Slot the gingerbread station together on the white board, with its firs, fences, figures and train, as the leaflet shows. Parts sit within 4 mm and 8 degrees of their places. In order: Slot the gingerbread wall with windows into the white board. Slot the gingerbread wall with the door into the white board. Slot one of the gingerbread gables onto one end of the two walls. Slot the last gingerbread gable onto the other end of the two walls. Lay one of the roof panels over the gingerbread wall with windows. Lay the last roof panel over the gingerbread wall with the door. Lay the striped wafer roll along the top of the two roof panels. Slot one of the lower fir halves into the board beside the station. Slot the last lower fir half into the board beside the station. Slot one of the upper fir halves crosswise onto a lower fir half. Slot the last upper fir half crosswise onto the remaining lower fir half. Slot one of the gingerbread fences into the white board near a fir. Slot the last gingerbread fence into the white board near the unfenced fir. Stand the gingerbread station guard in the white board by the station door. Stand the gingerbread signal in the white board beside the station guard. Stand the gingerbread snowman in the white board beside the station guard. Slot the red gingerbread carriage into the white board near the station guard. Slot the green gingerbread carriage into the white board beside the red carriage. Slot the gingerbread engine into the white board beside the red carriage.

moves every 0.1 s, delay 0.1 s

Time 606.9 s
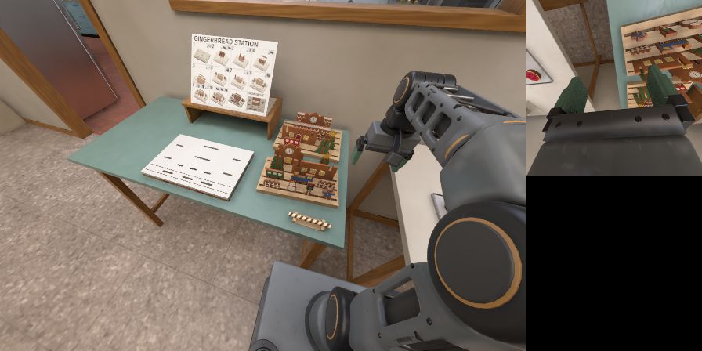C550 R577589338500600501403500526094e551536257 E516550

hold
R500498500
R500494500e500494500
R500488500e500487500
R500482500e500481500
R500478500e500479500
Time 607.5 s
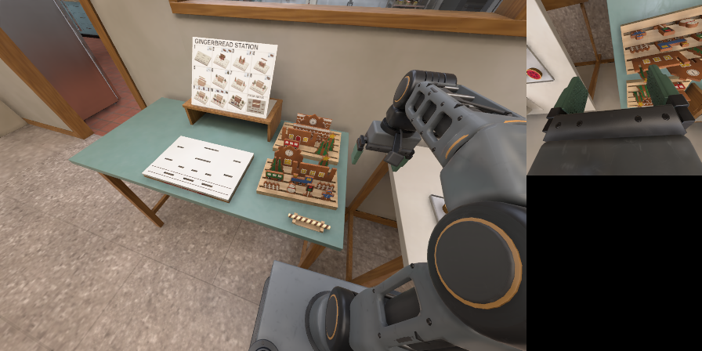C550 R577589338500600501403500526094e551537257 E516550

R500473500e500479500
R500475500e500479500
R500479500e500479500
R500480500e500479500
R500480500e500479500
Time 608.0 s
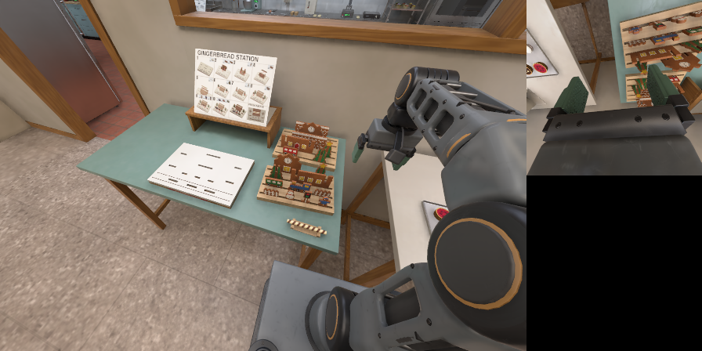C550 R577588338500600501403500526094e551537256 E516550

R500479500e500479500
R500479500e500479500
R500480500e500479500
R500479500e500479500
R501480500e500480500
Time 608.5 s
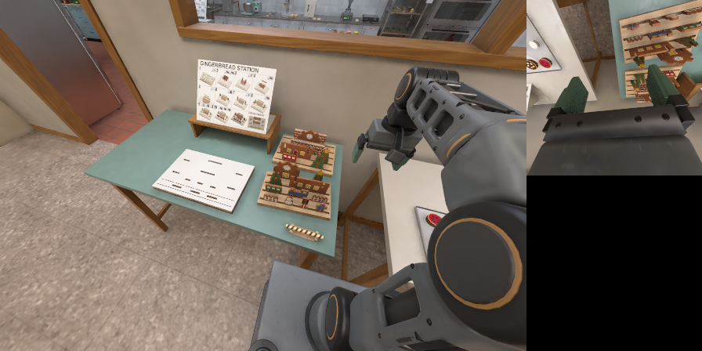C550 R577588338500600501403499526094e551537257 E516550

R501480500e500480500
R500480500e500480500
R500480500e500480500
R500482500e500480500
R500487500e500480500
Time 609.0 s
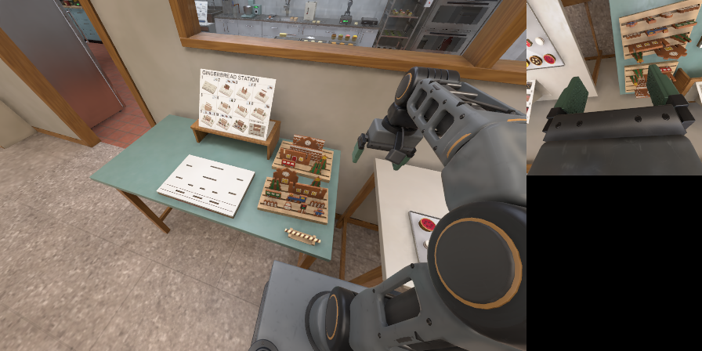C550 R577588338500600501403500526094e551537257 E516550

R500493500e500488500
R500498500
hold
hold
hold
hold
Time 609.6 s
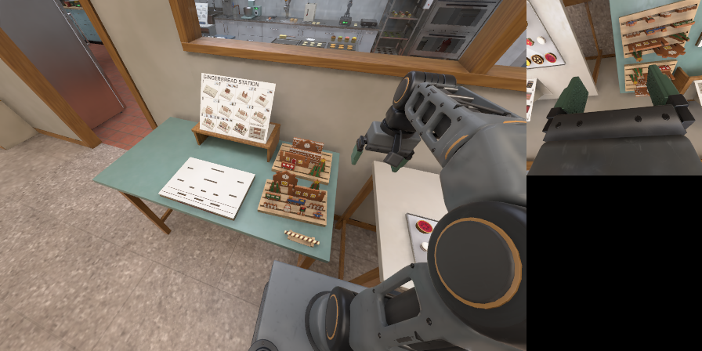C550 R577589338500600501403499526094e551536257 E516550

B499500503
B497500509
B494500519
B491500529
R499500500 B488500538
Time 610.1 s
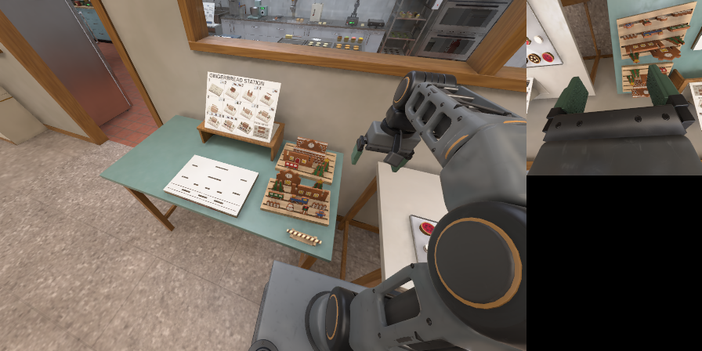C550 R577589338500600501403499526094e551536257 E516550

B486499546
B483499553
R499499500 B481499560
B479499565
B477498571
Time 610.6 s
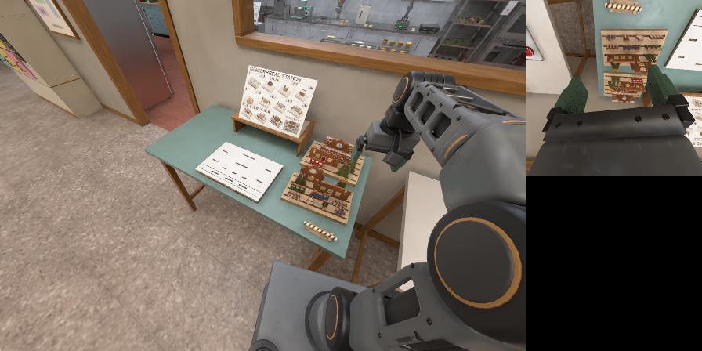C550 R576589338500600501403499526094e552536258 E516550

B476498574
B475498577
B474498578
R500500500 B474498581
B474498582
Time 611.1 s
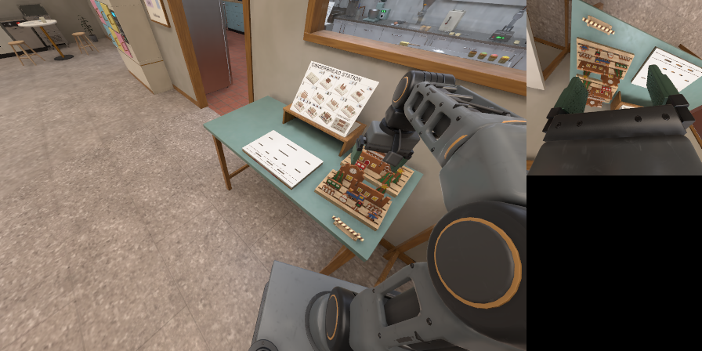C550 R576589338500600500403500526094e552536258 E516550

B474498580
B475498576
B476498574
B477498570
B479498564
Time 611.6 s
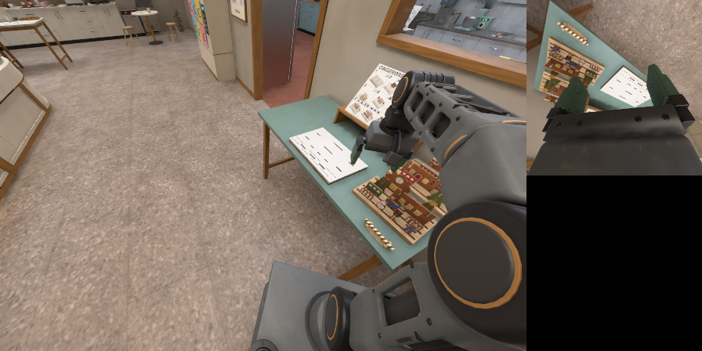C550 R576589338500600500403500526094e552536258 E516550

B482499556
B484499549
B486499544
R501500499 B489499535
B492499526
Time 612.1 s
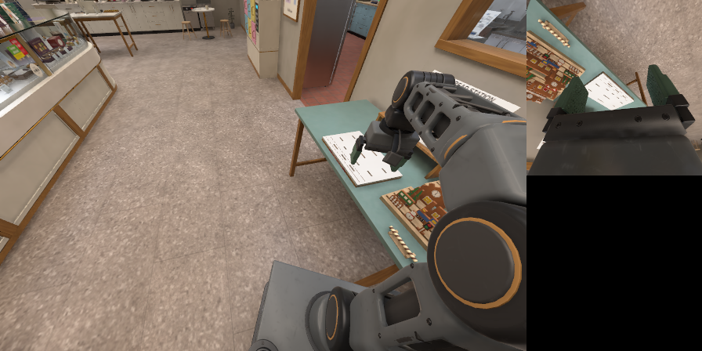C550 R576589338500600501403500526094e552536257 E516550

B494499517
R501500500 B497499509
hold
hold
hold
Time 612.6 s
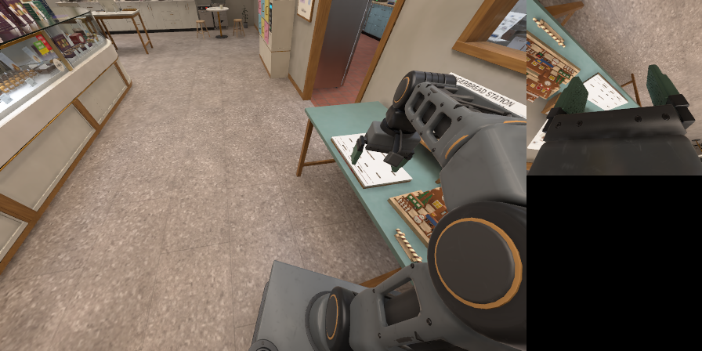C550 R577589338500600501403500526094e551536256 E516550

hold
B501500500
B505500498
B512500496
B520500495
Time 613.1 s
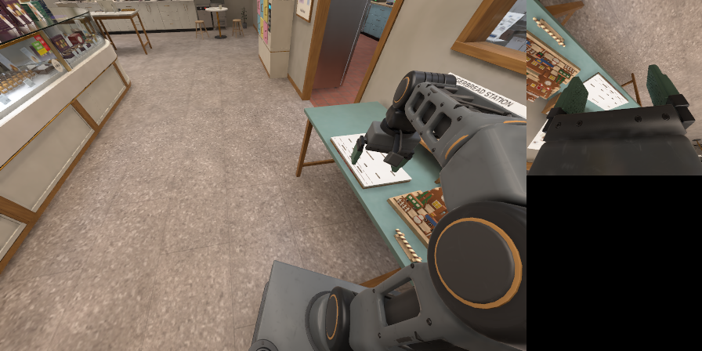C550 R577589338500600501403500526094e551536256 E516550

B527500495
B533500493
B539500490
B545500488
B551500485
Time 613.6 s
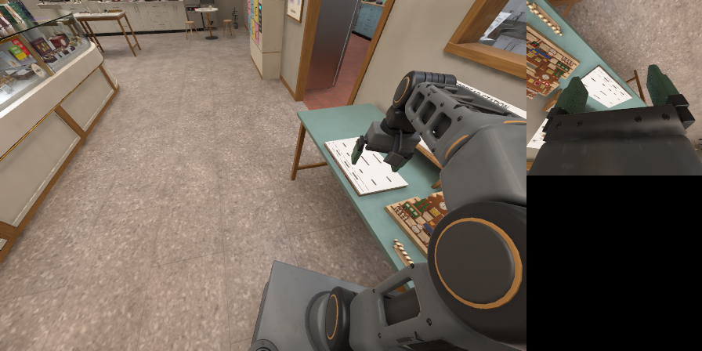C550 R577589338500600501403500526094e550536254 E516550

B556499482
B560499481
B565499480
B567499480
B569499477
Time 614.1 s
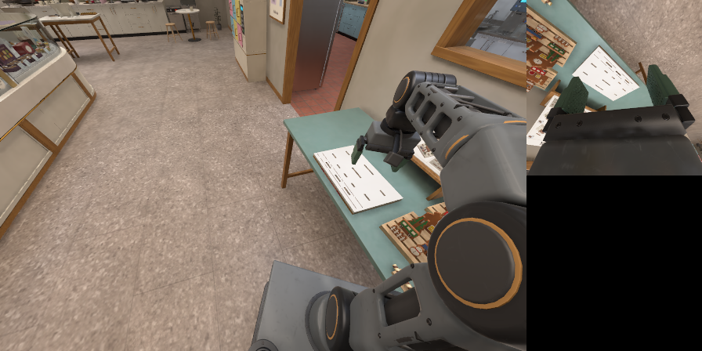C550 R577589338500600501403500526094e550536253 E516550

B571499477
B571499477
B571499477
B571498476
R501500500 B571498476
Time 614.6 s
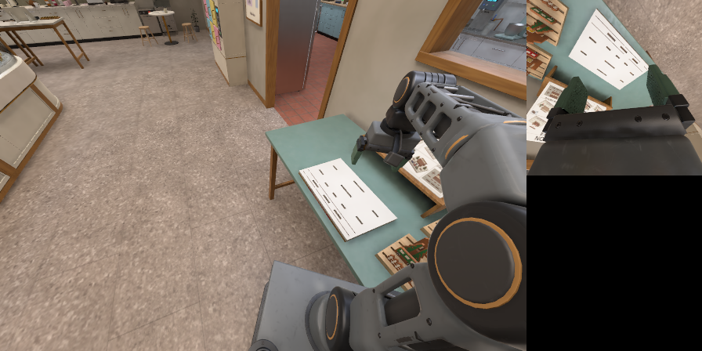C550 R577589338500600501403500526094e550536253 E516550

B568499480
B565499482
B561499480
B558499480
R500500500 B553499483
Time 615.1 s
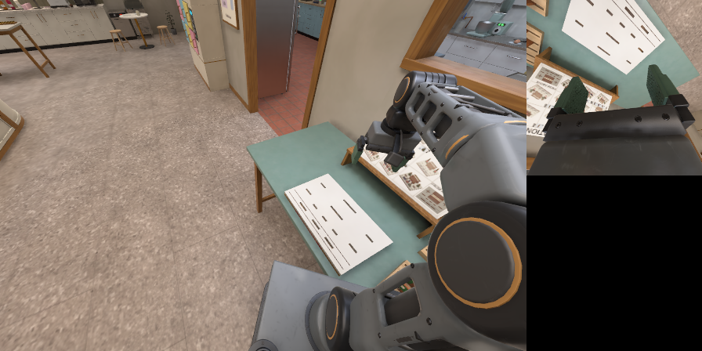C550 R577589338500600501403500526094e550536253 E516550

B547499485
B542499487
B536499489
B529499491
B523500495
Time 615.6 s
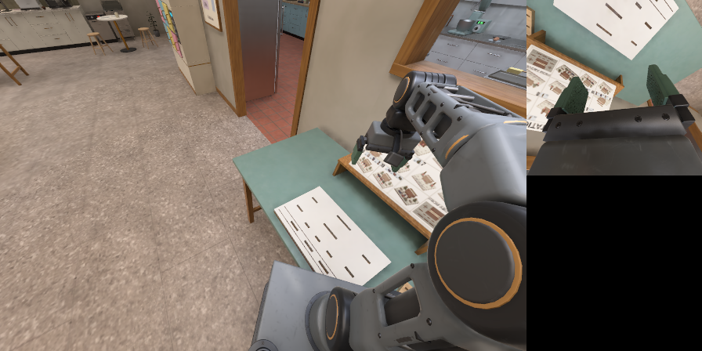C550 R577589338500600500403499526094e550536255 E516550

B516500497
B508500497
hold
hold
hold
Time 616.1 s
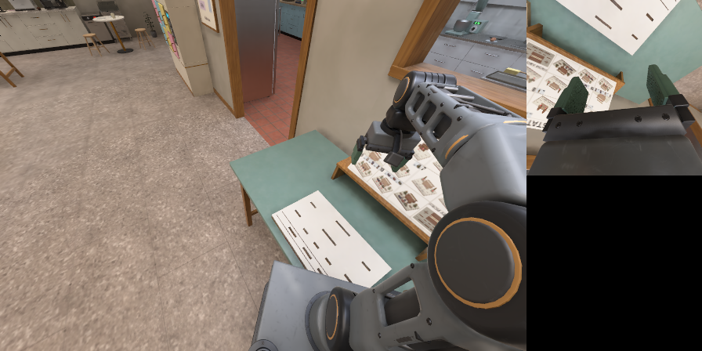C550 R577589338500600501403499526094e551536257 E516550

hold
B500500500 E493500
E474500
E444501
E412501
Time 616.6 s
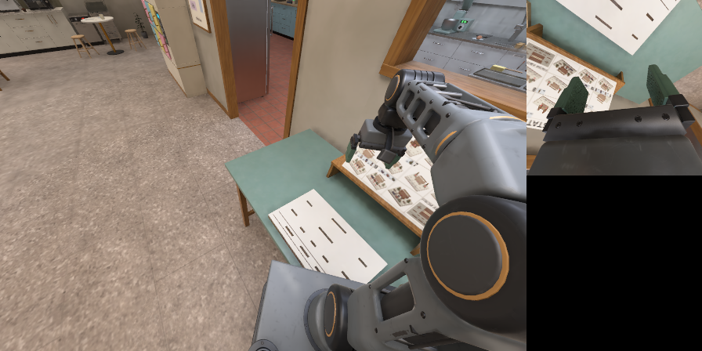C550 R570589342500600501402500520094e550536259 E512550

E383502
E362502
E350502
E349502
E360502
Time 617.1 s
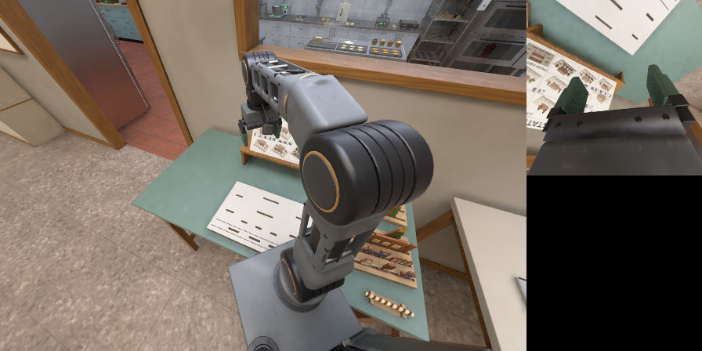C550 R486589361499600500411500455094e521536284 E474551

E380502
E409501
E443501
hold
hold
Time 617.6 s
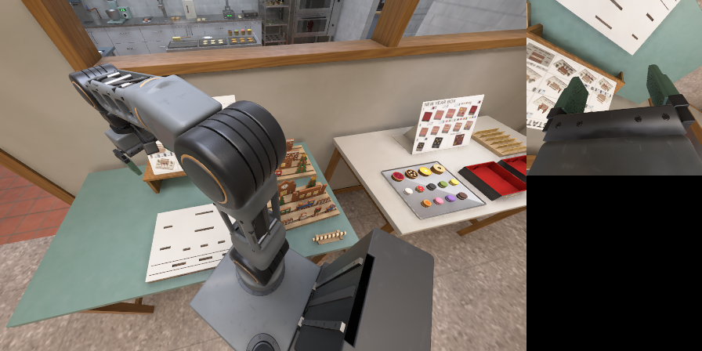C551 R420589335499600500447499415094e491535287 E442551

hold
hold
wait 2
R509504502500504500467
R520508505500510500500
R533513509500517500500
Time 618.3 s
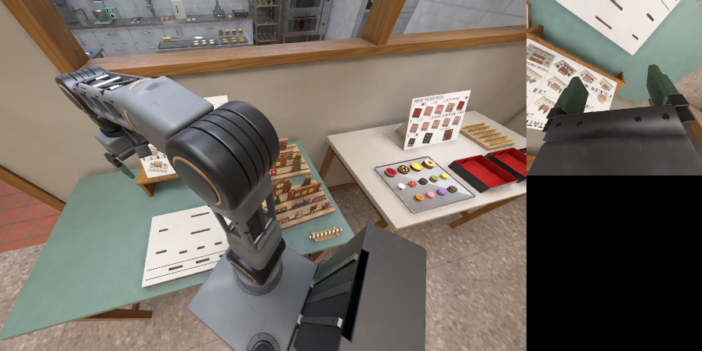C551 R419590333499600500447500415094e491535286 E441551

R542518511500521500500
R547521512500523500500
R548520512500524500500
R548520512500524499500
R548521512500524499467
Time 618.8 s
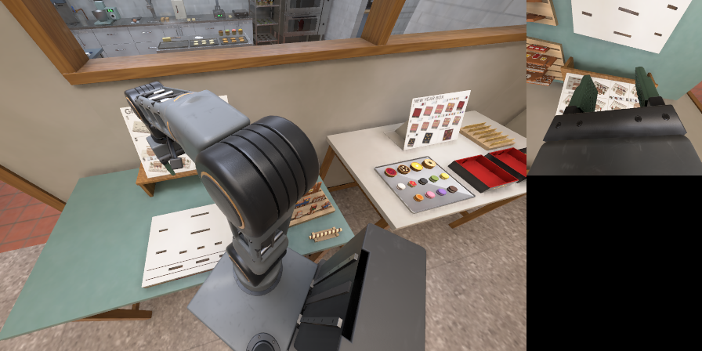C551 R441599340499600500419499441061e499535278 E441551

R548521512500525499500
R548520512500524499500
R548521512501524499500
R547521512501524499500
R547521513500524499500
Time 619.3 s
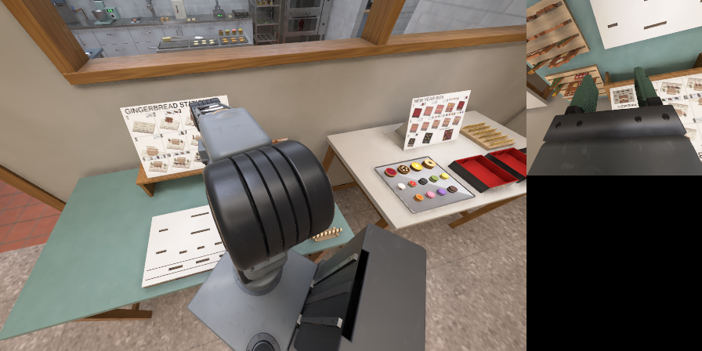C551 R468611346499600500401499484053e500536272 E441551

R548521513500524499500
R548521513500524499500
R548522512500524499500
R547522513500524499500
R548521513501524499500
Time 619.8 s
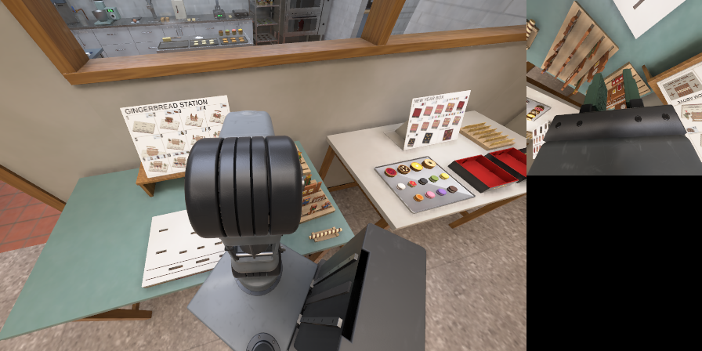C551 R494622353499600499404499529028e496535277 E441551

R548521513501524499500
R547522513500523499500
R547523514500523499500
R547522514500524499500
R547523513500524499500
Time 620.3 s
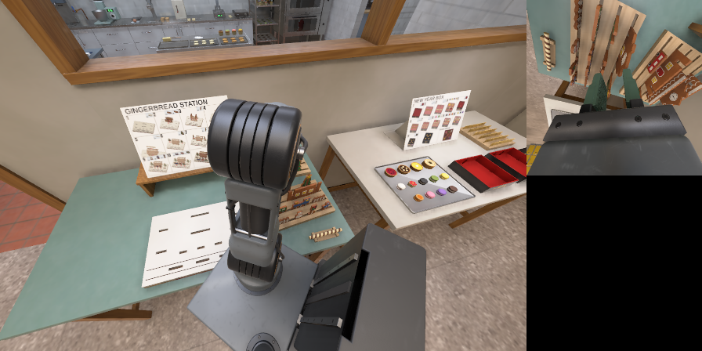C551 R519635360499600500426499568028e500536294 E441551

R547524513500523499500
R544523512501521499500
R539522511501519499500
R527518508500514499500
R516512505500508499500
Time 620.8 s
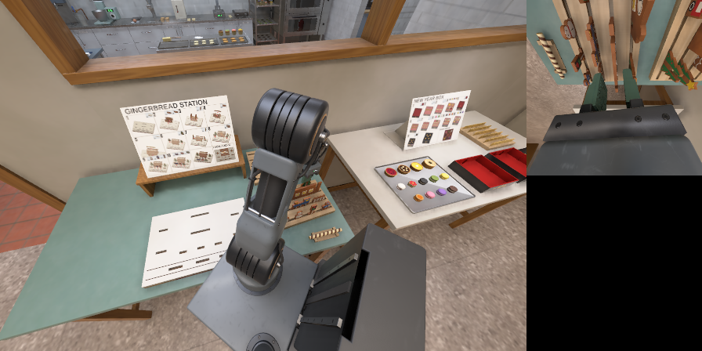C551 R543647367499600500460499592028e512542310 E441551

R507506503
hold
R500500501500500500500
hold
R500501500
R500506500
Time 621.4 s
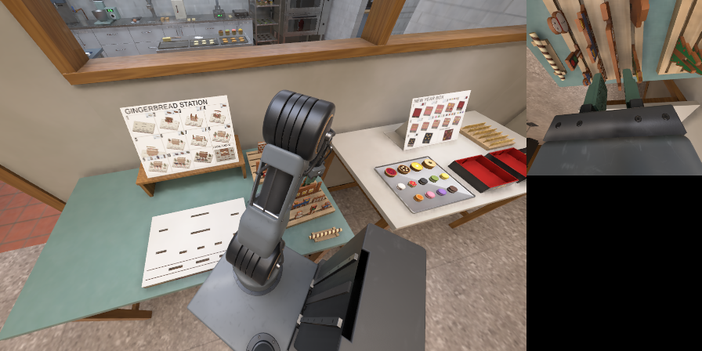C551 R547650368500600500467500594028e515544313 E441551

R500511500
R501518501
R501525501
R501528501
R501528501
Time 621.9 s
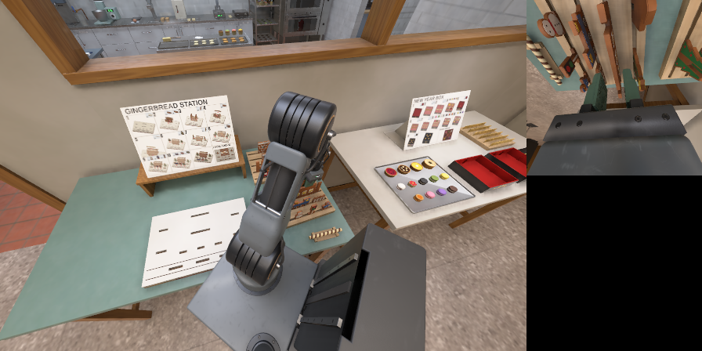C551 R548658368500600500467500594028e518547318 E441551

R501526500
R500523500
R500517500
R500510500
R500504500
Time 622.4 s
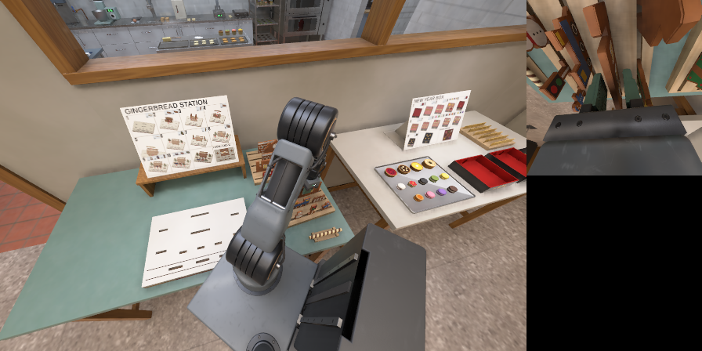C551 R548672368500600500467500594028e522553325 E441551

hold
hold
R500500500500501500480
hold
R500500500500500500500
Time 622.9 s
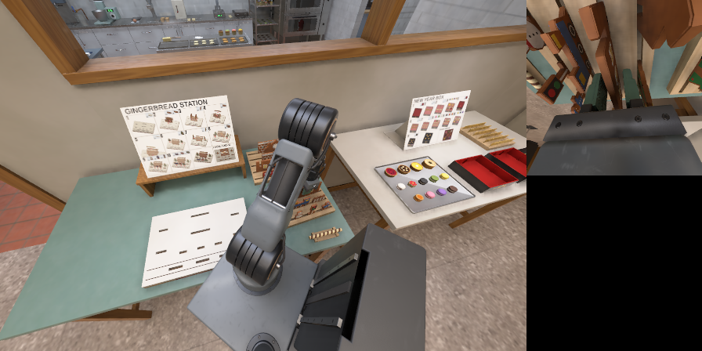C551 R548673369500600500468500595027e522554326 E441551

hold
hold
hold
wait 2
R500490500
R500478500
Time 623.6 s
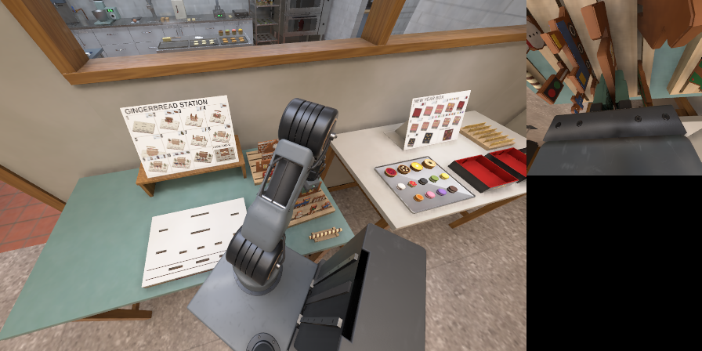C551 R548673369500600500467500594008e522554326 E441551

R500463500
R499453499
R495449497
R489451494
R477460488
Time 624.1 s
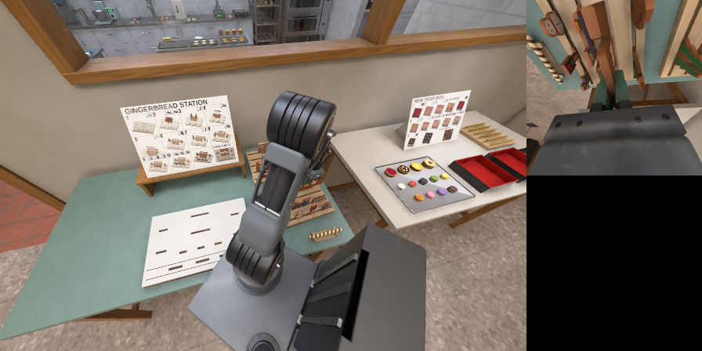C551 R547652368500600500467500594008e515544314 E441551

R466470482500501500500
R457480479
R453489479
R451496480499501500500
R451499480
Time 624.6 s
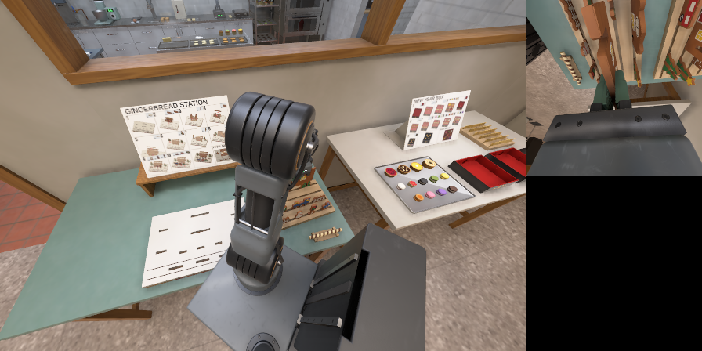C551 R529637359500600501468499595008e502536296 E441551

R450502482500501501500
R450505483500501501500
R449507485
R449508487500501501500
R449509488
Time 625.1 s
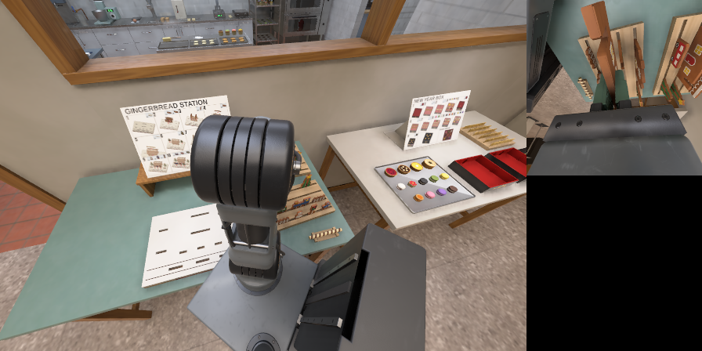C551 R502639349500600500470500595008e496535283 E441551

R448510489500501501500
R448511492
R448512493500501500500
R448513495
R448514496500501501500
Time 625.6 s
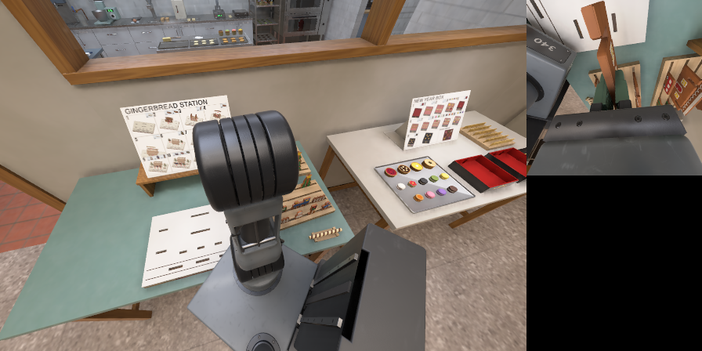C551 R474644343501600500472500596008e495535285 E441551

R448515498
R448516499500501501500
R448517500500501501500
R448518502500501501500
R452518503500501501500
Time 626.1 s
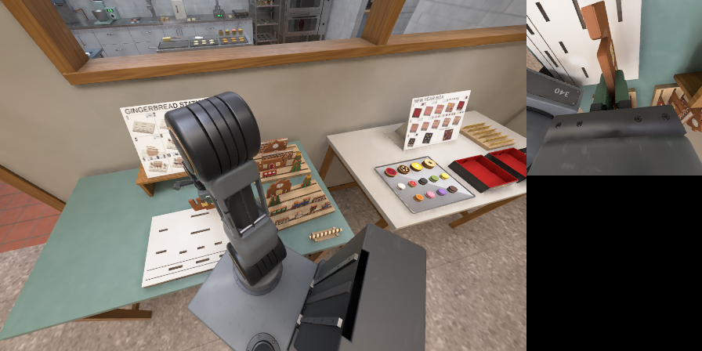C551 R446652342501600500474500596008e482538299 E441551

R458518503500501501500
R471515503
R482512502
R492506501
hold
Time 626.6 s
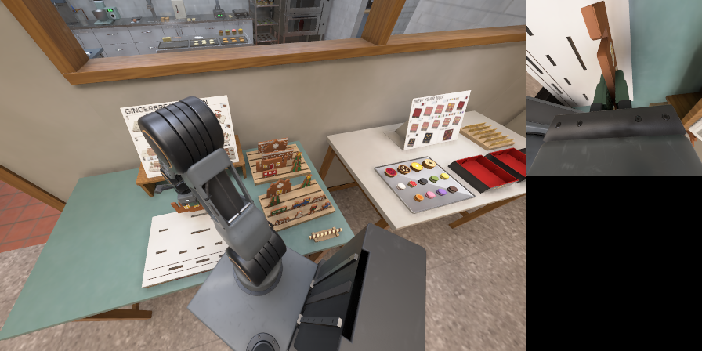C551 R427660343500600500475500597008e468545307 E441551

hold
hold
R500508497
R499515494
R499516495
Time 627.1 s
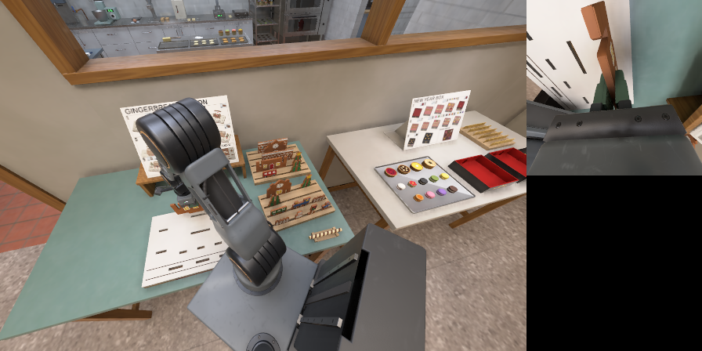C551 R427663342500600500475500597008e467545308 E441551

R500513499
R501509500
R500505500
R500505500
R500506500
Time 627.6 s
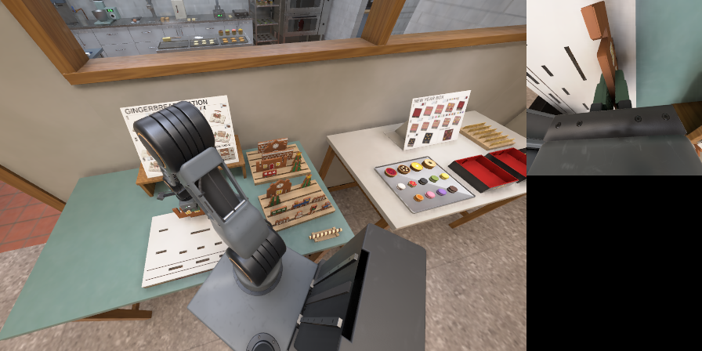C551 R427669341500600500475500597008e463548310 E441551

R500506501
R499506500
R500505500
R500503500
R500501500
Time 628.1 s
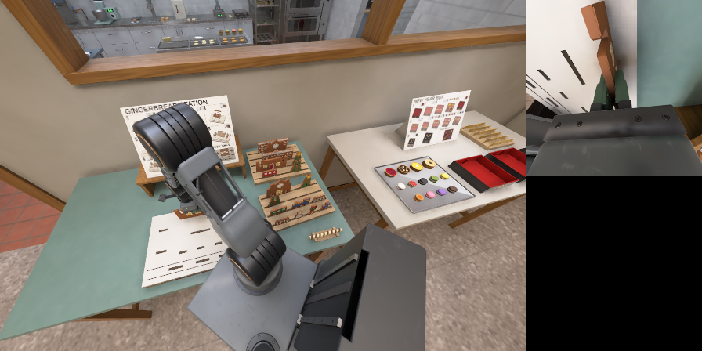C551 R427672341500600500475500597008e461550312 E441551

hold
hold
R500501500500500500520
hold
hold
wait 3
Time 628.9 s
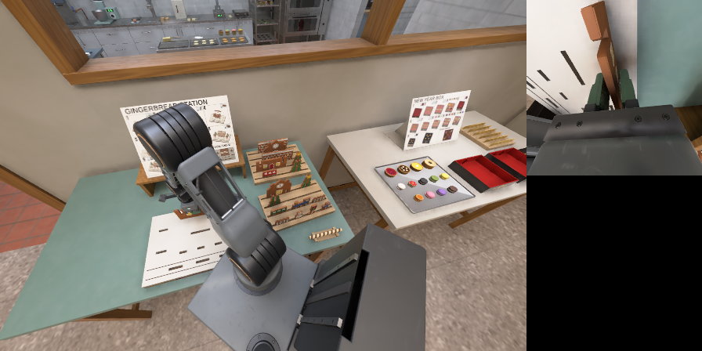C551 R427672341500600500475500597025e461550312 E441551

hold
hold
R500490500
R501478500
R506465504
R512459510
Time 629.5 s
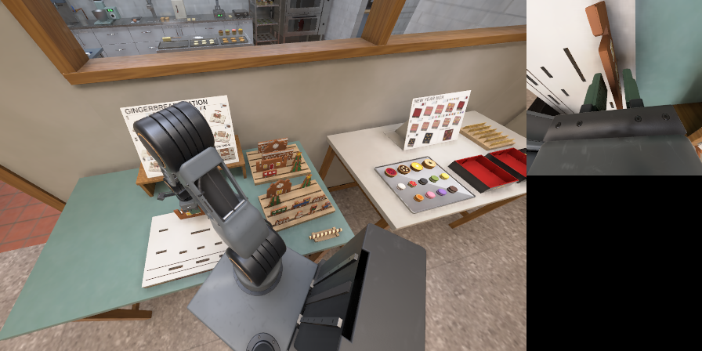C551 R427668341500600500475500597028e464548310 E441551

R523465519
R534477527
R540485532
R541490533
R541494534
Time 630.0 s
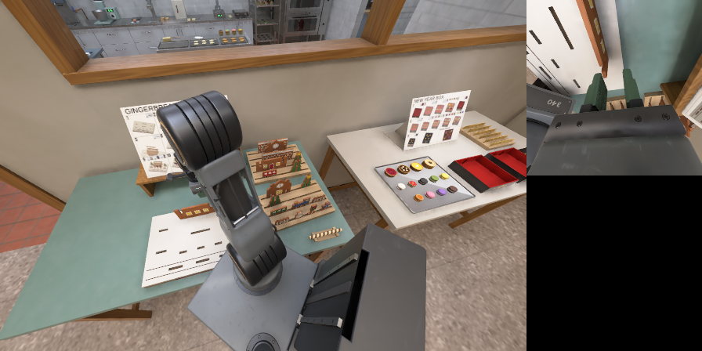C551 R440652353499600500475500597028e478541306 E441551

R542496534
R543498535
R542500534
R542501535
R542501535
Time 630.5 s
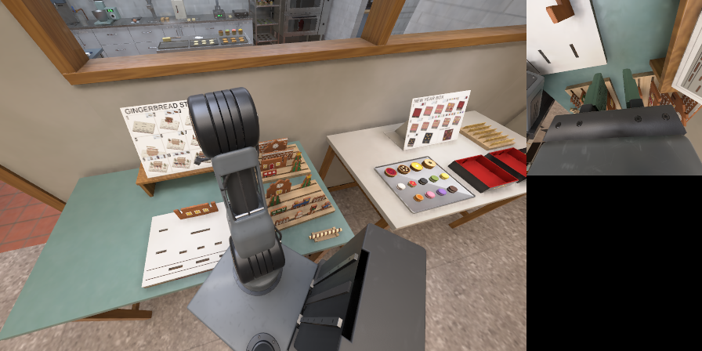C551 R463649371499600500475500597028e485542312 E441551

R542502535
R542504534
R542505534
R542505535
R542507535
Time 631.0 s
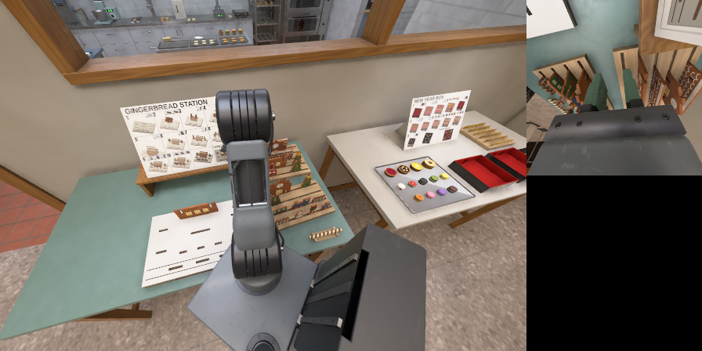C551 R485650390499600500475500597028e492547324 E441551

R542508534
R539510532
R534511528
R525510521
R515509512
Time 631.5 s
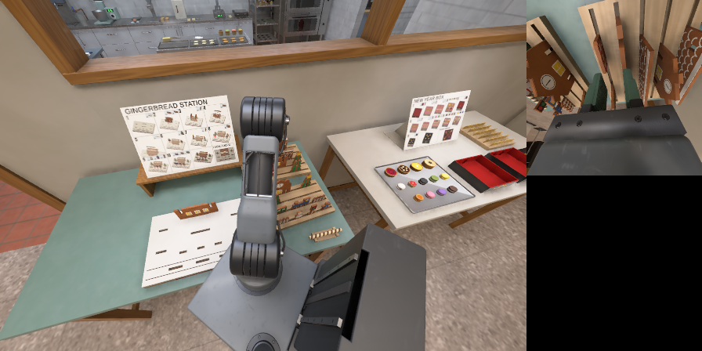C551 R506655408499600500475500597028e501557337 E441551

R506506505
hold
hold
R500500500
hold
R500504501
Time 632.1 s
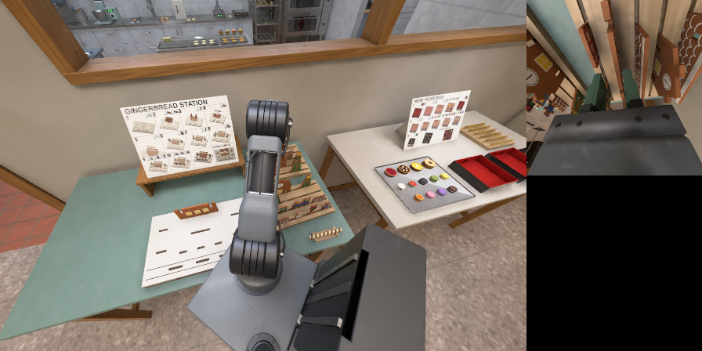C551 R510657411500600501475499597028e503561340 E441551

R500508502
R499510502
R499511502
R499517502
R500522502
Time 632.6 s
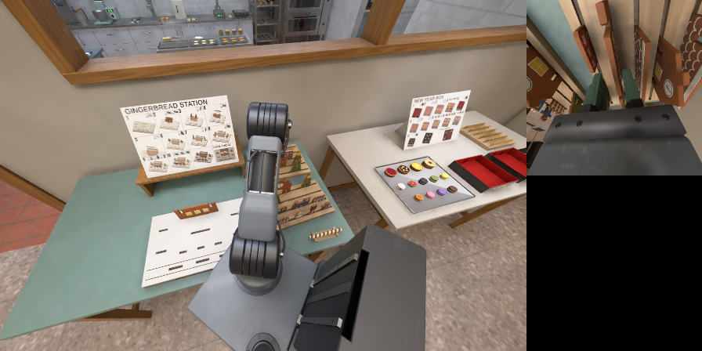C551 R510662412500600500475499597028e503563342 E441551

R500525501
R500523500
R500518499
R500511500
R500504500
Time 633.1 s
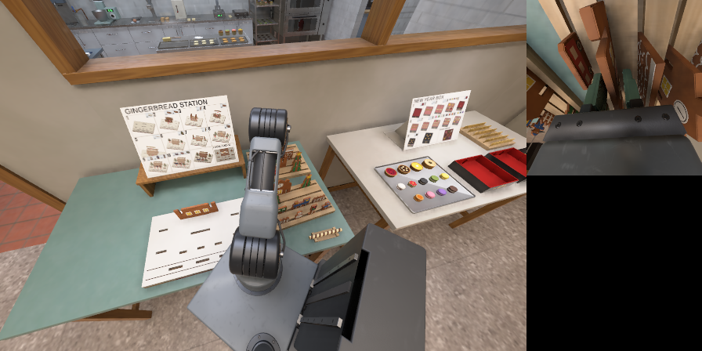C551 R510674412500600500475500597028e503569347 E441551

R500501500
R500500499500500500480
hold
R500500500
hold
hold
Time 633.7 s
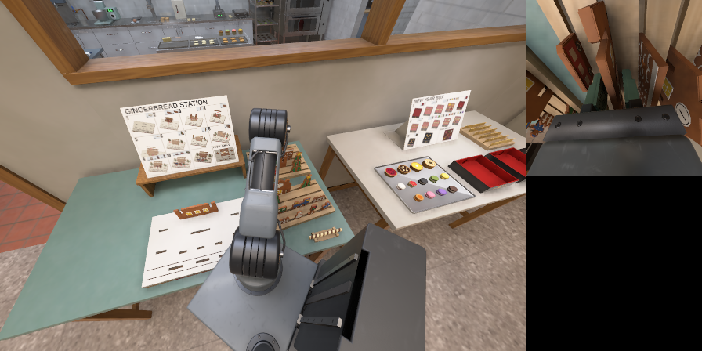C551 R510674412500600501475499597022e503570347 E441551

hold
hold
hold
R500489500
R500477500
R500461500
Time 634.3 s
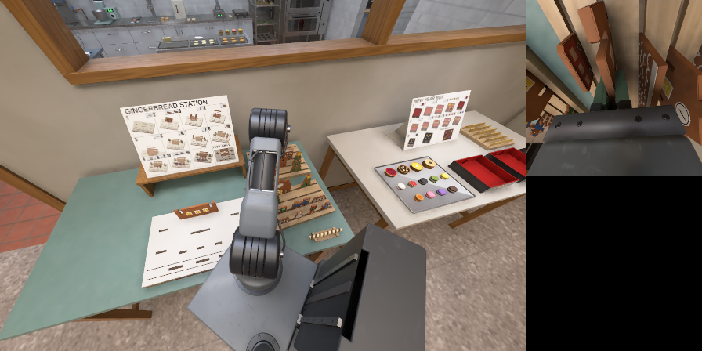C551 R510673412500600500475499597008e503569346 E441551

R500451499
R498446498
R495446495
R487452485
R478461475
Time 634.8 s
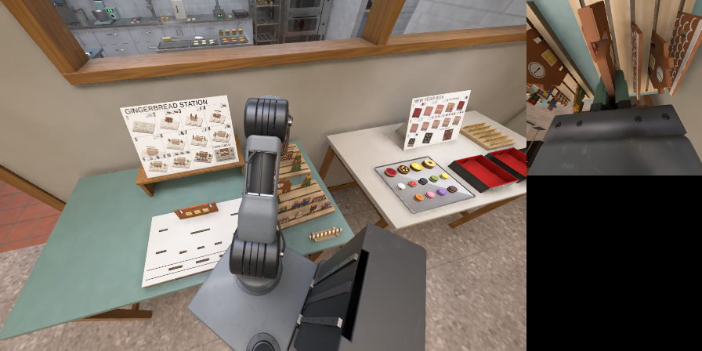C551 R509647411500600501475499597008e502557336 E441551

R470472467
R466482462
R465490460
R464496459
R464500459
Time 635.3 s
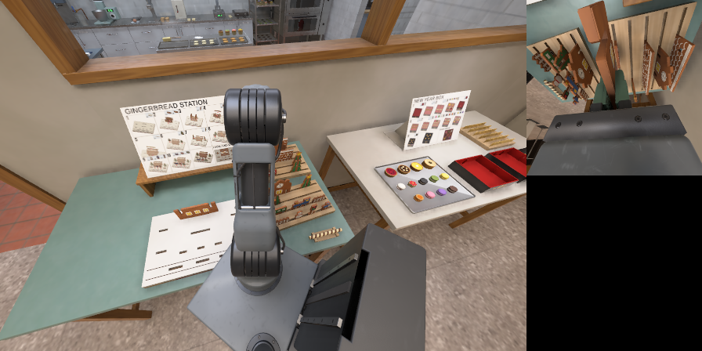C551 R493633393500600501475499597008e495543317 E441551

R463503459
R463506459
R463508459
R464510459
R464512459
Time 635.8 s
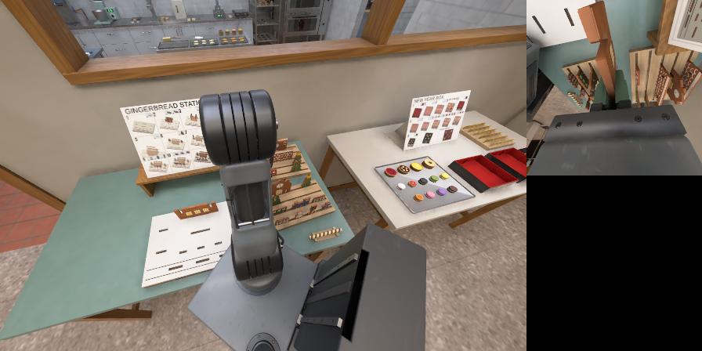C551 R474635371500600501475499597008e491538302 E441551

R464513460
R465514460
R465516460
R465517460
R465519461
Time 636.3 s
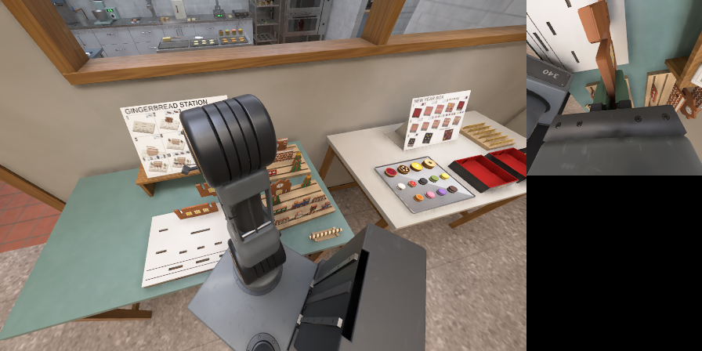C551 R455642349500600501475499597008e489536294 E441551

R466521462
R466523463
R468526464
R473531470
R480533478
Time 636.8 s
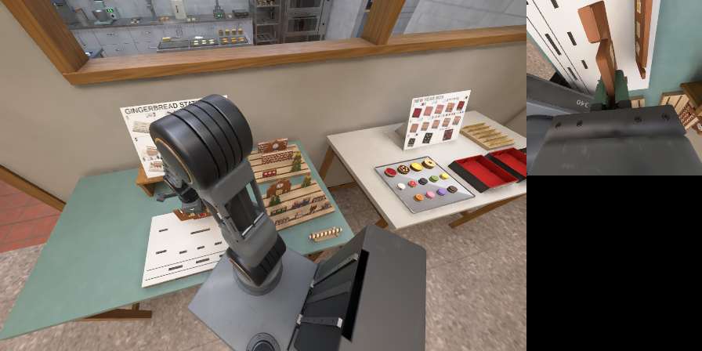C551 R437654328500600501475500597008e480538295 E441551

R489528488
R496520496
R500511499
R500503500
hold
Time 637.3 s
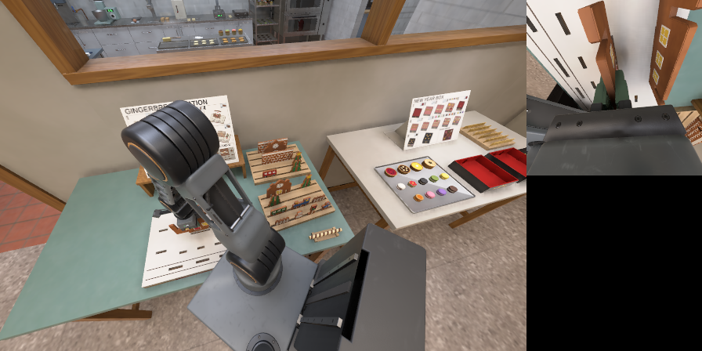C551 R432666322500600500475500597008e468542300 E441551

hold
R500504500
R500507500
R501508500
R500508500
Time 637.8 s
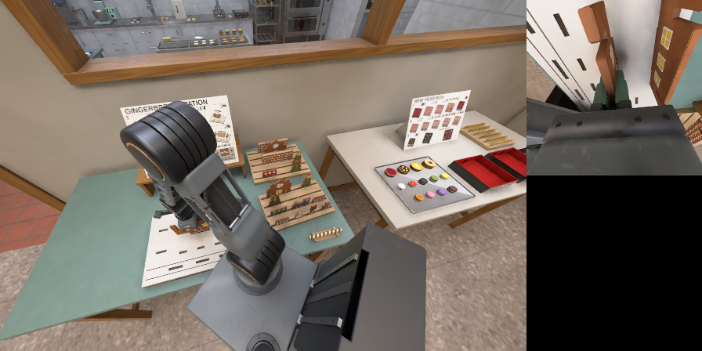C551 R432668322500600500475500597008e467543300 E441551

R500508500
R500507500
R500506500
R500506500
R500505500
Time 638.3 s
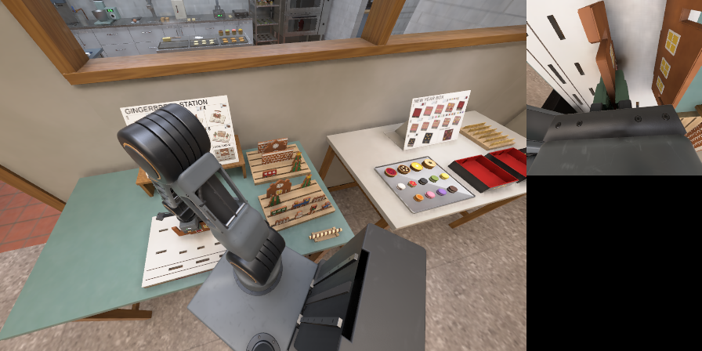C551 R432672322500600500475500597008e463545303 E441551

R500504500
hold
R500500500
hold
hold
R500500500500500500520
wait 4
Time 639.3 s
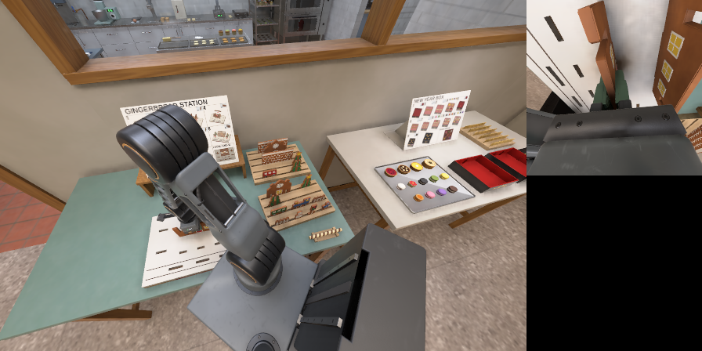C551 R432674322500600500475500597008e462546303 E441551

hold
hold
hold
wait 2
R500490500
R501477501
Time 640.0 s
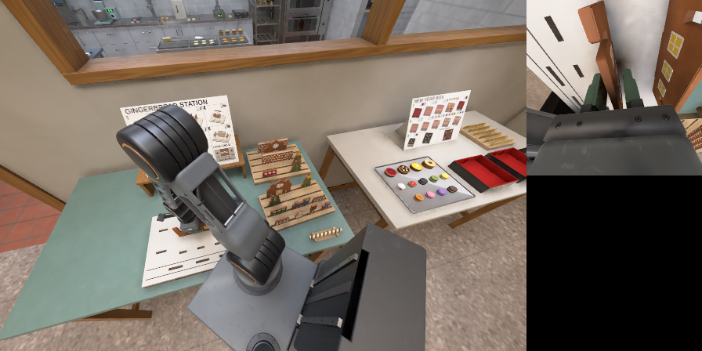C551 R432674322500600500475500597028e462546303 E441551

R507464504
R514458507
R526463514
R538472521500499500500
R545481524
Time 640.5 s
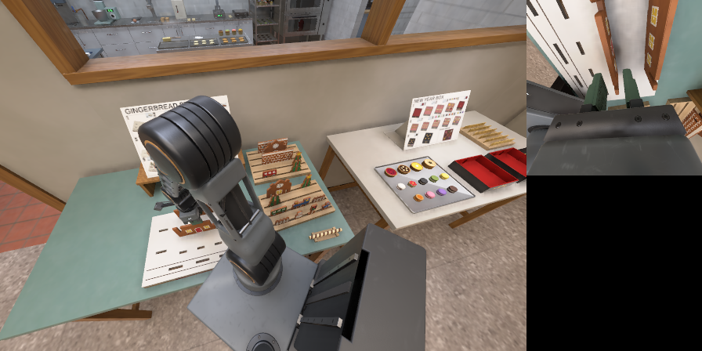C551 R438656325499600500475500597028e479538295 E441551

R547486525500499499500
R548489526500498499500
R548492527
R549495526500499499500
R548496526500498498500
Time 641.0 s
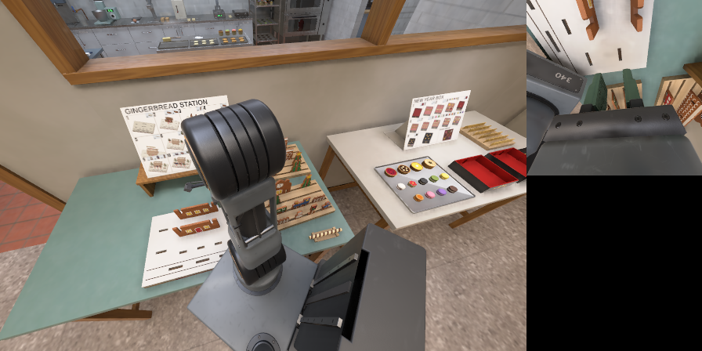C551 R463648339498600500472500596028e492535289 E441551

R548497527
R549498527
R550499527500499499500
R549500527501498499500
R549502527501498499500
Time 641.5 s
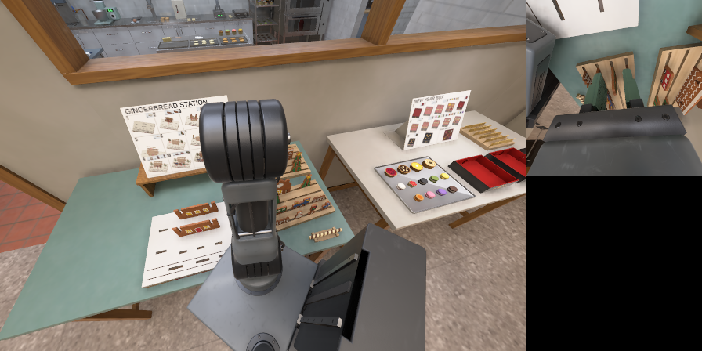C551 R489646354499600500470500595028e495536294 E441551

R548503527
R546505526500499499500
R541507523500498499500
R530508516
R518508510
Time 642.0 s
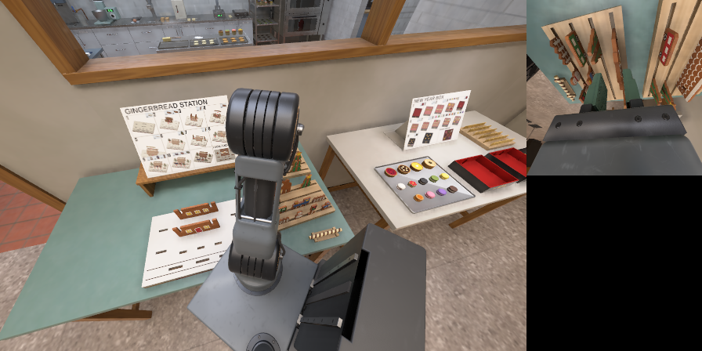C551 R514648368499600500467500594028e501539308 E441551

R508505505
hold
hold
hold
R499505499
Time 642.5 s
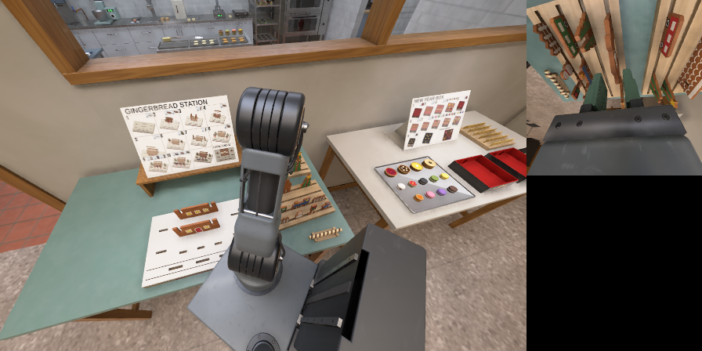C551 R518650371500600500467500594028e503541311 E441551

R499511499
R499518499
R500523500
R500525500
R500522500
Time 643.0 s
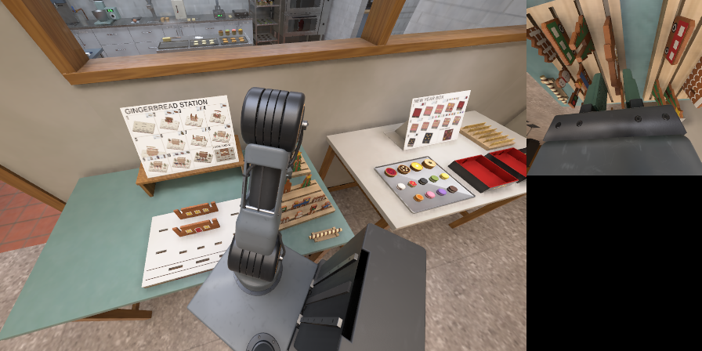C551 R518659370500600500467500594028e505543316 E441551

R500516500
R500509500
R500504500
hold
R500500500
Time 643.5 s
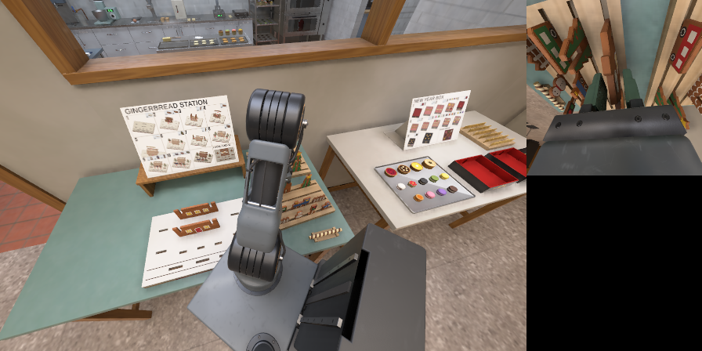C551 R518665370500600500467500594028e506546322 E441551

R500500500500500501480
hold
R500500500500500500500
hold
hold
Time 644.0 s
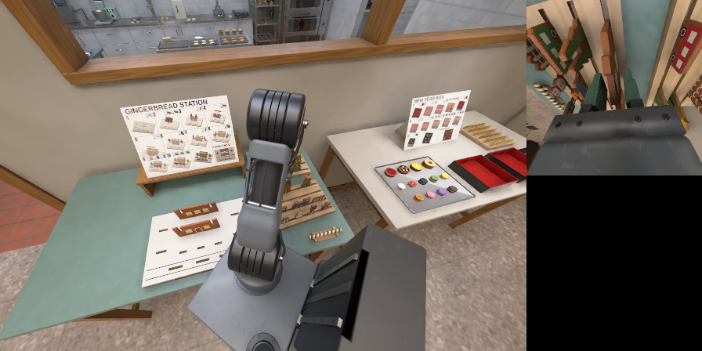C551 R518665370500600500467500594024e506546322 E441551

hold
hold
hold
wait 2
R500489500
R499477500
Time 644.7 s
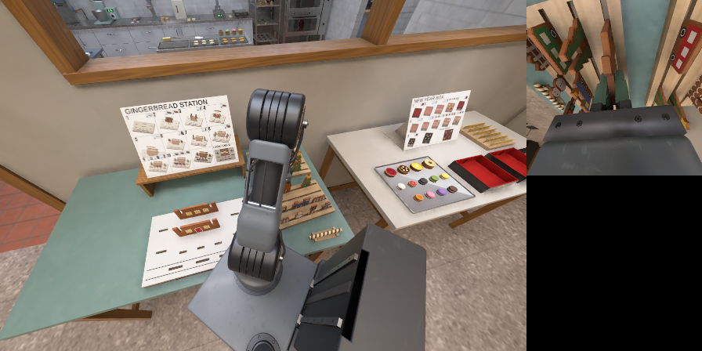C551 R518665370500600500467500594008e506546322 E441551

R495463498500497500500
R488455494500493500500
R476457488500486500500
R465466483500480500500
R457474481500476500500
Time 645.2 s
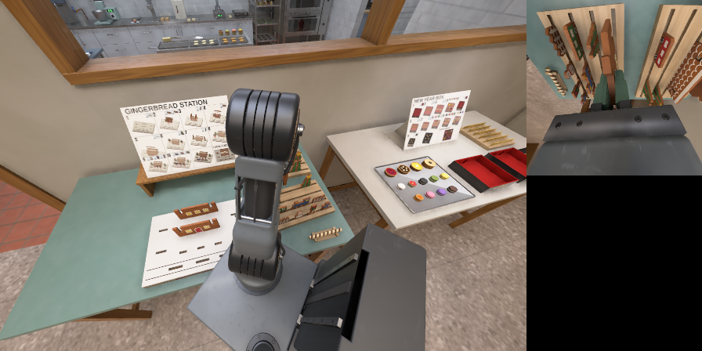C551 R510644367500600501453499588008e501539306 E441551

R454479479499473500500
R453483477499472500500
R452486477499472501500
R451488477499472501500
R450490478500471501500
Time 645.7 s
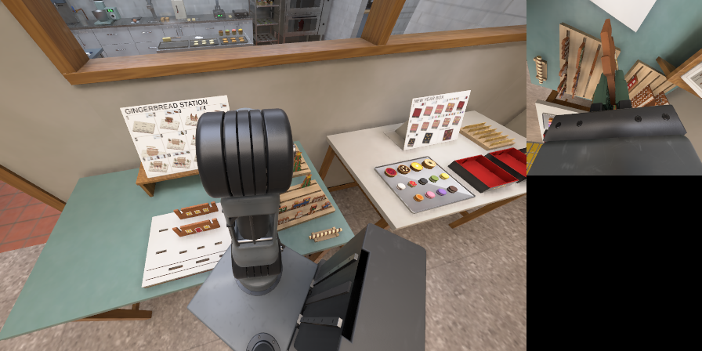C551 R485634355500600500416500555008e495535287 E441551

R451492477500471501500
R450494477499471501500
R449497477499471500500
R450500478500471501500
R453506479500473501500
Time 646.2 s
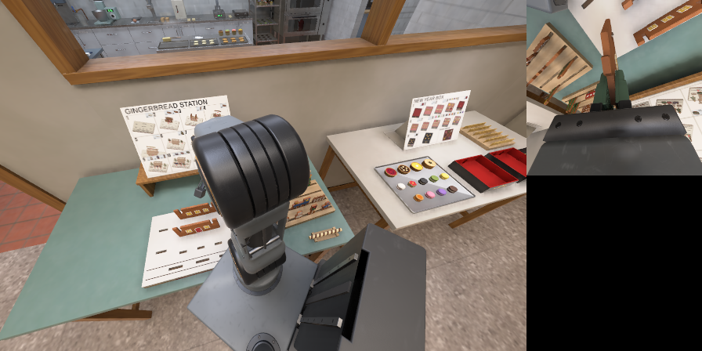C551 R458631342500600500400500503008e497535281 E441551

R460511482499477501500
R476514489499486501500
R490515496500494501500
R498510499
hold
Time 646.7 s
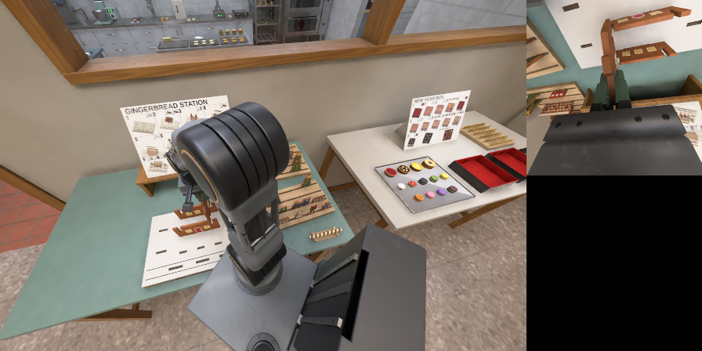C551 R444637335500600500403500475008e492535286 E441551

hold
hold
R499503501
R498508501
R498513500
R500516500
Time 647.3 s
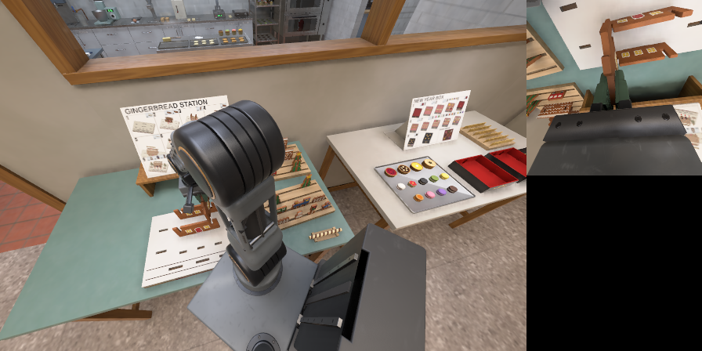C551 R444639336499600500403499475008e490535288 E441551

R500519500
R500522500
R500519500
R500514500
R500511500
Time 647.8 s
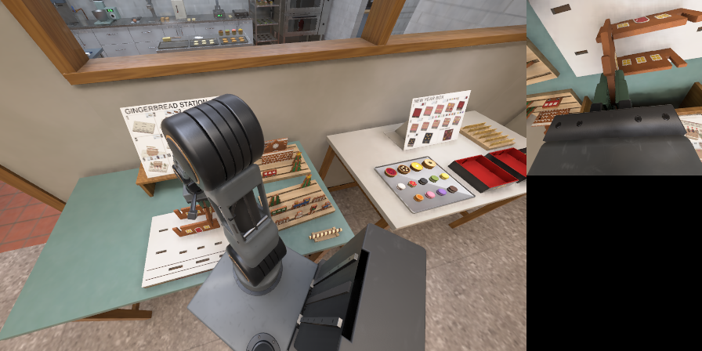C551 R444649335499600500403499475008e485537294 E441551

R500509500
R500504500
hold
R500500500
hold
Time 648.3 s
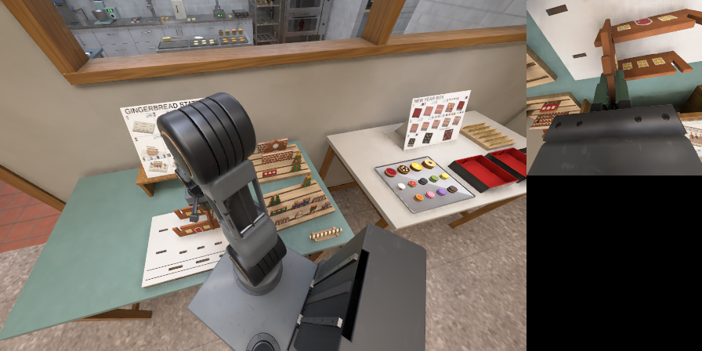C551 R444653335499600500403499475008e482538297 E441551

R500501500
R500504500
R500509500
R500514500
R500517500
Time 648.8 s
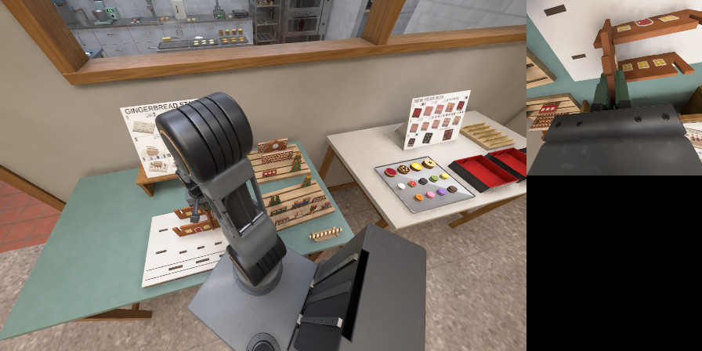C551 R444655335499600500403499475008e481538298 E441551

R500514500
R500509500
hold
hold
hold
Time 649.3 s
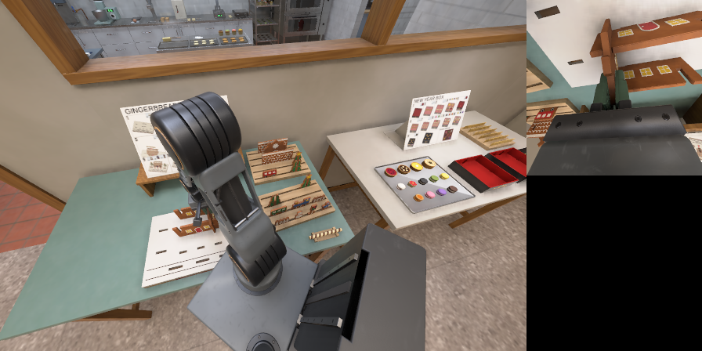C551 R444662335499600500403499475008e477540302 E441551

R500500500500500500520
hold
hold
hold
hold
hold
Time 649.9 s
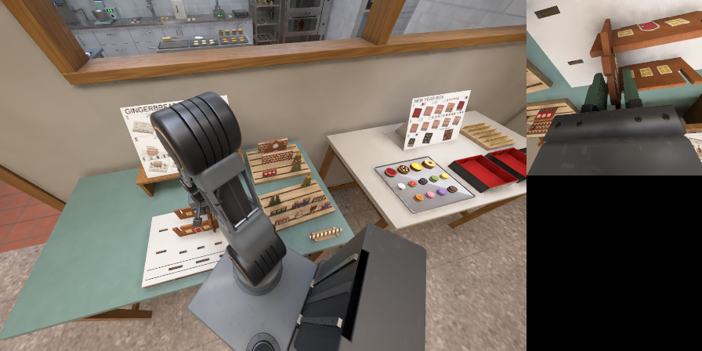C551 R444662335499600500403499475028e477540302 E441551

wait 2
R500492500
R500483500
R500470500
R500461500
R501459500
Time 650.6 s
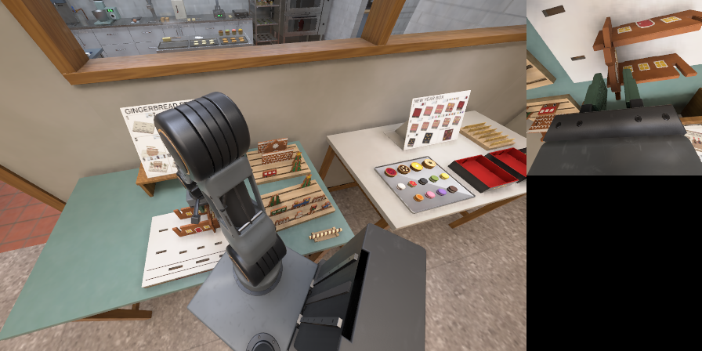C551 R444654335499600500403499475028e482538297 E441551

R501464500
R500474501500500499500
R500484500
R500493500
hold
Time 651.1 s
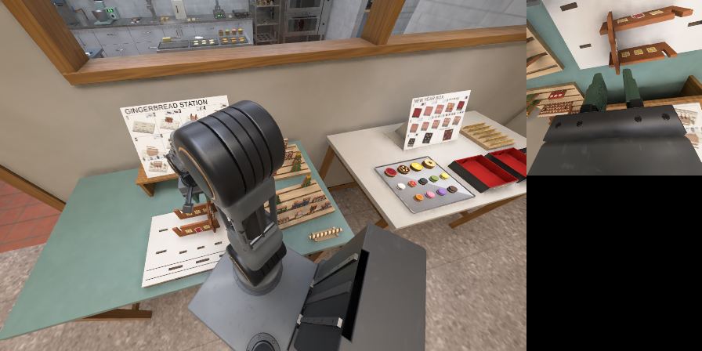C551 R444637335500600500403500475028e491535287 E441551

hold
hold
B499500494
B496500483
R500499500 B493500469
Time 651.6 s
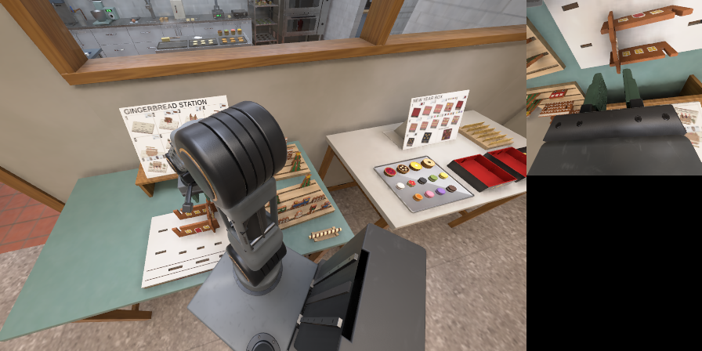C551 R444637335500600500403500475028e491535287 E441551

R501499500 B490500458
B487501448
B485501439
R501500501 B484501432
B483501427
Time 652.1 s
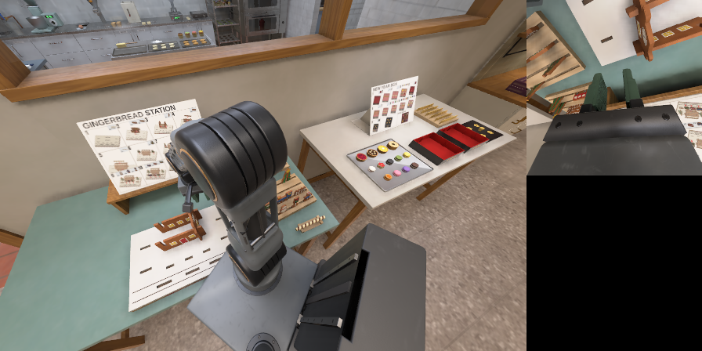C551 R444637336500600500403500475028e490535287 E441551

B482501425
B481501424
B481501423
B483501427
B484501431
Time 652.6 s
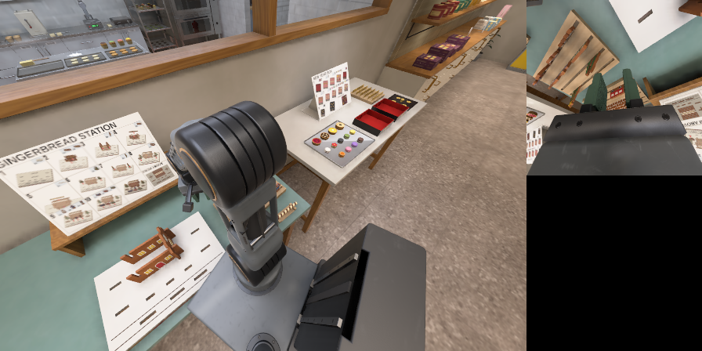C551 R444637336500600500403500475028e490535287 E441551

B485501438
B487501447
B490501458
R499500500 B493501470
R499500499 B495500482
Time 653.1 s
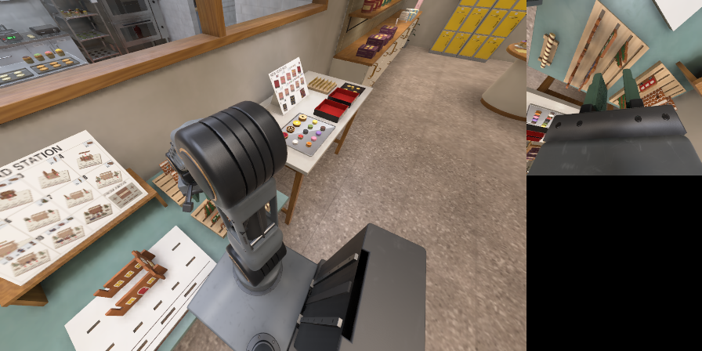C551 R444637336500600500403500475028e491535287 E441551

hold
hold
hold
hold
R500500500
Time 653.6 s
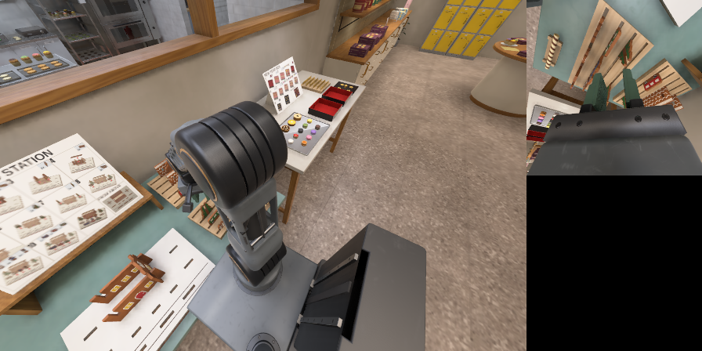C551 R444637335500600500403500475028e492535287 E441551

hold
hold
hold
B502500498
B511500489
B524499474
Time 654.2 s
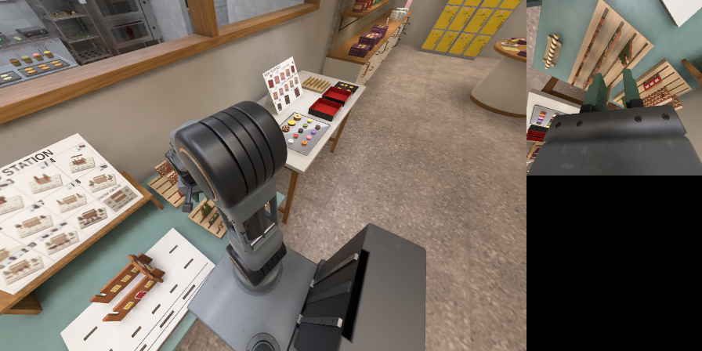C551 R444637336500600500403500475028e491535287 E441551

R498501502 B533499463
B532499465
B521500478
hold
R502499498
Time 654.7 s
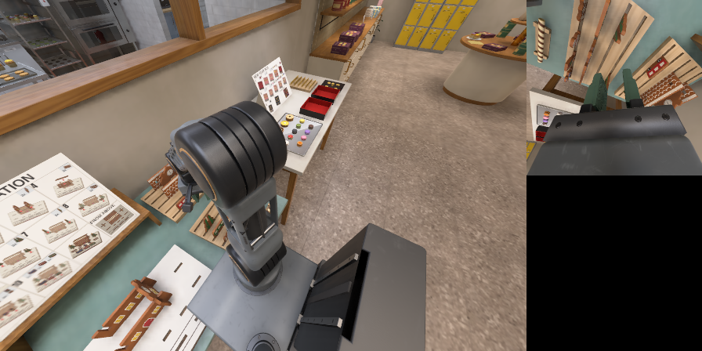C551 R444637335500600500403500475028e492535286 E441551

hold
hold
hold
hold
E502500
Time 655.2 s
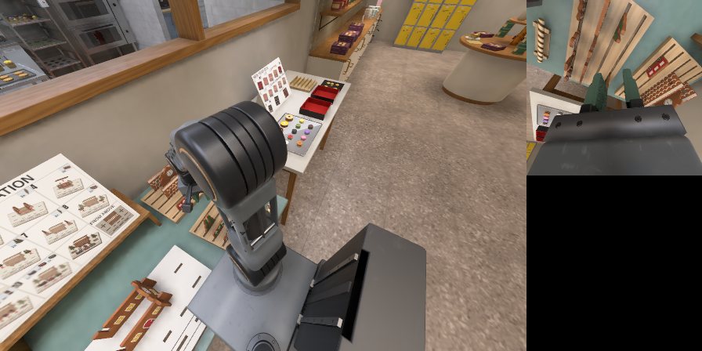C551 R444637335500600500403500475028e491535287 E441551

E516500
E542499
E575499
E606498
E631498
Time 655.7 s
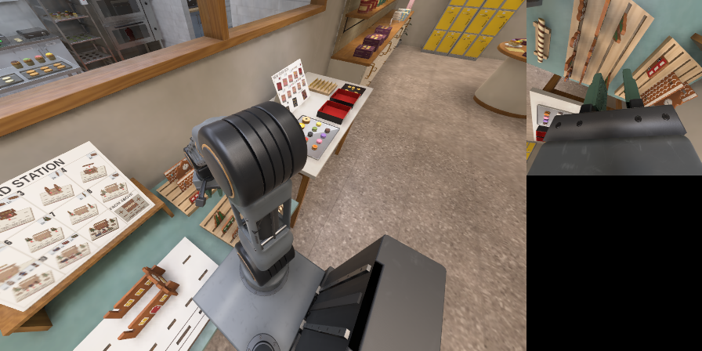C551 R460637343500600500401500490028e500535288 E449551

E644498
E647498
E636498
E615498
E584499
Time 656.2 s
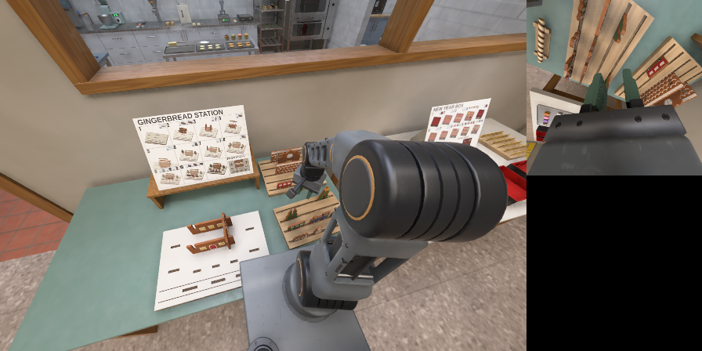C550 R546637341500600500420500560028e538536273 E492550

E549499
hold
hold
hold
hold
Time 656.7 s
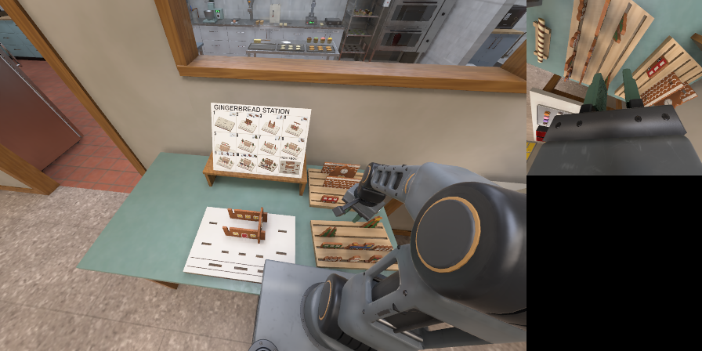C550 R576637323500600500441500580028e549536261 E509550

hold
hold
R504501510500503500500
R508502523500506500500
R513504537500510500500
R516505548500514500500
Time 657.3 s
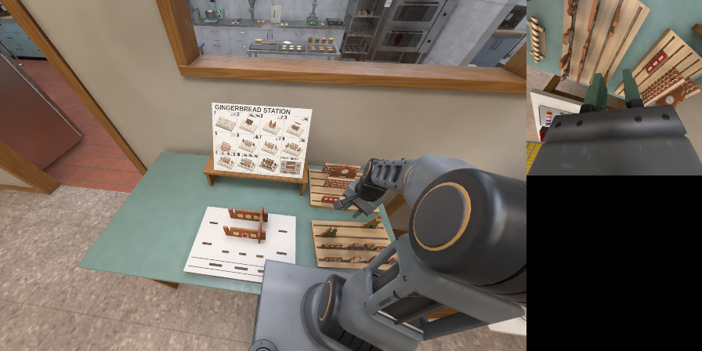C550 R578638329500600500446500584028e551536265 E509550

R518506553500515500500
R518506553501515500500
R519506553501515500500
R519506553501515500500
R519507554501516500500
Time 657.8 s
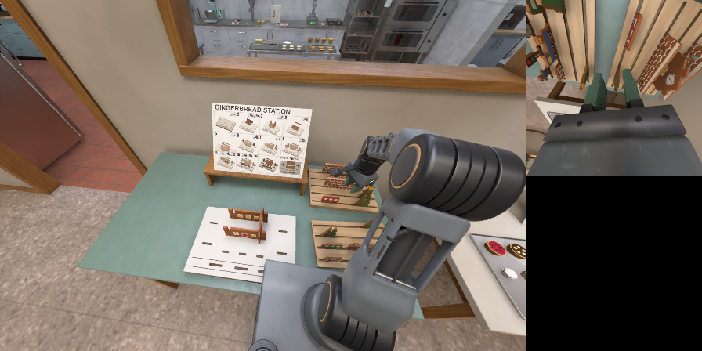C550 R588641357500600500471500596028e560544288 E509550

R518508554501516499500
R518509553500515499500
R518509552500515500500
R518510550501514500500
R516511545501512500500
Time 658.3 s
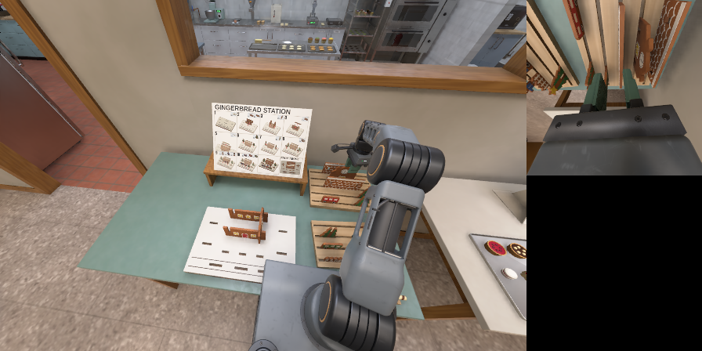C550 R597646386499600499500501600028e568563310 E509550

R511512532501509500500
R506511519501505499500
R502505508501502499500
R500501503501501500500
hold
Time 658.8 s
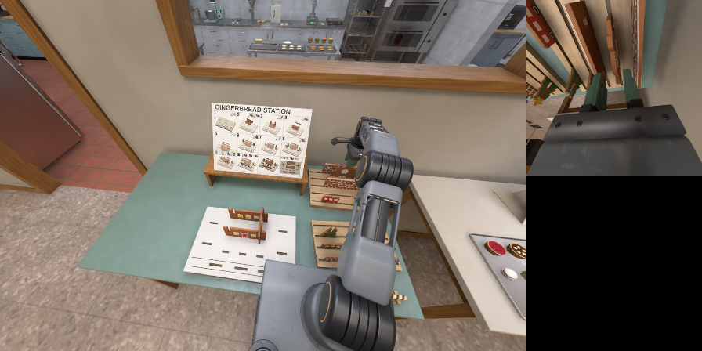C550 R601651398500600500512500599028e572581321 E509550

hold
R500504500
R500510500
R500519500
R500524501
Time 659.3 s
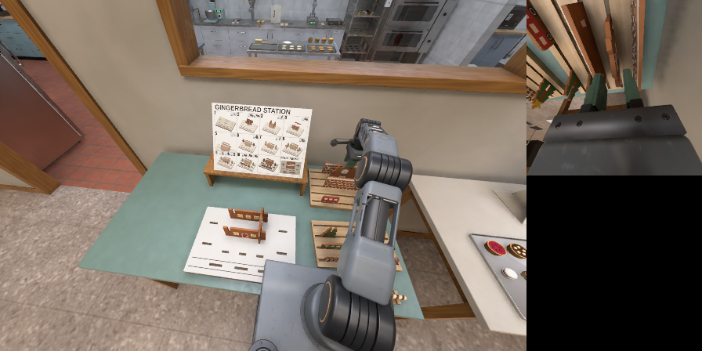C550 R601654398500600500512500599028e572581321 E509550

R500524501501500500500
R500521500
R500515499
R500510500
R500505500
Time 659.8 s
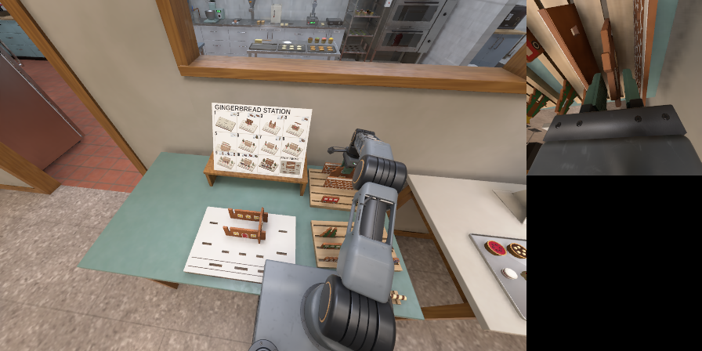C550 R601665398500600501512499599028e573586323 E509550

hold
hold
R500499500500500500480
hold
hold
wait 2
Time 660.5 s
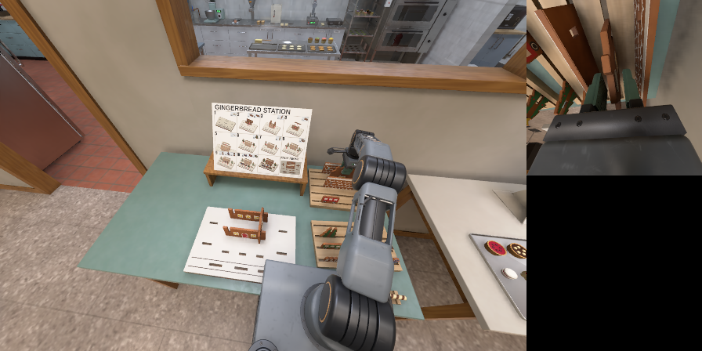C550 R601665398500600501512499599023e573587323 E509550

hold
hold
hold
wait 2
R500490500
R500478500
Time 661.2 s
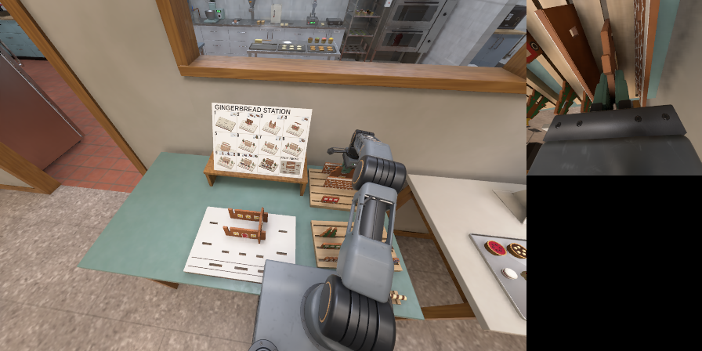C550 R601665398500600501512499599008e573587323 E509550

R500462500
R498453499
R491449496500498500500
R482453491500494500500
R471462486500490500500
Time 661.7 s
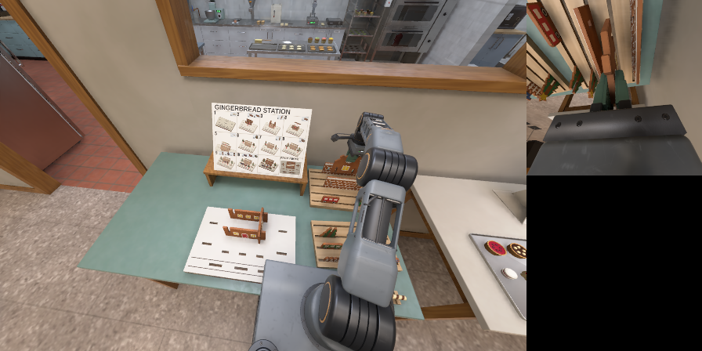C550 R599643397500600501509499600008e571577319 E509550

R462470482499487500500
R456477479499486500500
R454482478500485500500
R454485478500484500500
R453487478499484500500
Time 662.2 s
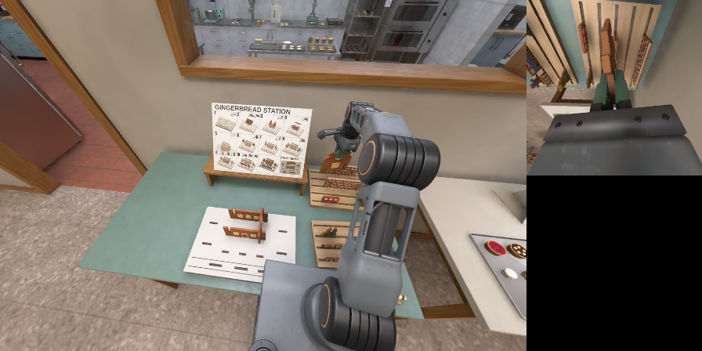C550 R577629386500600501484499599008e560557307 E509550

R452490477499484501500
R452492477500484501500
R451493477500484500500
R451494477500484500500
R451496477499483500500
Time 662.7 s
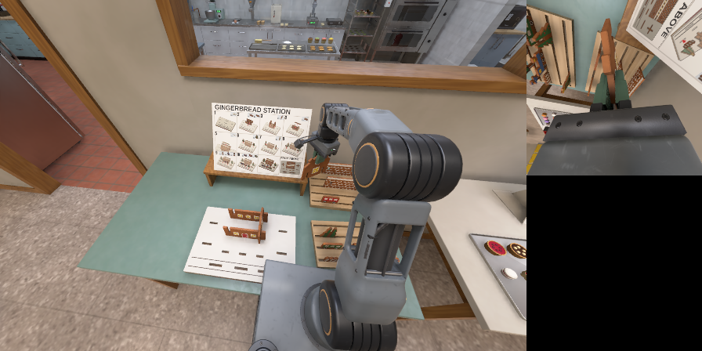C550 R551623374500600501456499590008e549546294 E509550

R451497477499483500500
R451498477499484501500
R451498477500484501500
R451499477500483500500
R451500478500483500500
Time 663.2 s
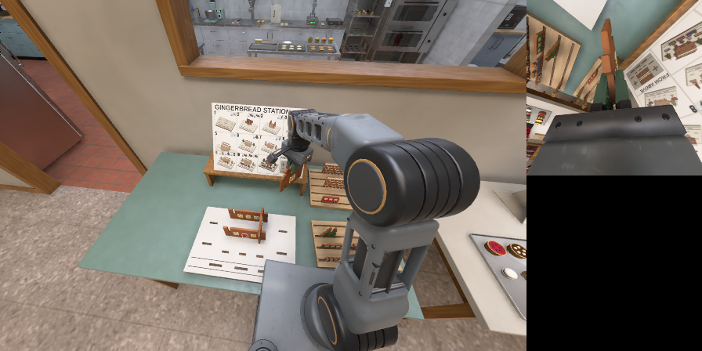C550 R524622361500600501430499572008e541541283 E509550

R452501478499484500500
R451502477499484501500
R451503477500484501500
R450504478500483500500
R451505478500483500500
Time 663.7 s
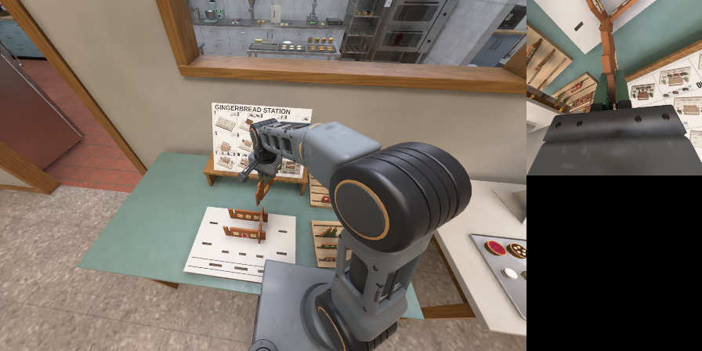C550 R498623348500600501412500547008e535540278 E509550

R451507478500484501500
R452509478500484501500
R453512478499484500500
R460519482499487500500
R470525487500490501500
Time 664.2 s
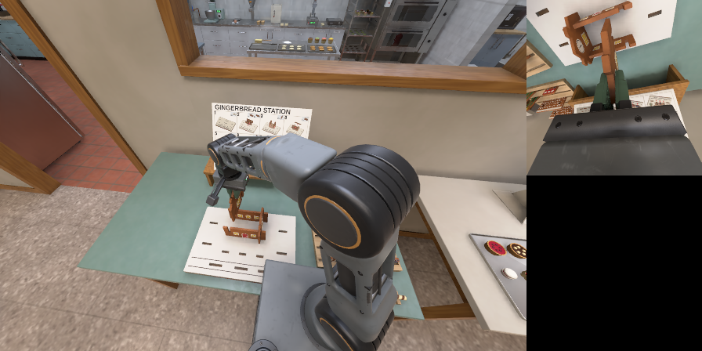C550 R473628335500600500402500519008e526542278 E509550

R484524493
R495518498
R499509500
hold
R500500500
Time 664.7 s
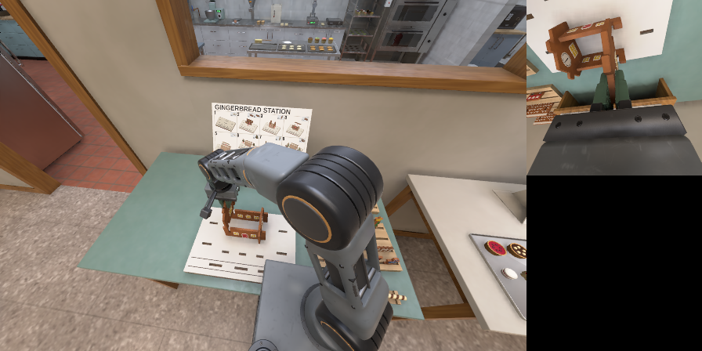C550 R467637332500600500401499513008e520545281 E509550

hold
R500501501
R499504499
R499508498
R499513498
R500517500
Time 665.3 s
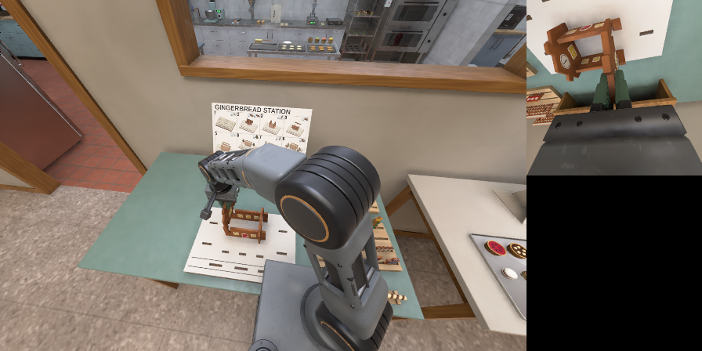C550 R466639332499600500401499513008e519545281 E509550

R500521500
R500522500
R500519500
R500515500
R501511500
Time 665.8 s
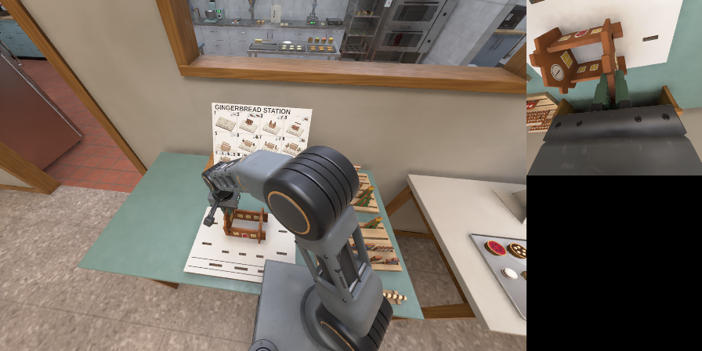C550 R466650332500600500401500513008e515548285 E509550

R500509500
R500505500
hold
hold
hold
hold
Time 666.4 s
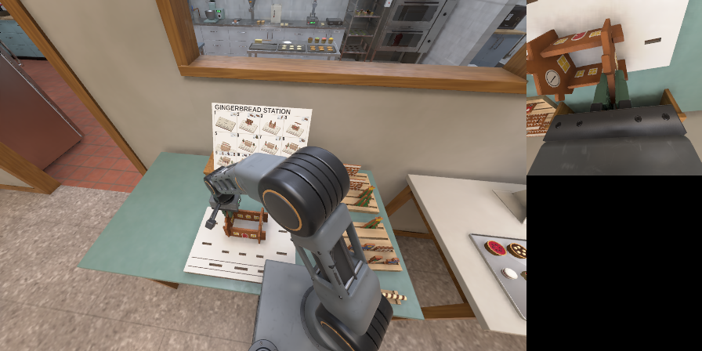C550 R466654332499600500401499513008e514550286 E509550

R500504500
R500509500
R500515500
R500517500
R500514500
R500509500
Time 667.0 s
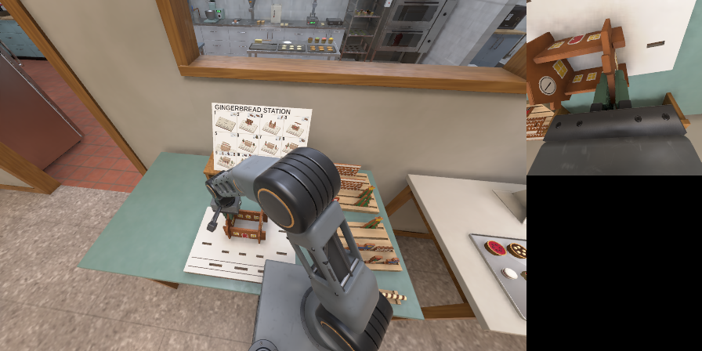C550 R466659332500600500401499513008e512552288 E509550

hold
hold
R500500500500499500520
hold
R500500500500500500500
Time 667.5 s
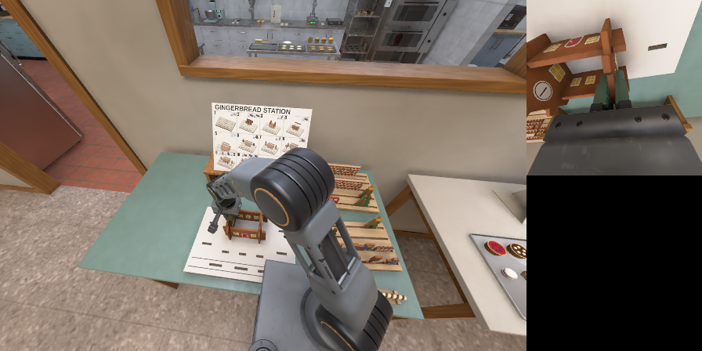C550 R466662332500600500401500512008e511553289 E509550

hold
hold
hold
hold
hold
R501490500
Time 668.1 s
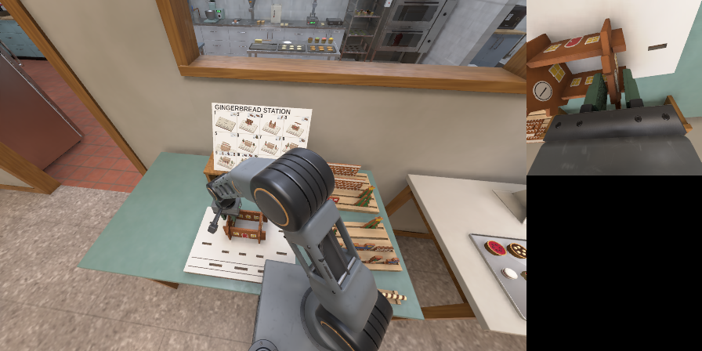C550 R466662332500600500401500512028e511553289 E509550

R501478500
R504463501500499500500
R509455505500497499500
R523461512500493499500
R537472519500489498500
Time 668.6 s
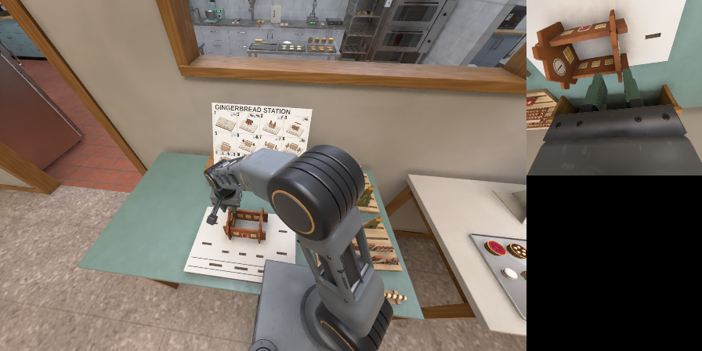C550 R469645334500600501400500509028e517547284 E509550

R546482523500486498500
R548489524500485497500
R549493524500485497500
R550495525499485497500
R550497526499485497500
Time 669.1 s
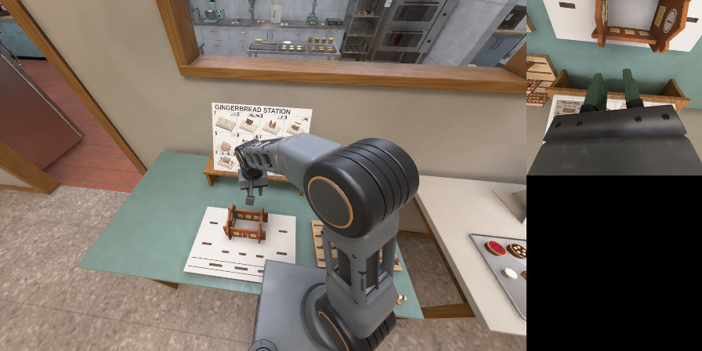C550 R494637346503600501402503482028e529543283 E509550

R550499526500485497500
R550500525500485497500
R550501525499484497500
R549502526499484497500
R549503526499485497500
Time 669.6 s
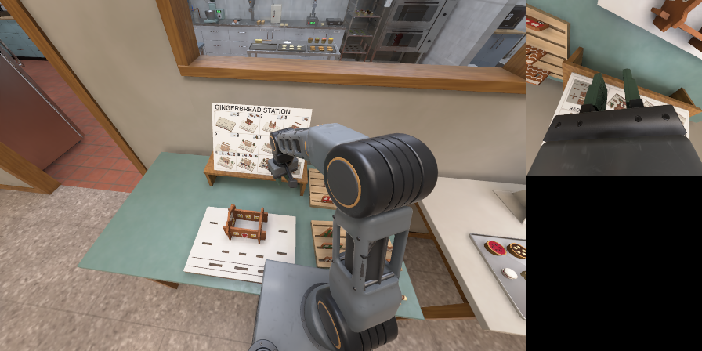C550 R521636361507600501411507455028e536544288 E509550

R549503525499485497500
R550503526500485497500
R550505526499485497500
R550506525499485497500
R550506526499485497500
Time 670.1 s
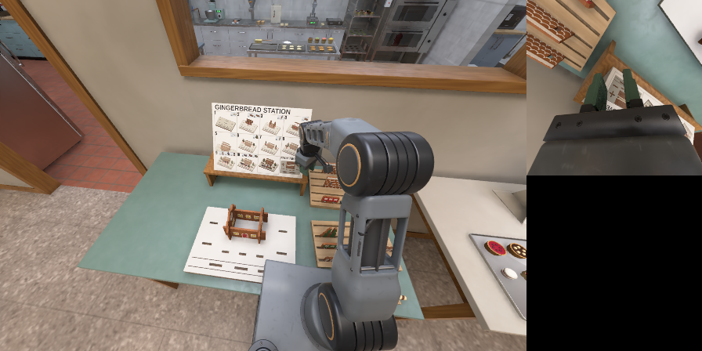C550 R547638375511599502428510432028e544548297 E509550

R549506526499485497500
R549507525498485497500
R549508525498485497500
R549509526498485497500
R549510526499485497500
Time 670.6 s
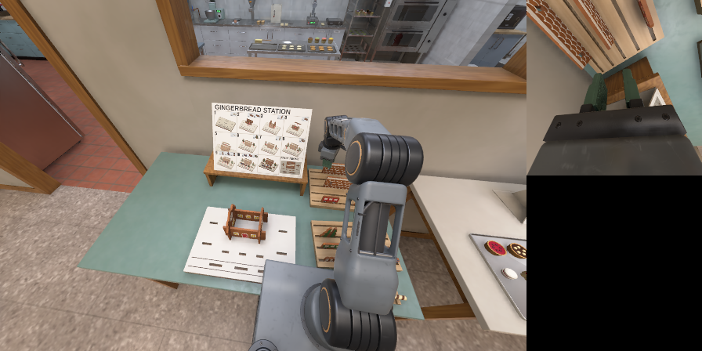C550 R574641389515599503450510414028e554557308 E509550

R549512525499485497500
R549513525498485497500
R548514525498485497500
R546517525498486497500
R539524521498488498500
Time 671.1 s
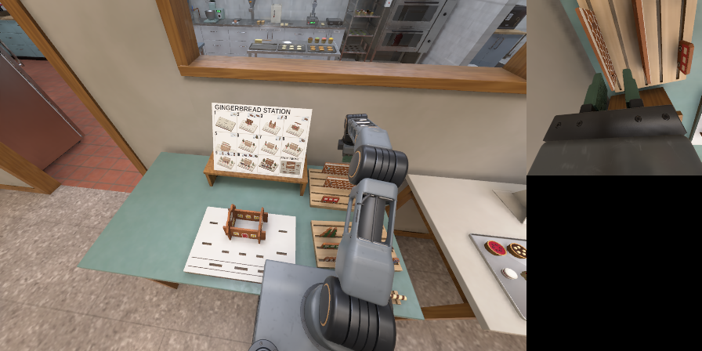C550 R600647402519598504476508403028e566575320 E509550

R531529516499491498500
R517526509500495498500
R505519503
R500511501
hold
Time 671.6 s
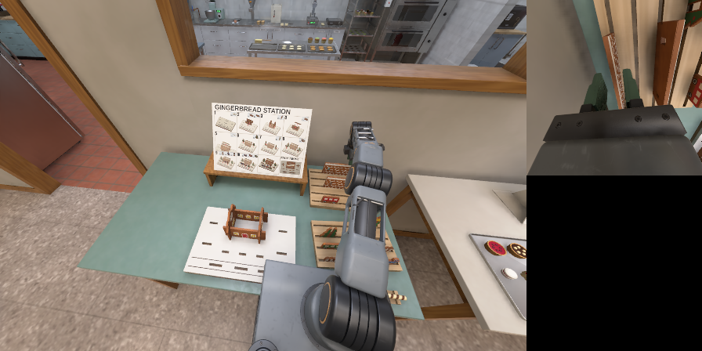C550 R611659408521598504488507401028e572597327 E509550

hold
hold
R499504501
R499508502
R499514503
R499518502500499500500
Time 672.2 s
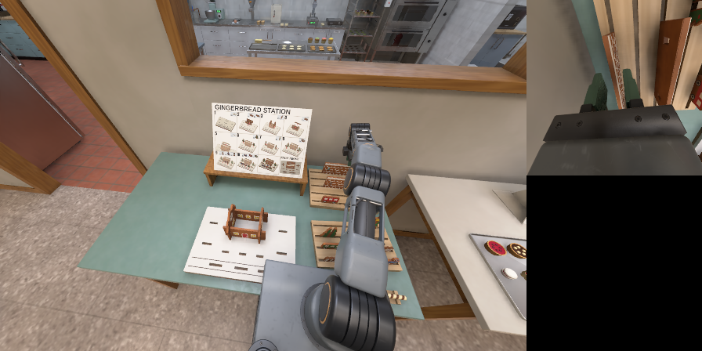C550 R610661408521598505488507401028e572598327 E509550

R499522500
R500522499
R500517499
R500510499
R500505499
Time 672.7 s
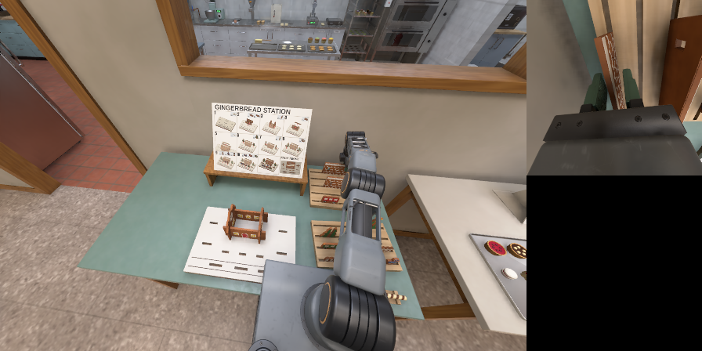C550 R610672408521598505488507401028e572604328 E509550

hold
hold
R500500500500500500480
hold
hold
hold
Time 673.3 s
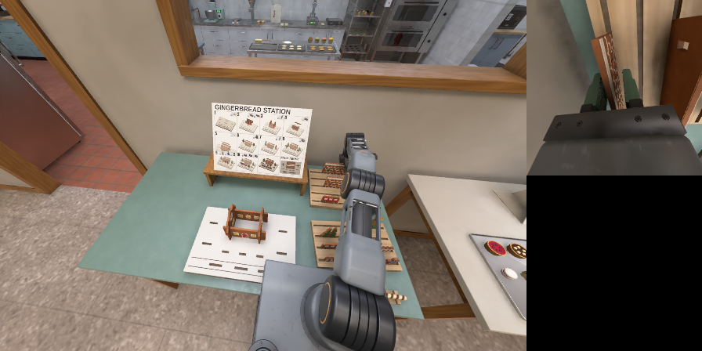C550 R610673408521598505488507401023e572604328 E509550

hold
hold
hold
hold
R500489500
R500476499
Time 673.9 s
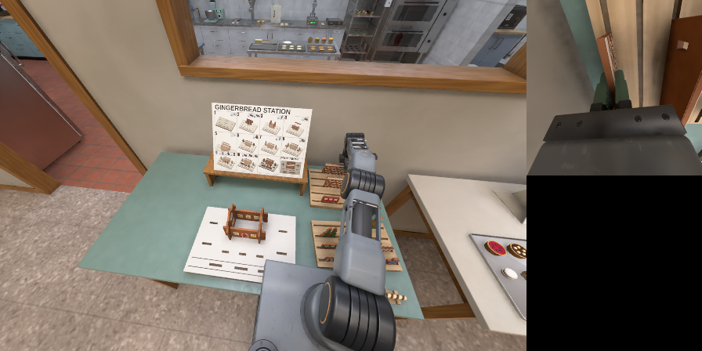C550 R610673408521598504488507401008e572605328 E509550

R500460499
R499450499501499500500
R494448493501495500500
R487453485502489499500
R480465479503483497500
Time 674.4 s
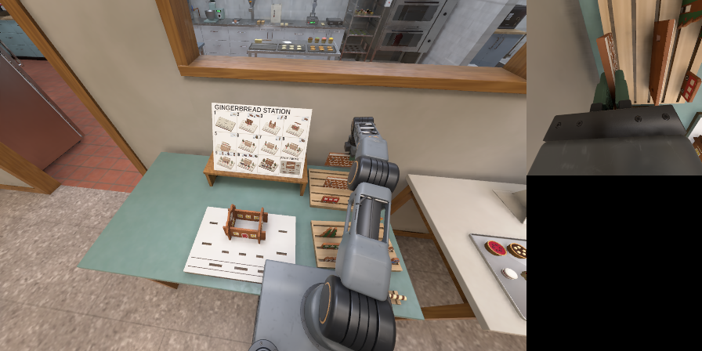C550 R608650406521597507494509401008e571589324 E509550

R476478474504479496500
R472487471504476495500
R467490466503473493500
R462493463503470492500
R461496463503469491500
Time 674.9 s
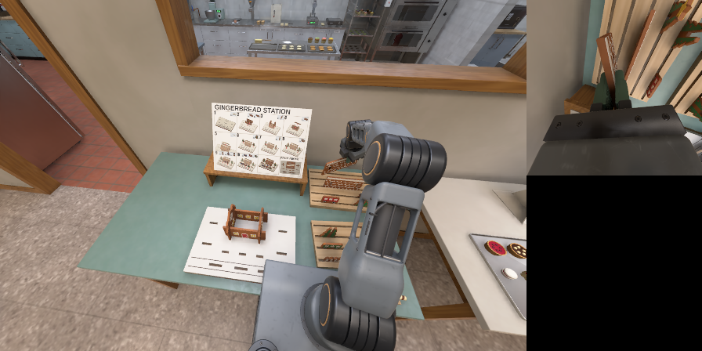C550 R593639391525593526539515409008e562557306 E509550

R461498464502469490500
R459499466502470490500
R458500468502470489500
R458501469502470488500
R458502471501471487500
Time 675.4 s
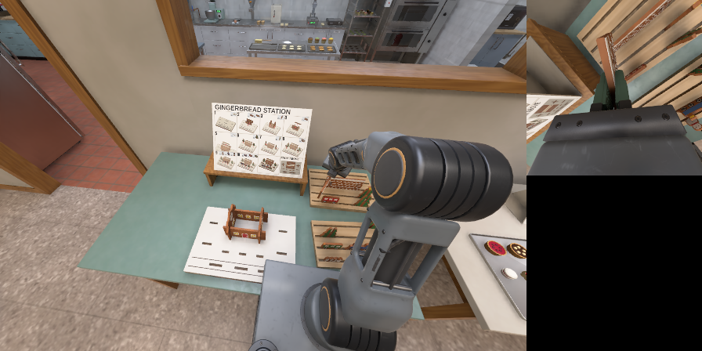C550 R571638372523586545585506447008e551542286 E509550

R458503473501472486500
R457504476501473486500
R457504479502474487500
R458504481502475487500
R455504482502474485500
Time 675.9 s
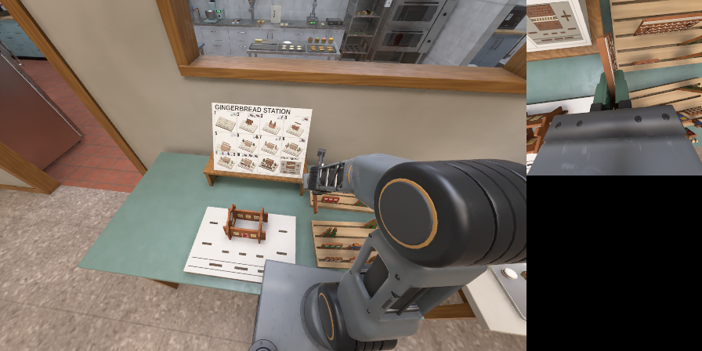C550 R548639358517579559598482496008e545537272 E509550

R452504483502473484500
R451504485502473484500
R450504487503473484500
R448504490503474484500
R446505491503474483500
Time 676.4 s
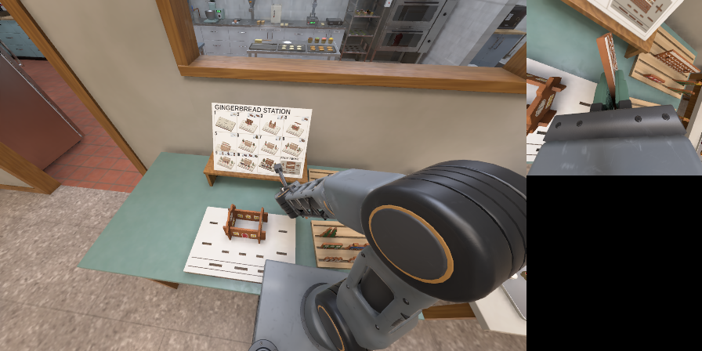C550 R521641349508572569578453541008e540537268 E509550

R445506494504474483500
R445506496504475483500
R444506498505475483500
R444508499505476484500
R447510499505479485500
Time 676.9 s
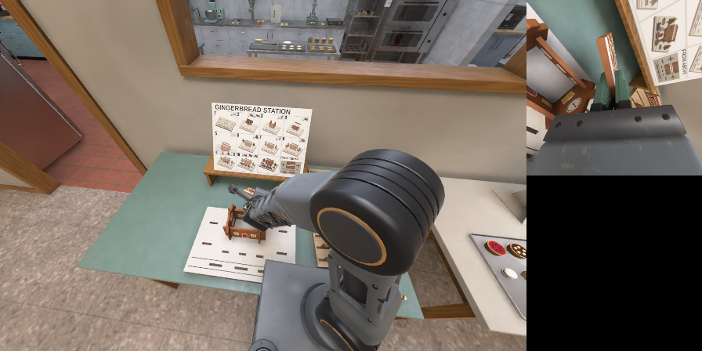C550 R492645345495566575533430563008e528540274 E509550

R455511498505482488500
R472512495503489493500
R489510494
R498506497
R500502499500500500500
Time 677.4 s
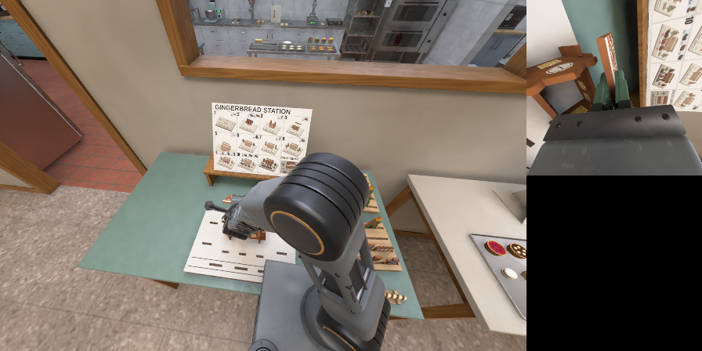C550 R475651342488563577508424564008e516545278 E509550

hold
hold
R500502499
R500504497
R500505495
R500505495
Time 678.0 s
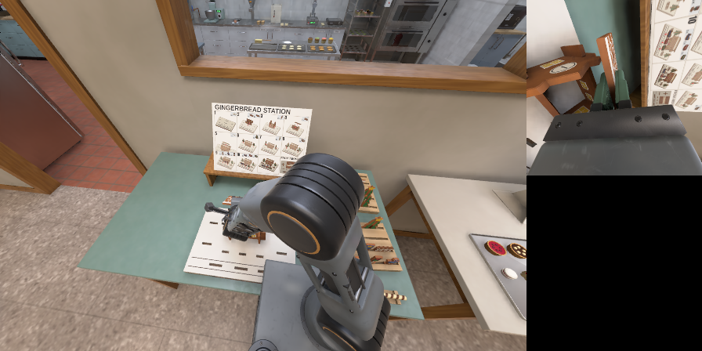C550 R475652341488563577508424564008e515546278 E509550

R500505496
R500504496
hold
hold
R500500500
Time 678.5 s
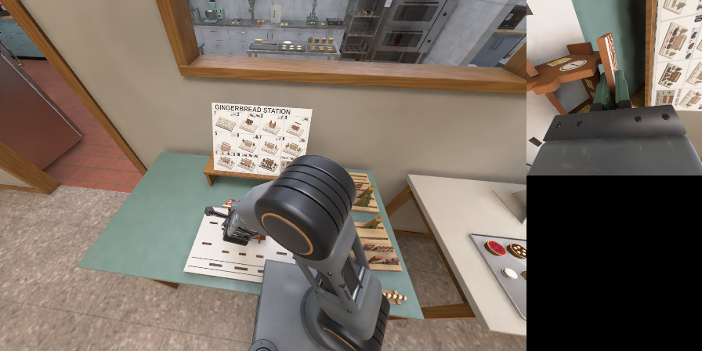C550 R475654339488563577508424564008e513547278 E509550

hold
R500500500
R500502498
R500504497
R500504496
R500503497
R500502498
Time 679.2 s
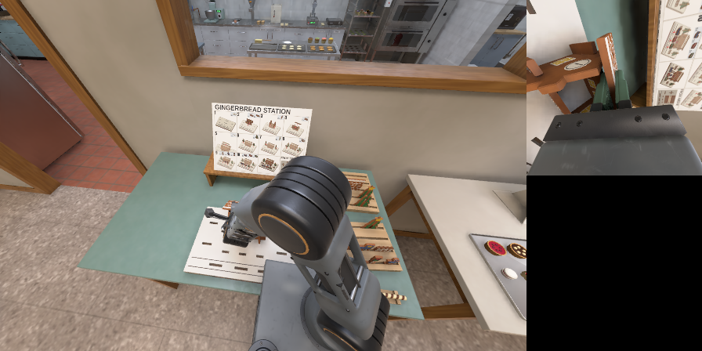C550 R475655338488563577508424564008e512547278 E509550

hold
hold
hold
R500500500500500500520
hold
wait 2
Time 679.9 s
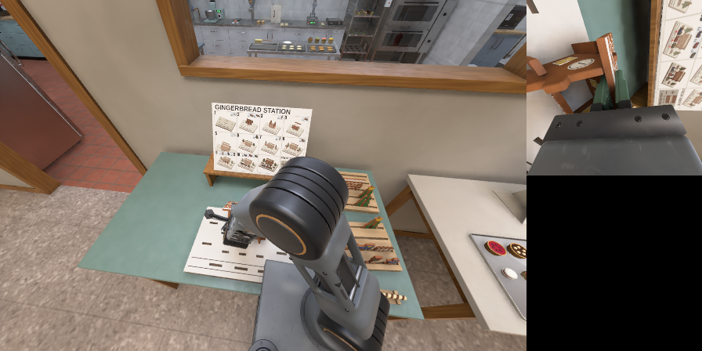C550 R475656338488563577508424564010e511548279 E509550

hold
hold
hold
hold
R499494493
R498487485
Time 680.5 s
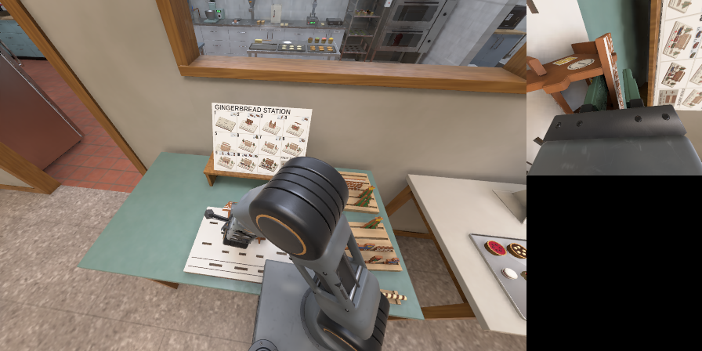C550 R475656337488563577508424564028e512548278 E509550

R498477481
R502471484499501501500
R518473494495508507500
R536479504491516513500
R546487510489521517500
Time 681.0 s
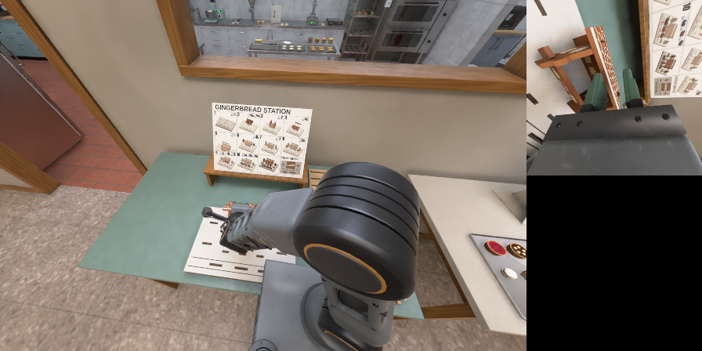C550 R480643331490566574519428567028e523540269 E509550

R548495512488523518500
R549499514489525518500
R549501515489526517500
R548503516489527517500
R547503517490527516500
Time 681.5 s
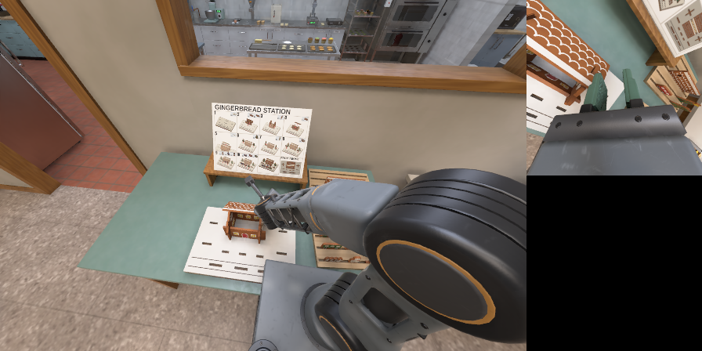C550 R506641338496579561569457559028e539536264 E509550

R545503517491526514500
R542504516492525513500
R541505517492526513500
R541505518492527512500
R542505519492527512500
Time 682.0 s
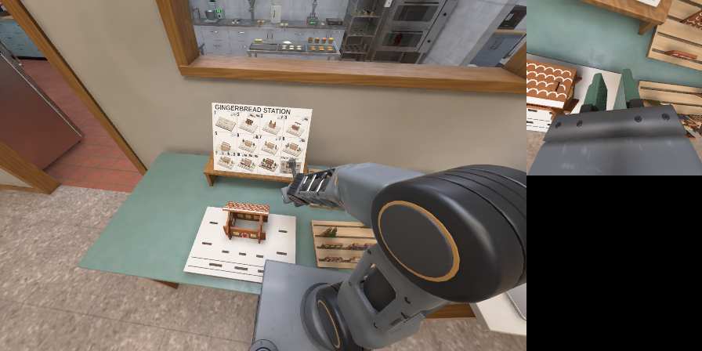C550 R529643348501587548597487521028e543537267 E509550

R544505521492529512500
R545506522492530511500
R545507523492531511500
R545508522492531510500
R545509522492531509500
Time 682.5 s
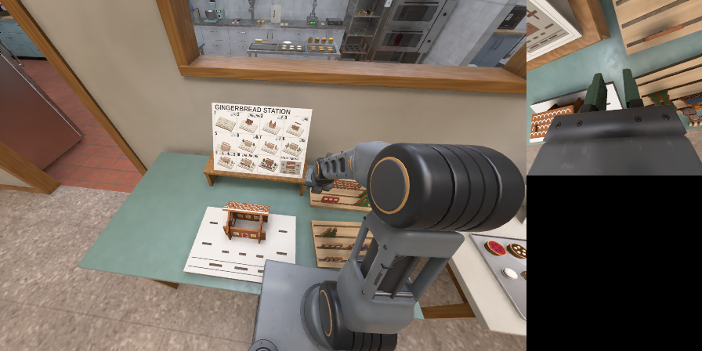C550 R553646360503594534594509467028e547540281 E509550

R545509523493532509500
R545509523493533508500
R545510522493533507500
R545511522493532506500
R545511521493532506500
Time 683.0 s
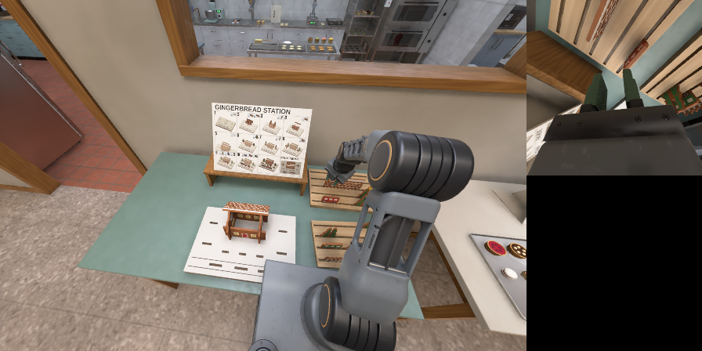C550 R578651373503598518556513418028e557549297 E509550

R546512521493533505500
R545513520493532504500
R543514518493531503500
R534513514495525502500
R522511509497516501500
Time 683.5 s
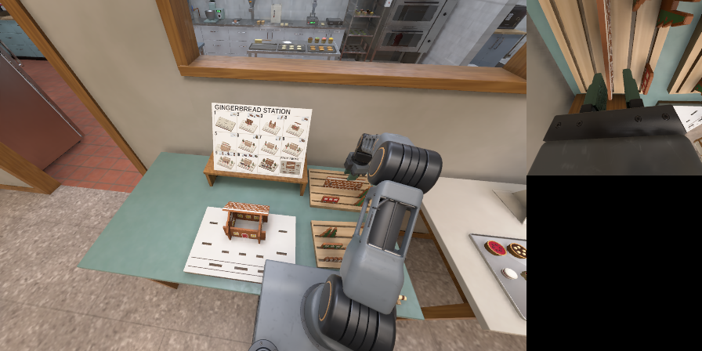C550 R602658384500600503499503400028e571566312 E509550

R511507504498508501500
R504503502
hold
hold
hold
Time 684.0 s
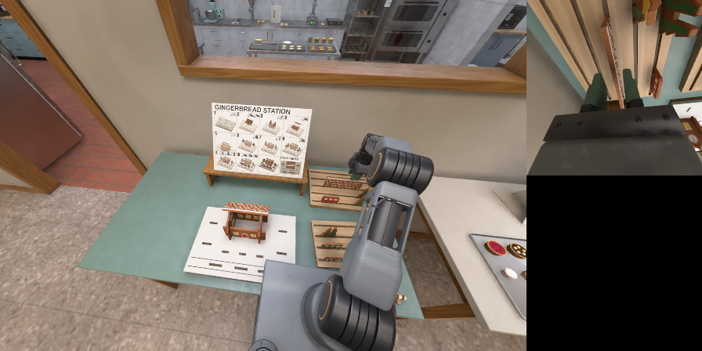C550 R606661385499600501488500401028e575574316 E509550

R501506500
R501513501500500499500
R501521501
R500525500
R500520500
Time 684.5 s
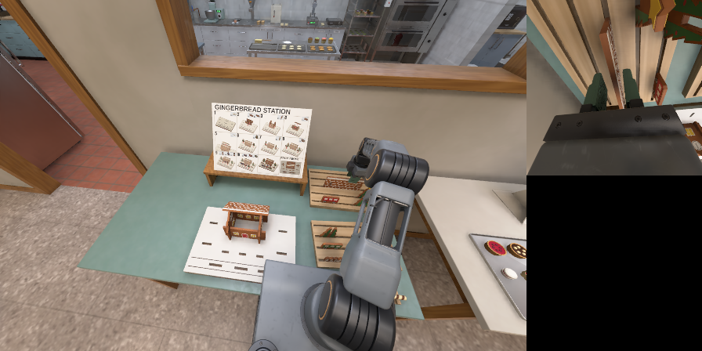C550 R606668386500600501488501401028e575576317 E509550

R500512500
R500506500
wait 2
R500499500500500500480
hold
R500500500
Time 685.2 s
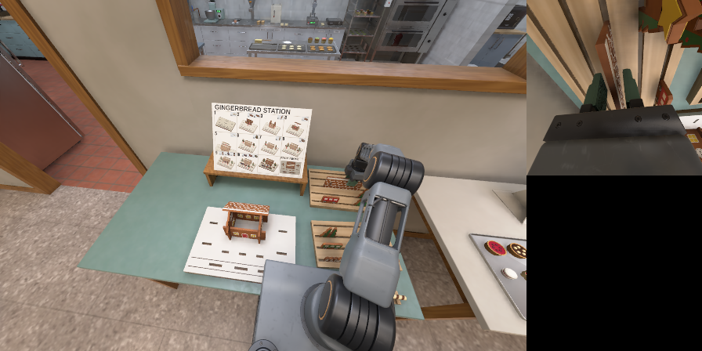C550 R607673386500600501488501401028e576580319 E509550

hold
hold
hold
hold
hold
R500489500
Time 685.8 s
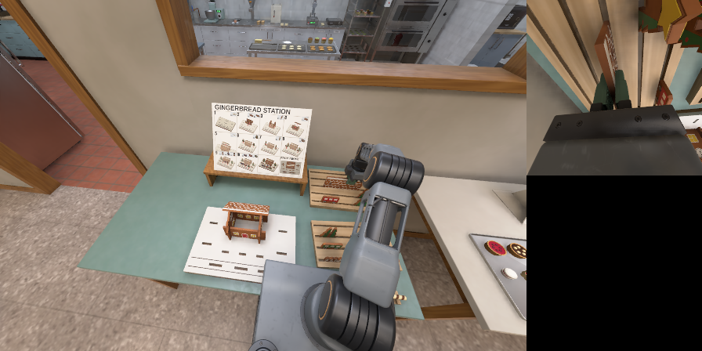C550 R607673386500600501488501401008e576580319 E509550

R500476500
R499460499
R496451496
R487451486498500500500
R477459474495500501500
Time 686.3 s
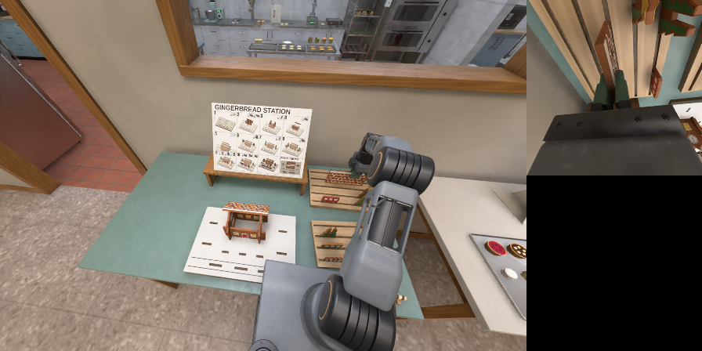C550 R606657385500600501488501401008e574571314 E509550

R470468466494500501500
R466476462493500501500
R462482461492500501500
R460485460492500501500
R459488461492500502500
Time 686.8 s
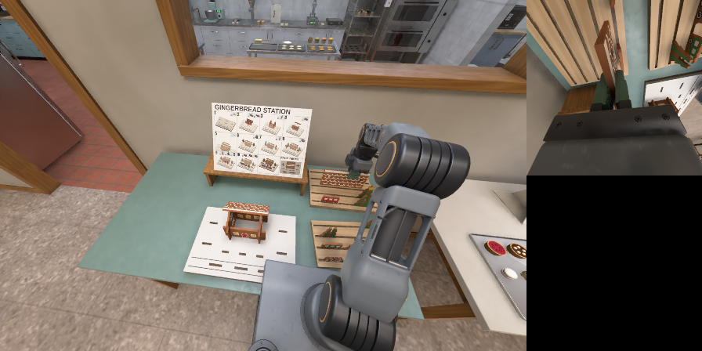C550 R590641367499600490488490401008e564553301 E509550

R458489461492500502500
R457491463492500501500
R456492464491500501500
R455494464491500502500
R454495465492500502500
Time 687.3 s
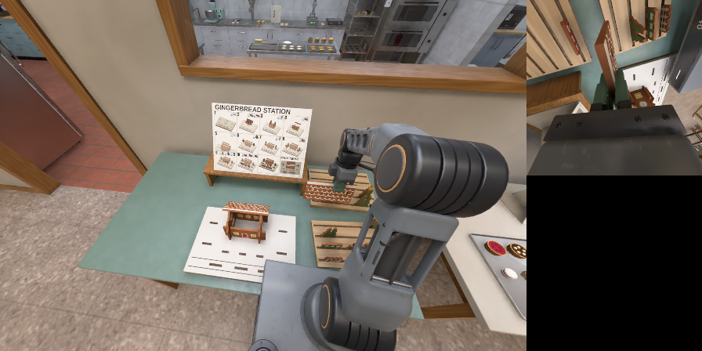C550 R567635346498597476489476404008e553543287 E509550

R453496467492500501500
R452496468491500501500
R451497470491500502500
R451499472491500502500
R450500472491501502500
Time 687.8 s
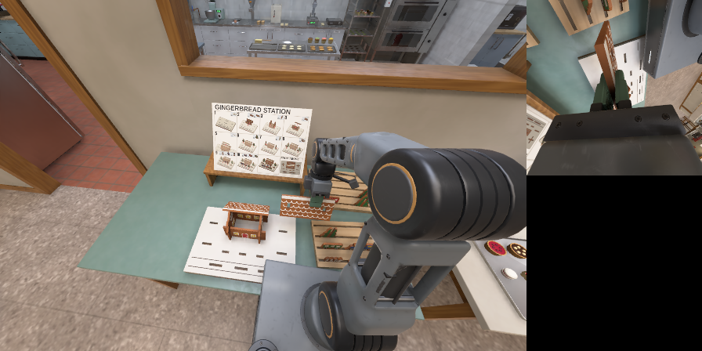C550 R541633328496592462489462408008e546539277 E509550

R449501474491501502500
R448502476492500502500
R447503479492500501500
R446505481491500501500
R446508484491500502500
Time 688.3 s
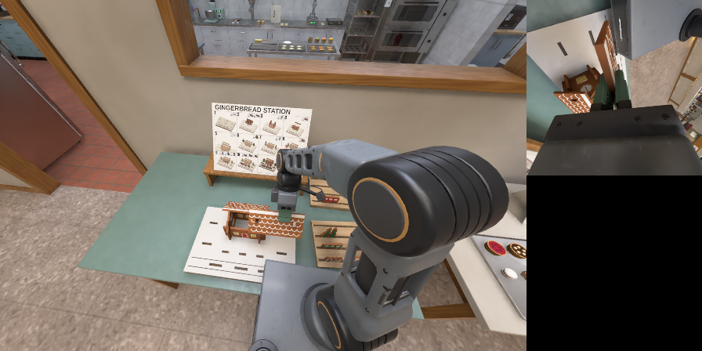C550 R514633314495585448490448415008e539539276 E509550

R447513490491501502500
R451518497492501502500
R466527509495500502500
R484533520497500501500
R496528521
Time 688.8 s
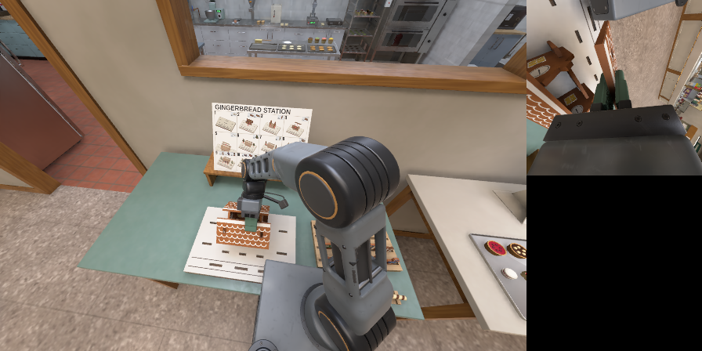C550 R489642311493577437491436423008e526546289 E509550

R500518515
R501509506
R500503502
hold
hold
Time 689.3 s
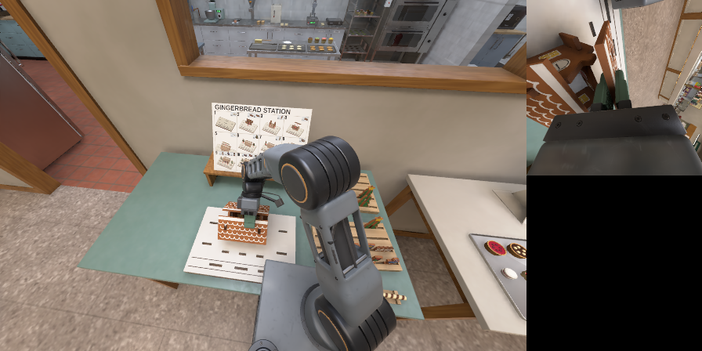C550 R487651317493576436491435424008e522553297 E509550

R500501503501501500500
R500502506
R500503506501500500500
R500503504
R500503503
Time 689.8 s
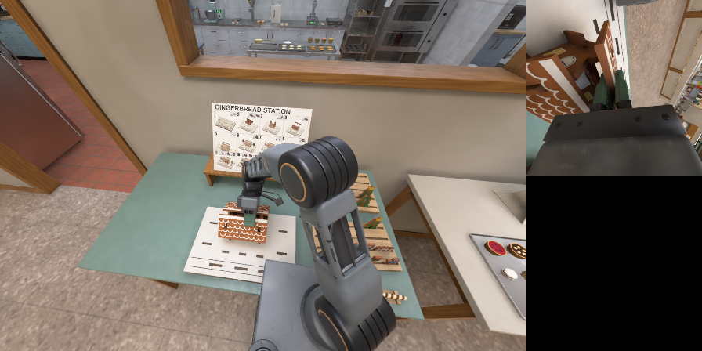C550 R487652319493577437491436423008e521553298 E509550

R501503503
R501503503
R501503503
R500503502
R500501501
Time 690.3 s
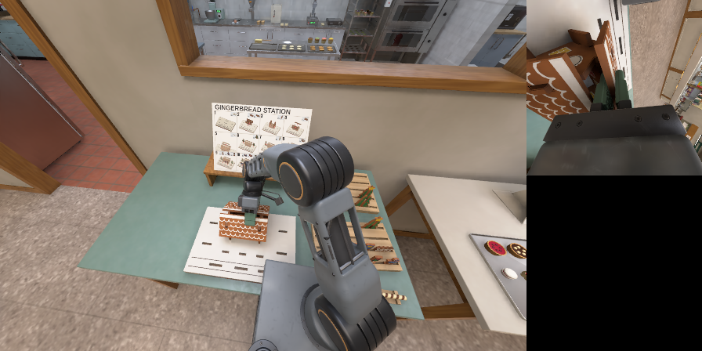C550 R487654321493577437491436423008e521555300 E509550

hold
hold
R500501501
R500502502
hold
hold
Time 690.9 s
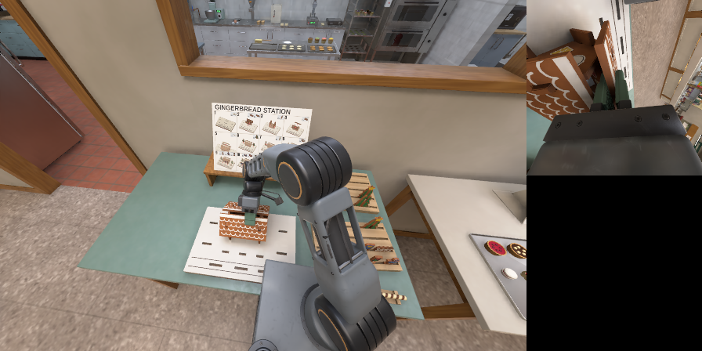C550 R487654321493577437491436423008e521555300 E509550

R500500500
hold
R500500500500500500504
hold
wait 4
R501495504
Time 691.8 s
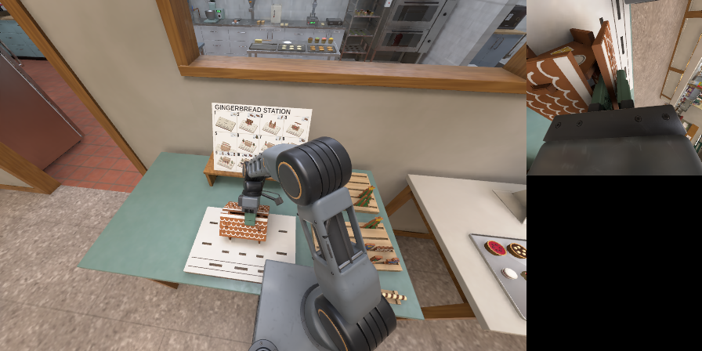C550 R487654321493577437491436423012e521556300 E509550

R502490508
R502490510
R501492509
R501494508
R501494507
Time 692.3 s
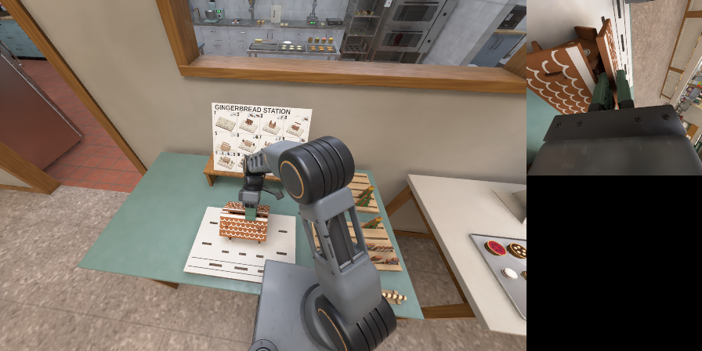C550 R488650325493577437491437423012e522555301 E509550

R501489508
R502483510501500500500
R502478515508500499500
R503476519516500498500
R502483514524500497500
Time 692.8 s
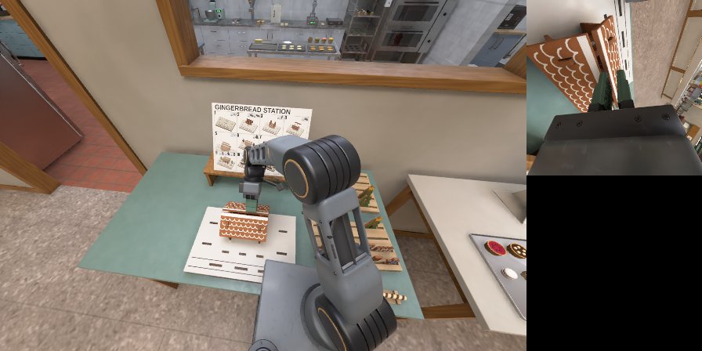C550 R488643331493580441490440420012e524553299 E509550

R501493508529500496500
R500497504530500496500
R500498503529500496500
R501498502522499497500
R500498501513499499500
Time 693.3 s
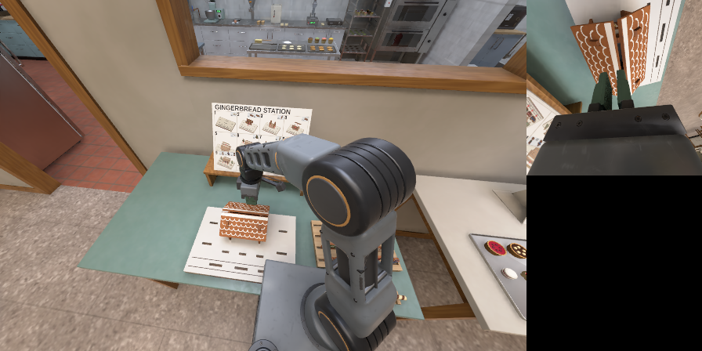C550 R489638336499599487488487402012e529542282 E509550

R500499501506500499500
hold
hold
hold
B496500500
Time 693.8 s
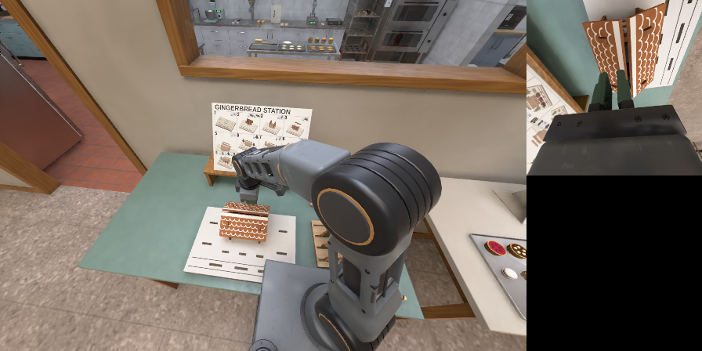C550 R489638336500600500488500401012e530541278 E509550

B484500499
B468500501
B456499507
B453499509
B457499506
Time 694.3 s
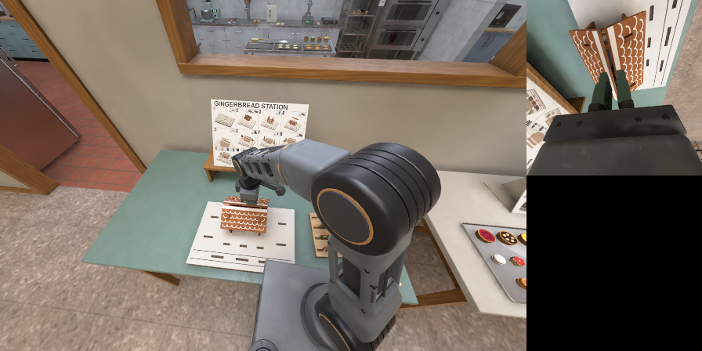C550 R489638336500600500488500401012e530541278 E509550

B469499505
B485499505
hold
hold
hold
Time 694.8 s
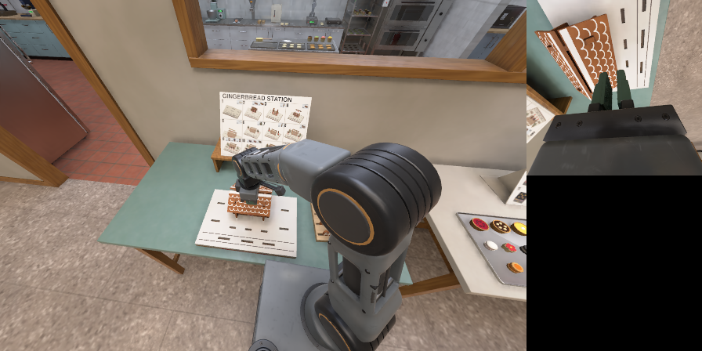C550 R489638336500600500488500401012e530541278 E509550

hold
hold
hold
R500500500
hold
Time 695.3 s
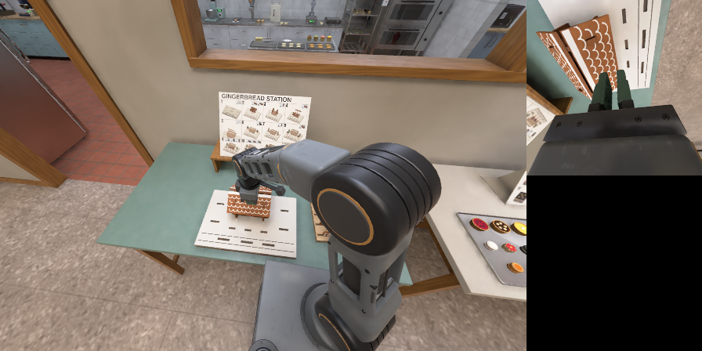C550 R489638336500600500488500401012e530541278 E509550

hold
B501500504
B502500518
B505500536
R499500499 B507500549
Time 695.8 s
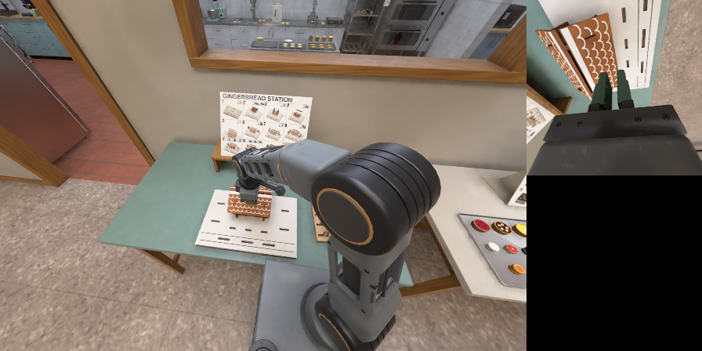C550 R489638336500600500488500401012e530541278 E509550

B507500549
B505500537
B502500517
R501500501
hold
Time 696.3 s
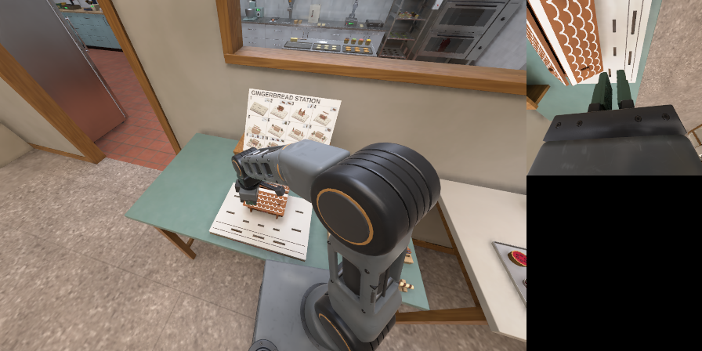C550 R489638336500600500488500401012e530541278 E509550

hold
hold
hold
hold
R510502501500500500520
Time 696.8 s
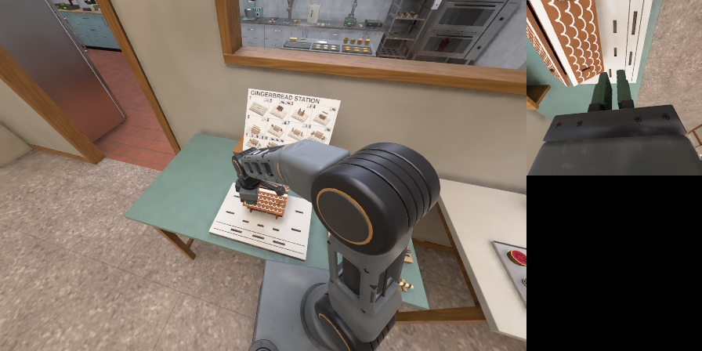C550 R489638336500600500488500401012e530541278 E509550

R522504503
R536506504500501500500
R547508504500502500500
R551509503
R552509502500501500500
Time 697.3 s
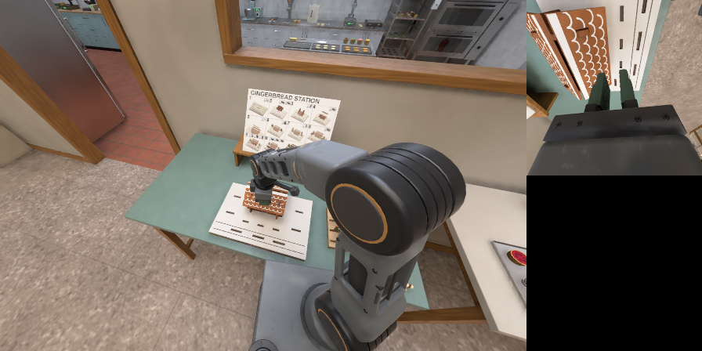C550 R503640338500600500487500401023e535540277 E509550

R552510500
R553510498500502499500
R553510495
R553511492500501500500
R552511490500502500500
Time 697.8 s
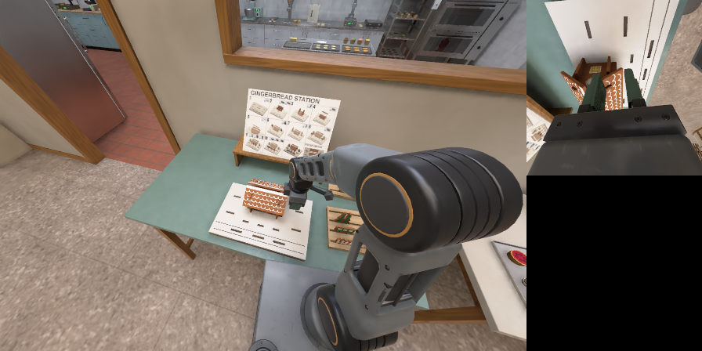C550 R532646338500600500484500401032e543538276 E509550

R551511488
R550512485500501499500
R549512483500501499500
R548512481500502499500
R548512479
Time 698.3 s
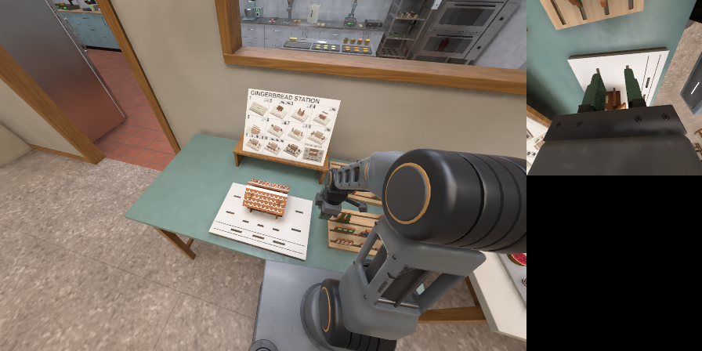C550 R560652331499600500482500402032e550538276 E509550

R546512477500501499500
R545513473500502499500
R543513471
R542513470500501500500
R541513468499501500500
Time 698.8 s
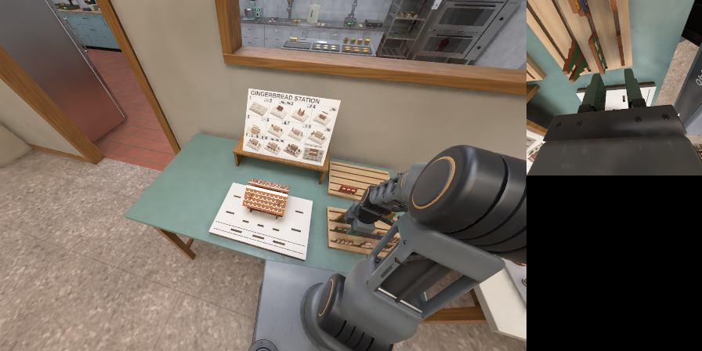C550 R585659318500600500479500402032e559539276 E509550

R540513466499502499500
R538514464
R536514463500501499500
R535515462500501500500
R533516462
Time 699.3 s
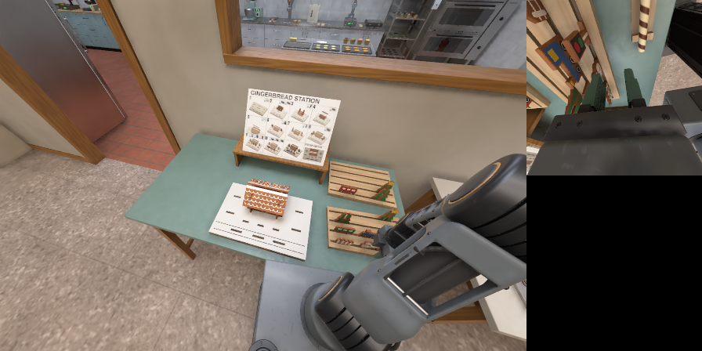C550 R606666299500600500476500403032e573542274 E509550

R530518463499501499500
R524519468499502499500
R515518481
R506516493
R502509499
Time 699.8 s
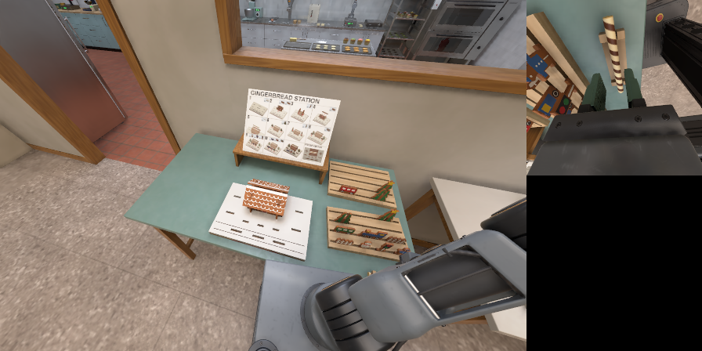C550 R620676282499600500474500403032e587549270 E509550

R500503500
R500500500
hold
hold
R501503500
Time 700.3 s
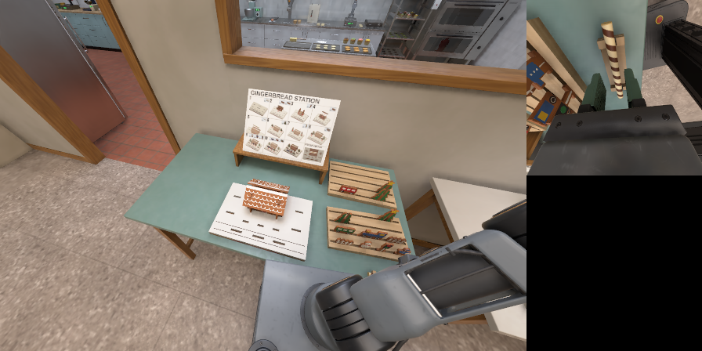C550 R621678282500600500474500403032e589550270 E509550

R501507499
R502510499500501500500
R502512499
R501515499500501500500
R501517500
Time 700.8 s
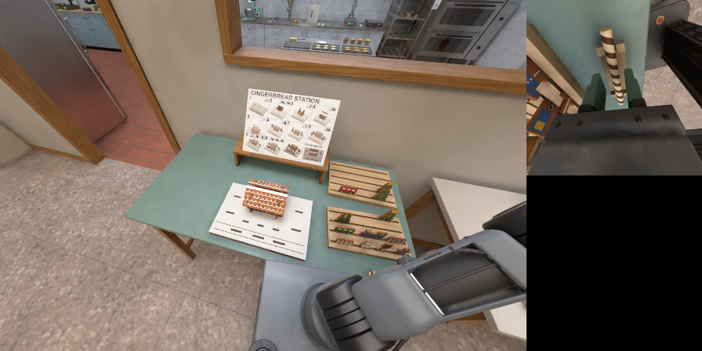C550 R621683281500600500473500404032e593553271 E509550

R501514500
R500509500
R500504500
R500501500
hold
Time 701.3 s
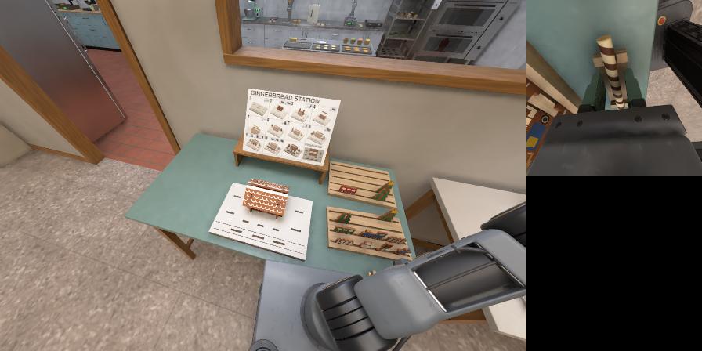C550 R622689281500600500473500404032e598558273 E509550

R500500500500500500481
hold
hold
hold
hold
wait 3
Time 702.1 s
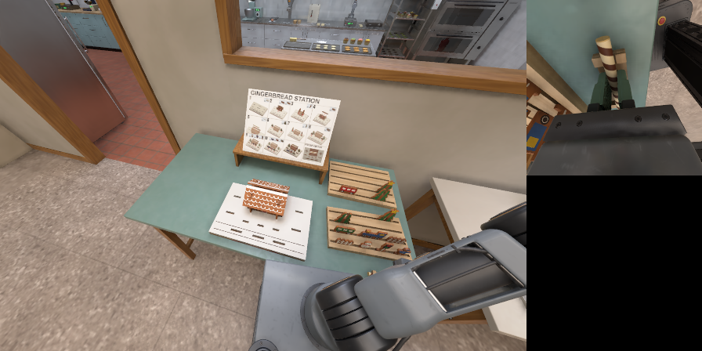C550 R622689281500600500473500404014e598558273 E509550

R500489500
R499476501500501500500
R494463506500505500500
R488457513500511500500
R478461524500519500500
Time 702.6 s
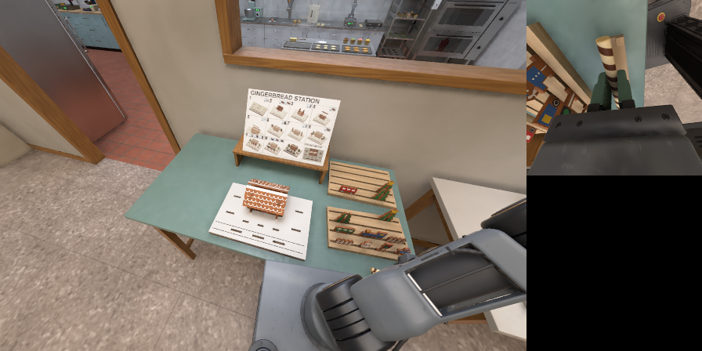C550 R620677283500600500468500405014e590551271 E509550

R470469532500527500500
R465475536500531500500
R463478537500532500500
R462481537500532501500
R461483538501534501500
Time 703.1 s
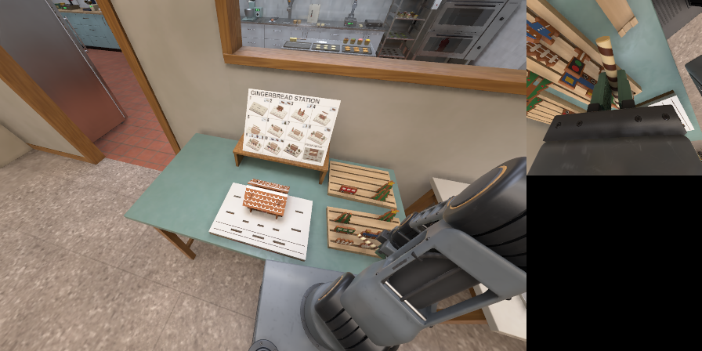C550 R603661301501600499425500434014e568540271 E509550

R459484536501534500500
R458485535501534500500
R457486535501535501500
R457487535501535501500
R456487534500534501500
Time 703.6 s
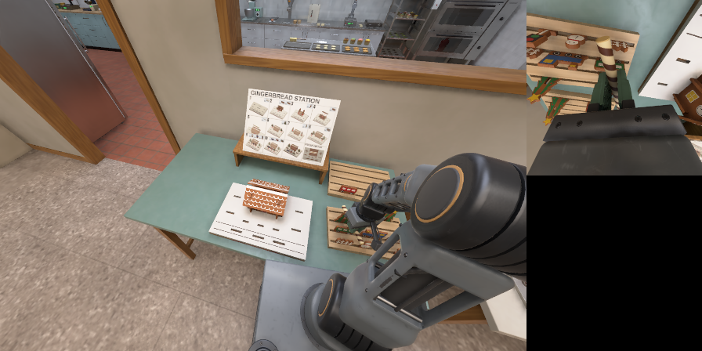C550 R580653320501600500400501492014e556538271 E509550

R454488533500535501500
R454489531501535500500
R453489531501535500500
R452489530501535501500
R452491529501535501500
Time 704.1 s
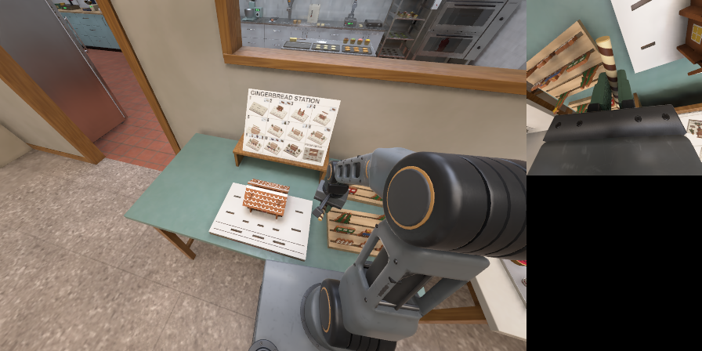C550 R555646337501600500416501554014e549538274 E509550

R450492528501535501500
R450492527501535501500
R449492526501536501500
R448494524500535501500
R447496523500535501500
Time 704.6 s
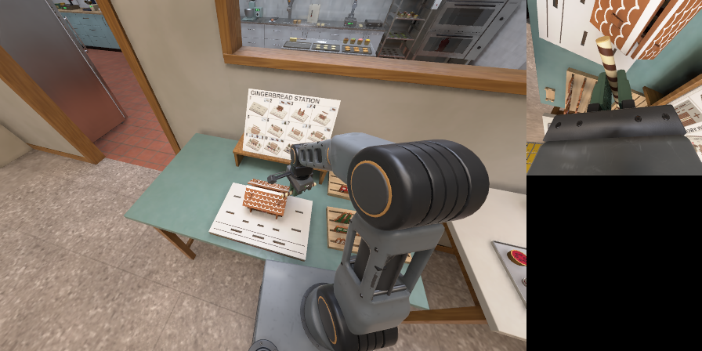C550 R528641351501600500466500594014e542540282 E509550

R447497523501535500500
R450501520501533500500
R454505517501529501500
R471511511500518501500
R488514505500508501500
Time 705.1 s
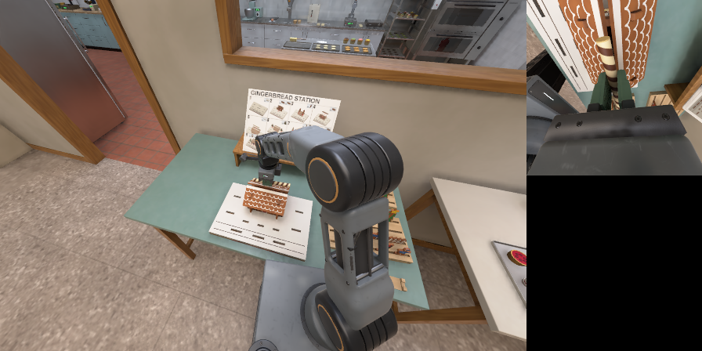C550 R502642360501600500524500597014e531547292 E509550

R498510501
hold
hold
hold
R499503500
R497506500
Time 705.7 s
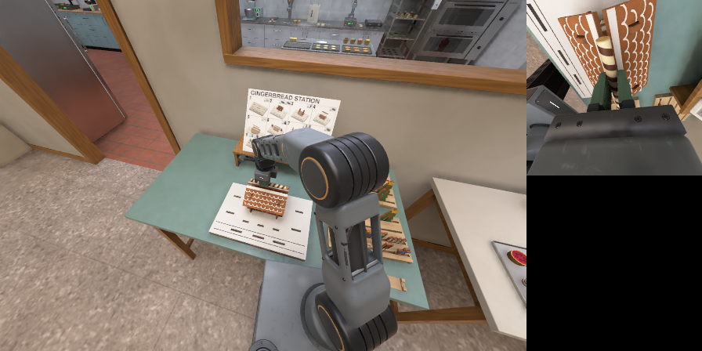C550 R500645361500600500527500596014e529549295 E509550

R497507500
R499505500
R500503499
R500504500
R500506500
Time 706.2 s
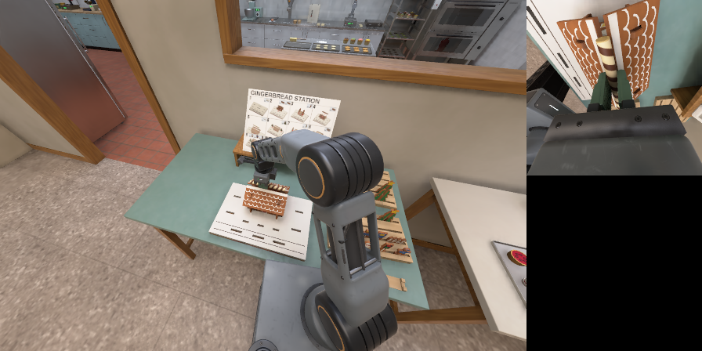C550 R500648361500600500527500596014e528550296 E509550

R500506500
R500504500
hold
hold
hold
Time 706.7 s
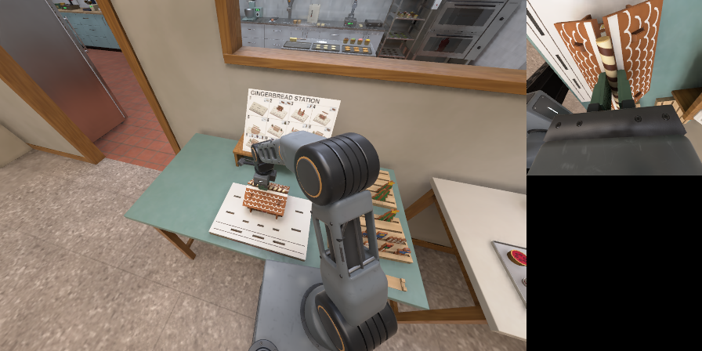C550 R500650361500600500527500596014e528551297 E509550

R501500500500500500504
hold
hold
hold
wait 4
R500495500
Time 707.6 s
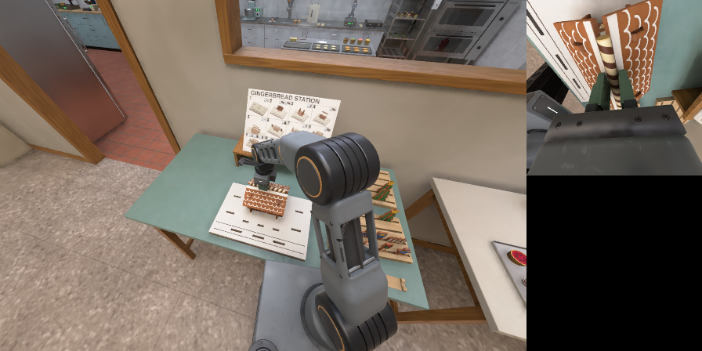C550 R500650361500600500527500596018e528551297 E509550

R500490500
R503484499
R509481497500500500510
R525486493
R542493489500499500500
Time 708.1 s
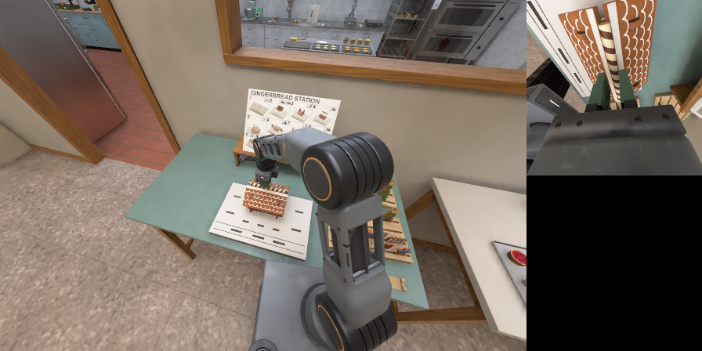C550 R503643360500600500527500596018e530548294 E509550

R549500487500498500500
R550503487
R550505487500499499500
R550506487499498499500
R549507487
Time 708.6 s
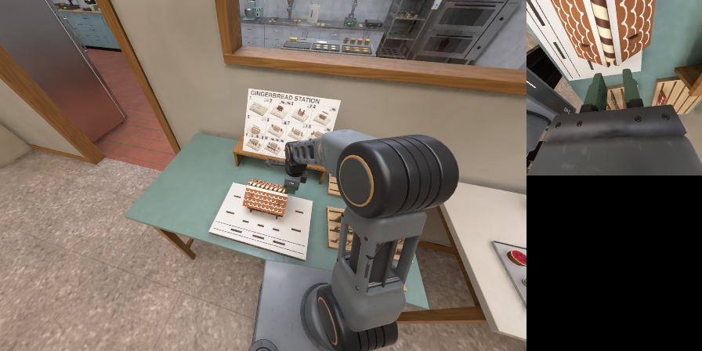C550 R529644354500600501525499597028e540543287 E509550

R550508487500499500500
R550509487500499500500
R550510487500498500500
R549511487
R548511487500499499500
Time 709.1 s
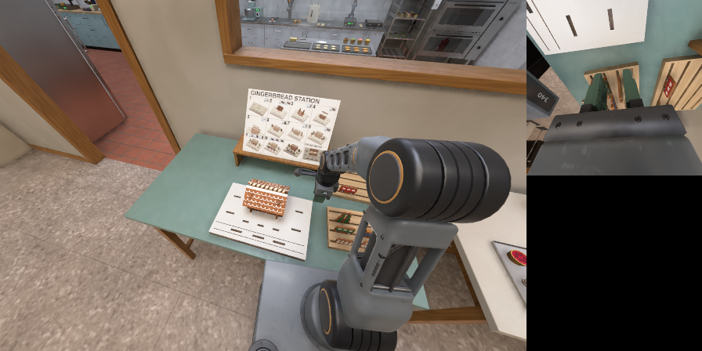C550 R557649347499600501522500598028e549541284 E509550

R548512487
R549513488500498499500
R545514489
R539514490500499500500
R527513493
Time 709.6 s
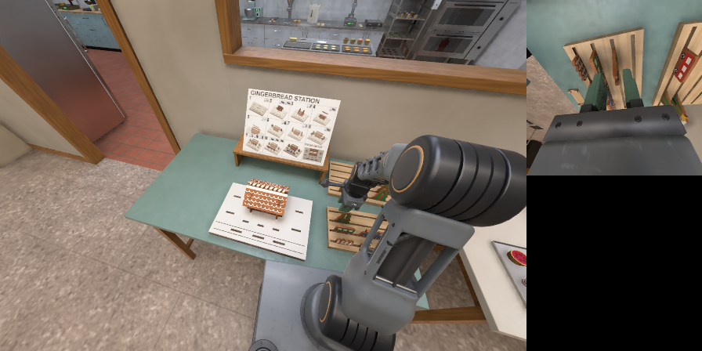C550 R582655340500600501520499598028e559543286 E509550

R516510497
R507506499
hold
hold
hold
hold
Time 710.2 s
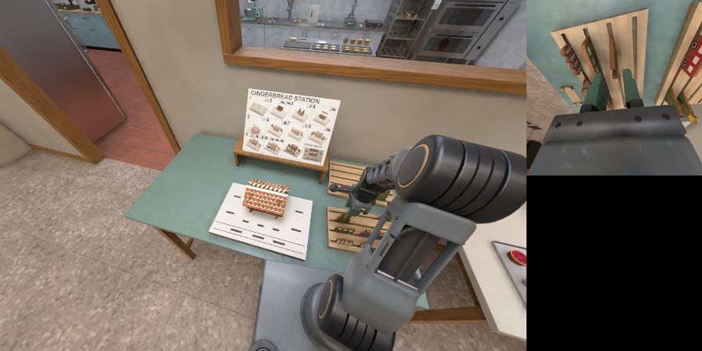C550 R588659339500600501519499598028e563545288 E509550

R499504500
R499510500
R499519500
R500524500
R500524501
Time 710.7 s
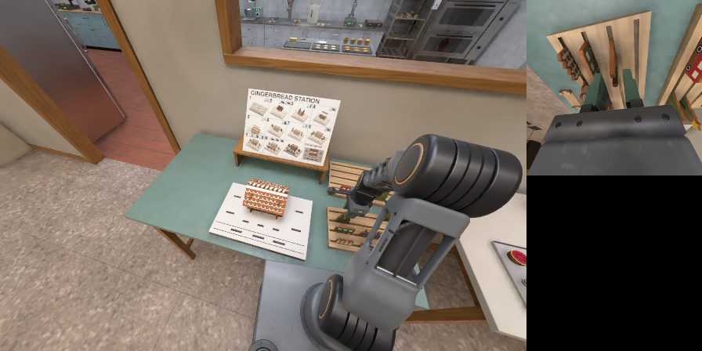C550 R588665339500600500519500598028e565547291 E509550

R500522501
R500516500
R500509500
R500504500
hold
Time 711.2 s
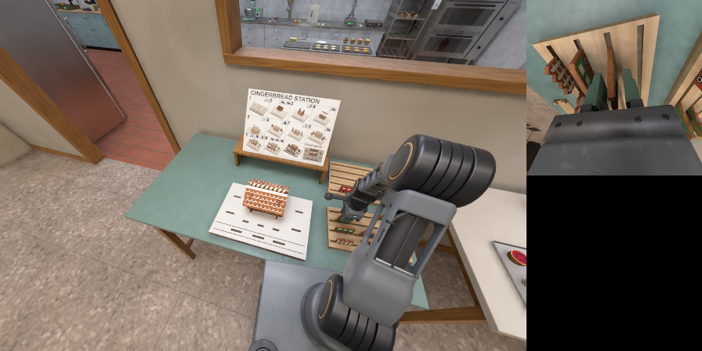C550 R588674339500600500520500598028e568552298 E509550

hold
R500500500500499500481
hold
hold
hold
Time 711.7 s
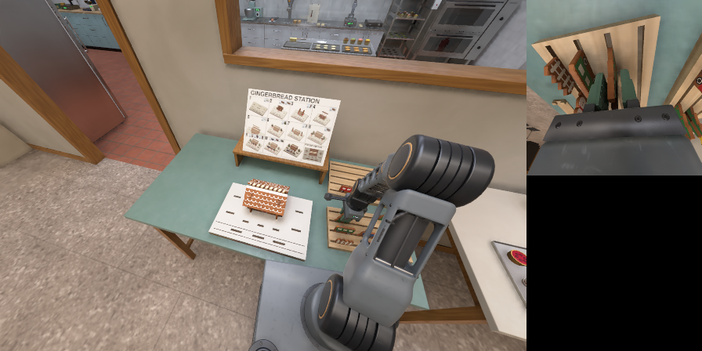C550 R588674339500600501519500598017e568552298 E509550

hold
hold
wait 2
R500489500
R500475500
R499460500
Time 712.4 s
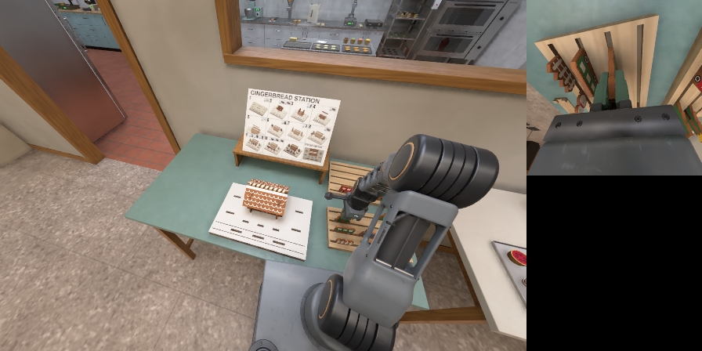C550 R588671339500600500519500598008e567551297 E509550

R496451499
R485450499499501500500
R473454499
R463460500
R456465501500501500500
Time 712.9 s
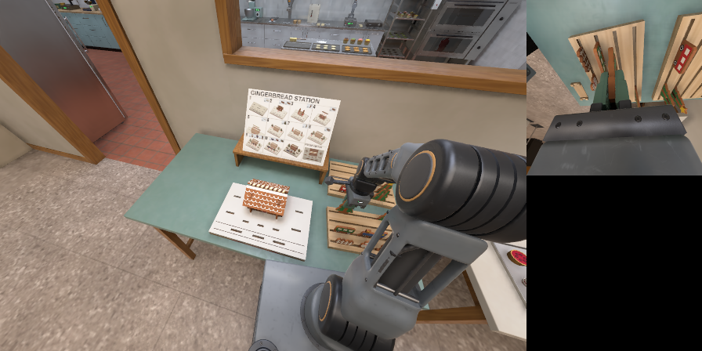C550 R579646339500600500519500598008e557541281 E509550

R452470502
R450474503
R450477505500501501500
R449478507
R447480509500501500500
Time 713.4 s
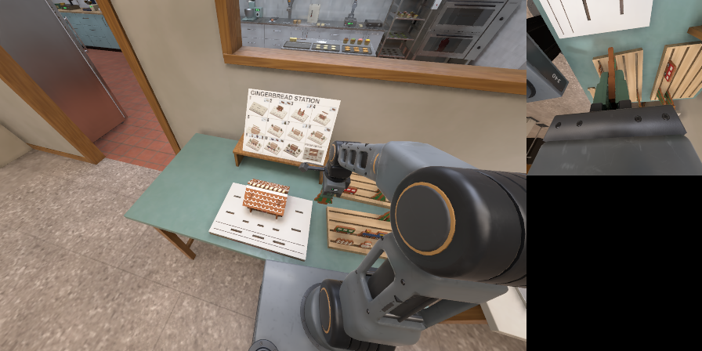C550 R553631340500600501521499598008e548537268 E509550

R446483510
R446484512500502501500
R447486513
R447489515
R446491517500501501500
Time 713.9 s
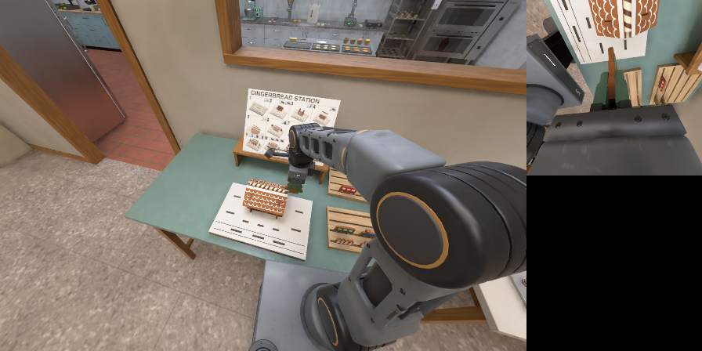C550 R524622346500600500523500597008e543537269 E509550

R446493519
R446495520500501500500
R447498522
R447502524500501501500
R448507525500502501500
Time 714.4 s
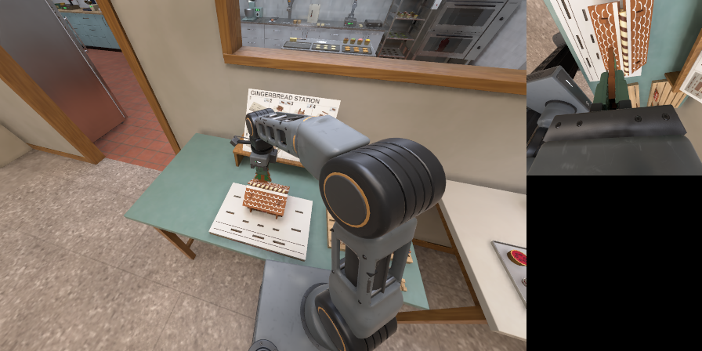C550 R495619356500600500524500597008e533541282 E509550

R450512526
R453520526500501501500
R458529524
R467540520
R477548514
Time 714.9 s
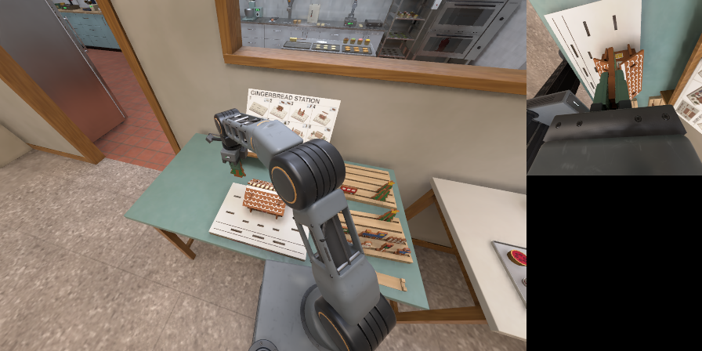C550 R471629369500600499526501596008e518556299 E509550

R488553508
R495557503
R499555500
R500551500
R500538500
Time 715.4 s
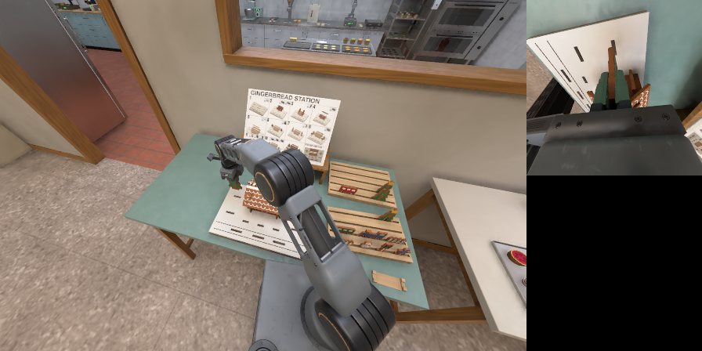C550 R466657371499600500527501596008e510569308 E509550

R500523500
R500510500
hold
R500500500
hold
R500501499
R500504499
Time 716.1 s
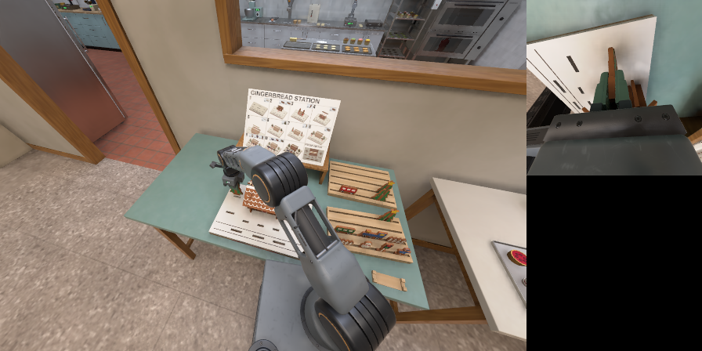C550 R466666371499600500527500596008e508574310 E509550

R500507499
R500509499
R501509500
R500508500
R500507500
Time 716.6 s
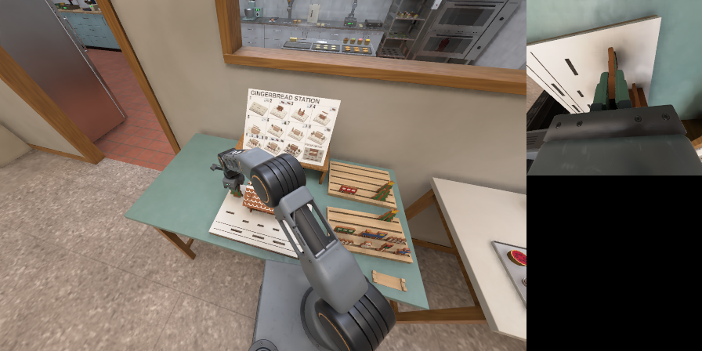C550 R466670371499600500527500596008e508576311 E509550

R500507500
R500506500
R500505500
R500503500
hold
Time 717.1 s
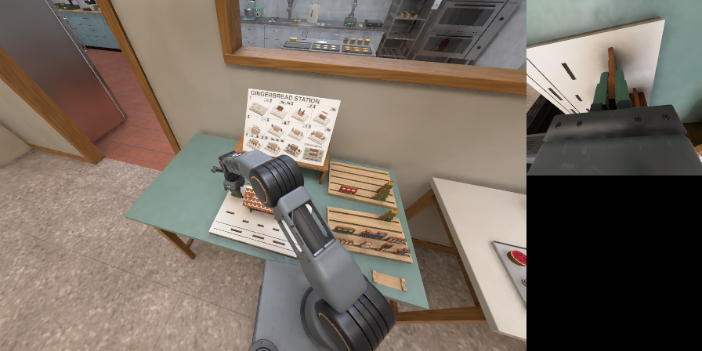C550 R466673371499600500527500596008e507578312 E509550

hold
R500500500500501500520
hold
R500500500500500500500
hold
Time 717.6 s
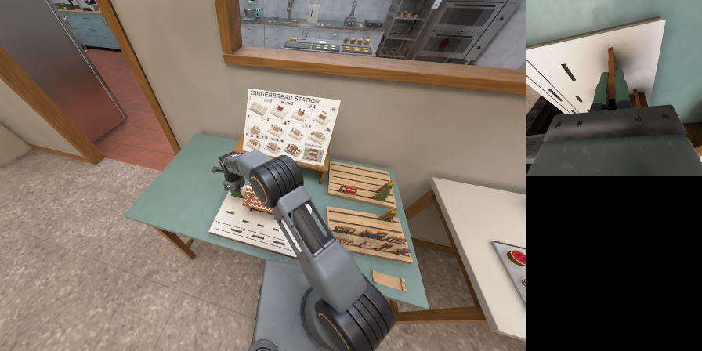C550 R466674371499600500527500596008e507578312 E509550

hold
hold
hold
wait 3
R501489500
R501476500
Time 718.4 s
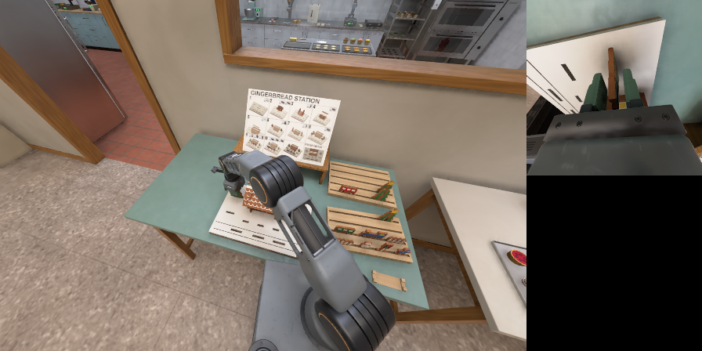C550 R466674371499600500527500596028e507578312 E509550

R501461500
R502450500500499500500
R509448500500496500500
R519452499500491500500
R534462499500483500500
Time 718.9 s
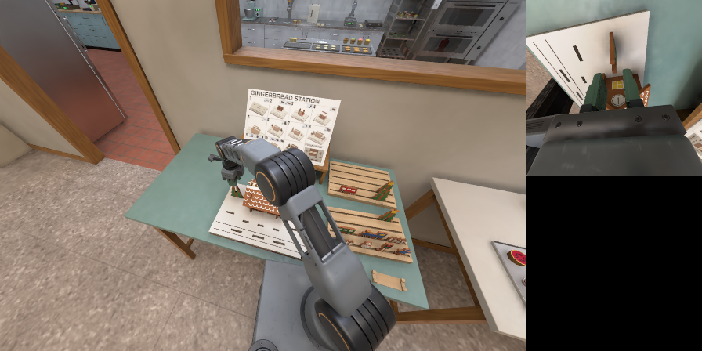C550 R468652371499600500524500597028e512567307 E509550

R545473499500476499500
R552483499499473499500
R555489499499472500500
R556493498500472500500
R557496498500471500500
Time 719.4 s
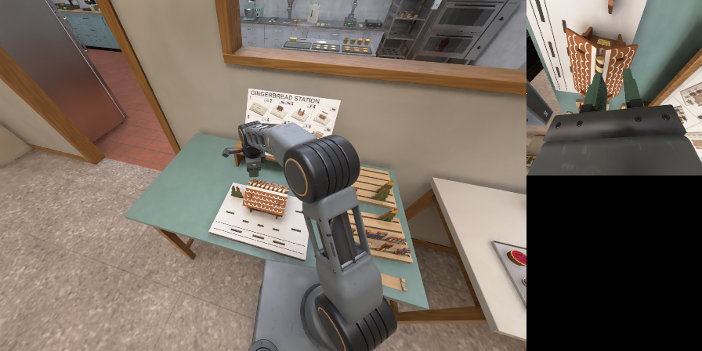C550 R492638371499600500482500598028e525554300 E509550

R556498499500471499500
R556500499500471499500
R556501499500471499500
R556503499500471500500
R555504499500471500500
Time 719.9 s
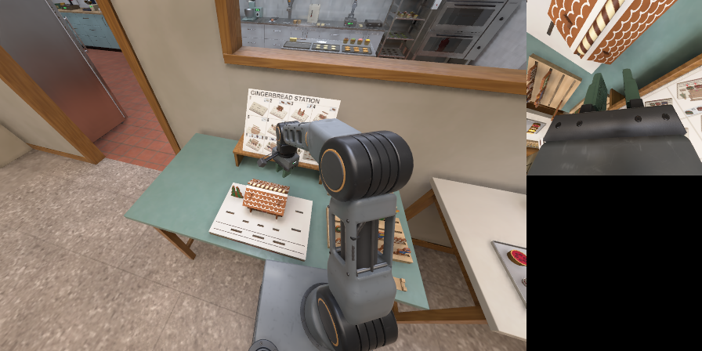C550 R523637370499600500433499574028e538548296 E509550

R555504499500471499500
R556505498500470499500
R557506499500470499500
R556506499500471499500
R555507499500472500500
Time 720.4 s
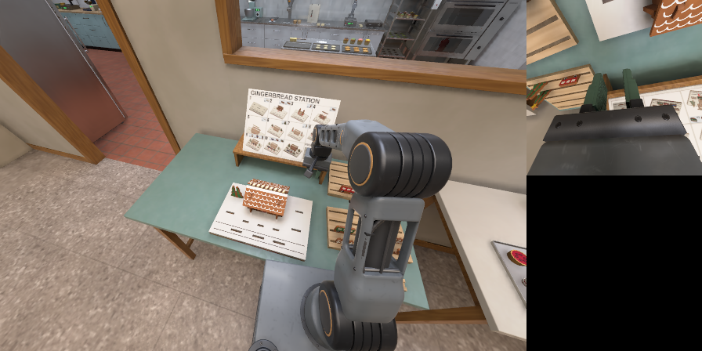C550 R553640370499600501404499528028e549547296 E509550

R555508499500471500500
R556508499500471499500
R556508499500471499500
R555509499500471499500
R555510500500471500500
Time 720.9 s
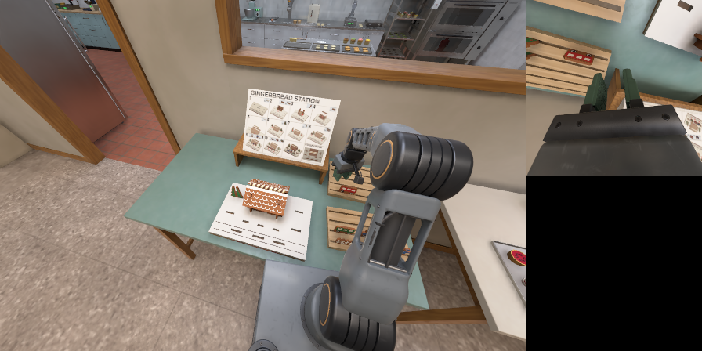C550 R583644370499600501403499474028e561551299 E509550

R555511500500471500500
R555511499500471499500
R554512499500472499500
R555512499500472499500
R554513500501472499500
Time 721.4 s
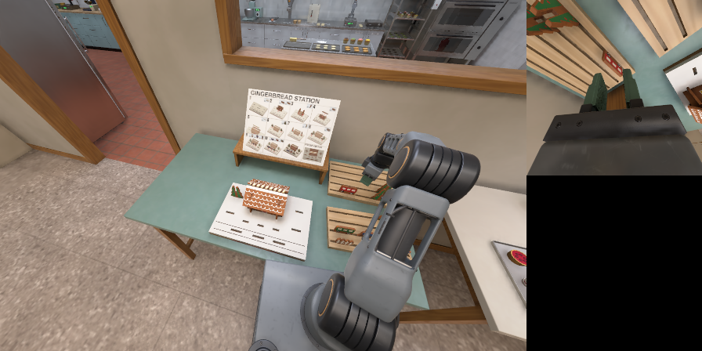C550 R614649369499600500431500428028e576560304 E509550

R551514500501473500500
R545514499500476500500
R534513500500483499500
R520510501500490499500
R508505501500495499500
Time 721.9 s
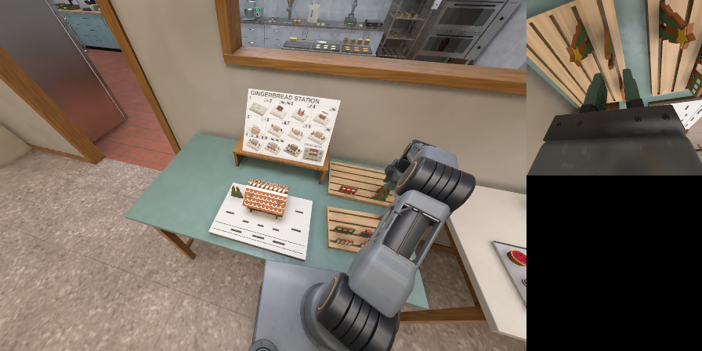C550 R639657369499600500469500405028e589575307 E509550

hold
hold
hold
hold
R500505500
R500511500
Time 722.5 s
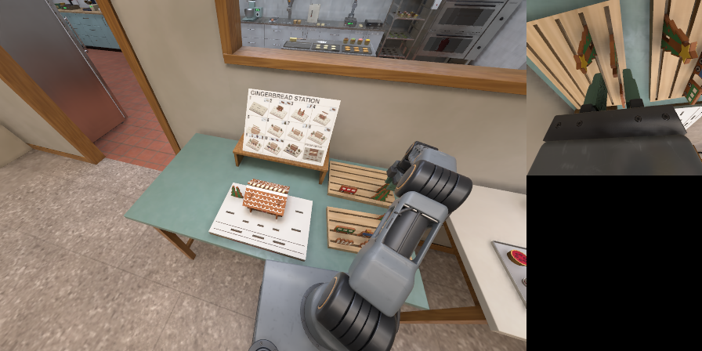C550 R641658369500600500473500404028e591577308 E509550

R500519501
R501524501
R500526500
R500523500
R500517500
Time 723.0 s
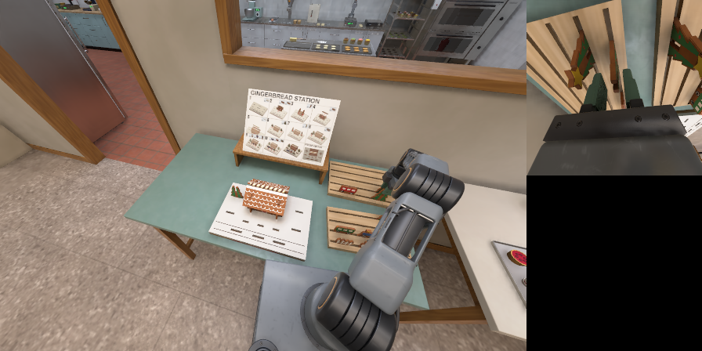C550 R641668369500600500473500404028e592582310 E509550

R500510500
R500504500
hold
hold
R500500500500500500480
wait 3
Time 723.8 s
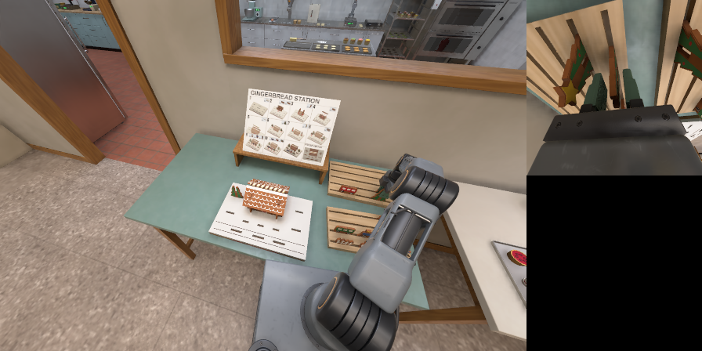C550 R641674369500600500473500404028e593585311 E509550

hold
hold
hold
hold
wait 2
R500489500
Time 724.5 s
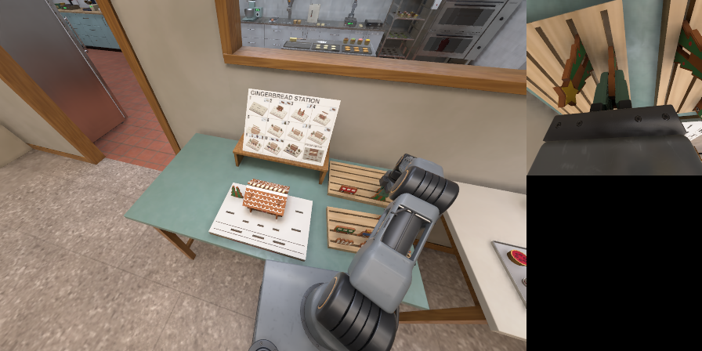C550 R641674369500600500473500404008e593585311 E509550

R499476500
R492463499
R482459497
R466467494
R453479491
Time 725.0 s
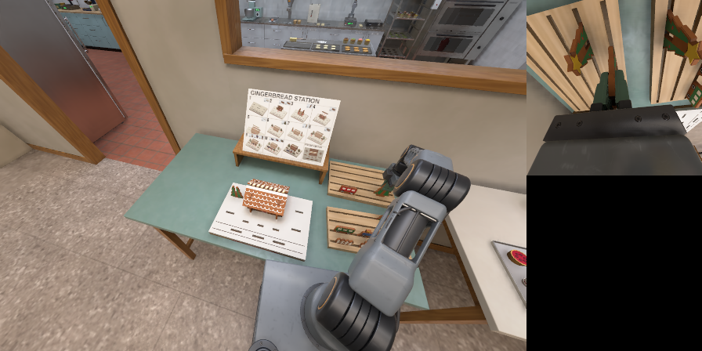C550 R637660369500600501473501404008e589575308 E509550

R446489490
R445495490
R445499490
R444501489
R445503490
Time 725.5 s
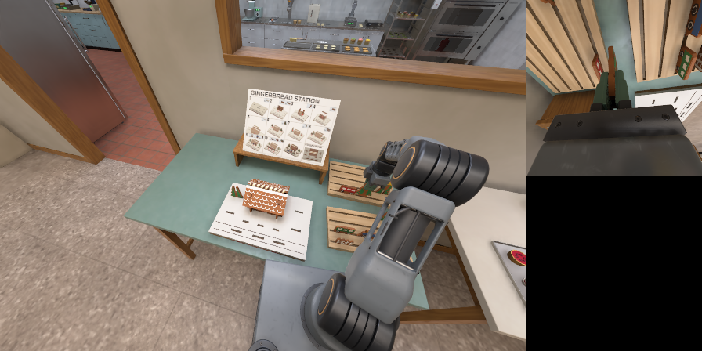C550 R609654363501600501473501404008e574557301 E509550

R446504490
R445506490
R445507490
R445508490
R446509490
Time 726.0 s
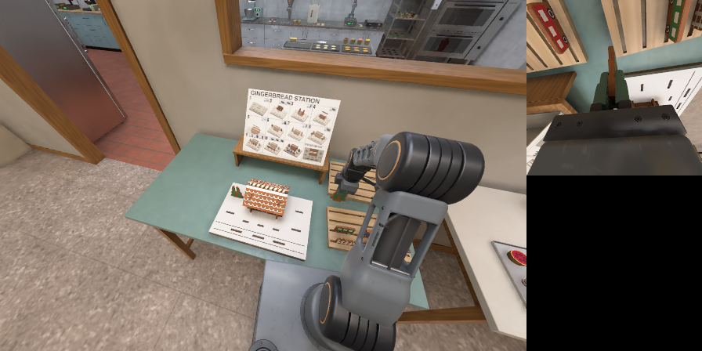C550 R580656357501600500473501404008e560549297 E509550

R446510491
R446512491499500501500
R449513491
R455514492
R468512494
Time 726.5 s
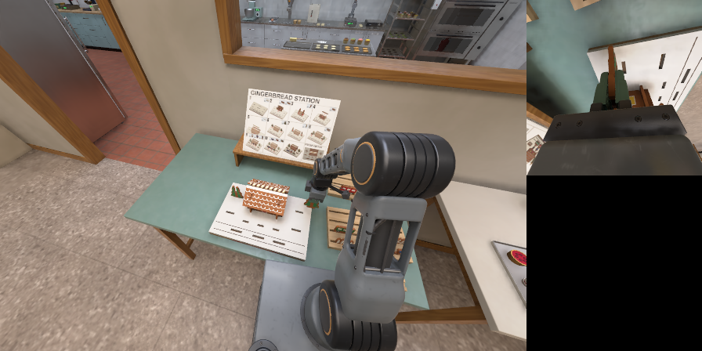C550 R550662352500600500473500404008e548547296 E509550

R482510497
R492506499
hold
hold
hold
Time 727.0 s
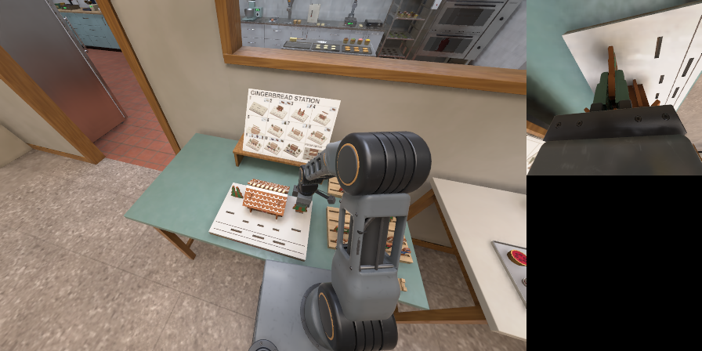C550 R541666350500600499473499404008e544549298 E509550

R501503503
R502506504
R502506503
R501504501
R500503500
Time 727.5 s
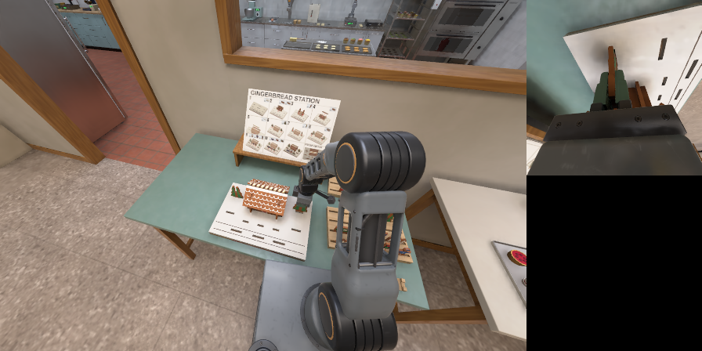C550 R541668351500600499473499404008e544550300 E509550

R500504500
R500506500
R500506500
R500506500
R500506500
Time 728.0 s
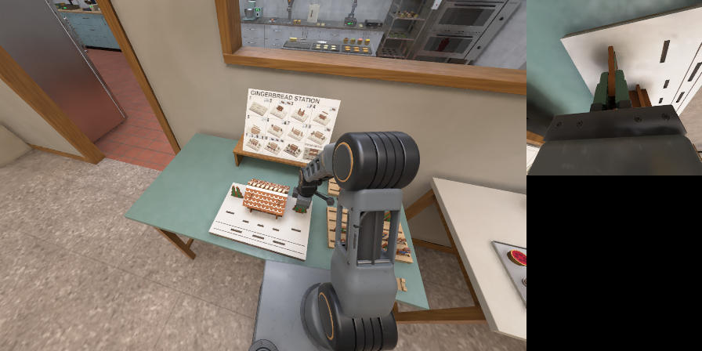C550 R541671351500600499473499404008e544551302 E509550

R500505500
R500504500
hold
hold
R500500500500500500520
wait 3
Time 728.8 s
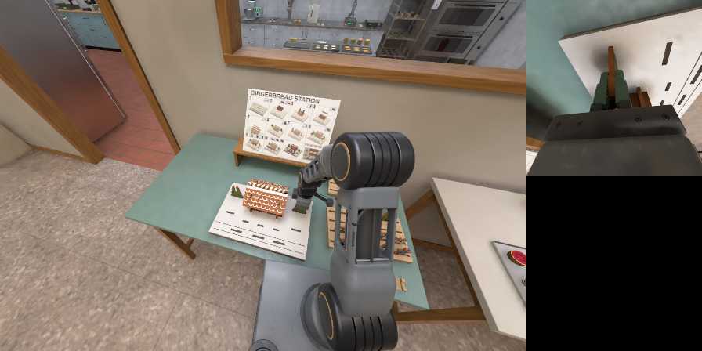C550 R541673351500600499473499404008e544552303 E509550

hold
hold
hold
hold
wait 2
R500490500
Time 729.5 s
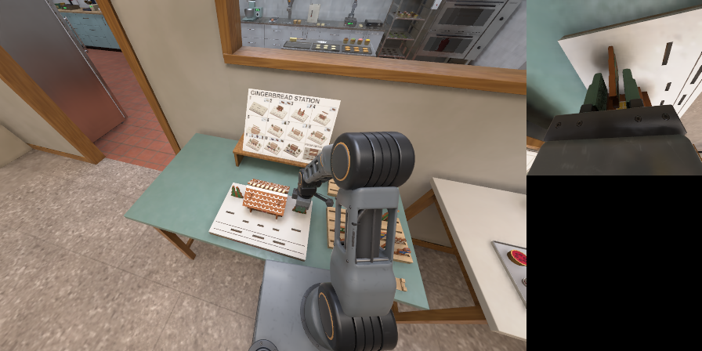C550 R541673351500600499473499404028e544552303 E509550

R501478500
R503464501
R508455502
R522458506
R536468510
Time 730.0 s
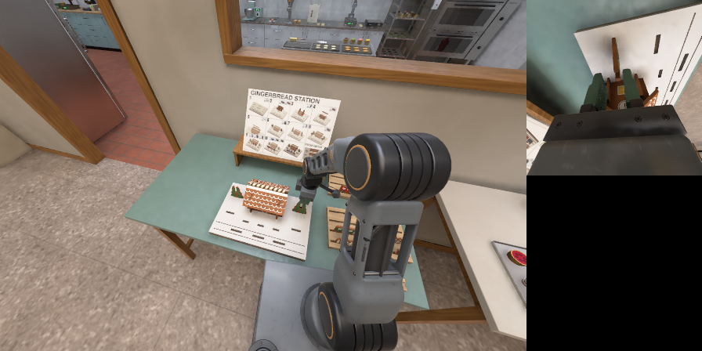C550 R544656352500600500473500404028e545546294 E509550

R546479513
R550486514
R552492515
R552495515
R552497515
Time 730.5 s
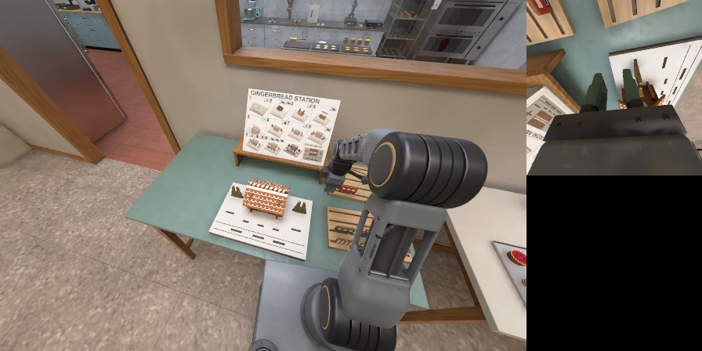C550 R570647359499600500473499404028e554545292 E509550

R553499515
R553501515
R553502515501500499500
R552503515
R552505515
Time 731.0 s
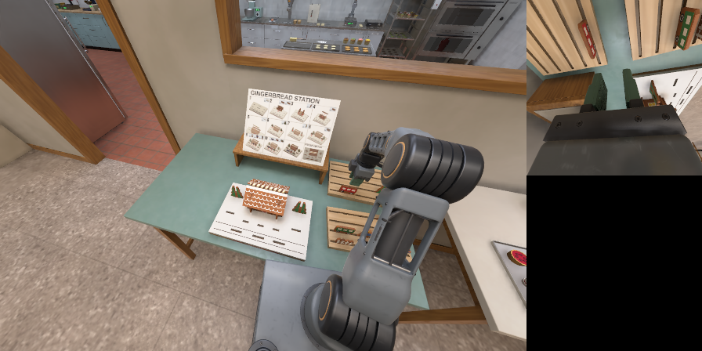C550 R598646368500600500473500404028e566553300 E509550

R552506515
R553507515
R552508515
R551510515
R548511514
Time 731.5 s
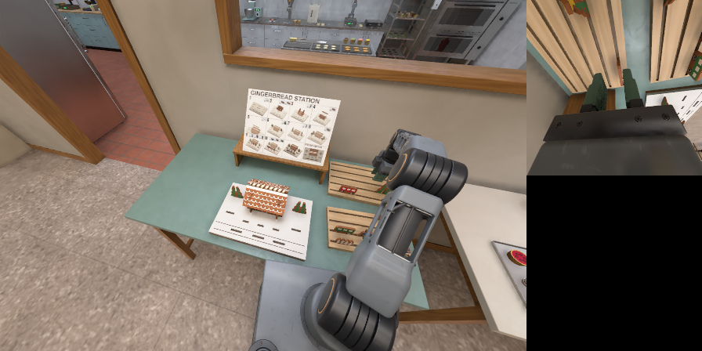C550 R627650376500600500473500404028e581568308 E509550

R543512513
R530512509
R518511506
R507506503
hold
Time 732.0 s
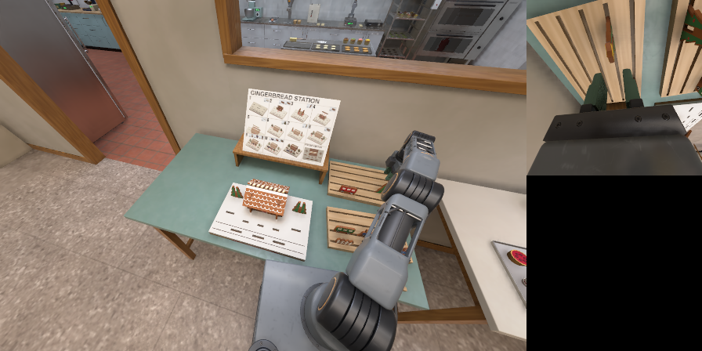C550 R644655381500600500473500404028e592591314 E509550

hold
R500505501
R500512502501500500500
R499520501
R499525500
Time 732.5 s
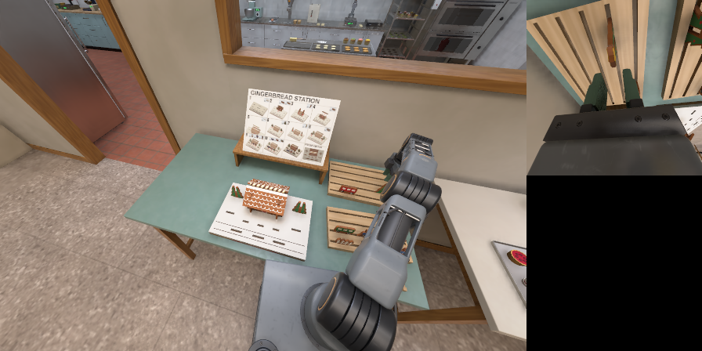C550 R644659381500600501473501404028e593593314 E509550

R500527500
R500524501
R500517501
R500511500
hold
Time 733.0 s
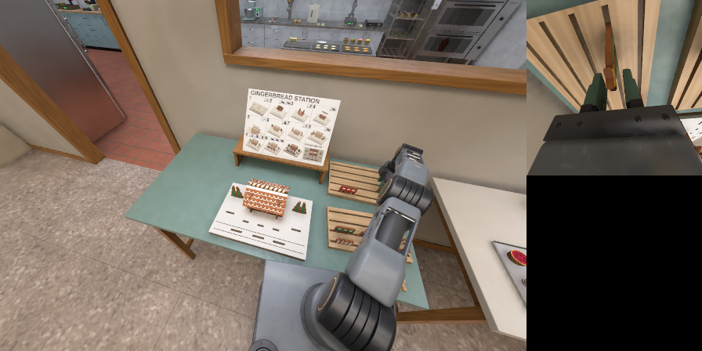C550 R643671381500600501473501404028e594599315 E509550

R500502500
R500500500500500500480
hold
hold
hold
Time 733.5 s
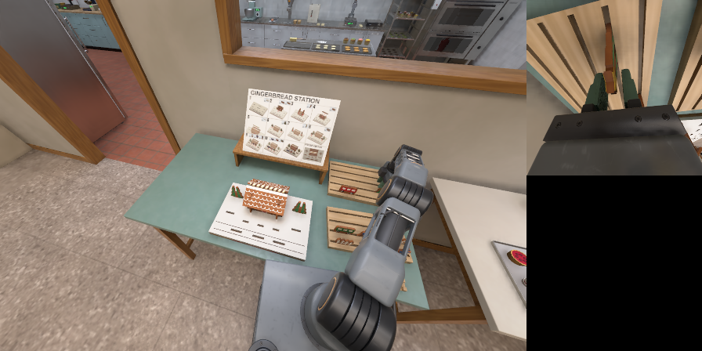C550 R643672381500600501473501404020e594600315 E509550

hold
hold
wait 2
R500490500
R500477500
R499461500
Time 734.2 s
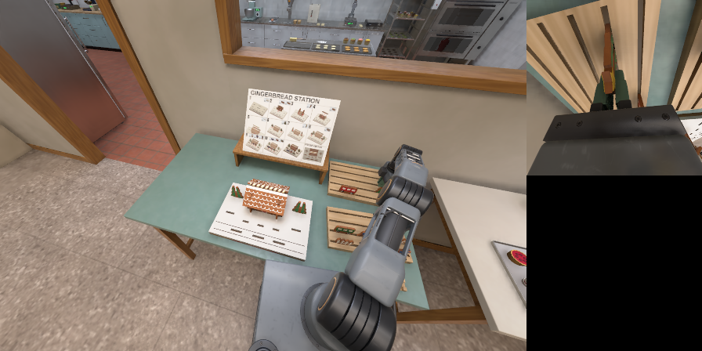C550 R643670381500600501473501404008e593599315 E509550

R496452500500501500500
R483452500500505500500
R468458500500508500500
R457466500500510500500
R452473499499512500500
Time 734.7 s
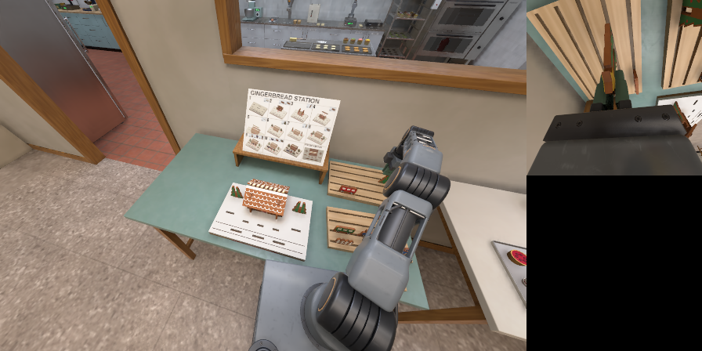C550 R636648381500600501467501406008e588581312 E509550

R450478499499513501500
R449481499500514501500
R448483499500514500500
R447485500500514500500
R446487500500514501500
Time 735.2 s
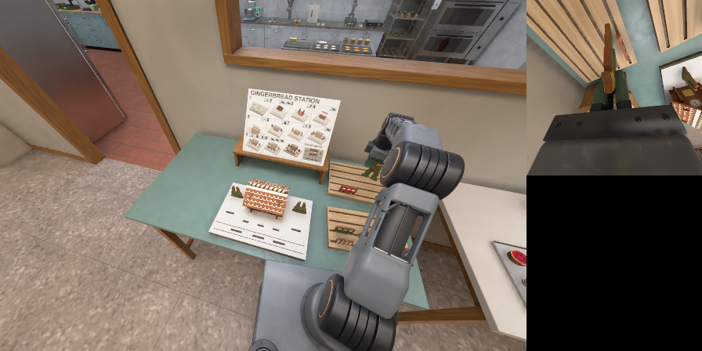C550 R609635380501600501445501417008e573561307 E509550

R446488500499514501500
R446488499499514500500
R445489500500514500500
R445490500500514501500
R447491500500514501500
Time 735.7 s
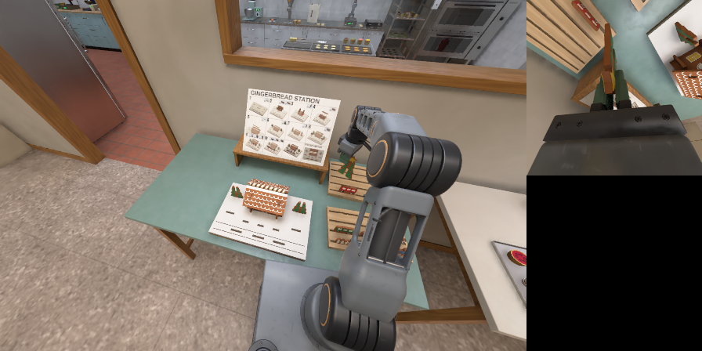C550 R580628380501600501425501434008e559552301 E509550

R446492500500514500500
R446493500500514500500
R445494500500514501500
R446495500500514501500
R446495500500514500500
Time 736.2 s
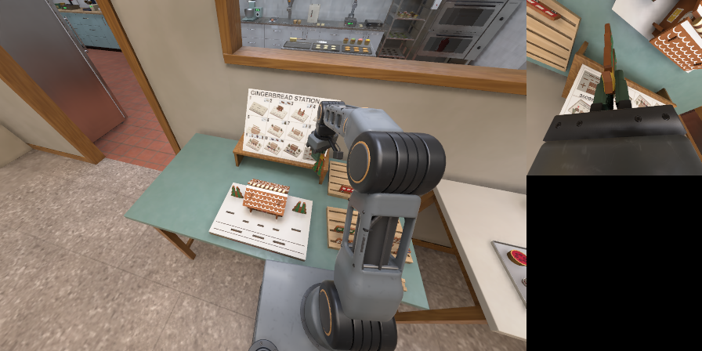C550 R550624380500600501410501456008e548549298 E509550

R445495500500514500500
R445496500500514501500
R446497500500514501500
R446498500500514501500
R446500500500514500500
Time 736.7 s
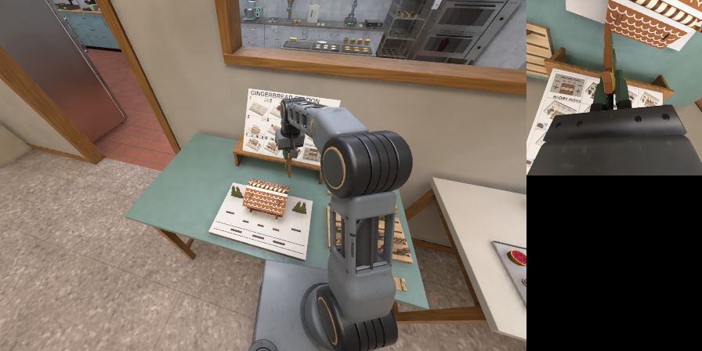C550 R520622379500600501402500482008e537549298 E509550

R445501500500515500500
R446502500500514501500
R446504500500514501500
R446507500500514500500
R448512500501513500500
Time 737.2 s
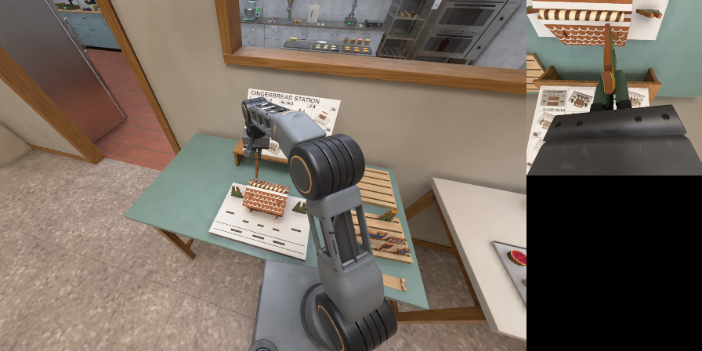C550 R490623378500600500400500509008e524556303 E509550

R452519500501513501500
R468530501500509501500
R485538501
R495533501500501501500
R499521500
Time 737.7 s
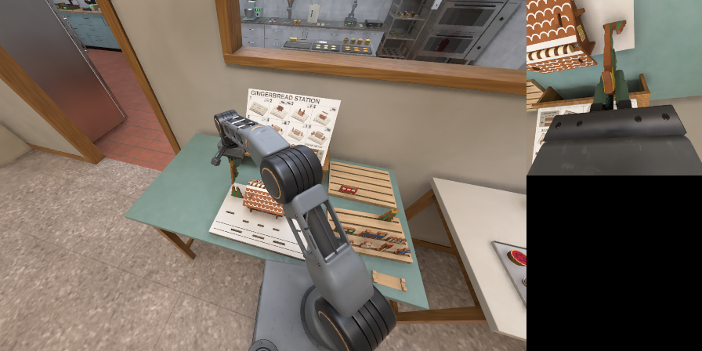C550 R469636378500600500404500527008e513567308 E509550

R501510500
hold
hold
hold
R498504498
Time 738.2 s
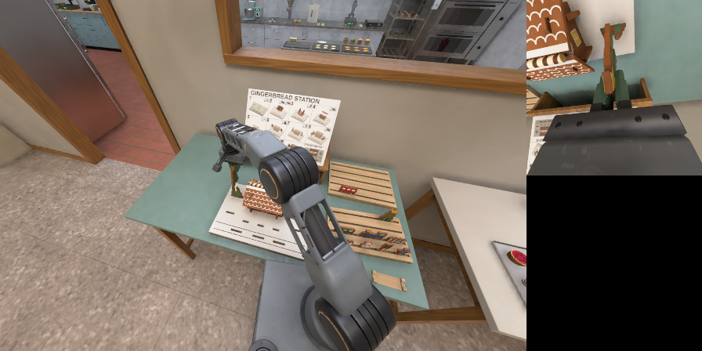C550 R469642378500600500404500527008e513568309 E509550

R497509497
R498514498
R499518499
R500522500
R500523500
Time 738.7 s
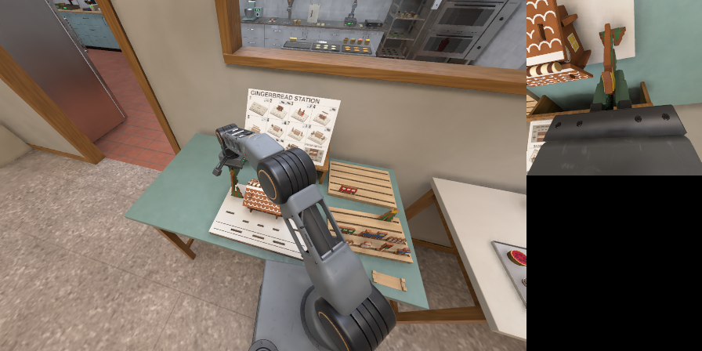C550 R468647377500600500404500527008e512570309 E509550

R500520500
R500516500
R500513500
R500510500
hold
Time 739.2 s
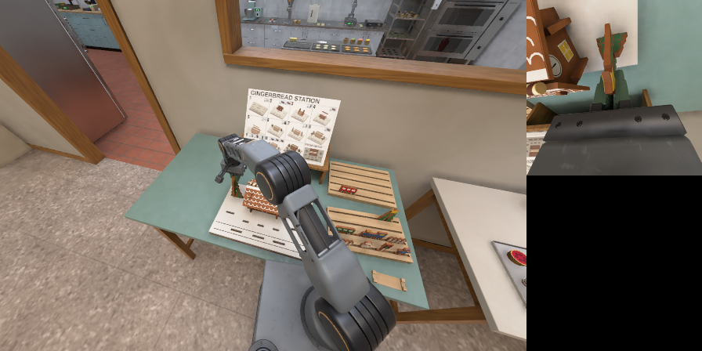C550 R468658377500600500404500527008e510574312 E509550

R500502500
R500500500
hold
R500500500
R500503500
R500506500
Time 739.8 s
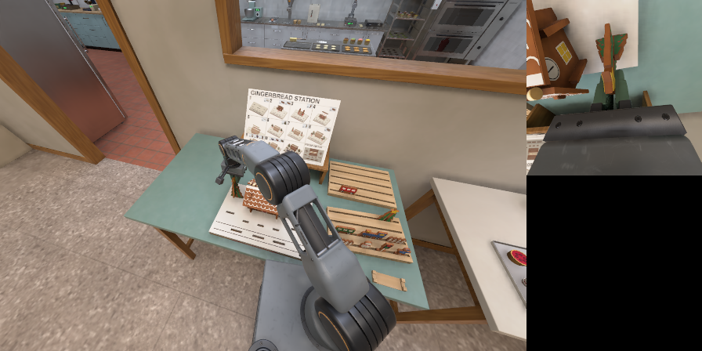C550 R468659377500600500404500527008e510574312 E509550

R500510500
R501514500
R501515500
R500513500
R500509500
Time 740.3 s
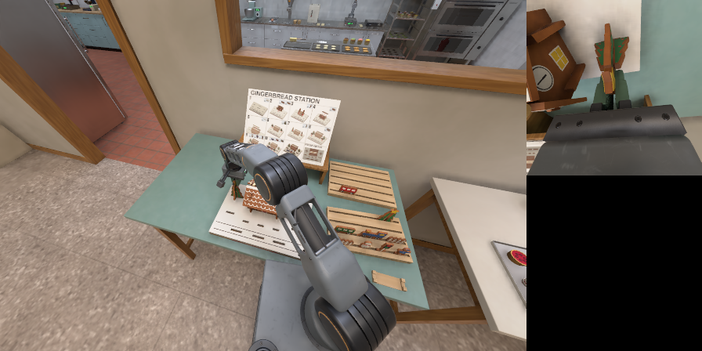C550 R468665377500600500404500527008e509577313 E509550

R500506500
hold
hold
R500500500500500500520
hold
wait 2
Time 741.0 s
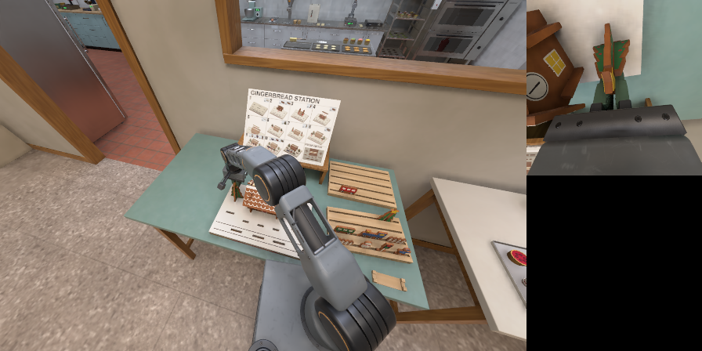C550 R468668377500600500404500527008e509579314 E509550

hold
hold
hold
hold
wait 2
R500490500
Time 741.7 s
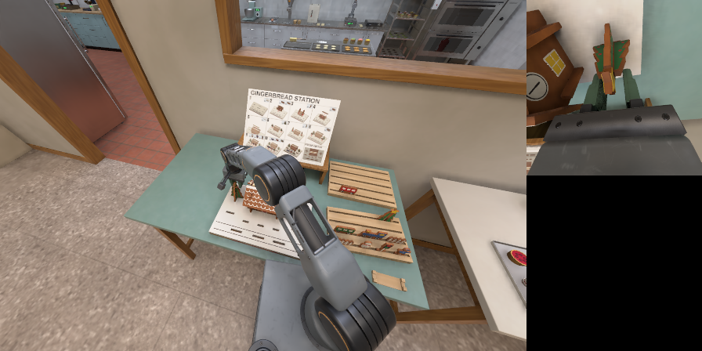C550 R468668377500600500404500527028e509579314 E509550

R500477499
R501462499
R505452498500501500500
R520455495500505500500
R536465492500509500500
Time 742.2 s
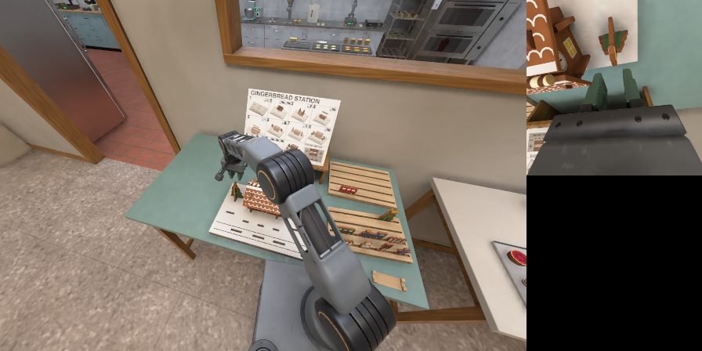C550 R470651377499600501404499529028e511571310 E509550

R546477490500511500500
R551485489500512499500
R553490488499513499500
R554493488499513500500
R555496488500513500500
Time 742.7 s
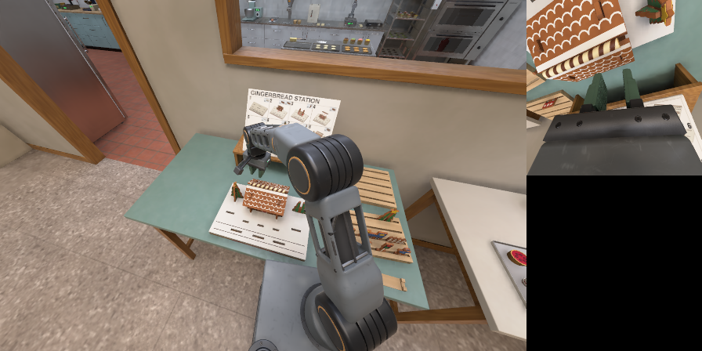C550 R496640371500600501413499549028e525555301 E509550

R554498488500513500500
R554500488499513500500
R554501488499514499500
R554501488500513499500
R554501487500513500500
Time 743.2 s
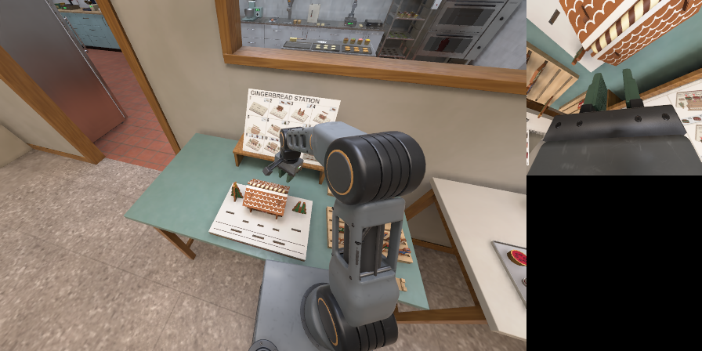C550 R525640365500600500428499569028e538546294 E509550

R554502488500513500500
R554503488500513499500
R554504488500513499500
R554504488499513500500
R553505489499513500500
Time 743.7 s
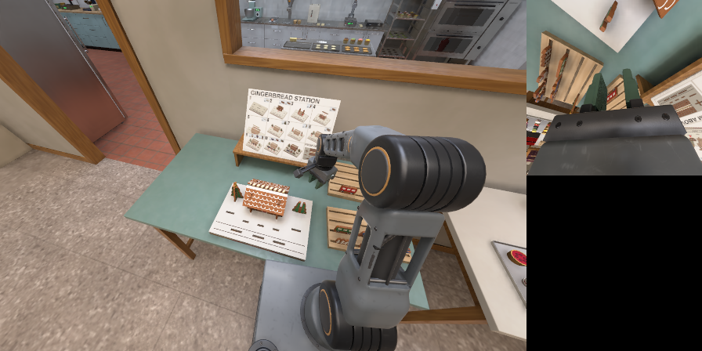C550 R555641359499600501447499585028e548543288 E509550

R554506489500513499500
R554506488500513499500
R554506488500514500500
R554506489500513500500
R554507489500513499500
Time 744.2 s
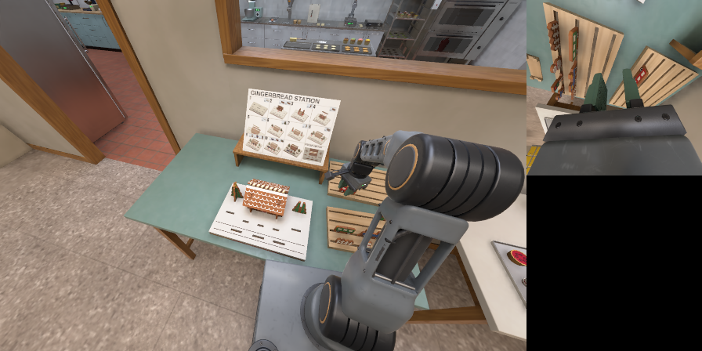C550 R584644353499600501470499595028e558544288 E509550

R554508488499513499500
R554508488499513499500
R554508489500513499500
R554509489500513500500
R554510489500513500500
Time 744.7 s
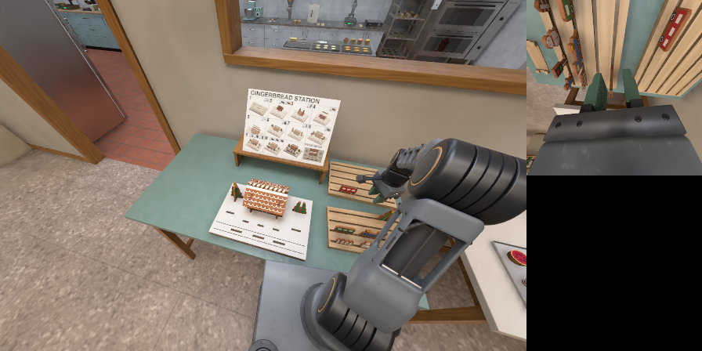C550 R614648346499600500494500600028e571548290 E509550

R554510489500513499500
R550511490500512499500
R545512491500511499500
R533511494500508499500
R520509496500505500500
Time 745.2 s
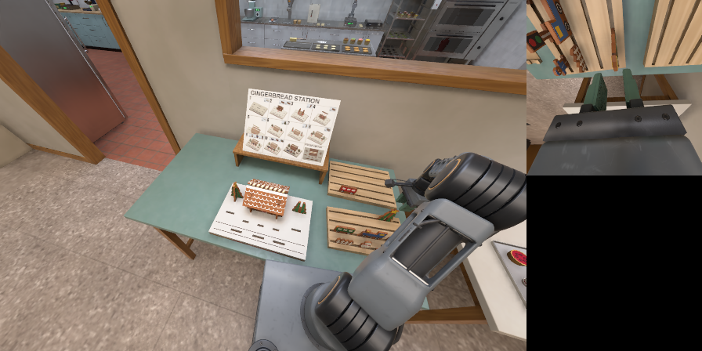C550 R640654341499600500516500599028e586557292 E509550

R508505498
R502501500
hold
hold
R500505502
R501512502
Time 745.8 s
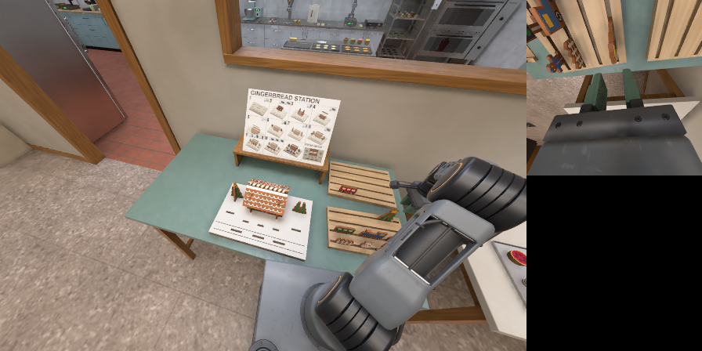C550 R643656340499600500519500598028e590560292 E509550

R501520502
R500525501
R499527500
R500524500
R500517500
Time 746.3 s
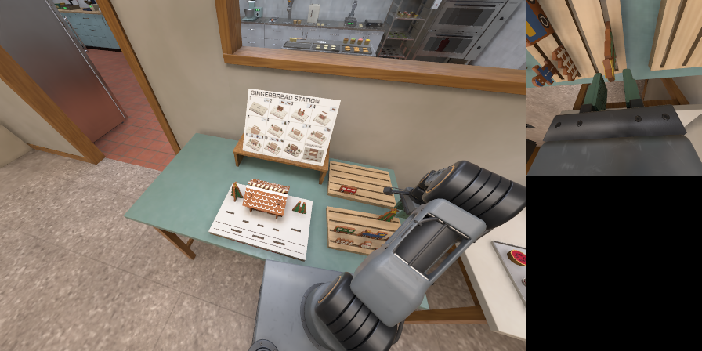C550 R643668341499600500519500598028e593565295 E509550

R500510500
R500505500
hold
R500500500
R499500500500500500480
hold
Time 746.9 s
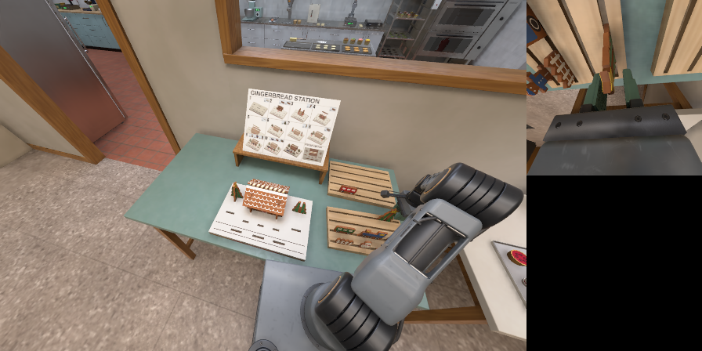C550 R644672341499600500519500598028e594568297 E509550

hold
hold
hold
hold
hold
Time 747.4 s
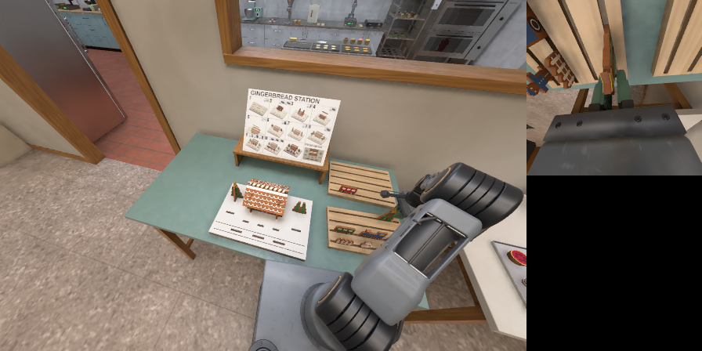C550 R643672341499600500519500598008e594568297 E509550

hold
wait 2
R500490500
R500478500
R495464501500498499500
R488457502500495500500
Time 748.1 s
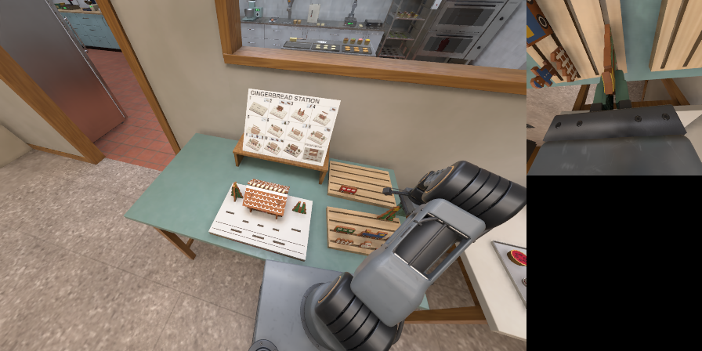C550 R643665341500600500519500598008e593566296 E509550

R474460504500489500500
R461468506500483500500
R454475507500480500500
R451480508500479501500
R451484508499479501500
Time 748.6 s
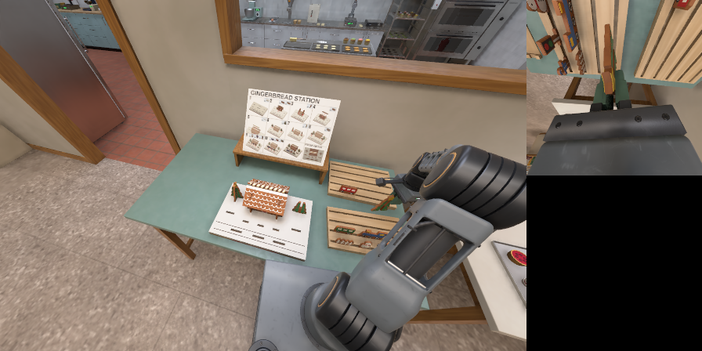C550 R625647344500600501491499600008e579552290 E509550

R450486509499479501500
R448488509500478501500
R448489508500478500500
R448491508500478500500
R448492509500478501500
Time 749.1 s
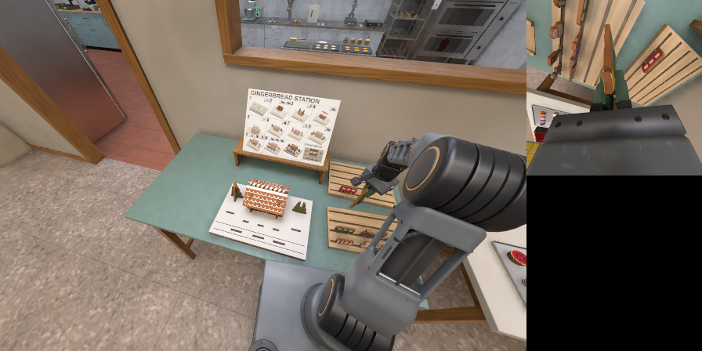C550 R597640348500600500453500588008e564544285 E509550

R448493509500478501500
R448494509500477501500
R448496509500477501500
R447497509500478501500
R447499509500478501500
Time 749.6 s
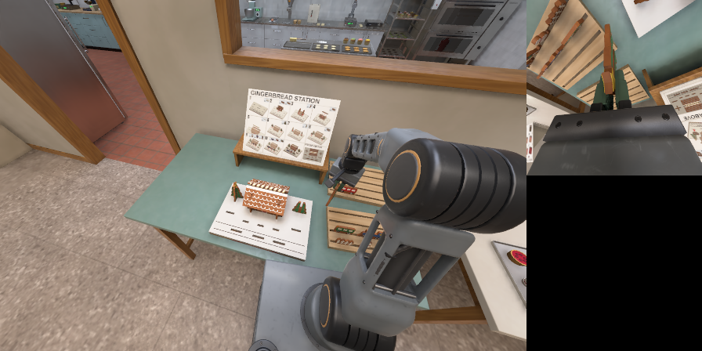C550 R569636352500600500421500561008e554541282 E509550

R448501509500478501500
R452506509500479500500
R459511507500482500500
R475515504500489501500
R491515502
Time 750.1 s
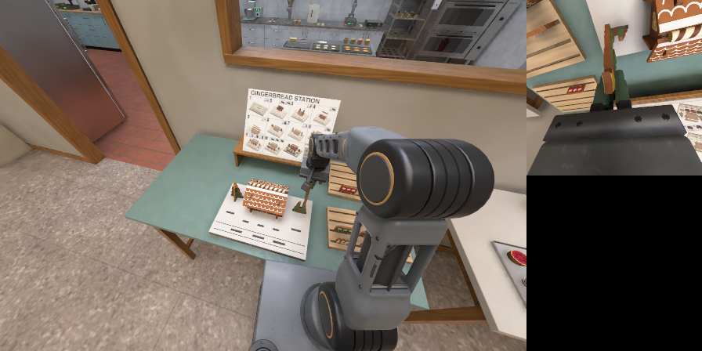C550 R544639356500600500404500528008e546541285 E509550

R499509501
hold
R500500500
hold
R500501500
R500503501
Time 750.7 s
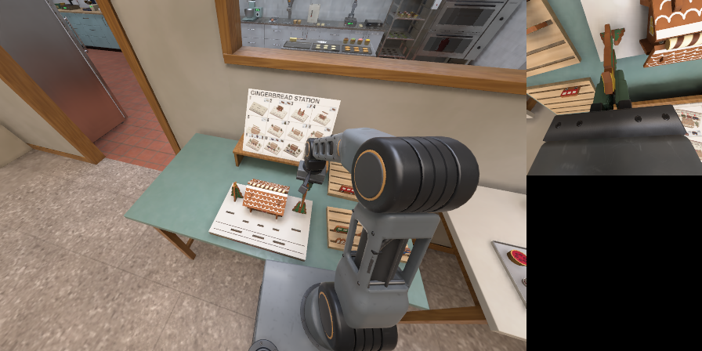C550 R543642356499600500404499527008e545543287 E509550

R501506503
R502512503
R501517501
R500521499
R500523499
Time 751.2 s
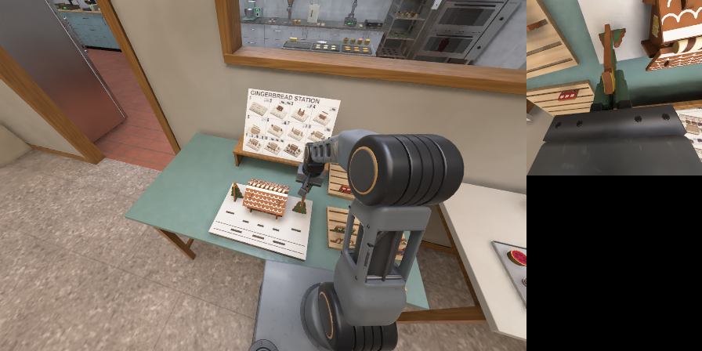C550 R543649357499600500404499527008e545544291 E509550

R500520500
R500516501
R500512500
R500509500
R500505500
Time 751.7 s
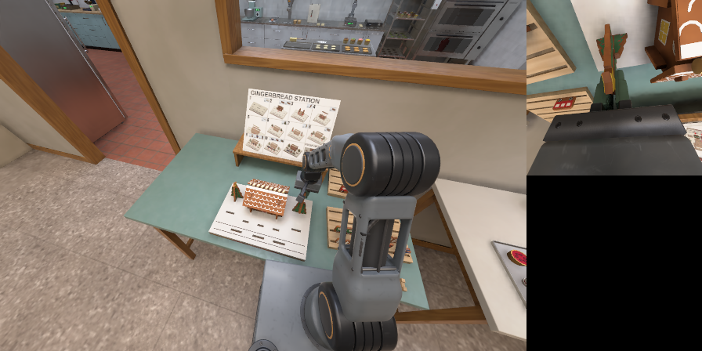C550 R543658357499600500404499527008e545548297 E509550

hold
R500500500
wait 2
R500503500
R500506500
R500511500
R500514500
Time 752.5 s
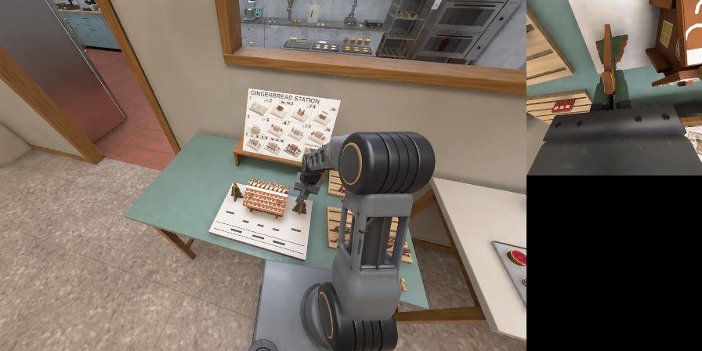C550 R543660357499600500404499527008e545549298 E509550

R500515500
R500513500
R500509500
R500506500
hold
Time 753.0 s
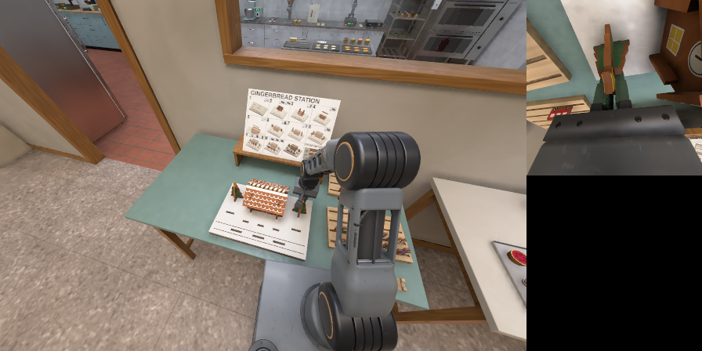C550 R543667357499600500404499527008e545552303 E509550

hold
hold
R500500500500500500520
hold
hold
hold
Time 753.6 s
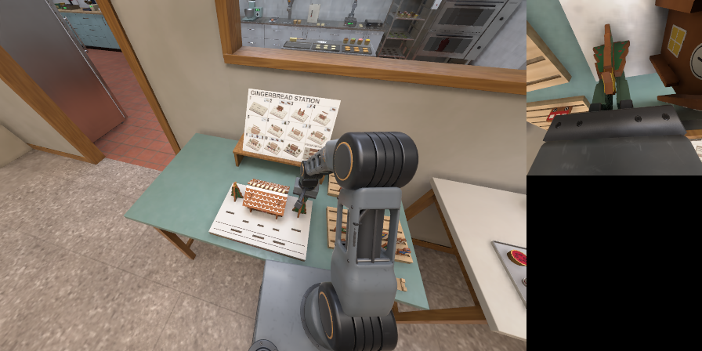C550 R543668357499600500404499527015e545552303 E509550

hold
hold
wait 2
R500489500
R501476500
R501461499500499500500
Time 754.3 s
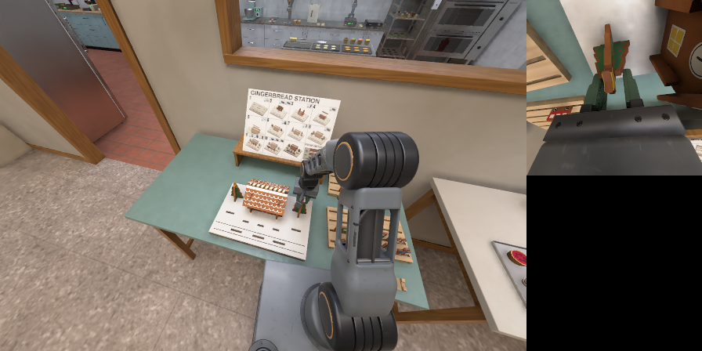C550 R543666357499600500404499527028e545551302 E509550

R504453498500498500500
R517455493500492500500
R532465486499485500500
R543479482499479500500
R549491479500475500500
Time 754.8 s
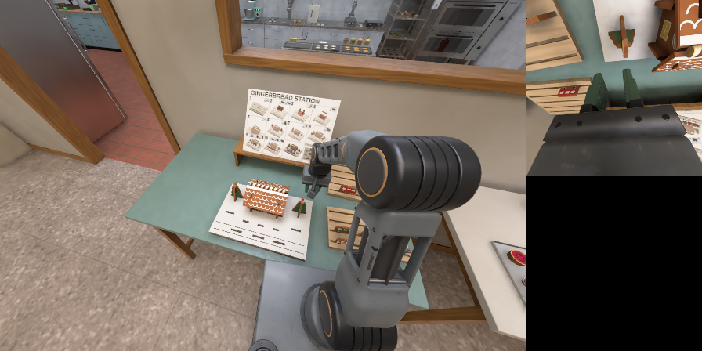C550 R550645354499600500401499515028e548542287 E509550

R551500478500475500500
R552505478500475500500
R551508478500474499500
R551510478500474499500
R551513478500475499500
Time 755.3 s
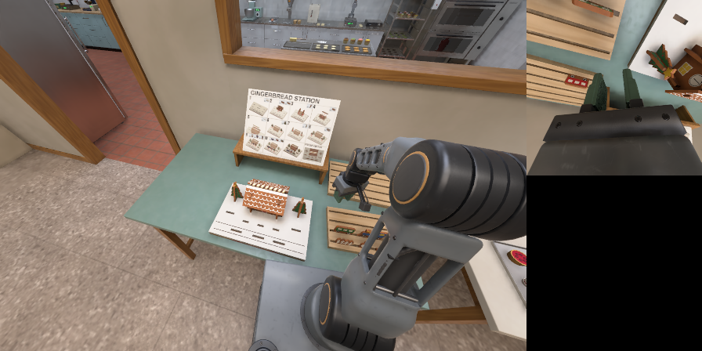C550 R577644343499600501405499469028e556540280 E509550

R551514478500475499500
R550515479500475499500
R550516479500475500500
R549518479499475500500
R549519479500475499500
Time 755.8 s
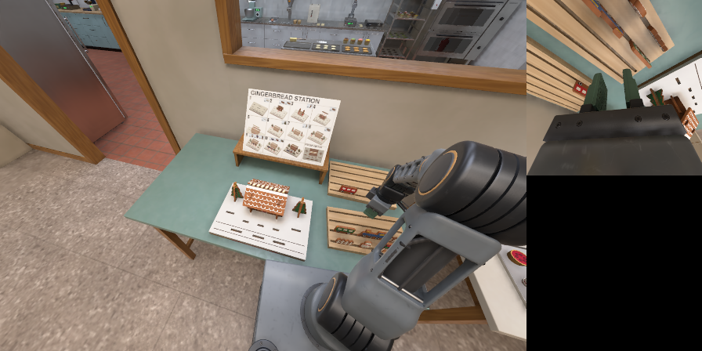C550 R605651332499600501429500429028e567543282 E509550

R549520479500476499500
R548521479500477499500
R545522481500477499500
R540522483500480499500
R528519488500486499500
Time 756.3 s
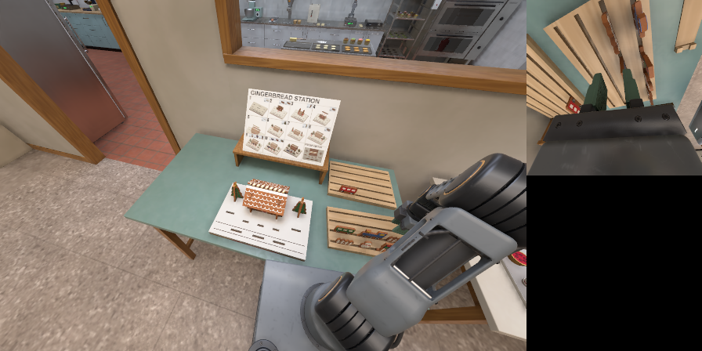C550 R630662321499600500467500406028e584551284 E509550

R516514493500492499500
R507507497500496499500
R503503499
R501501500500500500500
R500500500
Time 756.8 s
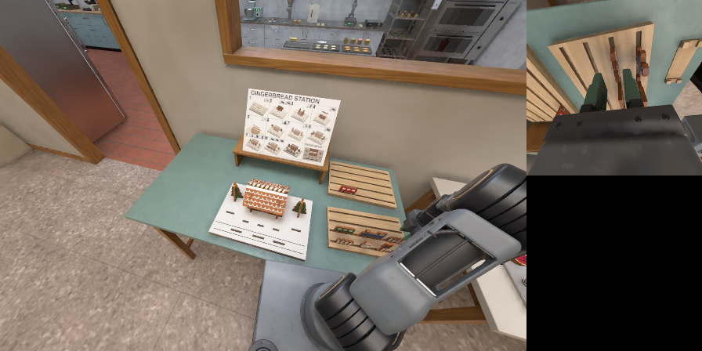C550 R639668317500600500481500402028e590556284 E509550

R500501500
R500505500
R500510500
R501517500
R501524500
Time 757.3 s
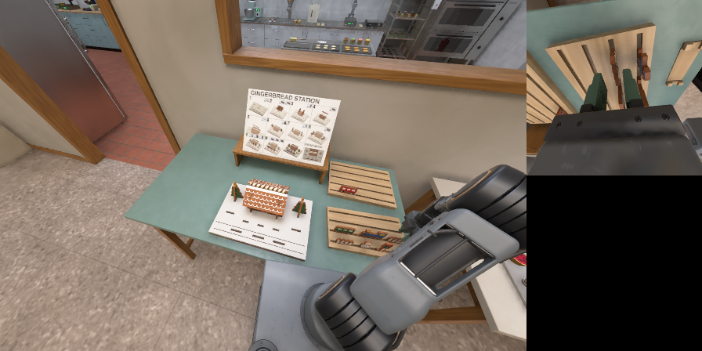C550 R639671317500600500481500402028e591557285 E509550

R501525500
R500522500
R500515500
R500509500
R500504500
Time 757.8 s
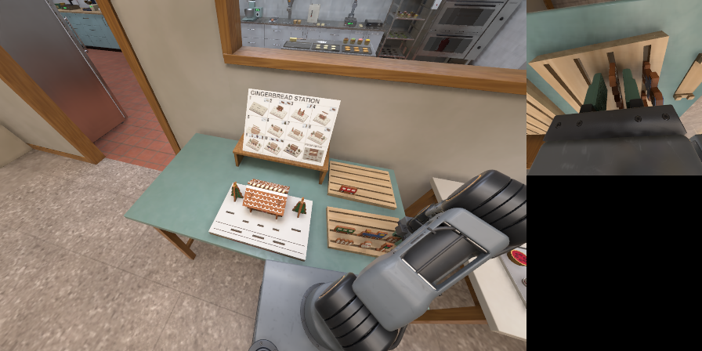C550 R639682317500600500481500402028e597564288 E509550

hold
hold
R500500500501500500480
hold
R500500500500500500500
hold
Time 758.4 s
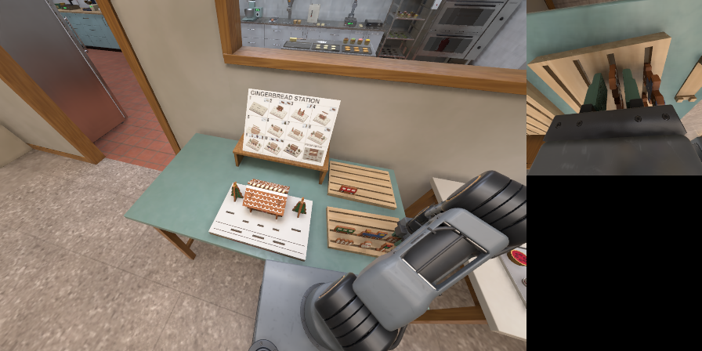C550 R639683317500600501481501402028e597564288 E509550

hold
hold
hold
hold
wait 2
R500490500
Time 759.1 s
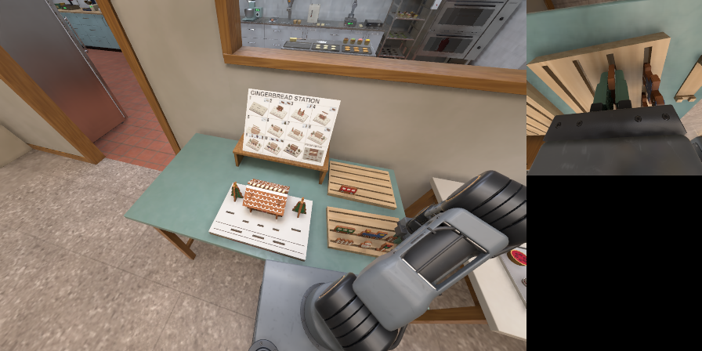C550 R639683317500600501481501402008e597564288 E509550

R500478500
R500463500
R499452500
R494448501
R486450502
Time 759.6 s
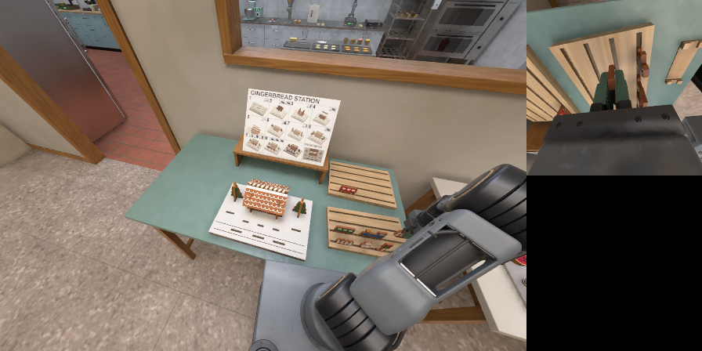C550 R639665317500600501481501402008e590556284 E509550

R474458505
R462466508499501500500
R455474509
R452480509
R450484509500501501500
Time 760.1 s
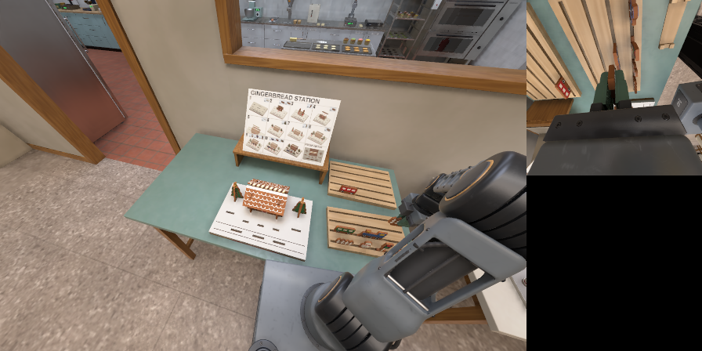C550 R621645321501600500480501402008e573543277 E509550

R448487510
R447489510
R448491510
R448492510500501501500
R447494510
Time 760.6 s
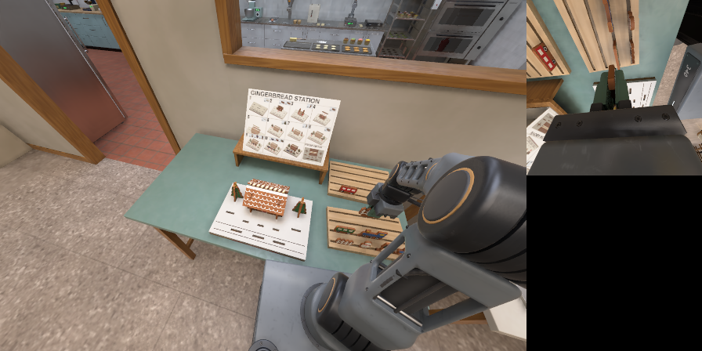C550 R593638326501600501479501402008e557537269 E509550

R447495511
R447496511500501500500
R446497511
R446498510500501501500
R447499510
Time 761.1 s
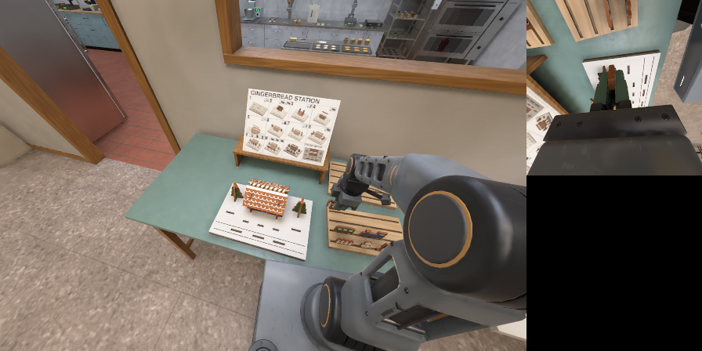C550 R564636331501600500478500403008e549536264 E509550

R447500511
R447501511500501501500
R446502511
R446503511
R447504511
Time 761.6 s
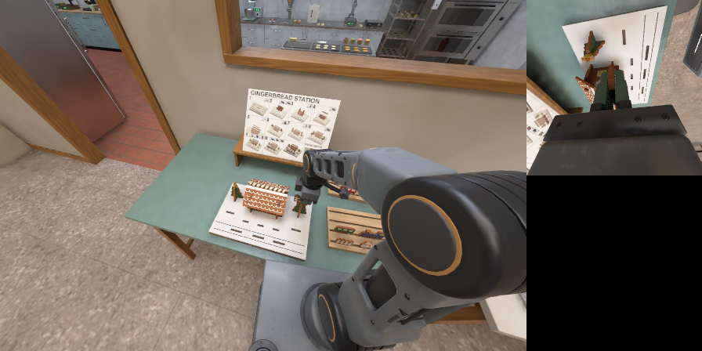C550 R535636336500600500476500403008e545536267 E509550

R447505511500501501500
R446506511
R446507511
R446508511500501501500
R447509511
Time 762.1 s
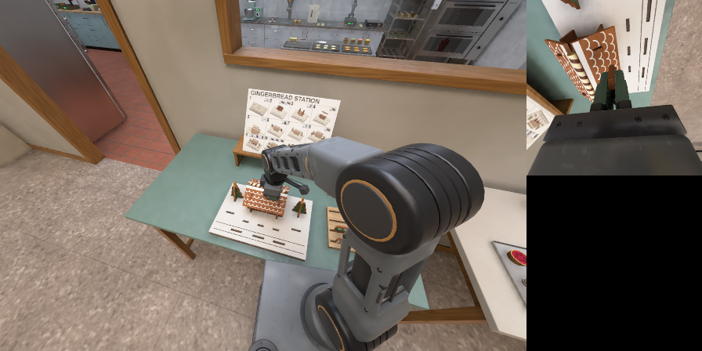C550 R506639341500600500475500403008e537539277 E509550

R447511511
R448514510501501501500
R448516510
R449520510
R453525510500501500500
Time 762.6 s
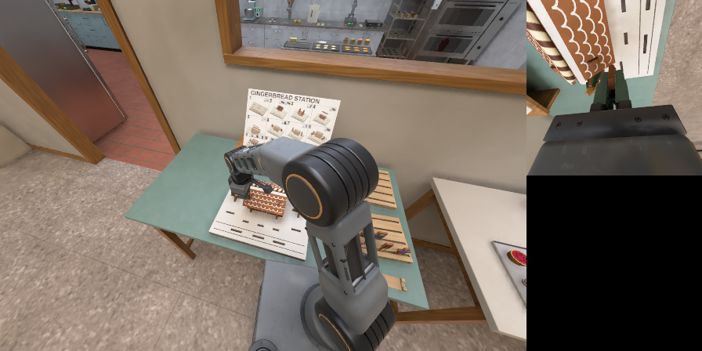C550 R478646346500600500474500404008e522547288 E509550

R462534508
R472542506500500501500
R485546503
R495546501
R499535500
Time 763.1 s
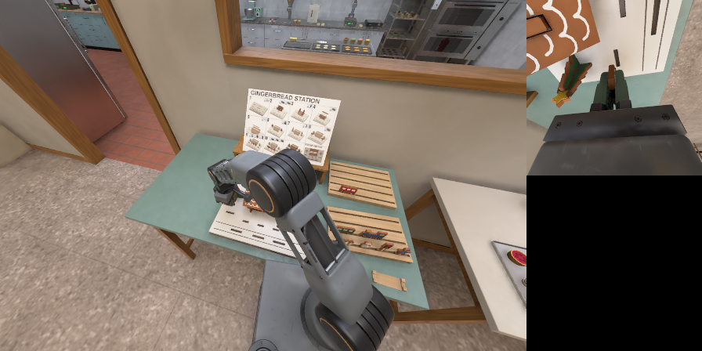C550 R463666349500600500473500404008e508562299 E509550

R500522500
R500509500
R500503500
hold
R500500500
R500501499
R500504498
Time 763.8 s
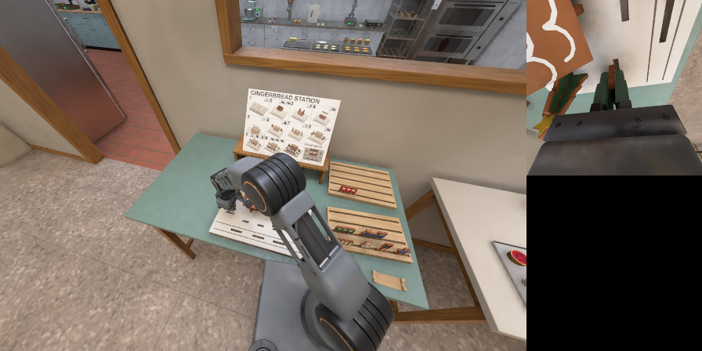C550 R463674349500600500473500404008e505567302 E509550

R500508497
R500508497
R500507498
R500505500
R500504500
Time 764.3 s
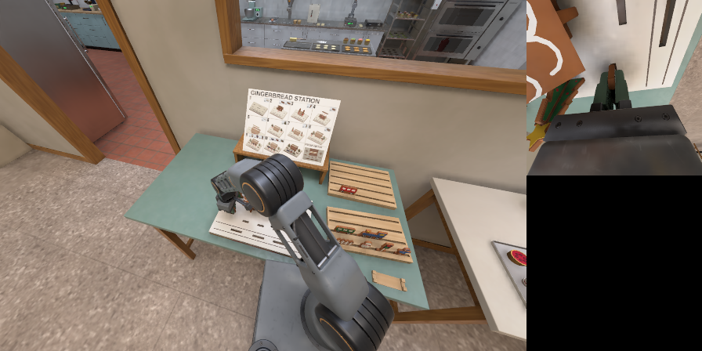C550 R463678348500600500473500404008e504568302 E509550

R500505500
R501506500
R500506500
R500506500
R500506500
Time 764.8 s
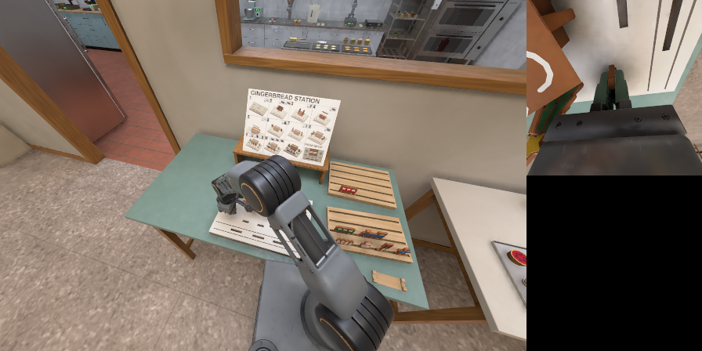C550 R463680348500600500473500404008e503570303 E509550

R500504500
hold
hold
R500500500500500500520
hold
hold
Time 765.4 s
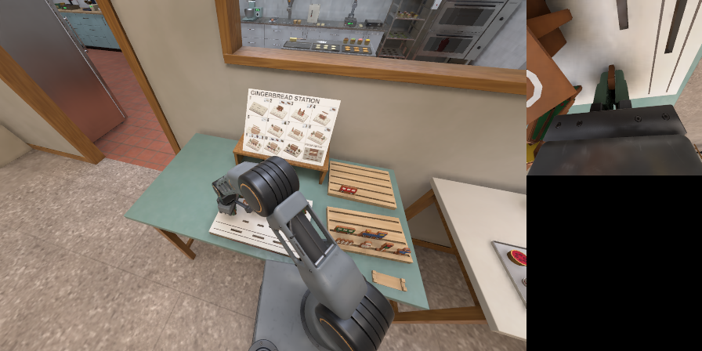C550 R463682348500600500473500404008e503571304 E509550

hold
hold
hold
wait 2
R500490500
R501477500
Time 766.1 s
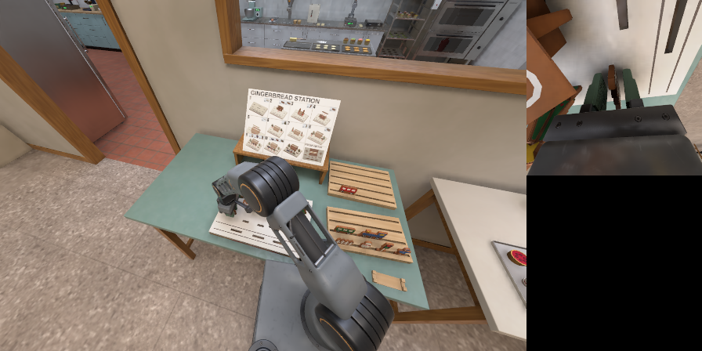C550 R463682348500600500473500404028e503571304 E509550

R501462500
R503452500
R511451497
R523454493
R536467490
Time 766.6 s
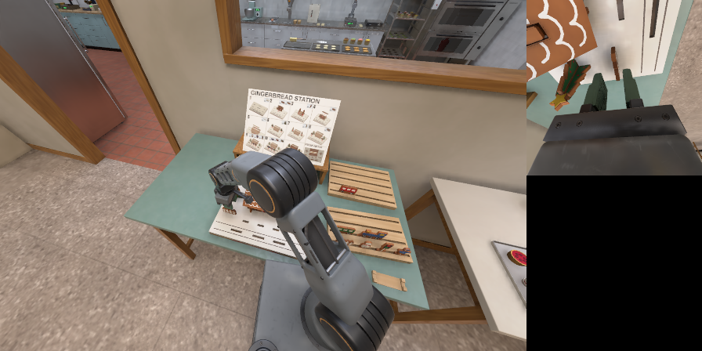C550 R465662348499600500473500404028e510559297 E509550

R546479487500499500500
R552488486
R553494485499499499500
R554498485499499499500
R554501485500499499500
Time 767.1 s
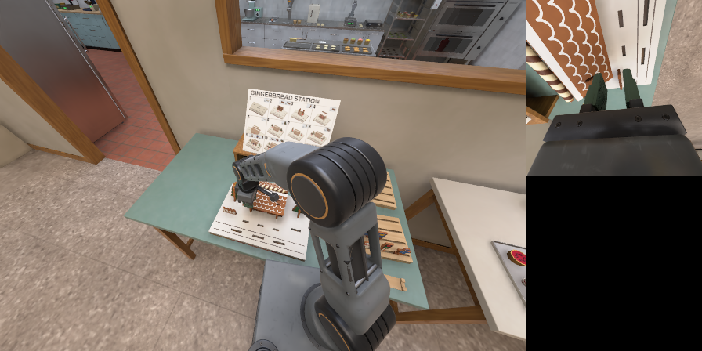C550 R489650341499600500474500403028e525546287 E509550

R554504484500498499500
R553506484
R553507485
R553507485500499499500
R553509485
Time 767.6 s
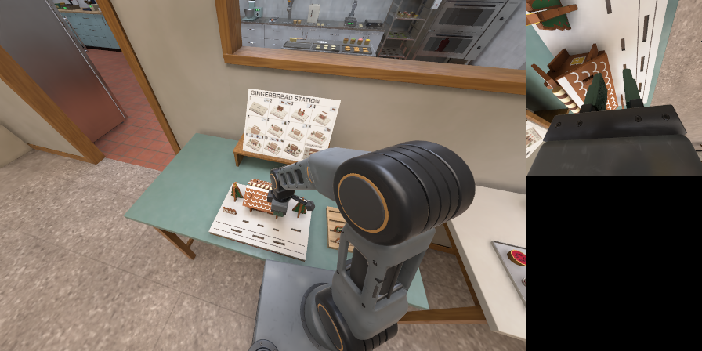C550 R518652333499600500476500403028e538540279 E509550

R552510485500499500500
R552511485500499500500
R553512485500499499500
R553513485500498499500
R552514485
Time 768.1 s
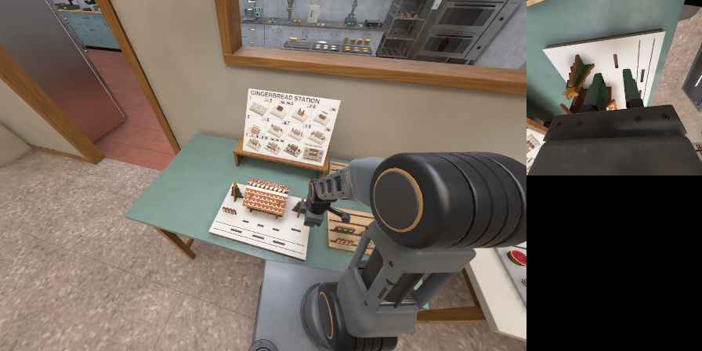C550 R546657326499600501478500402028e547538276 E509550

R552515485
R551516486500499499500
R549517487
R543517488500499499500
R531515491
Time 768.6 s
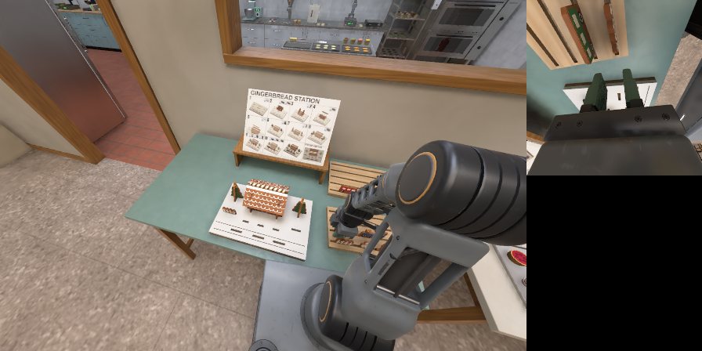C550 R574665318499600501480501402028e558541280 E509550

R518511495
R508506498
hold
hold
hold
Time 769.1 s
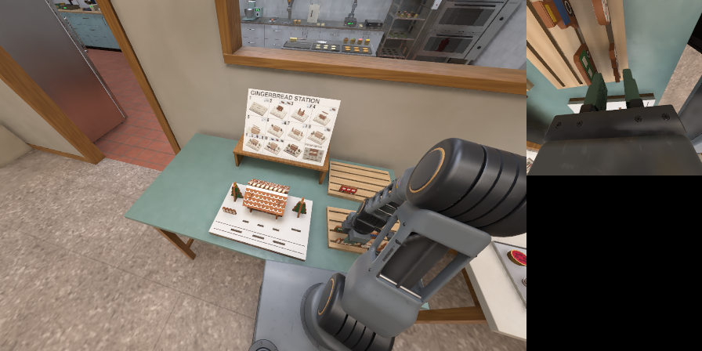C550 R583670316500600501481501402028e564543284 E509550

R500508500
R501516499
R501523499
R500526500
R499522500
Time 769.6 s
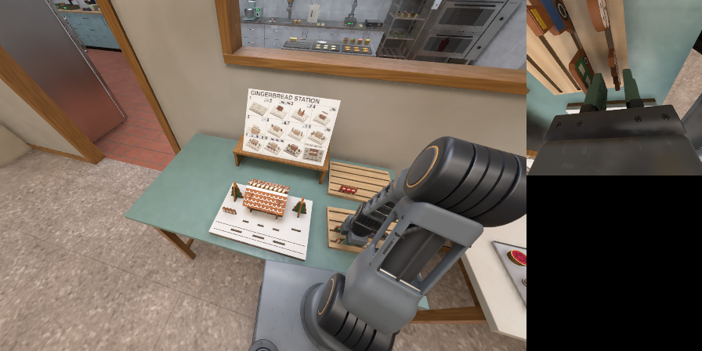C550 R583676315500600501481501402028e568547289 E509550

R500515500
hold
R500502500
hold
R500500500500500500480
hold
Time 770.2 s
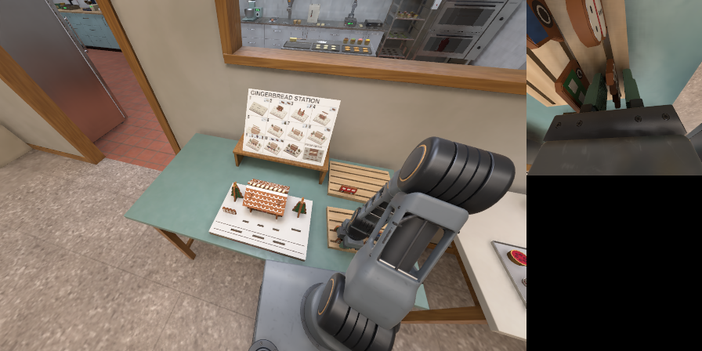C550 R583683315500600501481501402028e571551295 E509550

hold
hold
hold
hold
hold
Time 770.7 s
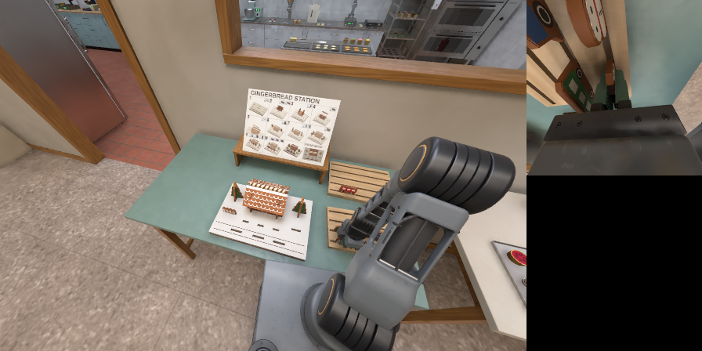C550 R583683315500600501481501402008e571551295 E509550

hold
R500489500
R499476500
R495463501
R487456503
R471465508500501500500
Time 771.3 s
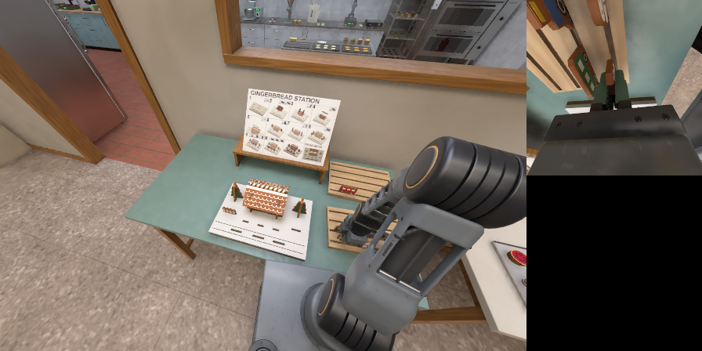C550 R582671316500600501481501402008e566545287 E509550

R456480512499502500500
R449495514499503500500
R447504514500503501500
R447511513500503501500
R448515513500503501500
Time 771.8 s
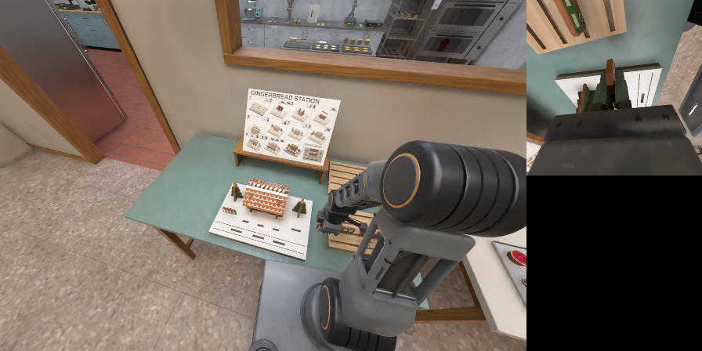C550 R557665322501600501477501403008e552540281 E509550

R452519513
R458521511500502501500
R470519508
R483515504500501501500
R494508502
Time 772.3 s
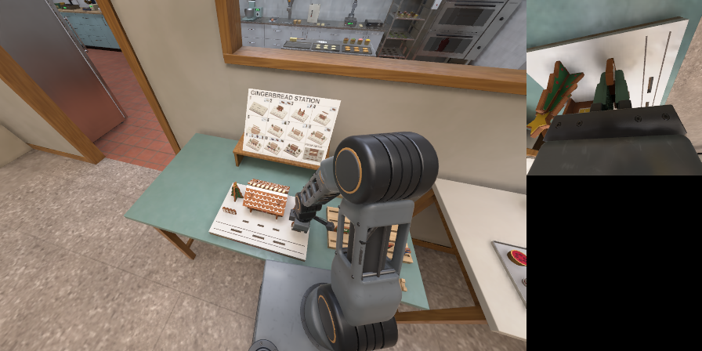C550 R536675327500600500473500404008e541546293 E509550

hold
R499500500
hold
R500501500
R501503502
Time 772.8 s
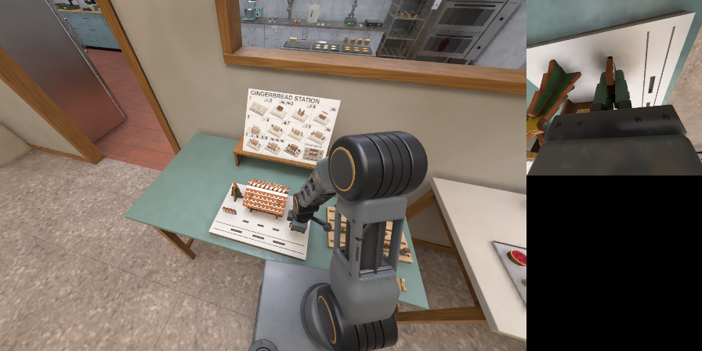C550 R535676328500600500473500404008e540547295 E509550

R501505503
R501506502
R501505501
R500504500
R500504500
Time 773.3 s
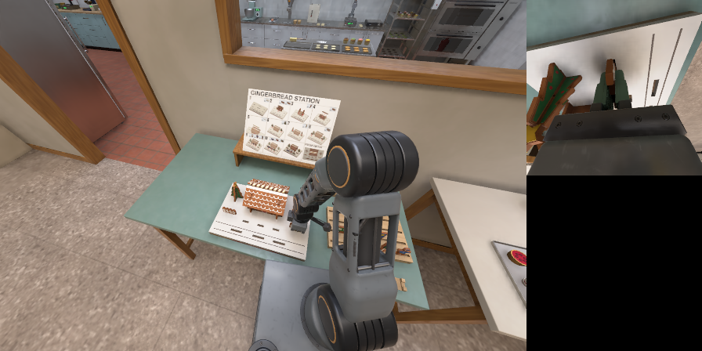C550 R535678329500600500473500404008e540549298 E509550

R500505500
R500506500
R500506500
R500506500
R500505500
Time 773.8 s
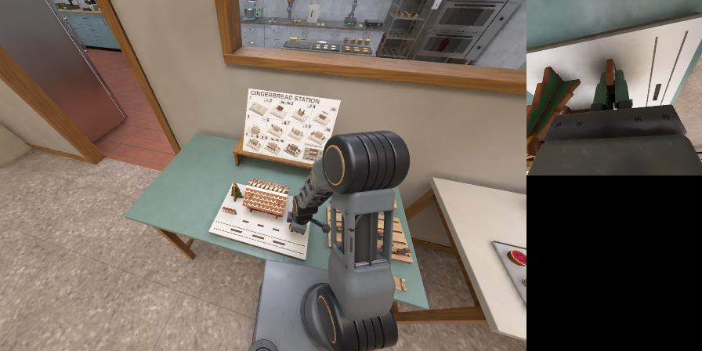C550 R535681329500600500473500404008e540551301 E509550

R500504500
hold
hold
R500500500500500500520
hold
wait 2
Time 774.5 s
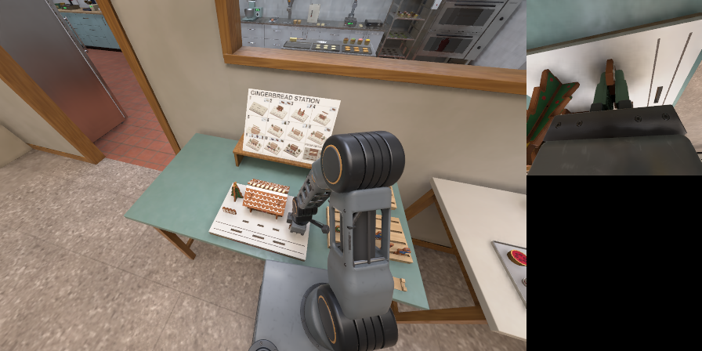C550 R535683329500600500473500404010e539552302 E509550

hold
hold
hold
hold
R500491500
R501479500
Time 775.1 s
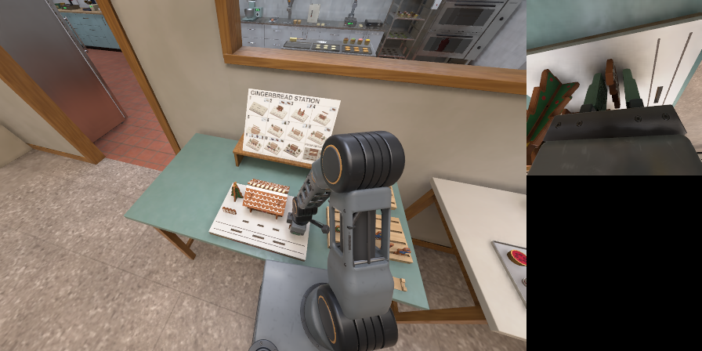C550 R535682328500600500473500404028e539552302 E509550

R506466500
R514460501
R528465503
R542474503500499500500
R549483502
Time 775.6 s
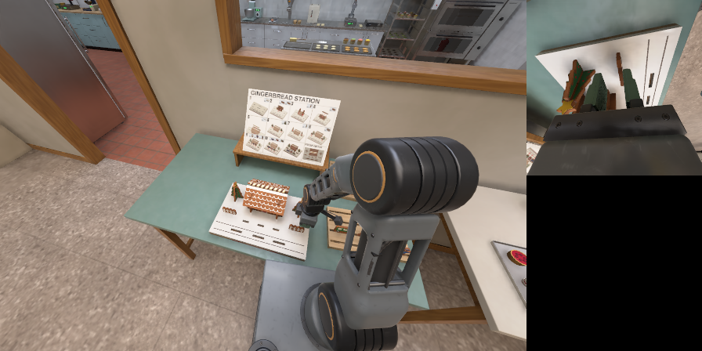C550 R544665330499600501473500404028e545542287 E509550

R551488500500499500500
R552492499499498499500
R553494497
R553496494500499499500
R552497492
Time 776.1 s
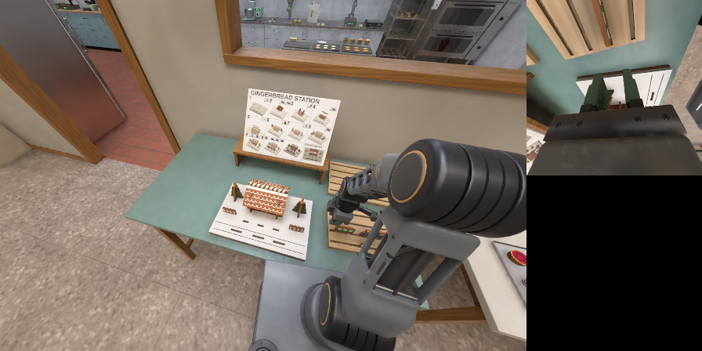C550 R572659329499600500476500403028e555541281 E509550

R552498490500499500500
R552500489500498499500
R552501486
R551502483500499499500
R550503481
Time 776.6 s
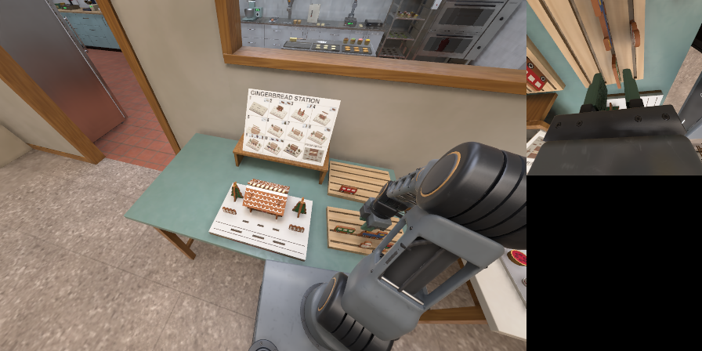C550 R600658323499600501478501403028e566542280 E509550

R549504480499498499500
R548505477
R547506476500499500500
R544508475500499500500
R537509477
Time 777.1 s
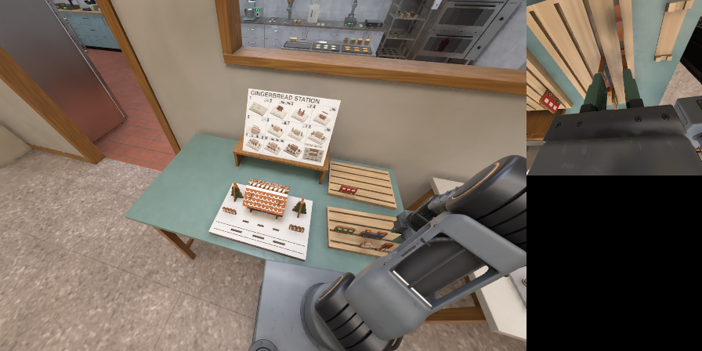C550 R626661311499600501480501402028e579547279 E509550

R526509484500499499500
R515508490
R507506495
hold
hold
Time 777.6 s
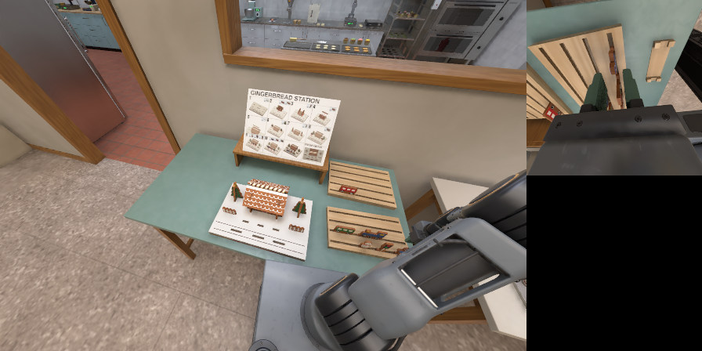C550 R636665305500600501481501402028e587551277 E509550

hold
R501506501
R501514502
R501522502
R501525501
R501520501
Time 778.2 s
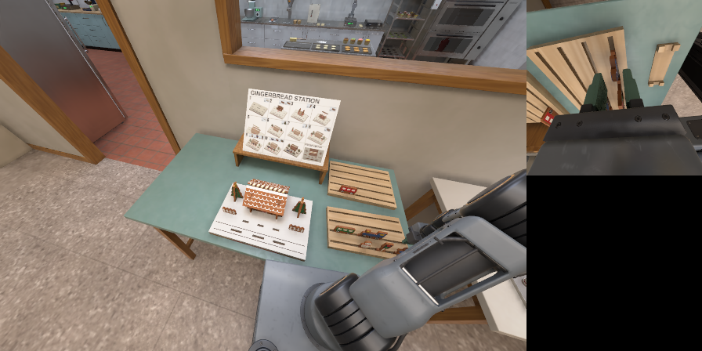C550 R636670305500600501481501402028e590554279 E509550

R500513500
hold
hold
R500500500
R500500500500500500480
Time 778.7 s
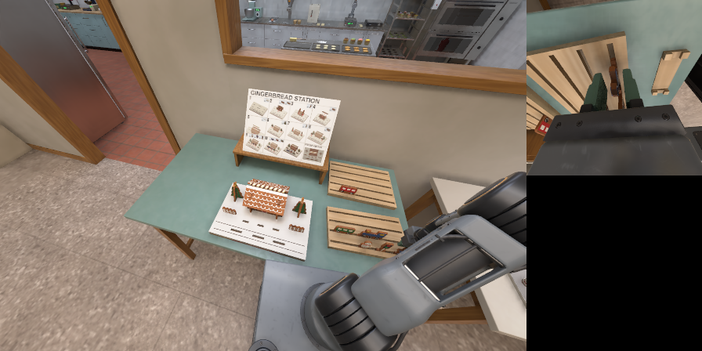C550 R636676306500600501481501402028e593557281 E509550

hold
R500500500
hold
hold
hold
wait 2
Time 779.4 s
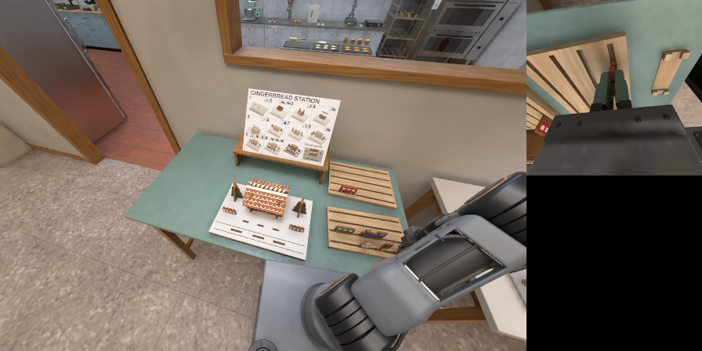C550 R636676306500600501481501402008e594557281 E509550

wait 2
R500489500
R500477500
R500462500
R499451500
R493446502
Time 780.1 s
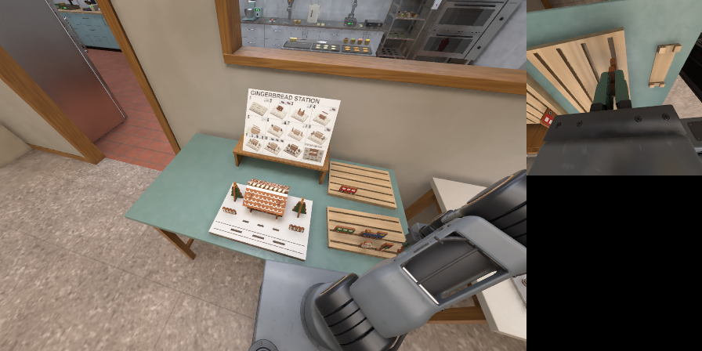C550 R636667306500600501481501402008e588552278 E509550

R484450504
R470460506
R458472508499501500500
R450482510
R446489512500501501500
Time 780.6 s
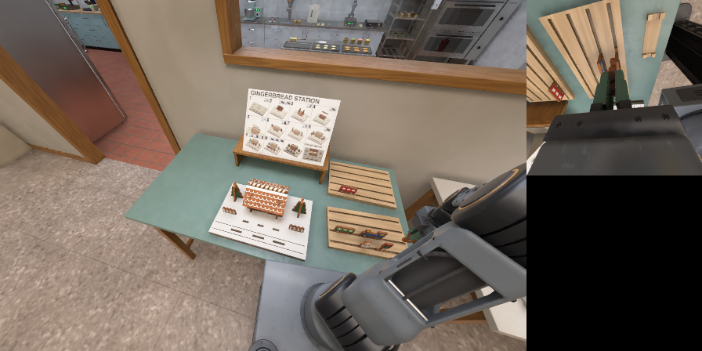C550 R624644308501600501481501402008e569540270 E509550

R446495512500501501500
R445498511500501501500
R445501511500501501500
R446503511
R447505512500501501500
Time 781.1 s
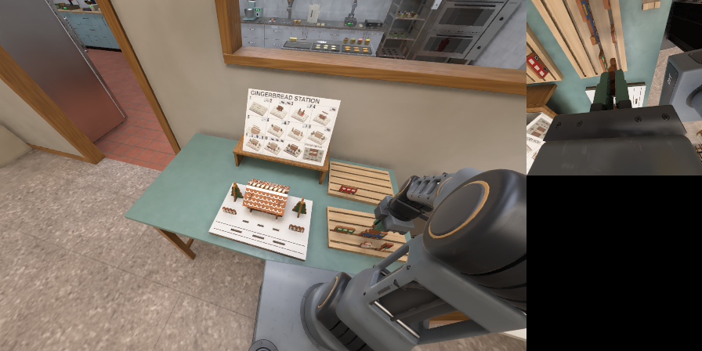C550 R595640314501600500479500402008e553536263 E509550

R446506512
R445508511500501501500
R446508511
R446509512501501500500
R446511512501502501500
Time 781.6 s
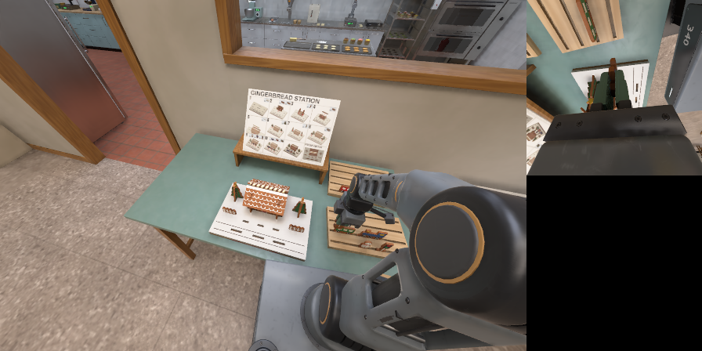C550 R566644320500600500477500403008e548536260 E509550

R446512511
R447512512500501501500
R447513512
R446514512500501501500
R447515512
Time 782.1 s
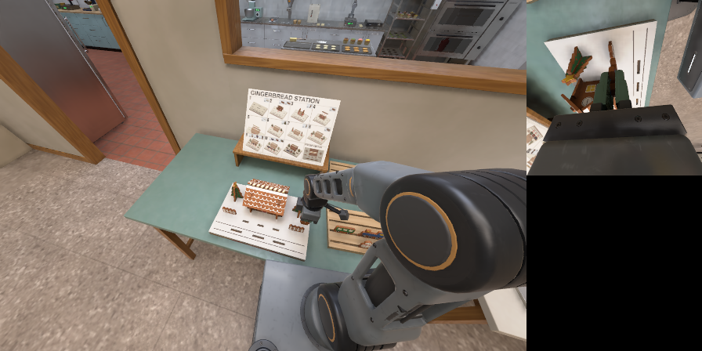C550 R536650326501600500475500403008e544537269 E509550

R448516511500501501500
R448518511
R448519511500501501500
R452521511
R459523509
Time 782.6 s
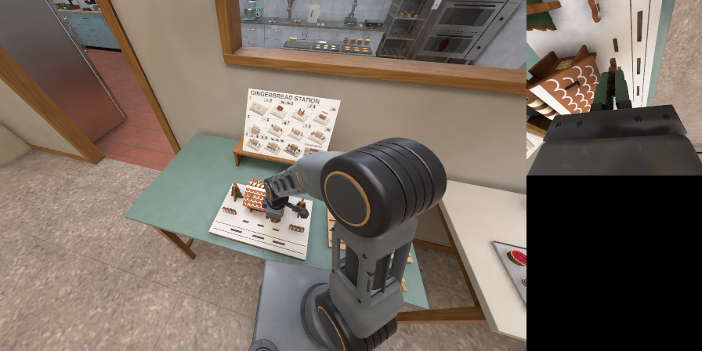C550 R508659331500600500473500404008e532542283 E509550

R475522505
R490518502
R498510501
hold
hold
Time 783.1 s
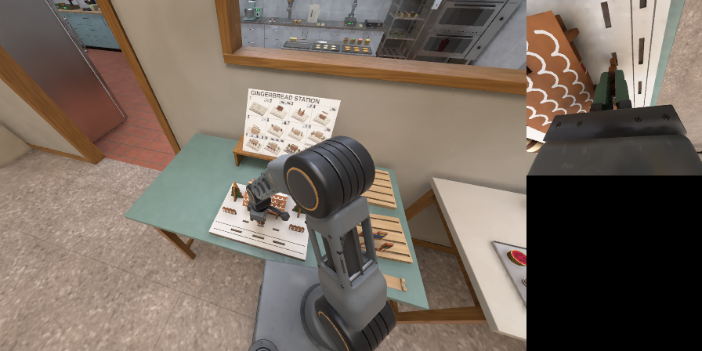C550 R497668334500600500473500404008e523549292 E509550

R499504500
R499508499
R499510499
R500509499
R500508500
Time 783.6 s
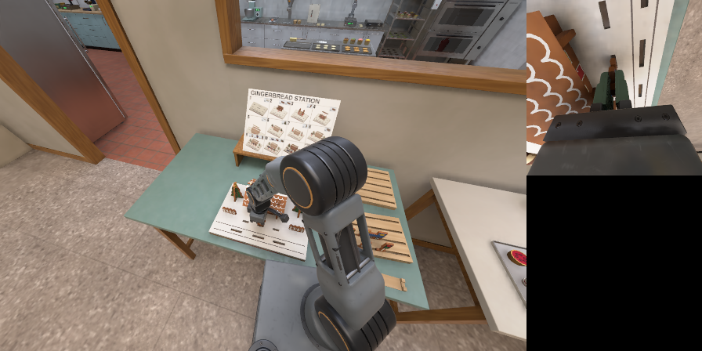C550 R496672333500600500473500404008e522550293 E509550

R500507500
R500506500
R500506500
R500505500
R500504500
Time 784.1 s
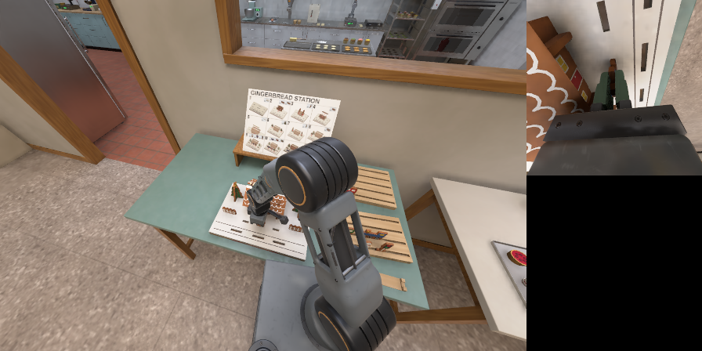C550 R496675333500600500473500404008e520552296 E509550

hold
hold
R500501500500501500520
hold
hold
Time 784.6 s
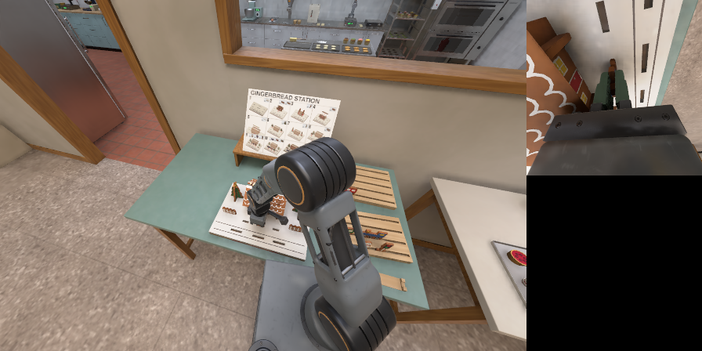C550 R496676333500600500472500404008e520553296 E509550

hold
hold
hold
hold
hold
R500488500
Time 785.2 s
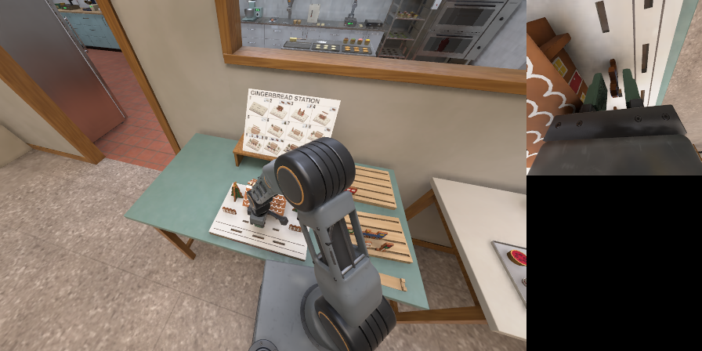C550 R496676333500600500472500404028e520553297 E509550

R501475500
R505462499
R511454498
R526459494500499500500
R542471490
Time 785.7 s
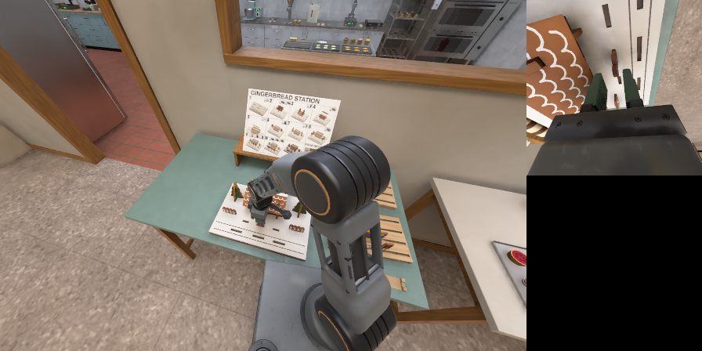C550 R498661333499600500472500404028e527545287 E509550

R552482489500499500500
R554489489500499499500
R555494488500499499500
R556497488499499499500
R556498488499498499500
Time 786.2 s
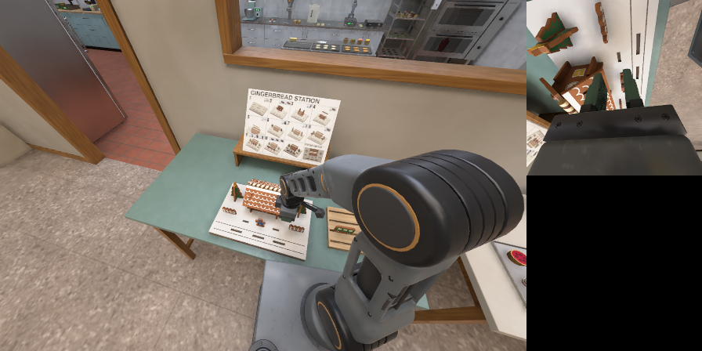C550 R525651328499600501474501403028e541538273 E509550

R556500488
R556502488500499499500
R556503488500499499500
R555504488500499499500
R555504488500499499500
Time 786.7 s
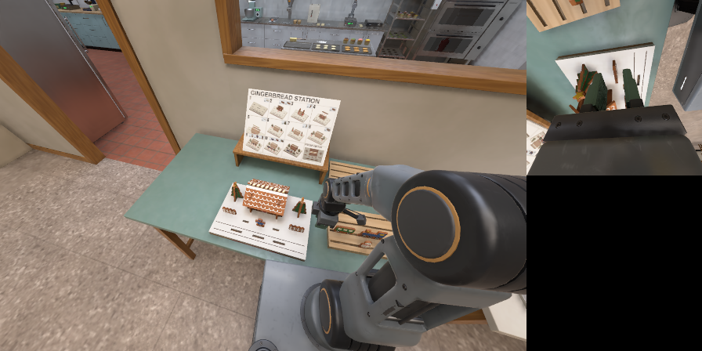C550 R555651322499600501476500403028e548536267 E509550

R556505488500498499500
R557506488
R556507488499499499500
R555508489499499499500
R556510489
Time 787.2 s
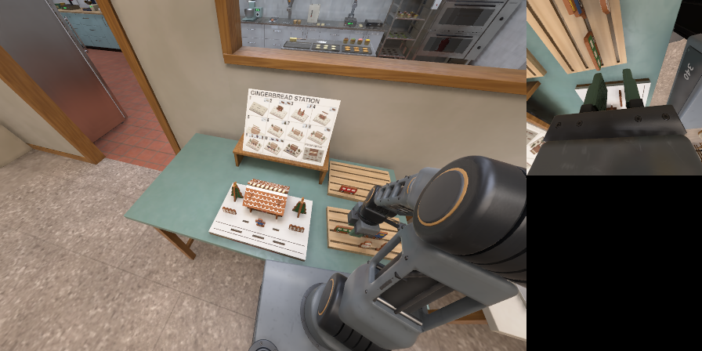C550 R585654316499600501479500402028e557538270 E509550

R556511488500499499500
R554511489500498499500
R548512490
R534512493
R520510496
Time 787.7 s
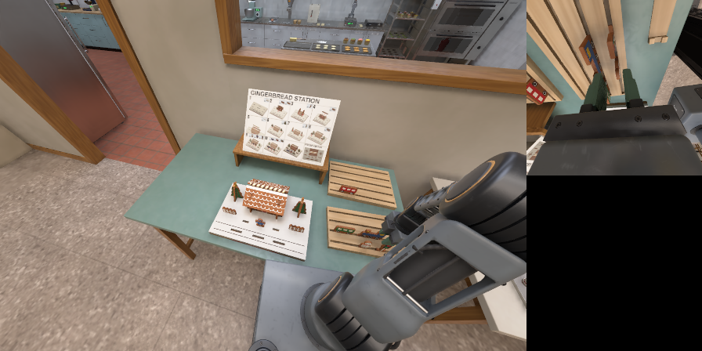C550 R614659310499600501481500402028e573543276 E509550

R510506498
hold
hold
hold
R500507500
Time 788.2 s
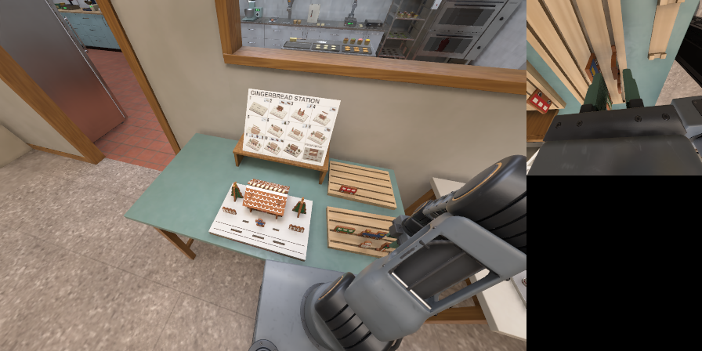C550 R619662309500600500481500402028e577545277 E509550

R500516500
R500524500
R500527501
R500523500
R500515500
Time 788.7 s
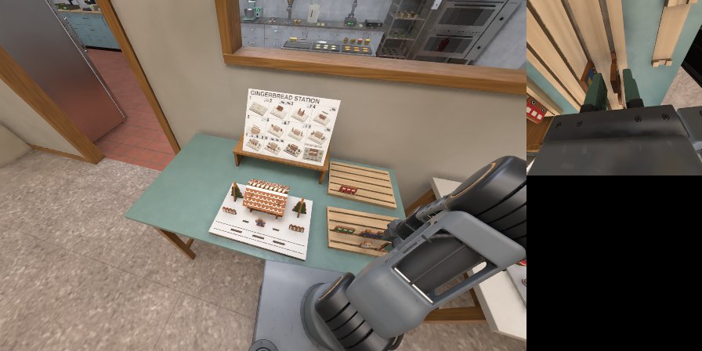C550 R619671309500600500481500402028e583550281 E509550

hold
R499501500
R499500500500500500480
hold
hold
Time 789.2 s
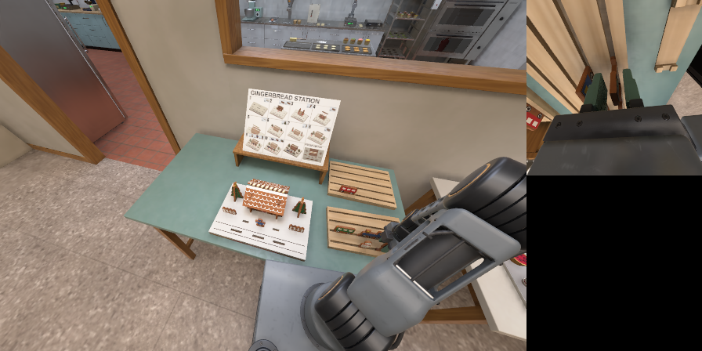C550 R619675309500600500481500402028e585552283 E509550

hold
hold
hold
hold
hold
R500490500
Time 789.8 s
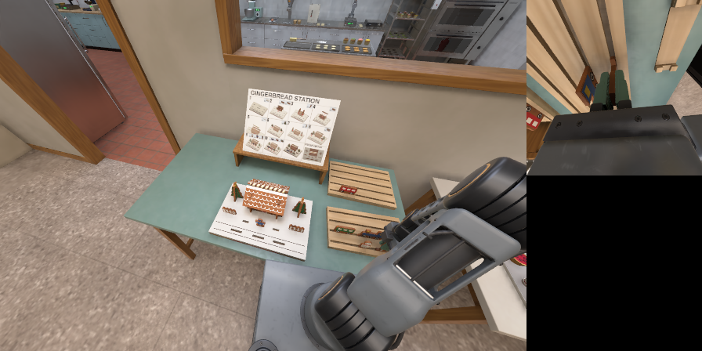C550 R619675309500600500481500402008e585552283 E509550

R500477500
R500462500
R497453501
R485452503
R470459505
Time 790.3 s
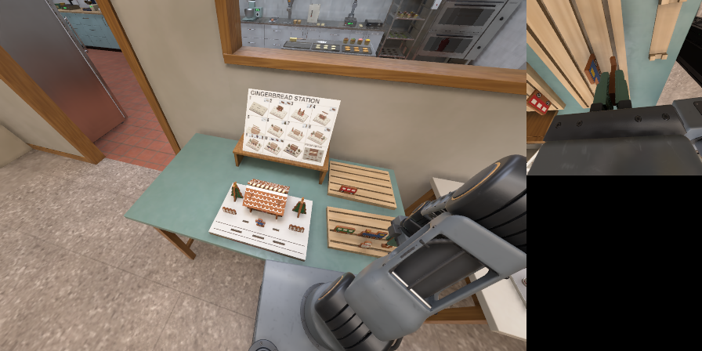C550 R619661309500600500481501402008e576544276 E509550

R458471508500501500500
R451481509
R448489510500501501500
R446493510500502501500
R446497510
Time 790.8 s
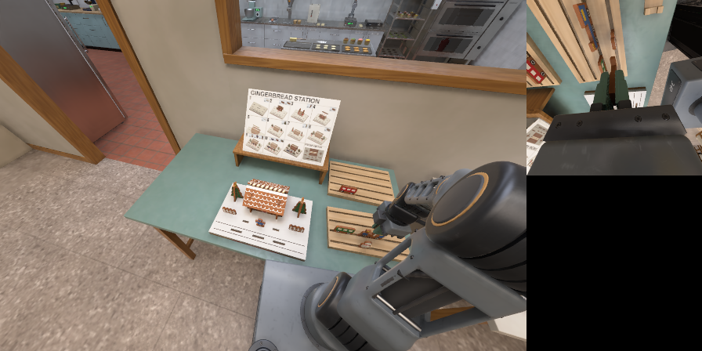C550 R596646313501600501480501402008e556537266 E509550

R446500510500501501500
R446502511500501501500
R446503511500501501500
R446505511500501501500
R446507510500502501500
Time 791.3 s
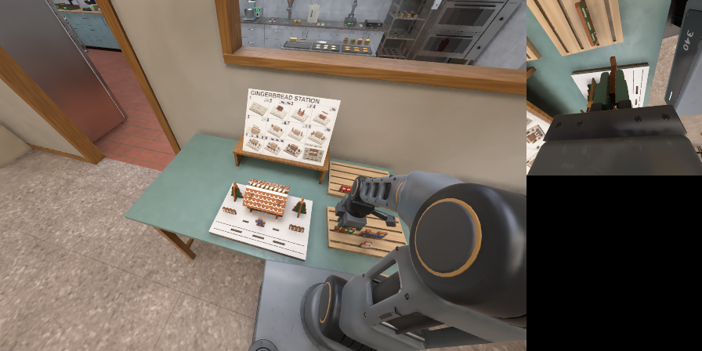C550 R567645319501600501477501403008e548536261 E509550

R446509510
R446510511500501501500
R447512511500501501500
R447514511500501501500
R448516510500501501500
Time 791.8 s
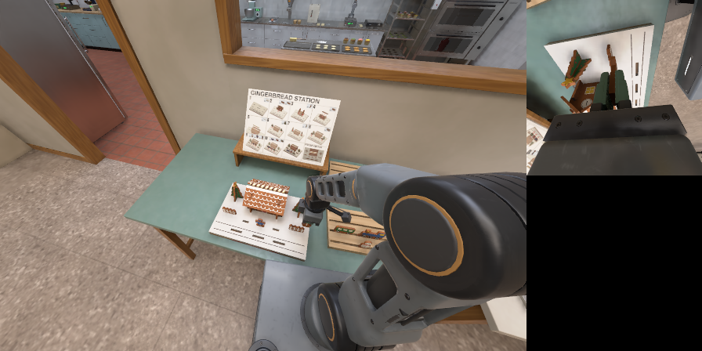C550 R538650324501600500475500403008e545537268 E509550

R450520510500501501500
R458527508500501501500
R470531506
R483527503
R494519501
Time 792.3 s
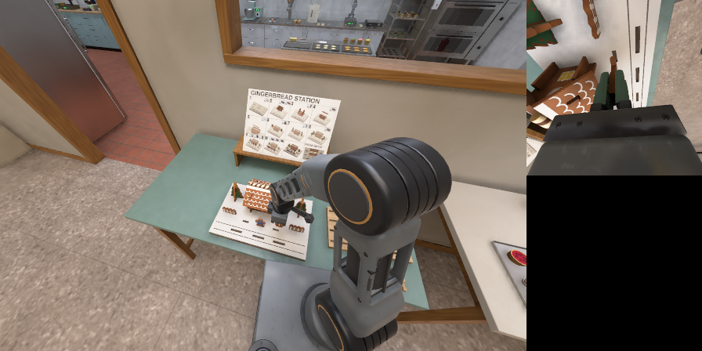C550 R514662328500600500473500404008e534542284 E509550

R500510500
R501504500
hold
hold
R500503500
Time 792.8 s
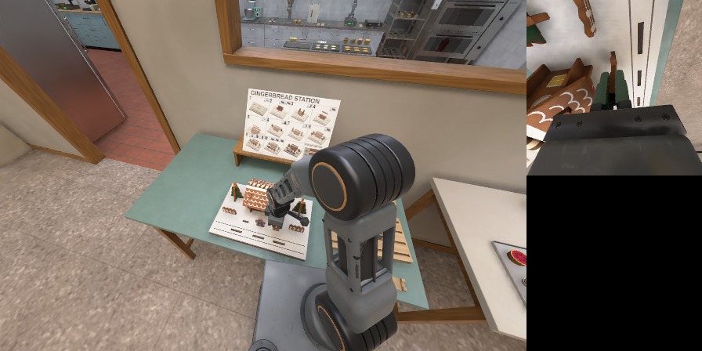C550 R513668329500600500473500404008e531545289 E509550

R500507501
R500508501
R500508501
R500507500
R500507500
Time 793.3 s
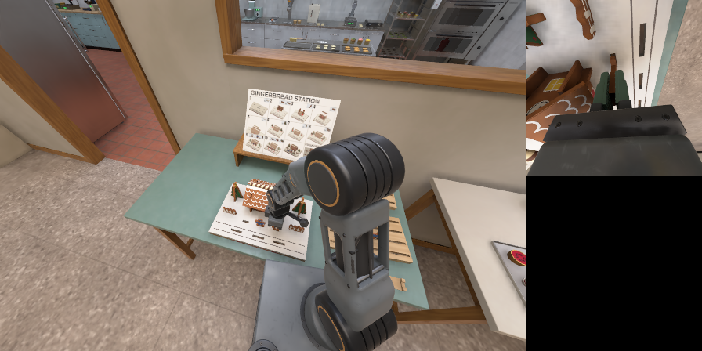C550 R513671329500600500473500404008e530546291 E509550

R500507500
R500507500
R500505500
R500503500
hold
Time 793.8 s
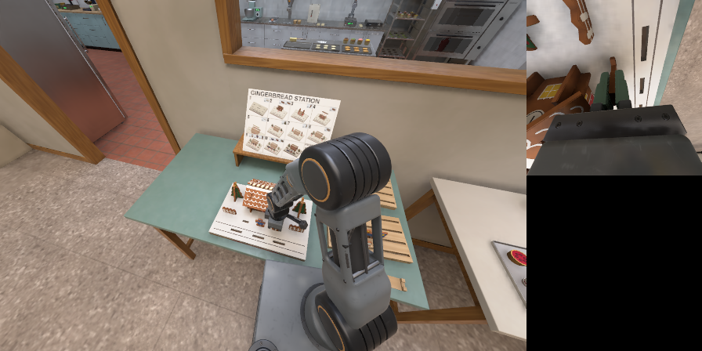C550 R513675329500600500473500404008e529548294 E509550

R500501500
hold
hold
R500501500500500500520
hold
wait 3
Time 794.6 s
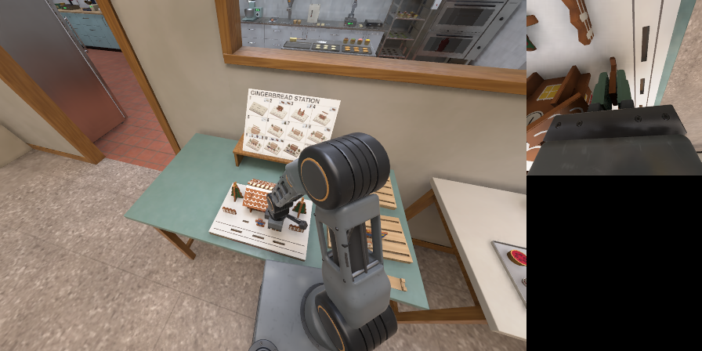C550 R513675329500600500473500404017e529549294 E509550

hold
R500499500
hold
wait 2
R500490500
R501478500
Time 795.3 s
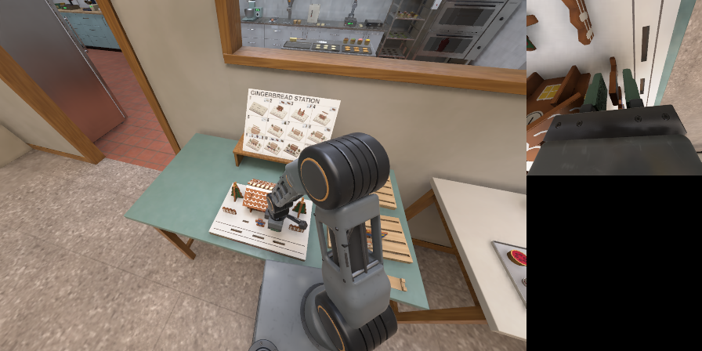C550 R513675329500600500473500404028e529549294 E509550

R503464499
R507456498
R521460496
R536469493500499500500
R547481490
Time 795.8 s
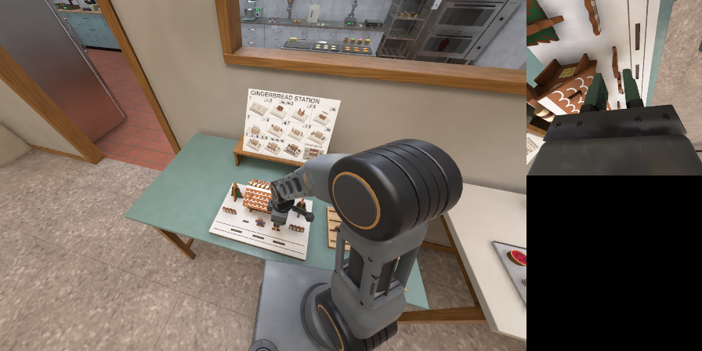C550 R517657328499600500473500404028e537540279 E509550

R551490489500499500500
R552497489499498499500
R552501489
R553504489500499499500
R553505489500499499500
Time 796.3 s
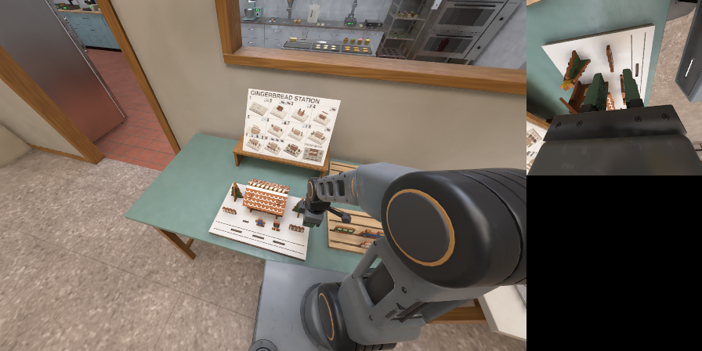C550 R544651323499600500476500403028e546536267 E509550

R553507489500498499500
R552509490500498499500
R553511490
R553512489500498499500
R552513489
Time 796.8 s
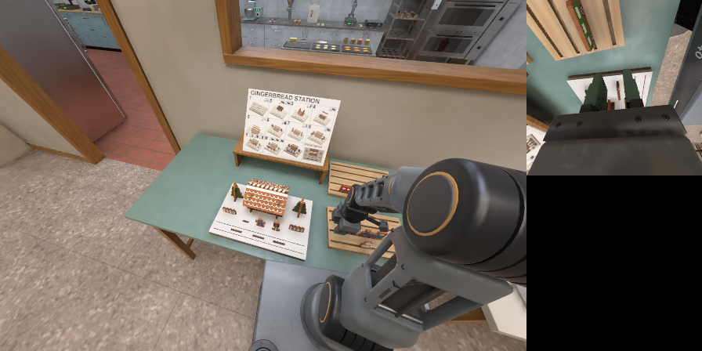C550 R573655318499600501478501403028e553537270 E509550

R551514489499499499500
R547515491499499499500
R542516492500498499500
R529515494
R517512496
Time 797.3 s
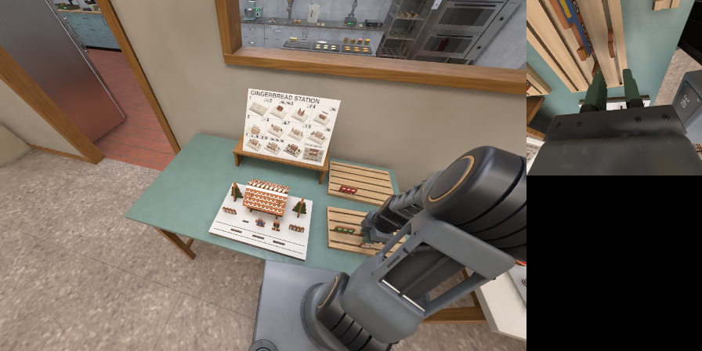C550 R598663313499600501481501402028e567542277 E509550

R508507498
hold
hold
hold
R500505500
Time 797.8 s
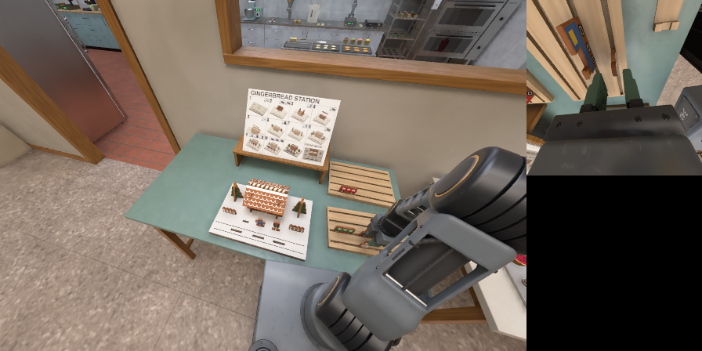C550 R603666312500600501481501402028e571544279 E509550

R500512500
R500519500
R500522501
R500519500
R500512500
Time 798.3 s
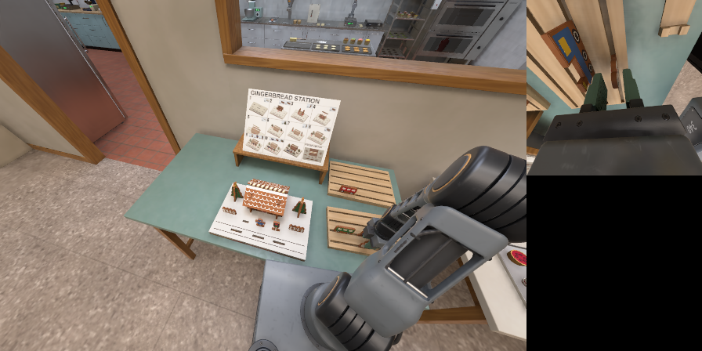C550 R603674312500600500481500402028e576547284 E509550

R500505500
hold
hold
R499500500500500500480
hold
R500500500
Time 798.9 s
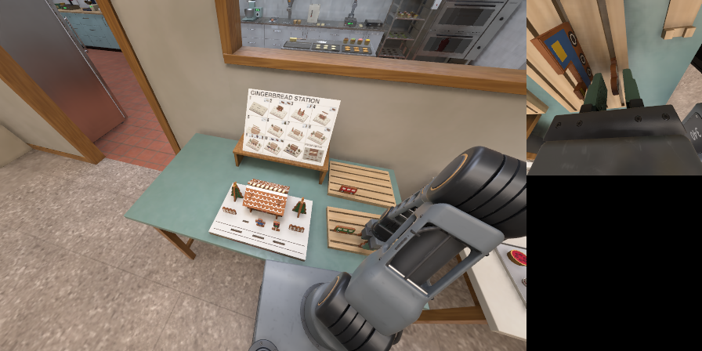C550 R603676312500600501481501402028e578549286 E509550

hold
hold
hold
hold
hold
R500489500
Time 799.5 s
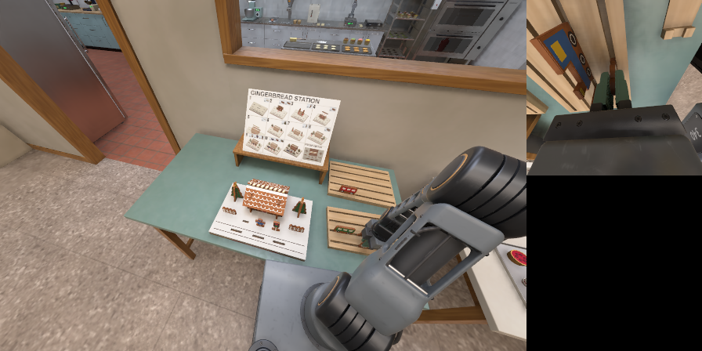C550 R603676312500600500481500402008e578549286 E509550

R499476500
R492463502
R482457504
R468462507500501500500
R456472509
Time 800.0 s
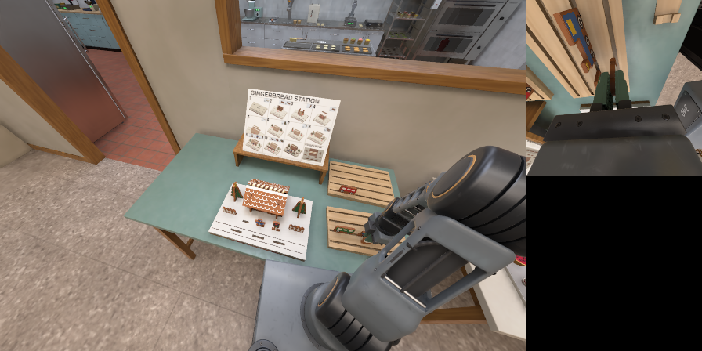C550 R599662313500600501481501402008e567542277 E509550

R450480511500501500500
R448484512
R446487512500501501500
R446489512500501501500
R446491512500501501500
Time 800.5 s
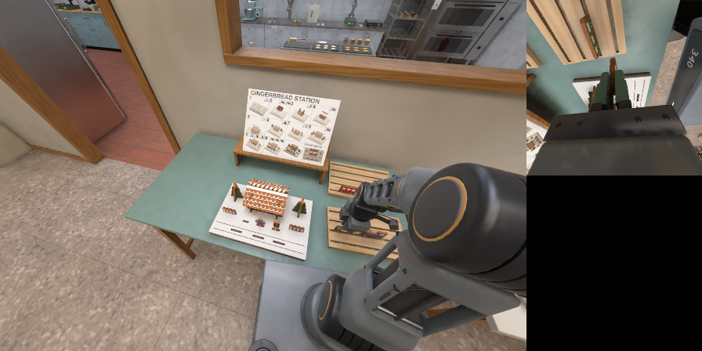C550 R572650319501600501479501402008e551536266 E509550

R446492512500501501500
R445494513500501501500
R444495513500501501500
R445496512500501501500
R444498513500501501500
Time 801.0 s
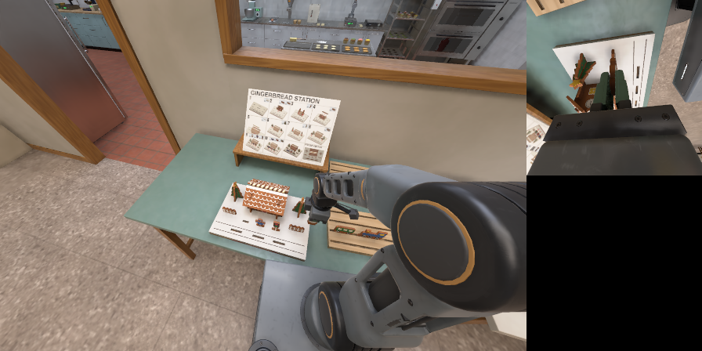C550 R543646325501600501477501403008e546536264 E509550

R444499513500501501500
R444500513500502501500
R445502513
R445505513500501501500
R444507513500501501500
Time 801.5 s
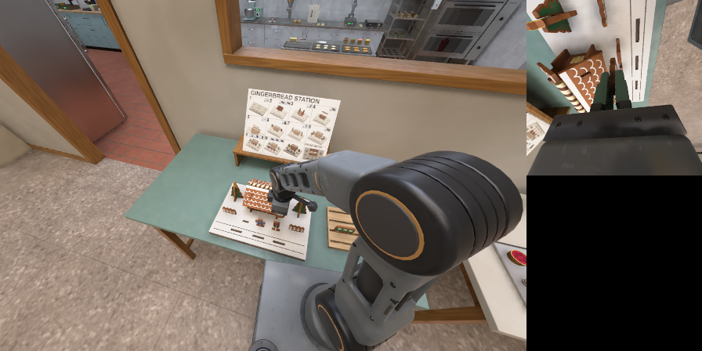C550 R512646331501600501475501403008e538538274 E509550

R445510513500501501500
R447516512500501501500
R452524511
R468535508
R483542504
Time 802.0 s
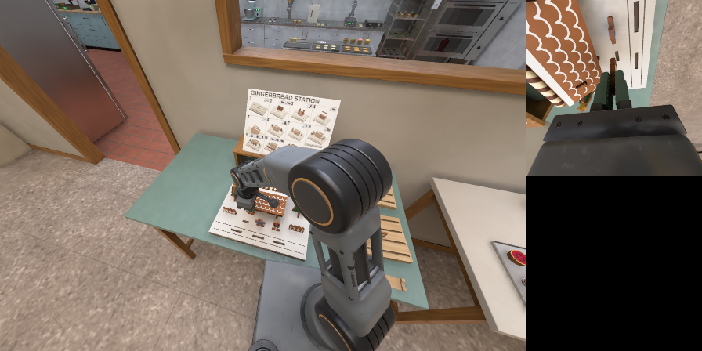C550 R484653337501600500473500404008e522546286 E509550

R494536502
R498524501
R500511500
hold
hold
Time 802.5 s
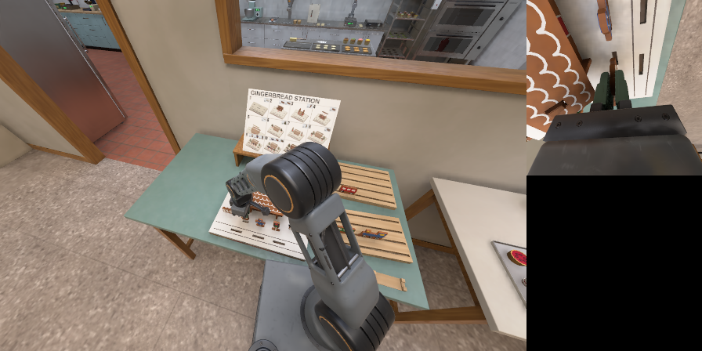C550 R479668338500600500473500404008e515554294 E509550

hold
R500504500
R499508499
R499509499
R500509499
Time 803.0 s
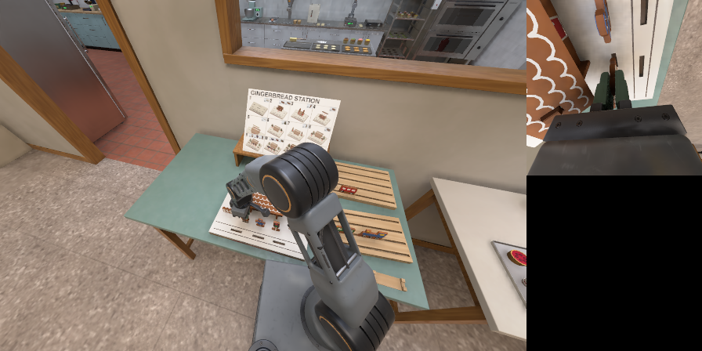C550 R479671338500600500473500404008e514555295 E509550

R500508500
R500507500
R500506500
R500507500
R500506500
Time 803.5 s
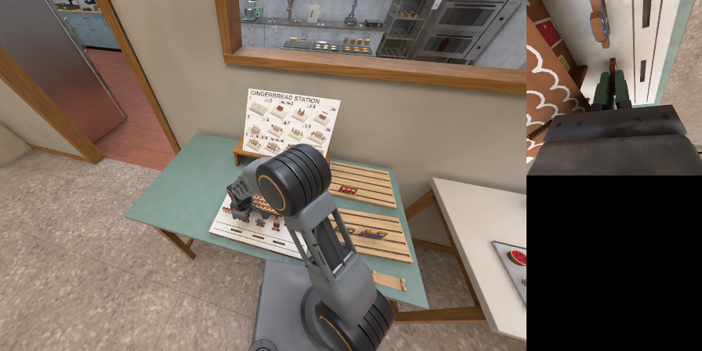C550 R479675338500600500473500404008e512557297 E509550

R500503500
R500501500
hold
hold
R500500500500500500520
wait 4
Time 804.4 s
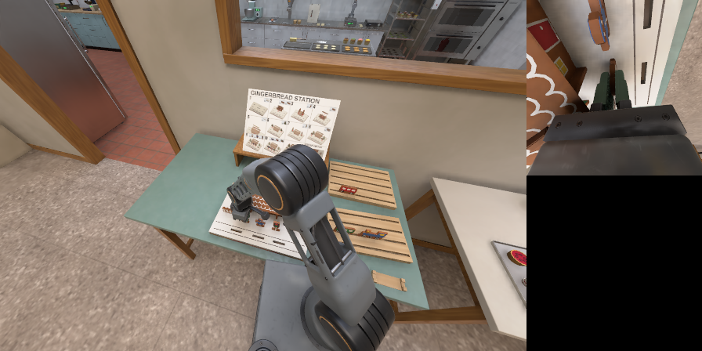C550 R479676338500600500473500404008e512558298 E509550

hold
hold
hold
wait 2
R501490500
R501477500
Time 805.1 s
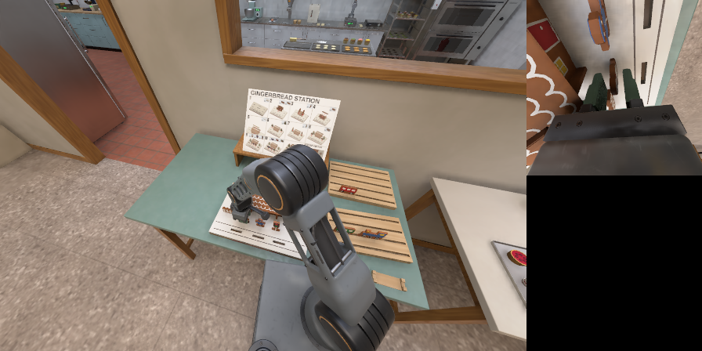C550 R479676338500600500473500404028e512558298 E509550

R504463499
R510456497
R525461493
R540472490
R550482489
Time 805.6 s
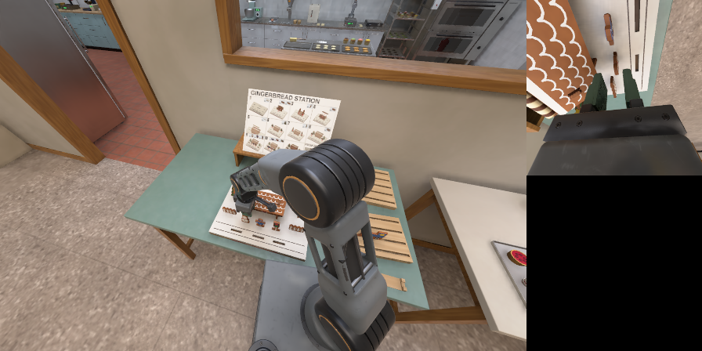C550 R487656336500600501473501404028e521548288 E509550

R553489490
R554493492
R555495495
R555497498
R555499501
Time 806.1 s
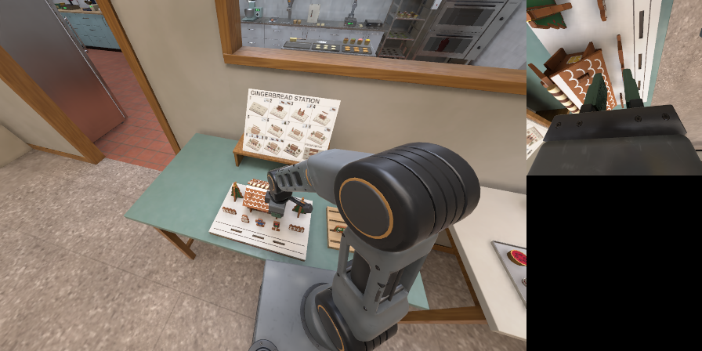C550 R516651332499600501473500404028e536540278 E509550

R555501504
R555501507
R555502510
R553504513
R552505517
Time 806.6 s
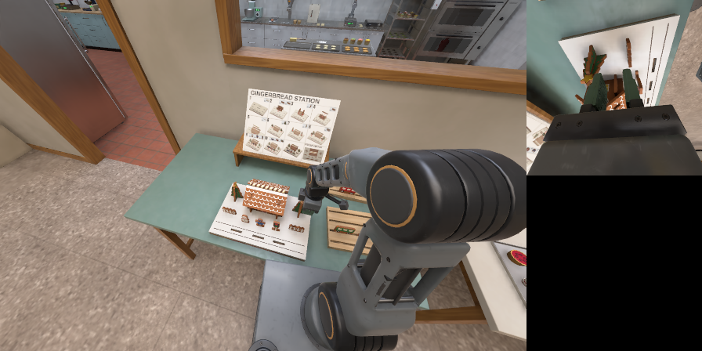C550 R546651336499600501473500404028e546539277 E509550

R551505521
R551506524
R549507526
R548508529
R546509532
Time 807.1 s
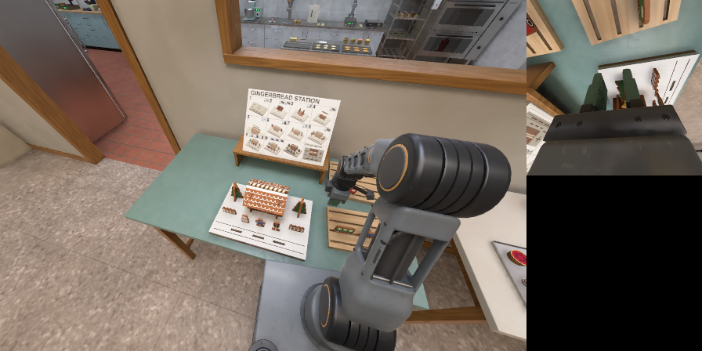C550 R572654349500600501473500404028e555544288 E509550

R543509534
R542510535
R541512538
R538514539
R534516537
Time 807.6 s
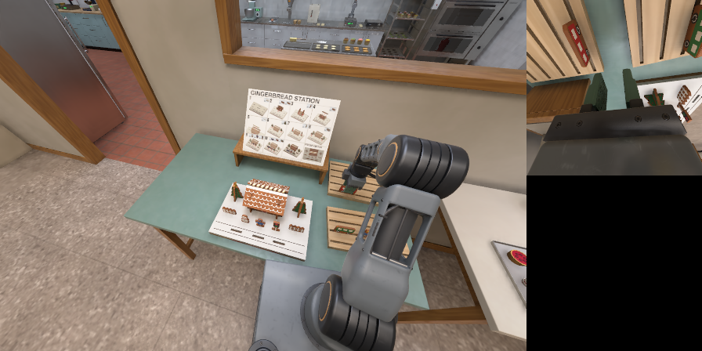C550 R595659368500600500473500404028e567556303 E509550

R528518533
R517519521
R507517509
R501510502
hold
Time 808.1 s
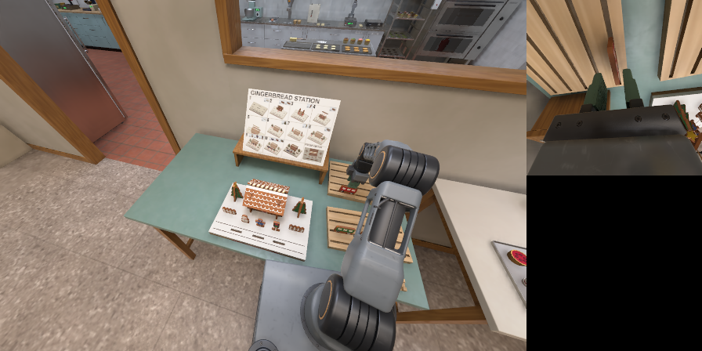C550 R605668379500600500473500404028e575571314 E509550

hold
hold
R501508500
R501517500
R501525500
R500529500
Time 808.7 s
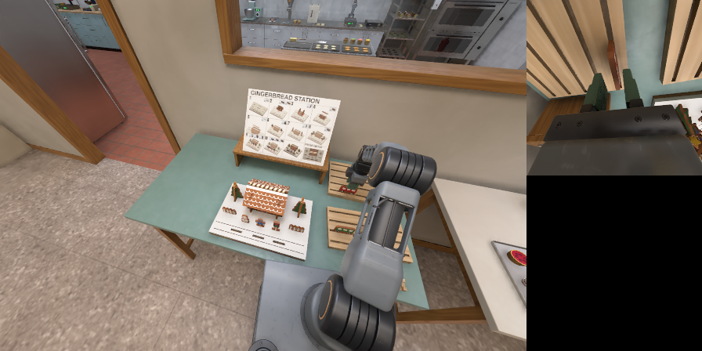C550 R605672379500600501473501404028e575573315 E509550

R500525499
R500515500
R500507500
R500502500
hold
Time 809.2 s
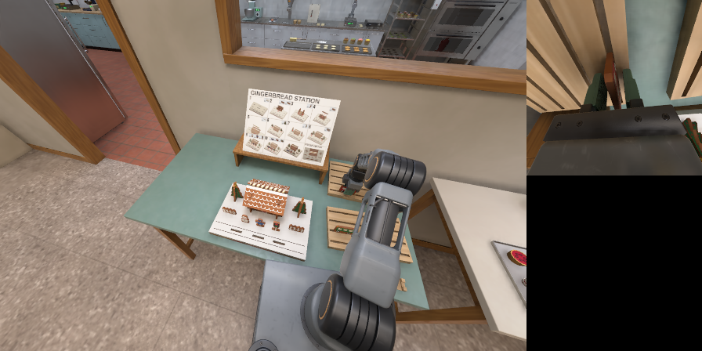C550 R605682379500600501473501404028e577580318 E509550

R500499500500500500480
hold
hold
hold
hold
hold
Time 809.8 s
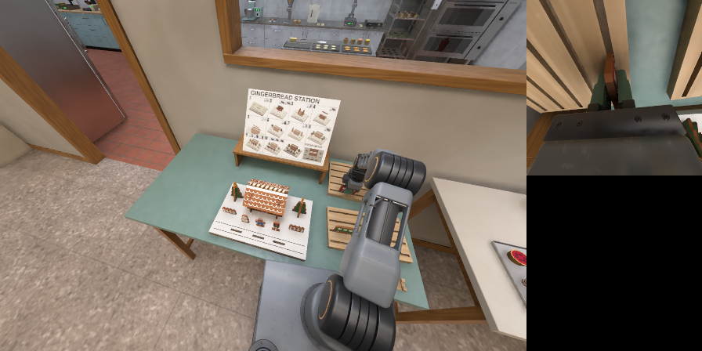C550 R605682379500600501473501404009e577579318 E509550

hold
hold
R500489500
R500476500
R499461499
R497452497
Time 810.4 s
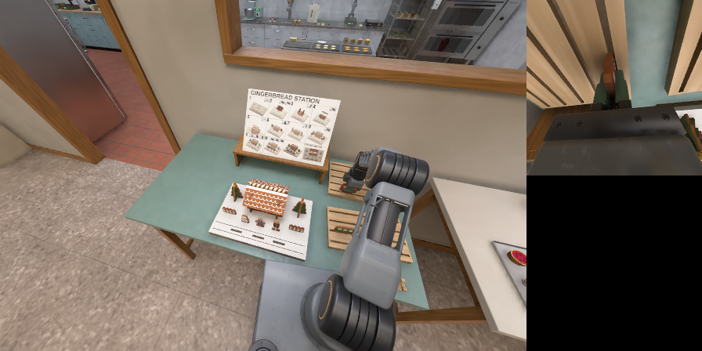C550 R605677379500600501473501404008e576576317 E509550

R488452488
R477459478
R468469471
R463477467
R460483466
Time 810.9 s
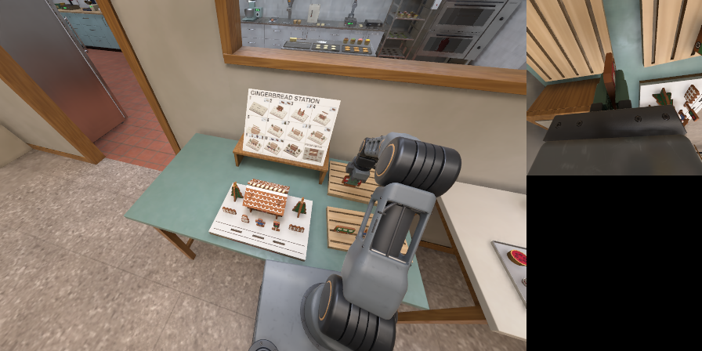C550 R596654371500600501473501404008e568558305 E509550

R458487466
R456491467
R454493468
R453495469
R452497470
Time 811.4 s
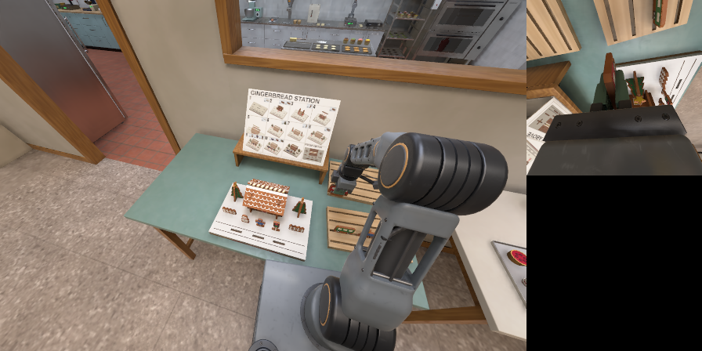C550 R573647353501600501473501404008e556544288 E509550

R451499472
R451500473
R450502475
R449503477
R449504479
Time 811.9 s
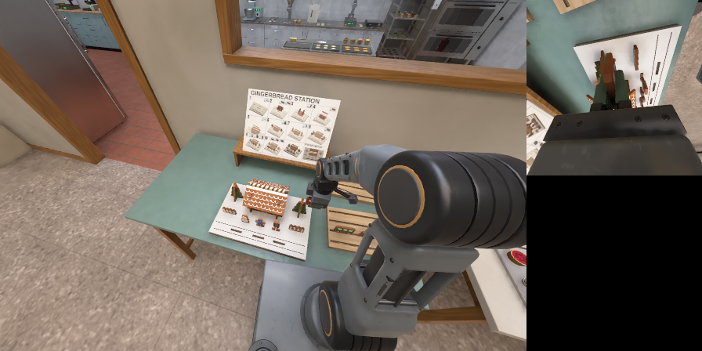C550 R547647337501600501473501404008e546538275 E509550

R449506480
R448508481
R447510483
R447513485
R448515487
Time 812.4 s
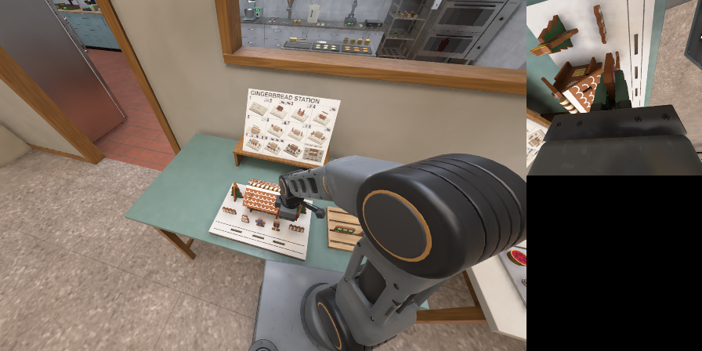C550 R519650326501600501473501404008e540538272 E509550

R449521489
R455528491
R469538494
R485542498
R495535500
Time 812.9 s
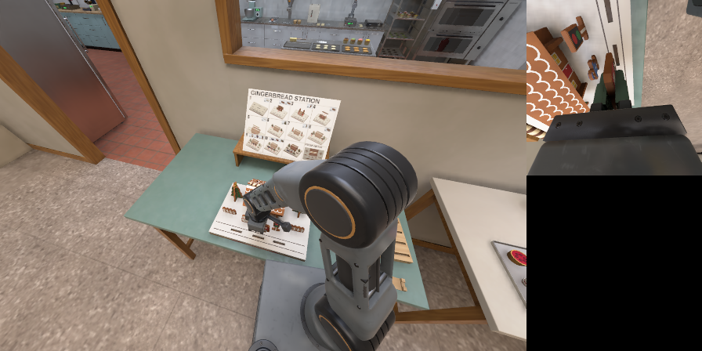C550 R495663320501600500473501404008e525543282 E509550

R498522500
R499510499
R500503500
hold
hold
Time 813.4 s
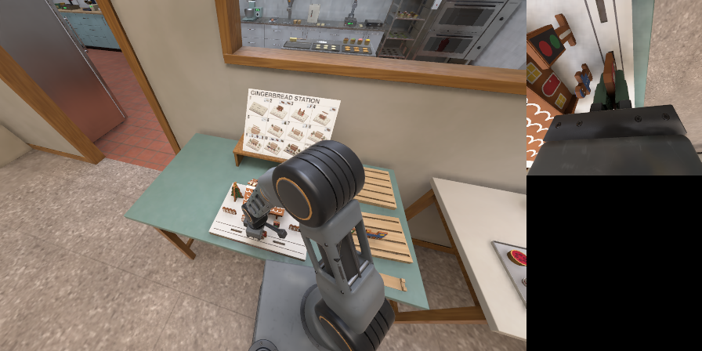C550 R494674320500600500473500404008e519549289 E509550

R501503500
R501507500
R501509500
R500508501
R500507500
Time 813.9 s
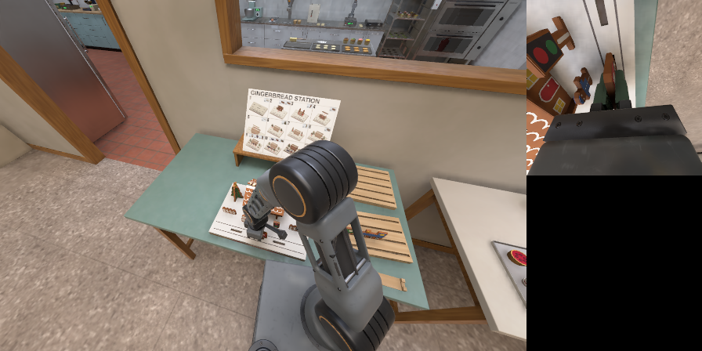C550 R494677320500600500473500404008e518550291 E509550

R500507500
R500507500
R500507500
R500505500
R500503500
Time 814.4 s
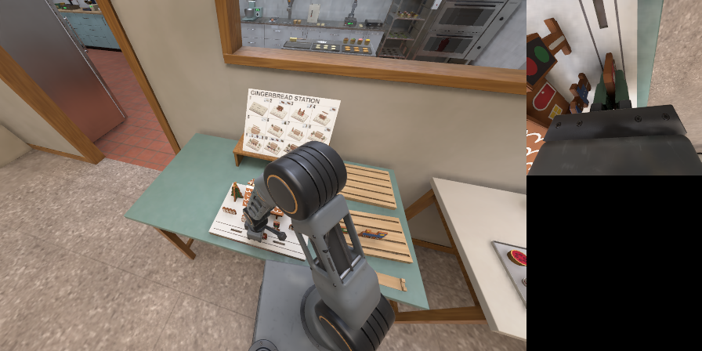C550 R494681320500600500473500404008e516553293 E509550

hold
hold
hold
R500500500500500500520
hold
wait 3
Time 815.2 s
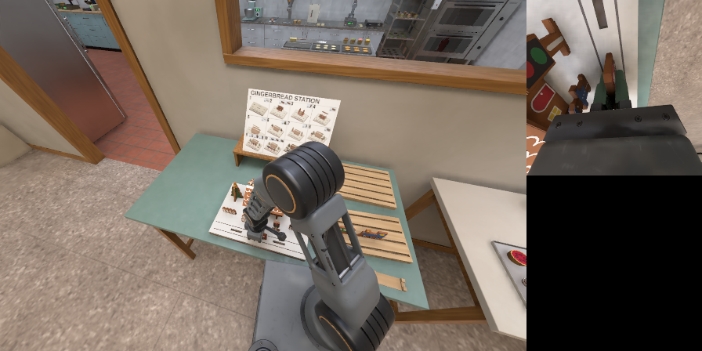C550 R494681320500600500473500404012e515553294 E509550

hold
hold
hold
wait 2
R500490500
R501478500
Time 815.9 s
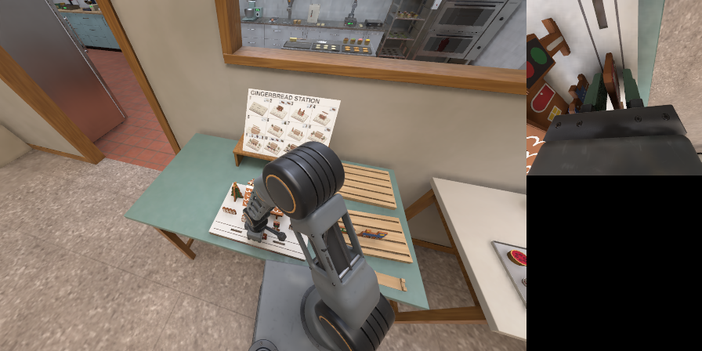C550 R494681320500600500473500404028e515553294 E509550

R503464499
R507455500
R521459501
R536468502
R546479503500499500500
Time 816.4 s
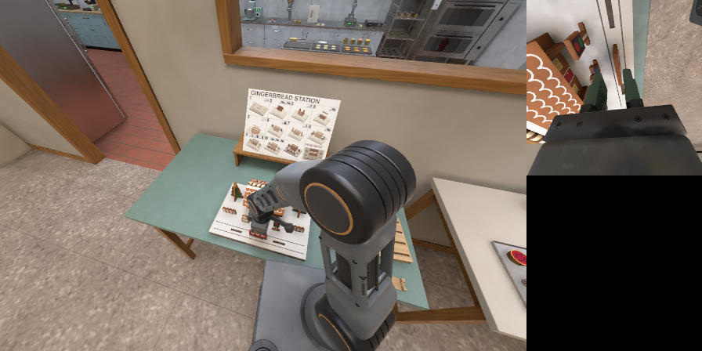C550 R500661321500600501473500404028e527543281 E509550

R552487503
R554494503500499499500
R553498504500498499500
R554501504
R555503503499499499500
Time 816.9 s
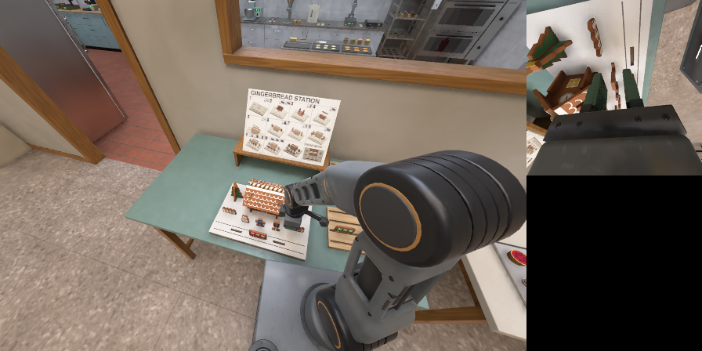C550 R528656323499600501476501403028e541538274 E509550

R554505503500499499500
R554506503500498499500
R553508503
R554509504500499499500
R554511504500499499500
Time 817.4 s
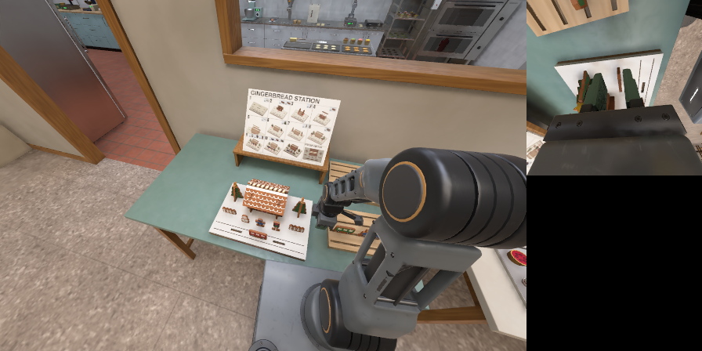C550 R557659325499600500478500402028e549539277 E509550

R553512503500499499500
R549513503500499499500
R544514503500499499500
R531513502500499499500
R518511501
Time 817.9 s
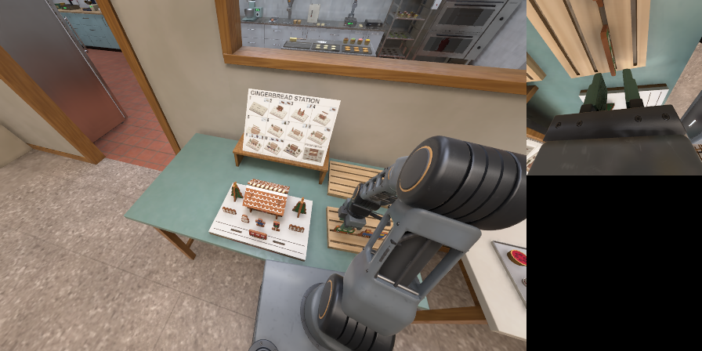C550 R583666327500600500480500402028e561543285 E509550

R508506501
R503502501
hold
hold
R499507500
R499514500
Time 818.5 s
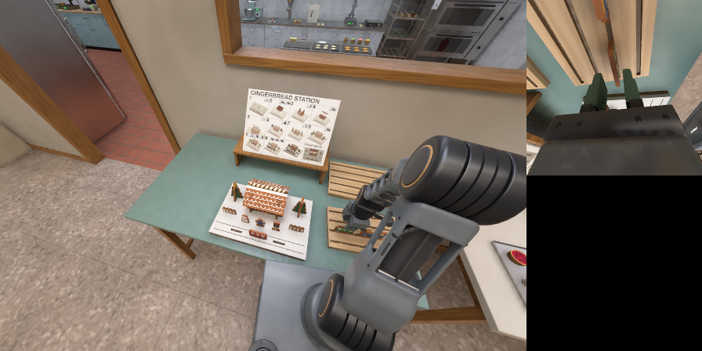C550 R586668327500600500481500402028e565545288 E509550

R500521500
R500524500
R500520500
R500513500
R500506500
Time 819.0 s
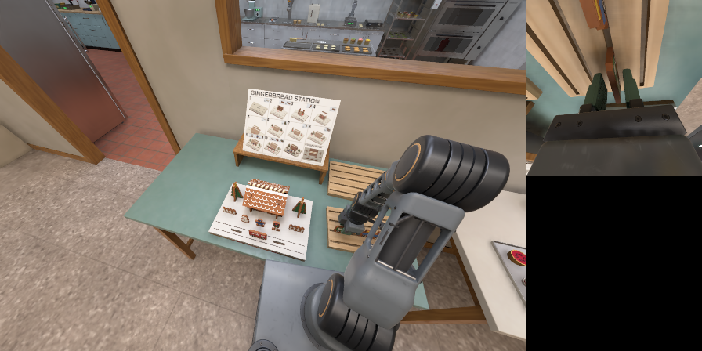C550 R586678327500600500481500402028e569551296 E509550

hold
hold
R500500500500500500480
hold
hold
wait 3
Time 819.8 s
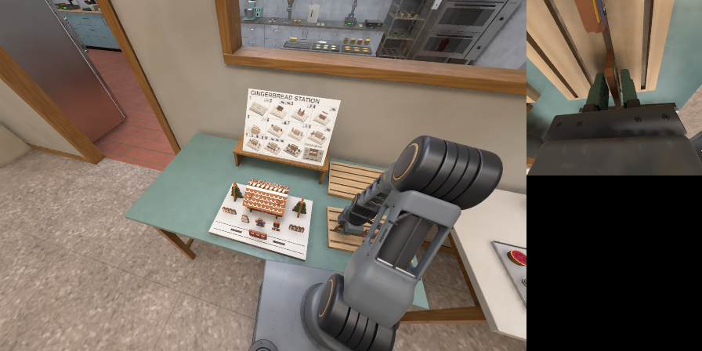C550 R586680327501600500481500402018e569552297 E509550

hold
hold
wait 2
R500490500
R500478500
R498463499
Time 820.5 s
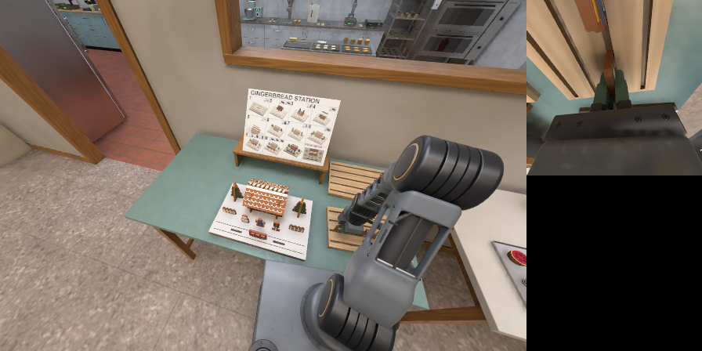C550 R586678327500600500481500402008e569551296 E509550

R494454498
R482455497
R468464494500501500500
R457475492500502501500
R451484491500502501500
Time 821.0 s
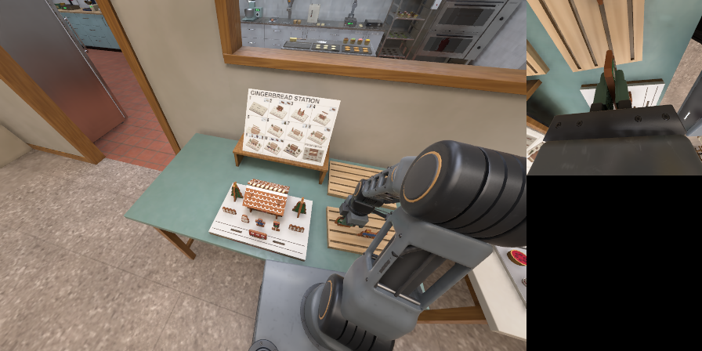C550 R578657326501600501480501402008e557540278 E509550

R448492491
R447497491499502500500
R447501491
R447505491500502501500
R448509491
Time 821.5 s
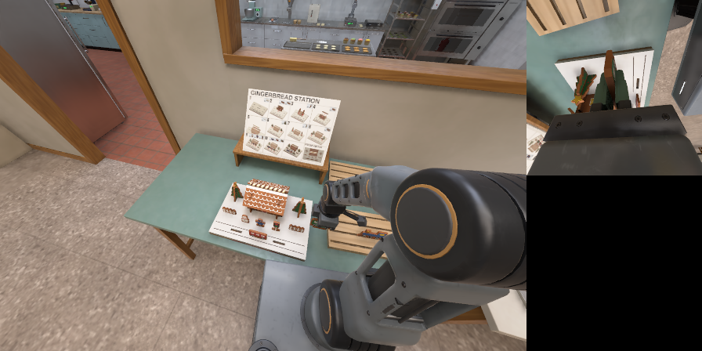C550 R550652321501600500477500403008e547536267 E509550

R448512491500502501500
R449516491500502501500
R452520491500502501500
R461528493
R473533495
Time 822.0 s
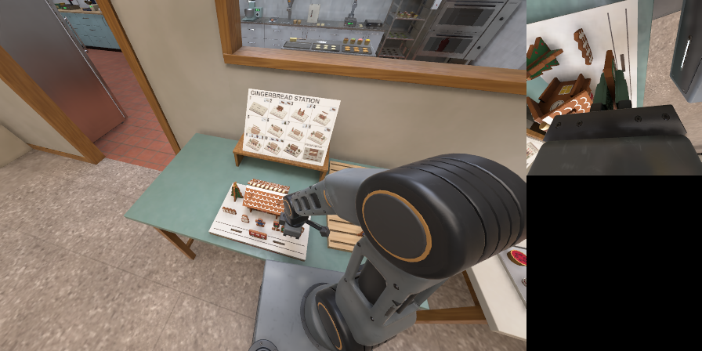C550 R523660316501600501474501404008e539538273 E509550

R486528498
R495519499
R499510499500501501500
R500503500
hold
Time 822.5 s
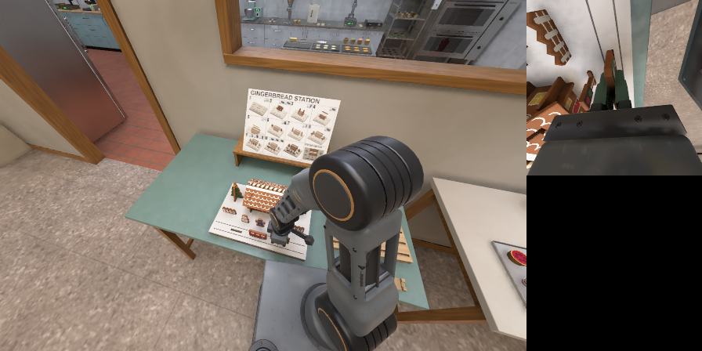C550 R516672314500600500473500404008e531543285 E509550

hold
R500503501
R500507501
R500508501
R500508501
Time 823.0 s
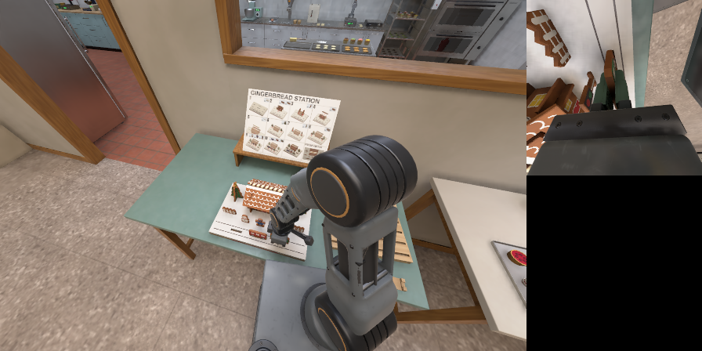C550 R516673314500600500472500404008e530544287 E509550

R500507500
R500507500
R500506500
R500506500
R500505500
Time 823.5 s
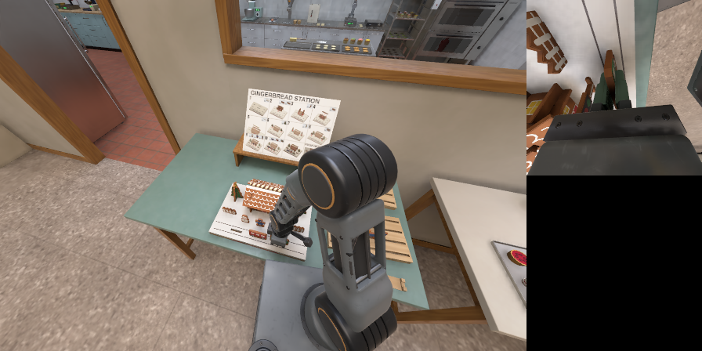C550 R516677315500600500472500404008e528547291 E509550

R500504500
hold
hold
hold
R500500500500500500520
hold
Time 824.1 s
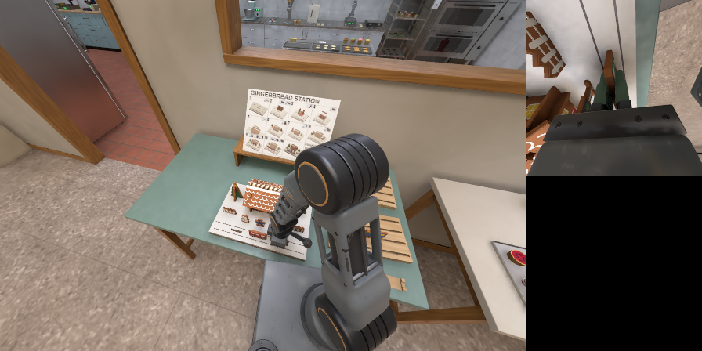C550 R516679315500600500472500404008e527548292 E509550

hold
hold
hold
hold
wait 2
R500489500
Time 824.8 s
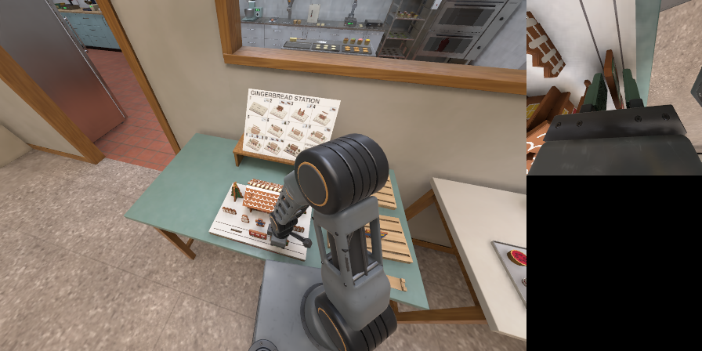C550 R516679315500600500472500404028e527548292 E509550

R501476500
R504461501
R509453504
R523459510500499500500
R538470516
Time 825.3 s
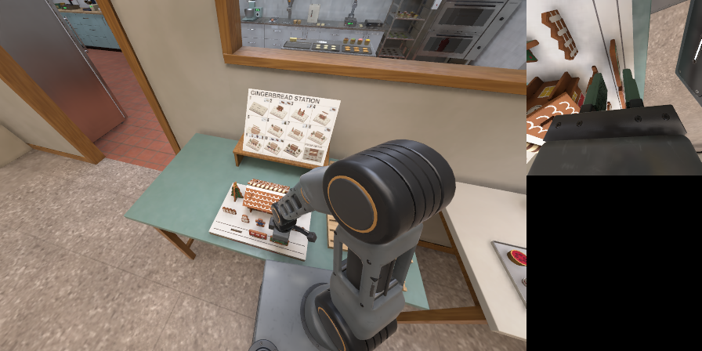C550 R517664315500600501472501404028e535540278 E509550

R549481519499499500500
R553489518
R554494515500499499500
R555498513500498499500
R557501510500498499500
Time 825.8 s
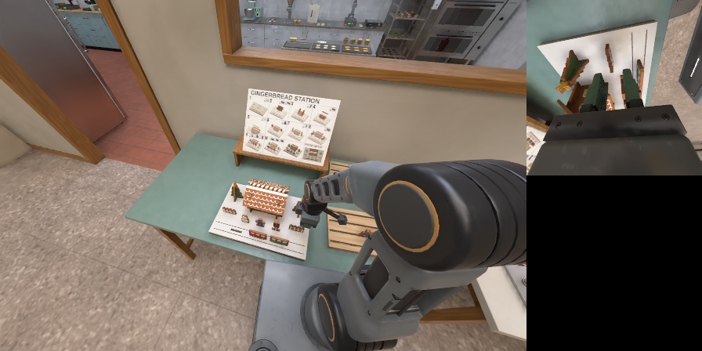C550 R542654324499600500475500403028e546537271 E509550

R556503508
R557504505500499499500
R557506501500498499500
R557507498
R556509496500499499500
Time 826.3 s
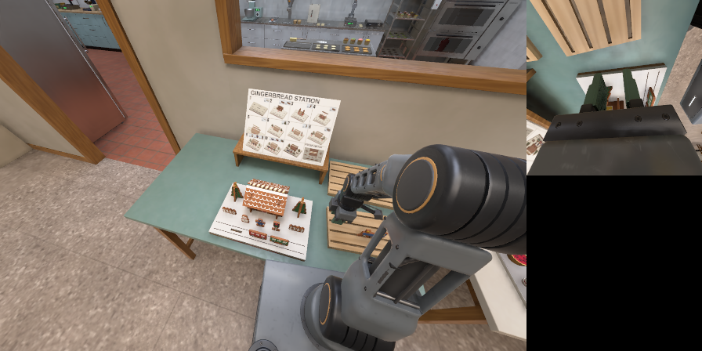C550 R573655328499600500478500403028e555539277 E509550

R557510493500499499500
R555511491500499499500
R551513489500499499500
R546515488500499499500
R534514491500499499500
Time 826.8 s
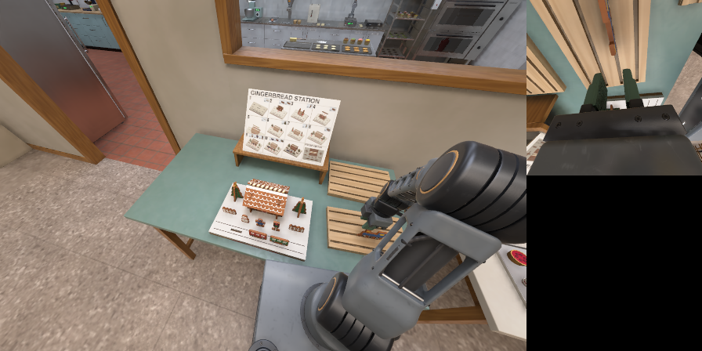C550 R602660325499600500480500402028e569544283 E509550

R520511494
R508506497
hold
hold
hold
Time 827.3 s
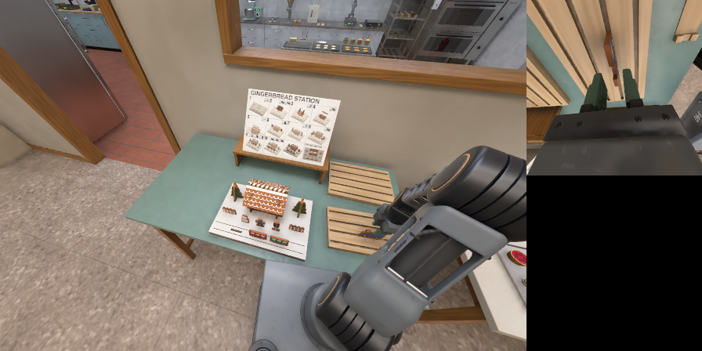C550 R612665322500600500481500402028e576548284 E509550

R501505501
R501511502
R501518502
R501523501
R500525500
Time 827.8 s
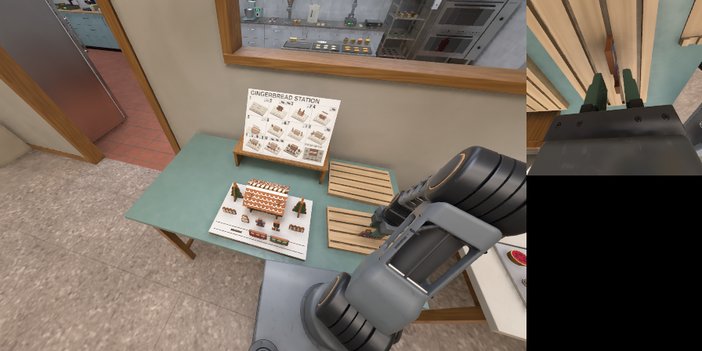C550 R612671322500600500481500402028e578550287 E509550

R500522500
R500516500501499500500
R500509500
R500504500500500500500
hold
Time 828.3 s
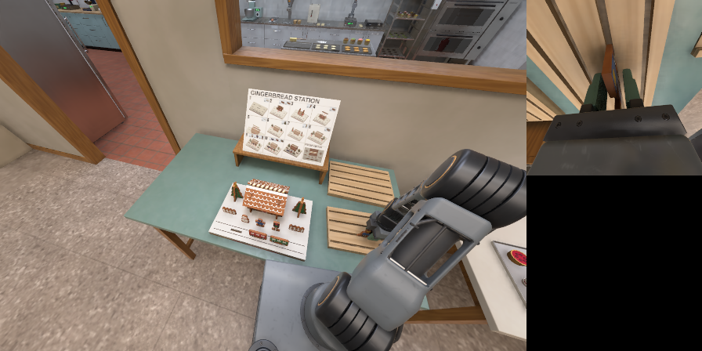C550 R613680322500600501481501402028e583556292 E509550

hold
R500500499500500500480
hold
R500500500
hold
hold
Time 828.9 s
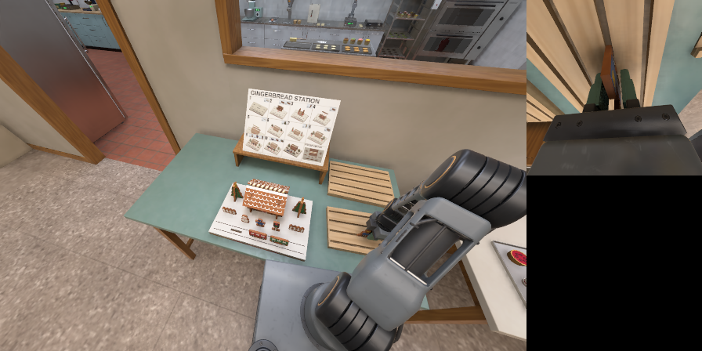C550 R613680322500600501481501402017e583556292 E509550

hold
hold
hold
R500489500
R499477500
R492464500
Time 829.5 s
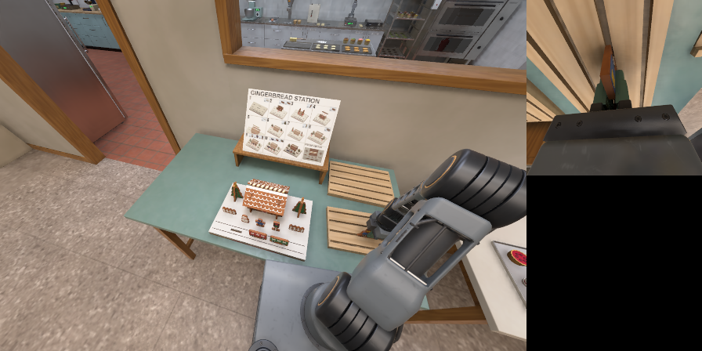C550 R612678322500600500481500402008e582555291 E509550

R483458501
R469462501500501500500
R457471502
R451479502
R448483502500501501500
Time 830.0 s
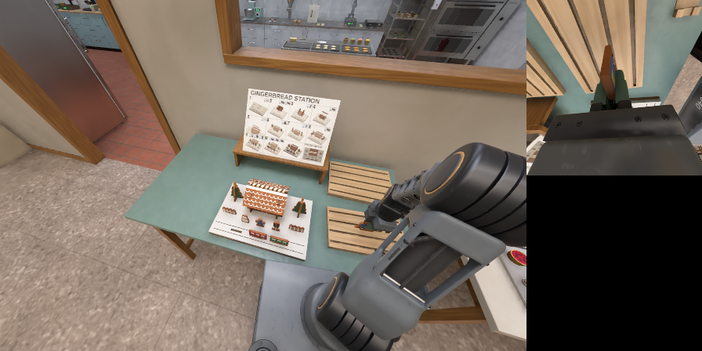C550 R600659323501600501480501402008e567543281 E509550

R447485502
R447487503500501501500
R446489503
R445490502499501500500
R445491502
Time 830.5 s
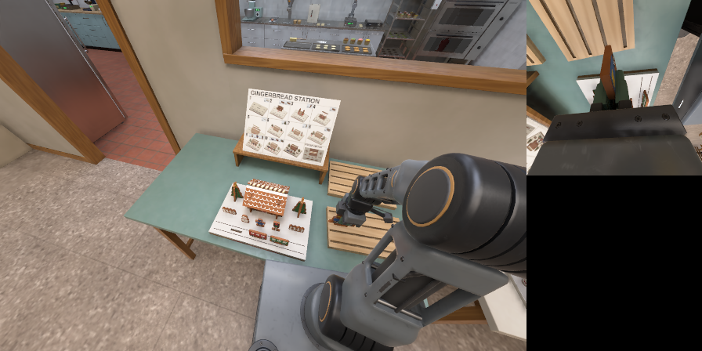C550 R571651324500600501479501402008e552537270 E509550

R446492503500501501500
R446494503
R444495503500501501500
R445495503500501501500
R444496503500501501500
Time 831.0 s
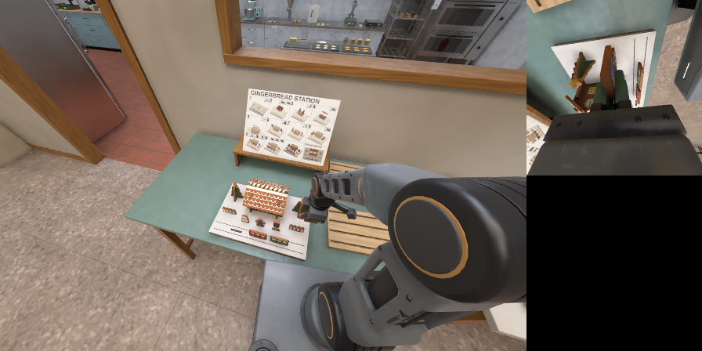C550 R541647325501600500477501403008e546536265 E509550

R444498503500501501500
R444499503500501501500
R445500503500501501500
R445501503500501501500
R445504503500501501500
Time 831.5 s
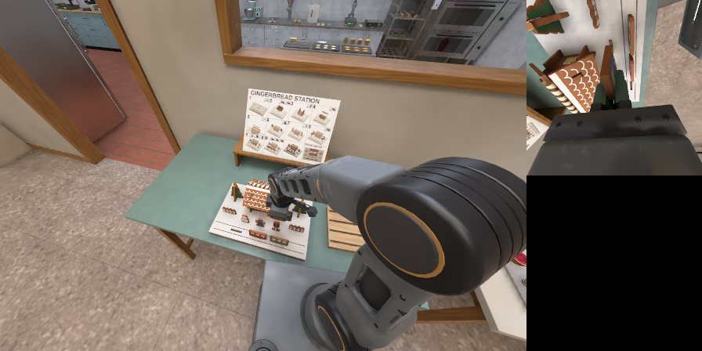C550 R511646326501600501475501403008e539537270 E509550

R444506503500501501500
R445509504500501501500
R446514504500501501500
R451523503500501501500
R458532502
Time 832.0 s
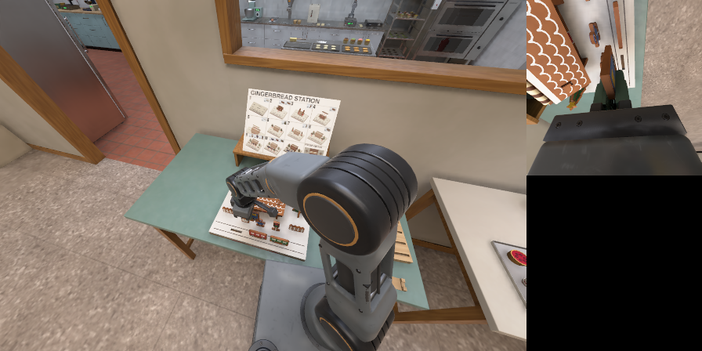C550 R482650327500600500474500404008e524543280 E509550

R475541502
R491544501
R499535500
R500522500
R500510500
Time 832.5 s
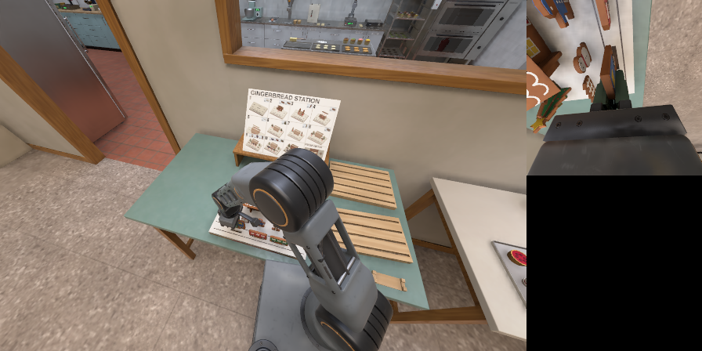C550 R470669327500600500473500404008e510554289 E509550

hold
hold
R500505499
R499509498
R499510498
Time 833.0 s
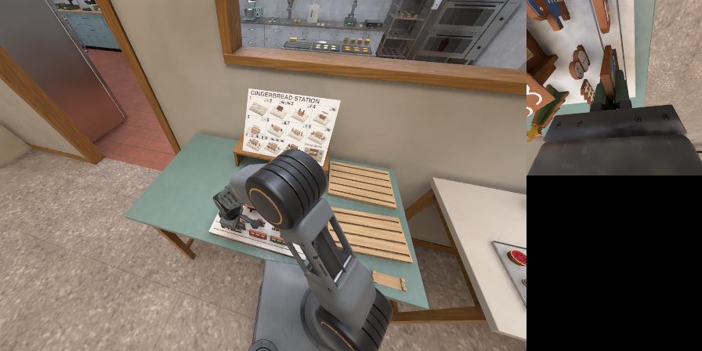C550 R470672327499600500473500404008e509555291 E509550

R499509500
R500508500
R501507500
R500506500
R500506500
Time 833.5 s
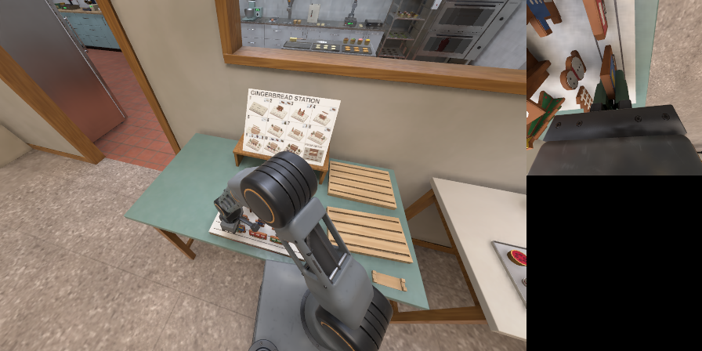C550 R470677327500600500473500404008e506558293 E509550

R500505500
R500504500
hold
hold
R500500500500500500520
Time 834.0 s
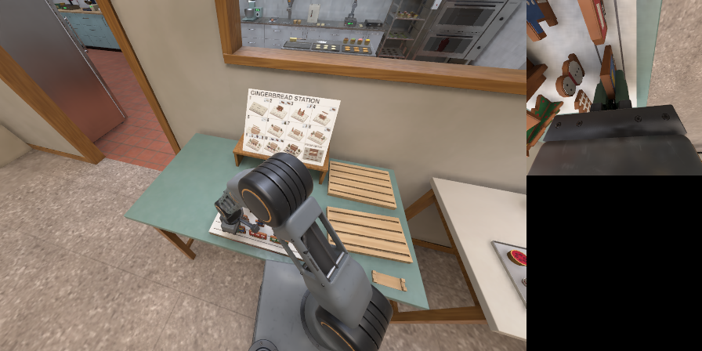C550 R470680327500600500473500404008e505560294 E509550

hold
hold
hold
hold
hold
hold
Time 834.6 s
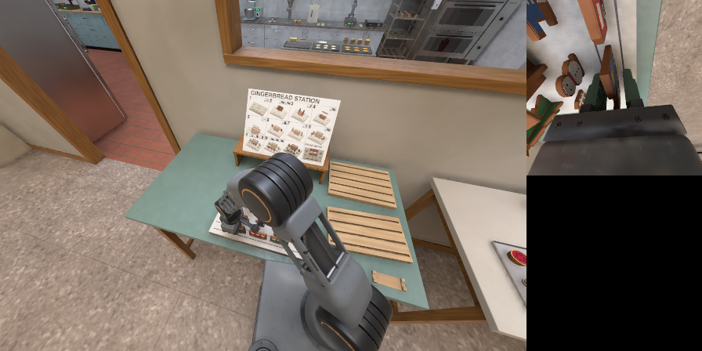C550 R470680327500600500473500404028e505560294 E509550

hold
R501490500
R501478500
R504465499
R510457497500500500540
R525460494500500500540
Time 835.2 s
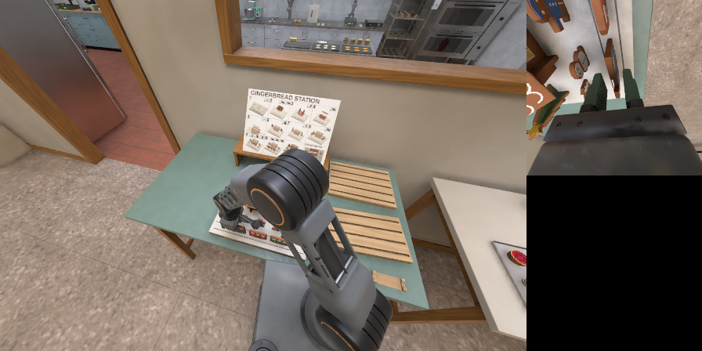C550 R471668327499600501473500404028e510554290 E509550

R539469491500500500540
R546475489499500500540
R547477488499500499540
R547478488500500499540
R548478488500500499535
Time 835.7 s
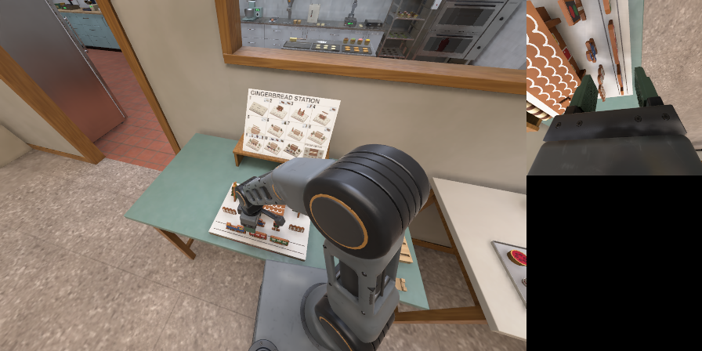C550 R493652322499600500473500404064e528541277 E509550

R548477488
R548477489
R547478488
R547478488
R544479489
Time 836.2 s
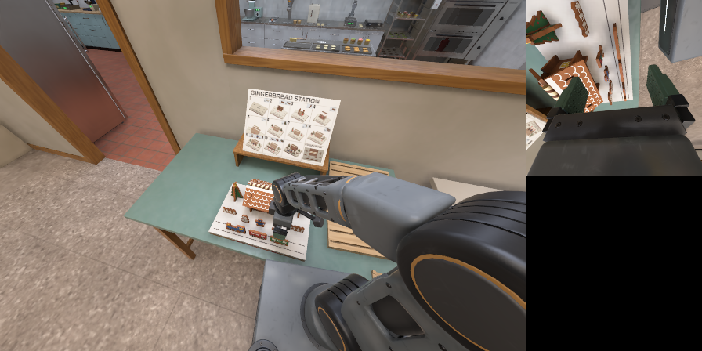C550 R518640316499600501473500404094e545535258 E509550

R540481491
R530486493
R518491496
R508496498
R503499500
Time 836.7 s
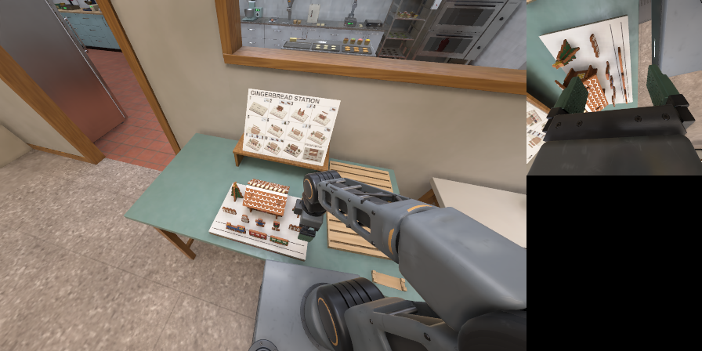C550 R534632312499600501473500404094e549536242 E509550

hold
hold
hold
hold
hold
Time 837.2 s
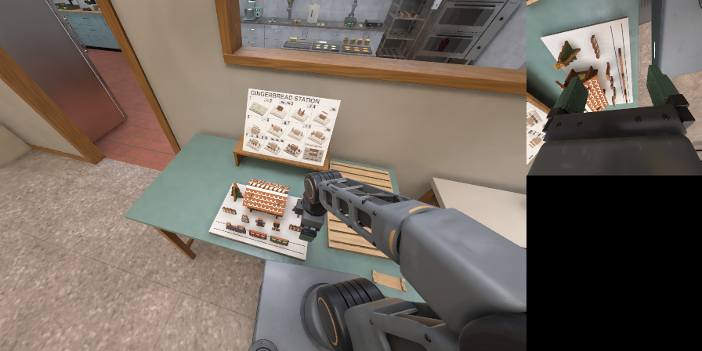C550 R535632312500600500473500404094e549537241 E509550

hold
hold
hold
hold
hold
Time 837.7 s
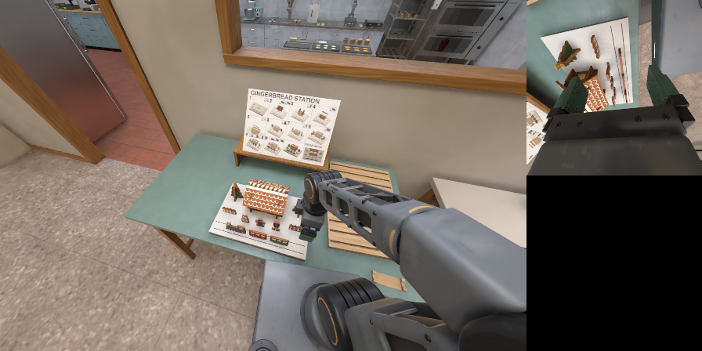C550 R535632312500600500473500404094e549537241 E509550

done
